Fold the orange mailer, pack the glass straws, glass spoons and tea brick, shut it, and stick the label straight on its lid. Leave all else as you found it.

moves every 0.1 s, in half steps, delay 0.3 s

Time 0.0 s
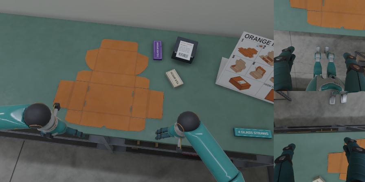C566 R546717292500600501400500510126t500425646i512574647m488574647e581671227 L431701291499600499599500490126t500575645i512426647m488426647e358654282

hold
B505498499
B517495497
B532491494
B541487493
B541487493
B533490494
B517495497
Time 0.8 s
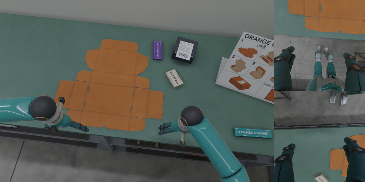C566 R553717304500600501401500512126t500425646i512574647m488574647e586671236 L439702305499600499599500488126t500575645i512426647m488426647e364654295

hold
hold
hold
hold
hold
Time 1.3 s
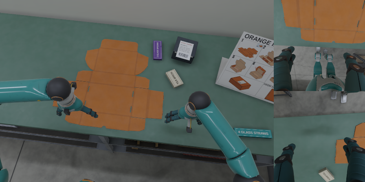C566 R557717309500600501401500512126t500425646i512574647m488574647e590671243 L442701310499600499599500487126t500575645i512426647m488426647e369654304

hold
hold
hold
hold
hold
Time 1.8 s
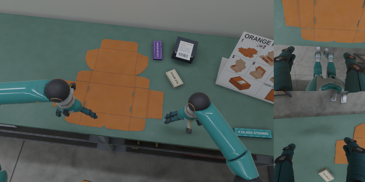C566 R557717309500600501401500512126t500425646i512574647m488574647e590671243 L443701311499600499599500487126t500575645i512426647m488426647e369654304

hold
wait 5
R478502501500512500500t500501500 L518512534t500499500i500501500m500501500
R455504502502524501500t500505502i500496501m500496501 L536524568502502501500t500494502i500505502m500505502
R447506506502526501500t500503500i500497500m500497500 L542530579t500497500i500503500m500503500
R447504506500526500500t500504500i500496500m500496500 L542530579t500496501i500503501m500503501
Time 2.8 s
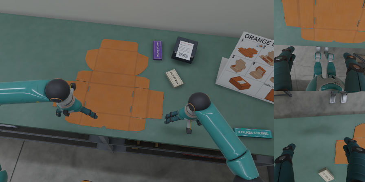C566 R556717309500600501401500514126t500425646i512574647m488574647e590672244 L443701312500600499599500487126t500575645i512426647m488426647e371655305

R446504503500528500500i500497499m500497499 L544530580503502499500t500488503i500509502m500509502
R449504502502528501500t500503499i500496499m500496499 L543528577504502500500t500497499i500503499m500503499
R449504502501526503500t500503500i500496500m500496500 L542528579504502500500
R451504503501526503500t500503500i500495500m500495500 L542528579t500501497i500503498m500503498
R450504504502528501500t500503500i500495500m500495500 L544530580503502499500t500499499i500503499m500503499
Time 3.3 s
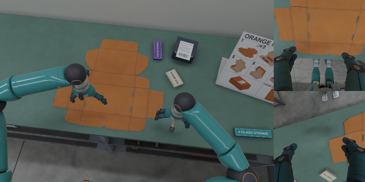C566 R542718310500600502408499539121t500430646i512568647m488568647e587676252 L455709333499600500599501486115t500566648i512433648m488433648e386661310

R451504503502528501500t500507500i500495500m500495500 L544530580504502500500t500497500i500504500m500504500
R454504502501526503500t500503500i500495500m500495500 L542528575504502500500t500496500i500505500m500505500
R456504501499522502500t500503500i500495500m500495500 L538524569t500496500i500505500m500505500
R456504501500524500500t500503500i500495500m500495500 L527516549
R454504502502526501500i500495500m500495500 L512508523t500497500
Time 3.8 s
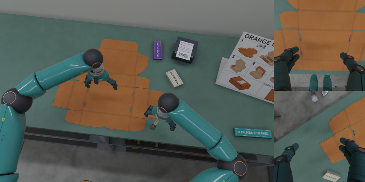C566 R527720311499600503422497563105t500438646i512560647m488560647e582679261 L467718357499600502599501484108t500564646i512439647m488439647e408666311

R451504503502526501500t500508499i500495500m500495500e476504531 Lt500499500i500502500m500502500
R451504503502526501500t500504500i500495500m500495500e476494529 Lt500494501i500506501m500506501
R452504501501528503500t500512501i500489501m500489501e477494527 L500500500t500499500i500501500m500501500
R452506499501528503500t500502500i500496500m500496500 Li500499500m500499500
R452504499502526501500t500505500i500499500m500499500
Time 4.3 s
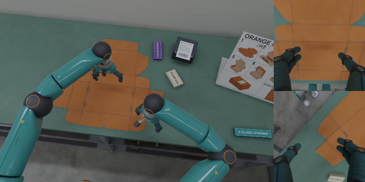C566 R515721311500600504438497578093t500444646i512554647m488554647e575680270 L471720363500600503599501484100t500560646i512443647m488443647e418667309

R452504501502526501500t500504500i500495500m500495500e469498530
R452504501500528500500t500500499i500496500m500496500e473494527
R452504499500528500500t500503499i500496499m500496499e468498530
R452504499502526501500t500503500i500496496m500496496
R452506499501526503500t500505499i500496495m500496495
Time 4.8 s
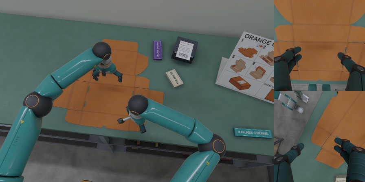C566 R501722311500600505463495593077t500451646i512545647m488545647e567680278 L471720363499600503599501484099t500559646i512443647m488443647e418667309

R452504499501528503500t500508493i500495493m500495493e465496524
R455504498502528501500t500504496i500496494m500496494e466482522
R455504498502526501500t500504493i500496493m500496493e466482522
R453504497502526501500t500504494i500497495m500497495e462494523
R453504497502526501500i500496494m500496494e460502522
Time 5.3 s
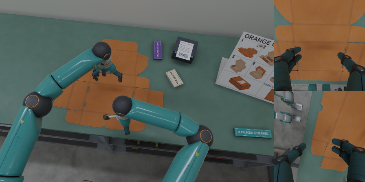C566 R489723311500600506485494599063t500458642i512539641m488539641e558679285 L471720363500600503599501484099t500559646i512443647m488443647e418667309

R453504497501528503500t500503496e461502520
R465506496499520502500t500502496
R485500500500508500500t500503496
Rt500503500i500498499m500498499
Rt500504502i500496499m500496499
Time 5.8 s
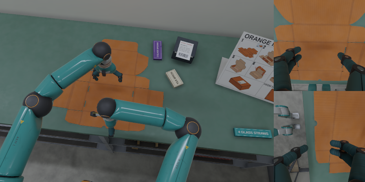C566 R476725310501600506512494599051t500464634i512532632m488532632e547679291 L471720363499600503599501484099t500559646i512443647m488443647e418667309

Rt500500499i500501500m500501500
R498528499502500501500i500502500m500502500 L499524502
R497568501 L499560502502502501500
R497582503503500499500 L499578502
R497566503 L498568504
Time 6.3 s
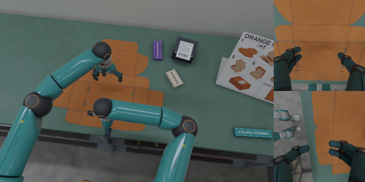C566 R476725310501600507513493599047t500467632i512531631m488531631e547680291 L471720363500600503599501484099t500559646i512443647m488443647e417668310

R499546502502500501500 L499554502
R500536500 L498542499
R500522500 L500534500
L500530500
L500522500
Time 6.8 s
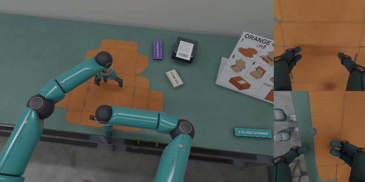C566 R475742311501600508513492599050t500466631i512533631m488533631e547689290 L470738364499600503599501483099t500559646i512443647m488443647e416677310

Rt500500501
hold
R501504503
hold
R501502507 L500524500
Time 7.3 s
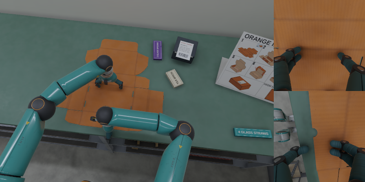C566 R475744311501600508513492599049t500467630i512533631m488533631e547690290 L470741364500600504599501483099t500559645i512443647m488443646e417678310

R503500512 L499536502
R505500519 L497540501m500500501
R505500524 L497540501
R504500526 L496540498
R504502526t500500501 L497540497
R502502520 L495540496m500501502
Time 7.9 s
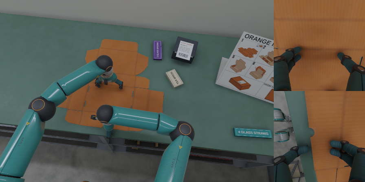C566 R476744313501600508513492599050t500466631i512533631m488533631e547689290 L471741363500600504599501483099t500558645i512443647m488442646e417679310

hold
Rt500506500
Rt500507499 Lt500501501m500501502
Rt500508499
R504504517t500509498 Lm500501502
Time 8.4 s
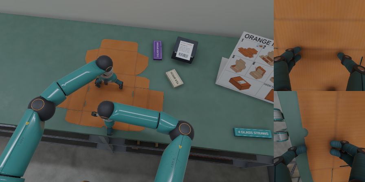C566 R476743316501600508512492599054t500461632i512533631m488533631e547689290 L470741363500600505599501483099t500559645i512443647m488442646e416679310

R505504524t500509498
R504504526t500511498
R505500524500502500500t500514497 L498542495
R505494524496502500500t500516497
R504484526488502502500t500518496
R504476530484502502500t500520495
R505472535481502503500t500522494
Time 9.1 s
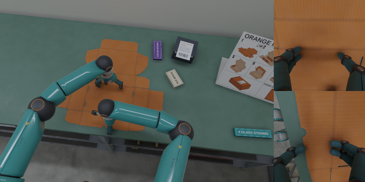C566 R476742317501600504512496599059t500457633i512533631m488533631e546689290 L470741363500600505599501483099t500559646i512443647m488443647e416679310

R504470537483502504500t500524492 Lm500501501
R504470537488502503500t500526492
R504472541493502501500t500528491e483472510
R506474546e486476507
R506484542e489486504
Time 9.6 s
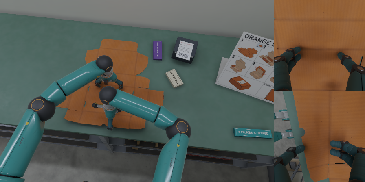C566 R477736320499599488512512599060t500456635i512533631m488533631e542686292 L470741364500600505599501484099t500559646i512443647m488442647e416679310

hold
Rt500523493
Rt500520495
Rt500516498
Rt500512500
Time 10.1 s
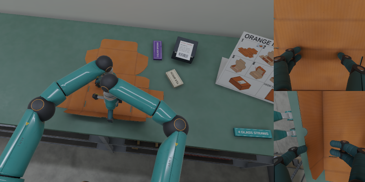C566 R477729325498599484511516598051t500464631i512533631m488533631e540681294 L470741364500600505599501484099t500559646i512443647m488443647e416679310

Rt500507503
Rt500502504
Rt500497506
Rt500494508
R499518493507500499500t500492509
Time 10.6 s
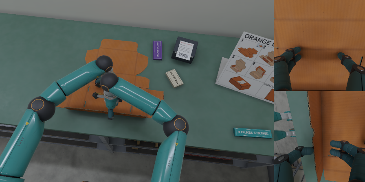C566 R477728326498599486512514598036t500480623i512533631m488533631e540681294 L470741364500600505599501484099t500559646i512443647m488443646e416679310

R496508470519500495500t500490510 L498542495m500500501
R494510454528500495500i500499499m500499499 Lt500500499
R493522451532500496500
R495530461529500498500t500499498i500498499m500498499
R498538475526500496500t500500497i500499500m500499500 Lt500500501
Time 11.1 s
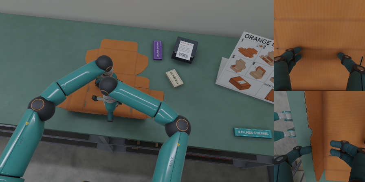C566 R476729320500600499512501599047t500469632i512533631m488533631e544681292 L470741364500600505599501484099t500559645i512443647m488442646e416678310

R500534500517500496500t500500497 Lm500501502
R501524522
R505504539
R504482545497500501500
R504468545502500501500i500499500m500499500 Lt500501501m500502502
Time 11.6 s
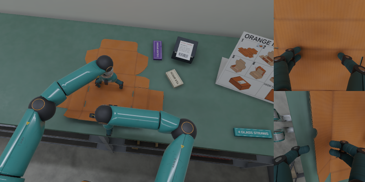C566 R476736316503598519512481597046t500468630i512531631m488531631e547685290 L470741364500600505599501484099t500558645i512443647m488442646e417678310

R505466544512500498500t500504499i500496499m500496499
R506472542520500498500t500508498i500493498m500493498e502474501
R506480542523500497500t500514495i500489496m500489496 Lt500501501
R506490542523500497500i500492497m500492497
R507498544525500498500t500512495i500494498m500494498
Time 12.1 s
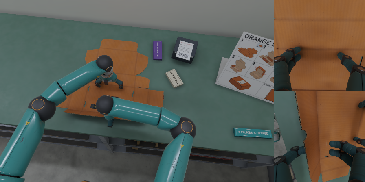C566 R477730326503597524512476596045t500467630i512529630m488529630e547680291 L470741364500600505599501484099t500559645i512443647m488442647e417678310

R507508544526500496500t500509497i500496500m500496500
R506518542526500496500i500496501m500496501
R505524539525500498500t500503500i500498501m500498501
R505530535522500499500t500501502i500499502m500499502
R503526523516500498500t500502502i500498501m500498501 Lm500501501
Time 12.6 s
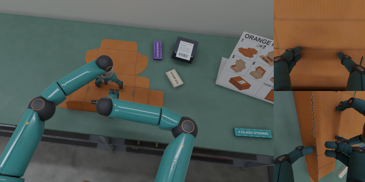C566 R479728337506589546511454588022t500480626i512519627m488519627e547680291 L470741364500600505599501484099t500559646i512443647m488442647e417678310

R503516514t500498504i500502502m500502502
Rt500496506
hold
Rt500495507
Rt500495507
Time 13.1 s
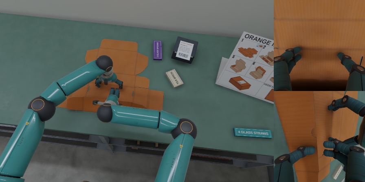C566 R479732342507581558510441580020t500482626i512518630m488518630e547683290 L470741364500600505599501484099t500559646i512443647m488442647e417679310

Rt500495507
Rt500494507
Rt500494507
Rt500494507
Rt500494507
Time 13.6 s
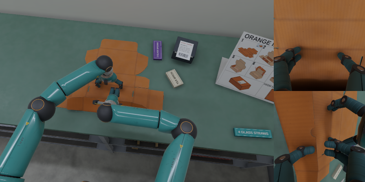C566 R479731342507581558510441580021t500481627i512519630m488519630e547683290 L470741364500600505599501484099t500559646i512443647m488442647e416679310

Rt500493507
Rt500493507
Lt500501500
Rt500492507
hold
hold
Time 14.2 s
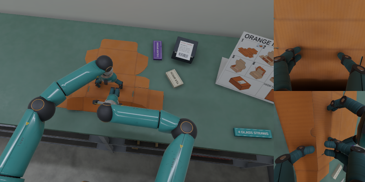C566 R479731342507581558510441580022t500480629i512519630m488519630e547683290 L470741364500600505599501484099t500559645i512443647m488443647e416679310

Rt500492507
Lm500501501
Rt500491508
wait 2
R502520510t500491507
R501514503493502501500t500489507i500502501m500502501
R500500491482502501500
R498496484475500502500t500487506i500503500m500503500 Lt500500501
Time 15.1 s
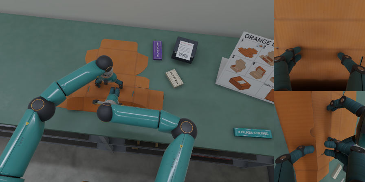C566 R479731342507581558510441580023t500480630i512519630m488519630e547683290 L470741364500600505599501484099t500559645i512443647m488442646e416679310

R498496484475500502500t500491503i500502500m500502500
R501498487478500501500t500495500i500502500m500502500
R498500490480500502500t500499499e497488503
R498502488477500503500t500496498i500499500m500499500
R498504484470500504500t500501497i500497499m500497499 Lt500500499
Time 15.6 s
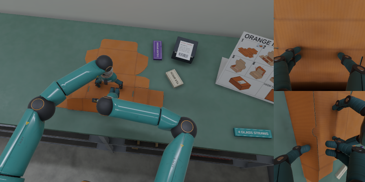C566 R479729337505591540511460591038t500467635i512522631m488522631e547680291 L470741364500600505599501484099t500559646i512443647m488442646e416679310

R498508480465500505500t500502497 Lt500500499
R496512474465500505500t500504497i500497499m500497499 Lt500501500
R495512472465500505500t500504498 Lt500500501m500502502
R497514472465500505500t500503498i500498499m500498499
R498512480472500503500t500503498i500497499m500497499 L498522495t500497501i500502500m500504501
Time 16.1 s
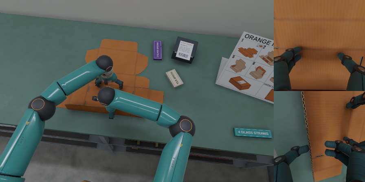C566 R478730330501599512512488598034t500468631i512520630m488520630e544680292 L470741364499600505599501484099t500559645i512443647m488442646e417679310

R498506490488500502500t500499499i500498501m500498501 L496492494t500491501i500506500m500508501
R499502497500500500500t500507500i500497502m500497502 L495468496501504498500t500483501i500512501m500513501
R501500498503500499500t500515500i500497501m500497501 L494456499506510496500t500476499i500518500m500518500
R501502498503500499500t500516500i500495500m500495500 L492466499507516494500t500486500i500511501m500511500
R501502498503500499500t500502499i500499499m500499499 L488480502508516492500t500510499i500494499m500493499
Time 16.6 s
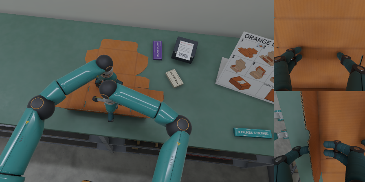C566 R477732326499600498512502599026t500473630i512517631m488517631e543682293 L470737363500600505598501482080t500547646i512450647m488451647e414677311

Rt500499497i500497498m500497498 L488488503509516493500t500516500m500489499
R500502500503500499500t500506495i500491496m500491496 L488490502509518493500i500491499
L491490500508518492500t500505500
Rt500502502i500499502m500499502 L488492502508516492500t500501500m500499500
R500502500502500501500t500495503i500499503m500499503 L488496502509516493500i500501500
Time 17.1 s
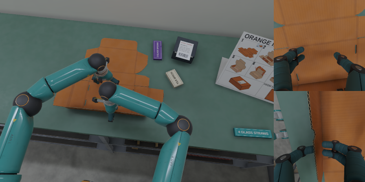C566 R477732326500600501512499599008t500485627i512509628m488509628e543682292 L467732363508599513594497466087t500552646i512449646m488449646e403674312

R499502497t500499502i500502502m500501502 L488496502509516495500t500499500
Rt500507497i500495498m500495498 L488492502509520493500t500498500m500502500
R500502500t500514493i500491495m500491495 L484490502513524490500t500499500i500501500
Rt500505501i500496501m500497501 L481490503516528489500t500498500i500502500
Rt500502500i500499500m500498500 L481490505516530489500t500494500i500505500m500505500
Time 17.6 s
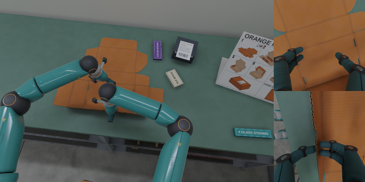C566 R477732326500600502512498599004t500486628i512508629m488507630e544682292 L464729364516597519587495452086t500552646i512449646m488449646e392673312

Rt500506497i500495497m500495497 L481488505514530489500t500499500i500501500m500502500e446500489
Rt500511492i500491494m500491493 L480490502514528489500t500495500i500505500m500506500
Rm500491494 L479490504516528487500t500500499i500501500m500501500
Rt500512493i500490495m500490494 L481490505516530487500t500499500i500503500m500503500
L481490503516530489500t500495500i500506500m500506500
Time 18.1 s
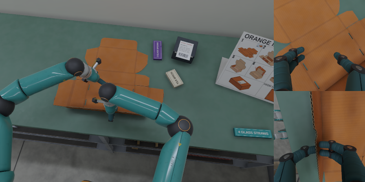C566 R477732326500600502512498599000t500489628i512506629m488506629e544682292 L459726365534590526568496427077t500547646i512453646m488454646e377674310

L481490503514528489500t500500501i500502500m500501500
L481488505514528489500t500496500i500504500m500504500
L481490505516530489500t500501500i500499500m500498500
L481490505516530489500t500499499m500499500
L481490505516530489500i500499500m500499500
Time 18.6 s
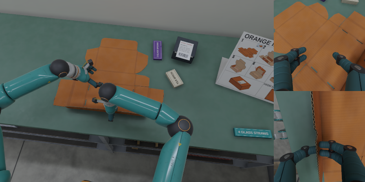C566 R477732326500600502512498599000t500490628i512506629m488506630e544682292 L455722366550582527548500412071t500545646i512457646m488457646e365677306

L481488505516528489500t500498500i500502500m500503500
L482490505515528487500t500494500i500505500m500506500
L481490505515530487500t500498500i500502500m500502500
L481490505516530489500
L486492503512524492500t500501500
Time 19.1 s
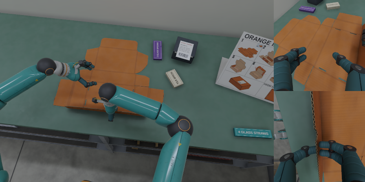C566 R477732326500600502512498599000t500490628i512506630m488506630e544682292 L449719367567571522520512403065t500541645i512459646m488460646e358682302

hold
hold
hold
hold
L496500509491490496500i500501500
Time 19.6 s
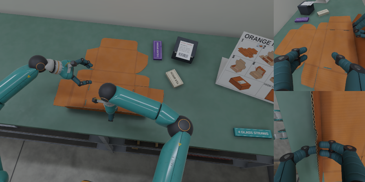C566 R477732326500600502512498599000t500490628i512506630m488506630e544682292 L447717367573566517507518402066t500542645i512459646m488459646e356686301

L492500518480480491500t500499500m500501500
L489500519477476488500t500496500i500503500m500503500
L489500519477476488500t500499500i500501500m500501500
L489500521476476490500t500496500i500503500m500503500
L490500522476476490500t500499500i500501500m500501500
L490500522476476490500
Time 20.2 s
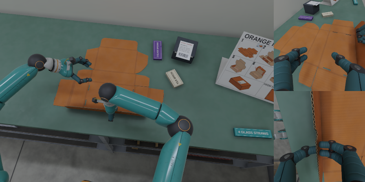C566 R477732326500600502512498599000t500490628i512506630m488506630e544682292 L445717371575564519522503402063t500540645i512461646m488461646e356686301

L488500523476476490500
L488500523476476490500i500501500m500501500
L490500524479476489500
L490500524479476489500t500496500i500503500m500503500
L487500525476476490500t500498500i500502500m500502500
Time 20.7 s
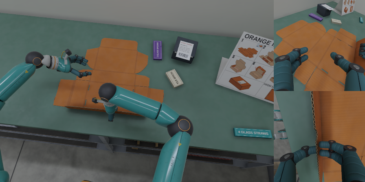C566 R477732326500600502512498599000t500490628i512506630m488506630e544682292 L442717377576561522543478412060t500539645i512462646m488462646e358686302

L487498525476476490500t500496500i500503500m500503500
L487500525476476490500t500500501i500501500m500500501
L487502525476476490500m500501500e507492503
R501502498 L486502527476476490500t500499500
R500492500496500500500 L486500527479476489500t500499500i500501500m500502500
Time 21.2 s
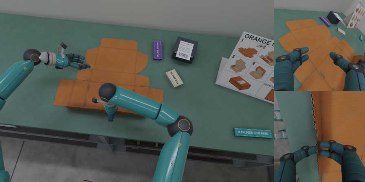C566 R477732326500600502512498599000t500490628i512506630m488506630e544682292 L439716385577558526558453434054t500535645i512465647m488464647e360686303

R501478503493500501500 L486502527478476490500i500501500m500501500
R501458507488500502500 L485500529476476490500t500496499i500503500m500503500
R502444510487500501500 L486500527477476488500t500499500i500501500m500501500
R500450509487500501500 L486504522482480492500i500501500m500501500
R501462507489500500500e488466503 L488504519485484494500i500501500
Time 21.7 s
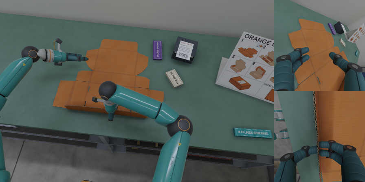C566 R477727326499600497512503599000t500491628i512506630m488506630e543679293 L435716392576557531565435461052t500535646i512465647m488466647e363685304

R501468507491500500500e490466502 L490504518485484494500
R501466507491500500500e491464500 L490504518485484494500t500499500
R501456507488500502500t500510494i500490493m500490494e484452502 L489512519482482492500i500501500m500501500
R502442510487500501500e478448501 L489516521480480491500
R503438512484500502500e471446501 L492524518485484494500t500496499i500503499m500503499
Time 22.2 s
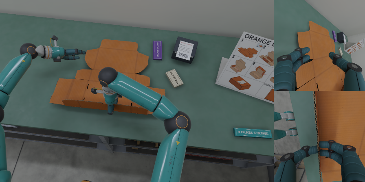C566 R478717328498599488512512599000t500491628i512506630m488506630e539671294 L432717397575557534565426481051t500534646i512467647m488466647e367685306

R502444510484500502500e473448497 L499534513491490496500t500499500i500501500m500501500
R501464507e482466496 L508556506494494498500
Re494488499 L517568501
L529550499t500501500
L540518498
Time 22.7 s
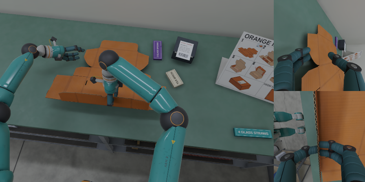C566 R478701330497597475511525596000t500491628i512506630m488506630e533657294 L431726402574557537561421501047t500532645i512468646m488468646e372688307

L545500498
L545502496
L546502498
R500504500 L542502499
R500526496506500501500e514500497 L527500499
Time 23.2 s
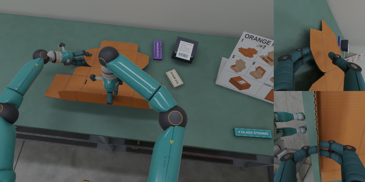C566 R478701330497597475511525596000t500491628i512506630m488506630e533657294 L440733401573557537561421501048t500533646i512468647m488468647e377692308

R499552493513500499500
R500562491516500498500
R500564491516500498500 Lt500497500m500503500
R500562491516500498500 L498500499t500495499i500504499
R500562491514500497500 L496500498502502501500t500490498i500508499m500507499
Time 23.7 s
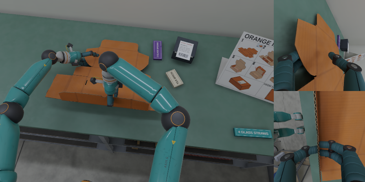C566 R478709329498598482512519598000t500491628i512506630m488506630e537660293 L447733401573557537561421501048t500533646i512468647m488468647e380692309

R500556491514500497500 L496500500t500485496i500513498m500511498
R499550493512500498500e512510497 L496500500502502501500t500486496i500513497m500511497
R499544493510500498500e510512498 L496500498t500488496i500511497m500510497
R500534496509500500500e507512499 L496500498t500496498i500506498m500504498
R499520497504500500500 L498500499502500501500t500509505i500497503m500496503
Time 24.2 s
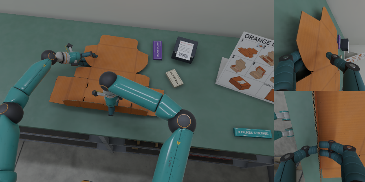C566 R478725328499600496512504599000t500491628i512506629m488506630e543665292 L446733401574557537562421499028t500521643i512475646m488476645e380692309

Lt500511505i500494503m500494503
Li500494503
Li500496502
Rt500509495i500491494m500491494 Li500498501
R503502499500500500500t500502504i500497502m500497502
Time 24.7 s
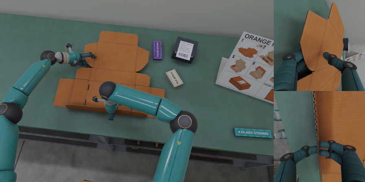C566 R478731327500600501512499599000t500491628i512506630m488506630e543667292 L446733401573557537562421498028t500522645i512477647m488478646e379692309

Rt500482517i500521517m500521517
Rt500452521i500551520m500551520 Li500502499
Rt500443513i500554515m500562513
Rt500453502i500546503m500545502 Li500503499
Rt500474496i500527496m500523496
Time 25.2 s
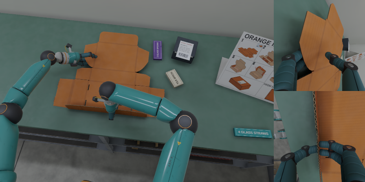C566 R478731327500600502512498599015t500483639i512514640m488514641e544667292 L446733401573557537562421498032t500524645i512473648m488477646e379692309

Ri500515496m500512497
Rt500496498m500507498 Li500502499
Rt500497499
R499502502t500501500i500501500 Li500502499
R500508504497500501500t500506502i500496501m500496501
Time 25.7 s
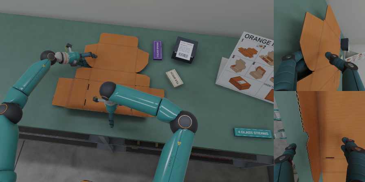C566 R478732327500600501512499599126t500426646i512571647m488572647e544667292 L446733401573557537562421498031t500524645i512476647m488477646e379692309

R501514507496500500500t500505500i500496500m500496500
R502518512494500499500t500504500i500496500m500496500
R500520509496500500500t500502499i500497499m500497499
R499524506497500501500t500503501i500498501m500498501
R500526504t500510502i500493502m500493502
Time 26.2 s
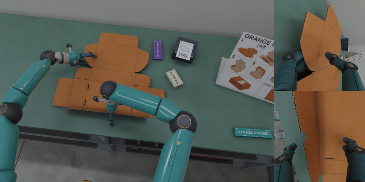C566 R478734328500600499512501599122t500430646i512569647m488570647e542669292 L446733401573557537562421498031t500524645i512477646m488477646e379692309

R501532503t500502500i500498500m500498500 Li500501500
R501534498t500505501i500494501m500494501
R502526496t500508501i500491501m500491501
R501524498t500495498i500501499m500501499 Lm500502500
Rt500493498i500502499 Li500502500
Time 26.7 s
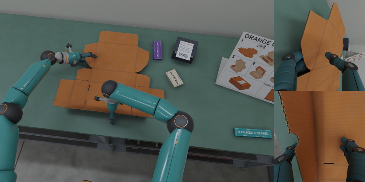C566 R478739330499600499513501599113t500436647i512566647m488567647e542672293 L446733400573557537562421498032t500524645i512476646m488475647e379692309

R502522496489498500500t500490497i500504499m500503499 Lm500503500
Rt500496499m500502500
Rt500499500i500502501 Lm500504499
hold
R503526499m500501501 L503498499500502500500
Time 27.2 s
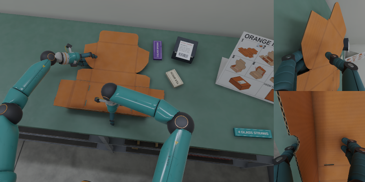C566 R478740330500600501512499599119t500431645i512567646m488567646e542672293 L446733400573557537562421498032t500524645i512476647m488475647e379692309

R503530499m500500501 L506496496504506502500t500499500
R502530501 L506490492512514507500t500496499i500504499m500505499
L502486490518520510500t500493498i500507498m500508498
Rm500499501 L500484491520522509500t500489497i500510497m500511497
Rt500501500i500500501 L500484491522524510500t500493498i500508498m500509497
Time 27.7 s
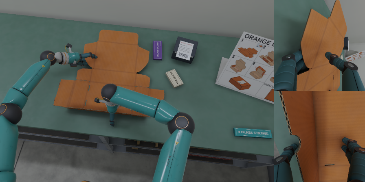C566 R478740329500600502513498599120t500431646i512568646m488569646e543673293 L446732399574557536563423491031t500523645i512476647m488475647e378692308

Rm500498501 L498484490524526510500t500495498i500507498m500508497
L496484489524526510500t500502500i500502500m500503499
L496486489522524510500t500500501i500504500m500505499
L497486488522524510500t500501501i500502500m500504500
Rt500502501i500500501m500498501 L495486487524524510500t500496500i500505499m500506499
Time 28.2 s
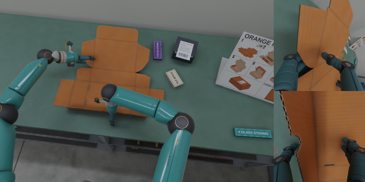C566 R478740330500600503513497599121t500431645i512568646m488569647e542672293 L446727395577556531564434460015t500514642i512483645m488481645e375691308

Rm500497501 L495486487524524510500t500497499
L496486485525524509500t500505502i500498501m500499500
L496484483525524509500t500507503i500497502m500498501
Ri500499501 L495484482524524510500i500497502m500497501
Rt500503501m500496501 L495484481524526510500
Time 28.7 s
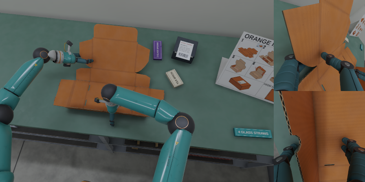C566 R478740330500600503513497599121t500431645i512568647m488569647e543672293 L444722390578556526556454431016t500515644i512482646m488482646e370690307

Rt500503500 L495486481524524510500m500501500
Ri500498501m500495501 L498486480523524512500i500503499
Rt500503500i500497501 L498488480523522512500i500504499m500503499
Rt500503501m500494501 L499488478523522512500
L499490473525522513500i500505499
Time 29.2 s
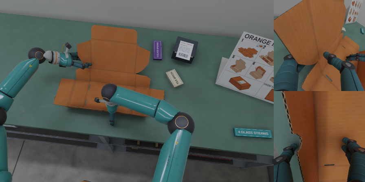C566 R478740330500600502513498599121t500431645i512569646m488569646e542673293 L443718384578558522541478412024t500519646i512478648m488479648e365689305

L498490471525524513500t500502500i500504499m500501499
Ri500496502m500493502 L498492469522524514500i500504498m500501499
L500494465522524514500t500503500i500502498m500499499
Ri500495502 L500494461522524514500
L498496460522524514500t500503500i500499499m500496500e471482485
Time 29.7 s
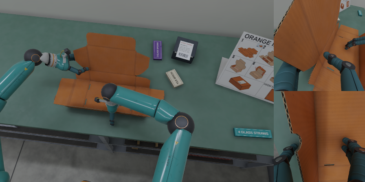C566 R478740330499600502513498599121t500431645i512569646m488569646e542673293 L441715377576562520525500403024t500521646i512479647m488480647e359687302

Rm500492502 L499500458522522514500i500499499
Ri500495502 L497504466518518510500t500501500i500501500m500499501
Ri500494502 L500504500500502500500
Ri500494503m500492503 L504506532483486493500t500499500i500499500m500499500
Rm500491503 L507508544478480490500t500495499i500501500m500503499
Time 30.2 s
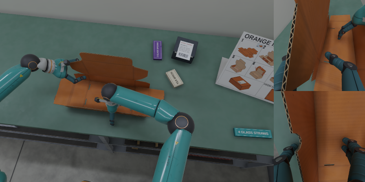C566 R478740330499600502512498599120t500431645i512569646m488569646e542673293 L440714365573566518504523403030t500524646i512477646m488477647e351684298

Rt500503501 L505508539480480491500t500491497i500504499m500506498
Ri500493503 L503506523489488495500t500489496i500507498m500508498
Lt500493497i500505498
Ri500493502m500491503 Lt500505502i500499501m500498501
Lt500508503i500496502
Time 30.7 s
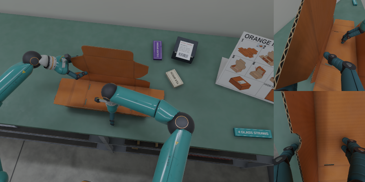C566 R478740330499600502512498599120t500432645i512568647m488568646e542673293 L442715373575564518518508402018t500516643i512481645m488482645e357685301

L499504506498496499500t500508503i500495503m500495502
Rt500503501 L502506520489488495500i500496502m500497501
Ri500493502 L505510533481482489500t500503500i500496501m500497500
L507512534475478487500t500502500
Rm500491502 L508512532475476487500t500503500i500496500m500498500
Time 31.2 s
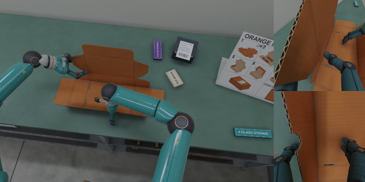C566 R478740330500600503512498599119t500432646i512568647m488568647e542673293 L442715376575563519524502403026t500522645i512478647m488479647e357685301

L507512529477476488500m500498500
Ri500493502 L507514529477478488500t500504500i500496499m500496500
L508514527476478490500i500497499
L509514526476478490500t500505500i500495499m500495500
Ri500493502 L509516524478478490500m500496500
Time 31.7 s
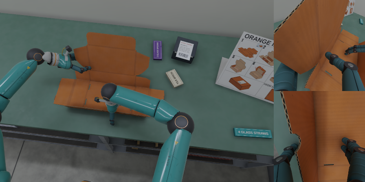C566 R478740330500600502512498599119t500432646i512568647m488567647e542673293 L444718383578559521541478411034t500525645i512473647m488476647e364688304

L509516524478478490500t500505500i500494500m500495500
L509516524475478491500t500504500m500496500
R502520494 L507516523479480493500i500497500
R502486494m500491503 L504510515489488495500
R504448495i500492502e499470497
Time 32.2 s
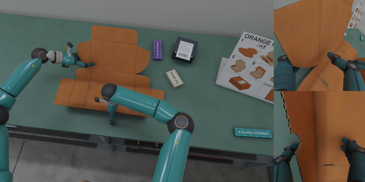C566 R478740330500600502512498599119t500432646i512568646m488567646e542673293 L446721389579557524554455429047t500532645i512466647m488470647e369689306

R511422500t500499500i500498501m500498501e505456493 L500498500500498500500i500502500
R523422501t500498499i500504499m500505498e513462490
R547442503t500498499i500506498m500507498e529472484 Li500503500
R567456507499502502500e545478476 Li500503500
R579472508501502507500e563490466
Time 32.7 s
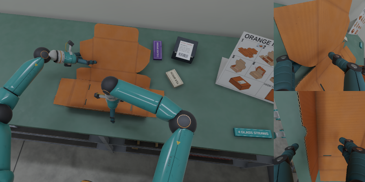C566 R482725330500600497512503599113t500433646i512564648m488562648e544665291 L447722390578556526557451435049t500533645i512466647m488469647e371689307

R586482509503500514500t500501500i500500499m500501499e573500458 Li500502500
R588492512506500520500i500499500e582510446
R590500513509502526500t500502500e584516438 Li500502500
R590506513509502530500t500501500i500499500m500499500e580520432
R589510515511502531500i500498500e568516434
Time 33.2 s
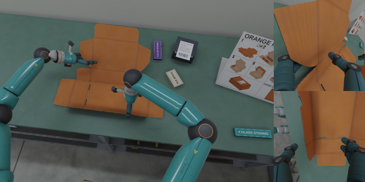C566 R502718333490599500512501599116t500433645i512566646m488566647e562663281 L447722390578556526557451435048t500533645i512468647m488469647e371689307

R582522516510502526500t500504501i500496501m500496501 L500502500
R571534518506502520500t500500501i500499500m500499500
R557552518503502512500t500503501i500497501m500497501 Li500500499
R544562519502502505500t500499500i500501500m500500499
R530562515t500500499
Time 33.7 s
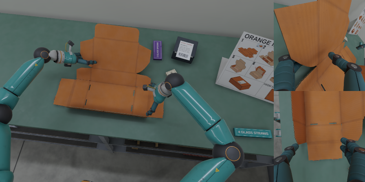C566 R526724338464593509515496599111t500435646i512563647m488564647e578669265 L447722390578556526557451435047t500533645i512469647m488469647e371689307

R516552509500500500500t500499499m500501500 Li500499500
R507544503m500501500
R502538501
R500536500 Li500499501
R501538498
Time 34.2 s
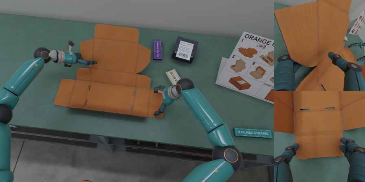C566 R532738341463592509515496599112t500435646i512564647m488564647e579676265 L447722391578556526557451435047t500533645i512469646m488469647e371689307

R500540496
R500540496
hold
Rt500503502
Rt500504502m500502501 Li500501500
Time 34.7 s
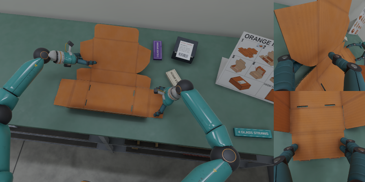C566 R532739341462592510515495599114t500433644i512564647m488563646e579678266 L447722390578556526557451434048t500533645i512467647m488469647e371689307

hold
L502502505
Rt500505502 L503502508
Rm500503501 L504502506i500501500
Rm500503500
Rt500506502 Li500502500
Lt500499500m500501500
L501502503502502501500t500498500m500502500
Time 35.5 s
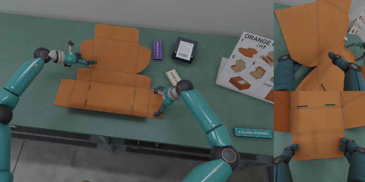C566 R532739341463592510515495599113t500433645i512564647m488563647e579678266 L447722390578556526557451434048t500533645i512468647m488469647e371689307

R499538497t500506502m500503500 L499500502504506502500t500493499i500505499m500505499
L497500501506508502500t500487497i500510498m500509498
Rt500506502 L497498501507508503500t500481494i500515496m500514496
L497498501507508503500t500487496i500511498m500510498
Rt500507502 L497498501507508503500t500492497i500507498m500507498
Rm500503500 L497500501508508501500t500494499i500508499m500508499
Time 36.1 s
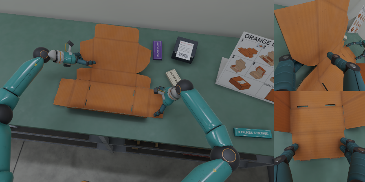C566 R532739341463592510515496599113t500434645i512564647m488564647e578678266 L446721390579556525555455429027t500520643i512477645m488477645e371689307

L497500501508508501500t500496500
Rt500507502 L497500501507508503500t500496500i500506499
L497498501507508503500t500496499i500505499m500505499
L498494495511512505500t500496500i500505500m500505500
Rt500508502m500503500 L497492488518518510500t500511505i500492504m500492504
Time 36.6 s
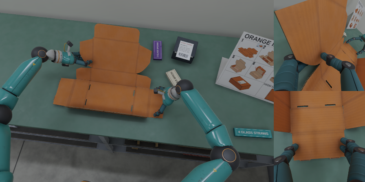C566 R532739341463592510515496599113t500434645i512564647m488564647e578678266 L445721389580556523550461423007t500510640i512487643m488487643e371689307

L497490481523520512500t500514507i500490505m500490505
L497490477523520512500i500490504
Rm500503500 L496494479521518511500t500505502i500493502m500496501
L498496484517516507500t500500499m500500499
R501538498t500508502 L499496487514514508500t500499499i500498500
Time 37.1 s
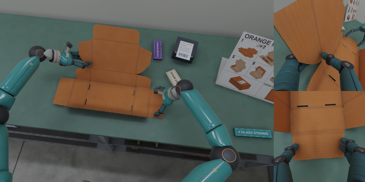C566 R532739341463592510515496599113t500434645i512564647m488564647e578678266 L444718385578558521540478411020t500518645i512481647m488482647e366688305

L499496487514514508500i500501499
L500496480516516509500t500501500i500501499m500499500
L498496471519520511500i500502499m500499500
L497496466523524512500t500503500i500500499m500498500
L499498462523524512500t500501500i500502499
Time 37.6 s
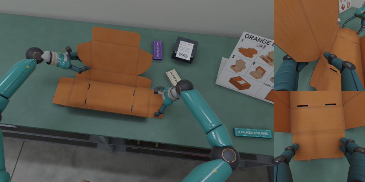C566 R532739341463592510515496599113t500434645i512564647m488564647e579678266 L443716379577561519527496404025t500520646i512476648m488481647e361687303

Rt500508502 L497500457521522511500t500503500i500500499m500497500
L497502453520520513500t500501500i500502499
L496506444517518512500t500505500i500498499m500495499e460484476
Re500506500 L495512437511514509500t500502500i500502499m500498499
L493518440508510506500t500505500i500498499m500496499
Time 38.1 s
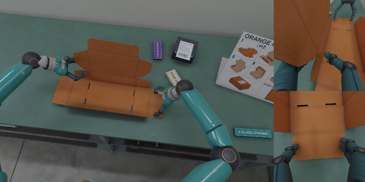C566 R532739341462592510515496599113t500434645i512564647m488564647e579678266 L441715368574565517507519402031t500523646i512474647m488476647e352685298

Rt500508502 L494524447507510505500t500503500
Rm500502499 L493530456507512505500
L493532466509516504500i500499500m500498500
L491536474510520502500t500496499i500502500m500503500
L492536479513522501500t500492498i500505499m500506499
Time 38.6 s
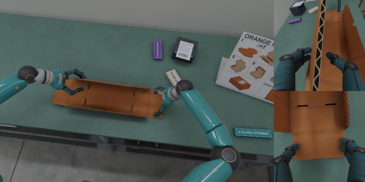C566 R532739341462592509515496599113t500435645i512564647m488565647e578677266 L438719350571569516492530405042t500528646i512471646m488468647e342683291

L495526487509516500500t500488497i500508499m500510499
Rm500501501 L499514497t500490497i500508499m500510498
L501506503500502500500t500506501i500499501m500504500
Rm500500501 Li500496501
Lm500503501
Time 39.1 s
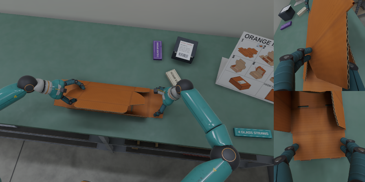C566 R532739341462592509514497599113t500435645i512564647m488565646e578677266 L437725344572568512479539410030t500519644i512475645m488471646e339686287

Lt500505501
Rm500500501 L505492513493492501500m500504500
L510472526486478503500
L515462541483474499500m500504499
L514460552485478495500t500499500m500504499
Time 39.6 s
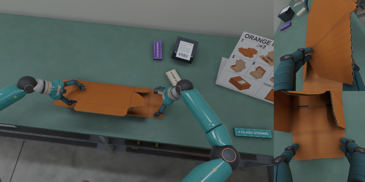C566 R532739341462592509514496599113t500435645i512564647m488565646e578677266 L437725345572568512481537409038t500528645i512473646m488472647e340685288

Rm500499501 L513468565487486494500t500498500i500501500
L513478575490490493500t500495499i500504500m500505499
L513490571489488491500t500496499i500503499m500503499
L512498562486484492500t500499500i500501500m500501500
L509504554482482492500t500507500i500494500m500493500
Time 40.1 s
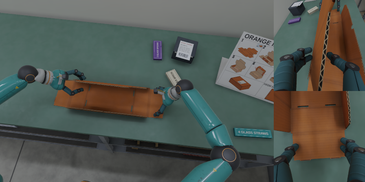C566 R532739341462592509515496599113t500435645i512564647m488565647e578677266 L440716358571568516497526403036t500527645i512473646m488475647e349684296

L510508548481480489500t500505501i500497501m500495501
L510510542481478489500t500510501i500491501m500490501
L510510537482480490500i500493500m500493500
Rm500499501 L508508527488486493500i500494500m500494500
Rt500509502
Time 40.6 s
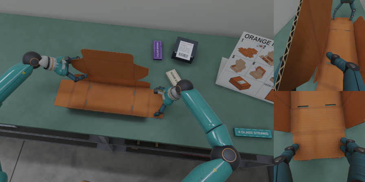C566 R532739341462592509515496599113t500435645i512564647m488565647e578677266 L443715373575564517516508402042t500530645i512471647m488471647e358686301

Rm500498501 Li500499500
hold
hold
hold
L502504505
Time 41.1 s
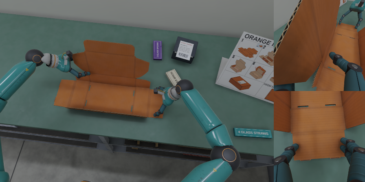C566 R532739341462592509515496599113t500435645i512564647m488565647e578677266 L443716376576562519522502403053t500535646i512465647m488466647e360687302

Rm500498500
hold
L503504503
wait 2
R501536498m500497502 L463504506
L426506509499500502500e464492482
L425512511501502507500
L441518509503504512500
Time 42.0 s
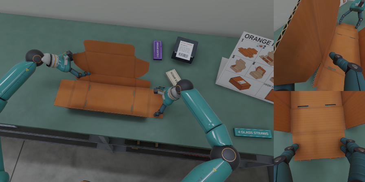C566 R532739341462592509514496599113t500434645i512564647m488565646e578677266 L443716376576562518522502402053t500535646i512465647m488466647e359687302

L455528509505508519500
L458540510507512529500t500501500m500499500
L467542510508514532500
L471540511508512532500i500499500
Rm500496502 L474542510509514534500m500499500
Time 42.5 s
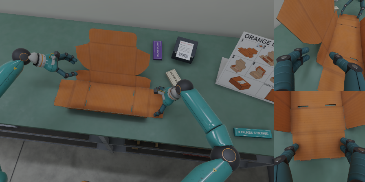C566 R532739341462592509515496599113t500435645i512564647m488565646e579677266 L425721378569570518517508402053t500535646i512465647m488466647e355685300

Rt500510503 L476542509509514534500
L494538504507510529500
Rm500496501 L516536498506506527500t500499500i500501500m500501500
L547532492505504524500
L570528485504502521500
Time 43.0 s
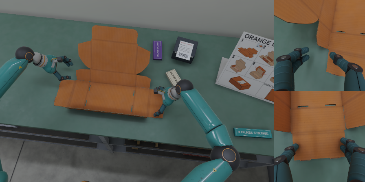C566 R532739341462592510515496599113t500434645i512564647m488564647e579677266 L416732379547587517500519402055t500536646i512465647m488465647e359683302

Rt500510502 L555512465501500513500
L528494447497500507500
L503484438494500504500
L501484433493502501500
L511496435488504502500
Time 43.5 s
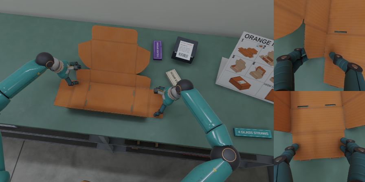C566 R532739341462592509515496599113t500434646i512564647m488564647e578677266 L428737373531593519494522403053t500535646i512465647m488466647e361681304

L523504438487504501500i500503500
L541508446487504501500i500504500e510494507
L554506460486506503500
L566502479486506503500i500504500
Rt500510502 L571502498489502500500i500504499
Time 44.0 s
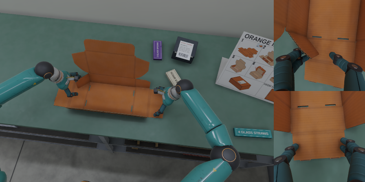C566 R532739341462592509515496599113t500434646i512564647m488564646e578677266 L431735354530595511492514401054t500535646i512463647m488466647e356678301

L568504514
L554506521497502501500
L495506511i500499500
L436506496500500500500
L408506491
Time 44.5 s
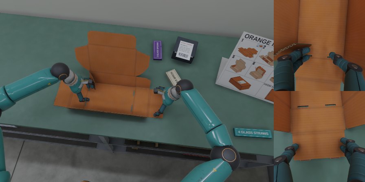C566 R532739341462592509515496599113t500435646i512564647m488565646e578677266 L448735351530596502489505401052t500535646i512468646m488466647e371680308

Rm500495502 L406504490i500498501
Rt500510502 L407500488
L413498489i500498500
Rm500495501 L450498496
L485502500
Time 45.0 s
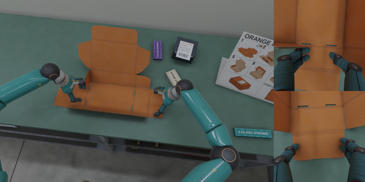C566 R532739341462592509515496599113t500434645i512564647m488564647e579677266 L427736348529596502489505401053t500535646i512466647m488466647e353679299

hold
hold
L479500482e478486481
L459500458
Rm500495502 L471504442
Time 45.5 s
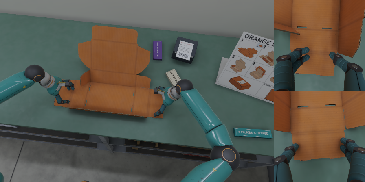C566 R532739341462592509515496599113t500434645i512564647m488564646e578677266 L420735347530596501489505401053t500535646i512465646m488466647e348678296

L497510437
L526506470495502502500
Rm500494502 L546502509493502501500
L547502542493502501500
L538504562
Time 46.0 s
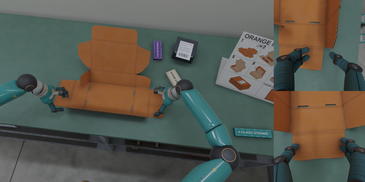C566 R532739341462592509515496599113t500435645i512564647m488565646e578677266 L416736334529596500488504401053t500535646i512465646m488466647e340675289

L532504571497500501500
L535504570
L547506562500500500500e561504535
Rm500493502 L558506547t500501499i500498500m500498500
L563506521
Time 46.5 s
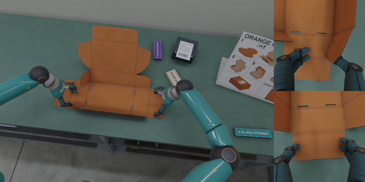C566 R532739341462592509515496599113t500435645i512564647m488565646e578677266 L427736349528596496487500401054t500536646i512465646m488466647e356679301

L563508497t500504499i500496500m500496500
Rt500510503 L558508488t500504500i500496500
L552506486t500506500i500495500m500496500
L544506489t500506500i500494500m500496500
L540506493t500506500i500493500m500496500
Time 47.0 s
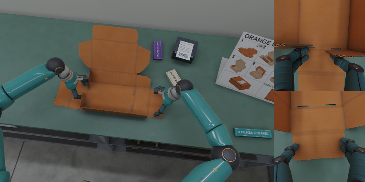C566 R532739341462592509515496599113t500434645i512564647m488564646e578677266 L442737353528596497487500401059t500539645i512462646m488463647e369680307

L538506497t500507500i500492500m500495500
L536506498t500506500
L523504501
Rt500511502 L505502504t500504501i500496500m500497500
L480500506m500498500
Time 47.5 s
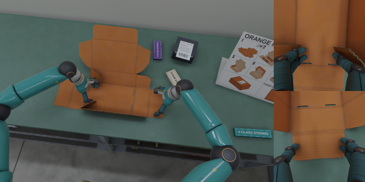C566 R532739341462592509515496599113t500434646i512564647m488564646e578677266 L453738350528596497487500401075t500547645i512454646m488457647e376681309

L461496509t500504501i500496501m500497500
L452492510t500502500i500497500
L453492508t500503500i500496500m500497500
L450492509
L445492511t500504500i500495500m500496500
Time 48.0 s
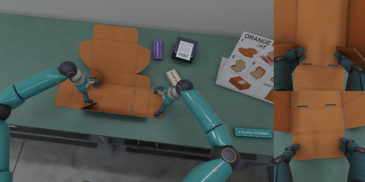C566 R532739341462592509515496599113t500434646i512564647m488564646e578677266 L447736351528596497487501401082t500551646i512450647m488454647e371680308

L442494512t500501500i500498500
Rm500493503 L442494512t500501500m500495500
L441492509m500497500
L443492510
Rt500510502 L466496509
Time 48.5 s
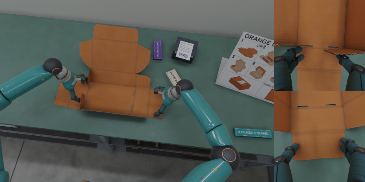C566 R532739341462592509515496599113t500434646i512564647m488564646e578677266 L433734353529596497487501401089t500554646i512446647m488450647e361679304

Rm500492502
Rm500492501
hold
L500504504t500502500i500498500m500497500
L489504504501500498500
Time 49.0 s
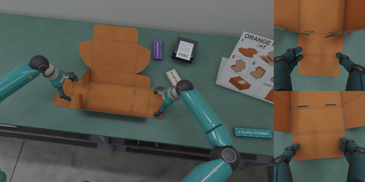C566 R532739341462592510515496599113t500434645i512564647m488564647e579677266 L424732354529596497487500401090t500554646i512447647m488448647e356678301

L478506506501498494500t500504500i500496500m500495500
L475508507501498494500t500504500i500496500e478496486
R501532498 L475508507502498494500m500496500
R501508498 L475504507502498494500t500504500i500496500m500496500
R501484498t500509502i500497500m500493501 L473508508501498494500
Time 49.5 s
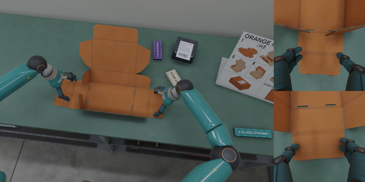C566 R532739341462592510515496599113t500434645i512564647m488564646e578677266 L420733354531595498488501401096t500557646i512444647m488444647e353678299

R500472504i500496501m500494501 L473508506501498492500t500505500i500495500m500495500
R499474508504502500500t500508501i500490502m500493501 L475508502
R499484513505502498500t500517500i500484502m500487501 L480516500502500496500i500496500
R502492516503500497500t500497498i500498499m500499499 L490524502t500502499
R501498518503500497500t500494497i500501498 L495530502
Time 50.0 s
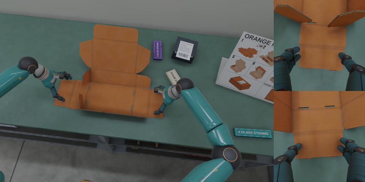C566 R532735341463592510515496599100t500443647i512561647m488558648e579675266 L413734356537593500490504401108t500563646i512439647m488438647e347679295

R499502517504502495500t500495499i500502499m500501499 L500534500
R500502515504502495500t500510500i500493500m500491500 L501536498
R500502515503502497500t500504500i500497500m500496500 L500534500
R502504516503502497500i500497499 L499534497t500498501
R501504518503502497500t500501499i500500499m500500499 L499532497502500501500
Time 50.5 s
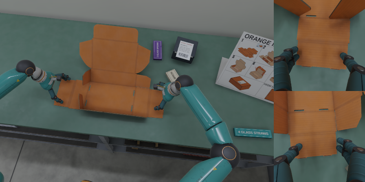C566 R532733346466593514516491598091t500445646i512555647m488553647e577675268 L412740356539592501490505401113t500566645i512436647m488437647e347681294

R499502517503500497500t500499499i500499499m500499499 Lt500497502m500499500
R500502515503500497500t500503500i500496500m500497500
R500502511t500511500i500488500m500490500 Lt500496502
Rt500502500i500497500m500497500 Lt500496502
Rt500498500i500501500m500502500
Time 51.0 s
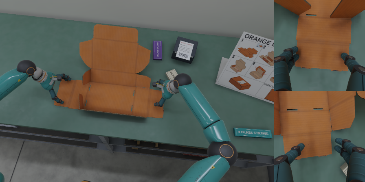C566 R532734350469593518517487598081t500451645i512549646m488548647e575675270 L412741356539592499490503401114t500567645i512436647m488436647e348682295

Lt500495502
hold
hold
Lt500495502m500499500
R498502504 Lt500494502
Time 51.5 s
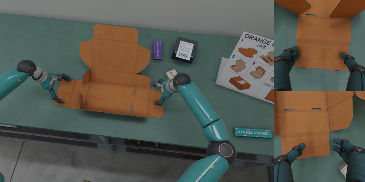C566 R532734350469593518517487598078t500452646i512547647m488547647e575675270 L412741356539592499490503401114t500567645i512436647m488436647e348682295

hold
L499532497
Lt500494502
hold
R500504511501502498500t500502500i500499500m500499500 L499534497t500494502
R500506524503502497500t500507500i500495500m500495500 L499536497
R501508533506502496500t500505500e486500518 Lt500493502
R504510537506502496500t500499500i500499500m500499500e484498517 L499538497
R501510538506502496500t500506500i500494500m500494500
R500508539506502496500t500503500i500497500m500497500
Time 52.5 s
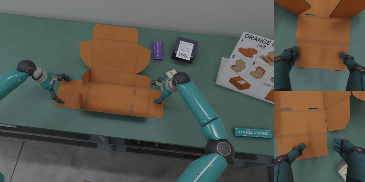C566 R532734354471593521518484597070t500456646i512544647m488544647e573676272 L412741356539592498490502401114t500566645i512436647m488435647e348682295

R490514537506502496500t500504500i500495500m500495500 Lm500501500
R478516532504502495500t500502500i500498500m500498500
R459522524t500509499i500493499m500493499 Lt500493502
R438532517501500498500t500517497i500487498m500487498
R436530496500500500500t500524495i500481497m500481497
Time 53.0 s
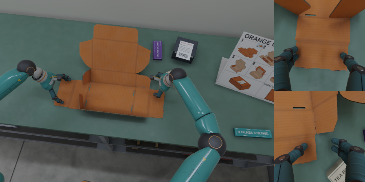C566 R530737364475593526519478596062t500460645i512539647m488539647e567677278 L412741356539592498490502401113t500566645i512436647m488435646e348682295

R454510465497500501500t500495502i500500501m500500501 Lm500502501
R476488444496498500500t500483505i500506502
R485474435495498502500t500478505i500510502e539472467 Lm500502501
R480478437493498501500t500489502i500506501e529472473 Lm500502501
R469492441490496502500t500499500 Lm500503501
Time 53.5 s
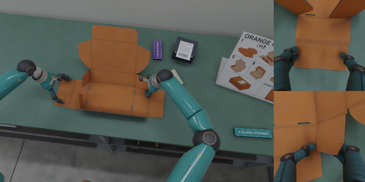C566 R518737356475594524518481596048t500467645i512533647m488532647e567677278 L411741356539592498490502401114t500566645i512436647m488435646e348682295

R456502450486496503500 Lt500492502
R443504465484496502500t500503499
R433504484487496501500i500497500
R429502504488496502500i500496499
R435502524t500501500i500495499
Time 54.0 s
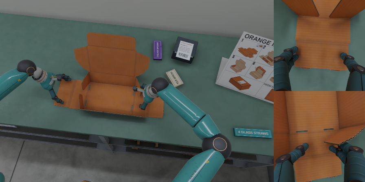C566 R509735343473595514516490598056t500463646i512539647m488534647e570674276 L412741356539592498489502401114t500566645i512436647m488435646e348682295

R441504535i500496499e446502540 Lm500504501
R476506525
R535506494
R578508471 Lm500504502
R589504465497500501500 Lt500491503
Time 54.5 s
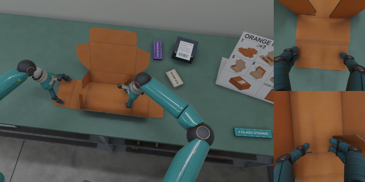C566 R494735346472596509514495599052t500465645i512533646m488534647e558675285 L412741356539592498490502401114t500566645i512436647m488435646e348682295

R588502464i500501500
R583496464e556486441
R575496458e549478443 Lt500490502
R555496448e546484439 Lm500504501
R526500439e537484446
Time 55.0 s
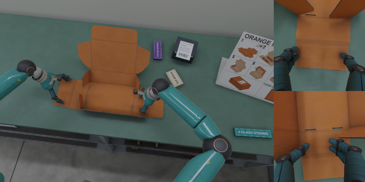C566 R519735335472596509514495599052t500465645i512534646m488534647e575673270 L411741356539592498490503401114t500566646i512436647m488436647e348682295

R498506434 Lm500505501
R487506449
R491506476
R496502498
Lm500506501
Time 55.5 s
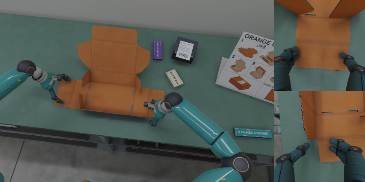C566 R523736320472596509514495599052t500465645i512534646m488534647e584669257 L411741356539592498490502401113t500566645i512436647m488435647e348682295

hold
hold
R478502516496498500500 Lt500490503
R459504534493498501500 Lt500489503m500506502
R465504555493498501500 Lm500507502
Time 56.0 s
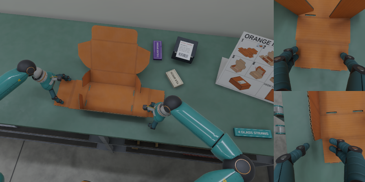C566 R522735320472596508514496599052t500465645i512534646m488534647e584669257 L412741356539592498490502401114t500566645i512436647m488435646e348682295

R481502568
R489502576
R486504577
R471506572 Lm500507502
R457506560501500498500t500499500i500502501m500502500e449504548
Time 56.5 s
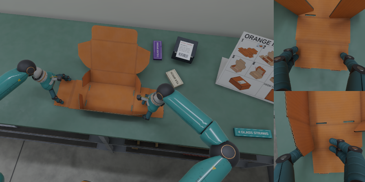C566 R515736334471596503513500599053t500464646i512534646m488534647e574674271 L411741356539592498490502401114t500566645i512436647m488435646e348682295

R445506537e455500539
R439506515t500496500i500505501m500505500e467502525 Lm500507502
R440506502i500505500m500504500e475502517 Lt500488502m500508502
R445508496t500495500i500505500m500504500e478502515
R452506499t500493500i500506499m500504500
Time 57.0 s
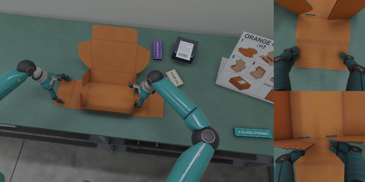C566 R504736346471596504513500599056t500463646i512536647m488536647e562676283 L411741356539592498490502401114t500566645i512436647m488435647e348682295

R458506506t500493500i500506499m500504500
R464506508t500492500i500508499m500505500
R466506507t500493500
R480504506i500505500
R496502505t500496500i500504500m500502500 Lm500509502
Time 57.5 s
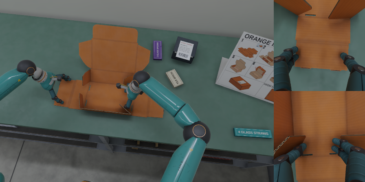C566 R490738346472596504513500599073t500454646i512545646m488543647e555677287 L411741356539592498490503401114t500566645i512436647m488435647e348682295

R522498501t500498499 Lt500487503
R540496498t500497499i500504500m500503500
R547494497
R549492497t500497500i500504500m500504500
R552492496
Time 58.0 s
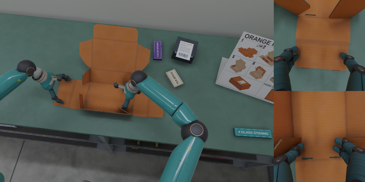C566 R494737345471596504513500599081t500449645i512549646m488546647e556676286 L411741356539592498490503401114t500566645i512436647m488435647e348682295

R554492495t500496500i500504500m500504499e533486475
R556492496t500499500i500504500
R558492497t500499500m500504499 Lm500510502
R561492496i500500501m500503500
R561492496t500498500i500501500m500504500 L498532499t500486504
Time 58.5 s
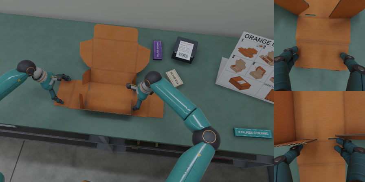C566 R508734343471596504513500599089t500446645i512553646m488550646e565674280 L411741356539592498490503401114t500566645i512436647m488435647e348682295

R550492496t500497500i500501500m500504500 L498508499
R545492498t500497501i500502500 L498480499t500486503
R541490496t500496500i500503500m500504500 L500452500
R540488493t500498500 L502436501t500503499m500496500
R542488494t500496500i500505500m500505500 L503458499t500511498m500493499
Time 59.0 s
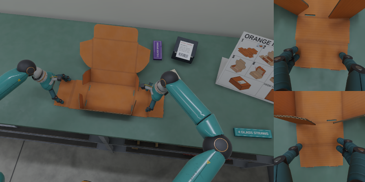C566 R524731342471596504513500599095t500443645i512556647m488555646e572673273 L411738356538592499490503401098t500554648i512436647m488444648e347681295

R537492494t500496500 L500488500t500511497m500492498
R523498497 Lt500507498
hold
hold
Lt500501500
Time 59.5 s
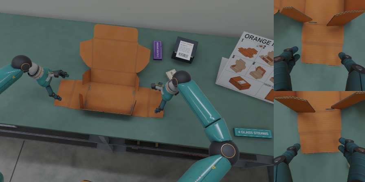C566 R532728341471596504513500599105t500438645i512560647m488560646e576672269 L411730356538592500490505401111t500564646i512436647m488436647e346678294

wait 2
R500500500 L499502497
Re500494500 L497500497
Le498492499
R501502498 L501500498
hold
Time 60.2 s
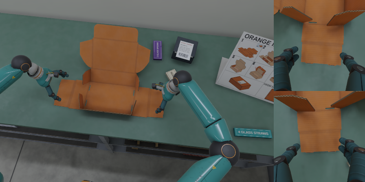C566 R532728341472596504513500599105t500438645i512561647m488560646e576671269 L411730356539592500490505401113t500565646i512436647m488436646e346678294

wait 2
Lt500503500i500498500m500497500
Lt500506500i500494500m500494500
Lt500508500i500492500m500492500
Lt500507500i500493500m500493500
hold
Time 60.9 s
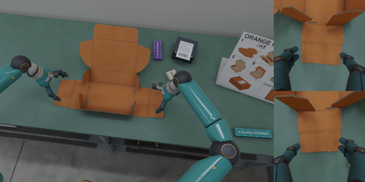C566 R532729340472596504513500599105t500438645i512561647m488560646e576671269 L411730356539592500490505401116t500567646i512434647m488434646e346677294

hold
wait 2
Rm500501500
Rt500496501i500504500m500504501
Rt500492501i500508500m500509501
Rt500492501i500510500m500509501
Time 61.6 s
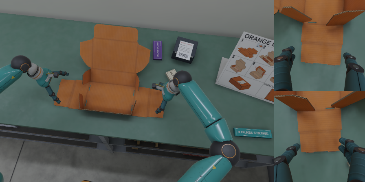C566 R532729340472596504513500599105t500438645i512561647m488560646e576671269 L411730355539592500490505401126t500575646i512426647m488426646e346677294

Rt500492500i500510500m500509500
Rt500494500i500506500
Rt500496499
hold
hold
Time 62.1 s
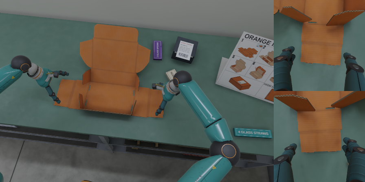C566 R532729340472596504513500599126t500426646i512574647m488573647e576671269 L411730355539592500490505401126t500575646i512426647m488426646e346677294

R499500502503488499500t500501500i500498500m500499500 L498500499497488501500t500498500i500501500m500502500
R501502503503478497500t500507503i500494502m500494502 L497500497494478504500t500493502i500505501m500506502
R501502503503474497500t500505500i500495500m500495500 L497502497494474504500t500496500i500505500m500505500
R501502503505472498500 L498502499494474504500t500497500m500505500
R501502503505472498500i500498499m500498499 L498502499492474503500t500498499i500503499
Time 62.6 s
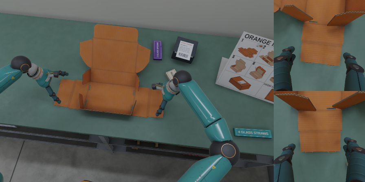C566 R532729341472596503504498600126t500427646i512572647m488572647e575671269 L411730355537593501498502400126t500573646i512428647m488428647e345676294

R503502503506474496500t500502499i500497499m500498499 L499500497492474503500t500498499i500503499m500504499
R501502503506474496500t500503500i500496500m500497500 L497502497494474504500t500497499i500504499m500504499
R500502500503472497500t500504500i500496500m500496500 L496502498494474504500t500497500i500504500m500504500
R502502501503472497500t500504500i500496500m500496500 L498502499492474503500t500497500i500505500m500505500
R501502503506474496500t500507500i500496500 L498502499491474505500t500493500i500505500m500506500
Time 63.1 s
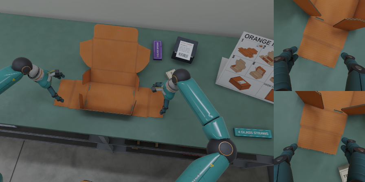C566 R533729341475597501476493597115t500433646i512565647m488566647e574672271 L410731355533594505526496403114t500567646i512435647m488436646e345675293

R502502501506474496500t500503500i500496500m500496500 L498502499493474506500t500497500i500505500
R503502499503474497500t500505500i500496500m500493500e497496501 L498502499494474504500t500494500i500505500m500505500
R503502499503474497500t500504500i500496500m500496500 L498502499494474504500t500498500i500505500m500504500
R502502501505474498500t500505500i500496500m500493500 L497502501494474504500t500494500i500505500m500506500
R502502501505474498500t500507500i500496500m500496500 L497502501492474503500t500495500i500505500m500505500
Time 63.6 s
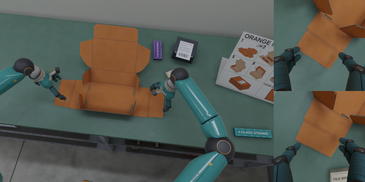C566 R533730341478598499452490587102t500440646i512559647m488558647e573672272 L409731354527596505549491414100t500560646i512442647m488443646e346674294

R503502499506474496500t500505500i500496500m500493500 L496502500492474503500t500494499i500505500m500506500
R503502499504472495500t500506500i500496500m500496500 L496502500494474504500t500493499i500505500
R503502499503472497500i500492500m500496500 L497502501494474504500t500495500i500505500m500506500
R503504499505474498500t500506500i500495500m500496500 L497502501494474504500t500499500i500505500
R503504497505474498500t500507498i500492500 L497502503494474504500t500495500i500505500m500506499
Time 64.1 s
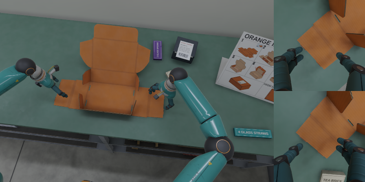C566 R534730341481598498433488573088t500447646i512554647m488552647e572673273 L408732355523597505568488427086t500553645i512449646m488450646e347673294

R503502497506472496500i500495500m500496500 L497502503492474503500t500498500i500505499m500504498
R503502497504474495500t500507494i500495499m500495498 L495502502492474503500t500494498i500505497m500506495e508492506
R503504497503474497500t500504495i500495496m500496499 L496504500493474506500t500496499i500506495
R503504497505474498500t500502498i500495495m500495497 L497502501493474506500t500494495i500505493m500505493
R505504498505474498500t500503495i500495493m500494493 L495504502492474503500t500494494i500505494
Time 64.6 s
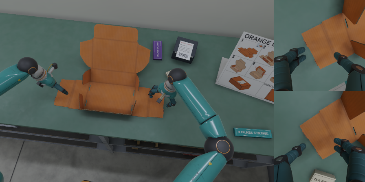C566 R535731341485599499416488553072t500457643i512545647m488546647e573673273 L407733355518598504584487448073t500547645i512456645m488458644e348673296

R505502498505474498500t500504494i500496493 L494502504494474504500t500495493i500504493m500504493
R503502497504474495500i500496493m500496493e502490496 L495504502494474504500t500496494i500504494m500503495
R506502496504472495500i500496493m500496493 L495504502494474504500t500497495i500504493m500505493
R505502498505472498500t500501498i500495493m500495493 L492504503494474504500t500498497i500504495m500504496
R506506496505476498500t500501500i500496496m500495494 L494504504494476504500t500498496
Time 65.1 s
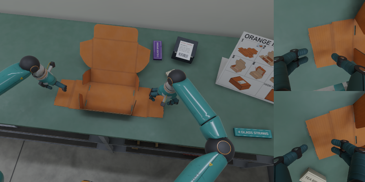C566 R536732340488599500405488530057t500463635i512537637m488538639e573673272 L406733356513599501595488471056t500539637i512465635m488465635e350672297

R503502497503486499500t500500504i500498500m500498500 L497500503495486502500t500497496
Rt500507501i500495498m500495499 L500500500t500496497
Rt500502497i500499499m500499498 L501500498500500500500t500498501i500502499m500502499
R500500500500500500500t500504495i500500499m500500499 Lt500500501i500500501m500500499
R500506500t500499496m500501499 L500506500t500499500i500501500m500501500
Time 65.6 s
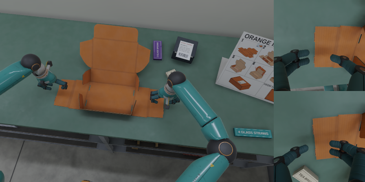C566 R538733339489599501401489513046t500467636i512530631m488530632e574673271 L405734356511599499599489488047t500533630i512469630m488469631e352672298

R499532502t500500498 L500534500t500499498i500499501m500499501
R499560502500498500500t500500498 L498560499
R499558502 L500558500500498500500m500499500
R497538501t500500499 L502536501
R498518499 L501516498
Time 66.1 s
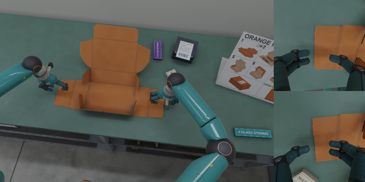C566 R537741340489599501401489512046t500468630i512531630m488531631e574676271 L404743356510599499599489488046t500532630i512469631m488469631e352675298

L499506497
L500504500
Li500499500
R498506499t500499502 L502504501
R491506500 L509504500
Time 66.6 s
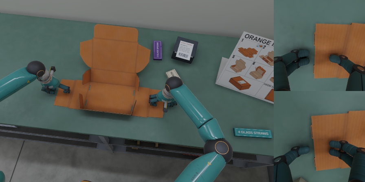C566 R537744340490599502401490512045t500468628i512531630m488531631e574678272 L405745356510599499599490489046t500532630i512470630m488469630e352677298

R482506501 L518504499
R475506502t500499502 L523504497m500500501
R475506502 L523504497
R476508500 L523504497
R476508500499500502500 L523506497i500500501m500500502
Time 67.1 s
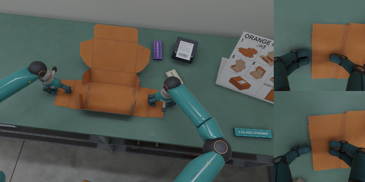C566 R534744340490599502401490512046t500467629i512531630m488531631e573678273 L408745355510599499599490489047t500532630i512469630m488469630e354678299

R478510501t500503501 L523506497
R482510501t500507501 Li500505500m500505501
R485506500499500502500t500510501 L516504498498502499500i500507500m500508501
R485500500t500511500 L514498497500502500500i500509499m500510500
R485492500498498499500t500513500 L516490498501502503500i500510499m500511499
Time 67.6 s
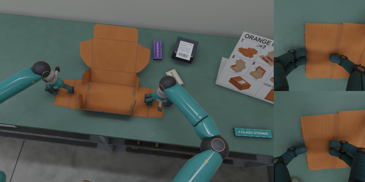C566 R532743341491600502401491513053t500460630i512531630m488531631e571678274 L410745355509600500599491489053t500532630i512462632m488462631e355678300

R485484500500498496500t500515498 L516482498500502504500i500512498m500513498
R481476503499500493500t500516497 L519474497501500507500i500513497m500514497
R479470504500500491500t500518496e481478518 L521472496503500508500i500514496m500515496
R472468503500498489500t500519495e478476521 L528470495502502510500i500515495m500515495e527478514
R465468505498498488500t500520494 L535468495502502512500i500515495m500516495
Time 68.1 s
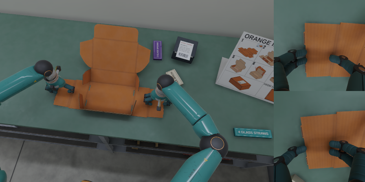C566 R531740340497600500401497513054t500460634i512531630m488531631e570677276 L411742355503600500599497489052t500532630i512463633m488463633e357675302

R456470505498498488500t500520492 L546470494501502513500i500515495m500516495
R449478506498498488500t500521492 L552478492500502511500i500515495m500517495
R442486508t500522492 L556488492i500515495
R438496508t500522493 L556500492498500499500i500514496m500515496
R438508508 L553510493i500509499m500511499
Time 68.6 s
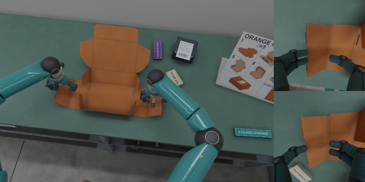C566 R526731341511599499402511513052t500462632i512531630m488531631e563671281 L416732354490599502599511488048t500532630i512467630m488467630e365670305

R447518507 L548516495
R458516506499500502500t500501502 L541516496i500499502m500499505
R472512505t500496504 L530514496i500495504m500495506
R507500499501500507500t500492504 L493502501501500494500i500492505m500491507
R543490492501500513500t500490505i500502501e545492472 L454492506499500487500i500490506m500489506
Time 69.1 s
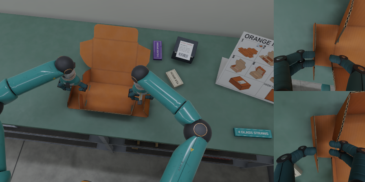C566 R512730343511599499401511512029t500484623i512530630m488531631e554671287 L429731353489599501599511488033t500532630i512483624m488483624e375670309

R565492491500500515500t500488506e556492461 L433492508498500484500i500491504m500486507
R564496493502500516500t500487505m500501500 L431502509496500483500t500501500i500492501m500484507
R555496493503500519500t500489503i500501500 L442506508497500481500i500495500m500485506
R544496495503500519500t500494501i500501501m500502501 L456504505498500480500t500502502i500495503m500485507
R528498497501500522500t500497503i500503504m500504504 L471500502497500477500t500502503m500495504
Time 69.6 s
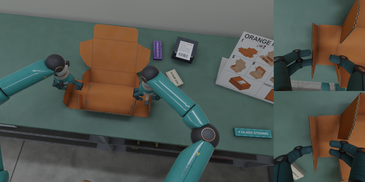C566 R522728341500600500401500512043t500471630i512531631m488531631e564670280 L420729354500600500599500488044t500532630i512471631m488472630e363670304

R519506497502500525500i500505506m500505506 L480506502498500475500t500503505i500495506m500499504
R513512499504500526500t500497505i500505506m500505506 L488510503498500475500t500504506
R504512500502500525500t500498503 L495512502498500475500i500497504m500501502
R498516499501500522500t500496505i500504505m500504505 L502516501497500477500t500504505i500497505m500498504
R491518500503500519500i500502503m500502503 L509520500498500480500t500502502m500498503
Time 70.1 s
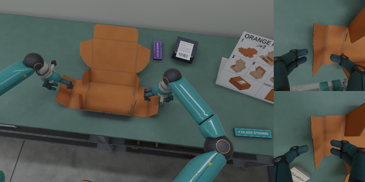C566 R529729341478598503403478512056t500464634i512536636m488537636e574674272 L413730355521598498597478488057t500536635i512463636m488461637e352673298

R484520502503500519500t500495507i500504506m500504506 L516520498497500481500t500505506i500496506m500496506
R477522503502500520500t500498503i500501503m500501503 L523522497497500481500t500502502i500498503m500499503
R468520504503500519500t500496505i500504505m500504505 L532518496499500482500t500504505i500496505m500497505
R463512504503500514500t500498503i500502504e499512502 L537514496498500484500i500498503
R475506502500500509500t500498503i500502503e498502504 L526506496t500503503e506504502
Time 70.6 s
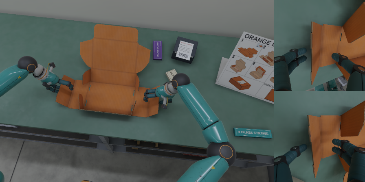C566 R525734341458591505410458511067t500458642i512542643m488542643e576679269 L417736354542591496590458489068t500542642i512458644m488458644e349678296

Rt500499501m500500501
hold
hold
R491502500 L509502500
R484504502 L518502499
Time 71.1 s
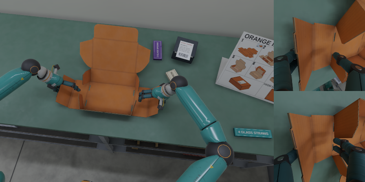C566 R521735342453588505412453510072t500455645i512544647m488545646e576681269 L422737354546588495588453490073t500546645i512456646m488456646e350680297

R480504502t500499500 L520502498
R480504502 L520502498
R479504504 L520502498
R477504503 L520500498
R482496501 L519494497
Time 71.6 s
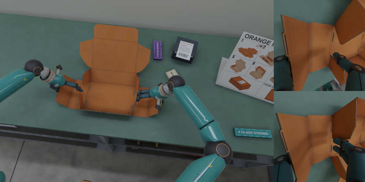C566 R517735342454589505412454511073t500454645i512544647m488544646e574681271 L425737353546588495588453490074t500546645i512455646m488455646e352680298

R484488502501500503500t500502501i500501500m500501500 L516484498
R484476502t500504501 L516474498
R481468503t500504501i500503500m500503500 L519466497500502496500t500503500i500503501m500503501
R477462503499500506500t500506501 L524462495499502493500
R470458504500500509500t500505501i500505500m500504500 L528460495500500491500t500505500i500502501m500503501
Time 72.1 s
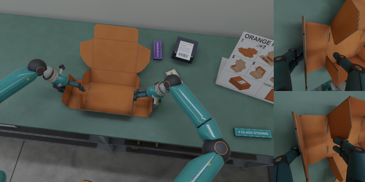C566 R514732343454589506412454511080t500447645i512544647m488545646e573680272 L429734353546589495588454490078t500546645i512451646m488451646e353679299

R463456504502500512500t500507501 L535456494500500489500t500503500
R457456503503498512500t500507501i500505500m500505500 L542456494498502488500t500504500i500504501m500504501
R452462505503498514500t500510501i500503500 L546462494497502488500
R447468506500498515500t500510501i500503500m500504500e485494515 L549468493497500486500t500503500i500504501
R448478508501500518500t500511501i500502500m500502500 L549480493497500481500
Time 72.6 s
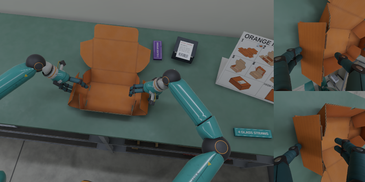C566 R508721343450586507414449511090t500442645i512550647m488549646e572677274 L435722352550586495586449489088t500551646i512446647m488446646e355676300

R456490505501500518500t500511501i500499500m500499500 L542490494495502481500t500499500i500505500m500502500
R496508500499498508500t500507501i500499500 L504510500497502492500t500496500i500501500m500502500
R535522495498498495500 L465524505499500506500t500492500i500503500m500503500
R555528493500500491500t500499500 L443530506502498512500t500501500i500497500m500501500
R561528494499500493500t500495500i500501500m500501500 L436528507500500509500i500495500m500499500
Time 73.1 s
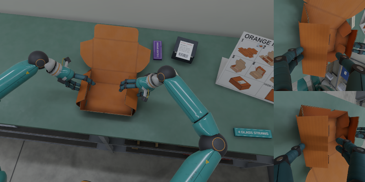C566 R499714344442581507419442510079t500456646i512551647m488552646e569676276 L443715351558581493581442490084t500552646i512452646m488449647e357676302

R571514498t500494500 L430508506504500506500
R577498503501500503500t500493500i500502500m500502500e522494475 L422486503507500503500t500503500m500497500
R585488504501500507500t500494500e521494476 L417474501509500500500t500502500m500498500
R591484507502500512500t500494500i500502500m500502500e518498479 L414468502512500498500t500503500i500498500m500498500e450474459
R590484509502500512500 L414468502511500500500
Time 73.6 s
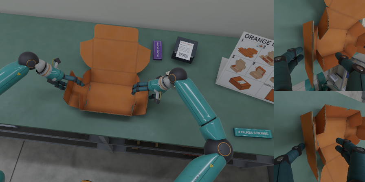C566 R520718344446584507417445510086t500449646i512552647m488552646e575676270 L422718353551586497585449488088t500553646i512447646m488448647e349675296

R585482511500500511500 L419466502509500500500
R552492505499500506500 L448482499504500500500
hold
hold
hold
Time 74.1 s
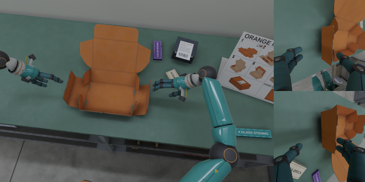C566 R539714346439579507422438509092t500445646i512554647m488554647e577677267 L404711353552585504584449484092t500555646i512446646m488447647e338669285

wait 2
Lt500501500i500499500m500498500
Lt500506501i500494501m500493501
Lt500511501i500487501m500487501
Lt500514501i500484501m500487501
Lt500513500i500489500m500487499
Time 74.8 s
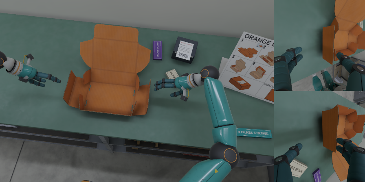C566 R539714346439579508422438509092t500445646i512554647m488554647e578677267 L404711353552585504585449484100t500559646i512442647m488442647e338669286

Li500492499
Lt500505499m500495499
hold
hold
Rt500499500i500502500m500502500
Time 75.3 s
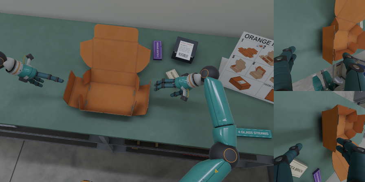C566 R539714346439579508422438509092t500445646i512554647m488554647e577677267 L404711353552585504585449484126t500574646i512426647m488426647e338669286

Rt500494501i500507501m500507501
Rt500489501i500512501m500512501
Rt500486500i500516500m500515500
Rt500487499i500512499m500511500
Ri500508499m500509499
Rt500495499
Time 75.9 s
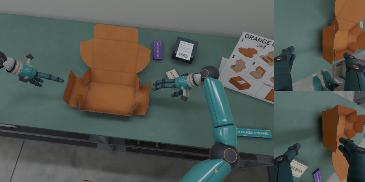C566 R539714346439579508422438509114t500434647i512566648m488565647e577677267 L404711353552585504585449484126t500575646i512426647m488426647e338669286

hold
hold
R499494502500500491500t500503501i500498501m500498501 L499506497495500496500t500498501i500502501m500502501
R497488501500498480500t500508502i500494502m500494502 L501512494491500492500t500492502i500506502m500506502
R495486502500498476500t500505500i500495500m500495500 L501516492489498491500t500495500i500505500m500505500
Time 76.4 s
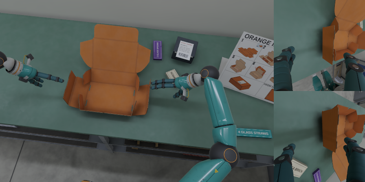C566 R539714346440579507421439510126t500425645i512574647m488574646e577677267 L404711353552585504584449484126t500575646i512426647m488426647e338669286

R496486500498498475500t500503499 L501516492489498491500t500497499
R496486500498498475500t500501499i500498499m500498499 L501514492489498491500t500499498i500502498m500502498
R496486500500498476500t500502499i500497499m500497499 L500516491487498490500t500498499i500503499m500503499
R496486500500498474500t500503500i500496500m500496500 L502516490487498490500t500497500i500504500m500504500
R495486502499498473500t500503500i500496500m500495500 L502514490489498491500t500496500i500505500m500505500
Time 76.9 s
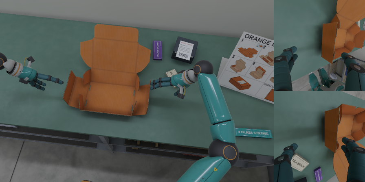C566 R538711346459591506409459509119t500432646i512567647m488568647e575671270 L405715351560580496580440491120t500569646i512433647m488432647e338672286

R490486502499498473500t500503500i500496500m500495500 L501514492489498491500i500505500m500505500
R490486502499498471500t500503500i500496500m500495500e480474515 L501514492489498491500t500493500i500505500m500505500
R490486502499498473500t500503500i500496500m500495500e477472518 L500516489489498491500t500497500i500505500m500505500
R487488505499498478500t500506500i500496500m500495500 L500514489489498491500t500494500i500505500m500505500
R486490507500498480500t500506500i500496500m500495500 L501514492487498490500t500496500i500505500m500505500
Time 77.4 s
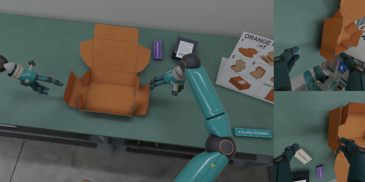C566 R537707346481598505402481507108t500436646i512562647m488561647e570665274 L405718348566574489574433499108t500563646i512439647m488439647e337676286

R486496507498500484500t500506500i500496500m500495500 L503516493487500490500t500494500i500505500m500505500
R484494506499500487500t500507500i500496500m500495500 L503514493489500491500i500505500m500505500
R482496507500498489500t500505500i500496500m500495500 L502514490489498491500t500495500i500505500m500505500
R479498508500498491500t500506500i500496500m500495500 L502514490489498491500t500493500i500505500m500505500
R477500512500500491500i500496500m500495500 L502514490489498491500t500495500i500505500m500505500
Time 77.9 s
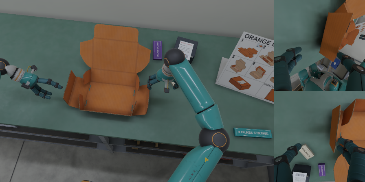C566 R534705348498600504400498506094t500444646i512556647m488554647e564661279 L406722346573566482568427508093t500556646i512446647m488446647e338680286

R471500516501500494500t500506500i500496500m500495500 L502514490487498490500t500494500i500505500m500505500
R469500517501500494500t500504500i500492500m500495500 L502514490489498491500i500505500m500505500
R469502517500500491500t500506500i500495500m500495500 L502514490489498491500t500494500i500505500m500505500
R467502516500500491500i500492500m500495500 L502514490489498491500i500505500m500505500
R467500516501498494500t500506500i500495500m500495500 L501514492489498491500t500499500i500505500m500505500
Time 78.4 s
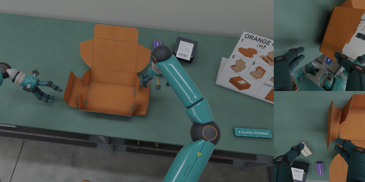C566 R527705351506600504400506506079t500452646i512550647m488547647e557661284 L407726343579557477561423518078t500548646i512453647m488453647e337684286

R469500517501498494500t500503500i500495500m500495500 L502514490487498490500t500496500i500505500m500505500
R469502517499500493500t500506500i500495500m500495500 L503514488487498490500t500493500i500505500m500505500
R467502516500500491500t500504500i500495500m500495500 L502514490489498491500t500492500i500505500m500505500
R467500516501500492500t500504500i500495500m500495500 L502514490489500491500t500495500i500505500m500505500
R467500516501500492500t500505500i500495500m500495500 L502512490489500491500t500499500i500501500m500501500
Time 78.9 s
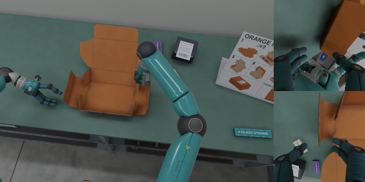C566 R518705356513599503401513505065t500458646i512542647m488540647e546660290 L408729340584546472553420528065t500542646i512460647m488460647e338688285

R469500517501498494500t500505500i500495500m500495500 L502508494t500493499i500505500m500505500
R468500519501498494500t500505500i500495500m500495500 Lt500497500i500503500m500503500
R469502517501500492500t500505500i500495500m500495500 Lt500494499i500505500m500505500
R469504517500500491500t500506500i500495500m500495500 Lt500501500i500501500m500501500
R475508513t500506500i500495500m500495500
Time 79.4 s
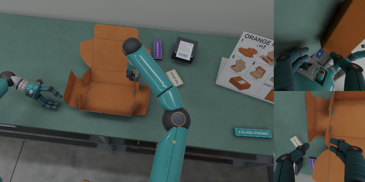C566 R509705360520598503402520505051t500466646i512534647m488533647e533660294 L408731338587539470548419534051t500534645i512466647m488466647e338692285

R483514510500500496500t500506500i500495500m500495500 Li500499500m500499500
R495526507t500505500i500494500m500495500
R506534502501498498500t500506500i500494500m500495500e508510501
R511538500i500494500m500495500
R514538497t500506500i500494500m500495500
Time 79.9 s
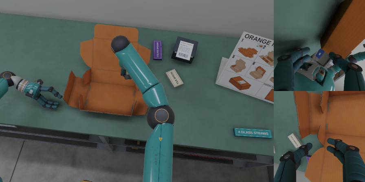C566 R504709364525597503403525505036t500474646i512527647m488526647e523662296 L408731338587539470548419534051t500534645i512467647m488467647e338692285

R512540498i500494500m500495500
R509538500t500506500i500494500m500495500
R504536500i500494500m500495500
R503532499t500503499i500498499m500498499
R503520499t500507498i500495499m500495499
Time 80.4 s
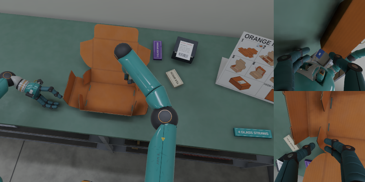C566 R507720363525597503403525504020t500482646i512519647m488519647e528667296 L408731338587539470548419534051t500534645i512467647m488467647e338692285

Rt500501500i500499500m500498500
Rt500499500
Rt500499501i500498501m500498501
Rt500502500i500498500m500499500
Rt500507498i500496498m500496498
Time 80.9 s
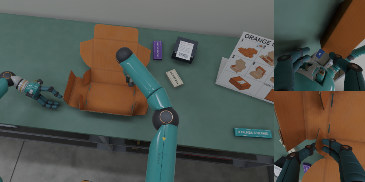C566 R507724363525597503403525504012t500485645i512514647m488515647e529669296 L408731338587539470548419534051t500534645i512467647m488467647e338692285

Rt500501500i500499500m500498500
Rt500501500i500498500m500497500
Rt500501500i500498500m500499500
Rt500508497i500493498m500494498
Rt500513494i500490496m500491496
Rt500513494i500490496m500490496
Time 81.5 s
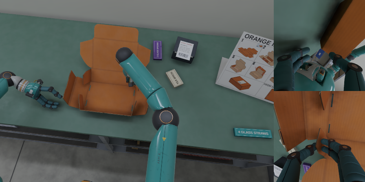C566 R507724363525597503403525504006t500488645i512512646m488512646e529669296 L408731338587539470548419534051t500534645i512467647m488467647e338692285

Rt500517491i500487494m500486494
R499502497503502499500t500517491i500486493
R494504484512504498500t500518491i500485493m500486494
R491508470522504501500
R490510463523504501500
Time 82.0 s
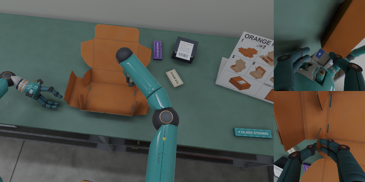C566 R507724363525597503403525504000t500492644i512509645m488509645e529669296 L408731338587539470548419534051t500534645i512467647m488467647e338692285

R489512465523506501500e552490481
R489516469523506501500e542494483
R490520472522504501500
R490522472519504502500i500483492m500488495
R491522474516504503500
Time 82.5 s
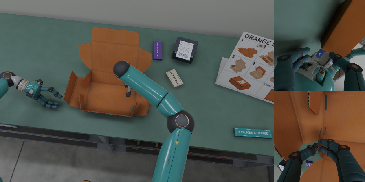C566 R504725356525594522404523514000t500493644i512509646m488508645e545667291 L408731338587539470548419534051t500534645i512467647m488467647e338692285

R494514484510502502500
hold
hold
R500504500m500490496
hold
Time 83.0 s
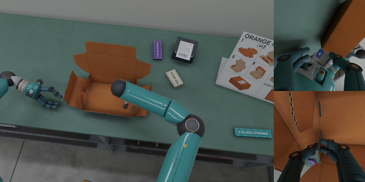C566 R502729351525590537404518520000t500493644i512509646m488507644e550669289 L408731338587539470548419534051t500534645i512467647m488467647e338692285

hold
hold
L500498500
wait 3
R500510496
R500514491
R499512493
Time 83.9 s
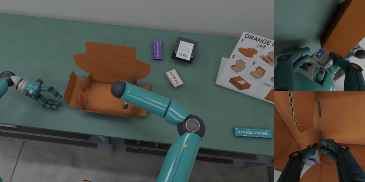C566 R503729351525590536404518520000t500493644i512509646m488507644e550669289 L408731338587539470548419534051t500534645i512467647m488467647e338691285

hold
Ri500482491m500491497
hold
L504500500e501494503
L522500499e504494506
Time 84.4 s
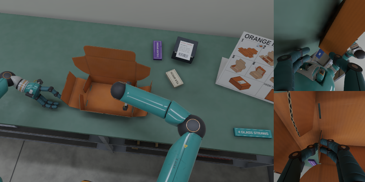C566 R502730350525590537404518520000t500493644i512509646m488507644e551669289 L408731338587539470548419534051t500534645i512467647m488467647e338691285

L541498496
L553498493498502499500
L553496493
L553496494499502502500
L553492494500504504500
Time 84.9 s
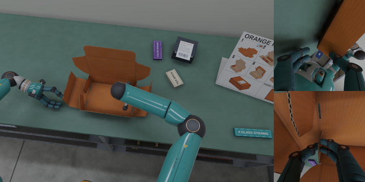C566 R502730350525590537404518520000t500493644i512509646m488507644e550669289 L414731337587539469548419534051t500534645i512467647m488467647e340691287

L548486495499506513500
L545478496496510518500
Ri500482490m500492497 L543478497495512522500
L540484498493510521500t500503500i500497500m500497500
L535490495492506514500
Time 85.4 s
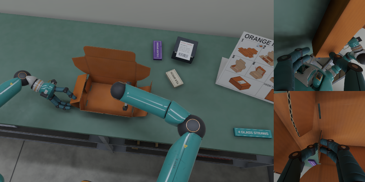C566 R502730349525590537404518520000t500493644i512509646m488507644e550669289 L429727335582545464556424533051t500535645i512467647m488467647e345690292

L531494494491504507500t500505500i500496500m500496500
R500506500 L527496492490502502500t500505500i500496500m500496500
L525498493491498500500t500506500i500495500m500496500
L518500495498490504500
L512500492505484509500t500503500i500498500e477476488
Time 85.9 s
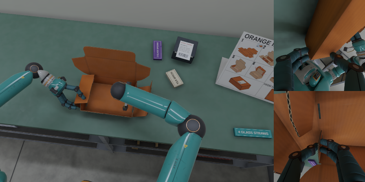C566 R502730349525590537404518520000t500493644i512509646m488507644e550669289 L437725334574551456566433534059t500539645i512463647m488464647e353687298

L508502492511478514500
Rm500493498 L505502493515474515500m500499500
L504504495515474515500m500501500
L504504495515476515500t500495500i500503500m500504500
L504504495516476513500t500492500i500505500m500505500
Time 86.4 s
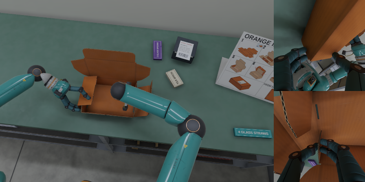C566 R502730349525590536404518520000t500493644i512509646m488507644e551669289 L441725332575558468566437541068t500544645i512458646m488460647e347681295

L502504496516478513500
L502504496514482513500i500505500
L503504497512484512500t500493500i500505500m500503500
L504506500510486511500t500494500i500504500m500502500
L504506500510486511500i500503500m500502500
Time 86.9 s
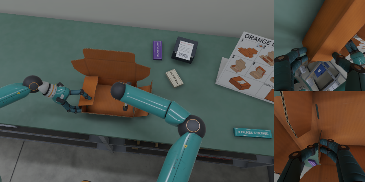C566 R502730349525590536404518520000t500493644i512509646m488507645e551669289 L442725331570571496565439546064t500543646i512460646m488464647e341673290

L504506500511486509500t500496500i500502500m500501500
L504508500511486509500t500497500i500501500m500499500
L504508500510486511500t500498500i500501500m500499500
L504508500510486511500i500501500m500499500
L507510499514482513500i500501500
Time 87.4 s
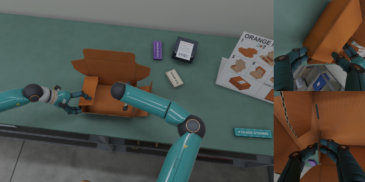C566 R502730349525590537404518520000t500493644i512509646m488507645e551669289 L442725331563577513564439547065t500543646i512460647m488461646e341668288

L507510499519478517500t500499500
Ri500481489m500494498 L507510499522476519500t500496500i500503500m500504501
L508510501524476519500t500493499i500504499m500506500
L510512507525484517500
L510512513527492514500e530508526
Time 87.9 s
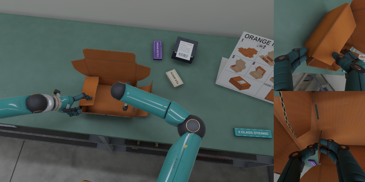C566 R502730349525590536404518521000t500493644i512509646m488507645e551669289 L443726330551580533564440547067t500544645i512460647m488459646e343665291

L506512516530498515500t500494500i500501500
L506512516530498517500
L506516511519492521500t500494500i500502500m500507500
Rt500518490i500479489m500496499 L506520507510484526500
L505522509507480529500
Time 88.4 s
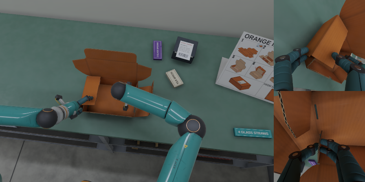C566 R503730349525590536404519521000t500493644i512509646m488506644e551669289 L444727332536574557570438536063t500542645i512464646m488460646e351668297

L506526507505480528500
L504520506503488519500
hold
hold
L495516507484504497500
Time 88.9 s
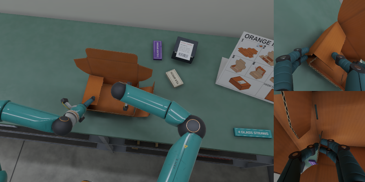C566 R503730349525590536404519521000t500493644i512510646m488506645e551669289 L445728333513572568577450539062t500542645i512466646m488461646e366669306

L495512507474512491500
L495510507469514486500
L496508505469516486500
L496506505469516486500
L497504503471516487500e472484479
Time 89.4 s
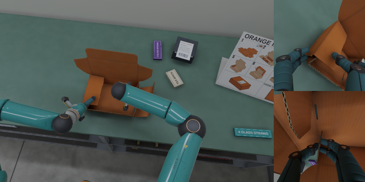C566 R503730349525590536404519521000t500493644i512510646m488506645e551669289 L445728333521578559578450538062t500542645i512466646m488461646e358667302

L498502504471518487500
L498500506471518487500
L498500506471518487500
L498498504471518485500
L498498504471518485500t500494500i500502501m500508500
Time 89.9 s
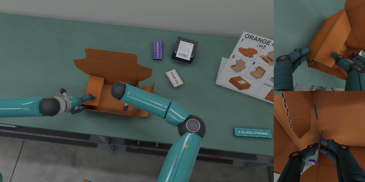C566 R503730349525590536404518521000t500493644i512509646m488506645e551669289 L445728333540586532577449538061t500541645i512466646m488460646e350665296

L498498504473518486500
L501498503473520486500t500495500i500502500m500508500
L501498503472520484500t500497500m500506500
L501498503473518482500t500500499i500500499m500501500
L500498500475514483500t500501500m500499500
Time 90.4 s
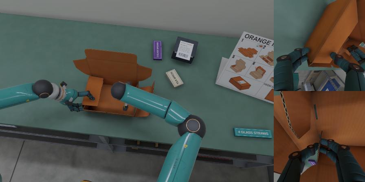C566 R503730349525590536404518521000t500493644i512509646m488506645e551669289 L445727333556583499577449538055t500536645i512467647m488463647e349669296

L502498496480508485500t500503500i500498500m500498499
Ri500478488m500497499 L498498495488498488500t500501500i500500501m500500499
L497500492498488490500t500502500i500499500m500498499
L496502489502482494500t500505500i500497500m500497500
L498502490508480501500t500505500i500497500m500498500
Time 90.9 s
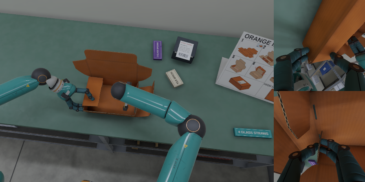C566 R503730349525590536404518521000t500493644i512509646m488506645e551669289 L445726332567571478572445542058t500538645i512465646m488461646e350676297

L499502493513478506500t500505500i500497500
L502502496514480508500i500499500
L503502497513484510500
L503500497515486511500
L503500497515484511500t500500501
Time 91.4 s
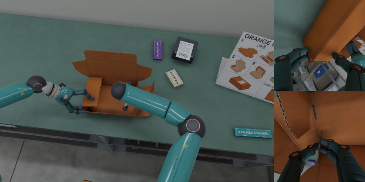C566 R503730349525590536404518521000t500493644i512509646m488506645e551669289 L445726330569572494565442549066t500543645i512462646m488460646e343672291

L503502497516482513500
L506504496519480517500t500499500
L508504497521478518500t500498500m500501501
L508502497523478517500t500497500i500499501m500500501e524484515
L506504501523480517500t500497500i500503500m500505500
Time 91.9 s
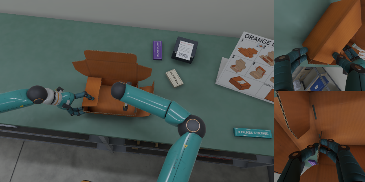C566 R503730349525590536404518521000t500493644i512509646m488506645e551669289 L445726330559579516564442551067t500544646i512462646m488458646e344666291

L507504503526484516500t500495500i500505500m500507500
L508504508529490515500i500507499m500508499
L506506511530498515500t500496500i500507500
L505506513532502516500t500496499i500508499m500506499e528508521
L506506511532500516500m500505500
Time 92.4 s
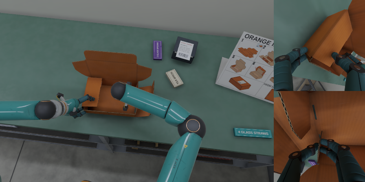C566 R503730349525590536404518521000t500493644i512509646m488506645e551669289 L447727330541579545565440546062t500540645i512462646m488460647e350664296

L509508508522494520500
L508512506513486525500t500497500i500507499
Ri500477487m500498500 L508516506509482526500t500497500i500508499m500504500
L507516503507482525500t500497500i500508499m500505500
L506512502504488517500
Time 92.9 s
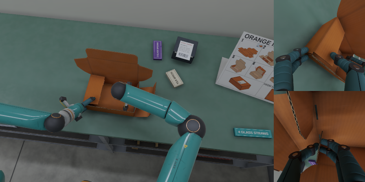C566 R503730350525590536404519521000t500493644i512510646m488506645e551670289 L447728333527573562574442535057t500537645i512464646m488463646e361666303

Lt500498500i500507499m500505500
L503506503t500497500i500508499
Lt500496500m500505500
Lt500495499i500508498m500506500
Lt500495499i500509498
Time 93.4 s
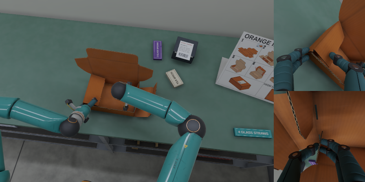C566 R503730350525590536404519521000t500492644i512510646m488506645e551670289 L447730333509573568578452541052t500535645i512467646m488465645e371667307

L502508505490502498500t500495499i500510498m500507500
L500508504477504497500t500495499i500511498m500508500
L498510506469504495500t500494499
L498510504467504495500t500494499m500507499e474488489
L498508504467506495500t500487498i500514498m500512498
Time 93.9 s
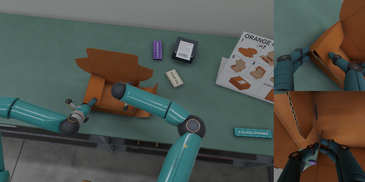C566 R503730350525590536404519521000t500492644i512510646m488506645e551670289 L447730333511578561578455544046t500532644i512469645m488468645e369666306

L498508504469506495500t500486497i500515498m500511498
L497510503470504494500t500487497i500515497m500510498
L497508501470502494500t500490497i500516497m500510498
L499508502471502492500t500492498i500515497m500509498
L499508502473502493500t500493499i500514498m500508499
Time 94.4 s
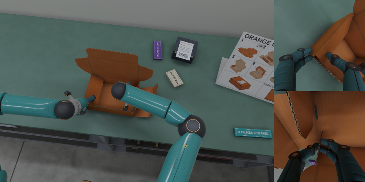C566 R503730350525590536404519521000t500492644i512510646m488506645e551670289 L446731333515591539578465552029t500523643i512476644m488477645e363664304

L499506502481502494500
Lm500505499
hold
L504506500t500494498
Li500510497
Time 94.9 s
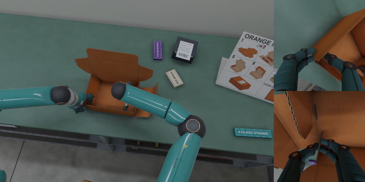C566 R503730350525590536404519521000t500492644i512510646m488506645e551670289 L444732333520596519577472558019t500518643i512482644m488483645e361665303

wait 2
Rt500512494i500484492m500499500 Lt500491497i500513496m500507498
Rt500503499i500496499 Lt500489496i500515495m500509497
Rt500499500i500501500m500501500
Rt500498500i500502500m500503500 Lt500489496
Ri500502500
Rt500499499m500503500 Lt500485494i500517494m500512496
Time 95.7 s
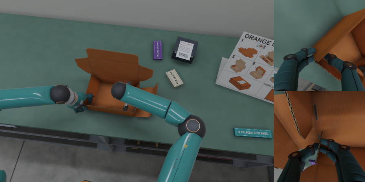C566 R503730349525590536404519521001t500490645i512511646m488506646e551670289 L444732333520596519577472557018t500518643i512483644m488484645e361665303

Rt500500499 Lm500511496
hold
Rt500497500i500503500m500505500
Rt500496501m500506501
Rt500496501
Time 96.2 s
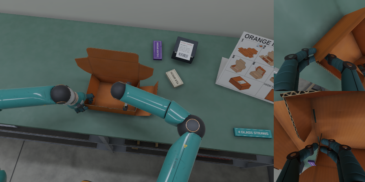C566 R502730349525590536404519520005t500489644i512512646m488509645e550670289 L445732333521596519577472557016t500518643i512485644m488486644e361665303

Rt500497501
R499492497t500497500i500502500m500503500
R497466492t500498500m500502500
R495446487t500498500m500502500 L500506500
R492448488499500502500 L500514500
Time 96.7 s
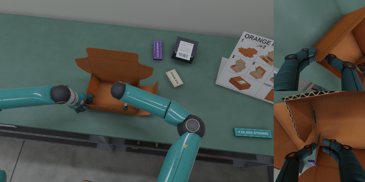C566 R502729349525590536404519520016t500483645i512516646m488515646e550669289 L445732333521596519577472557016t500518643i512485644m488486644e361665303

R491458490499498508500 L500520500
R487466494497496516500 L500522500
R486476498495496522500
R486486503495496522500 Lt500483493i500513497
R488492503496496520500t500501500i500499500e515500491
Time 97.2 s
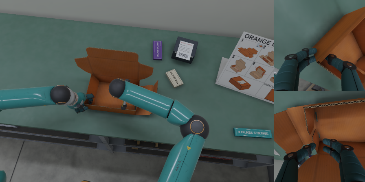C566 R499716346516592535402511518018t500482645i512517646m488517646e553664287 L445733333521596519577472557015t500518643i512486643m488487643e361665303

R488494503496496520500t500504499i500497499m500497499e515500491
R488494503495496522500t500501500i500499500m500500501
R483494504493494527500t500503499i500498499m500497499
R481490505495492533500t500499500i500501500m500501500
R478492506496494535500t500503499i500498499m500498499
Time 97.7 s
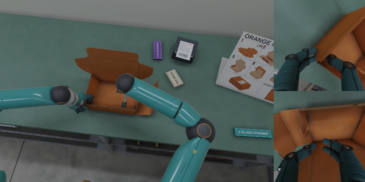C566 R495714346499595532401494514014t500484645i512515646m488516646e557665285 L445733333521596519577472557015t500518643i512486644m488487643e361665303

R475492507495494537500t500499501i500501501m500501501
R473494508493496536500t500503500i500498500m500498500
R470496509494498534500t500506498i500496499m500495499
R468498508496500533500t500499500i500500501m500499500
R467498510496504533500t500497501i500501501
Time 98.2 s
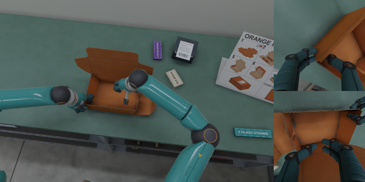C566 R487711347463590525409460510012t500485645i512515646m488515646e562671282 L445733333521596519577472557015t500518643i512486644m488487643e361665303

R467500512497506531500m500502501e507522494
R465502511498508530500
R462504512499510528500
R459508515501512529500
R452508516501514533500
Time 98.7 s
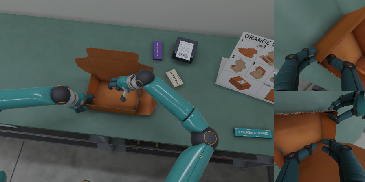C566 R478710349442577525423437515013t500484645i512514647m488514647e563678281 L445733333521596519577472557014t500518643i512486644m488487643e361665303

R445510515501514533500
R443510517504512532500
R437512514507508529500
R432516512508504527500e474544510
R432518512509500524500e466542513
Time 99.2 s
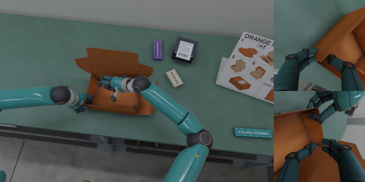C566 R464711353425557533447418522013t500484645i512514647m488514647e561689282 L445733333521596519577472557014t500518643i512486644m488487643e361665303

R442518512506500516500e466532513
R454514511503500508500
R462514507
R473512508
R485506504
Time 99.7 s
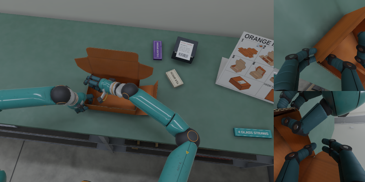C566 R446715355417541537463409517013t500484645i512514647m488514647e552698285 L445733333521596519577472557014t500518643i512486644m488487643e361665303

R497504503
R501502503
hold
hold
hold
R503502503
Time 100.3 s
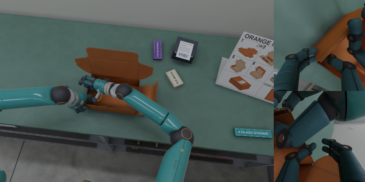C566 R443716356417541537463409517013t500484645i512514647m488514647e549699287 L445733333521596519577472557014t500518643i512486644m488487643e361665303

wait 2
R502510505500498500500
R506518507500496500500
R507522503
R507526503
R507528503t500493503
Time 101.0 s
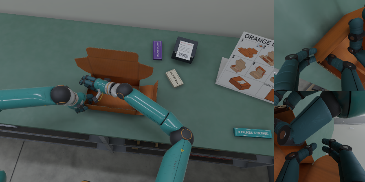C566 R443717356416541536463409516010t500487644i512514647m488514647e549700287 L445733333521596519577472557014t500518643i512486644m488487643e361665303

R507530503t500489504
R509534504t500485505
R509538504t500482506
R509542504t500478507
R510544502t500474508
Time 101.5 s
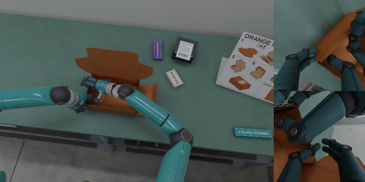C566 R444719356416540536463408515001t500496641i512514647m488514647e549702286 L445733333521596519577472557012t500517643i512487644m488488643e361665303

R509544504t500470509
Rt500467510 Lm500506499
Rt500463511 Lt500487494
Rt500460511
Rt500457510
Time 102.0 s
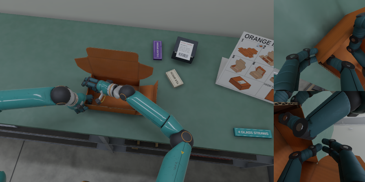C566 R445720356415539536464408515000t500499639i512514647m488514647e549703285 L444733333520596519577472557007t500513642i512489643m488490642e361666303

Rt500454509 L505512504
Rt500454509
R503548503t500454508
R505552504t500455507
R506556502t500455507
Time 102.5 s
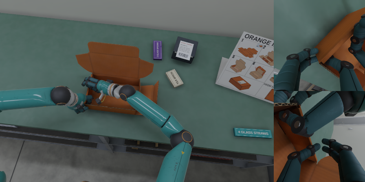C566 R446720356415539537464408515004t500493642i512514647m488514647e550703285 L444734333520596519577473557003t500511642i512490643m488491642e361666303

hold
hold
hold
hold
R503552503
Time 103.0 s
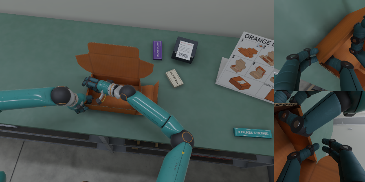C566 R446720356415539537464408514006t500491643i512514647m488514647e550703285 L444734333520596519577473557003t500511642i512490643m488492642e361666303

R505532504 L503504503
R507508503495498496500e504490502 L501502503
R512490503e508480501 L498500499t500487494i500512496m500507498
R522480501496496494500t500465502i500501500m500501500 L496498498
R550478491496490485500t500474500 Lt500486494i500512496
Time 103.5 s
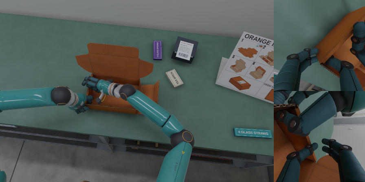C566 R446717357415540536463408515016t500481647i512514647m488514647e550701286 L444734333521596518577472557003t500511642i512490643m488492642e361666303

R577478483494482478500t500484499i500502500m500502500
R588466479493478475500t500517498m500502500 Lt500485493i500513496m500507498
R591468476491476474500t500512498i500501499 Lt500491496i500510497m500503500
R594472475493480475500t500505496i500494497m500494497e532452488 Lm500501500
R594476473494482478500t500494497i500504500m500504500e537454479
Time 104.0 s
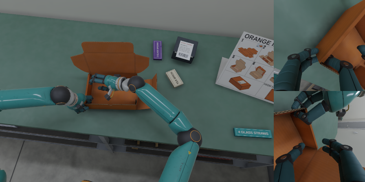C566 R463709353420555522446417513039t500460649i512516647m488516647e557692284 L444734332521596518577473557001t500510643i512490645m488494643e361666303

R595486472497488481500t500503499 Lt500491496
R595492472500492485500t500512500i500509502m500509502 Lt500490495i500511496m500503499
R595498472502496490500t500512500m500505501
R595500472503498493500t500501499i500504500m500504500 Lt500488495i500512496
R597504468504500491500t500505500i500504500m500504500e550488445
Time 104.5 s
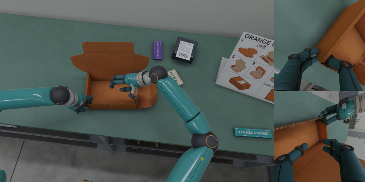C566 R487705346428569512432427508038t500464646i512519646m488519647e568683277 L444734332521596518577473557002t500511643i512491645m488494643e360666303

R595504467504500491500t500502500i500505500m500505500e546482444
R596502470503500493500e542482444 Lt500487494i500513495m500505498
R596504470503500493500t500498500i500505500m500505500e539484441 Lt500486493i500514494
R596506470505500493500e535482443 Lt500485493i500515494m500506498
R593508471504500495500 Lt500484492i500516494e500500500
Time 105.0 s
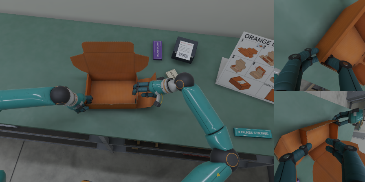C566 R514705337434573515427432505037t500472646i512526647m488526647e581679262 L444734332521596518577472557001t500511644i512491645m488495643e361665303

R589524476503500503500 Lt500483491i500517493m500507497
R583538484504498515500
R562560488502496520500 Lt500488494i500513495m500503499
R538562493503498523500 Lt500486493i500514494m500504498
R511564496503498523500 Lt500484492i500515493m500505498
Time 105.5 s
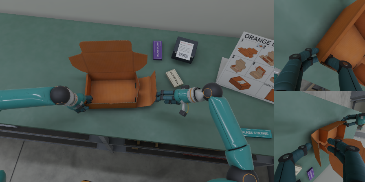C566 R539710330432571518428431502043t500470646i512529647m488529647e589677247 L444734332521596518577472557000t500510644i512491646m488495644e361665303

R493566497504498521500 Lt500482490i500517492m500507497
R484566497504498521500
R485560495502498520500
R492538499
R497512501501500503500
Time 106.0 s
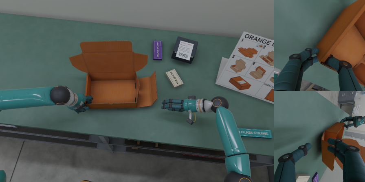C566 R541729329417553518446416497043t500470646i512529647m488529647e590690244 L444734332521596518577473557000t500510644i512491646m488496644e361665303

hold
hold
hold
hold
hold
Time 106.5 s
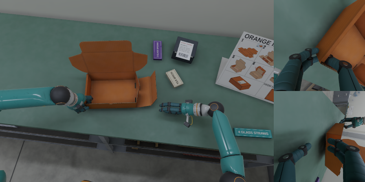C566 R540732329415550518449414497043t500470646i512529647m488529647e589694244 L444734332521596518577473557000t500510644i512491646m488496644e361665303

R499498497
hold
R500500500
hold
hold
R501500529500492500500
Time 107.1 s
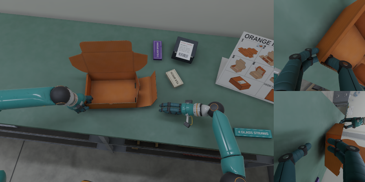C566 R540732328415550518449414497043t500470646i512529647m488529647e589694244 L444734332521596518577473557000t500510644i512491646m488496644e361665303

R499498556500484500500
R494498565500480500500e444512598
R490498559498482499500
R477498538498488499500
R462498518
R454498506501498498500 Li500518491m500506497
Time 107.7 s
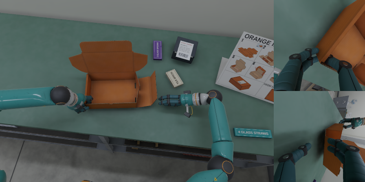C566 R539731341413550507450414490043t500470646i512529647m488529647e578697263 L444734332521596518577473557000t500510644i512491646m488496644e361665303

R449496502
R447496501m500501500
R448496499i500502500
R448490499500502496500e506492496
R452482501500502489500i500504501e507480499
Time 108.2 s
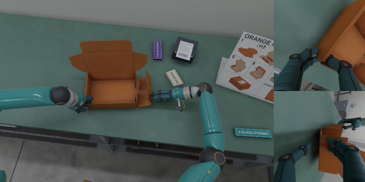C566 R526730343414550504450414489042t500470646i512527646m488529647e575698266 L444734332520596518577473558000t500510644i512491646m488495644e361665303

R454472500501502483500e506470502
R456468501501502478500e502466505
R456472501501504472500e499458513
R454482500501504468500
R451486503500504465500 Lm500505498
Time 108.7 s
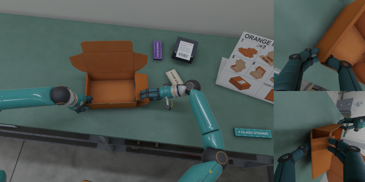C566 R513724343422562506437423490046t500468646i512532647m488530647e576693267 L444734332520596518577473558000t500510644i512491645m488495644e361665303

R452492505500504465500t500499500i500500499m500502500
R463504506502504470500
R479518504501502478500t500501500i500499500m500499500
R490528502500502485500t500505499i500496500m500496499
R496530500500502489500t500507498i500494499m500494499
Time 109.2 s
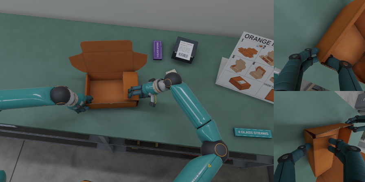C566 R502723343444582509417445492048t500467646i512533646m488531647e572683273 L444734332520596518577473558000t500510644i512491645m488496644e361665303

R500526500501500494500
R503524499500500496500
R503520499t500503500
R503516499i500496500m500496500
R505514498t500502501
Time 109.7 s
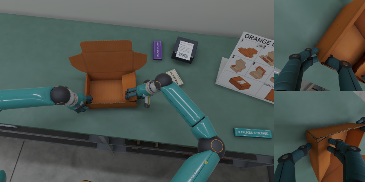C566 R502729344451587510413452493039t500472644i512530646m488527646e570683275 L444734332520596518577473558000t500510644i512491645m488496644e361665303

R507512499t500502500i500497500
R507510499t500503500i500497500m500496499
R507508499t500504500i500496500m500495499
R506506501t500505500i500495500m500494499
Rt500505499i500494499m500493499
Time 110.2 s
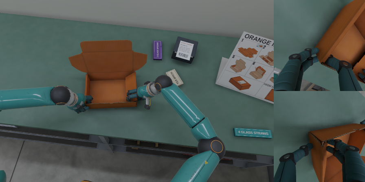C566 R503731343451587510413452493033t500475644i512526646m488525646e571685274 L444734332520596518577473558000t500510644i512491645m488496644e361665303

Rt500506498i500492498m500491498
Rt500506499i500491498m500490498
Rt500506499m500490498
Rt500507498i500492498m500490497
Rt500508498i500492498m500489497
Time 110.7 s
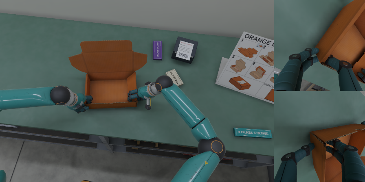C566 R504732343451587510413452493025t500480644i512523646m488522646e571685274 L444734332520596518577473558000t500510644i512491645m488496644e361665303

R500500500500500500500t500509498i500491498
Rt500510497i500491497m500488496
Rt500511496i500490497m500487496
Rt500512496i500489497m500486496
R500498500500500500500t500513495i500488496m500486495
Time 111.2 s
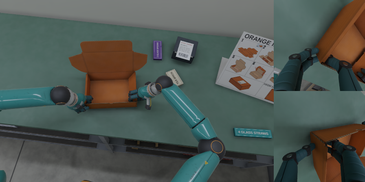C566 R504732343452587510412452493021t500481644i512520646m488519646e571685274 L444734332520596518577473558000t500510644i512491645m488496644e361665303

hold
Rt500515495i500488496m500485494 Li500519490m500504498
Lt500486493i500517492m500501500
Rt500516494i500486495m500484493 Lt500489495i500514494m500498501
Lt500494497i500509497m500499501
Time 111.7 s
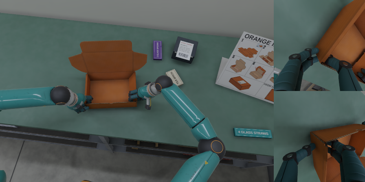C566 R504732343452587510412453493020t500482644i512519646m488518646e571685274 L444734332520596518577473558000t500510644i512491645m488496644e361665303

Rt500517493i500485495m500482493 Lt500499500i500502500m500501500
Lt500501500i500499500m500500499
Rt500519492i500484494m500481492 Lt500502500i500497500m500498500
Lt500503500i500496500m500496500
Rt500520491i500484493
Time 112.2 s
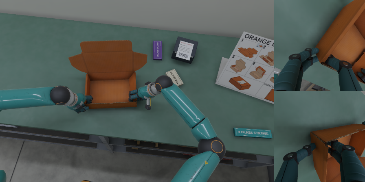C566 R504732343452587510412453493018t500482644i512518646m488517646e571685274 L444734332521596518577473558003t500512644i512490646m488495644e361665303

R500500500t500520491i500483493m500480491
Rt500521491i500482493m500479491 Lt500499499
Lt500503500i500496500m500494501
Lt500504501i500495501m500492502
Lt500505501m500492502
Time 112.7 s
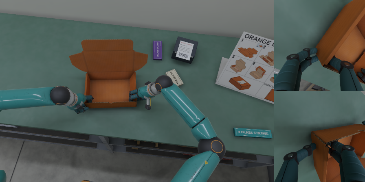C566 R504732343452587510412453493015t500484644i512517645m488516646e571685274 L444734332521596518577472557009t500514644i512487646m488491644e360665303

Lm500494501
R500502500500500496500 Lt500505501i500495500m500493501
R496506500501500483500e487482514
R494510499502500470500 Lt500506500i500494500m500493500
R494512499502500466500
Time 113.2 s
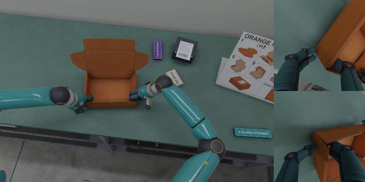C566 R504732343453588510412454493013t500485644i512516645m488515646e571684274 L444734332521596518577472557021t500520645i512481647m488482646e360665302

R496514500499500471500t500519491i500484493m500481491 Lt500506500i500495500m500494500
R496514498500500485500 Li500496500
R498512499500500496500i500488496m500485494
Li500498500
L500490500t500503500i500497500m500497500
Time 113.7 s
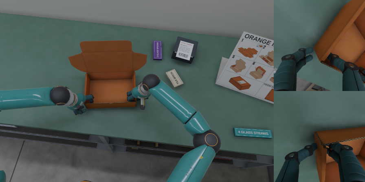C566 R503734344476596512403476493006t500487643i512511643m488511643e565679279 L444734332521596518577472557038t500528645i512474647m488473646e361665302

L498466499t500503500i500497500
L496444498t500501500i500499500m500500501
L500434500t500499500i500501500m500501500
L507436505501502498500i500501500m500501500
L517444512503506493500t500494499i500505499m500504499
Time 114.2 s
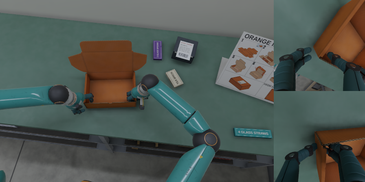C566 R504734344476596511403477493006t500487643i512511643m488510644e565679280 L444727332521596518577472557043t500531646i512471647m488471647e360662302

L527458518506512487500t500498500i500502500m500502500
L539470526509516480500t500495500i500505500m500505500
L548478530511520474500t500496500i500504500m500505500e499510502
L551480533514522473500t500495500i500505500m500505500e502514505
L555484535514522473500t500495500i500505500m500505500e508520508
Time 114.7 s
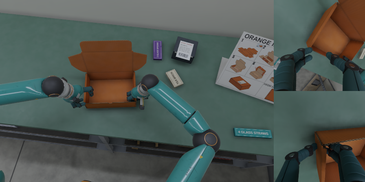C566 R504734344476596511403477493006t500488643i512511643m488510644e565679280 L451713336535592521578460548034t500526645i512475647m488475647e360659301

L558486536512520472500t500496500i500505500m500505500
L560488537513516475500t500496500i500505500m500505500
L562496538512510477500t500496500i500505500m500505500
L564500539511504479500t500498500i500502500m500502500
L567506538508498482500t500492497i500506498m500506498
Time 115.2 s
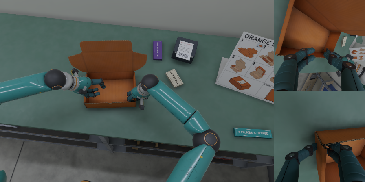C566 R504734344476596511403477493006t500488643i512511643m488510643e565679280 L466709345557579522573439529021t500519645i512481646m488482647e363665304

L571510537506492485500t500499500i500501500m500501500
L578514541506488485500t500494498i500505498m500505498
L580516541506486485500t500502501i500499501m500499501
L580518541506486485500t500497499i500503499m500503499e570518515
L574516536506488487500t500502501i500498501m500498501
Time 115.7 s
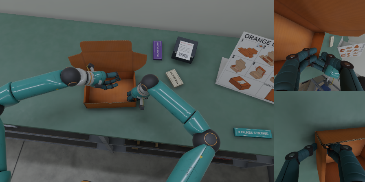C566 R504734344476596511403477493005t500488643i512511643m488510643e565679280 L488710357569566531560424526009t500513644i512487645m488487645e377672309

L565518526504490491500t500502502i500499501
L555520515
L545520507t500502501
L533516504
L517508501
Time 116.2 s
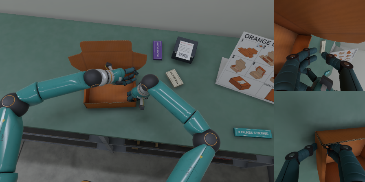C566 R504734344476596511403477493005t500488643i512510643m488510643e565679280 L506715364571559538552419528013t500515646i512486647m488486646e395677312

L504502502
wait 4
L499502502
hold
L499502502
hold
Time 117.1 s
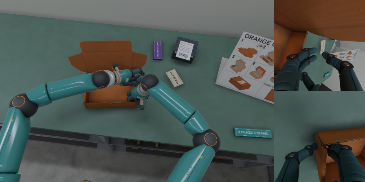C566 R504734344476596511403477493005t500488643i512510643m488510643e565679280 L510717364571559539552419528013t500516646i512485647m488486646e399679312

hold
L497510501
L496518500500502500500
L496520500501502498500
L495518502503502497500
L493522501502500496500
L492526503502500494500i500496501
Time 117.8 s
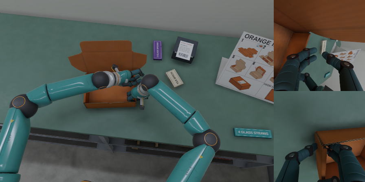C566 R504734344476596511403477493004t500488643i512510643m488509643e565679280 L509719364572558538551418527012t500516646i512488646m488486646e398680312

L490530502507500490500i500493502m500496502
L488534503510500482500i500491503m500493503
L488538503510500478500i500489503m500490503
L488542503509498480500i500486504m500487504
L491542505507498490500i500484504m500484504
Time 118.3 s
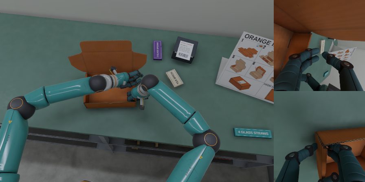C566 R504734343476596512403477493004t500488643i512510643m488509643e565680280 L508720363577548541543413522005t500516646i512494644m488494644e393686312

Li500482505m500480505
Rt500516493i500489495m500485493 Li500480505m500477506
Li500478505m500475506
Li500477505m500473506
Li500476505m500472506
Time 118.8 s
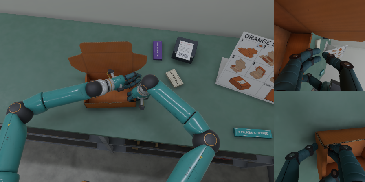C566 R504734344476596512403477493004t500489642i512510644m488510644e565680280 L506720363582538543534408517004t500516646i512494644m488496644e390693310

Li500476505m500471506
Li500475505m500470505
Li500475504m500470504
L497536507496498505500m500470504e503504499
R496506498 L499516506493498510500i500476504m500470504e510472507
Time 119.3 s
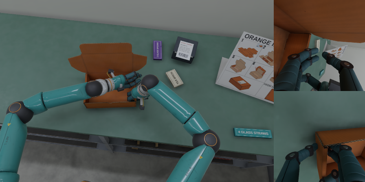C566 R504734343476596512403477493004t500489642i512510644m488510644e565680280 L507719363582538543534408517009t500516646i512489646m488490646e390693310

R496504498 L499498506491500516500m500472503
R500502500t500514494i500487494m500484492 L493482506490500518500
R500500500 L473474501489500519500i500490501m500483501
L447470492489502521500i500508499m500493500
R499498493 L429470478490506522500t500497498i500512496m500509497
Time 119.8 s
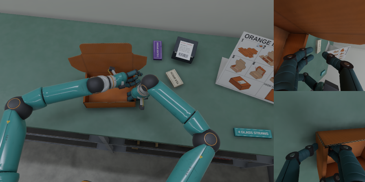C566 R504734343476596511403477493004t500490642i512511644m488510644e565680280 L506716364576551540545414524033t500516646i512466650m488466650e392681312

R494498480500506500500t500516493i500485493m500482491 L420478463492508518500t500501500i500511497m500506497
R490500472500510500500 L416482457494510515500t500503500i500510498m500514498
R489502469499510502500 L415484454494510515500m500514499
R489502469499510502500 L419484456492512514500t500500499i500503499m500503499
R490500467500510500500e511490490 L421484461493512517500t500501500i500502499m500503499e439472476
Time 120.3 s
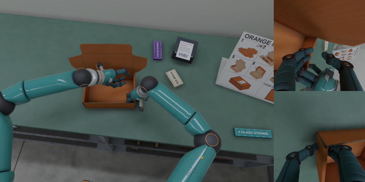C566 R502734340477597512403477496004t500490642i512511644m488510645e567679278 L487710357569565533559424526025t500516645i512478647m488470647e378670310

R490500467500510500500 L424488465495512517500t500504500i500498500m500502500e448476475
R491500470499510502500 L424488469495516517500e452480475
R493502475499508502500t500514494 L422490475494518519500t500506500i500495500m500499500
R495500487 L422490479495520522500i500496500m500498500
Rt500510496i500488494m500486493 L421494481496522524500t500505500i500494500m500495500
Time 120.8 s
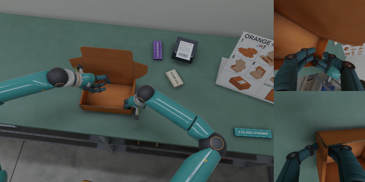C566 R500734331478596514403477506004t500490643i512511645m488511645e570678275 L465706346561576521573435523024t500520645i512481646m488479647e361663303

Rt500507498i500490496m500488495 L425494483497520523500i500496500
Rt500504499i500494498m500493497 L425494483497520523500t500506500i500494500m500495500
Rt500501500i500499500m500499500 L427494483497520523500i500496500m500496500
Rt500499500i500501500m500501500 L426494485497520523500t500506500i500494500m500494500
Rt500498499i500502499m500502499 L426494485499522523500i500496500e482482481
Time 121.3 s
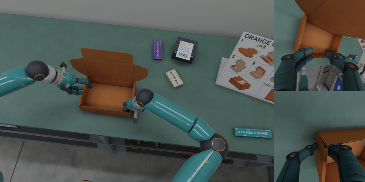C566 R499734329478596514403477507005t500489643i512512645m488511645e571678275 L443704340547588509587452509036t500527645i512474647m488474647e352660296

Rt500500499i500499499m500499499 L426494485499522523500t500505500i500494500m500494500
Rt500500499i500500499m500500499 L427494483496520524500i500496500
Rt500492501i500508501m500508501 L441498485496516520500
Rt500488502i500511501m500511501 L470498494
Rt500488502
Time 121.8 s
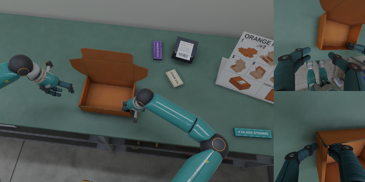C566 R499734330477596514403476507009t500487643i512514645m488513645e571677275 L422702336528596499596472491050t500534645i512467647m488467647e347656291

Rt500494502i500505501
Ri500501501m500502501
hold
R502490501t500498500i500502500m500502500
R502468501500502500500m500502500
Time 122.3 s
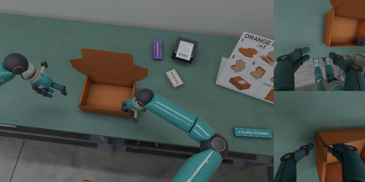C566 R499734330477596514403476507031t500475645i512524646m488523646e571677275 L419702335524597497596476488052t500535645i512466647m488466647e346656290

R506446501497504501500t500496500i500504500m500504500
R509434500496502500500
R515430500494500499500t500496500i500504500m500504500
R523430497491500500500
R535434489490500502500t500496500i500504500m500504500
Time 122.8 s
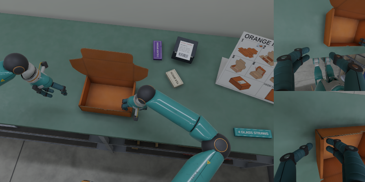C566 R500723329477596513403476509038t500472646i512527647m488527647e571673274 L419702335524597497596476488052t500535645i512466647m488466647e346656291

R547444481491500500500t500497500
R556452476493500501500t500495500i500505500m500505500
R564456473493500501500e530474461
R552466477493500501500e521476466
R524484489i500501500e508488486
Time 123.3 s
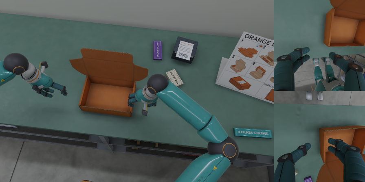C566 R511707325476597506404476511047t500467646i512532647m488531647e575666269 L419702335524597497596475488052t500535645i512466647m488466647e346656291

Re500500500
hold
hold
hold
hold
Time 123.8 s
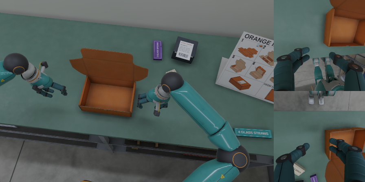C566 R518702322476597503404475512052t500465646i512534647m488534646e578663265 L419702335524597497596476488052t500535645i512466647m488466647e346656291

hold
L501500498
hold
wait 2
R526510520501488494500t500497500i500503500m500503500
R550520541501476487500t500496500i500504500m500504500
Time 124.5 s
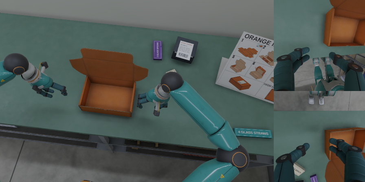C566 R518702322476597503404475512052t500465646i512534647m488534646e578663265 L419702334524597497596476488052t500535645i512466647m488466647e346656290

R555526548501472487500t500495500i500505500m500505500
R555526548501472487500
R556524546502472486500t500495500i500505500m500505500
R554524545504472486500
R554524547504472486500t500494500i500506500m500506500
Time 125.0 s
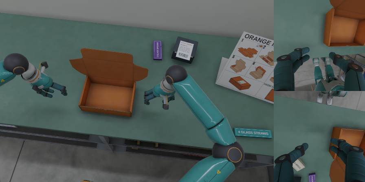C566 R530707332484599500402484492061t500460646i512538647m488538646e575666269 L419702335524597497596476488052t500535645i512466647m488466647e346656291

R556524546502472486500t500497500i500504500m500504500
R556524546502472486500t500495500i500506500m500506500
R551522544503472488500t500496500
R530512526503482493500
R511504509
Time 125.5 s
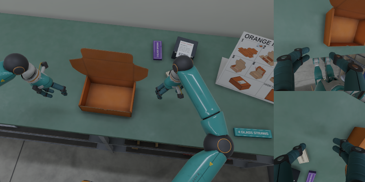C566 R547715346498600499407498464075t500453646i512546647m488546647e569669276 L419702335524597497596476488052t500535645i512466647m488466647e346656291

hold
hold
hold
B509499500
B524496499
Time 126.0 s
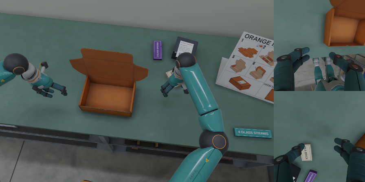C566 R550716348500600500409500459080t500451646i512548647m488548647e568669277 L419702334524597497596476488052t500535645i512466647m488466647e346656290

B539494499
R502508510 B548493499
Re497490501 B550493499
B543494499
B531495499
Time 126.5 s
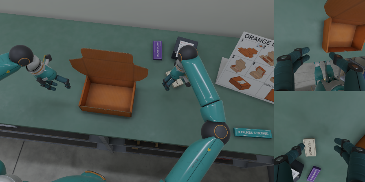C566 R554716363500600500409500459080t500451646i512548647m488548647e572669291 L423702349524597497596476488052t500535645i512466647m488466647e350656305

B514497499
hold
hold
hold
hold
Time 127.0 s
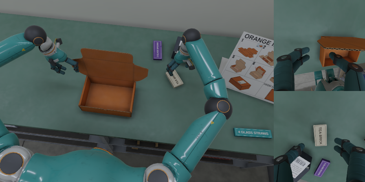C566 R559716377500600500409500459080t500451646i512548647m488548647e576668305 L428702364524597497596476488052t500535645i512466647m488466647e355655319

hold
hold
hold
hold
hold
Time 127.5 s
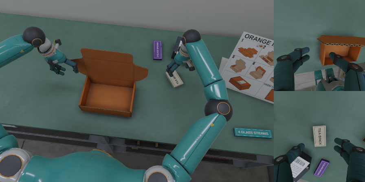C566 R558716376500600500409500459080t500451646i512548647m488548647e576668304 L427702363524597497596476488052t500535645i512466647m488466647e355655319

R495500502
R490500502
R493500501
hold
hold
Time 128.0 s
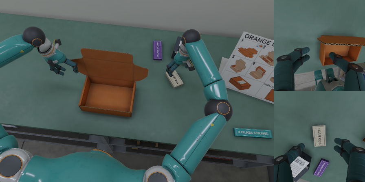C566 R557716376500600500409500459080t500451646i512548647m488548647e575668305 L427702363524597497596476488052t500535645i512466647m488466647e355655319

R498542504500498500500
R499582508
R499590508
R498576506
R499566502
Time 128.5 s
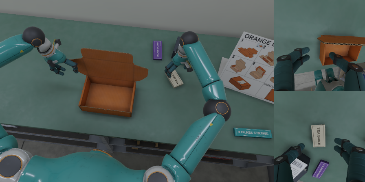C566 R557727377500600500409500459080t500451646i512548647m488548647e575672305 L427702363524597497596476488052t500535645i512466647m488466647e355655319

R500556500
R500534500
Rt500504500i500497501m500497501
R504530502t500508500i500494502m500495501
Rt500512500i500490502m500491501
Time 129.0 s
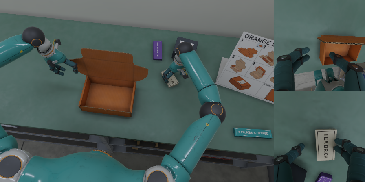C566 R556737378498600500409498458080t500451646i512548645m488548646e575679306 L427702362524597497596475488052t500535645i512466647m488466647e355655319

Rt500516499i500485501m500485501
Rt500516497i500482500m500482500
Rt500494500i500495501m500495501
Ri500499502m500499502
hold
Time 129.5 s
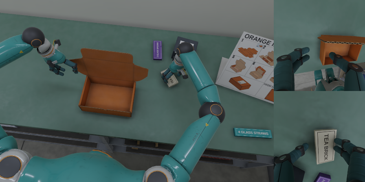C566 R555737378496600499409496458058t500468645i512543645m488543645e574679306 L427702362524597497596475488052t500535645i512466647m488466647e355655319

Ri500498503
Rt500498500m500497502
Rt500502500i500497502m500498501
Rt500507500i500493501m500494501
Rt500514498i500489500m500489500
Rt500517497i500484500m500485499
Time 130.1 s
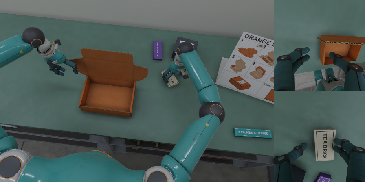C566 R556737378496600499409497458071t500457645i512545646m488545646e575679306 L427702362524597497596475488052t500535645i512466647m488466647e355655319

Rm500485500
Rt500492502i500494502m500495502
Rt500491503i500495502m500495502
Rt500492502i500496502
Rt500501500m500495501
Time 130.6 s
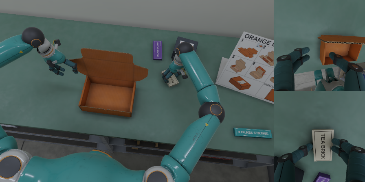C566 R555737378496600500409497458049t500473644i512539645m488539645e574679306 L427702362524597497596475488052t500535645i512466647m488466647e354655319

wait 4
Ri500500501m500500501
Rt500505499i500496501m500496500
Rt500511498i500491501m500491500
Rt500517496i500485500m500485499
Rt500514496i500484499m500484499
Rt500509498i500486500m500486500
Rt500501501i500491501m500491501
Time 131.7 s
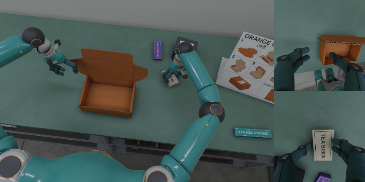C566 R555737378497600500409497458049t500474644i512540645m488540645e574679306 L427702362524597497596475488052t500535645i512466647m488466647e355655319

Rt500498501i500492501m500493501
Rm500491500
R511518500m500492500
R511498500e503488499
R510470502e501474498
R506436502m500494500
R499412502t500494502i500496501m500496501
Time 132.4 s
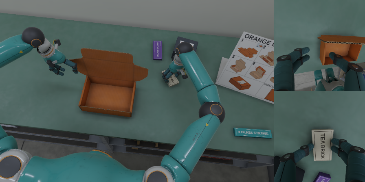C566 R556736378498600500409498458044t500476644i512536646m488536646e575678306 L427702362524597497596475488052t500535645i512466647m488466647e355655319

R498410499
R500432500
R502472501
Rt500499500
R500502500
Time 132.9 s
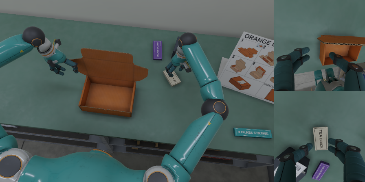C566 R556717378500600500409500458042t500471646i512530647m488530647e574669306 L427702363524597497596476488052t500535645i512466647m488466647e355655319

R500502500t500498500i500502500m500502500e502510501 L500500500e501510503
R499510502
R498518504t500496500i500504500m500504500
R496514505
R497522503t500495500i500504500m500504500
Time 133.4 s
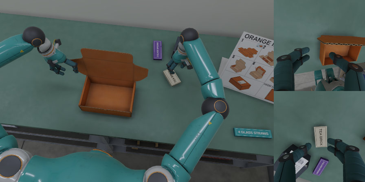C566 R556717378500600500409500458044t500469646i512530647m488530647e574671307 L427702363524597497596476488052t500535645i512466647m488466647e355656319

R497522503i500504500m500504500
R496522505t500496500i500505500m500505500
R496520505t500496500i500505500m500505500
R497518503t500495500i500505500m500505500
R497518503t500495500i500505500m500505500
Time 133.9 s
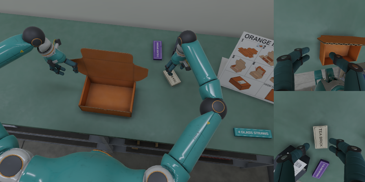C566 R556722379500600500409500459055t500463646i512535647m488536647e573673307 L427702363524597497596476488052t500535645i512466647m488466647e355656319

R497522503t500495500i500505500m500505500
R496524505t500495500i500505500m500504500
R496526505t500495500i500505500m500505500
R497528503500498500500t500496500i500504500m500504500
R498528504t500496500i500504500m500505500
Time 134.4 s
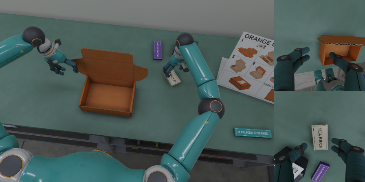C566 R555728380500600500409500459069t500456646i512542647m488542647e572675308 L427702363524597497596476488052t500535645i512466647m488466647e355656319

R499526502m500503500
R499528502
R500536500
R500538500
R500522500
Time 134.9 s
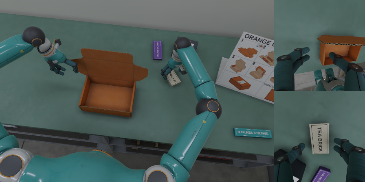C566 R554735381500600500409500458079t500451646i512547647m488547647e571679309 L427702363524597497596476488052t500535645i512466647m488466647e355656319

hold
Rt500501500
Rt500505500i500497500m500497500
Rt500511499i500493500m500493500
Rt500515498i500489499m500489499
R500502500t500498500i500500499m500499500
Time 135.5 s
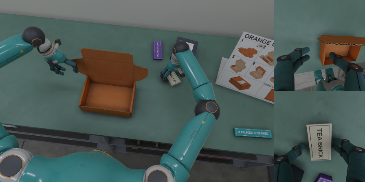C566 R554740381500600500409500458079t500452646i512548647m488548647e571682309 L427702363524597497596476488052t500535645i512466647m488466647e355656319

Ri500503500m500503500
Rm500506500
Rt500496500m500505500
Rm500504500
Ri500501500m500503500
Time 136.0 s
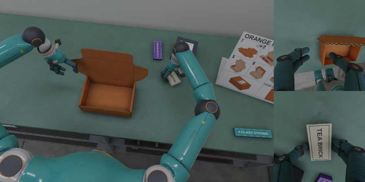C566 R554740381500600500409500458071t500455646i512544647m488543646e571682309 L427702363524597497596476488052t500535645i512466647m488466647e355656319

Rt500501500i500499500m500499500
Rt500505500i500496500m500495500
Rt500511499i500492500m500490500
Rt500515498i500488499m500488499
Rt500510499
Rt500496500i500502500m500501500
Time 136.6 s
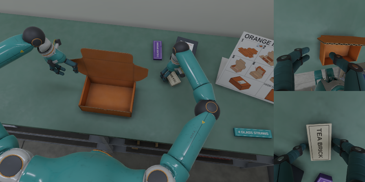C566 R554740381500600500409500458067t500458646i512542647m488543646e571682309 L427702363524597497596476488052t500535645i512466647m488466647e355656319

Rt500492501i500505501m500504501
Rt500492501i500506501m500505501
Rt500497501m500504501
Ri500504500m500503501
Rt500501500i500501500m500501500
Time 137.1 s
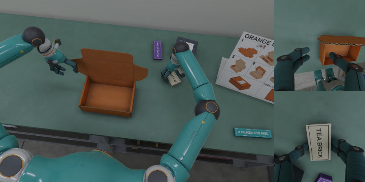C566 R554740381500600500409500458063t500459645i512539647m488539646e571682309 L427702363524597497596476488052t500535645i512466647m488466647e355656319

Rt500506499i500495499m500495499
Rt500512498i500489499m500490499
Rt500518497i500484498m500485498
Rt500513498i500488499m500489499
Rt500498501i500500501m500500501
Rt500502500i500498500m500498500
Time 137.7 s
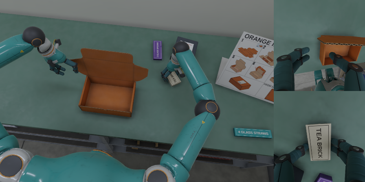C566 R554740381500600500409500458052t500465645i512534646m488534646e571682309 L427702363524597497596476488052t500535645i512466647m488466647e355656319

Rt500508499i500494500m500495500
Rt500514497i500490498m500490498
Rt500515497i500489498m500489498
Rt500517496i500487498m500487498
Rt500518496i500486498m500486498
R500494500i500485497
R500476500t500518495
R499452502m500486497e500470500
R500430500
R500416500
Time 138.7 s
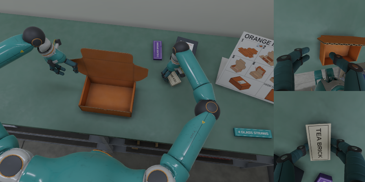C566 R554738381500600500409500458051t500466645i512534647m488534647e571681309 L428702363524597497596476488052t500535645i512466647m488466647e355656319

R500410500
R500420500
R500454500
hold
hold
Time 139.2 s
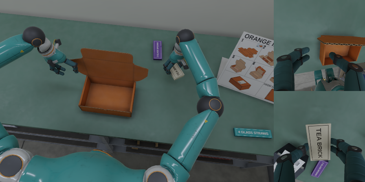C566 R554717381500600500409500458050t500467645i512534647m488534646e570670309 L427702363524597497596476488052t500535645i512466647m488466647e355656319

hold
R473488462500492500500
R446476424500486500500e549490458
R439470410500484500500e544480458
R440472413499482502500
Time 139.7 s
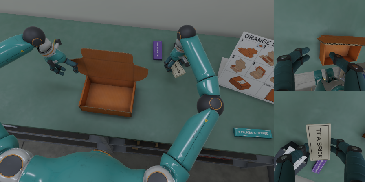C566 R551714378500600500410500456050t500467645i512534647m488534646e572670308 L427702363524597497596476488052t500535645i512466647m488466647e355656319

R450476430499484502500
R463486445497488501500
R466486453497492501500
R464486452497490501500
R449482441499484502500
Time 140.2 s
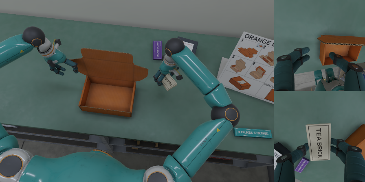C566 R537708356500600501418501443050t500467645i512534647m488534646e581666299 L427702363524597497596476488052t500535645i512466647m488466647e355656319

R433478429499480502500
R422480429500476500500e489486510
R415484435498472499500e477486523
R410492446497470501500e463490536
R402494455499468502500
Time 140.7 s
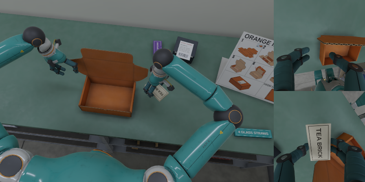C566 R522703340500600501428501431050t500467645i512534647m488534646e581664299 L428702363524597497596476488052t500535645i512466647m488466647e355656319

R401502468497466501500
R403506482497466501500
R410516502499466502500e430496546
R415522524500468500500e429486539
R422530544500470500500e425498537
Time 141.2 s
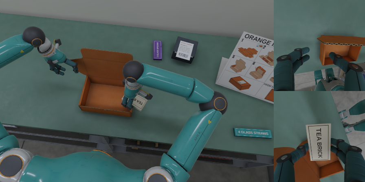C566 R493703329500600500455500411050t500467645i512534647m488534646e566663311 L427702363524597497596476488052t500535645i512466647m488466647e355656319

R428536560501470503500
R438544562501474503500
R449552556502478501500
R466568538502486501500
R484582517502494501500
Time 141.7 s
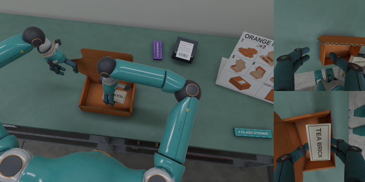C566 R475712341500600499479499402050t500467645i512534647m488534646e546665321 L427702363524597497596476488052t500535645i512466647m488466647e355656319

R498586506
R502582501e504540500
R500566500
R500544500
R500522500
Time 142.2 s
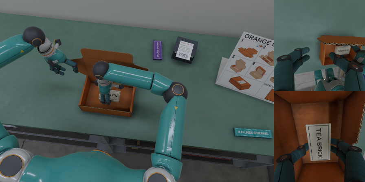C566 R470733347500600500486500401050t500467645i512534647m488534646e541677323 L428702363524597497596476488052t500535645i512466647m488466647e355656319

hold
hold
Rt500516496i500487497m500487497
R500500500t500514497i500489498m500489498
Rt500510498i500492499m500492499
Rt500503500i500497500m500497500
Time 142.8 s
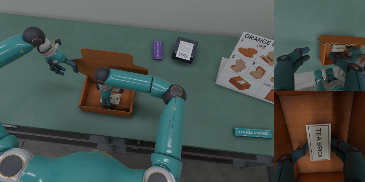C566 R470739347500600500486500401050t500466645i512534647m488534646e541680323 L427702363524597497596476488052t500535645i512466647m488466647e355656319

Rt500499500i500501500m500501500
Rt500498500i500502500m500502500
Rt500498500i500503500m500503500
hold
Rt500496500i500504500m500504500
Rt500496500i500503500m500503500
hold
Rt500498500
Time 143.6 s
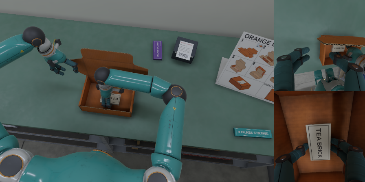C566 R470739347500600500486500401058t500463646i512538647m488538647e541680323 L427702363524597497596476488052t500535645i512466647m488466647e355656319

Rt500496500i500503500m500503500
hold
hold
hold
R500494500
R500458500
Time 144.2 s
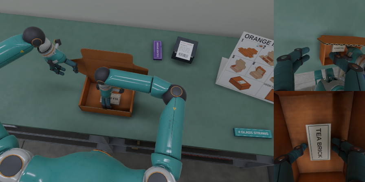C566 R470739347500600500486500401068t500457645i512542647m488542647e541680323 L427702363524597497596476488052t500535645i512466647m488466647e355656319

R500420500
R500402500
R504408500
R521428496500510500500e514456493
R539454491498520499500e534466487
R557478483498528499500
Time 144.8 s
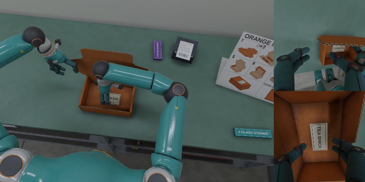C566 R470722347500600501486500401069t500456645i512542647m488542647e541670323 L427702363524597497596476488052t500535645i512466647m488466647e355656319

R569496482500534500500
R573502482500536500500
R574500480500536500500
R574502480498536499500
R574502480498538499500
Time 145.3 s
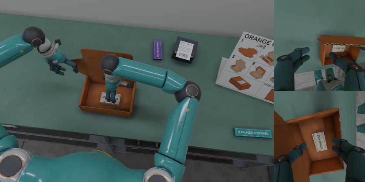C566 R484714343500600501463500407069t500456645i512542647m488542647e556666317 L427702363524597497596476488052t500535645i512466647m488466647e355656319

R572500481498538499500
R573500482500538500500t500501500e561486450
R573500482500536500500e555488450
R574500480498536499500e557492444
R574500480498536499500
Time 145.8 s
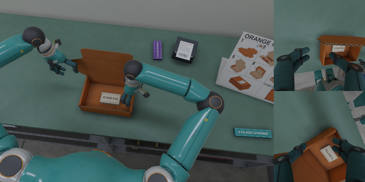C566 R505714338499600500432500426069t500456645i512542647m488542647e574665306 L427702363524597497596475488052t500535645i512466647m488466647e355656319

R574500480500536500500
R574502480500536500500
R573502482499536497500t500501500i500499500m500499500
R572500481499536497500
R572500481500538500500
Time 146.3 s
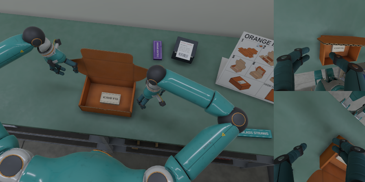C566 R527714332499600500410499457068t500457645i512542647m488542647e588663289 L427702363524597497596475488052t500535645i512466647m488466647e355656319

R574500480500538500500
R574500480500536500500
R573500482500536500500
R573502482498536499500
R576502481498538499500
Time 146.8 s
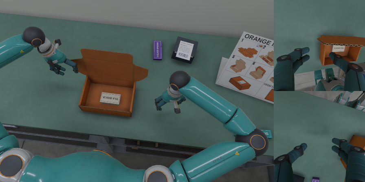C566 R546714327500600500401500488067t500458646i512541647m488542647e597660270 L427702363524597497596475488052t500535645i512466647m488466647e355656319

R574502480501538498500
R574500480501536498500
R573500482500536500500
R573500482500536500500
R574500480500536500500t500501500m500499500
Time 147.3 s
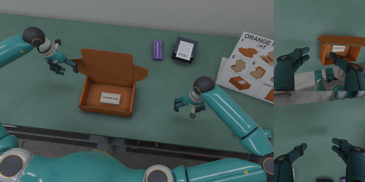C566 R568714321500600500404500526067t500458646i512541647m488542647e600656254 L427702363524597497596475488052t500535645i512466647m488466647e355656319

R572502479498536499500
R572502481499536497500
R573500482501538498500
R574500480500538500500
R574502480500538500500
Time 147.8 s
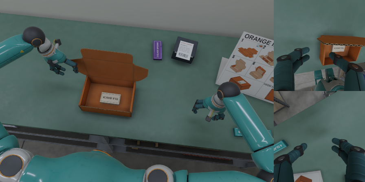C566 R586715316500600500417500555066t500458646i512541647m488541647e599653242 L427702363524597497596475488052t500535645i512466647m488466647e355656319

R574502480501536498500i500499500e500500485
R574500480499536497500
R573500482501536498500
R574502480500536500500
R574500480498538499500
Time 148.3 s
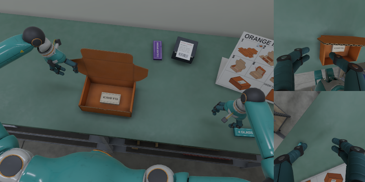C566 R609715311500600500444500583065t500458646i512541647m488541647e599651237 L427702363524597497596475488052t500535645i512466647m488466647e355656319

R572502479498538499500
R573502482501536498500t500501500m500499500
R573500482501536498500
R573500482499538497500
R572500481499536497500
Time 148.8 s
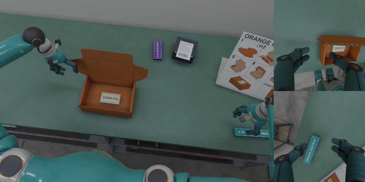C566 R627715306499600500473500596065t500458646i512541647m488541647e599652238 L427702363524597497596476488052t500535645i512466647m488466647e355656319

R569500482501534498500
R542500488501520498500
hold
R500500500
R500500500500500500500
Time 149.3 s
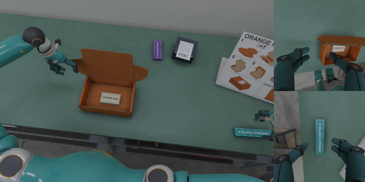C566 R646715301500600500506500600064t500459646i512541647m488540647e600654243 L427702363524597497596476488052t500535645i512466647m488466647e355656319

hold
hold
R503542503
R505582504500502500500
R503590503
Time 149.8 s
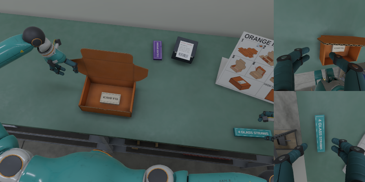C566 R647715301500600500507500600064t500459646i512541647m488540647e600654243 L427702363524597497596476488052t500535645i512466647m488466647e355656319

R503576503
R502564501
R500554500
R500532500
hold
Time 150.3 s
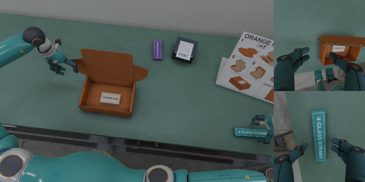C566 R648736302500600500507500600064t500459646i512541647m488540647e601659247 L427702363524597497596476488052t500535645i512466647m488466647e355656319

hold
Rt500502500i500497500m500498500
Rt500504500m500497500
Rt500509499i500493499m500493499
Rt500514498i500489499m500489499
Rt500510498i500492499m500491499
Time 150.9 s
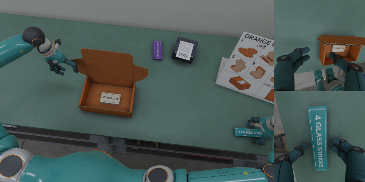C566 R648740302500600500507500600060t500462646i512539647m488538647e601660248 L427702363524597497596476488052t500535645i512466647m488466647e355656319

Rt500497501i500500501m500501501
R500500500i500504501
hold
Rm500503500
Ri500502500
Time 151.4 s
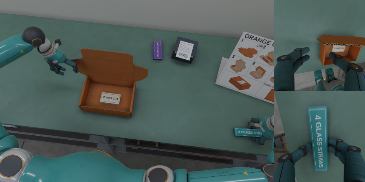C566 R648740302500600500508500600050t500466645i512533647m488533647e601660248 L427702363524597497596476488052t500535645i512466647m488466647e355656319

Rt500501500i500499500m500499500
Rt500505499i500497500m500496500
Rt500509498i500494499m500493499
Rt500513497i500490498m500489498
Rt500516496i500486497m500487497
Rt500497502i500501501m500501501
Rt500498501i500501501m500501501
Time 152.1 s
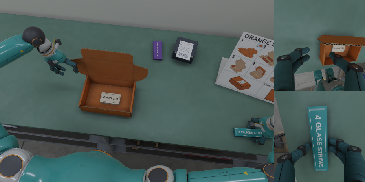C566 R648740302500600500507500600039t500473644i512529646m488528646e601660248 L427702363524597497596476488052t500535645i512466647m488466647e355656319

Rt500503500i500498500m500498500
Rt500509498i500494499m500494499
Rm500493499
Rt500509498i500493499m500492499
Rt500513495i500489497m500489497
Rt500514495m500488497
Rt500515495i500489497
R500498500t500516495i500487497m500486497
R500480500
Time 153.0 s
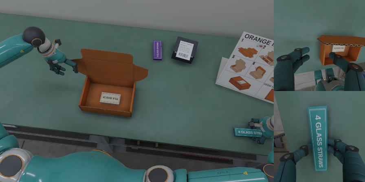C566 R648740302500600500507500600035t500475644i512527646m488527646e601660248 L427702363524597497596476488052t500535645i512466647m488466647e355656319

R500456500
R500436500
R499420502
R501412503
R502416501
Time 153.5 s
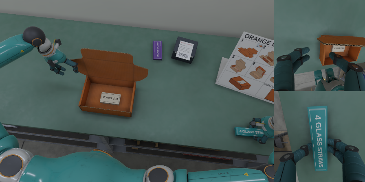C566 R648732302500600500507500600035t500475645i512526646m488526647e601657246 L427702363524597497596476488052t500535645i512466647m488466647e355656319

R500446500
hold
hold
hold
hold
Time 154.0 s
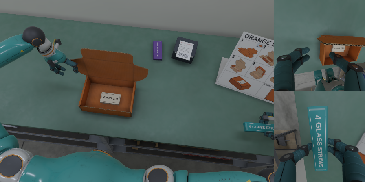C566 R648715302500600500508500600035t500475645i512526646m488526647e600655245 L427702363524597497596476488052t500535645i512466647m488466647e355656319

hold
R454500511
R409500524
R393496525e495490467
R392498527500502500500
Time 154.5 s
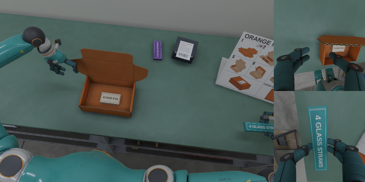C566 R641715304500600500507500600035t500475645i512526646m488526647e600654243 L428702363524597497596476488052t500535645i512466647m488466647e355656319

R394498528
R397498527
R392500527499502502500
R392500527
R395500526
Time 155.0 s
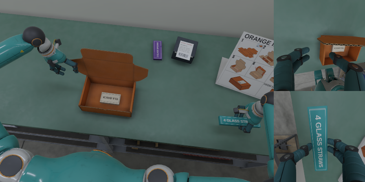C566 R612715311501600500508500600035t500475645i512526646m488526647e598652237 L428702363524597497596476488052t500535645i512466647m488466647e355656319

R394498528
R394498528
R394498528502502501500
R394498528
R394498528499502502500
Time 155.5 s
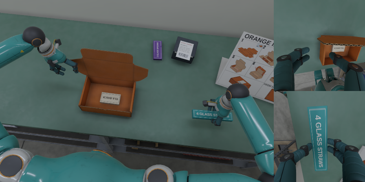C566 R582715318501600500509500600035t500475645i512526646m488526647e599654245 L427702363524597497596476488052t500535645i512466647m488466647e355656319

R394500528e494518578
R392500527e488514582
R392498527
R394500528500502500500
R394500528
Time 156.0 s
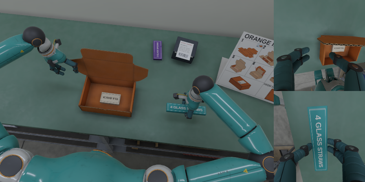C566 R553715326500600500510500599035t500475645i512526646m488526647e598659264 L427702363524597497596476488052t500535645i512466647m488466647e355656319

R394500528
R394498528e448510589
R394498528e440506587
R395498526502502501500e431504583
R395500526e424506578
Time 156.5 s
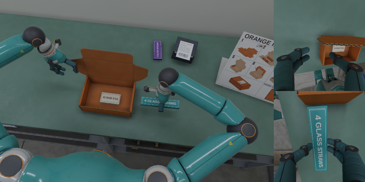C566 R526714333500600500511500599035t500475645i512526646m488526647e587663291 L427702363524597497596476488052t500535645i512466647m488466647e355656319

R395498526e421502570
R392500527e412502567
R394500528e409502559
R397500527500502500500e406500551
R399502526e408496541
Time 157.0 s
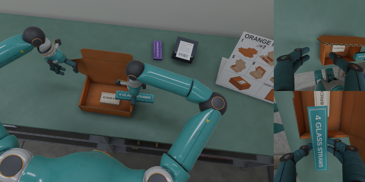C566 R494714341500600500512500599035t500475645i512526646m488526647e565664312 L427702363524597497596476488052t500535645i512466647m488466647e355656319

R409510524
R436534516
R464560508
R486572503
R496574500
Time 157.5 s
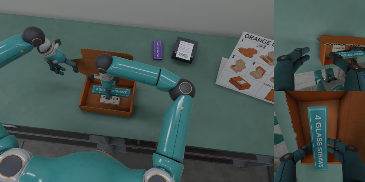C566 R471719346501600499513501599035t500475645i512526646m488526647e542666322 L427702363524597497596476488052t500535645i512466647m488466647e355656319

R500558500
R501540498502500501500
R501520498
hold
hold
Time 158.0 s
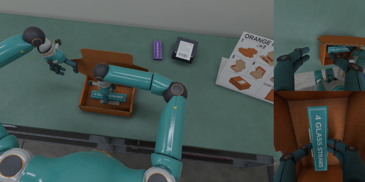C566 R470735347500600500513500599035t500475645i512526646m488526646e541676323 L427702363524597497596476488052t500535645i512466647m488466647e355656319

Rt500515496m500487496
hold
R500504500t500510497i500492498m500491497
Rt500504499i500497499m500497499
Rt500499500i500501500m500501500
Rt500498500i500502500m500502500
Ri500502500m500502500
hold
Rt500497500i500504501m500504501
Ri500505501m500505501
Ri500506501m500505501
Rm500505501
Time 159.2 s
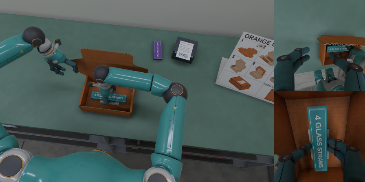C566 R470735347500600501513499599041t500471645i512528646m488528646e541676323 L427702363524597497596476488052t500535645i512466647m488466647e355656319

Rt500497500i500509501m500504500
Rt500496500i500505500m500502500
Ri500501500
hold
R500492500t500498501
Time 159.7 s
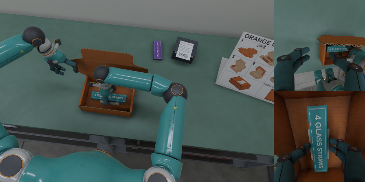C566 R470736347500600500513500599051t500467645i512536647m488534647e541676323 L427702363524597497596476488052t500535645i512466647m488466647e355656319

R500458500
R502422501t500499500e501452498
R504408500
R513410495500496500500t500499500i500501500m500501500
R536428478501486498500
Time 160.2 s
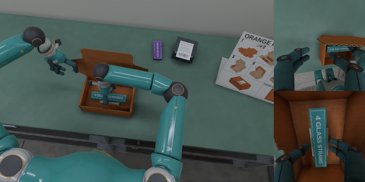C566 R470724347500600500513500599053t500464646i512535647m488534647e541671323 L427702363524597497596476488052t500535645i512466647m488466647e355656319

R564450463500478496500m500502500
R582462453500472496500t500499500i500501500
R587466451502470496500t500498500i500502500m500502500
R587472459502470496500e578480456
R590476469501468494500t500498500i500502500m500502500
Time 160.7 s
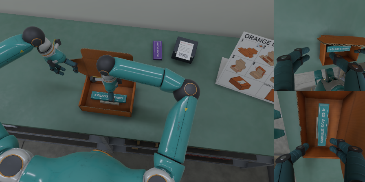C566 R483709339502600502498498600055t500463646i512535647m488536647e553662318 L427702363524597497596475488052t500535645i512466647m488466647e355656319

R593480482501468494500
R596486494500470496500t500498500i500502500m500502500
R596490509500470496500
R598494521502468494500t500498500i500502500m500502500
R598498530502468494500
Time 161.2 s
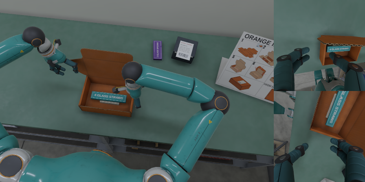C566 R511702333505600505466497594060t500461646i512538647m488538647e574659304 L427702363524597497596475488052t500535645i512466647m488466647e355656319

R600500535502468496500t500498500i500502500m500502500
R599504539502470496500
R597506542502470494500t500498500i500502500m500502500e529502458
R590506548502472494500e521500468
R588508554502474494500i500502500m500502500
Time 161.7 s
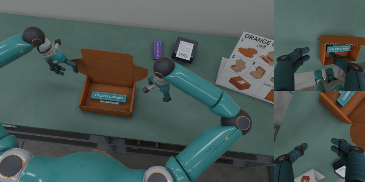C566 R536702341506599509443496582064t500459646i512540647m488540647e588661289 L427702363524597497596475488052t500535645i512466647m488466647e355656319

R583514560502474494500
R579516565503476497500t500499500
R574520571503478497500m500501500
R570520574503480497500t500498500i500501500m500501500
R569524578502480496500t500499500
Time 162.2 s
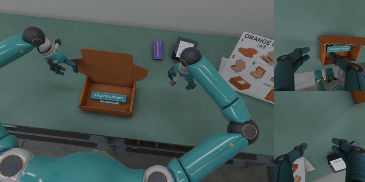C566 R560705356507599512424498565067t500457646i512542647m488542647e590663285 L427702363524597497596476488052t500535645i512466647m488466647e355656319

R570524580502480494500t500499500i500502500m500502500
R570522580504480495500t500499500e465508550
R567520577504482495500
R553516564503484497500t500499500
R542514553503486497500
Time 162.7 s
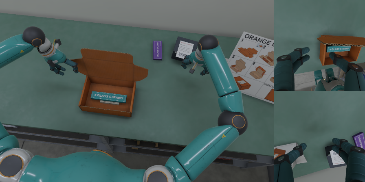C566 R579711378507599515413499550070t500456646i512543647m488543647e584667296 L427702363524597497596476488052t500535645i512466647m488466647e355656319

R538512547502488496500
R530508537502492496500
R512504518
hold
R499500502
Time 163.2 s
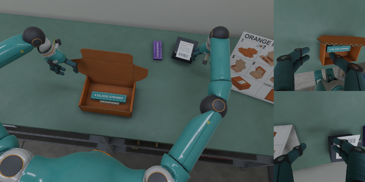C566 R592715391507598517408500539071t500455646i512543647m488544647e569669310 L427702363524597497596476488052t500535645i512466647m488466647e355656319

hold
hold
hold
hold
B499499508
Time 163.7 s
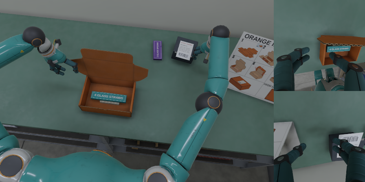C566 R592715392507598517408500539071t500455646i512543647m488544647e569669310 L427702363524597497596476488052t500535645i512466647m488466647e355656319

B498496523
B497493540
B496491553
B495490561
B494489564
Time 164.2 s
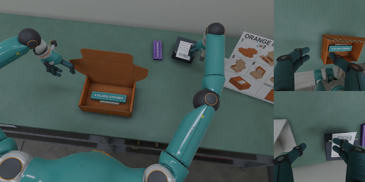C566 R583715399506598518405500533071t500455646i512543647m488544647e565669316 L420702359524597499597476494052t500535645i512466647m488466647e350656311

B494489563
B495491556
B497493545
B498495530
B499498513
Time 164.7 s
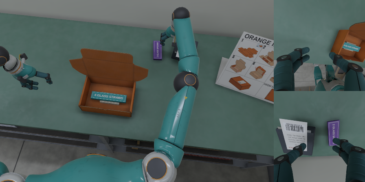C566 R545715419502598519400500510071t500455646i512543647m488544647e547669335 L397702343524597505596475517052t500535645i512466647m488466647e340656280

hold
hold
hold
hold
R500500500
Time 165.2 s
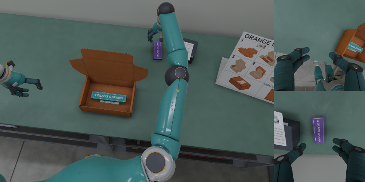C566 R536715423501598519400500504071t500455646i512543647m488544647e542669338 L392702338524597506594475522052t500535645i512466647m488466647e339656272

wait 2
R501542503
R505582504
R505590504
R503576503
R500566500
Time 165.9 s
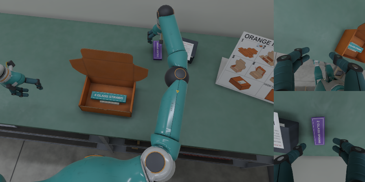C566 R537726424501598519400500505071t500455646i512543647m488544647e543674339 L392702339524597506594476522052t500535645i512466647m488466647e339656272

R500554500
R500532500
R500510500
hold
Ri500499500
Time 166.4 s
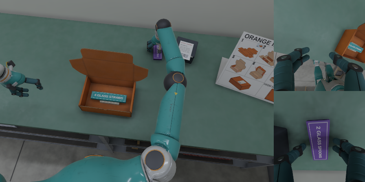C566 R537739424501598519400500505071t500455646i512543646m488544647e543682339 L392702338524597506594476522052t500535645i512466647m488466647e339656272

Rt500504500i500497500m500497500
Rt500509499i500493500m500494499
Rt500513499i500490500m500490499
Rt500511499i500489500m500491500
Rt500497501i500499501m500500501
hold
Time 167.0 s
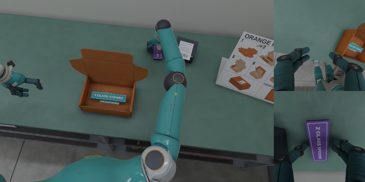C566 R536739424500598519400499505055t500465645i512538646m488537646e543682339 L392702338524597506594476522052t500535645i512466647m488466647e339656272

Ri500504501m500504500
Rt500497500
Ri500504501
Rt500501500i500501501m500499500
Rt500504499i500497500m500497500
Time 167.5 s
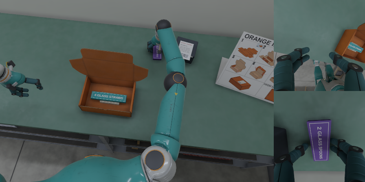C566 R537739424500598519400500505060t500460646i512537646m488538647e543682339 L392702338524597506594476522052t500535645i512466647m488466647e339656272

Rt500509499i500494500m500494500
Rt500512498i500491499m500491499
Rt500502500i500498500m500497500
Rt500498501
Rt500500501i500499500m500499500
Rt500506500i500496500m500495500
Rt500512498i500492499m500492499
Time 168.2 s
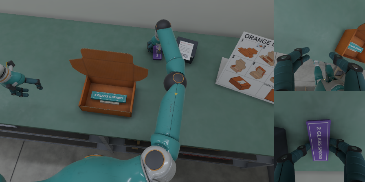C566 R536739424500598519400499505049t500467645i512533646m488533646e543682339 L392702338524597506594476522052t500535645i512466647m488466647e339656272

Rt500513497i500490499m500490498
Rt500513497i500489499m500489498
Rt500514496i500488498m500488497
Rt500515496i500487498m500487497
Rt500515495
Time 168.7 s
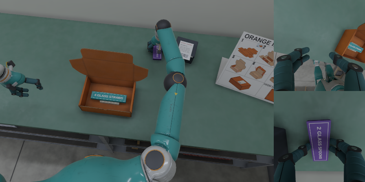C566 R536739424500598519400499505044t500470645i512532646m488532646e543682339 L392702338524597506594476522052t500535645i512466647m488466647e339656272

R503500499t500517495i500485497m500485497
R503482499
R502458501
R499434502
R500420500
R500412500
R500414500
R498444499
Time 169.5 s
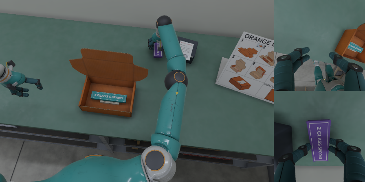C566 R537727424501598519400500504044t500470645i512531646m488531646e543676339 L392702338524597506594476522052t500535645i512466647m488466647e339656272

hold
hold
R502502501
hold
hold
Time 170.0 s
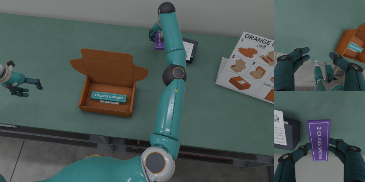C566 R537715424501598519400500504044t500470645i512531646m488531646e540669339 L392702338524597506594476522052t500535645i512466647m488466647e339656272

R504494482500502500500e548496486
R510490461500506500500
R517490451500508500500
R515488450499508502500
R517484435499510502500
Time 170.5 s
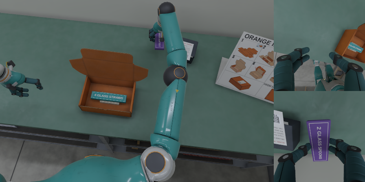C566 R537714421502598519400500506044t500470645i512531646m488531646e550669336 L392702339524597506594475522052t500535645i512466647m488466647e339656272

R523480416500514500500
R527476403497516501500
R528474401497516501500
R523476401499516502500e565466430
R519478401499516502500
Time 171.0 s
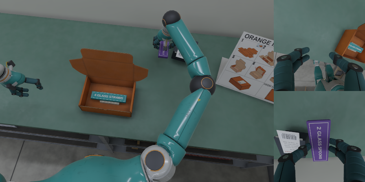C566 R544709400504598519402500518044t500470645i512531646m488531646e572667323 L392702338524597506594475522052t500535645i512466647m488466647e339656272

R507480405497518501500
R492482407497520501500
R477486412497522501500
R467490416497522501500
R453492418499522502500
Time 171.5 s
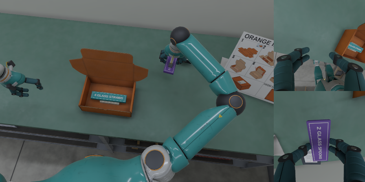C566 R547703373507598519406500534044t500470645i512531646m488531646e587659304 L392702338524597506594475522052t500535645i512466647m488466647e339656272

R439496419499524502500
R432498425498526499500
R428500430498524499500
R422504440499522502500
R418506449499522502500e458506560
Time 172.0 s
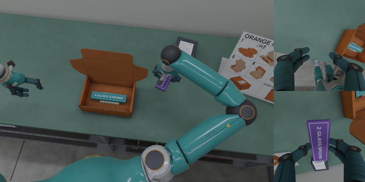C566 R535702353510598517414500552044t500470645i512531646m488531646e588657301 L392702338524597506594476522052t500535645i512466647m488466647e339656272

R413510460498520499500e441504575
R408512471498518499500e427510582
R403516482499518502500
R399520491499516502500e407506573
R399520496500516500500e403494563
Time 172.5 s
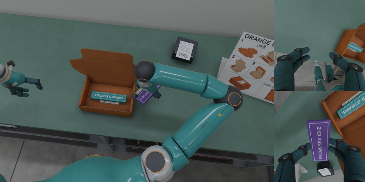C566 R513704338514598514427500568044t500470645i512531646m488531646e575659319 L392702338524597506595476522052t500535645i512466647m488466647e339656272

R397520497500514500500e402484551
R396520498502514501500e395484541
R398520499502514501500e400496535
R399522497501514503500
R403520497501514503500
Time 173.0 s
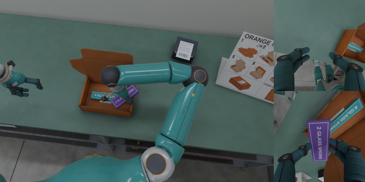C566 R485709336516598512438501578044t500470645i512531646m488531646e547657335 L392702339524597506595476522052t500535645i512466647m488466647e339656272

R434514497500510500500
R472506499
hold
hold
hold
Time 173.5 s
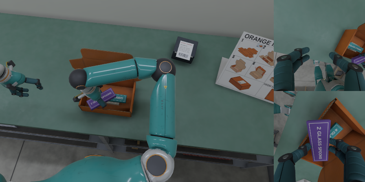C566 R462714335517598510447501585044t500470645i512531646m488531646e526659340 L392702339524597506594476522052t500535645i512466647m488466647e339656272

hold
B499501497
B494505487
B488512471
B481518455
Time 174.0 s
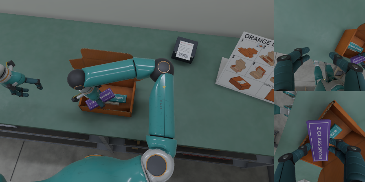C566 R463714335517598510447500585044t500470645i512531646m488531646e526659339 L392702339524597506595476521052t500535645i512466647m488466647e339656273

B476523442
R499498497 B473526436
B473527435
B474525438
B478522446
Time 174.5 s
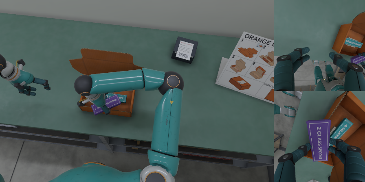C566 R474714322518598507463500593044t500470645i512531646m488531646e538659315 L405702338524597501597476504052t500535645i512466647m488466647e341656283

B483517459
B490510475
B497503491
hold
hold
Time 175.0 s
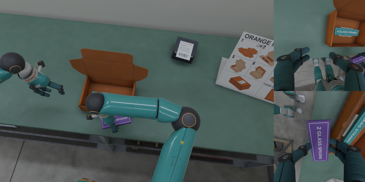C566 R482714307519598504480500598044t500470645i512531646m488531646e544659289 L417702335524597497596476487052t500535645i512466647m488466647e345656292

hold
hold
hold
hold
R487500545500510500500
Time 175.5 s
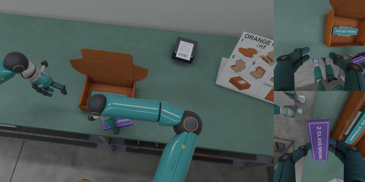C566 R483714307519598503480500598044t500470645i512531646m488531646e544659289 L418702335524597497596476487052t500535645i512466647m488466647e345656292

R472500588500522500500
R465500605500526500500
R467500606502526501500
R468500604503526499500
R470504598503524499500
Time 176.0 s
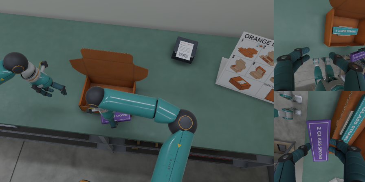C566 R479714319519598501491501600044t500470645i512531646m488531646e535661293 L418702335524597497596476487052t500535645i512466647m488466647e345656292

R474520580502518501500
R482538556504512502500
R491556531e473524506
R498568510503502499500e491530505
R499558502e501528503
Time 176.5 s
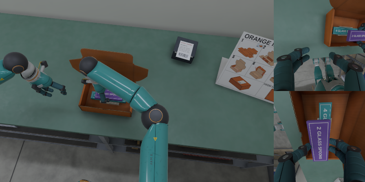C566 R471717344519598496512501599044t500470645i512531646m488531646e515665297 L418702335524597497596476487052t500535645i512466647m488466647e345656292

R500540500
R498520499
hold
R500504500
hold
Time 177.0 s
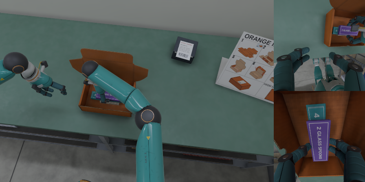C566 R470730347519598497514500599044t500470645i512531646m488531646e514671298 L418702335524597497596476487052t500535645i512466647m488466647e345656292

R500500500
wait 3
Rt500516496
Rt500515497i500486497m500486497
Rt500512497i500488497m500488497
Rt500505499i500495499m500495499
Rt500500499i500501500m500501500
Rt500499500i500502500m500502500
Rt500499500i500502500m500502500
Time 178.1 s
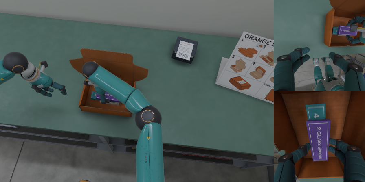C566 R470730347519598497514500599049t500468645i512533646m488533646e514671298 L418702335524597497596476487052t500535645i512466647m488466647e345656292

hold
Rt500498500i500503500m500503500
Rt500497500i500503500m500503500
hold
Rt500497500i500500501m500501500
Rt500497500i500501500m500502500
Rt500496500i500502500m500503500
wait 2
R500498500
R500468500
R500430500
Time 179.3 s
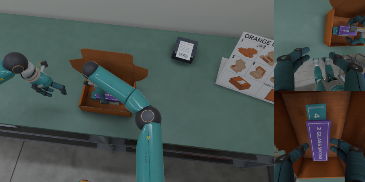C566 R470730347519598497514500599060t500461645i512538646m488538646e514671298 L418702335524597497596476487052t500535645i512466647m488466647e345656292

R505420498499496502500
R514436493499490502500m500499500
R529458489500480504500
R541474481501468507500m500500501
R547486477501464507500m500499500e582486483
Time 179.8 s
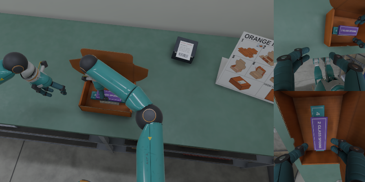C566 R472716346518598498510500599060t500461645i512538646m488538646e516664297 L418702335524597497596475487052t500535645i512466647m488466647e345656292

R547490477501464507500
R546492479500464509500t500501500i500499500
R546492479500464509500
R547492477501464507500
R547490477501464507500t500501500m500499500
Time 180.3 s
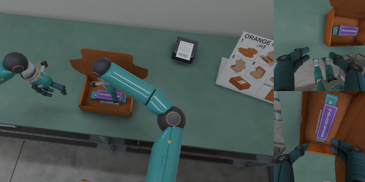C566 R484711341511599505478497597060t500461645i512538646m488537646e536661292 L418702335524597497596475487052t500535645i512466647m488466647e345657292

R546490479500464509500
R546490479500464509500t500501500i500499500
R546492479501464507500t500504500i500497500m500498500
R546492479501464507500t500501500i500499500m500499500
R546492479501466507500
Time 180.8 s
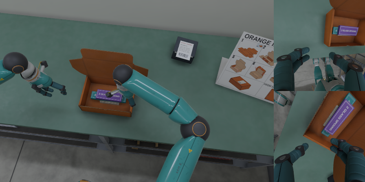C566 R498708334500600510443492582058t500462645i512537646m488537646e554662284 L418702335524597497596475487052t500535645i512466647m488466647e345657292

R547492477500464509500e549498458
R546490479500464509500
R548490480501464507500
R546492479501464507500t500501500i500499500m500499500
R546492479501464507500
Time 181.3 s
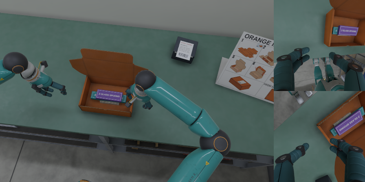C566 R510705328489599510420485558056t500463645i512536646m488536647e568663273 L418702335524597497596475487052t500535645i512466647m488466647e345656292

R546492479501464507500t500503500i500498500m500497500
R546492479501464507500t500501500i500499500m500499500
R546492479501464507500
R546490481501466507500
R532494488499476506500
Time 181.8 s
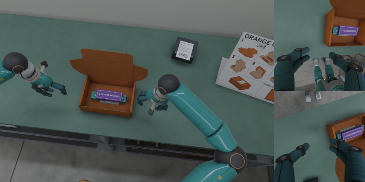C566 R522703323480598507407479530052t500465645i512535646m488534647e578664262 L418702335524597497596475487052t500535645i512466647m488466647e345656292

hold
hold
hold
R500498500
R500490500 L500490500e499506502
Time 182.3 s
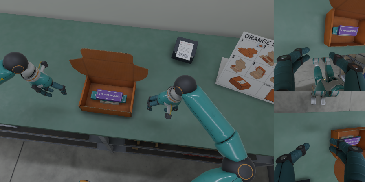C566 R528702320475597503404475513053t500465645i512535646m488534647e581664257 L418702335524597497596476487052t500535645i512466647m488466647e345656292

R500472500503500499500e498500506 L500472500502500501500e502504505
R498454499e494502508 L500454500503500499500e504498506
R501444498e490490509 L501442498e506484502
R501444498e489478504 L501444498e507474499
R500456500501500498500e488476502 L500456500e508472497
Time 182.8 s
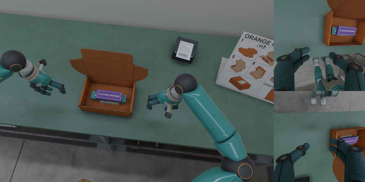C566 R528696320476597504404476513053t500465645i512535646m488534647e580664258 L418696335524597498596476486052t500535645i512466647m488466647e345657293

R500458500e487476501 L498458499e509470495
R500462500500500500500e486478498 L500462500e509470493
R500476500e484484497 L499476502e510476491
R499498502496500500500e483498499 L501496503497500501500e511492494
R498510504e488510503 L501510503e509506500
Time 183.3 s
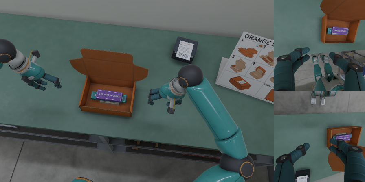C566 R528682319476597505404476513053t500465645i512535646m488534647e577657258 L418682335525597498596475487052t500535645i512466647m488466647e348649292

hold
hold
R501492498
hold
R499498508502492501500i500499500m500499500e498492504 L501498507503508499500m500501500
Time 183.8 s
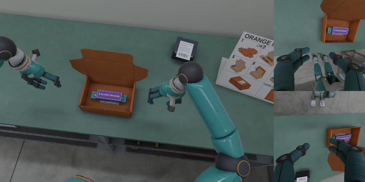C566 R528683320476597503404476513053t500465645i512535646m488534647e574658259 L418683336524597497596475487052t500535645i512466647m488466647e349648291

R496498524506478501500e493484510 L504500521509520495500
R492498534511468500500t500502500e486488518 L504500530514530493500t500498500i500502500m500502500
R490496537513464499500t500506499i500496499m500496499e482496521 L504498532516534494500t500494499i500505499m500504499
R490498537513464499500t500502500i500499500m500499500e479498524 L505498533516534494500t500498500i500502500m500502500
R493500536513464499500t500504500i500496500m500496500 L505502533516534494500t500500501m500501500
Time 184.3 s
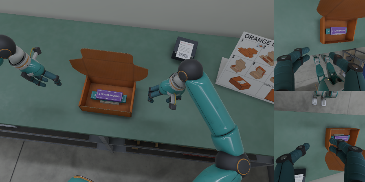C566 R527682324475597504403475499052t500465645i512534646m488534647e573656261 L419682339527596499593474473052t500535645i512466647m488466647e350649292

R490496537513464501500t500499501i500499501m500500501 L505500533517534492500
R491500535511466500500t500499500 L505500533517532492500
R491498535513464499500t500499500m500501500 L505500533516532494500t500499500i500501500
R492498538513464499500m500499500 L505500533516534494500
R492500538513464499500i500499500 L505500533516534494500t500497499i500502500m500502500
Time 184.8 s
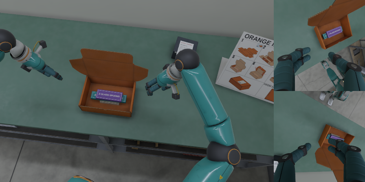C566 R525682335473596506411478460047t500468646i512531647m488532647e566656267 L421682350535594504574475438048t500533646i512468646m488468646e353652294

R490498537513464499500 L505502533516534494500t500499500i500501500m500501500
R491498535513464501500t500503500i500498500m500498500 L505500533517532492500t500498500i500501500m500501500
R493498536511466500500t500506499i500495499m500496499 L505500533517532492500t500499500m500501500
R493500536512466498500t500502500i500498500m500498500 L505502533516534494500t500498500i500502500m500502500
R491498535513464499500 L505500533516534494500t500499500i500501500
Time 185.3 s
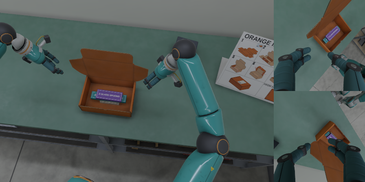C566 R522682345470595508431484430044t500469645i512530647m488530647e559655274 L422682359543590505549481415044t500531646i512469646m488469646e358653297

R491498535513464499500 L505500533516532494500t500498500i500501500
R492498538513464499500 L505500533516532494500t500499500i500501500
R492500538513466499500t500501500i500499500m500499500 L505502533516534494500t500498500m500501500
R492498538513464499500 L505502535516534494500t500501500i500502500
R494498528509472500500 L504500526511526494500t500501500i500501500
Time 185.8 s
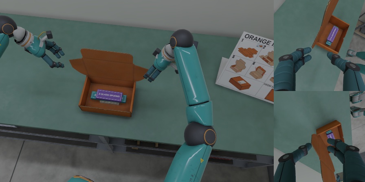C566 R520682356468594508458494409041t500471645i512529647m488529647e549651280 L424683368550587503519493402041t500529645i512471646m488471646e366654300

L502500512t500501500
hold
L500500500502500501500
L500500500
hold
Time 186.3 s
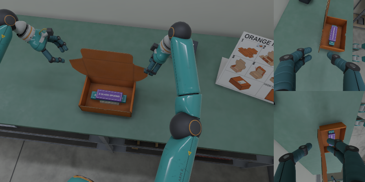C566 R519681360467594508473499404039t500471645i512528647m488528647e540648284 L425683372553585500503498400041t500529645i512472646m488472646e374652303

R497510503t500502500i500498500m500498500 L504508500t500498500i500501500m500501500
R489526504t500506499i500495499m500495499 L515524500t500493498i500505499m500505499
R486540503t500501500i500499500m500499500 L523536501t500499500i500501500m500501500
R483542504t500507499i500494499m500494499 L525538502500502500500t500494498i500505499m500505499
R485542504t500502500i500498500m500497500 L523538501t500499501i500502501m500502501
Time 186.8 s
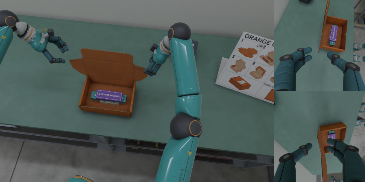C566 R518684361467594508473499404036t500473645i512526647m488526647e540649284 L426685372553585501503499400037t500527645i512473646m488473646e373654303

R484542502t500503499i500497499 L522538501500502500500t500497501i500504501m500504501
R488532502t500509497i500492498m500492498 L517530501t500499500i500501500m500501500
R495514502t500501500i500499500m500499500 Lt500491497i500508498m500508498
R498502499502502501500t500505499i500496500m500496499 L502502501t500497499i500503499m500503499
Rt500495502i500502501m500503501 L500500500t500494499i500506499m500506499
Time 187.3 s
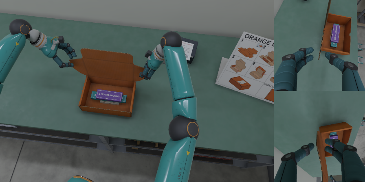C566 R514695361467594508473499404025t500479644i512521645m488521646e540656284 L432695373553585500502499400029t500523645i512477647m488477647e377659303

R500500500500500500500t500498501m500501501 Lt500503502i500498501m500498501
Rt500503500i500498500m500497500 Lt500497500i500503500m500503500
R500500500t500500501i500500501m500500501 L498500499t500502502i500499501m500499501
Rt500506498i500495499m500495499 Lt500497500i500502500m500502500
Rt500500501i500500501m500499500 Lt500502501i500499501m500499501
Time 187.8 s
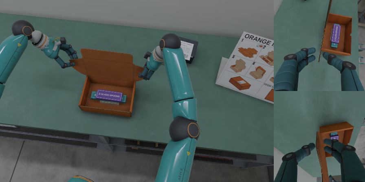C566 R514695361467594509472499404022t500480645i512520646m488520646e540657284 L432696373553585500502499400021t500519644i512481646m488481646e377659303

Rt500499501m500500501
Rt500498501i500501500m500501500 Lt500499500i500501500m500501500
R501500498t500505499i500496499m500496499 L501500498t500494499i500504499m500504499
Rt500502500i500498500m500498500 Lt500498499i500502499m500502499
Rt500506498i500495499m500495499 Lt500495498i500505499m500505499
Rt500498501i500500501m500500501 Lt500502501i500500501m500500501
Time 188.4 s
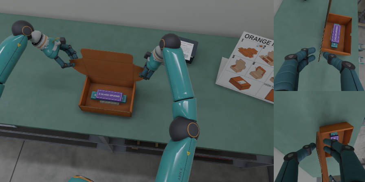C566 R514695361467594509472499404018t500482645i512518646m488517646e541657284 L432696372553585500502499400017t500517645i512483646m488483646e376659303

hold
Rt500499500i500501500m500501500 Lt500502501i500499500m500499500
Rt500506498i500496498m500496498 Lt500494498i500505498m500505498
Rt500502500i500498500m500498500 Lt500498499i500502499m500502499
R498500499t500503499i500497499m500497499 Lt500494498i500505499m500505499
Rt500507497i500494498m500494498 Lt500491497i500507498m500507498
Rt500511496i500491497m500491497 Lt500490496i500508497m500508497
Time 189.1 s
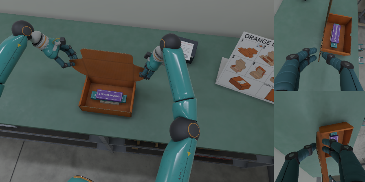C566 R514695361467594509472499404009t500487644i512513645m488513645e541657284 L432696372553585500502499400009t500513644i512487645m488487645e376659303

Rt500507497i500494498m500494498 Lt500494498i500505499m500505499
Rt500509496i500493498m500492497 L498500499t500490496i500507498m500509497
R501500498t500511495i500493497m500490496 L499500497t500489495i500507497m500510496
Rt500512494i500492497m500489496 Lt500489494m500511495
R501500498i500492497m500489496 Lt500487494i500509496m500512495
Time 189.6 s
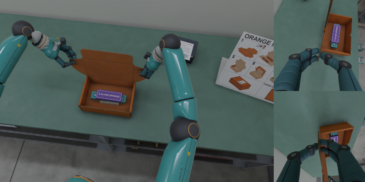C566 R513695361467594509472499404000t500492643i512507644m488509644e541657283 L432696372553585500502499400000t500508643i512493644m488491645e376659303

hold
R501500498500502500500 L498500499500498500500
R499500493500516500500t500513494 L499500493500486500500m500512495
R495500487500530500500e541512481 L502500486499472502500
R492500483500534500500 L502500479499466502500
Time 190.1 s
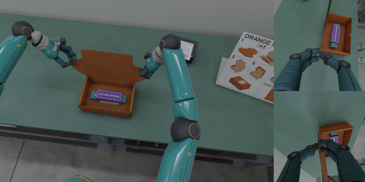C566 R513695360467594510470499405000t500492643i512507644m488508645e542658283 L432696372553585501504499400000t500507643i512494644m488491645e375660303

R490500483500534500500 L504498480500466500500
R487500484500534500500i500492497m500488495 L507498483501464498500
R487500485498536499500 L509498484499464497500m500514494
R486500487498536499500 L512498483498464499500
R485500489500536500500 L514498482498464499500
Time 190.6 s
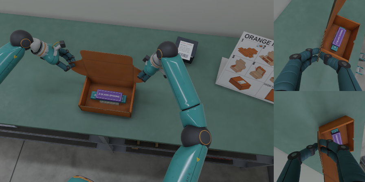C566 R512695357472594519444500417000t500492643i512506644m488508645e552661278 L432696368549585517532500405000t500507643i512494644m488490645e362663298

R482500490499536502500 L515498485501464498500
R482500490499536502500 L515498485501466498500
R483500493500536500500 L516498487500464500500
R483500495500534500500 L518498488500464500500
R481502494500534500500 L517498490500466500500
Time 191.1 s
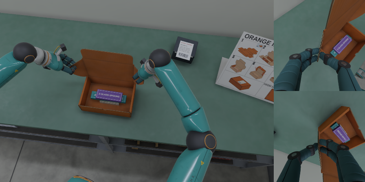C566 R509695353481594527417499444000t500492643i512506644m488507645e555663276 L435696363540585533565499424000t500507643i512493644m488491645e357662296

R481502494500536500500 L517498490498466499500
R480500496500536500500 L519498491498464499500
R481500498500536500500e484492511 L518498493500464500500
R481500498499536497500 L520498494500464500500
R480502500499534497500 L520498494500464500500
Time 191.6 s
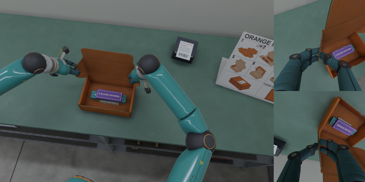C566 R506695352490594532404499472000t500492643i512506644m488507645e554663276 L438696361528586543585499447000t500507643i512493644m488491645e359661297

R480502500500534500500 L519498495500464500500
R481500503500536500500 L519498497500464500500
R481500503500536500500 L519498497499466502500
R481500503501534498500 L518498499499466502500
R482500505499534497500 L520498500500464500500
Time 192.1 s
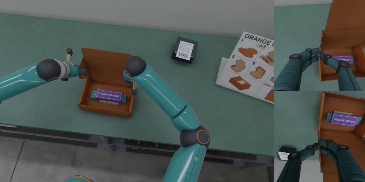C566 R501695352503595532400499509000t500492643i512506644m488507645e549662280 L442696359510586550598499482000t500507643i512493644m488491645e368660301

R483500504498530499500t500512494i500493497m500491496 L518498499502468501500t500490495i500509497m500511496
R496502500500506500500t500509496i500495498m500494497 L504500500501494503500t500493497i500506498m500508497
R507502499502480501500t500506498i500497499m500496499 L493500501500520500500t500496498i500504499m500506498
R512502497502468501500t500502499i500499499m500499499 L486500503500532500500t500498499i500502499m500502499
R512502497500466500500t500499500i500501500m500501500 L484500502500534500500t500500499i500500499m500499500
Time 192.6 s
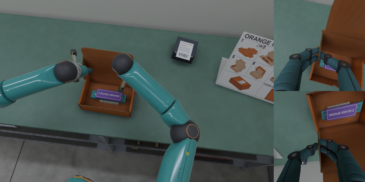C566 R498695352510595531404500530000t500492643i512507645m488507645e542661283 L445696359498586551600501502000t500507643i512493645m488491645e377659303

R513502499500468500500t500498500i500502500m500502500 L486500503501532498500t500501500i500498500m500498500
R513502499500468500500t500500499i500499500m500500499 L485500504501530498500t500499500i500500499m500500499
R513502501500470500500t500499500i500501500m500501500 L485500504500530500500t500501500i500499500m500500499
R514500502500470500500t500497500i500503500m500504500 L487500505500532500500t500503500i500497500m500497500
R514498502502468501500t500489501i500511501m500510501 L485498504500534500500t500512501i500489501m500490501
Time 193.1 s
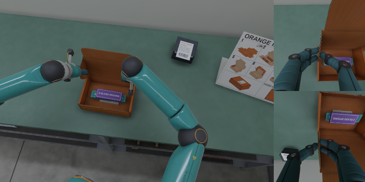C566 R502695351499594533400500496002t500489644i512508645m488508645e550663279 L441696360516585549595500470002t500509644i512491645m488489645e366660300

R515494500499466502500t500492501i500507501m500507501 L482494505500534500500t500507501i500493501m500493501
R516486498499472502500t500486501i500511501m500510501 L482488501500528500500t500511501i500490501m500487500
R516474494500476500500t500494501i500507501 L481476494500522500500t500506501i500495501m500495500
R519450486500478500500t500495501i500508501m500508501 L472454484500522500500t500508501i500493501m500494500
R521430483500478500500 L466438479500524500500m500498500
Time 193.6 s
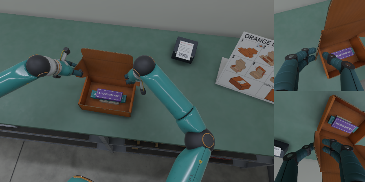C566 R505694351489594532404499471021t500479645i512516646m488517646e554662276 L437694360529585544584500445020t500518645i512482646m488480646e358659297

R515450487500484500500i500504500 L474456484500516500500
R504484495i500502500 L492486494
Rm500501500 Lt500501500
hold
hold
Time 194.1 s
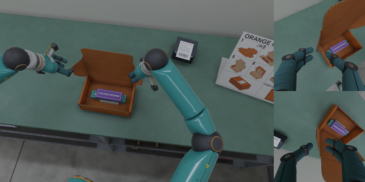C566 R509682348485594530410499456034t500474646i512525646m488524646e558657274 L431684356535585539574500433033t500526646i512476647m488475646e352655293

hold
R488480508500512511500 L491502507490488498500t500501500i500498500m500499500
R474462515501522522500t500499500i500501500m500501500 L480504515481474498500t500502500i500497500m500498500
R468454519501526527500e491486507 L475502517478470499500
R470456518502526525500 L476502516478472499500t500502500i500498500m500498500
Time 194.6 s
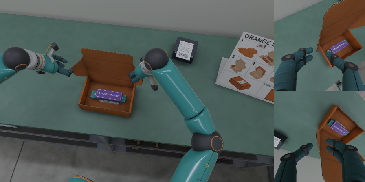C566 R507679349481593531408494461034t500474646i512525646m488525647e557657275 L430684358533587537579496438035t500527646i512475647m488474646e352655294

R471458516502526525500 L478504515477472499500t500502500
R472460514502524525500i500501500 L478502515478470499500t500502500i500498500m500498500
R474464515500524524500 L476504516478470499500t500502500
R471466516500524524500 L478502516478470499500t500502500i500498500m500498500
R469468517502524525500 L477504518478470499500i500498500
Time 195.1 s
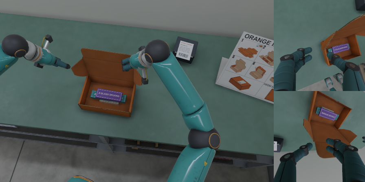C566 R499668354468587538405472484036t500473646i512526646m488526647e554654277 L423685362525593526592485465041t500529646i512472647m488472646e357653296

R470470518502526525500t500499500m500501500 L478504516478472499500t500502500i500498500m500498500
R469472517501526527500 L476504516478472499500
R469474515504526526500 L476502516478472499500t500502500i500498500m500498500
R475480513504522521500 L481502514483476499500
R480486511501516518500 L487502510487484501500m500498500
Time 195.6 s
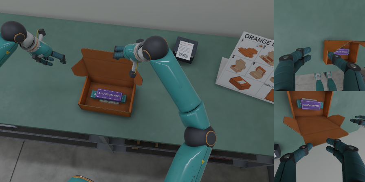C566 R491660358459578547412452503037t500472646i512526647m488526647e551654279 L417686366521597513598480492045t500532646i512469647m488470646e364650299

R483490510500514515500 L490502509488486502500t500501500
R483490510501514513500i500501500m500501500 L488502508489486500500t500501500i500499500
R483492508503514514500 L488502508489486500500
R482492507503514514500 L487500510491484500500t500501500i500498500m500499500
R483492510501514513500 L490502509491484500500t500501500
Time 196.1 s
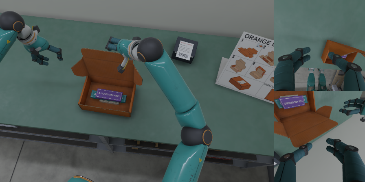C566 R485655362455570555423438517037t500472646i512526647m488527647e549656280 L413686368520598503597480512048t500533646i512468647m488468646e370649301

R482490512502516516500t500499500 L489502506489486500500
R475488513502520520500 L494502504
R469488515502524525500
R467490516501526527500
R467494516501526527500i500501500m500501500
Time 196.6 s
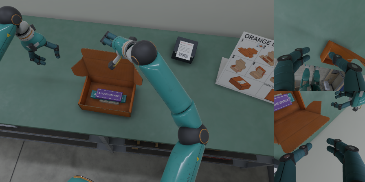C566 R479652365454561564440425528039t500471646i512527647m488527647e547658281 L411687370520598497595481525050t500534646i512467647m488467646e376647303

R468496514502524525500
R469500515502524525500
R469502515502524525500
R469504515501524522500t500499500i500501500m500501500
R469506515501524522500
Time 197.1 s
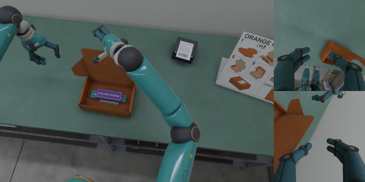C566 R470651370457549576469413538040t500471646i512528647m488528647e541663283 L411687370520598497595481525050t500534646i512467647m488467646e376647303

R469510517502526525500
R468510514501526527500e466522507
R470508513502524525500
R482504507503516514500
hold
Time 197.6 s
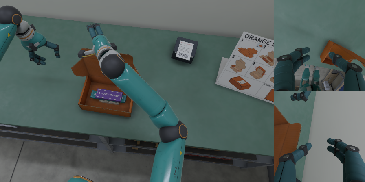C566 R462652374466539585499409542041t500470646i512529647m488529647e532669285 L411687370520598497595481525050t500534646i512467647m488467646e376647303

R500500500
L500500500
hold
hold
L499500502
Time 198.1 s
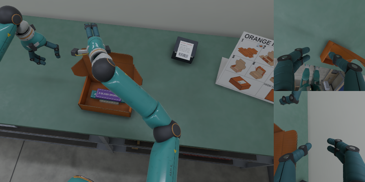C566 R460653375468537587505409541041t500470646i512529647m488529647e529671286 L411687370520598497595481525050t500534646i512467647m488467646e376647303

hold
hold
hold
R498512499
R497526497
R498532495
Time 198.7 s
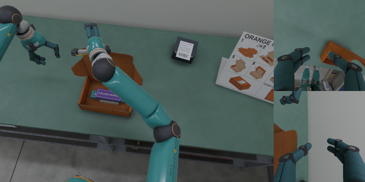C566 R460653375468537587505409541041t500470646i512529647m488529647e529671286 L410687370520598497595481525050t500534646i512467647m488467646e376647303

R497528497
R497516497
Rt500499500
Rt500497500
R501504503t500496500 L499502502
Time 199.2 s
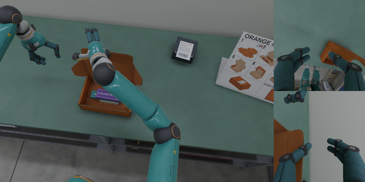C566 R460659374468537587505409540039t500472645i512529647m488529647e530675284 L411687370520598497595481525050t500534646i512467647m488467646e376647303

hold
R501504498t500495501
R498506484t500494501
R495510467
R494512458t500493501
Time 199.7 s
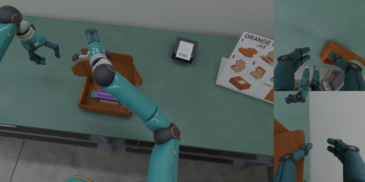C566 R460659374468537587505409541039t500473645i512529647m488529647e530675284 L410687371520598497595481525050t500534646i512467647m488467646e376647303

R492516457
R493518460t500492501
R493520460t500491502
R494520465500500500500t500490502
R495522467t500489502
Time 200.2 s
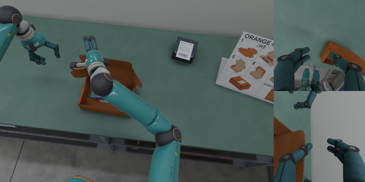C566 R458660364468537587505409540038t500473645i512529647m488529647e532679283 L410687370520598497595481525050t500534646i512467647m488467646e376647303

R494528469502500501500t500489502e511520490
R494532469503500499500t500488502
R493538471503500499500
R494546473503500499500t500486502
R494556478505500498500t500485502
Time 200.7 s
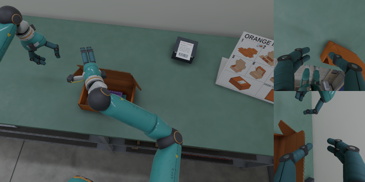C566 R456663352467534588505408538038t500474645i512529647m488529647e534684280 L410687370520598497595481525050t500534646i512467647m488467646e376647303

R496564483505500498500t500484502
R497560488504500500500t500486502
R497552486t500491501
R495552487497500501500t500494501
R496542494491500500500t500497500
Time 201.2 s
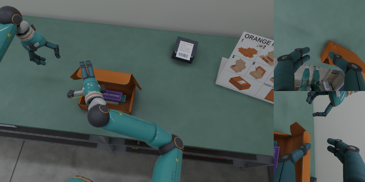C566 R455675346467531589504406534047t500464646i512529647m488529647e536694275 L410687371520598497595481525050t500534646i512467647m488467646e376647303

R501500513489502500500t500498500
R504458530489502500500t500498500e492452529
R507438544489502500500t500499500
R511440555487502501500t500500501
R512446562485504500500t500502500
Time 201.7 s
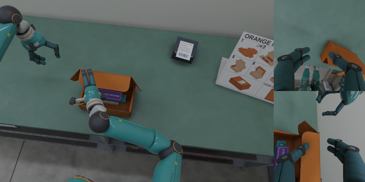C566 R455679346468536588505408539047t500465646i512529647m488529647e535693276 L410687371520598497595481525050t500534646i512467647m488467646e376647303

R510446561485504500500t500503500
R505468535t500503500
R502490510497500501500t500504499
hold
hold
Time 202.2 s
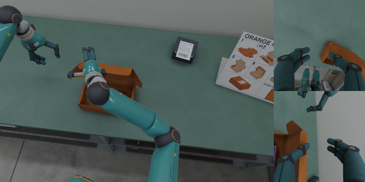C566 R457664360470547583506414551045t500467646i512529647m488529647e530678284 L410687371520598497595481525050t500534646i512466647m488467646e376647303

R498508484513498499500
R495516467525496498500
R494520458520496500500
R492520457511498500500
R492528459509500500500
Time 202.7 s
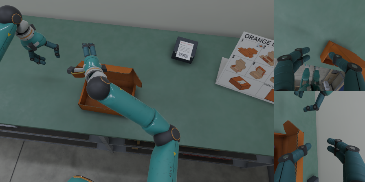C566 R457665358469542585505411545042t500470645i512529647m488529647e533683281 L410687371520598497595481525050t500534646i512466647m488467646e376647303

R492534459507500499500e512532481
R492540464504498500500e512532481
R495544467504498500500e510536478
R496548474e507536479
R495548481t500498501e504530480
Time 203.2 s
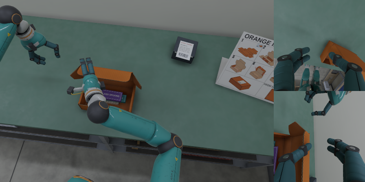C566 R455673346467532589504406535041t500471645i512529647m488529647e536692276 L410687371520598497595481525050t500534646i512466647m488467646e376647303

R496550489496502500500t500497501
R496546494493502501500
R499544502t500495501
R501532507496500500500t500494501
R502490512494500499500t500493501
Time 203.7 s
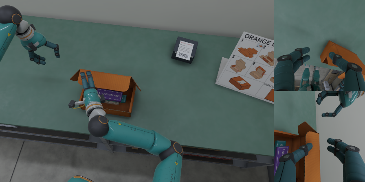C566 R454685341468533589505407536038t500473645i512529647m488529647e536700271 L410687371520598497595481525050t500534646i512466647m488467646e376647303

R502440516494500499500
R503418528491502500500t500501500e488434543
R506420542487502501500
R511426555485502500500
R510438557482502501500
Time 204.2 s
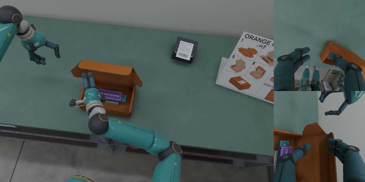C566 R454678345468538587505409541044t500467646i512529647m488529647e535694276 L410687371520598497595481525050t500534646i512466647m488467646e376647303

R506462535488502502500
R502488512
hold
hold
R506484501
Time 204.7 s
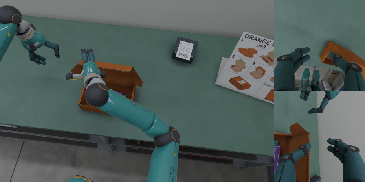C566 R456666356469547583507414551042t500470646i512529647m488529647e530681283 L410687371520598497595481525050t500534646i512467647m488467646e376647303

R515470500499500497500t500499500i500501500m500501500 L504498500
R537462501491492492500 L537484496503500499500
R554466502479484484500t500498500i500502500 L570472494507502499500
R562468503475480483500t500499500m500501500 L588466493509502500500
R559476504477480483500t500499500i500502500m500502500 L586468492509502500500
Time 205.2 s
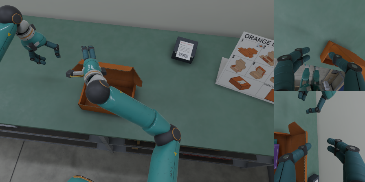C566 R460660356469550581503416554043t500469646i512529647m488530647e533676284 L413686370520598498595481525051t500534646i512466647m488467646e377646303

R559486504475480483500t500499500 L586468494507502499500
R560494502475480483500 L579468495507502499500
R551502503480484487500i500501500 L547482497
R540508502483488488500t500499500i500501500m500501500 L516494498503500499500
R532510501485490489500
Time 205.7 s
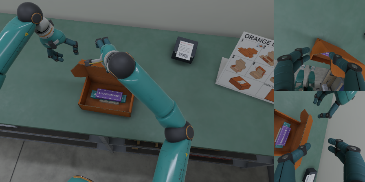C566 R478655356465574558476433570047t500468646i512531647m488532647e539662284 L438676368521598506595478521051t500534646i512466647m488467646e388642304

R534510502485488489500t500498500i500502500m500501500
R547520503480484485500i500501500m500501500
R557532503477482483500t500498500i500502500m500502500
R559544504475480483500
R557554505476482481500t500498500i500502500m500502500
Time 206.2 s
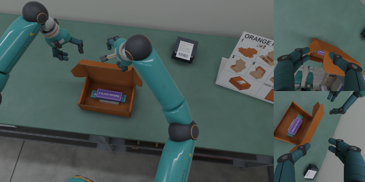C566 R487659356468584543462447575049t500466646i512533647m488532647e540657284 L439676368521597506595478521051t500534646i512466647m488467646e389642304

R557560505476482481500
R556562502477482483500
R534540502487488490500
R511514500
hold
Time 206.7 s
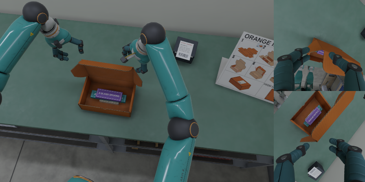C566 R504674356477596517441473576053t500464646i512534647m488534647e538654285 L439676368521597506595478521051t500534646i512466647m488467646e389642304

hold
R502524505497502501500t500499500i500501500m500502500 L501522503496496500500t500501500m500499500
R503546508494504499500t500498500i500503500m500503500 L502542505494492499500t500502500i500498500m500498500
R502558510493504501500 L503550508493492501500
R502552510493504501500t500497500i500503500m500503500 L500546509493492501500t500502500i500498500m500498500
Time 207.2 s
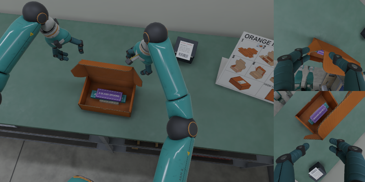C566 R505677357478597514439475576053t500464646i512535646m488535647e538654285 L439677369521598506595478523051t500534646i512466647m488467646e389642304

R503550508495506502500t500498500 L501546507494492499500
R498544504495510502500t500500499i500499500m500499500 L500546504496490500500
R486528496498520504500t500501500i500499500m500499500 L504536500496484500500t500501500
R476512490502528505500t500503500i500497500m500497500 L509522493494478498500
R476504490501528507500t500505500i500497500m500497500 L510508487495474496500
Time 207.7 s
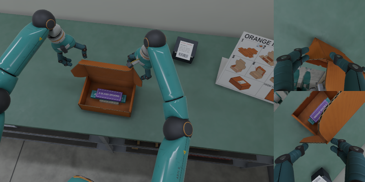C566 R505692359477597509446480582059t500462645i512537646m488537647e536660285 L439692370521598501592480534055t500536646i512465647m488465646e392648305

R476502494501526507500t500510498i500493499m500493499 L512502483496470494500t500499500i500501500m500501500
R477500499502522505500t500517497i500488498m500488498 L515500485497470492500
R480500502502520505500t500520495i500485497m500484497 L517502486497472492500t500496500i500503500m500504500
R486498503t500513497i500489498m500490498 L520500489496474494500t500495499i500504499
R493500497502504501500t500505500i500493500m500496500 L519502491499476493500t500489498i500509498m500509499
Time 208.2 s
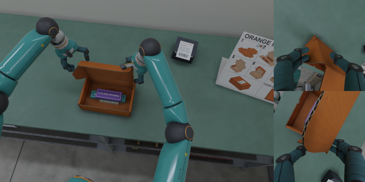C566 R499693357476596517469476592040t500472644i512529646m488528645e539667283 L443693367525597503579478557055t500536646i512465647m488464646e387652305

R495504482512500497500t500497502i500498501m500503502e531518485 L511506481511484494500t500485497i500512498m500514498
R493508466522500494500i500499501 L497510466525494498500t500502501i500499501m500504500
R491512457527500492500t500500499i500500499m500501500 L492512457531498498500e420528483
R491514457529500493500i500500499m500498499 L494512458531500498500
R493510471519498495500t500500499i500502499m500500498 L497508472520500500500i500497500
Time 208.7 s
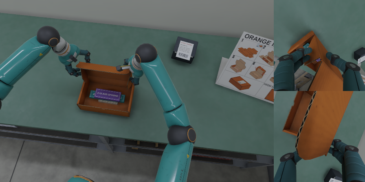C566 R497694353479593529472466590032t500476644i512526646m488524646e544672280 L445695361527594518569468565039t500527644i512473646m488469646e376656303

R497504488t500498500i500503500m500502499 L500502489
hold
Rt500498500
Rt500498500
hold
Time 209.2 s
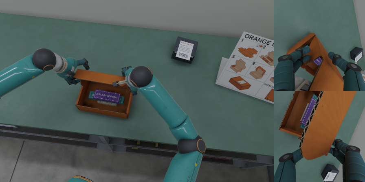C566 R496696348481590540470456585035t500475643i512529646m488524644e551678275 L444696356528592529569460561048t500533646i512468647m488467647e366659300

Rt500498500
hold
R498502499t500499500 L501502498501502498500t500499500
R494510484507496503500t500501500 L494512484506506496500i500501500m500502500
R487520464515490506500t500496503i500500501m500505502 L484522467512512492500i500501500m500501500
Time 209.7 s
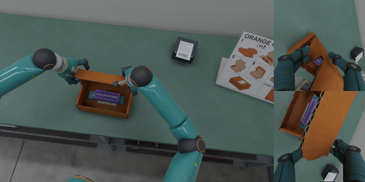C566 R496696348481590539470456585037t500473643i512530646m488525644e551678275 L444696356528592529569460561048t500533646i512468647m488467647e366659300

R485526454518488508500t500495503i500499501 L482526457517514492500t500496499i500503500m500503500
R485526454518488508500i500500501m500503502 L483528458518514493500t500493498i500505499m500505499
R488530458518490499500t500502500i500498500m500498500 L486534461520510500500t500491498i500506499m500507499
R490534463520494489500t500508498i500495499m500494499 L490536467525504509500m500508499
R492538464521496483500t500512497i500492498m500491498 L494538469529500515500t500493499i500504500m500508499
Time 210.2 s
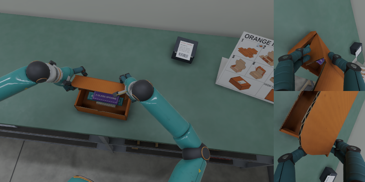C566 R493700340473583548466445576044t500469645i512531647m488529646e558687267 L441702348536586536572450548045t500531645i512471646m488468647e354664294

R491538466519498478500t500510498m500494499 L495538472528498516500t500495500m500506499
R494524478512500483500t500506499i500493499 L497524481517498512500t500497500i500501500
Rt500501501m500499501 L499508493507498505500t500499500
R500502500t500500501i500495500m500501501 Li500499500m500504499
Rt500499501i500496500m500502501 Lt500501501m500503500
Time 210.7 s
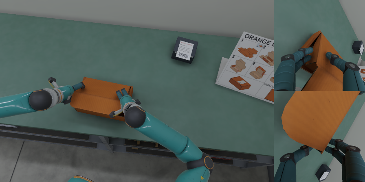C566 R492709331484577562455439565031t500477644i512529646m488521645e561693261 L439710340528579555578448535035t500525645i512476646m488471646e350669291

R500502500500500500500t500499500i500497500 Li500498501
Rt500499500i500498500m500502501
Rt500499500 Lm500503499
Rt500499500m500502500 L499496502499502502500i500500499m500501500
L495494502500506504500i500501499m500501500
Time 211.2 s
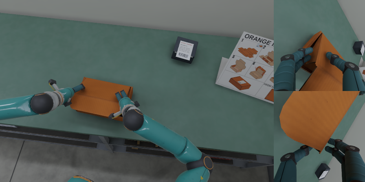C566 R492709331483577562455439565034t500475645i512529647m488523646e561693261 L439710340527579555578449535037t500527646i512474647m488470647e350669291

Rt500499500i500498500 L490492502501506507500t500501500i500499500m500499500
L489492500500506509500t500500499i500501500m500501500
L491492500500506509500t500502500i500499500m500500499
Rt500499500 L491494500500506509500i500499500
L488494502500506509500t500511500i500489500m500491499
L488492502501506507500t500506500i500495500m500498500
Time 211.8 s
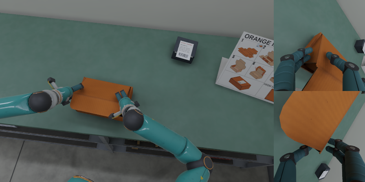C566 R492709331483577562455438565036t500474645i512529647m488525646e561693261 L437708341525580554583454531038t500527645i512474646m488469647e350666291

Ri500499500 L489492500499504506500t500509500i500490500m500493500
L492492499496502505500t500510500i500489500m500492500
L493492501489496504500
L493492501485492500500m500495500
Ri500498500 L494492499481488498500
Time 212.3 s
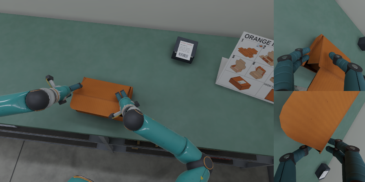C566 R492709331483577562455439565037t500473645i512529647m488525646e561693261 L434706341522582553587459527054t500536645i512466646m488464646e349663291

L493490501477482497500
L494490499474480495500t500501500
L494492499472480494500
Rt500498501m500503501 L494492499472478494500
L494490499472478494500
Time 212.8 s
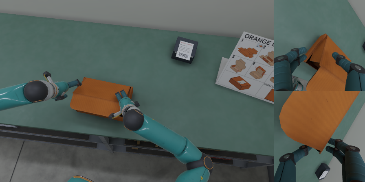C566 R492709331483577562455439565037t500473645i512530647m488525646e561693261 L432704341518590540583464543069t500544645i512458646m488457646e352660293

Rt500498500m500503500 L496492500474482495500
Ri500497500 L497496501486490498500
L500498500
hold
R500500500 L500500500500500500500
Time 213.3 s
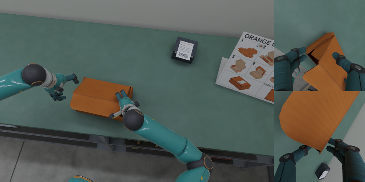C566 R492709331483577562455439565040t500471646i512530647m488527647e561693261 L430702340517597520571474565070t500544645i512458646m488457646e355659295

R499502502i500497499 L497500501492494499500
R499504502i500496499 L497498501485488495500t500499500m500501500
L496494500478484495500
L494492499474480495500
L494492499474478495500
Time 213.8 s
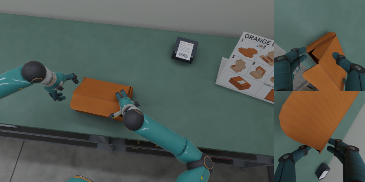C566 R491709331483577562455439565040t500471645i512529647m488528646e561693261 L430702340517597516568477569070t500544645i512458646m488457646e356659296

L494492499472478494500i500501500
L494492499472480494500
L491492500472480494500
Ri500496500 L491492500474478495500
L494492499475478493500t500499500
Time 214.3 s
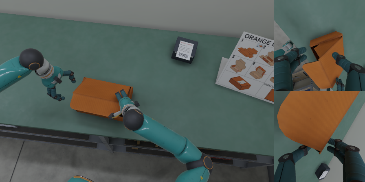C566 R491709331483577562455438565040t500471645i512529646m488528646e561693261 L429700339521598495553493585069t500543645i512458646m488458646e359659297

L496494498476482494500
L496496498478484495500
L496494500480484496500
L496494500480486496500
L499496497479484498500m500501500
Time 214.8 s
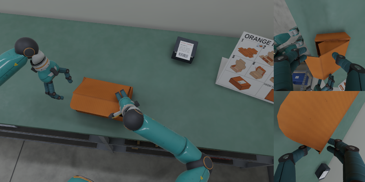C566 R491709331483577562455438565040t500471645i512528647m488528646e561693261 L427697338529592475534514593068t500543645i512458646m488458646e361660298

L505496498479484498500
L515496496484488497500
L527498494490492498500
L550500489t500496500i500503500m500503500
L573502482t500499500i500501500m500501500
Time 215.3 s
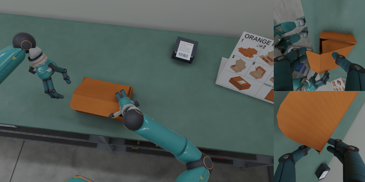C566 R491709331483577562455438565040t500471645i512528647m488528646e561693261 L427696338536586464522529593068t500543645i512458646m488458647e364661299

L581504479503500499500
R500502500498500499500t500497500i500499499m500503500 L576506481505500498500
R499498497498498495500i500500499 L570506480508500497500
R501494494495496491500t500497500i500501500m500503500 L564508478510500498500
R499490493493496491500t500496500i500503500m500504500 L560510478512500498500
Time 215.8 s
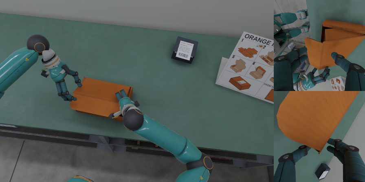C566 R491709331483577561455439565041t500470645i512528647m488528646e561693261 L446696333538585464521530593065t500541645i512460646m488460647e373662302

R499488493494498489500i500504500 L557508479512500497500
R499486493494496489500t500495500i500508500m500506500 L536506487
R501484498493496491500t500497500i500506500m500503500 L512502497
R510476517496498494500t500496500i500506500m500504500
R518468538499498497500t500499500i500502500m500501500
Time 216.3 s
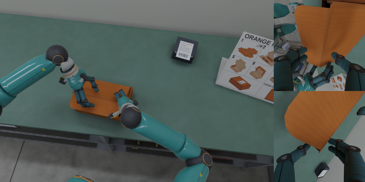C566 R492707330489581558448446566050t500466645i512532646m488533646e559689265 L461698328539588472521521595065t500541645i512460646m488460647e378664303

R522472549499494497500i500499500
R520480548498490499500t500502500i500497500m500498500
R511494540498486499500t500503500 L498502499
R502504529498482499500t500502500m500498500
R500510526498480499500t500503500i500498500m500498500 Li500500501
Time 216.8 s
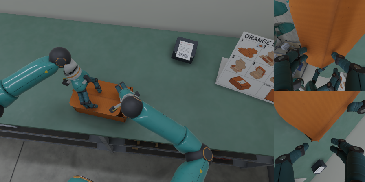C566 R496700339489583554442450565057t500463645i512537646m488536646e558682269 L462698328540587472521521595065t500541645i512459646m488460647e378664303

R500510526500480500500t500508499i500494499m500494499
R499514532498474499500t500504500i500495500m500496500
R497518538496468498500t500504500m500497500
R495520541496464498500
R495522541496464498500t500502500i500499500m500499500
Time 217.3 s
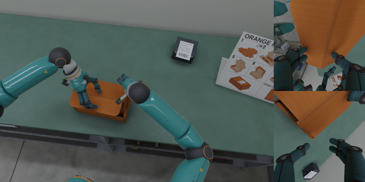C566 R496702347479585549430452553045t500470645i512532646m488531646e557681270 L461699328540587472521521595065t500541645i512459647m488460647e378664303

R496520535496470498500t500508498i500494499m500494499
R495514526498476499500t500503500i500495500m500496500
R494514524498480499500t500502501m500496501
R493514525498480499500t500501500i500499500m500499500 Li500501499
R489522530498476499500t500508498i500494499m500494499
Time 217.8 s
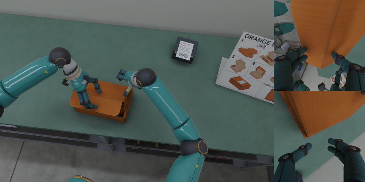C566 R494707356468587539417455533037t500474644i512528646m488528646e552679274 L461699328540588472521521595065t500541645i512459647m488460647e378664303

R480530535498472499500t500503500i500496500m500495500
R472536534498478499500t500501501i500496501
R464540528499488497500t500500501i500499500m500499500
R456548520501494498500t500499501i500499501m500499501 Li500500501
R449554517i500499500
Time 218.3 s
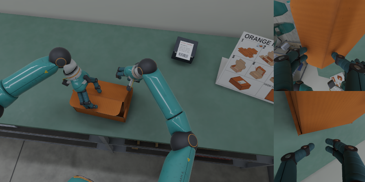C566 R489714365460587528411455513027t500478645i512522646m488522646e540678281 L461699328540588472521521595065t500541645i512460646m488460647e378664303

R458554510
R472544505
R487528501
hold
hold
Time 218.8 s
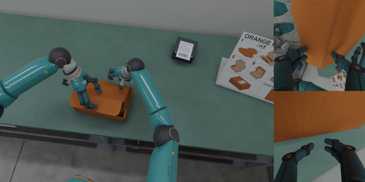C566 R479727369460588527411456511027t500477646i512521647m488521647e528681283 L461699328540587472521521595065t500541645i512460647m488460647e378664303

R502500501
R501502498498500499500 L500502500503500499500t500498500i500502499m500502500
R499502493490500502500 L500508500510502498500t500496500i500503499m500503500
R499502487480502506500 L499514497519504495500t500492499i500506499m500506499
R498502484475504507500 L499510497517504496500t500489498i500508499m500508499
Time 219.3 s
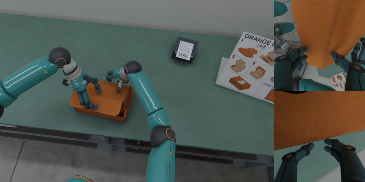C566 R478729369460588527411456511026t500477646i512521647m488521647e527682283 L461699328540588473521520596065t500541645i512460647m488460647e378664303

R499502482476502505500 L498504499507502499500t500501500i500502500m500501500
R500500489485502504500 L499506502514500497500t500499500i500501500m500500501
L501510503527500494500t500500501i500501500m500500501
L500508500527500492500i500501500m500501500
L500506500523500493500t500500501m500500499
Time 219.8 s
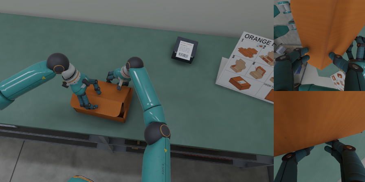C566 R478730365456589511413455521026t500477646i512521647m488521647e521678285 L461701328542589484524506597055t500536645i512463646m488465646e373665302

L501506503522500494500t500502500m500499500
L501506503519500495500t500500501i500503500m500501500
Ri500501500 L501508503522500494500t500497499i500502500m500502500
L500508504527500494500t500493499i500505500m500505500
L501506507529500493500
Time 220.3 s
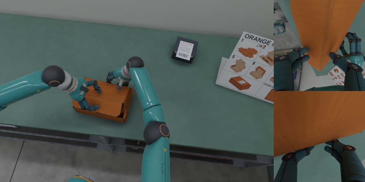C566 R478730365456589511414455522026t500477646i512521647m488521647e521678285 L461703329547588504524483596055t500536646i512463646m488465646e366667299

L501508507527500492500
L500510504529500493500
L499516502532500492500
L498520499536500492500
L499520497534500491500
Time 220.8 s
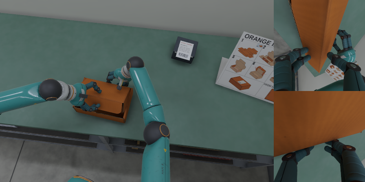C566 R478730365456589511414455522026t500477646i512521647m488521647e521678285 L462704330552581526522458588045t500529645i512464646m488470646e360670296

L501512498523500493500
hold
hold
hold
L500516496504500500500
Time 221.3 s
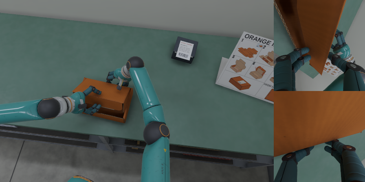C566 R478730365456589511414455522026t500477646i512521646m488521647e521678285 L462707330557570543519438576044t500529645i512465646m488470646e355676293

L498530490509500500500
L497536486510500498500
L499534487508500497500t500496500i500505500m500503500
Ri500501501 L499532487503500499500
L499530487495500502500
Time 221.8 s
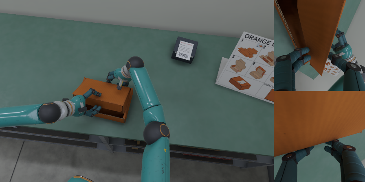C566 R478730365456589511414455522026t500477646i512521646m488521647e521678285 L461712327558566547518433572045t500530645i512465646m488470646e354680290

L497526486485500504500e503494503
L497522486475500507500t500497500i500504500
Ri500502500 L497522486475500507500t500499500i500499500
R500498500503500499500 L498524484475500507500t500500499i500494501m500499500
R503482503512500497500 L498530484473502508500t500500499m500498500
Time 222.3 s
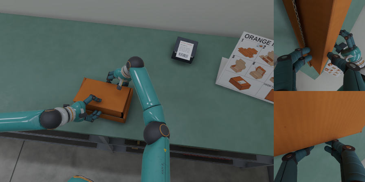C566 R478730365456589511414455522026t500477646i512521647m488521647e521678285 L461718324557571541519440578041t500529645i512470646m488473646e354681290

R508464506525500493500 L497536488471502507500
R518454499525500493500i500499500 L496540489477500507500t500499500i500485503
R529454489519500495500 L497540492487500505500i500479505
R545452476e576496476 L496542494497500503500t500498500i500474506
R556450466503500499500 L495544496t500497500i500468507
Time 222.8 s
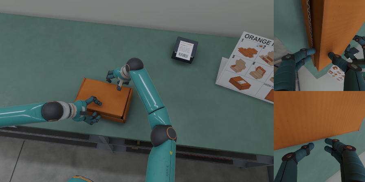C566 R480723365460589523412456515027t500477646i512523647m488521647e531680283 L460722321553581525522458588037t500532645i512485640m488471646e356679292

R561448461 L494542498499498502500t500496500i500462509
R558452462 Li500455510
R536472478 Lt500496499i500449510
R511490496 L494538499494500504500t500496499i500444509
Lt500496499i500441507
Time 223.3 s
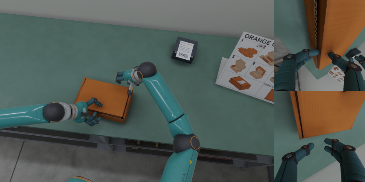C566 R494710355461588528411456513027t500477646i512521647m488521647e550679275 L461723320554580527522456587034t500532646i512491636m488471646e356681291

Li500439506
Li500438504
Li500438503
R501500507
R502500512 L495548502t500501500
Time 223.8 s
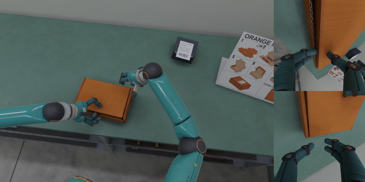C566 R496709354461588528411456513027t500477646i512521647m488521647e552678275 L461722320553581526523457587034t500528644i512483637m488471646e356680292

hold
Lt500502501
R502504505 L501502507500500500500t500501501i500456503m500501500
Lt500501501i500489502
Lt500502500i500529505m500498500
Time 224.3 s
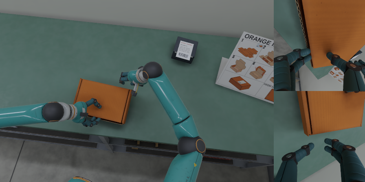C566 R496709354461588528411456513027t500477646i512521647m488521647e551678275 L460724318552582524523459588050t500528644i512449643m488474645e356680292

Lt500502500i500536504m500498500
L499502497i500531502
Li500517500
Li500504500
R515506506500508504500 L493492497500508504500t500496500i500505500m500504500
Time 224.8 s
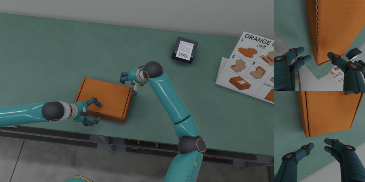C566 R496708355461588528411456513027t500477646i512521647m488521647e552678275 L460722320553581525523458588047t500531645i512464646m488470646e356680292

R539512515504522511500m500501500 L480476491500522509500i500505500
R558516521507530514500i500501500 L474468489502532512500
R563516525509532515500i500500499 L475468487503534514500t500496500i500505500m500504500
R561514524508532517500t500499500i500501500 L477470492503532514500i500505500m500504500
R559516524508534517500 L477472497501532513500t500496500i500505500
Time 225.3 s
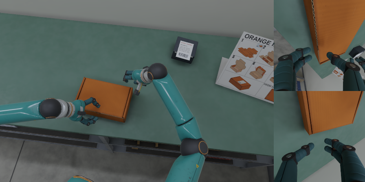C566 R503710358460584536417450524027t500477646i512521647m488521647e556681271 L457717318551584518537459583038t500527645i512471647m488474646e354674292

R559516524509534515500i500501500m500501499 L479474504501532513500i500505500m500503500
R559514524509532515500 L480478511501532513500t500497500i500502500
R552514520507528514500 L484480513501528513500t500493498i500505498m500505499
R539512517505522509500t500499500m500501500 L488486512502522512500t500498500i500502500m500501500
R531508514506518507500 L490490513500520509500t500496499i500505499m500503499
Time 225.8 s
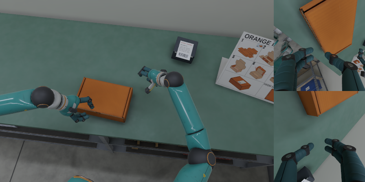C566 R522714366462574556438435544029t500477646i512522647m488522646e562687264 L450709318543590504568464564027t500522645i512477646m488478646e353666294

R528508510505516509500 L490492513501518507500t500501501i500499501m500499501
R528508512503516508500 L492492514501518507500t500497500i500502500m500502500
R529508513504516506500i500501500 L493492517500518509500t500502501i500499501m500498501
R529508513504516506500 L491494520500518509500t500500501i500501500m500501500
R529510513503516508500 L492494518501518507500t500502501i500500501m500499501
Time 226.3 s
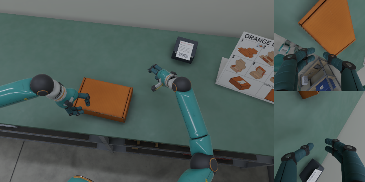C566 R529715370466569564450429550030t500476646i512522647m488523646e563690260 L447706321537593499580469551022t500519645i512480646m488480646e356662296

R528508512505516509500 L491492520501518507500i500501500m500501500
R528508512506516507500 L493494521500518509500m500500501
R529508513504516506500 L493496521502518510500m500501500
R529508513503516508500t500499500m500501500 L494496524503518508500t500499500i500501500
R535510515504520511500i500501500 L493496532502522510500t500498499i500502499m500502499
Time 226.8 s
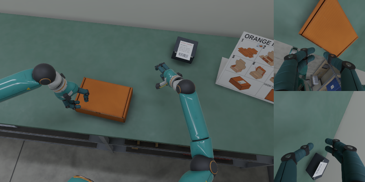C566 R538717373472564571463424553030t500476646i512523647m488523646e564692258 L445704327529595494590475536022t500520645i512481647m488480647e361660298

R548512521508528512500 L492494544502528512500t500494498i500504499m500504499
R557512525509532515500m500501500 L492496553501530513500t500498500i500501500m500502500
R557514525509532515500 L494498559503530514500t500496499i500503499m500504499
R557512525509532515500t500499500i500501500m500501500 L495502566503532512500t500501500i500500501m500501500
R557514525507532514500 L495504572503532512500t500495499i500504499m500504499
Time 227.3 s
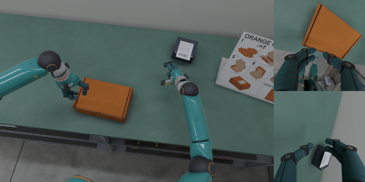C566 R551720379484557581487418555032t500475646i512524647m488524646e563695258 L442703339516598489598485511016t500516645i512483646m488483646e371657302

R556512527507532514500m500501500 L497506573504532515500t500501501i500499501m500499501
R552512525507530514500 L497506573504532515500t500496499i500503499m500503499
R542510518507524509500 L497504557504524511500t500501501i500500501m500500501
R520506509505514504500 L499502528502512505500t500496499i500504499m500504499
R506500502 Lt500502501i500499501m500499501
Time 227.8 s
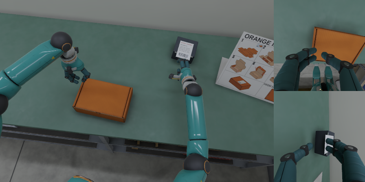C566 R565722386499550586512414550034t500474646i512525647m488525647e558696261 L441704356502599488598496483012t500514644i512485646m488485646e393652305

R500498500500500500500 Lt500503501i500500501
Li500499501
Lt500502501
R500502511t500501500i500499500m500499500
R502504531
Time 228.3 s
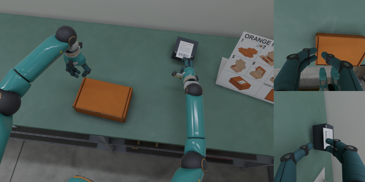C566 R568723387503549587517414548034t500474646i512525647m488525647e557697262 L441704360499599489597498478013t500515645i512485647m488486646e398652305

R501504544t500502500
R501504544t500506498i500496499m500496499
R501502538t500501500i500499500m500499500
R502500529t500504499i500497499m500497499
R502502516t500499500i500500501m500501500e452436545
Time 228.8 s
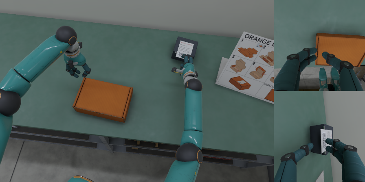C566 R568724395503549587517414548030t500476645i512524647m488524646e549689272 L441704360499599489598499478014t500516646i512485647m488485647e398652305

R498504504t500504499i500497499m500497499e475466522
R500502500t500500501i500500501m500501500e493490506
Rt500504499i500497499m500498500
Rt500498501i500500501m500500501
R502500501501500498500t500504501i500493500m500495501
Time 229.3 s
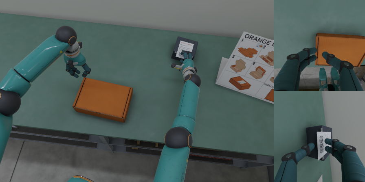C566 R568724399503549587517414547024t500480645i512521646m488521646e540678280 L441704360499599489598498478014t500516646i512485647m488485647e398652305

R502500501503500497500t500503501i500490501m500490501e512522488
R500502500505500498500t500504500i500495500m500495500e517534481
R498502499507500499500i500499500e514528482
R498498499508500497500m500502500
R500500500506500496500
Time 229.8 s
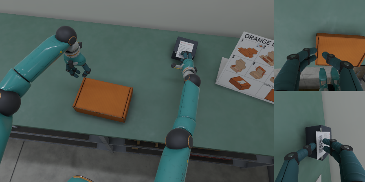C566 R569724399503547588516413546014t500483646i512514647m488515647e542681279 L441704360499599489598498478014t500516646i512485647m488485647e398652305

R500502500507500499500t500497500i500503500m500503500
R499498502507500499500i500504500
R501500498505500498500
hold
hold
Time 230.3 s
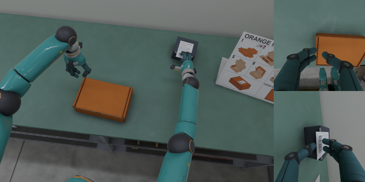C566 R569724399505541591514409540019t500482645i512517647m488518647e544686276 L441704360499599489598498478014t500516646i512485647m488485647e398652305

hold
Rt500502499i500498499m500499499
Rt500505499i500495499m500496499
Rt500501500i500498500m500499500
Rt500503499i500497499m500497499
Rt500499501i500500501m500500501
Rt500502500i500498500m500499500
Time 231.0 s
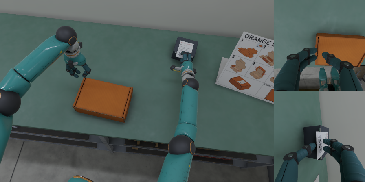C566 R569724399505540592513409539016t500483645i512516646m488517646e545687275 L441704360499599489598498478014t500516646i512485647m488485647e398652305

Rt500500501m500500501
R499502502t500501500m500499500
Rt500504499i500496499m500496499
R500500500t500501500i500499500m500499500
Rt500504499i500497499m500497499
Rt500500501i500501501m500500501
Rt500502500i500498500m500499500
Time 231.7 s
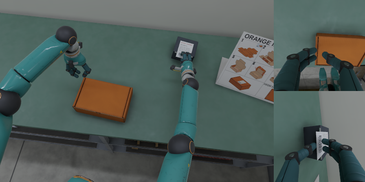C566 R569724399505540592513409539011t500486645i512513646m488514646e544686276 L441704360499599489598498478014t500516646i512485647m488485647e398652305

Rt500501501m500499501
Rt500502499m500499499
Rt500505498i500496499m500496499
Rt500501500i500499500m500499500
Rt500503499i500498499m500498499
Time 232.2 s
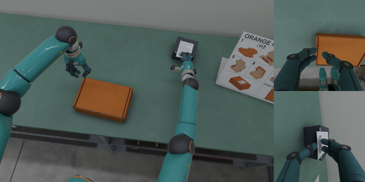C566 R569724399505540592513409539007t500488645i512511646m488513647e544686275 L441704360499599489598498478014t500516646i512485647m488485647e398652305

Rt500502502i500497501m500497501
hold
Rt500503501i500497501m500497501
Rt500501499i500499499m500500499
R499502502t500505497i500497498m500498498
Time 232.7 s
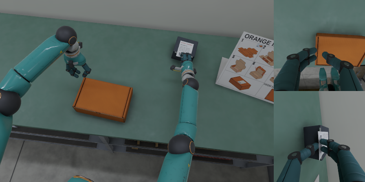C566 R569724399505540592513409539000t500492645i512508646m488510646e544687275 L441704360499599489598498478014t500516646i512485647m488485647e398652305

Rt500508495i500495497m500495497
Rt500508496
Rt500508496i500494497m500494498
hold
hold
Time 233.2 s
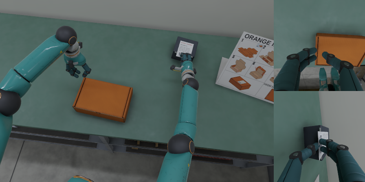C566 R569724400505540592513409539000t500493645i512507646m488509646e544686276 L441704360499599489598498478014t500516646i512485647m488485647e398652305

Ri500494498
hold
hold
R499488497497500501500
R500476496495500502500
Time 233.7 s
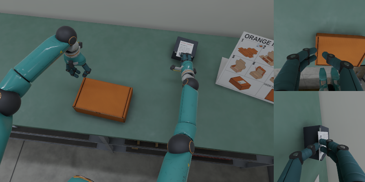C566 R569724400505540592513409539000t500493644i512507646m488508646e544686276 L441704360499599489598498478014t500516646i512485647m488485647e398652305

R500468491495500502500
R499464487495500502500
R501466483493500501500
R501466478493500501500
R500464476492500503500
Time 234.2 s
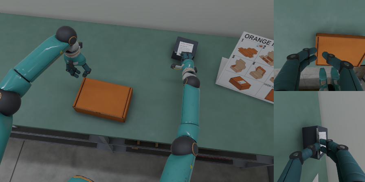C566 R568718398504543590514411542000t500494644i512507646m488508646e550687272 L441704360499599489598498478014t500516646i512485647m488485647e398652305

R500466476494500504500
R500478485
hold
hold
hold
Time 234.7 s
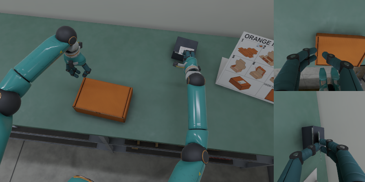C566 R568710392504548587516413547000t500494644i512507646m488508646e557688267 L441704360499599489598498478014t500516646i512485647m488485647e398652305

hold
hold
R499500497
R497500497
hold
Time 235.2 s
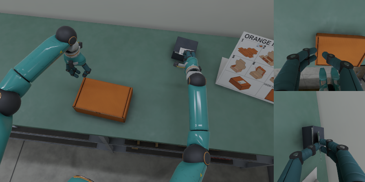C566 R568709392504548588516413547000t500494644i512507646m488508646e557688267 L441704360499599489598498478014t500516646i512485647m488485647e398652305

hold
R460498476 L500500496512502498500
R420494454500498500500 L498498488524504495500
R401492446 L495498482527504494500
R402490449499498502500 L496498483525502493500
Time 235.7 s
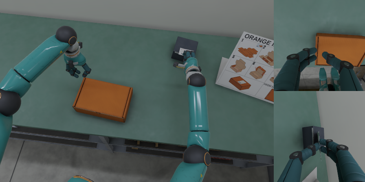C566 R567709391504548587516413547000t500494644i512507646m488508646e559690264 L441704360499600490597499478014t500516646i512485647m488485647e395652305

R402494449499496502500 L500500491515502496500
R403494447
R405492448500496500500
R404492450
R402492449
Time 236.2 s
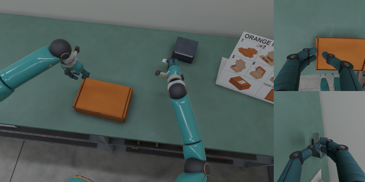C566 R541707376502548587515413548000t500494644i512507646m488508646e559702256 L440704357503599510597499475014t500516646i512485647m488485647e380652304

R405492448500498500500
R407494449500496500500
R405494448
R404492450500498500500
R404492450500498500500
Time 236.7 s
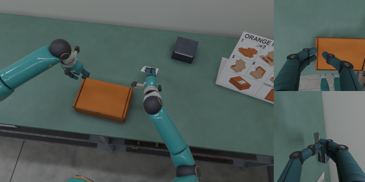C566 R515705362500548588514413548000t500494644i512507646m488508646e551710254 L440704357503599510597499475014t500516646i512485647m488485647e381652304

R405492448498496499500t500506498i500493497
R405492448
R404492450500498500500e444510517
R404492450500498500500e443506517
R407492449500496500500e436506516
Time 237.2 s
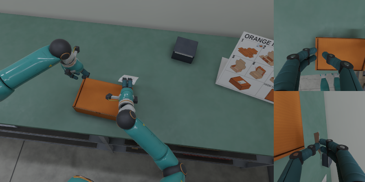C566 R489703347498549587512413549000t500494644i512507646m488508646e537716257 L440704357503599510597499475014t500516646i512485647m488485647e381652304

R410492450e435506513
R447498471
R482496490
hold
hold
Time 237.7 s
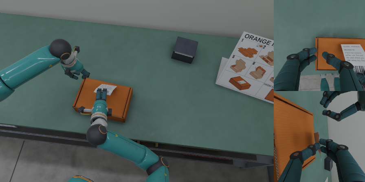C566 R463701333496548587511413549000t500494645i512507646m488508646e522717261 L440704357503599510597499475014t500516646i512485647m488485647e381652304

R504518506507504505500 L513504499497500501500
R505534509514508508500 L525508498495498502500
R506538502515506505500 L534508497493498501500
R501530494513502499500 L533506499493500501500
R497530488501500498500 L531508498492500503500
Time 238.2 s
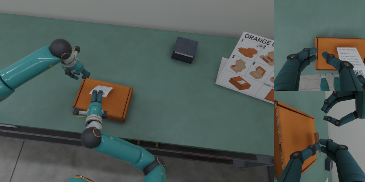C566 R463704334497546589515412546000t500494645i512507646m488508646e523720257 L442704357503600508597499475014t500516646i512485647m488485647e384653305

R496532485488500497500 L529510498492498503500
R496532485484500497500 L531508498493498501500
R497532488484502497500e493502501 L531508498493500501500
R497532492 L531508498493500501500
R498526495498500499500 L531508498493500501500
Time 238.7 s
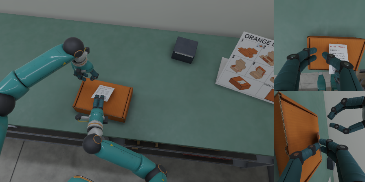C566 R463714331499546589515412545000t500494645i512507646m488508646e523724252 L452707356501600500597499476014t500516646i512485647m488485647e396653305

R499516497 L531508498493498501500
L531508498492498503500
L531508498492500503500
L529508498493500501500
L518504499
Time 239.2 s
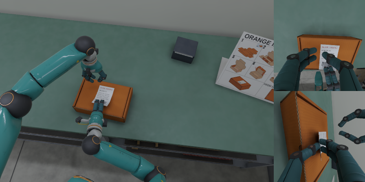C566 R463719330500549587514414549000t500494645i512507646m488508646e523725251 L459709356500600494597499477014t500516646i512485647m488485647e412654303

L506502501
hold
L500500500
hold
hold
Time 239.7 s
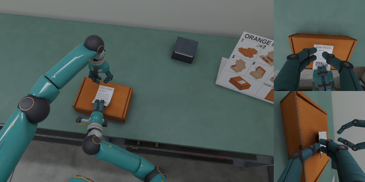C566 R463719330500549587514414549000t500494645i512507646m488508646e523725251 L464710355499599489597499477014t500516646i512485647m488485647e422653300

L504512495507500499500
L506522487516502498500
L506526481519502495500
L507528479518502493500
L509532480518502495500
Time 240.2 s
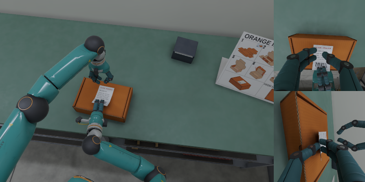C566 R463719330499549587514414549000t500494645i512507646m488508646e523725251 L465712354499600494597499477014t500516646i512485647m488485647e414655303

L507530483515502496500
L504526491508502497500
L501524498
L500522500
L500516500500500500500
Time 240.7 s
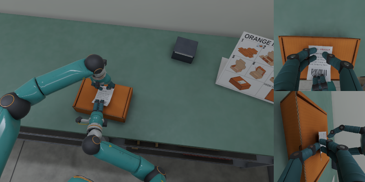C566 R463719330499549587514414549000t500494645i512507646m488508646e523725251 L467720350503599510597499475014t500516646i512485647m488485647e401660305

hold
hold
Lm500500501
hold
hold
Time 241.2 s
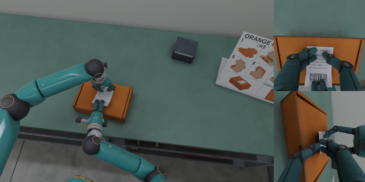C566 R463719330500549587514414549000t500494645i512507646m488508646e523725251 L467722350504599510597499475014t500516646i512485647m488485646e401661305

R500500500501500498500 L500510500
hold
hold
L500504500
L500494500m500499502
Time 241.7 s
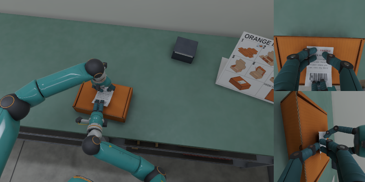C566 R463720330500549587514414548000t500494645i512507646m488508646e523725251 L467722350504599510597499475014t500516646i512485647m488486646e401661305

L498490488
L494492473
R499498502t500503498i500497498m500498499 L494502473m500501500
R499498502t500499500i500501500m500501500 L497512488m500501499
R502496501t500498500i500502500m500502500 L499518497
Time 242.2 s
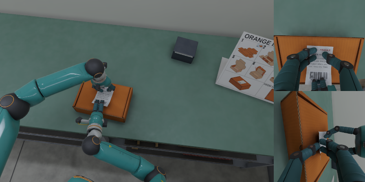C566 R463720330500549587514414548000t500494645i512507646m488507646e523725251 L467721348503599510597499475014t500516646i512485647m488485648e399661305

Rt500499500i500501500m500501500 L500524500
R500496500t500500499i500502500m500502500 L500524500
R498496499i500501500m500501500 L500524500
Rt500493499i500508501m500508501
R498494499t500492499i500508501m500507501
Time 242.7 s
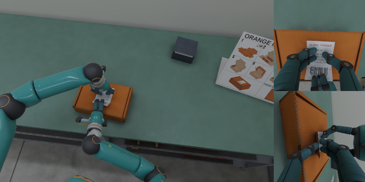C566 R463719330500549587514413548002t500489646i512508646m488509646e523724251 L466723345504599510597499475013t500516645i512485647m488486646e398662305

Rt500492499
Rt500496499i500504500m500503500
Lm500500502
hold
Rt500501499
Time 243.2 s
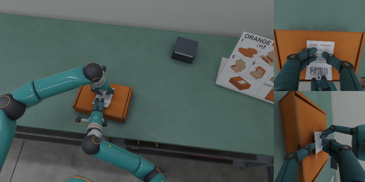C566 R463718330500549587514413548020t500479646i512516647m488516647e523724252 L466723345504599510597499475013t500516645i512485647m488485645e398662305

R495498482t500502499
R489496456t500503499 Lm500499503
R486496452499500502500t500505499
R490496472t500506498 Lm500495503
R491496481t500507497 Li500498500m500494503
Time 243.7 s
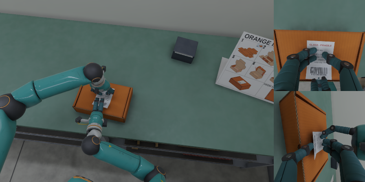C566 R462718327500548587514413548024t500476646i512517647m488517646e523726250 L467723344504600509597498474009t500514645i512487646m488489645e398662305

Rt500507497 Lt500503501m500493503
Rt500505498 Lt500503502
R500500500t500500501 Lm500491504
R503500493t500498501 Lt500503502
R508498482e509500495 Lm500490504
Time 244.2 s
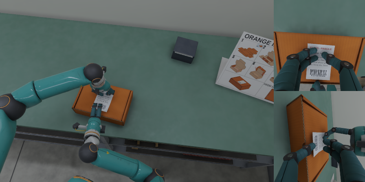C566 R461717322500548588514413548017t500483644i512517647m488517646e522727249 L466723345504599510597498474010t500515645i512485646m488489646e398662305

R534488478e530500491 Lt500504502m500489504
R563478481t500499500i500501500m500501500e550498485 L496520505i500501500m500488504
R580478491494500504500e559496484 L497506501t500505502
R587478501489500506500t500499500m500502500e559490489 L500490496m500487504
R585480504484498506500i500501500m500501500e556486492 L498486488491500505500m500486504
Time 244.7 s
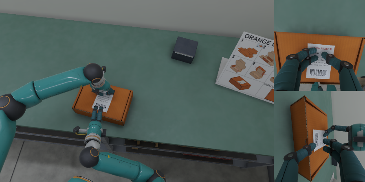C566 R468715317500549587514414548018t500482645i512517647m488517646e528727246 L467723345505599510597498474010t500514645i512485646m488489646e398662305

R585478506482498507500t500498500i500502500m500502500e554480491 L496490485480502506500t500501500
R588482508481500509500m500501500e552478490 L495498482473502506500t500498499m500498500
R587482510481500509500t500498500m500502500 L494502484473500506500t500497499m500502499
R586486509481498509500i500501500m500501500 L496510489482500505500m500505498
R586484509481498509500t500498500i500502500m500502500 L497512497m500507497
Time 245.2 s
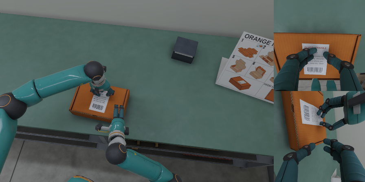C566 R489709318495559580519421559022t500480645i512519647m488519647e544723244 L466721342501600500597499474021t500518647i512486646m488475650e401661305

R588484508481498509500m500501500 L499518497m500507498
R584484508481498509500i500501500 L501520498i500499501m500508498
R554490506 Lm500509498
R518498504496500500500 Li500498501m500511497
L500504500m500512496
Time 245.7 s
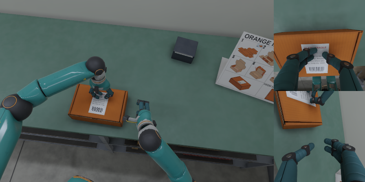C566 R515704320487573567524437574026t500478645i512521647m488521647e556716242 L465722340498600490597499474017t500516646i512486646m488478648e404662304

L499494497m500513496
L495492481m500514495
L491496466i500497502
L491508470i500496502m500507497
L496516489i500495503
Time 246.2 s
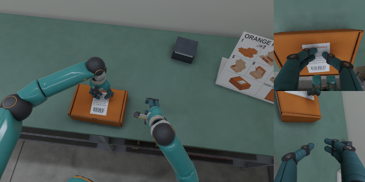C566 R518704321487574566524438575027t500477645i512521647m488521647e557715242 L465721338498599490597499474012t500516646i512488646m488486646e402661305

L500518500i500493503m500505498
L500516500i500492504
Li500491504m500504498
Li500491504
L500502500i500490504
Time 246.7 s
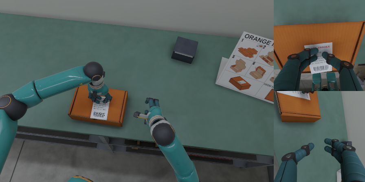C566 R518703320487574566524438575027t500477645i512521647m488521647e557715242 L463722335499600490597499474010t500515645i512489645m488487647e398662305

L499490497t500502501i500490505m500504497
L495488482i500489505
L488494467t500501500
R500500500 L490508472i500497501m500501499
L498514490i500505498m500497502
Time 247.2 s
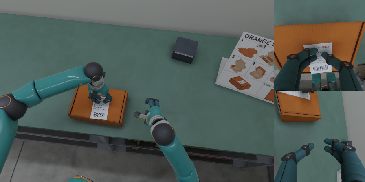C566 R518704321487574566524438575027t500477645i512521647m488521647e557715242 L463721334499600490597499474013t500516646i512486646m488486647e397662305

L503516499i500507497m500496502
L503518499i500507498
L503518499i500506499m500498501
Li500505499
Li500505500
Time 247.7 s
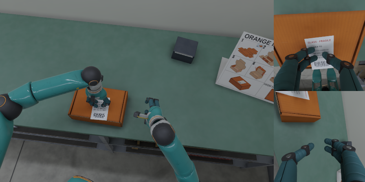C566 R518703320487574566524438575027t500477645i512521647m488521647e557715242 L462722330498600490597499475014t500516645i512482647m488487646e395663305

Li500506500
hold
hold
Li500504501
hold
R503502503 Li500502502
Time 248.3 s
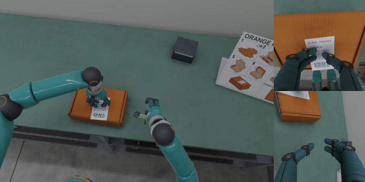C566 R518704320487574566524438575027t500477645i512521647m488521647e557715242 L461723330498600491597500475013t500516645i512486645m488486647e395663305

hold
Li500501502
hold
Li500500501
hold
L503512497
L503508499i500499502
L502508501
L501508507
L500508509
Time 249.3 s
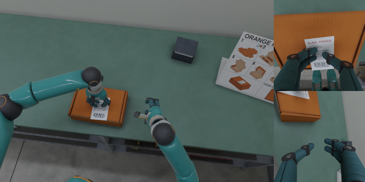C566 R518704321487574566524438575027t500477645i512521647m488521647e557715242 L462722330498600491597500475013t500516645i512487646m488486647e395663305

L500508511i500498501
L499508513i500496502
L497508512i500495502
L498508510i500494502
Li500493502
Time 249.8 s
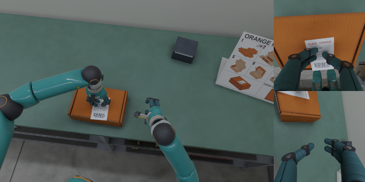C566 R518704321487574566524438575027t500477645i512521647m488521647e557715242 L462722331498599490597499474011t500516645i512489646m488486647e395663305

Li500492503
Li500491503
R496502500499500502500 L497506501i500490503
R465506491498492504500 L497494501i500489503
R428510480498484506500e488504508 L497482503
R409512474498480506500e495496511 L499472502i500495501
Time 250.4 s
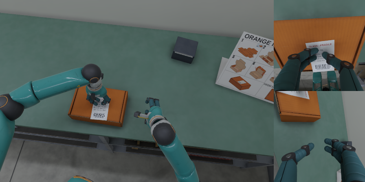C566 R518704321487574566525438575027t500477645i512521647m488521647e556715242 L462722332499599490597499474012t500516645i512489646m488486647e395663305

R405514472498478506500e485502513 L500468500i500503499
R410514472497478507500 L501480498i500506499
R409514474497478507500 Li500505499
R411516479499484502500 Li500503499
R411522483503492499500
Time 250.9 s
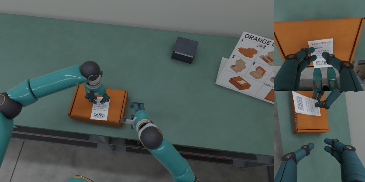C566 R494707314471575560514441580027t500477645i512521647m488521647e552717245 L461716332498599490597499474015t500516645i512482648m488486647e395659305

R413528489507498494500
R415532494511504490500
R421532496512508488500
R429534498511508490500
R443538501508504492500
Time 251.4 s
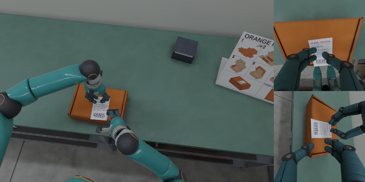C566 R473713310469574560507439579027t500477645i512521647m488521647e538721250 L461716332498599490597499474013t500516645i512485647m488486647e395659305

R460538507505502498500
R478526506
hold
hold
hold
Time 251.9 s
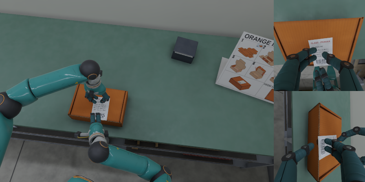C566 R457722311478570567507432573027t500477645i512521647m488521647e528724251 L461716333498599490597499474013t500516645i512485647m488486647e395659305

hold
R495502507 L465504511500494500500
R487504514 L430506520500488500500
R482504516 L417506521500488500500
R483504514 L424508519500488500500
L444520513
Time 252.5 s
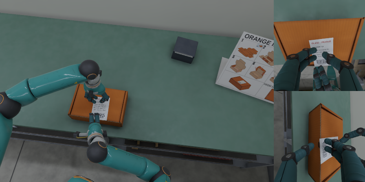C566 R456723312477570567507432573027t500477645i512521647m488521647e527724252 L454717335499599490598499478013t500516645i512485647m488486647e389660305

R499502502 L466530507
L483528504499498502500
L495520502
R500500500 L500512500
hold
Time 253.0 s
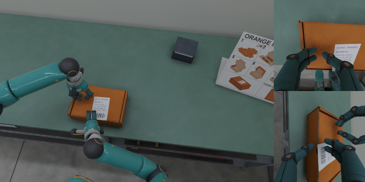C566 R453724314477570567507432573027t500477645i512521647m488521647e525723253 L441722338499599490599499484013t500516645i512485647m488486647e378662303

hold
hold
Li500499502
R500500504
R500498509
R502498512 Li500498502
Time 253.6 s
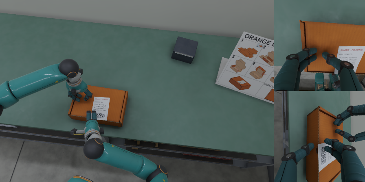C566 R453724314477570567507432573027t500477645i512521647m488521647e525723252 L440723338499599490599500485013t500516645i512486645m488486647e378662303

R502500510
R502502510
R502500510 Li500498503
hold
R499500502t500501500 L499500502500500500500i500497503
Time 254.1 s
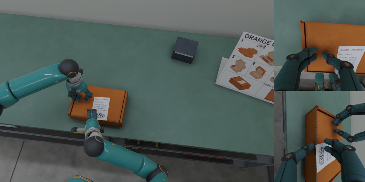C566 R454724316477570567507432573027t500477645i512521647m488521647e525723253 L440723338499600490599500485013t500516645i512486646m488486647e378662303

Li500497502
R500500500
L500504500i500496501
hold
Rt500502500
Li500496501
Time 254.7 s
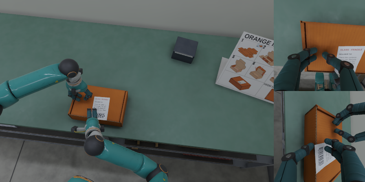C566 R454723316477570567507432573027t500477645i512521647m488521647e525723253 L440722338499600490599500485013t500516645i512486647m488486647e378662303

R502498501 L500506500
R502492501 L500512500i500496501
R501488503 L500514500i500495501
R501488503 Li500495501
R501490503
R501490503
R501492503
Li500495503
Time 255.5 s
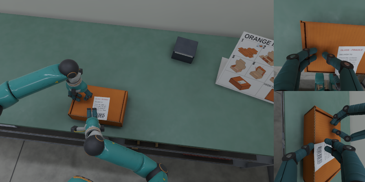C566 R454721316477570567507432573027t500477646i512521647m488521647e525722255 L440723338499600491599500485013t500516645i512486646m488486647e378662303

hold
hold
R501498503503500499500
R504496502
R506494502503500499500 Li500494504
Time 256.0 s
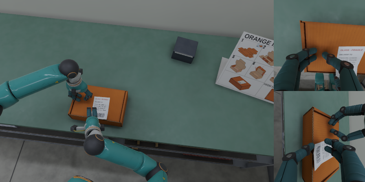C566 R454720317477570567507432573026t500478646i512521647m488521647e525721255 L440723338499600491599500485013t500516645i512486646m488486647e378662303

R506494502
R507496505502500501500t500499500
R508498506502500501500t500499500
R510498507503500499500
R510498507
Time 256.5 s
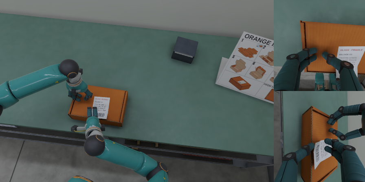C566 R455718317477569569506430571025t500478645i512521647m488521647e526721255 L440722338499600491599500485013t500516645i512486646m488486647e378662303

R507500505502500501500
Li500493503
hold
hold
R508500501499504497500
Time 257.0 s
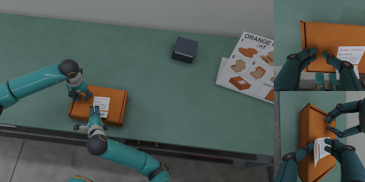C566 R457718318477568570506429570026t500478646i512521647m488521647e528721255 L440722338499600491599500485013t500516645i512486646m488486647e378662303

R517500501500506496500t500501500
R519502502499506497500
R516502503499504497500i500499500
R513502506t500501500m500499500
R513502506500502500500t500503500i500496500m500497500 Li500492503
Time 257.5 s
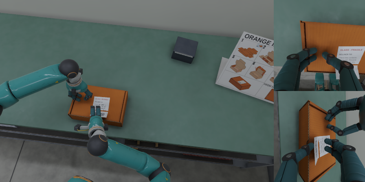C566 R460718318481568571507429570026t500478646i512521647m488521647e528721254 L440722338499600491599500485013t500516645i512486646m488486647e378662303

R507504503t500504499i500497499m500497499
R501506498t500503500i500497500m500497500
R499506497m500499500
R499506497t500504499i500496499m500497499
R499506497t500504500i500495500m500496500
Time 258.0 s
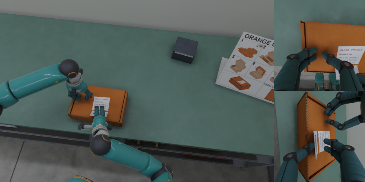C566 R463718318482568571508429570020t500481645i512518646m488519646e530721253 L441722338499600491599500485013t500516645i512486647m488486647e378662303

R500506496t500504500
R500506496t500503501i500496501m500497501
R499506497t500504500i500495500m500496500
R499504497t500505500i500495500m500495500
R499504497t500505500i500494500m500495500
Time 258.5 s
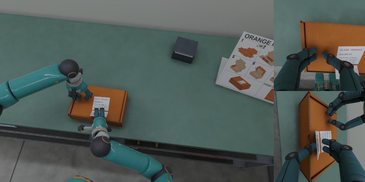C566 R463720317482568571508429570010t500486645i512513647m488514646e530722252 L441722338499600491599500485013t500516645i512485646m488486647e378662303

Rt500505500i500495500m500495500
Rt500505500i500495500m500495500
Ri500499500m500495500
Rt500503498i500496498m500498499
Rt500506496i500493496m500495497
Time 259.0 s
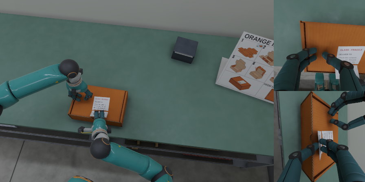C566 R463721316482568571508429570000t500492646i512507647m488509647e530723252 L441722338499600491599500485013t500516645i512485646m488486647e378662303

Rt500510495i500491496m500493496
hold
hold
R501498503
R500494504
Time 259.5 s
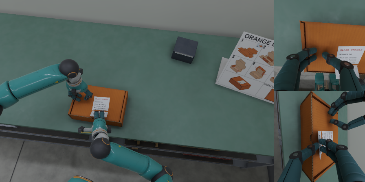C566 R462721316482568571508429570000t500493645i512506647m488508646e530723252 L441722338499600491599500485013t500516645i512485646m488486647e378662303

R500492504
R500492504
R502494505t500508496 Li500492504
R502494505
hold
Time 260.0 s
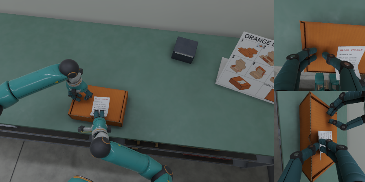C566 R463719317482568571508429570000t500494645i512506647m488507646e530722253 L441722338499600491599500485013t500516645i512485646m488486647e378662303

hold
hold
R500494504 Li500491503
R502486505
R501482507
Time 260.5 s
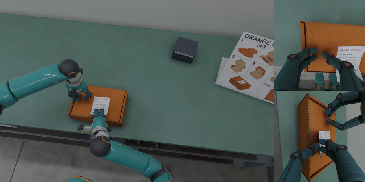C566 R463718317482568571508429570000t500494645i512506647m488507646e529722253 L441722338499600491599500485013t500516645i512486647m488486647e378662303

R501482507
R502486505
R500490504e503490512
R500488504e503490512
R501488503
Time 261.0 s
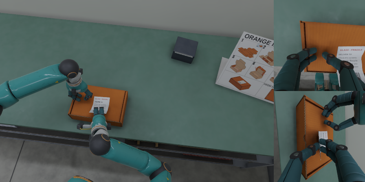C566 R463714318482568571508429570000t500494645i512506647m488507646e528720256 L441722338499600491599500485013t500516645i512486647m488486647e378662303

R501488503
R500488500
hold
hold
R499500502 Li500491503
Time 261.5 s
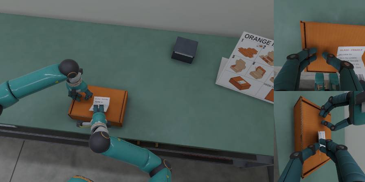C566 R463712320483569571508429570000t500493645i512506647m488507646e528718258 L441722338499600491599500485013t500516645i512486647m488486647e378662303

hold
hold
hold
R500494504
R500486509
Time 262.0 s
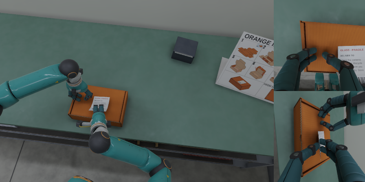C566 R463711319482568571508429570000t500494645i512506647m488507646e528718259 L441722338499600491599500485013t500516645i512485646m488486647e378662303

R500482509
R500482509
R498482510
R496484514
R492488518500504500500
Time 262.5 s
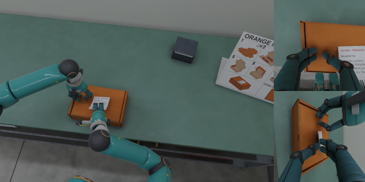C566 R463707321482568571508429570000t500494645i512506647m488507646e527716261 L441722338499600491599500485013t500516645i512485646m488486647e378662303

R486490522500506500500
R483492525500506500500
R484494526500506500500
R488498517
hold
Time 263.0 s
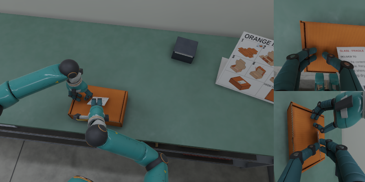C566 R461703325484568571510429570000t500494645i512506647m488507646e522713265 L441722338499600491599500485013t500516645i512485646m488486647e378662303

hold
hold
R503494512500502500500
R505488524
R502492529500506500500
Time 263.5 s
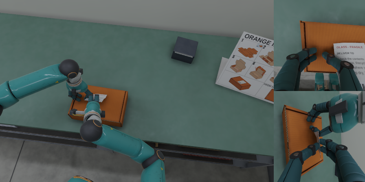C566 R459703328486568572512429570000t500494645i512506647m488507646e521712267 L441722338499600491599500485013t500516645i512485646m488486647e378662303

R502502529500508500500
R501510518500506500500 Li500491504
R501516507
R500518496
R498516488
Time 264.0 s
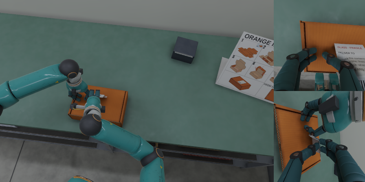C566 R460702334489568572515429569000t500494645i512506647m488507646e519709269 L441722338499600491599500485013t500516645i512485646m488486647e378662303

R496516485500498500500
R496518485500496500500
R497518486
R498520488500498500500
R498522488
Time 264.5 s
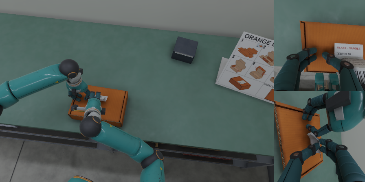C566 R459706331489568572514429569000t500494645i512506647m488507646e520713266 L441722338499600491599500485013t500516645i512485647m488486647e378662303

R498520488500498500500
R500522491500496500500
R499522493e513506490
R499522493
R497522492498498499500
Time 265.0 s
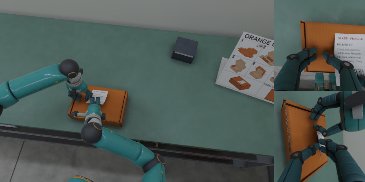C566 R459711327487568572513429569000t500494645i512506647m488507646e522716262 L441722338499600491599500485013t500516645i512485647m488486647e378662303

R499520493
R500518496i500491496
R499516497
R499516497 Li500490503
R499516497
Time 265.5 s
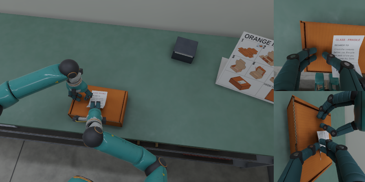C566 R459717325486568572511429570000t500494645i512506647m488507646e524718259 L441722338499600491599500485013t500516645i512485647m488486647e378662303

R499514497
R500508500
Li500491503
R499504502500500500500
hold
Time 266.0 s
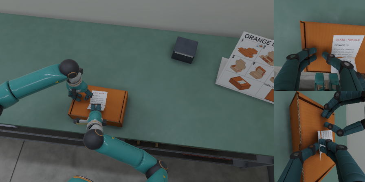C566 R459720324486568572512429570000t500493645i512506647m488507646e525720257 L441722338499600491599500485014t500516645i512485647m488486647e378662303

R498502504
R499494506
R499486506
R499480506
R499478506
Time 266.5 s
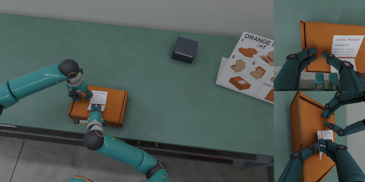C566 R459720324486568572512429570000t500493645i512506647m488507646e525720257 L441722338499600491599500485013t500516645i512485646m488486647e378662303

R500480509500502500500
R500482509500504500500
R500482509500504500500
R500482509500504500500
R501484507500506500500 Li500491504
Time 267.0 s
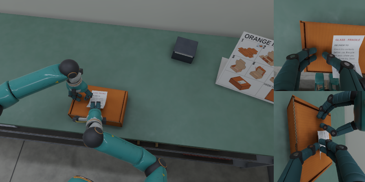C566 R459715326487568572512429570000t500493645i512506647m488507646e523717260 L441722338499600491599500485013t500516645i512485646m488486647e378662303

R500490504500508500500
R499502497
R498514490500502500500
R498522488
R498524490
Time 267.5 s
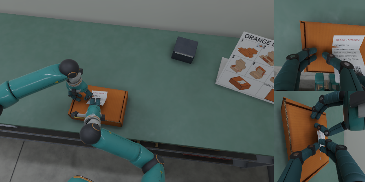C566 R459712328491568572516429569000t500493645i512505646m488507646e520716262 L441722338499600491599500485013t500516645i512486646m488486647e378662303

R499524493
R499520497e509506493
R499518497
R497516497
R498510499
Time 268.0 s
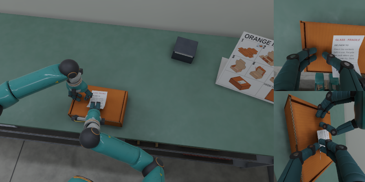C566 R459718325491568573516429569000t500493645i512505646m488507646e522719259 L441722338499600491599500485013t500516645i512485647m488486647e378662303

R497504501
Ri500493497
hold
L497510501i500491503
R502500501500492500500 L497492501
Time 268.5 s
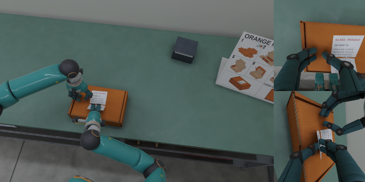C566 R459720324491568573516429569000t500493645i512505646m488508646e522720258 L441722338499600491599500485013t500516645i512485647m488486647e378662303

R504500500500486500500 L504472502
L534472508i500497501
R504500502500496500500 L564486513501498498500i500506498
R502502501 L579498515503498499500i500508497
L576502516503498499500
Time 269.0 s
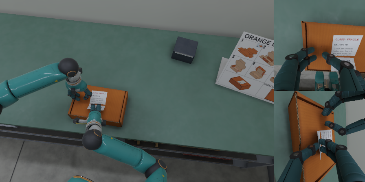C566 R459720324487568572512429569000t500493645i512505647m488507646e525720257 L441719339499600491599500485017t500516645i512477650m488486647e381660304

L556518511503498499500
L530532506
L512530503
L502522501
hold
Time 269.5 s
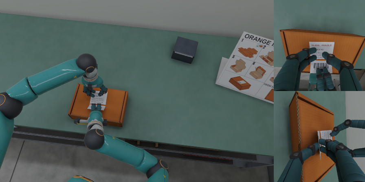C566 R459720324486568572511429569000t500493645i512506647m488507646e525720257 L460721342500600492599499487014t500516645i512485647m488486647e398661305

L500514500
L503514499499500506500
L503514499501500513500i500500502
Rm500495499 L500514500500500511500i500500502
Lt500501501
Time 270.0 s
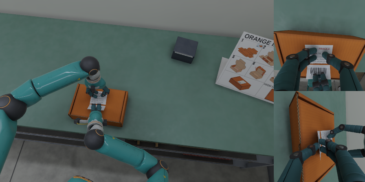C566 R459720324486568572511429569000t500493645i512506647m488507646e525720257 L460722342499600493599500487013t500516645i512486646m488486647e399662305

hold
hold
L498496499
L497480497t500502502
L496474479498500495500t500501501
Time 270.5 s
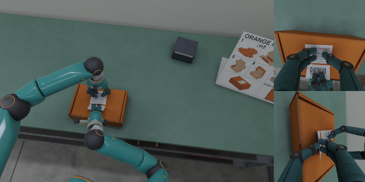C566 R459720324486568572511429569000t500493645i512505647m488507646e525720257 L461722342494600494599505487013t500515645i512485647m488486647e402661305

L493482460498500488500i500500499
L493508462498500490500t500499499
R500502500 L495528476498500495500
L500530491
L501520498
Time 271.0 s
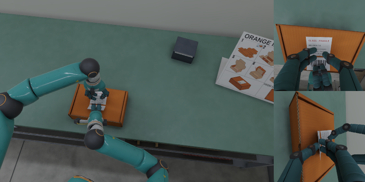C566 R459720324486568572511429569000t500493645i512506647m488507646e525720257 L459719336499600493599500487014t500516646i512485647m488486647e394661305

L500512500
hold
L503510499499500506500
L503510499501500513500
hold
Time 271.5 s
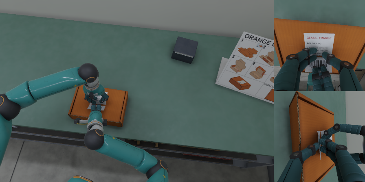C566 R459720324486568572511429569000t500493645i512506647m488507646e525720257 L459723335500600493599499487013t500516645i512486646m488486647e393663305

Rt500507497i500494497m500496498 L500510500500500504500t500501501i500500501
R501500503t500502499i500498499m500499499 Lt500502501
R500498504t500499500i500501500m500501500
R500498504t500498500i500502500m500502500 Li500501501
R500498504t500499500i500501500m500501500 Lt500503502
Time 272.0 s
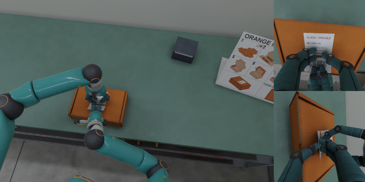C566 R459720324486568572511429570000t500493645i512506647m488507646e525720257 L460723335494600494599505487012t500514645i512485647m488486647e396662305

R502496505t500498500i500502500m500502500
R502496505t500496500i500504500m500504500
Rt500490500i500509500m500507500
R500498504t500490500
Rt500491500
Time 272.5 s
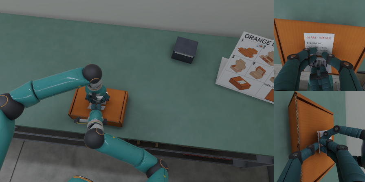C566 R459719325486568572511429570004t500489645i512509647m488511646e525719258 L460722335494600494599505487012t500515645i512485647m488486647e396661305

Rt500494500i500502500 Lt500504502
hold
Li500500499
Rt500501500
Lt500505501
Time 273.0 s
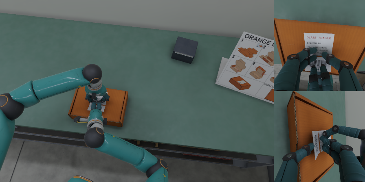C566 R459719325486568572511429570020t500479645i512516647m488515646e525719258 L460722335494600494599505487012t500515645i512485647m488486647e396661305

Rt500503500
hold
Rt500502501 Lt500506502
Rt500502501
hold
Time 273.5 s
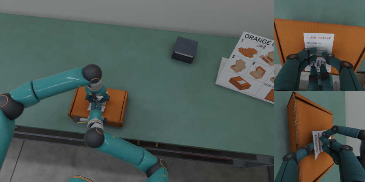C566 R459719325486568572511429570018t500481645i512516647m488516646e525719258 L460723335494600494599505487012t500515645i512486646m488486647e396662305

R499500502t500501500 Lt500506503
R500500500498506506500 L497512501498500499500
R500502500496514514500 L497512501498500495500t500507503
R501502498496518518500 L497512501498500495500
R500502496498520521500 L497512501499500497500
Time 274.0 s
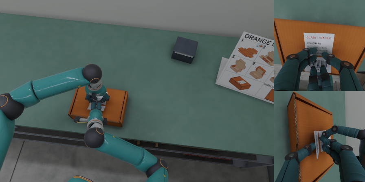C566 R459718325486569572516430570016t500483646i512516647m488516646e524719258 L460723335496600494599503487012t500515645i512486646m488486647e396662305

R500500496497520523500 Li500499501
R500498496495520522500 L500512500
R499498493495520522500
R500500491497520523500
R499500493497516516500e490510487
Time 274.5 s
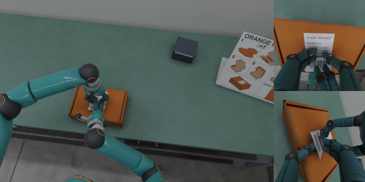C566 R460719325487569572539437567016t500482646i512516647m488516646e520724253 L459723335498600493599501487012t500515645i512486646m488486647e393662305

R498496495499508508500 Lt500507503i500498502
hold
Rt500501499
Lt500507502
hold
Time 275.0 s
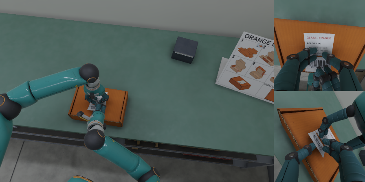C566 R460719324487568572554444563016t500483646i512516647m488516646e517726251 L459722335498600493599501487012t500515646i512487646m488486647e394662305

Li500497502
R499498497500498500500 L500514500
R499498493t500500499 L500516500i500496502
R498498490
R498498490
R499496493 L500516500498502499500t500506501i500495501
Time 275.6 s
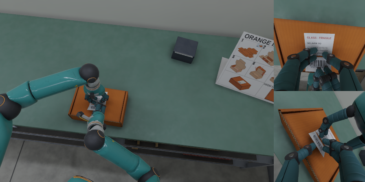C566 R460719323487568572554444563016t500483646i512516647m488516646e517726250 L459722335498600494599501488013t500516646i512487647m488486647e394662305

hold
R499502502t500500501 L500516500497500501500
Li500495502
hold
Lt500505502i500494503
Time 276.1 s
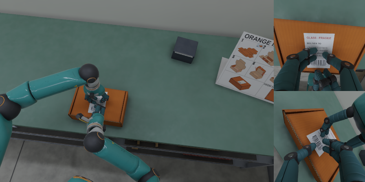C566 R459719322486568572554444563016t500483645i512516647m488516646e517726250 L459723335499600493599500487014t500517645i512486646m488486647e393662305

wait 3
R503500503 Lt500504502
Li500493503
hold
Lt500504502
hold
R503498499t500499500i500501500m500501500 Lt500504502i500493504
R518484493
R536470487t500498500i500502500m500503500 L500514500t500504502
R549466487500494500500i500502500m500502500 L500500500t500503501
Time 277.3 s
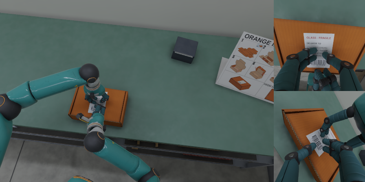C566 R460718322486568572554444563016t500483646i512516647m488516646e517726250 L459723335499600493599500487013t500516646i512486646m488486647e394662305

R561468490499488497500t500496500i500504500m500504500 L498486499
R575474493498480495500 L497476492t500499500
R586478494498472495500t500497500i500504500m500503500e585486485 L497472481t500497499i500501499
R590482493498470495500t500497500i500503500m500503500 L496486459499500497500i500505498
R594482495498470495500t500497500i500504500m500504500 L494502443t500498499i500505497
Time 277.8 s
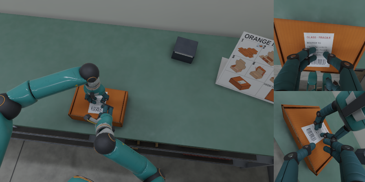C566 R472710319482569571548444567022t500480646i512519647m488519646e528725250 L459720334498600493599501487019t500519647i512480650m488486647e393661305

R593484497498468495500t500496500i500504500m500504500 L493520456499500497500t500499499
R591484496498468495500m500504500 L496532479
R593482497498470495500t500496500i500504500m500504500 L499532493
R587482496498472495500 L501524498
R551490498499482497500m500502500
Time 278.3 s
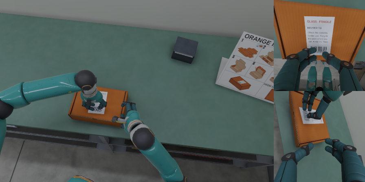C566 R497705317467571562524442578032t500475646i512524647m488524646e551719243 L458720324500600493599499487014t500516646i512485647m488486647e387662305

L500512500
L500512500498500504500i500500501
R500502500 L502510501500500509500
hold
L500510500
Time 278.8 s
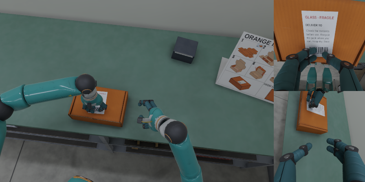C566 R511702316459572556509443581038t500472646i512527647m488527647e559715239 L458723323500600493599499487013t500516645i512485646m488486647e387663305

Li500501501
hold
R499500502
Lt500500501
L500508500
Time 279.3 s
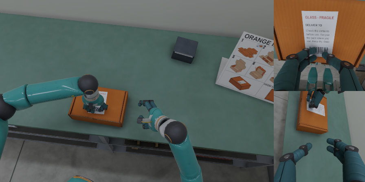C566 R511702316459572556509443581039t500472646i512527647m488527647e559715239 L458723323496600494599503487013t500516645i512485646m488486647e389663305

L500490500
L497470501t500502501i500499501m500498500
L498458506t500502500i500499500
L494462508t500503500i500497500m500497500
L487470516t500503499i500497499m500497500
L484474521
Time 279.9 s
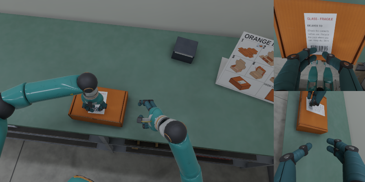C566 R511702316459572556509443581039t500472646i512527647m488527647e559715239 L458717324496600493599503487016t500517646i512485647m488484647e389660305

L483478523t500504500i500495500m500496500
L483480523500502500500t500503500i500496500
L481480524t500505500i500494500m500495500
L481478522t500503500i500497500
L483478523t500505500i500495500m500494500
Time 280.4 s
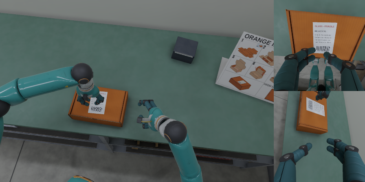C566 R511702316459572556509443581039t500472646i512527647m488527647e559715239 L453710330496600493599503487025t500522646i512479647m488480647e387656305

L483480523m500496500
L483480523t500506500i500494500m500494500
L483480523t500503500i500497500m500497500
L483478523502502501500t500506500i500494500m500495500
L481480522t500503500i500497500
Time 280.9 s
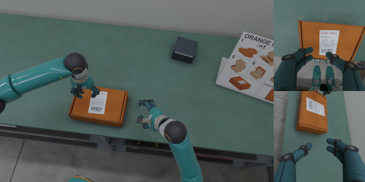C566 R511702316459572556509443581039t500472646i512527647m488527647e559715239 L449704336496600493599503486037t500527646i512474647m488474647e385652305

L481480522t500506500i500494500m500494500
L484480521501500498500
L492488514
hold
L500500500
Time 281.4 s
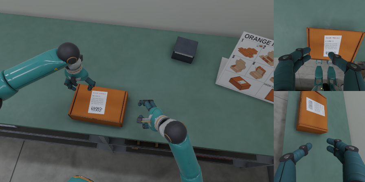C566 R511702316459572556509443581039t500472646i512527647m488527647e559715239 L444698343497600495599502486051t500535646i512467647m488466647e384649305

hold
hold
hold
hold
hold
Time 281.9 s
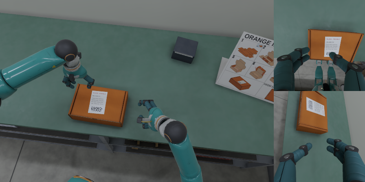C566 R511702316459572556509443581039t500472646i512527647m488527647e559715239 L444698343497600495599502486053t500535646i512466647m488466647e384649304

hold
hold
hold
hold
hold
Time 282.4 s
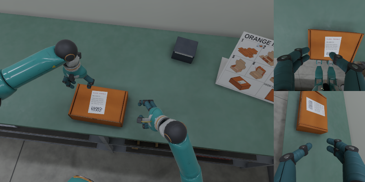C566 R511702316459572556509443581039t500472646i512527647m488527647e559715239 L444698343497600495599502486053t500535646i512466647m488466647e384649304

done
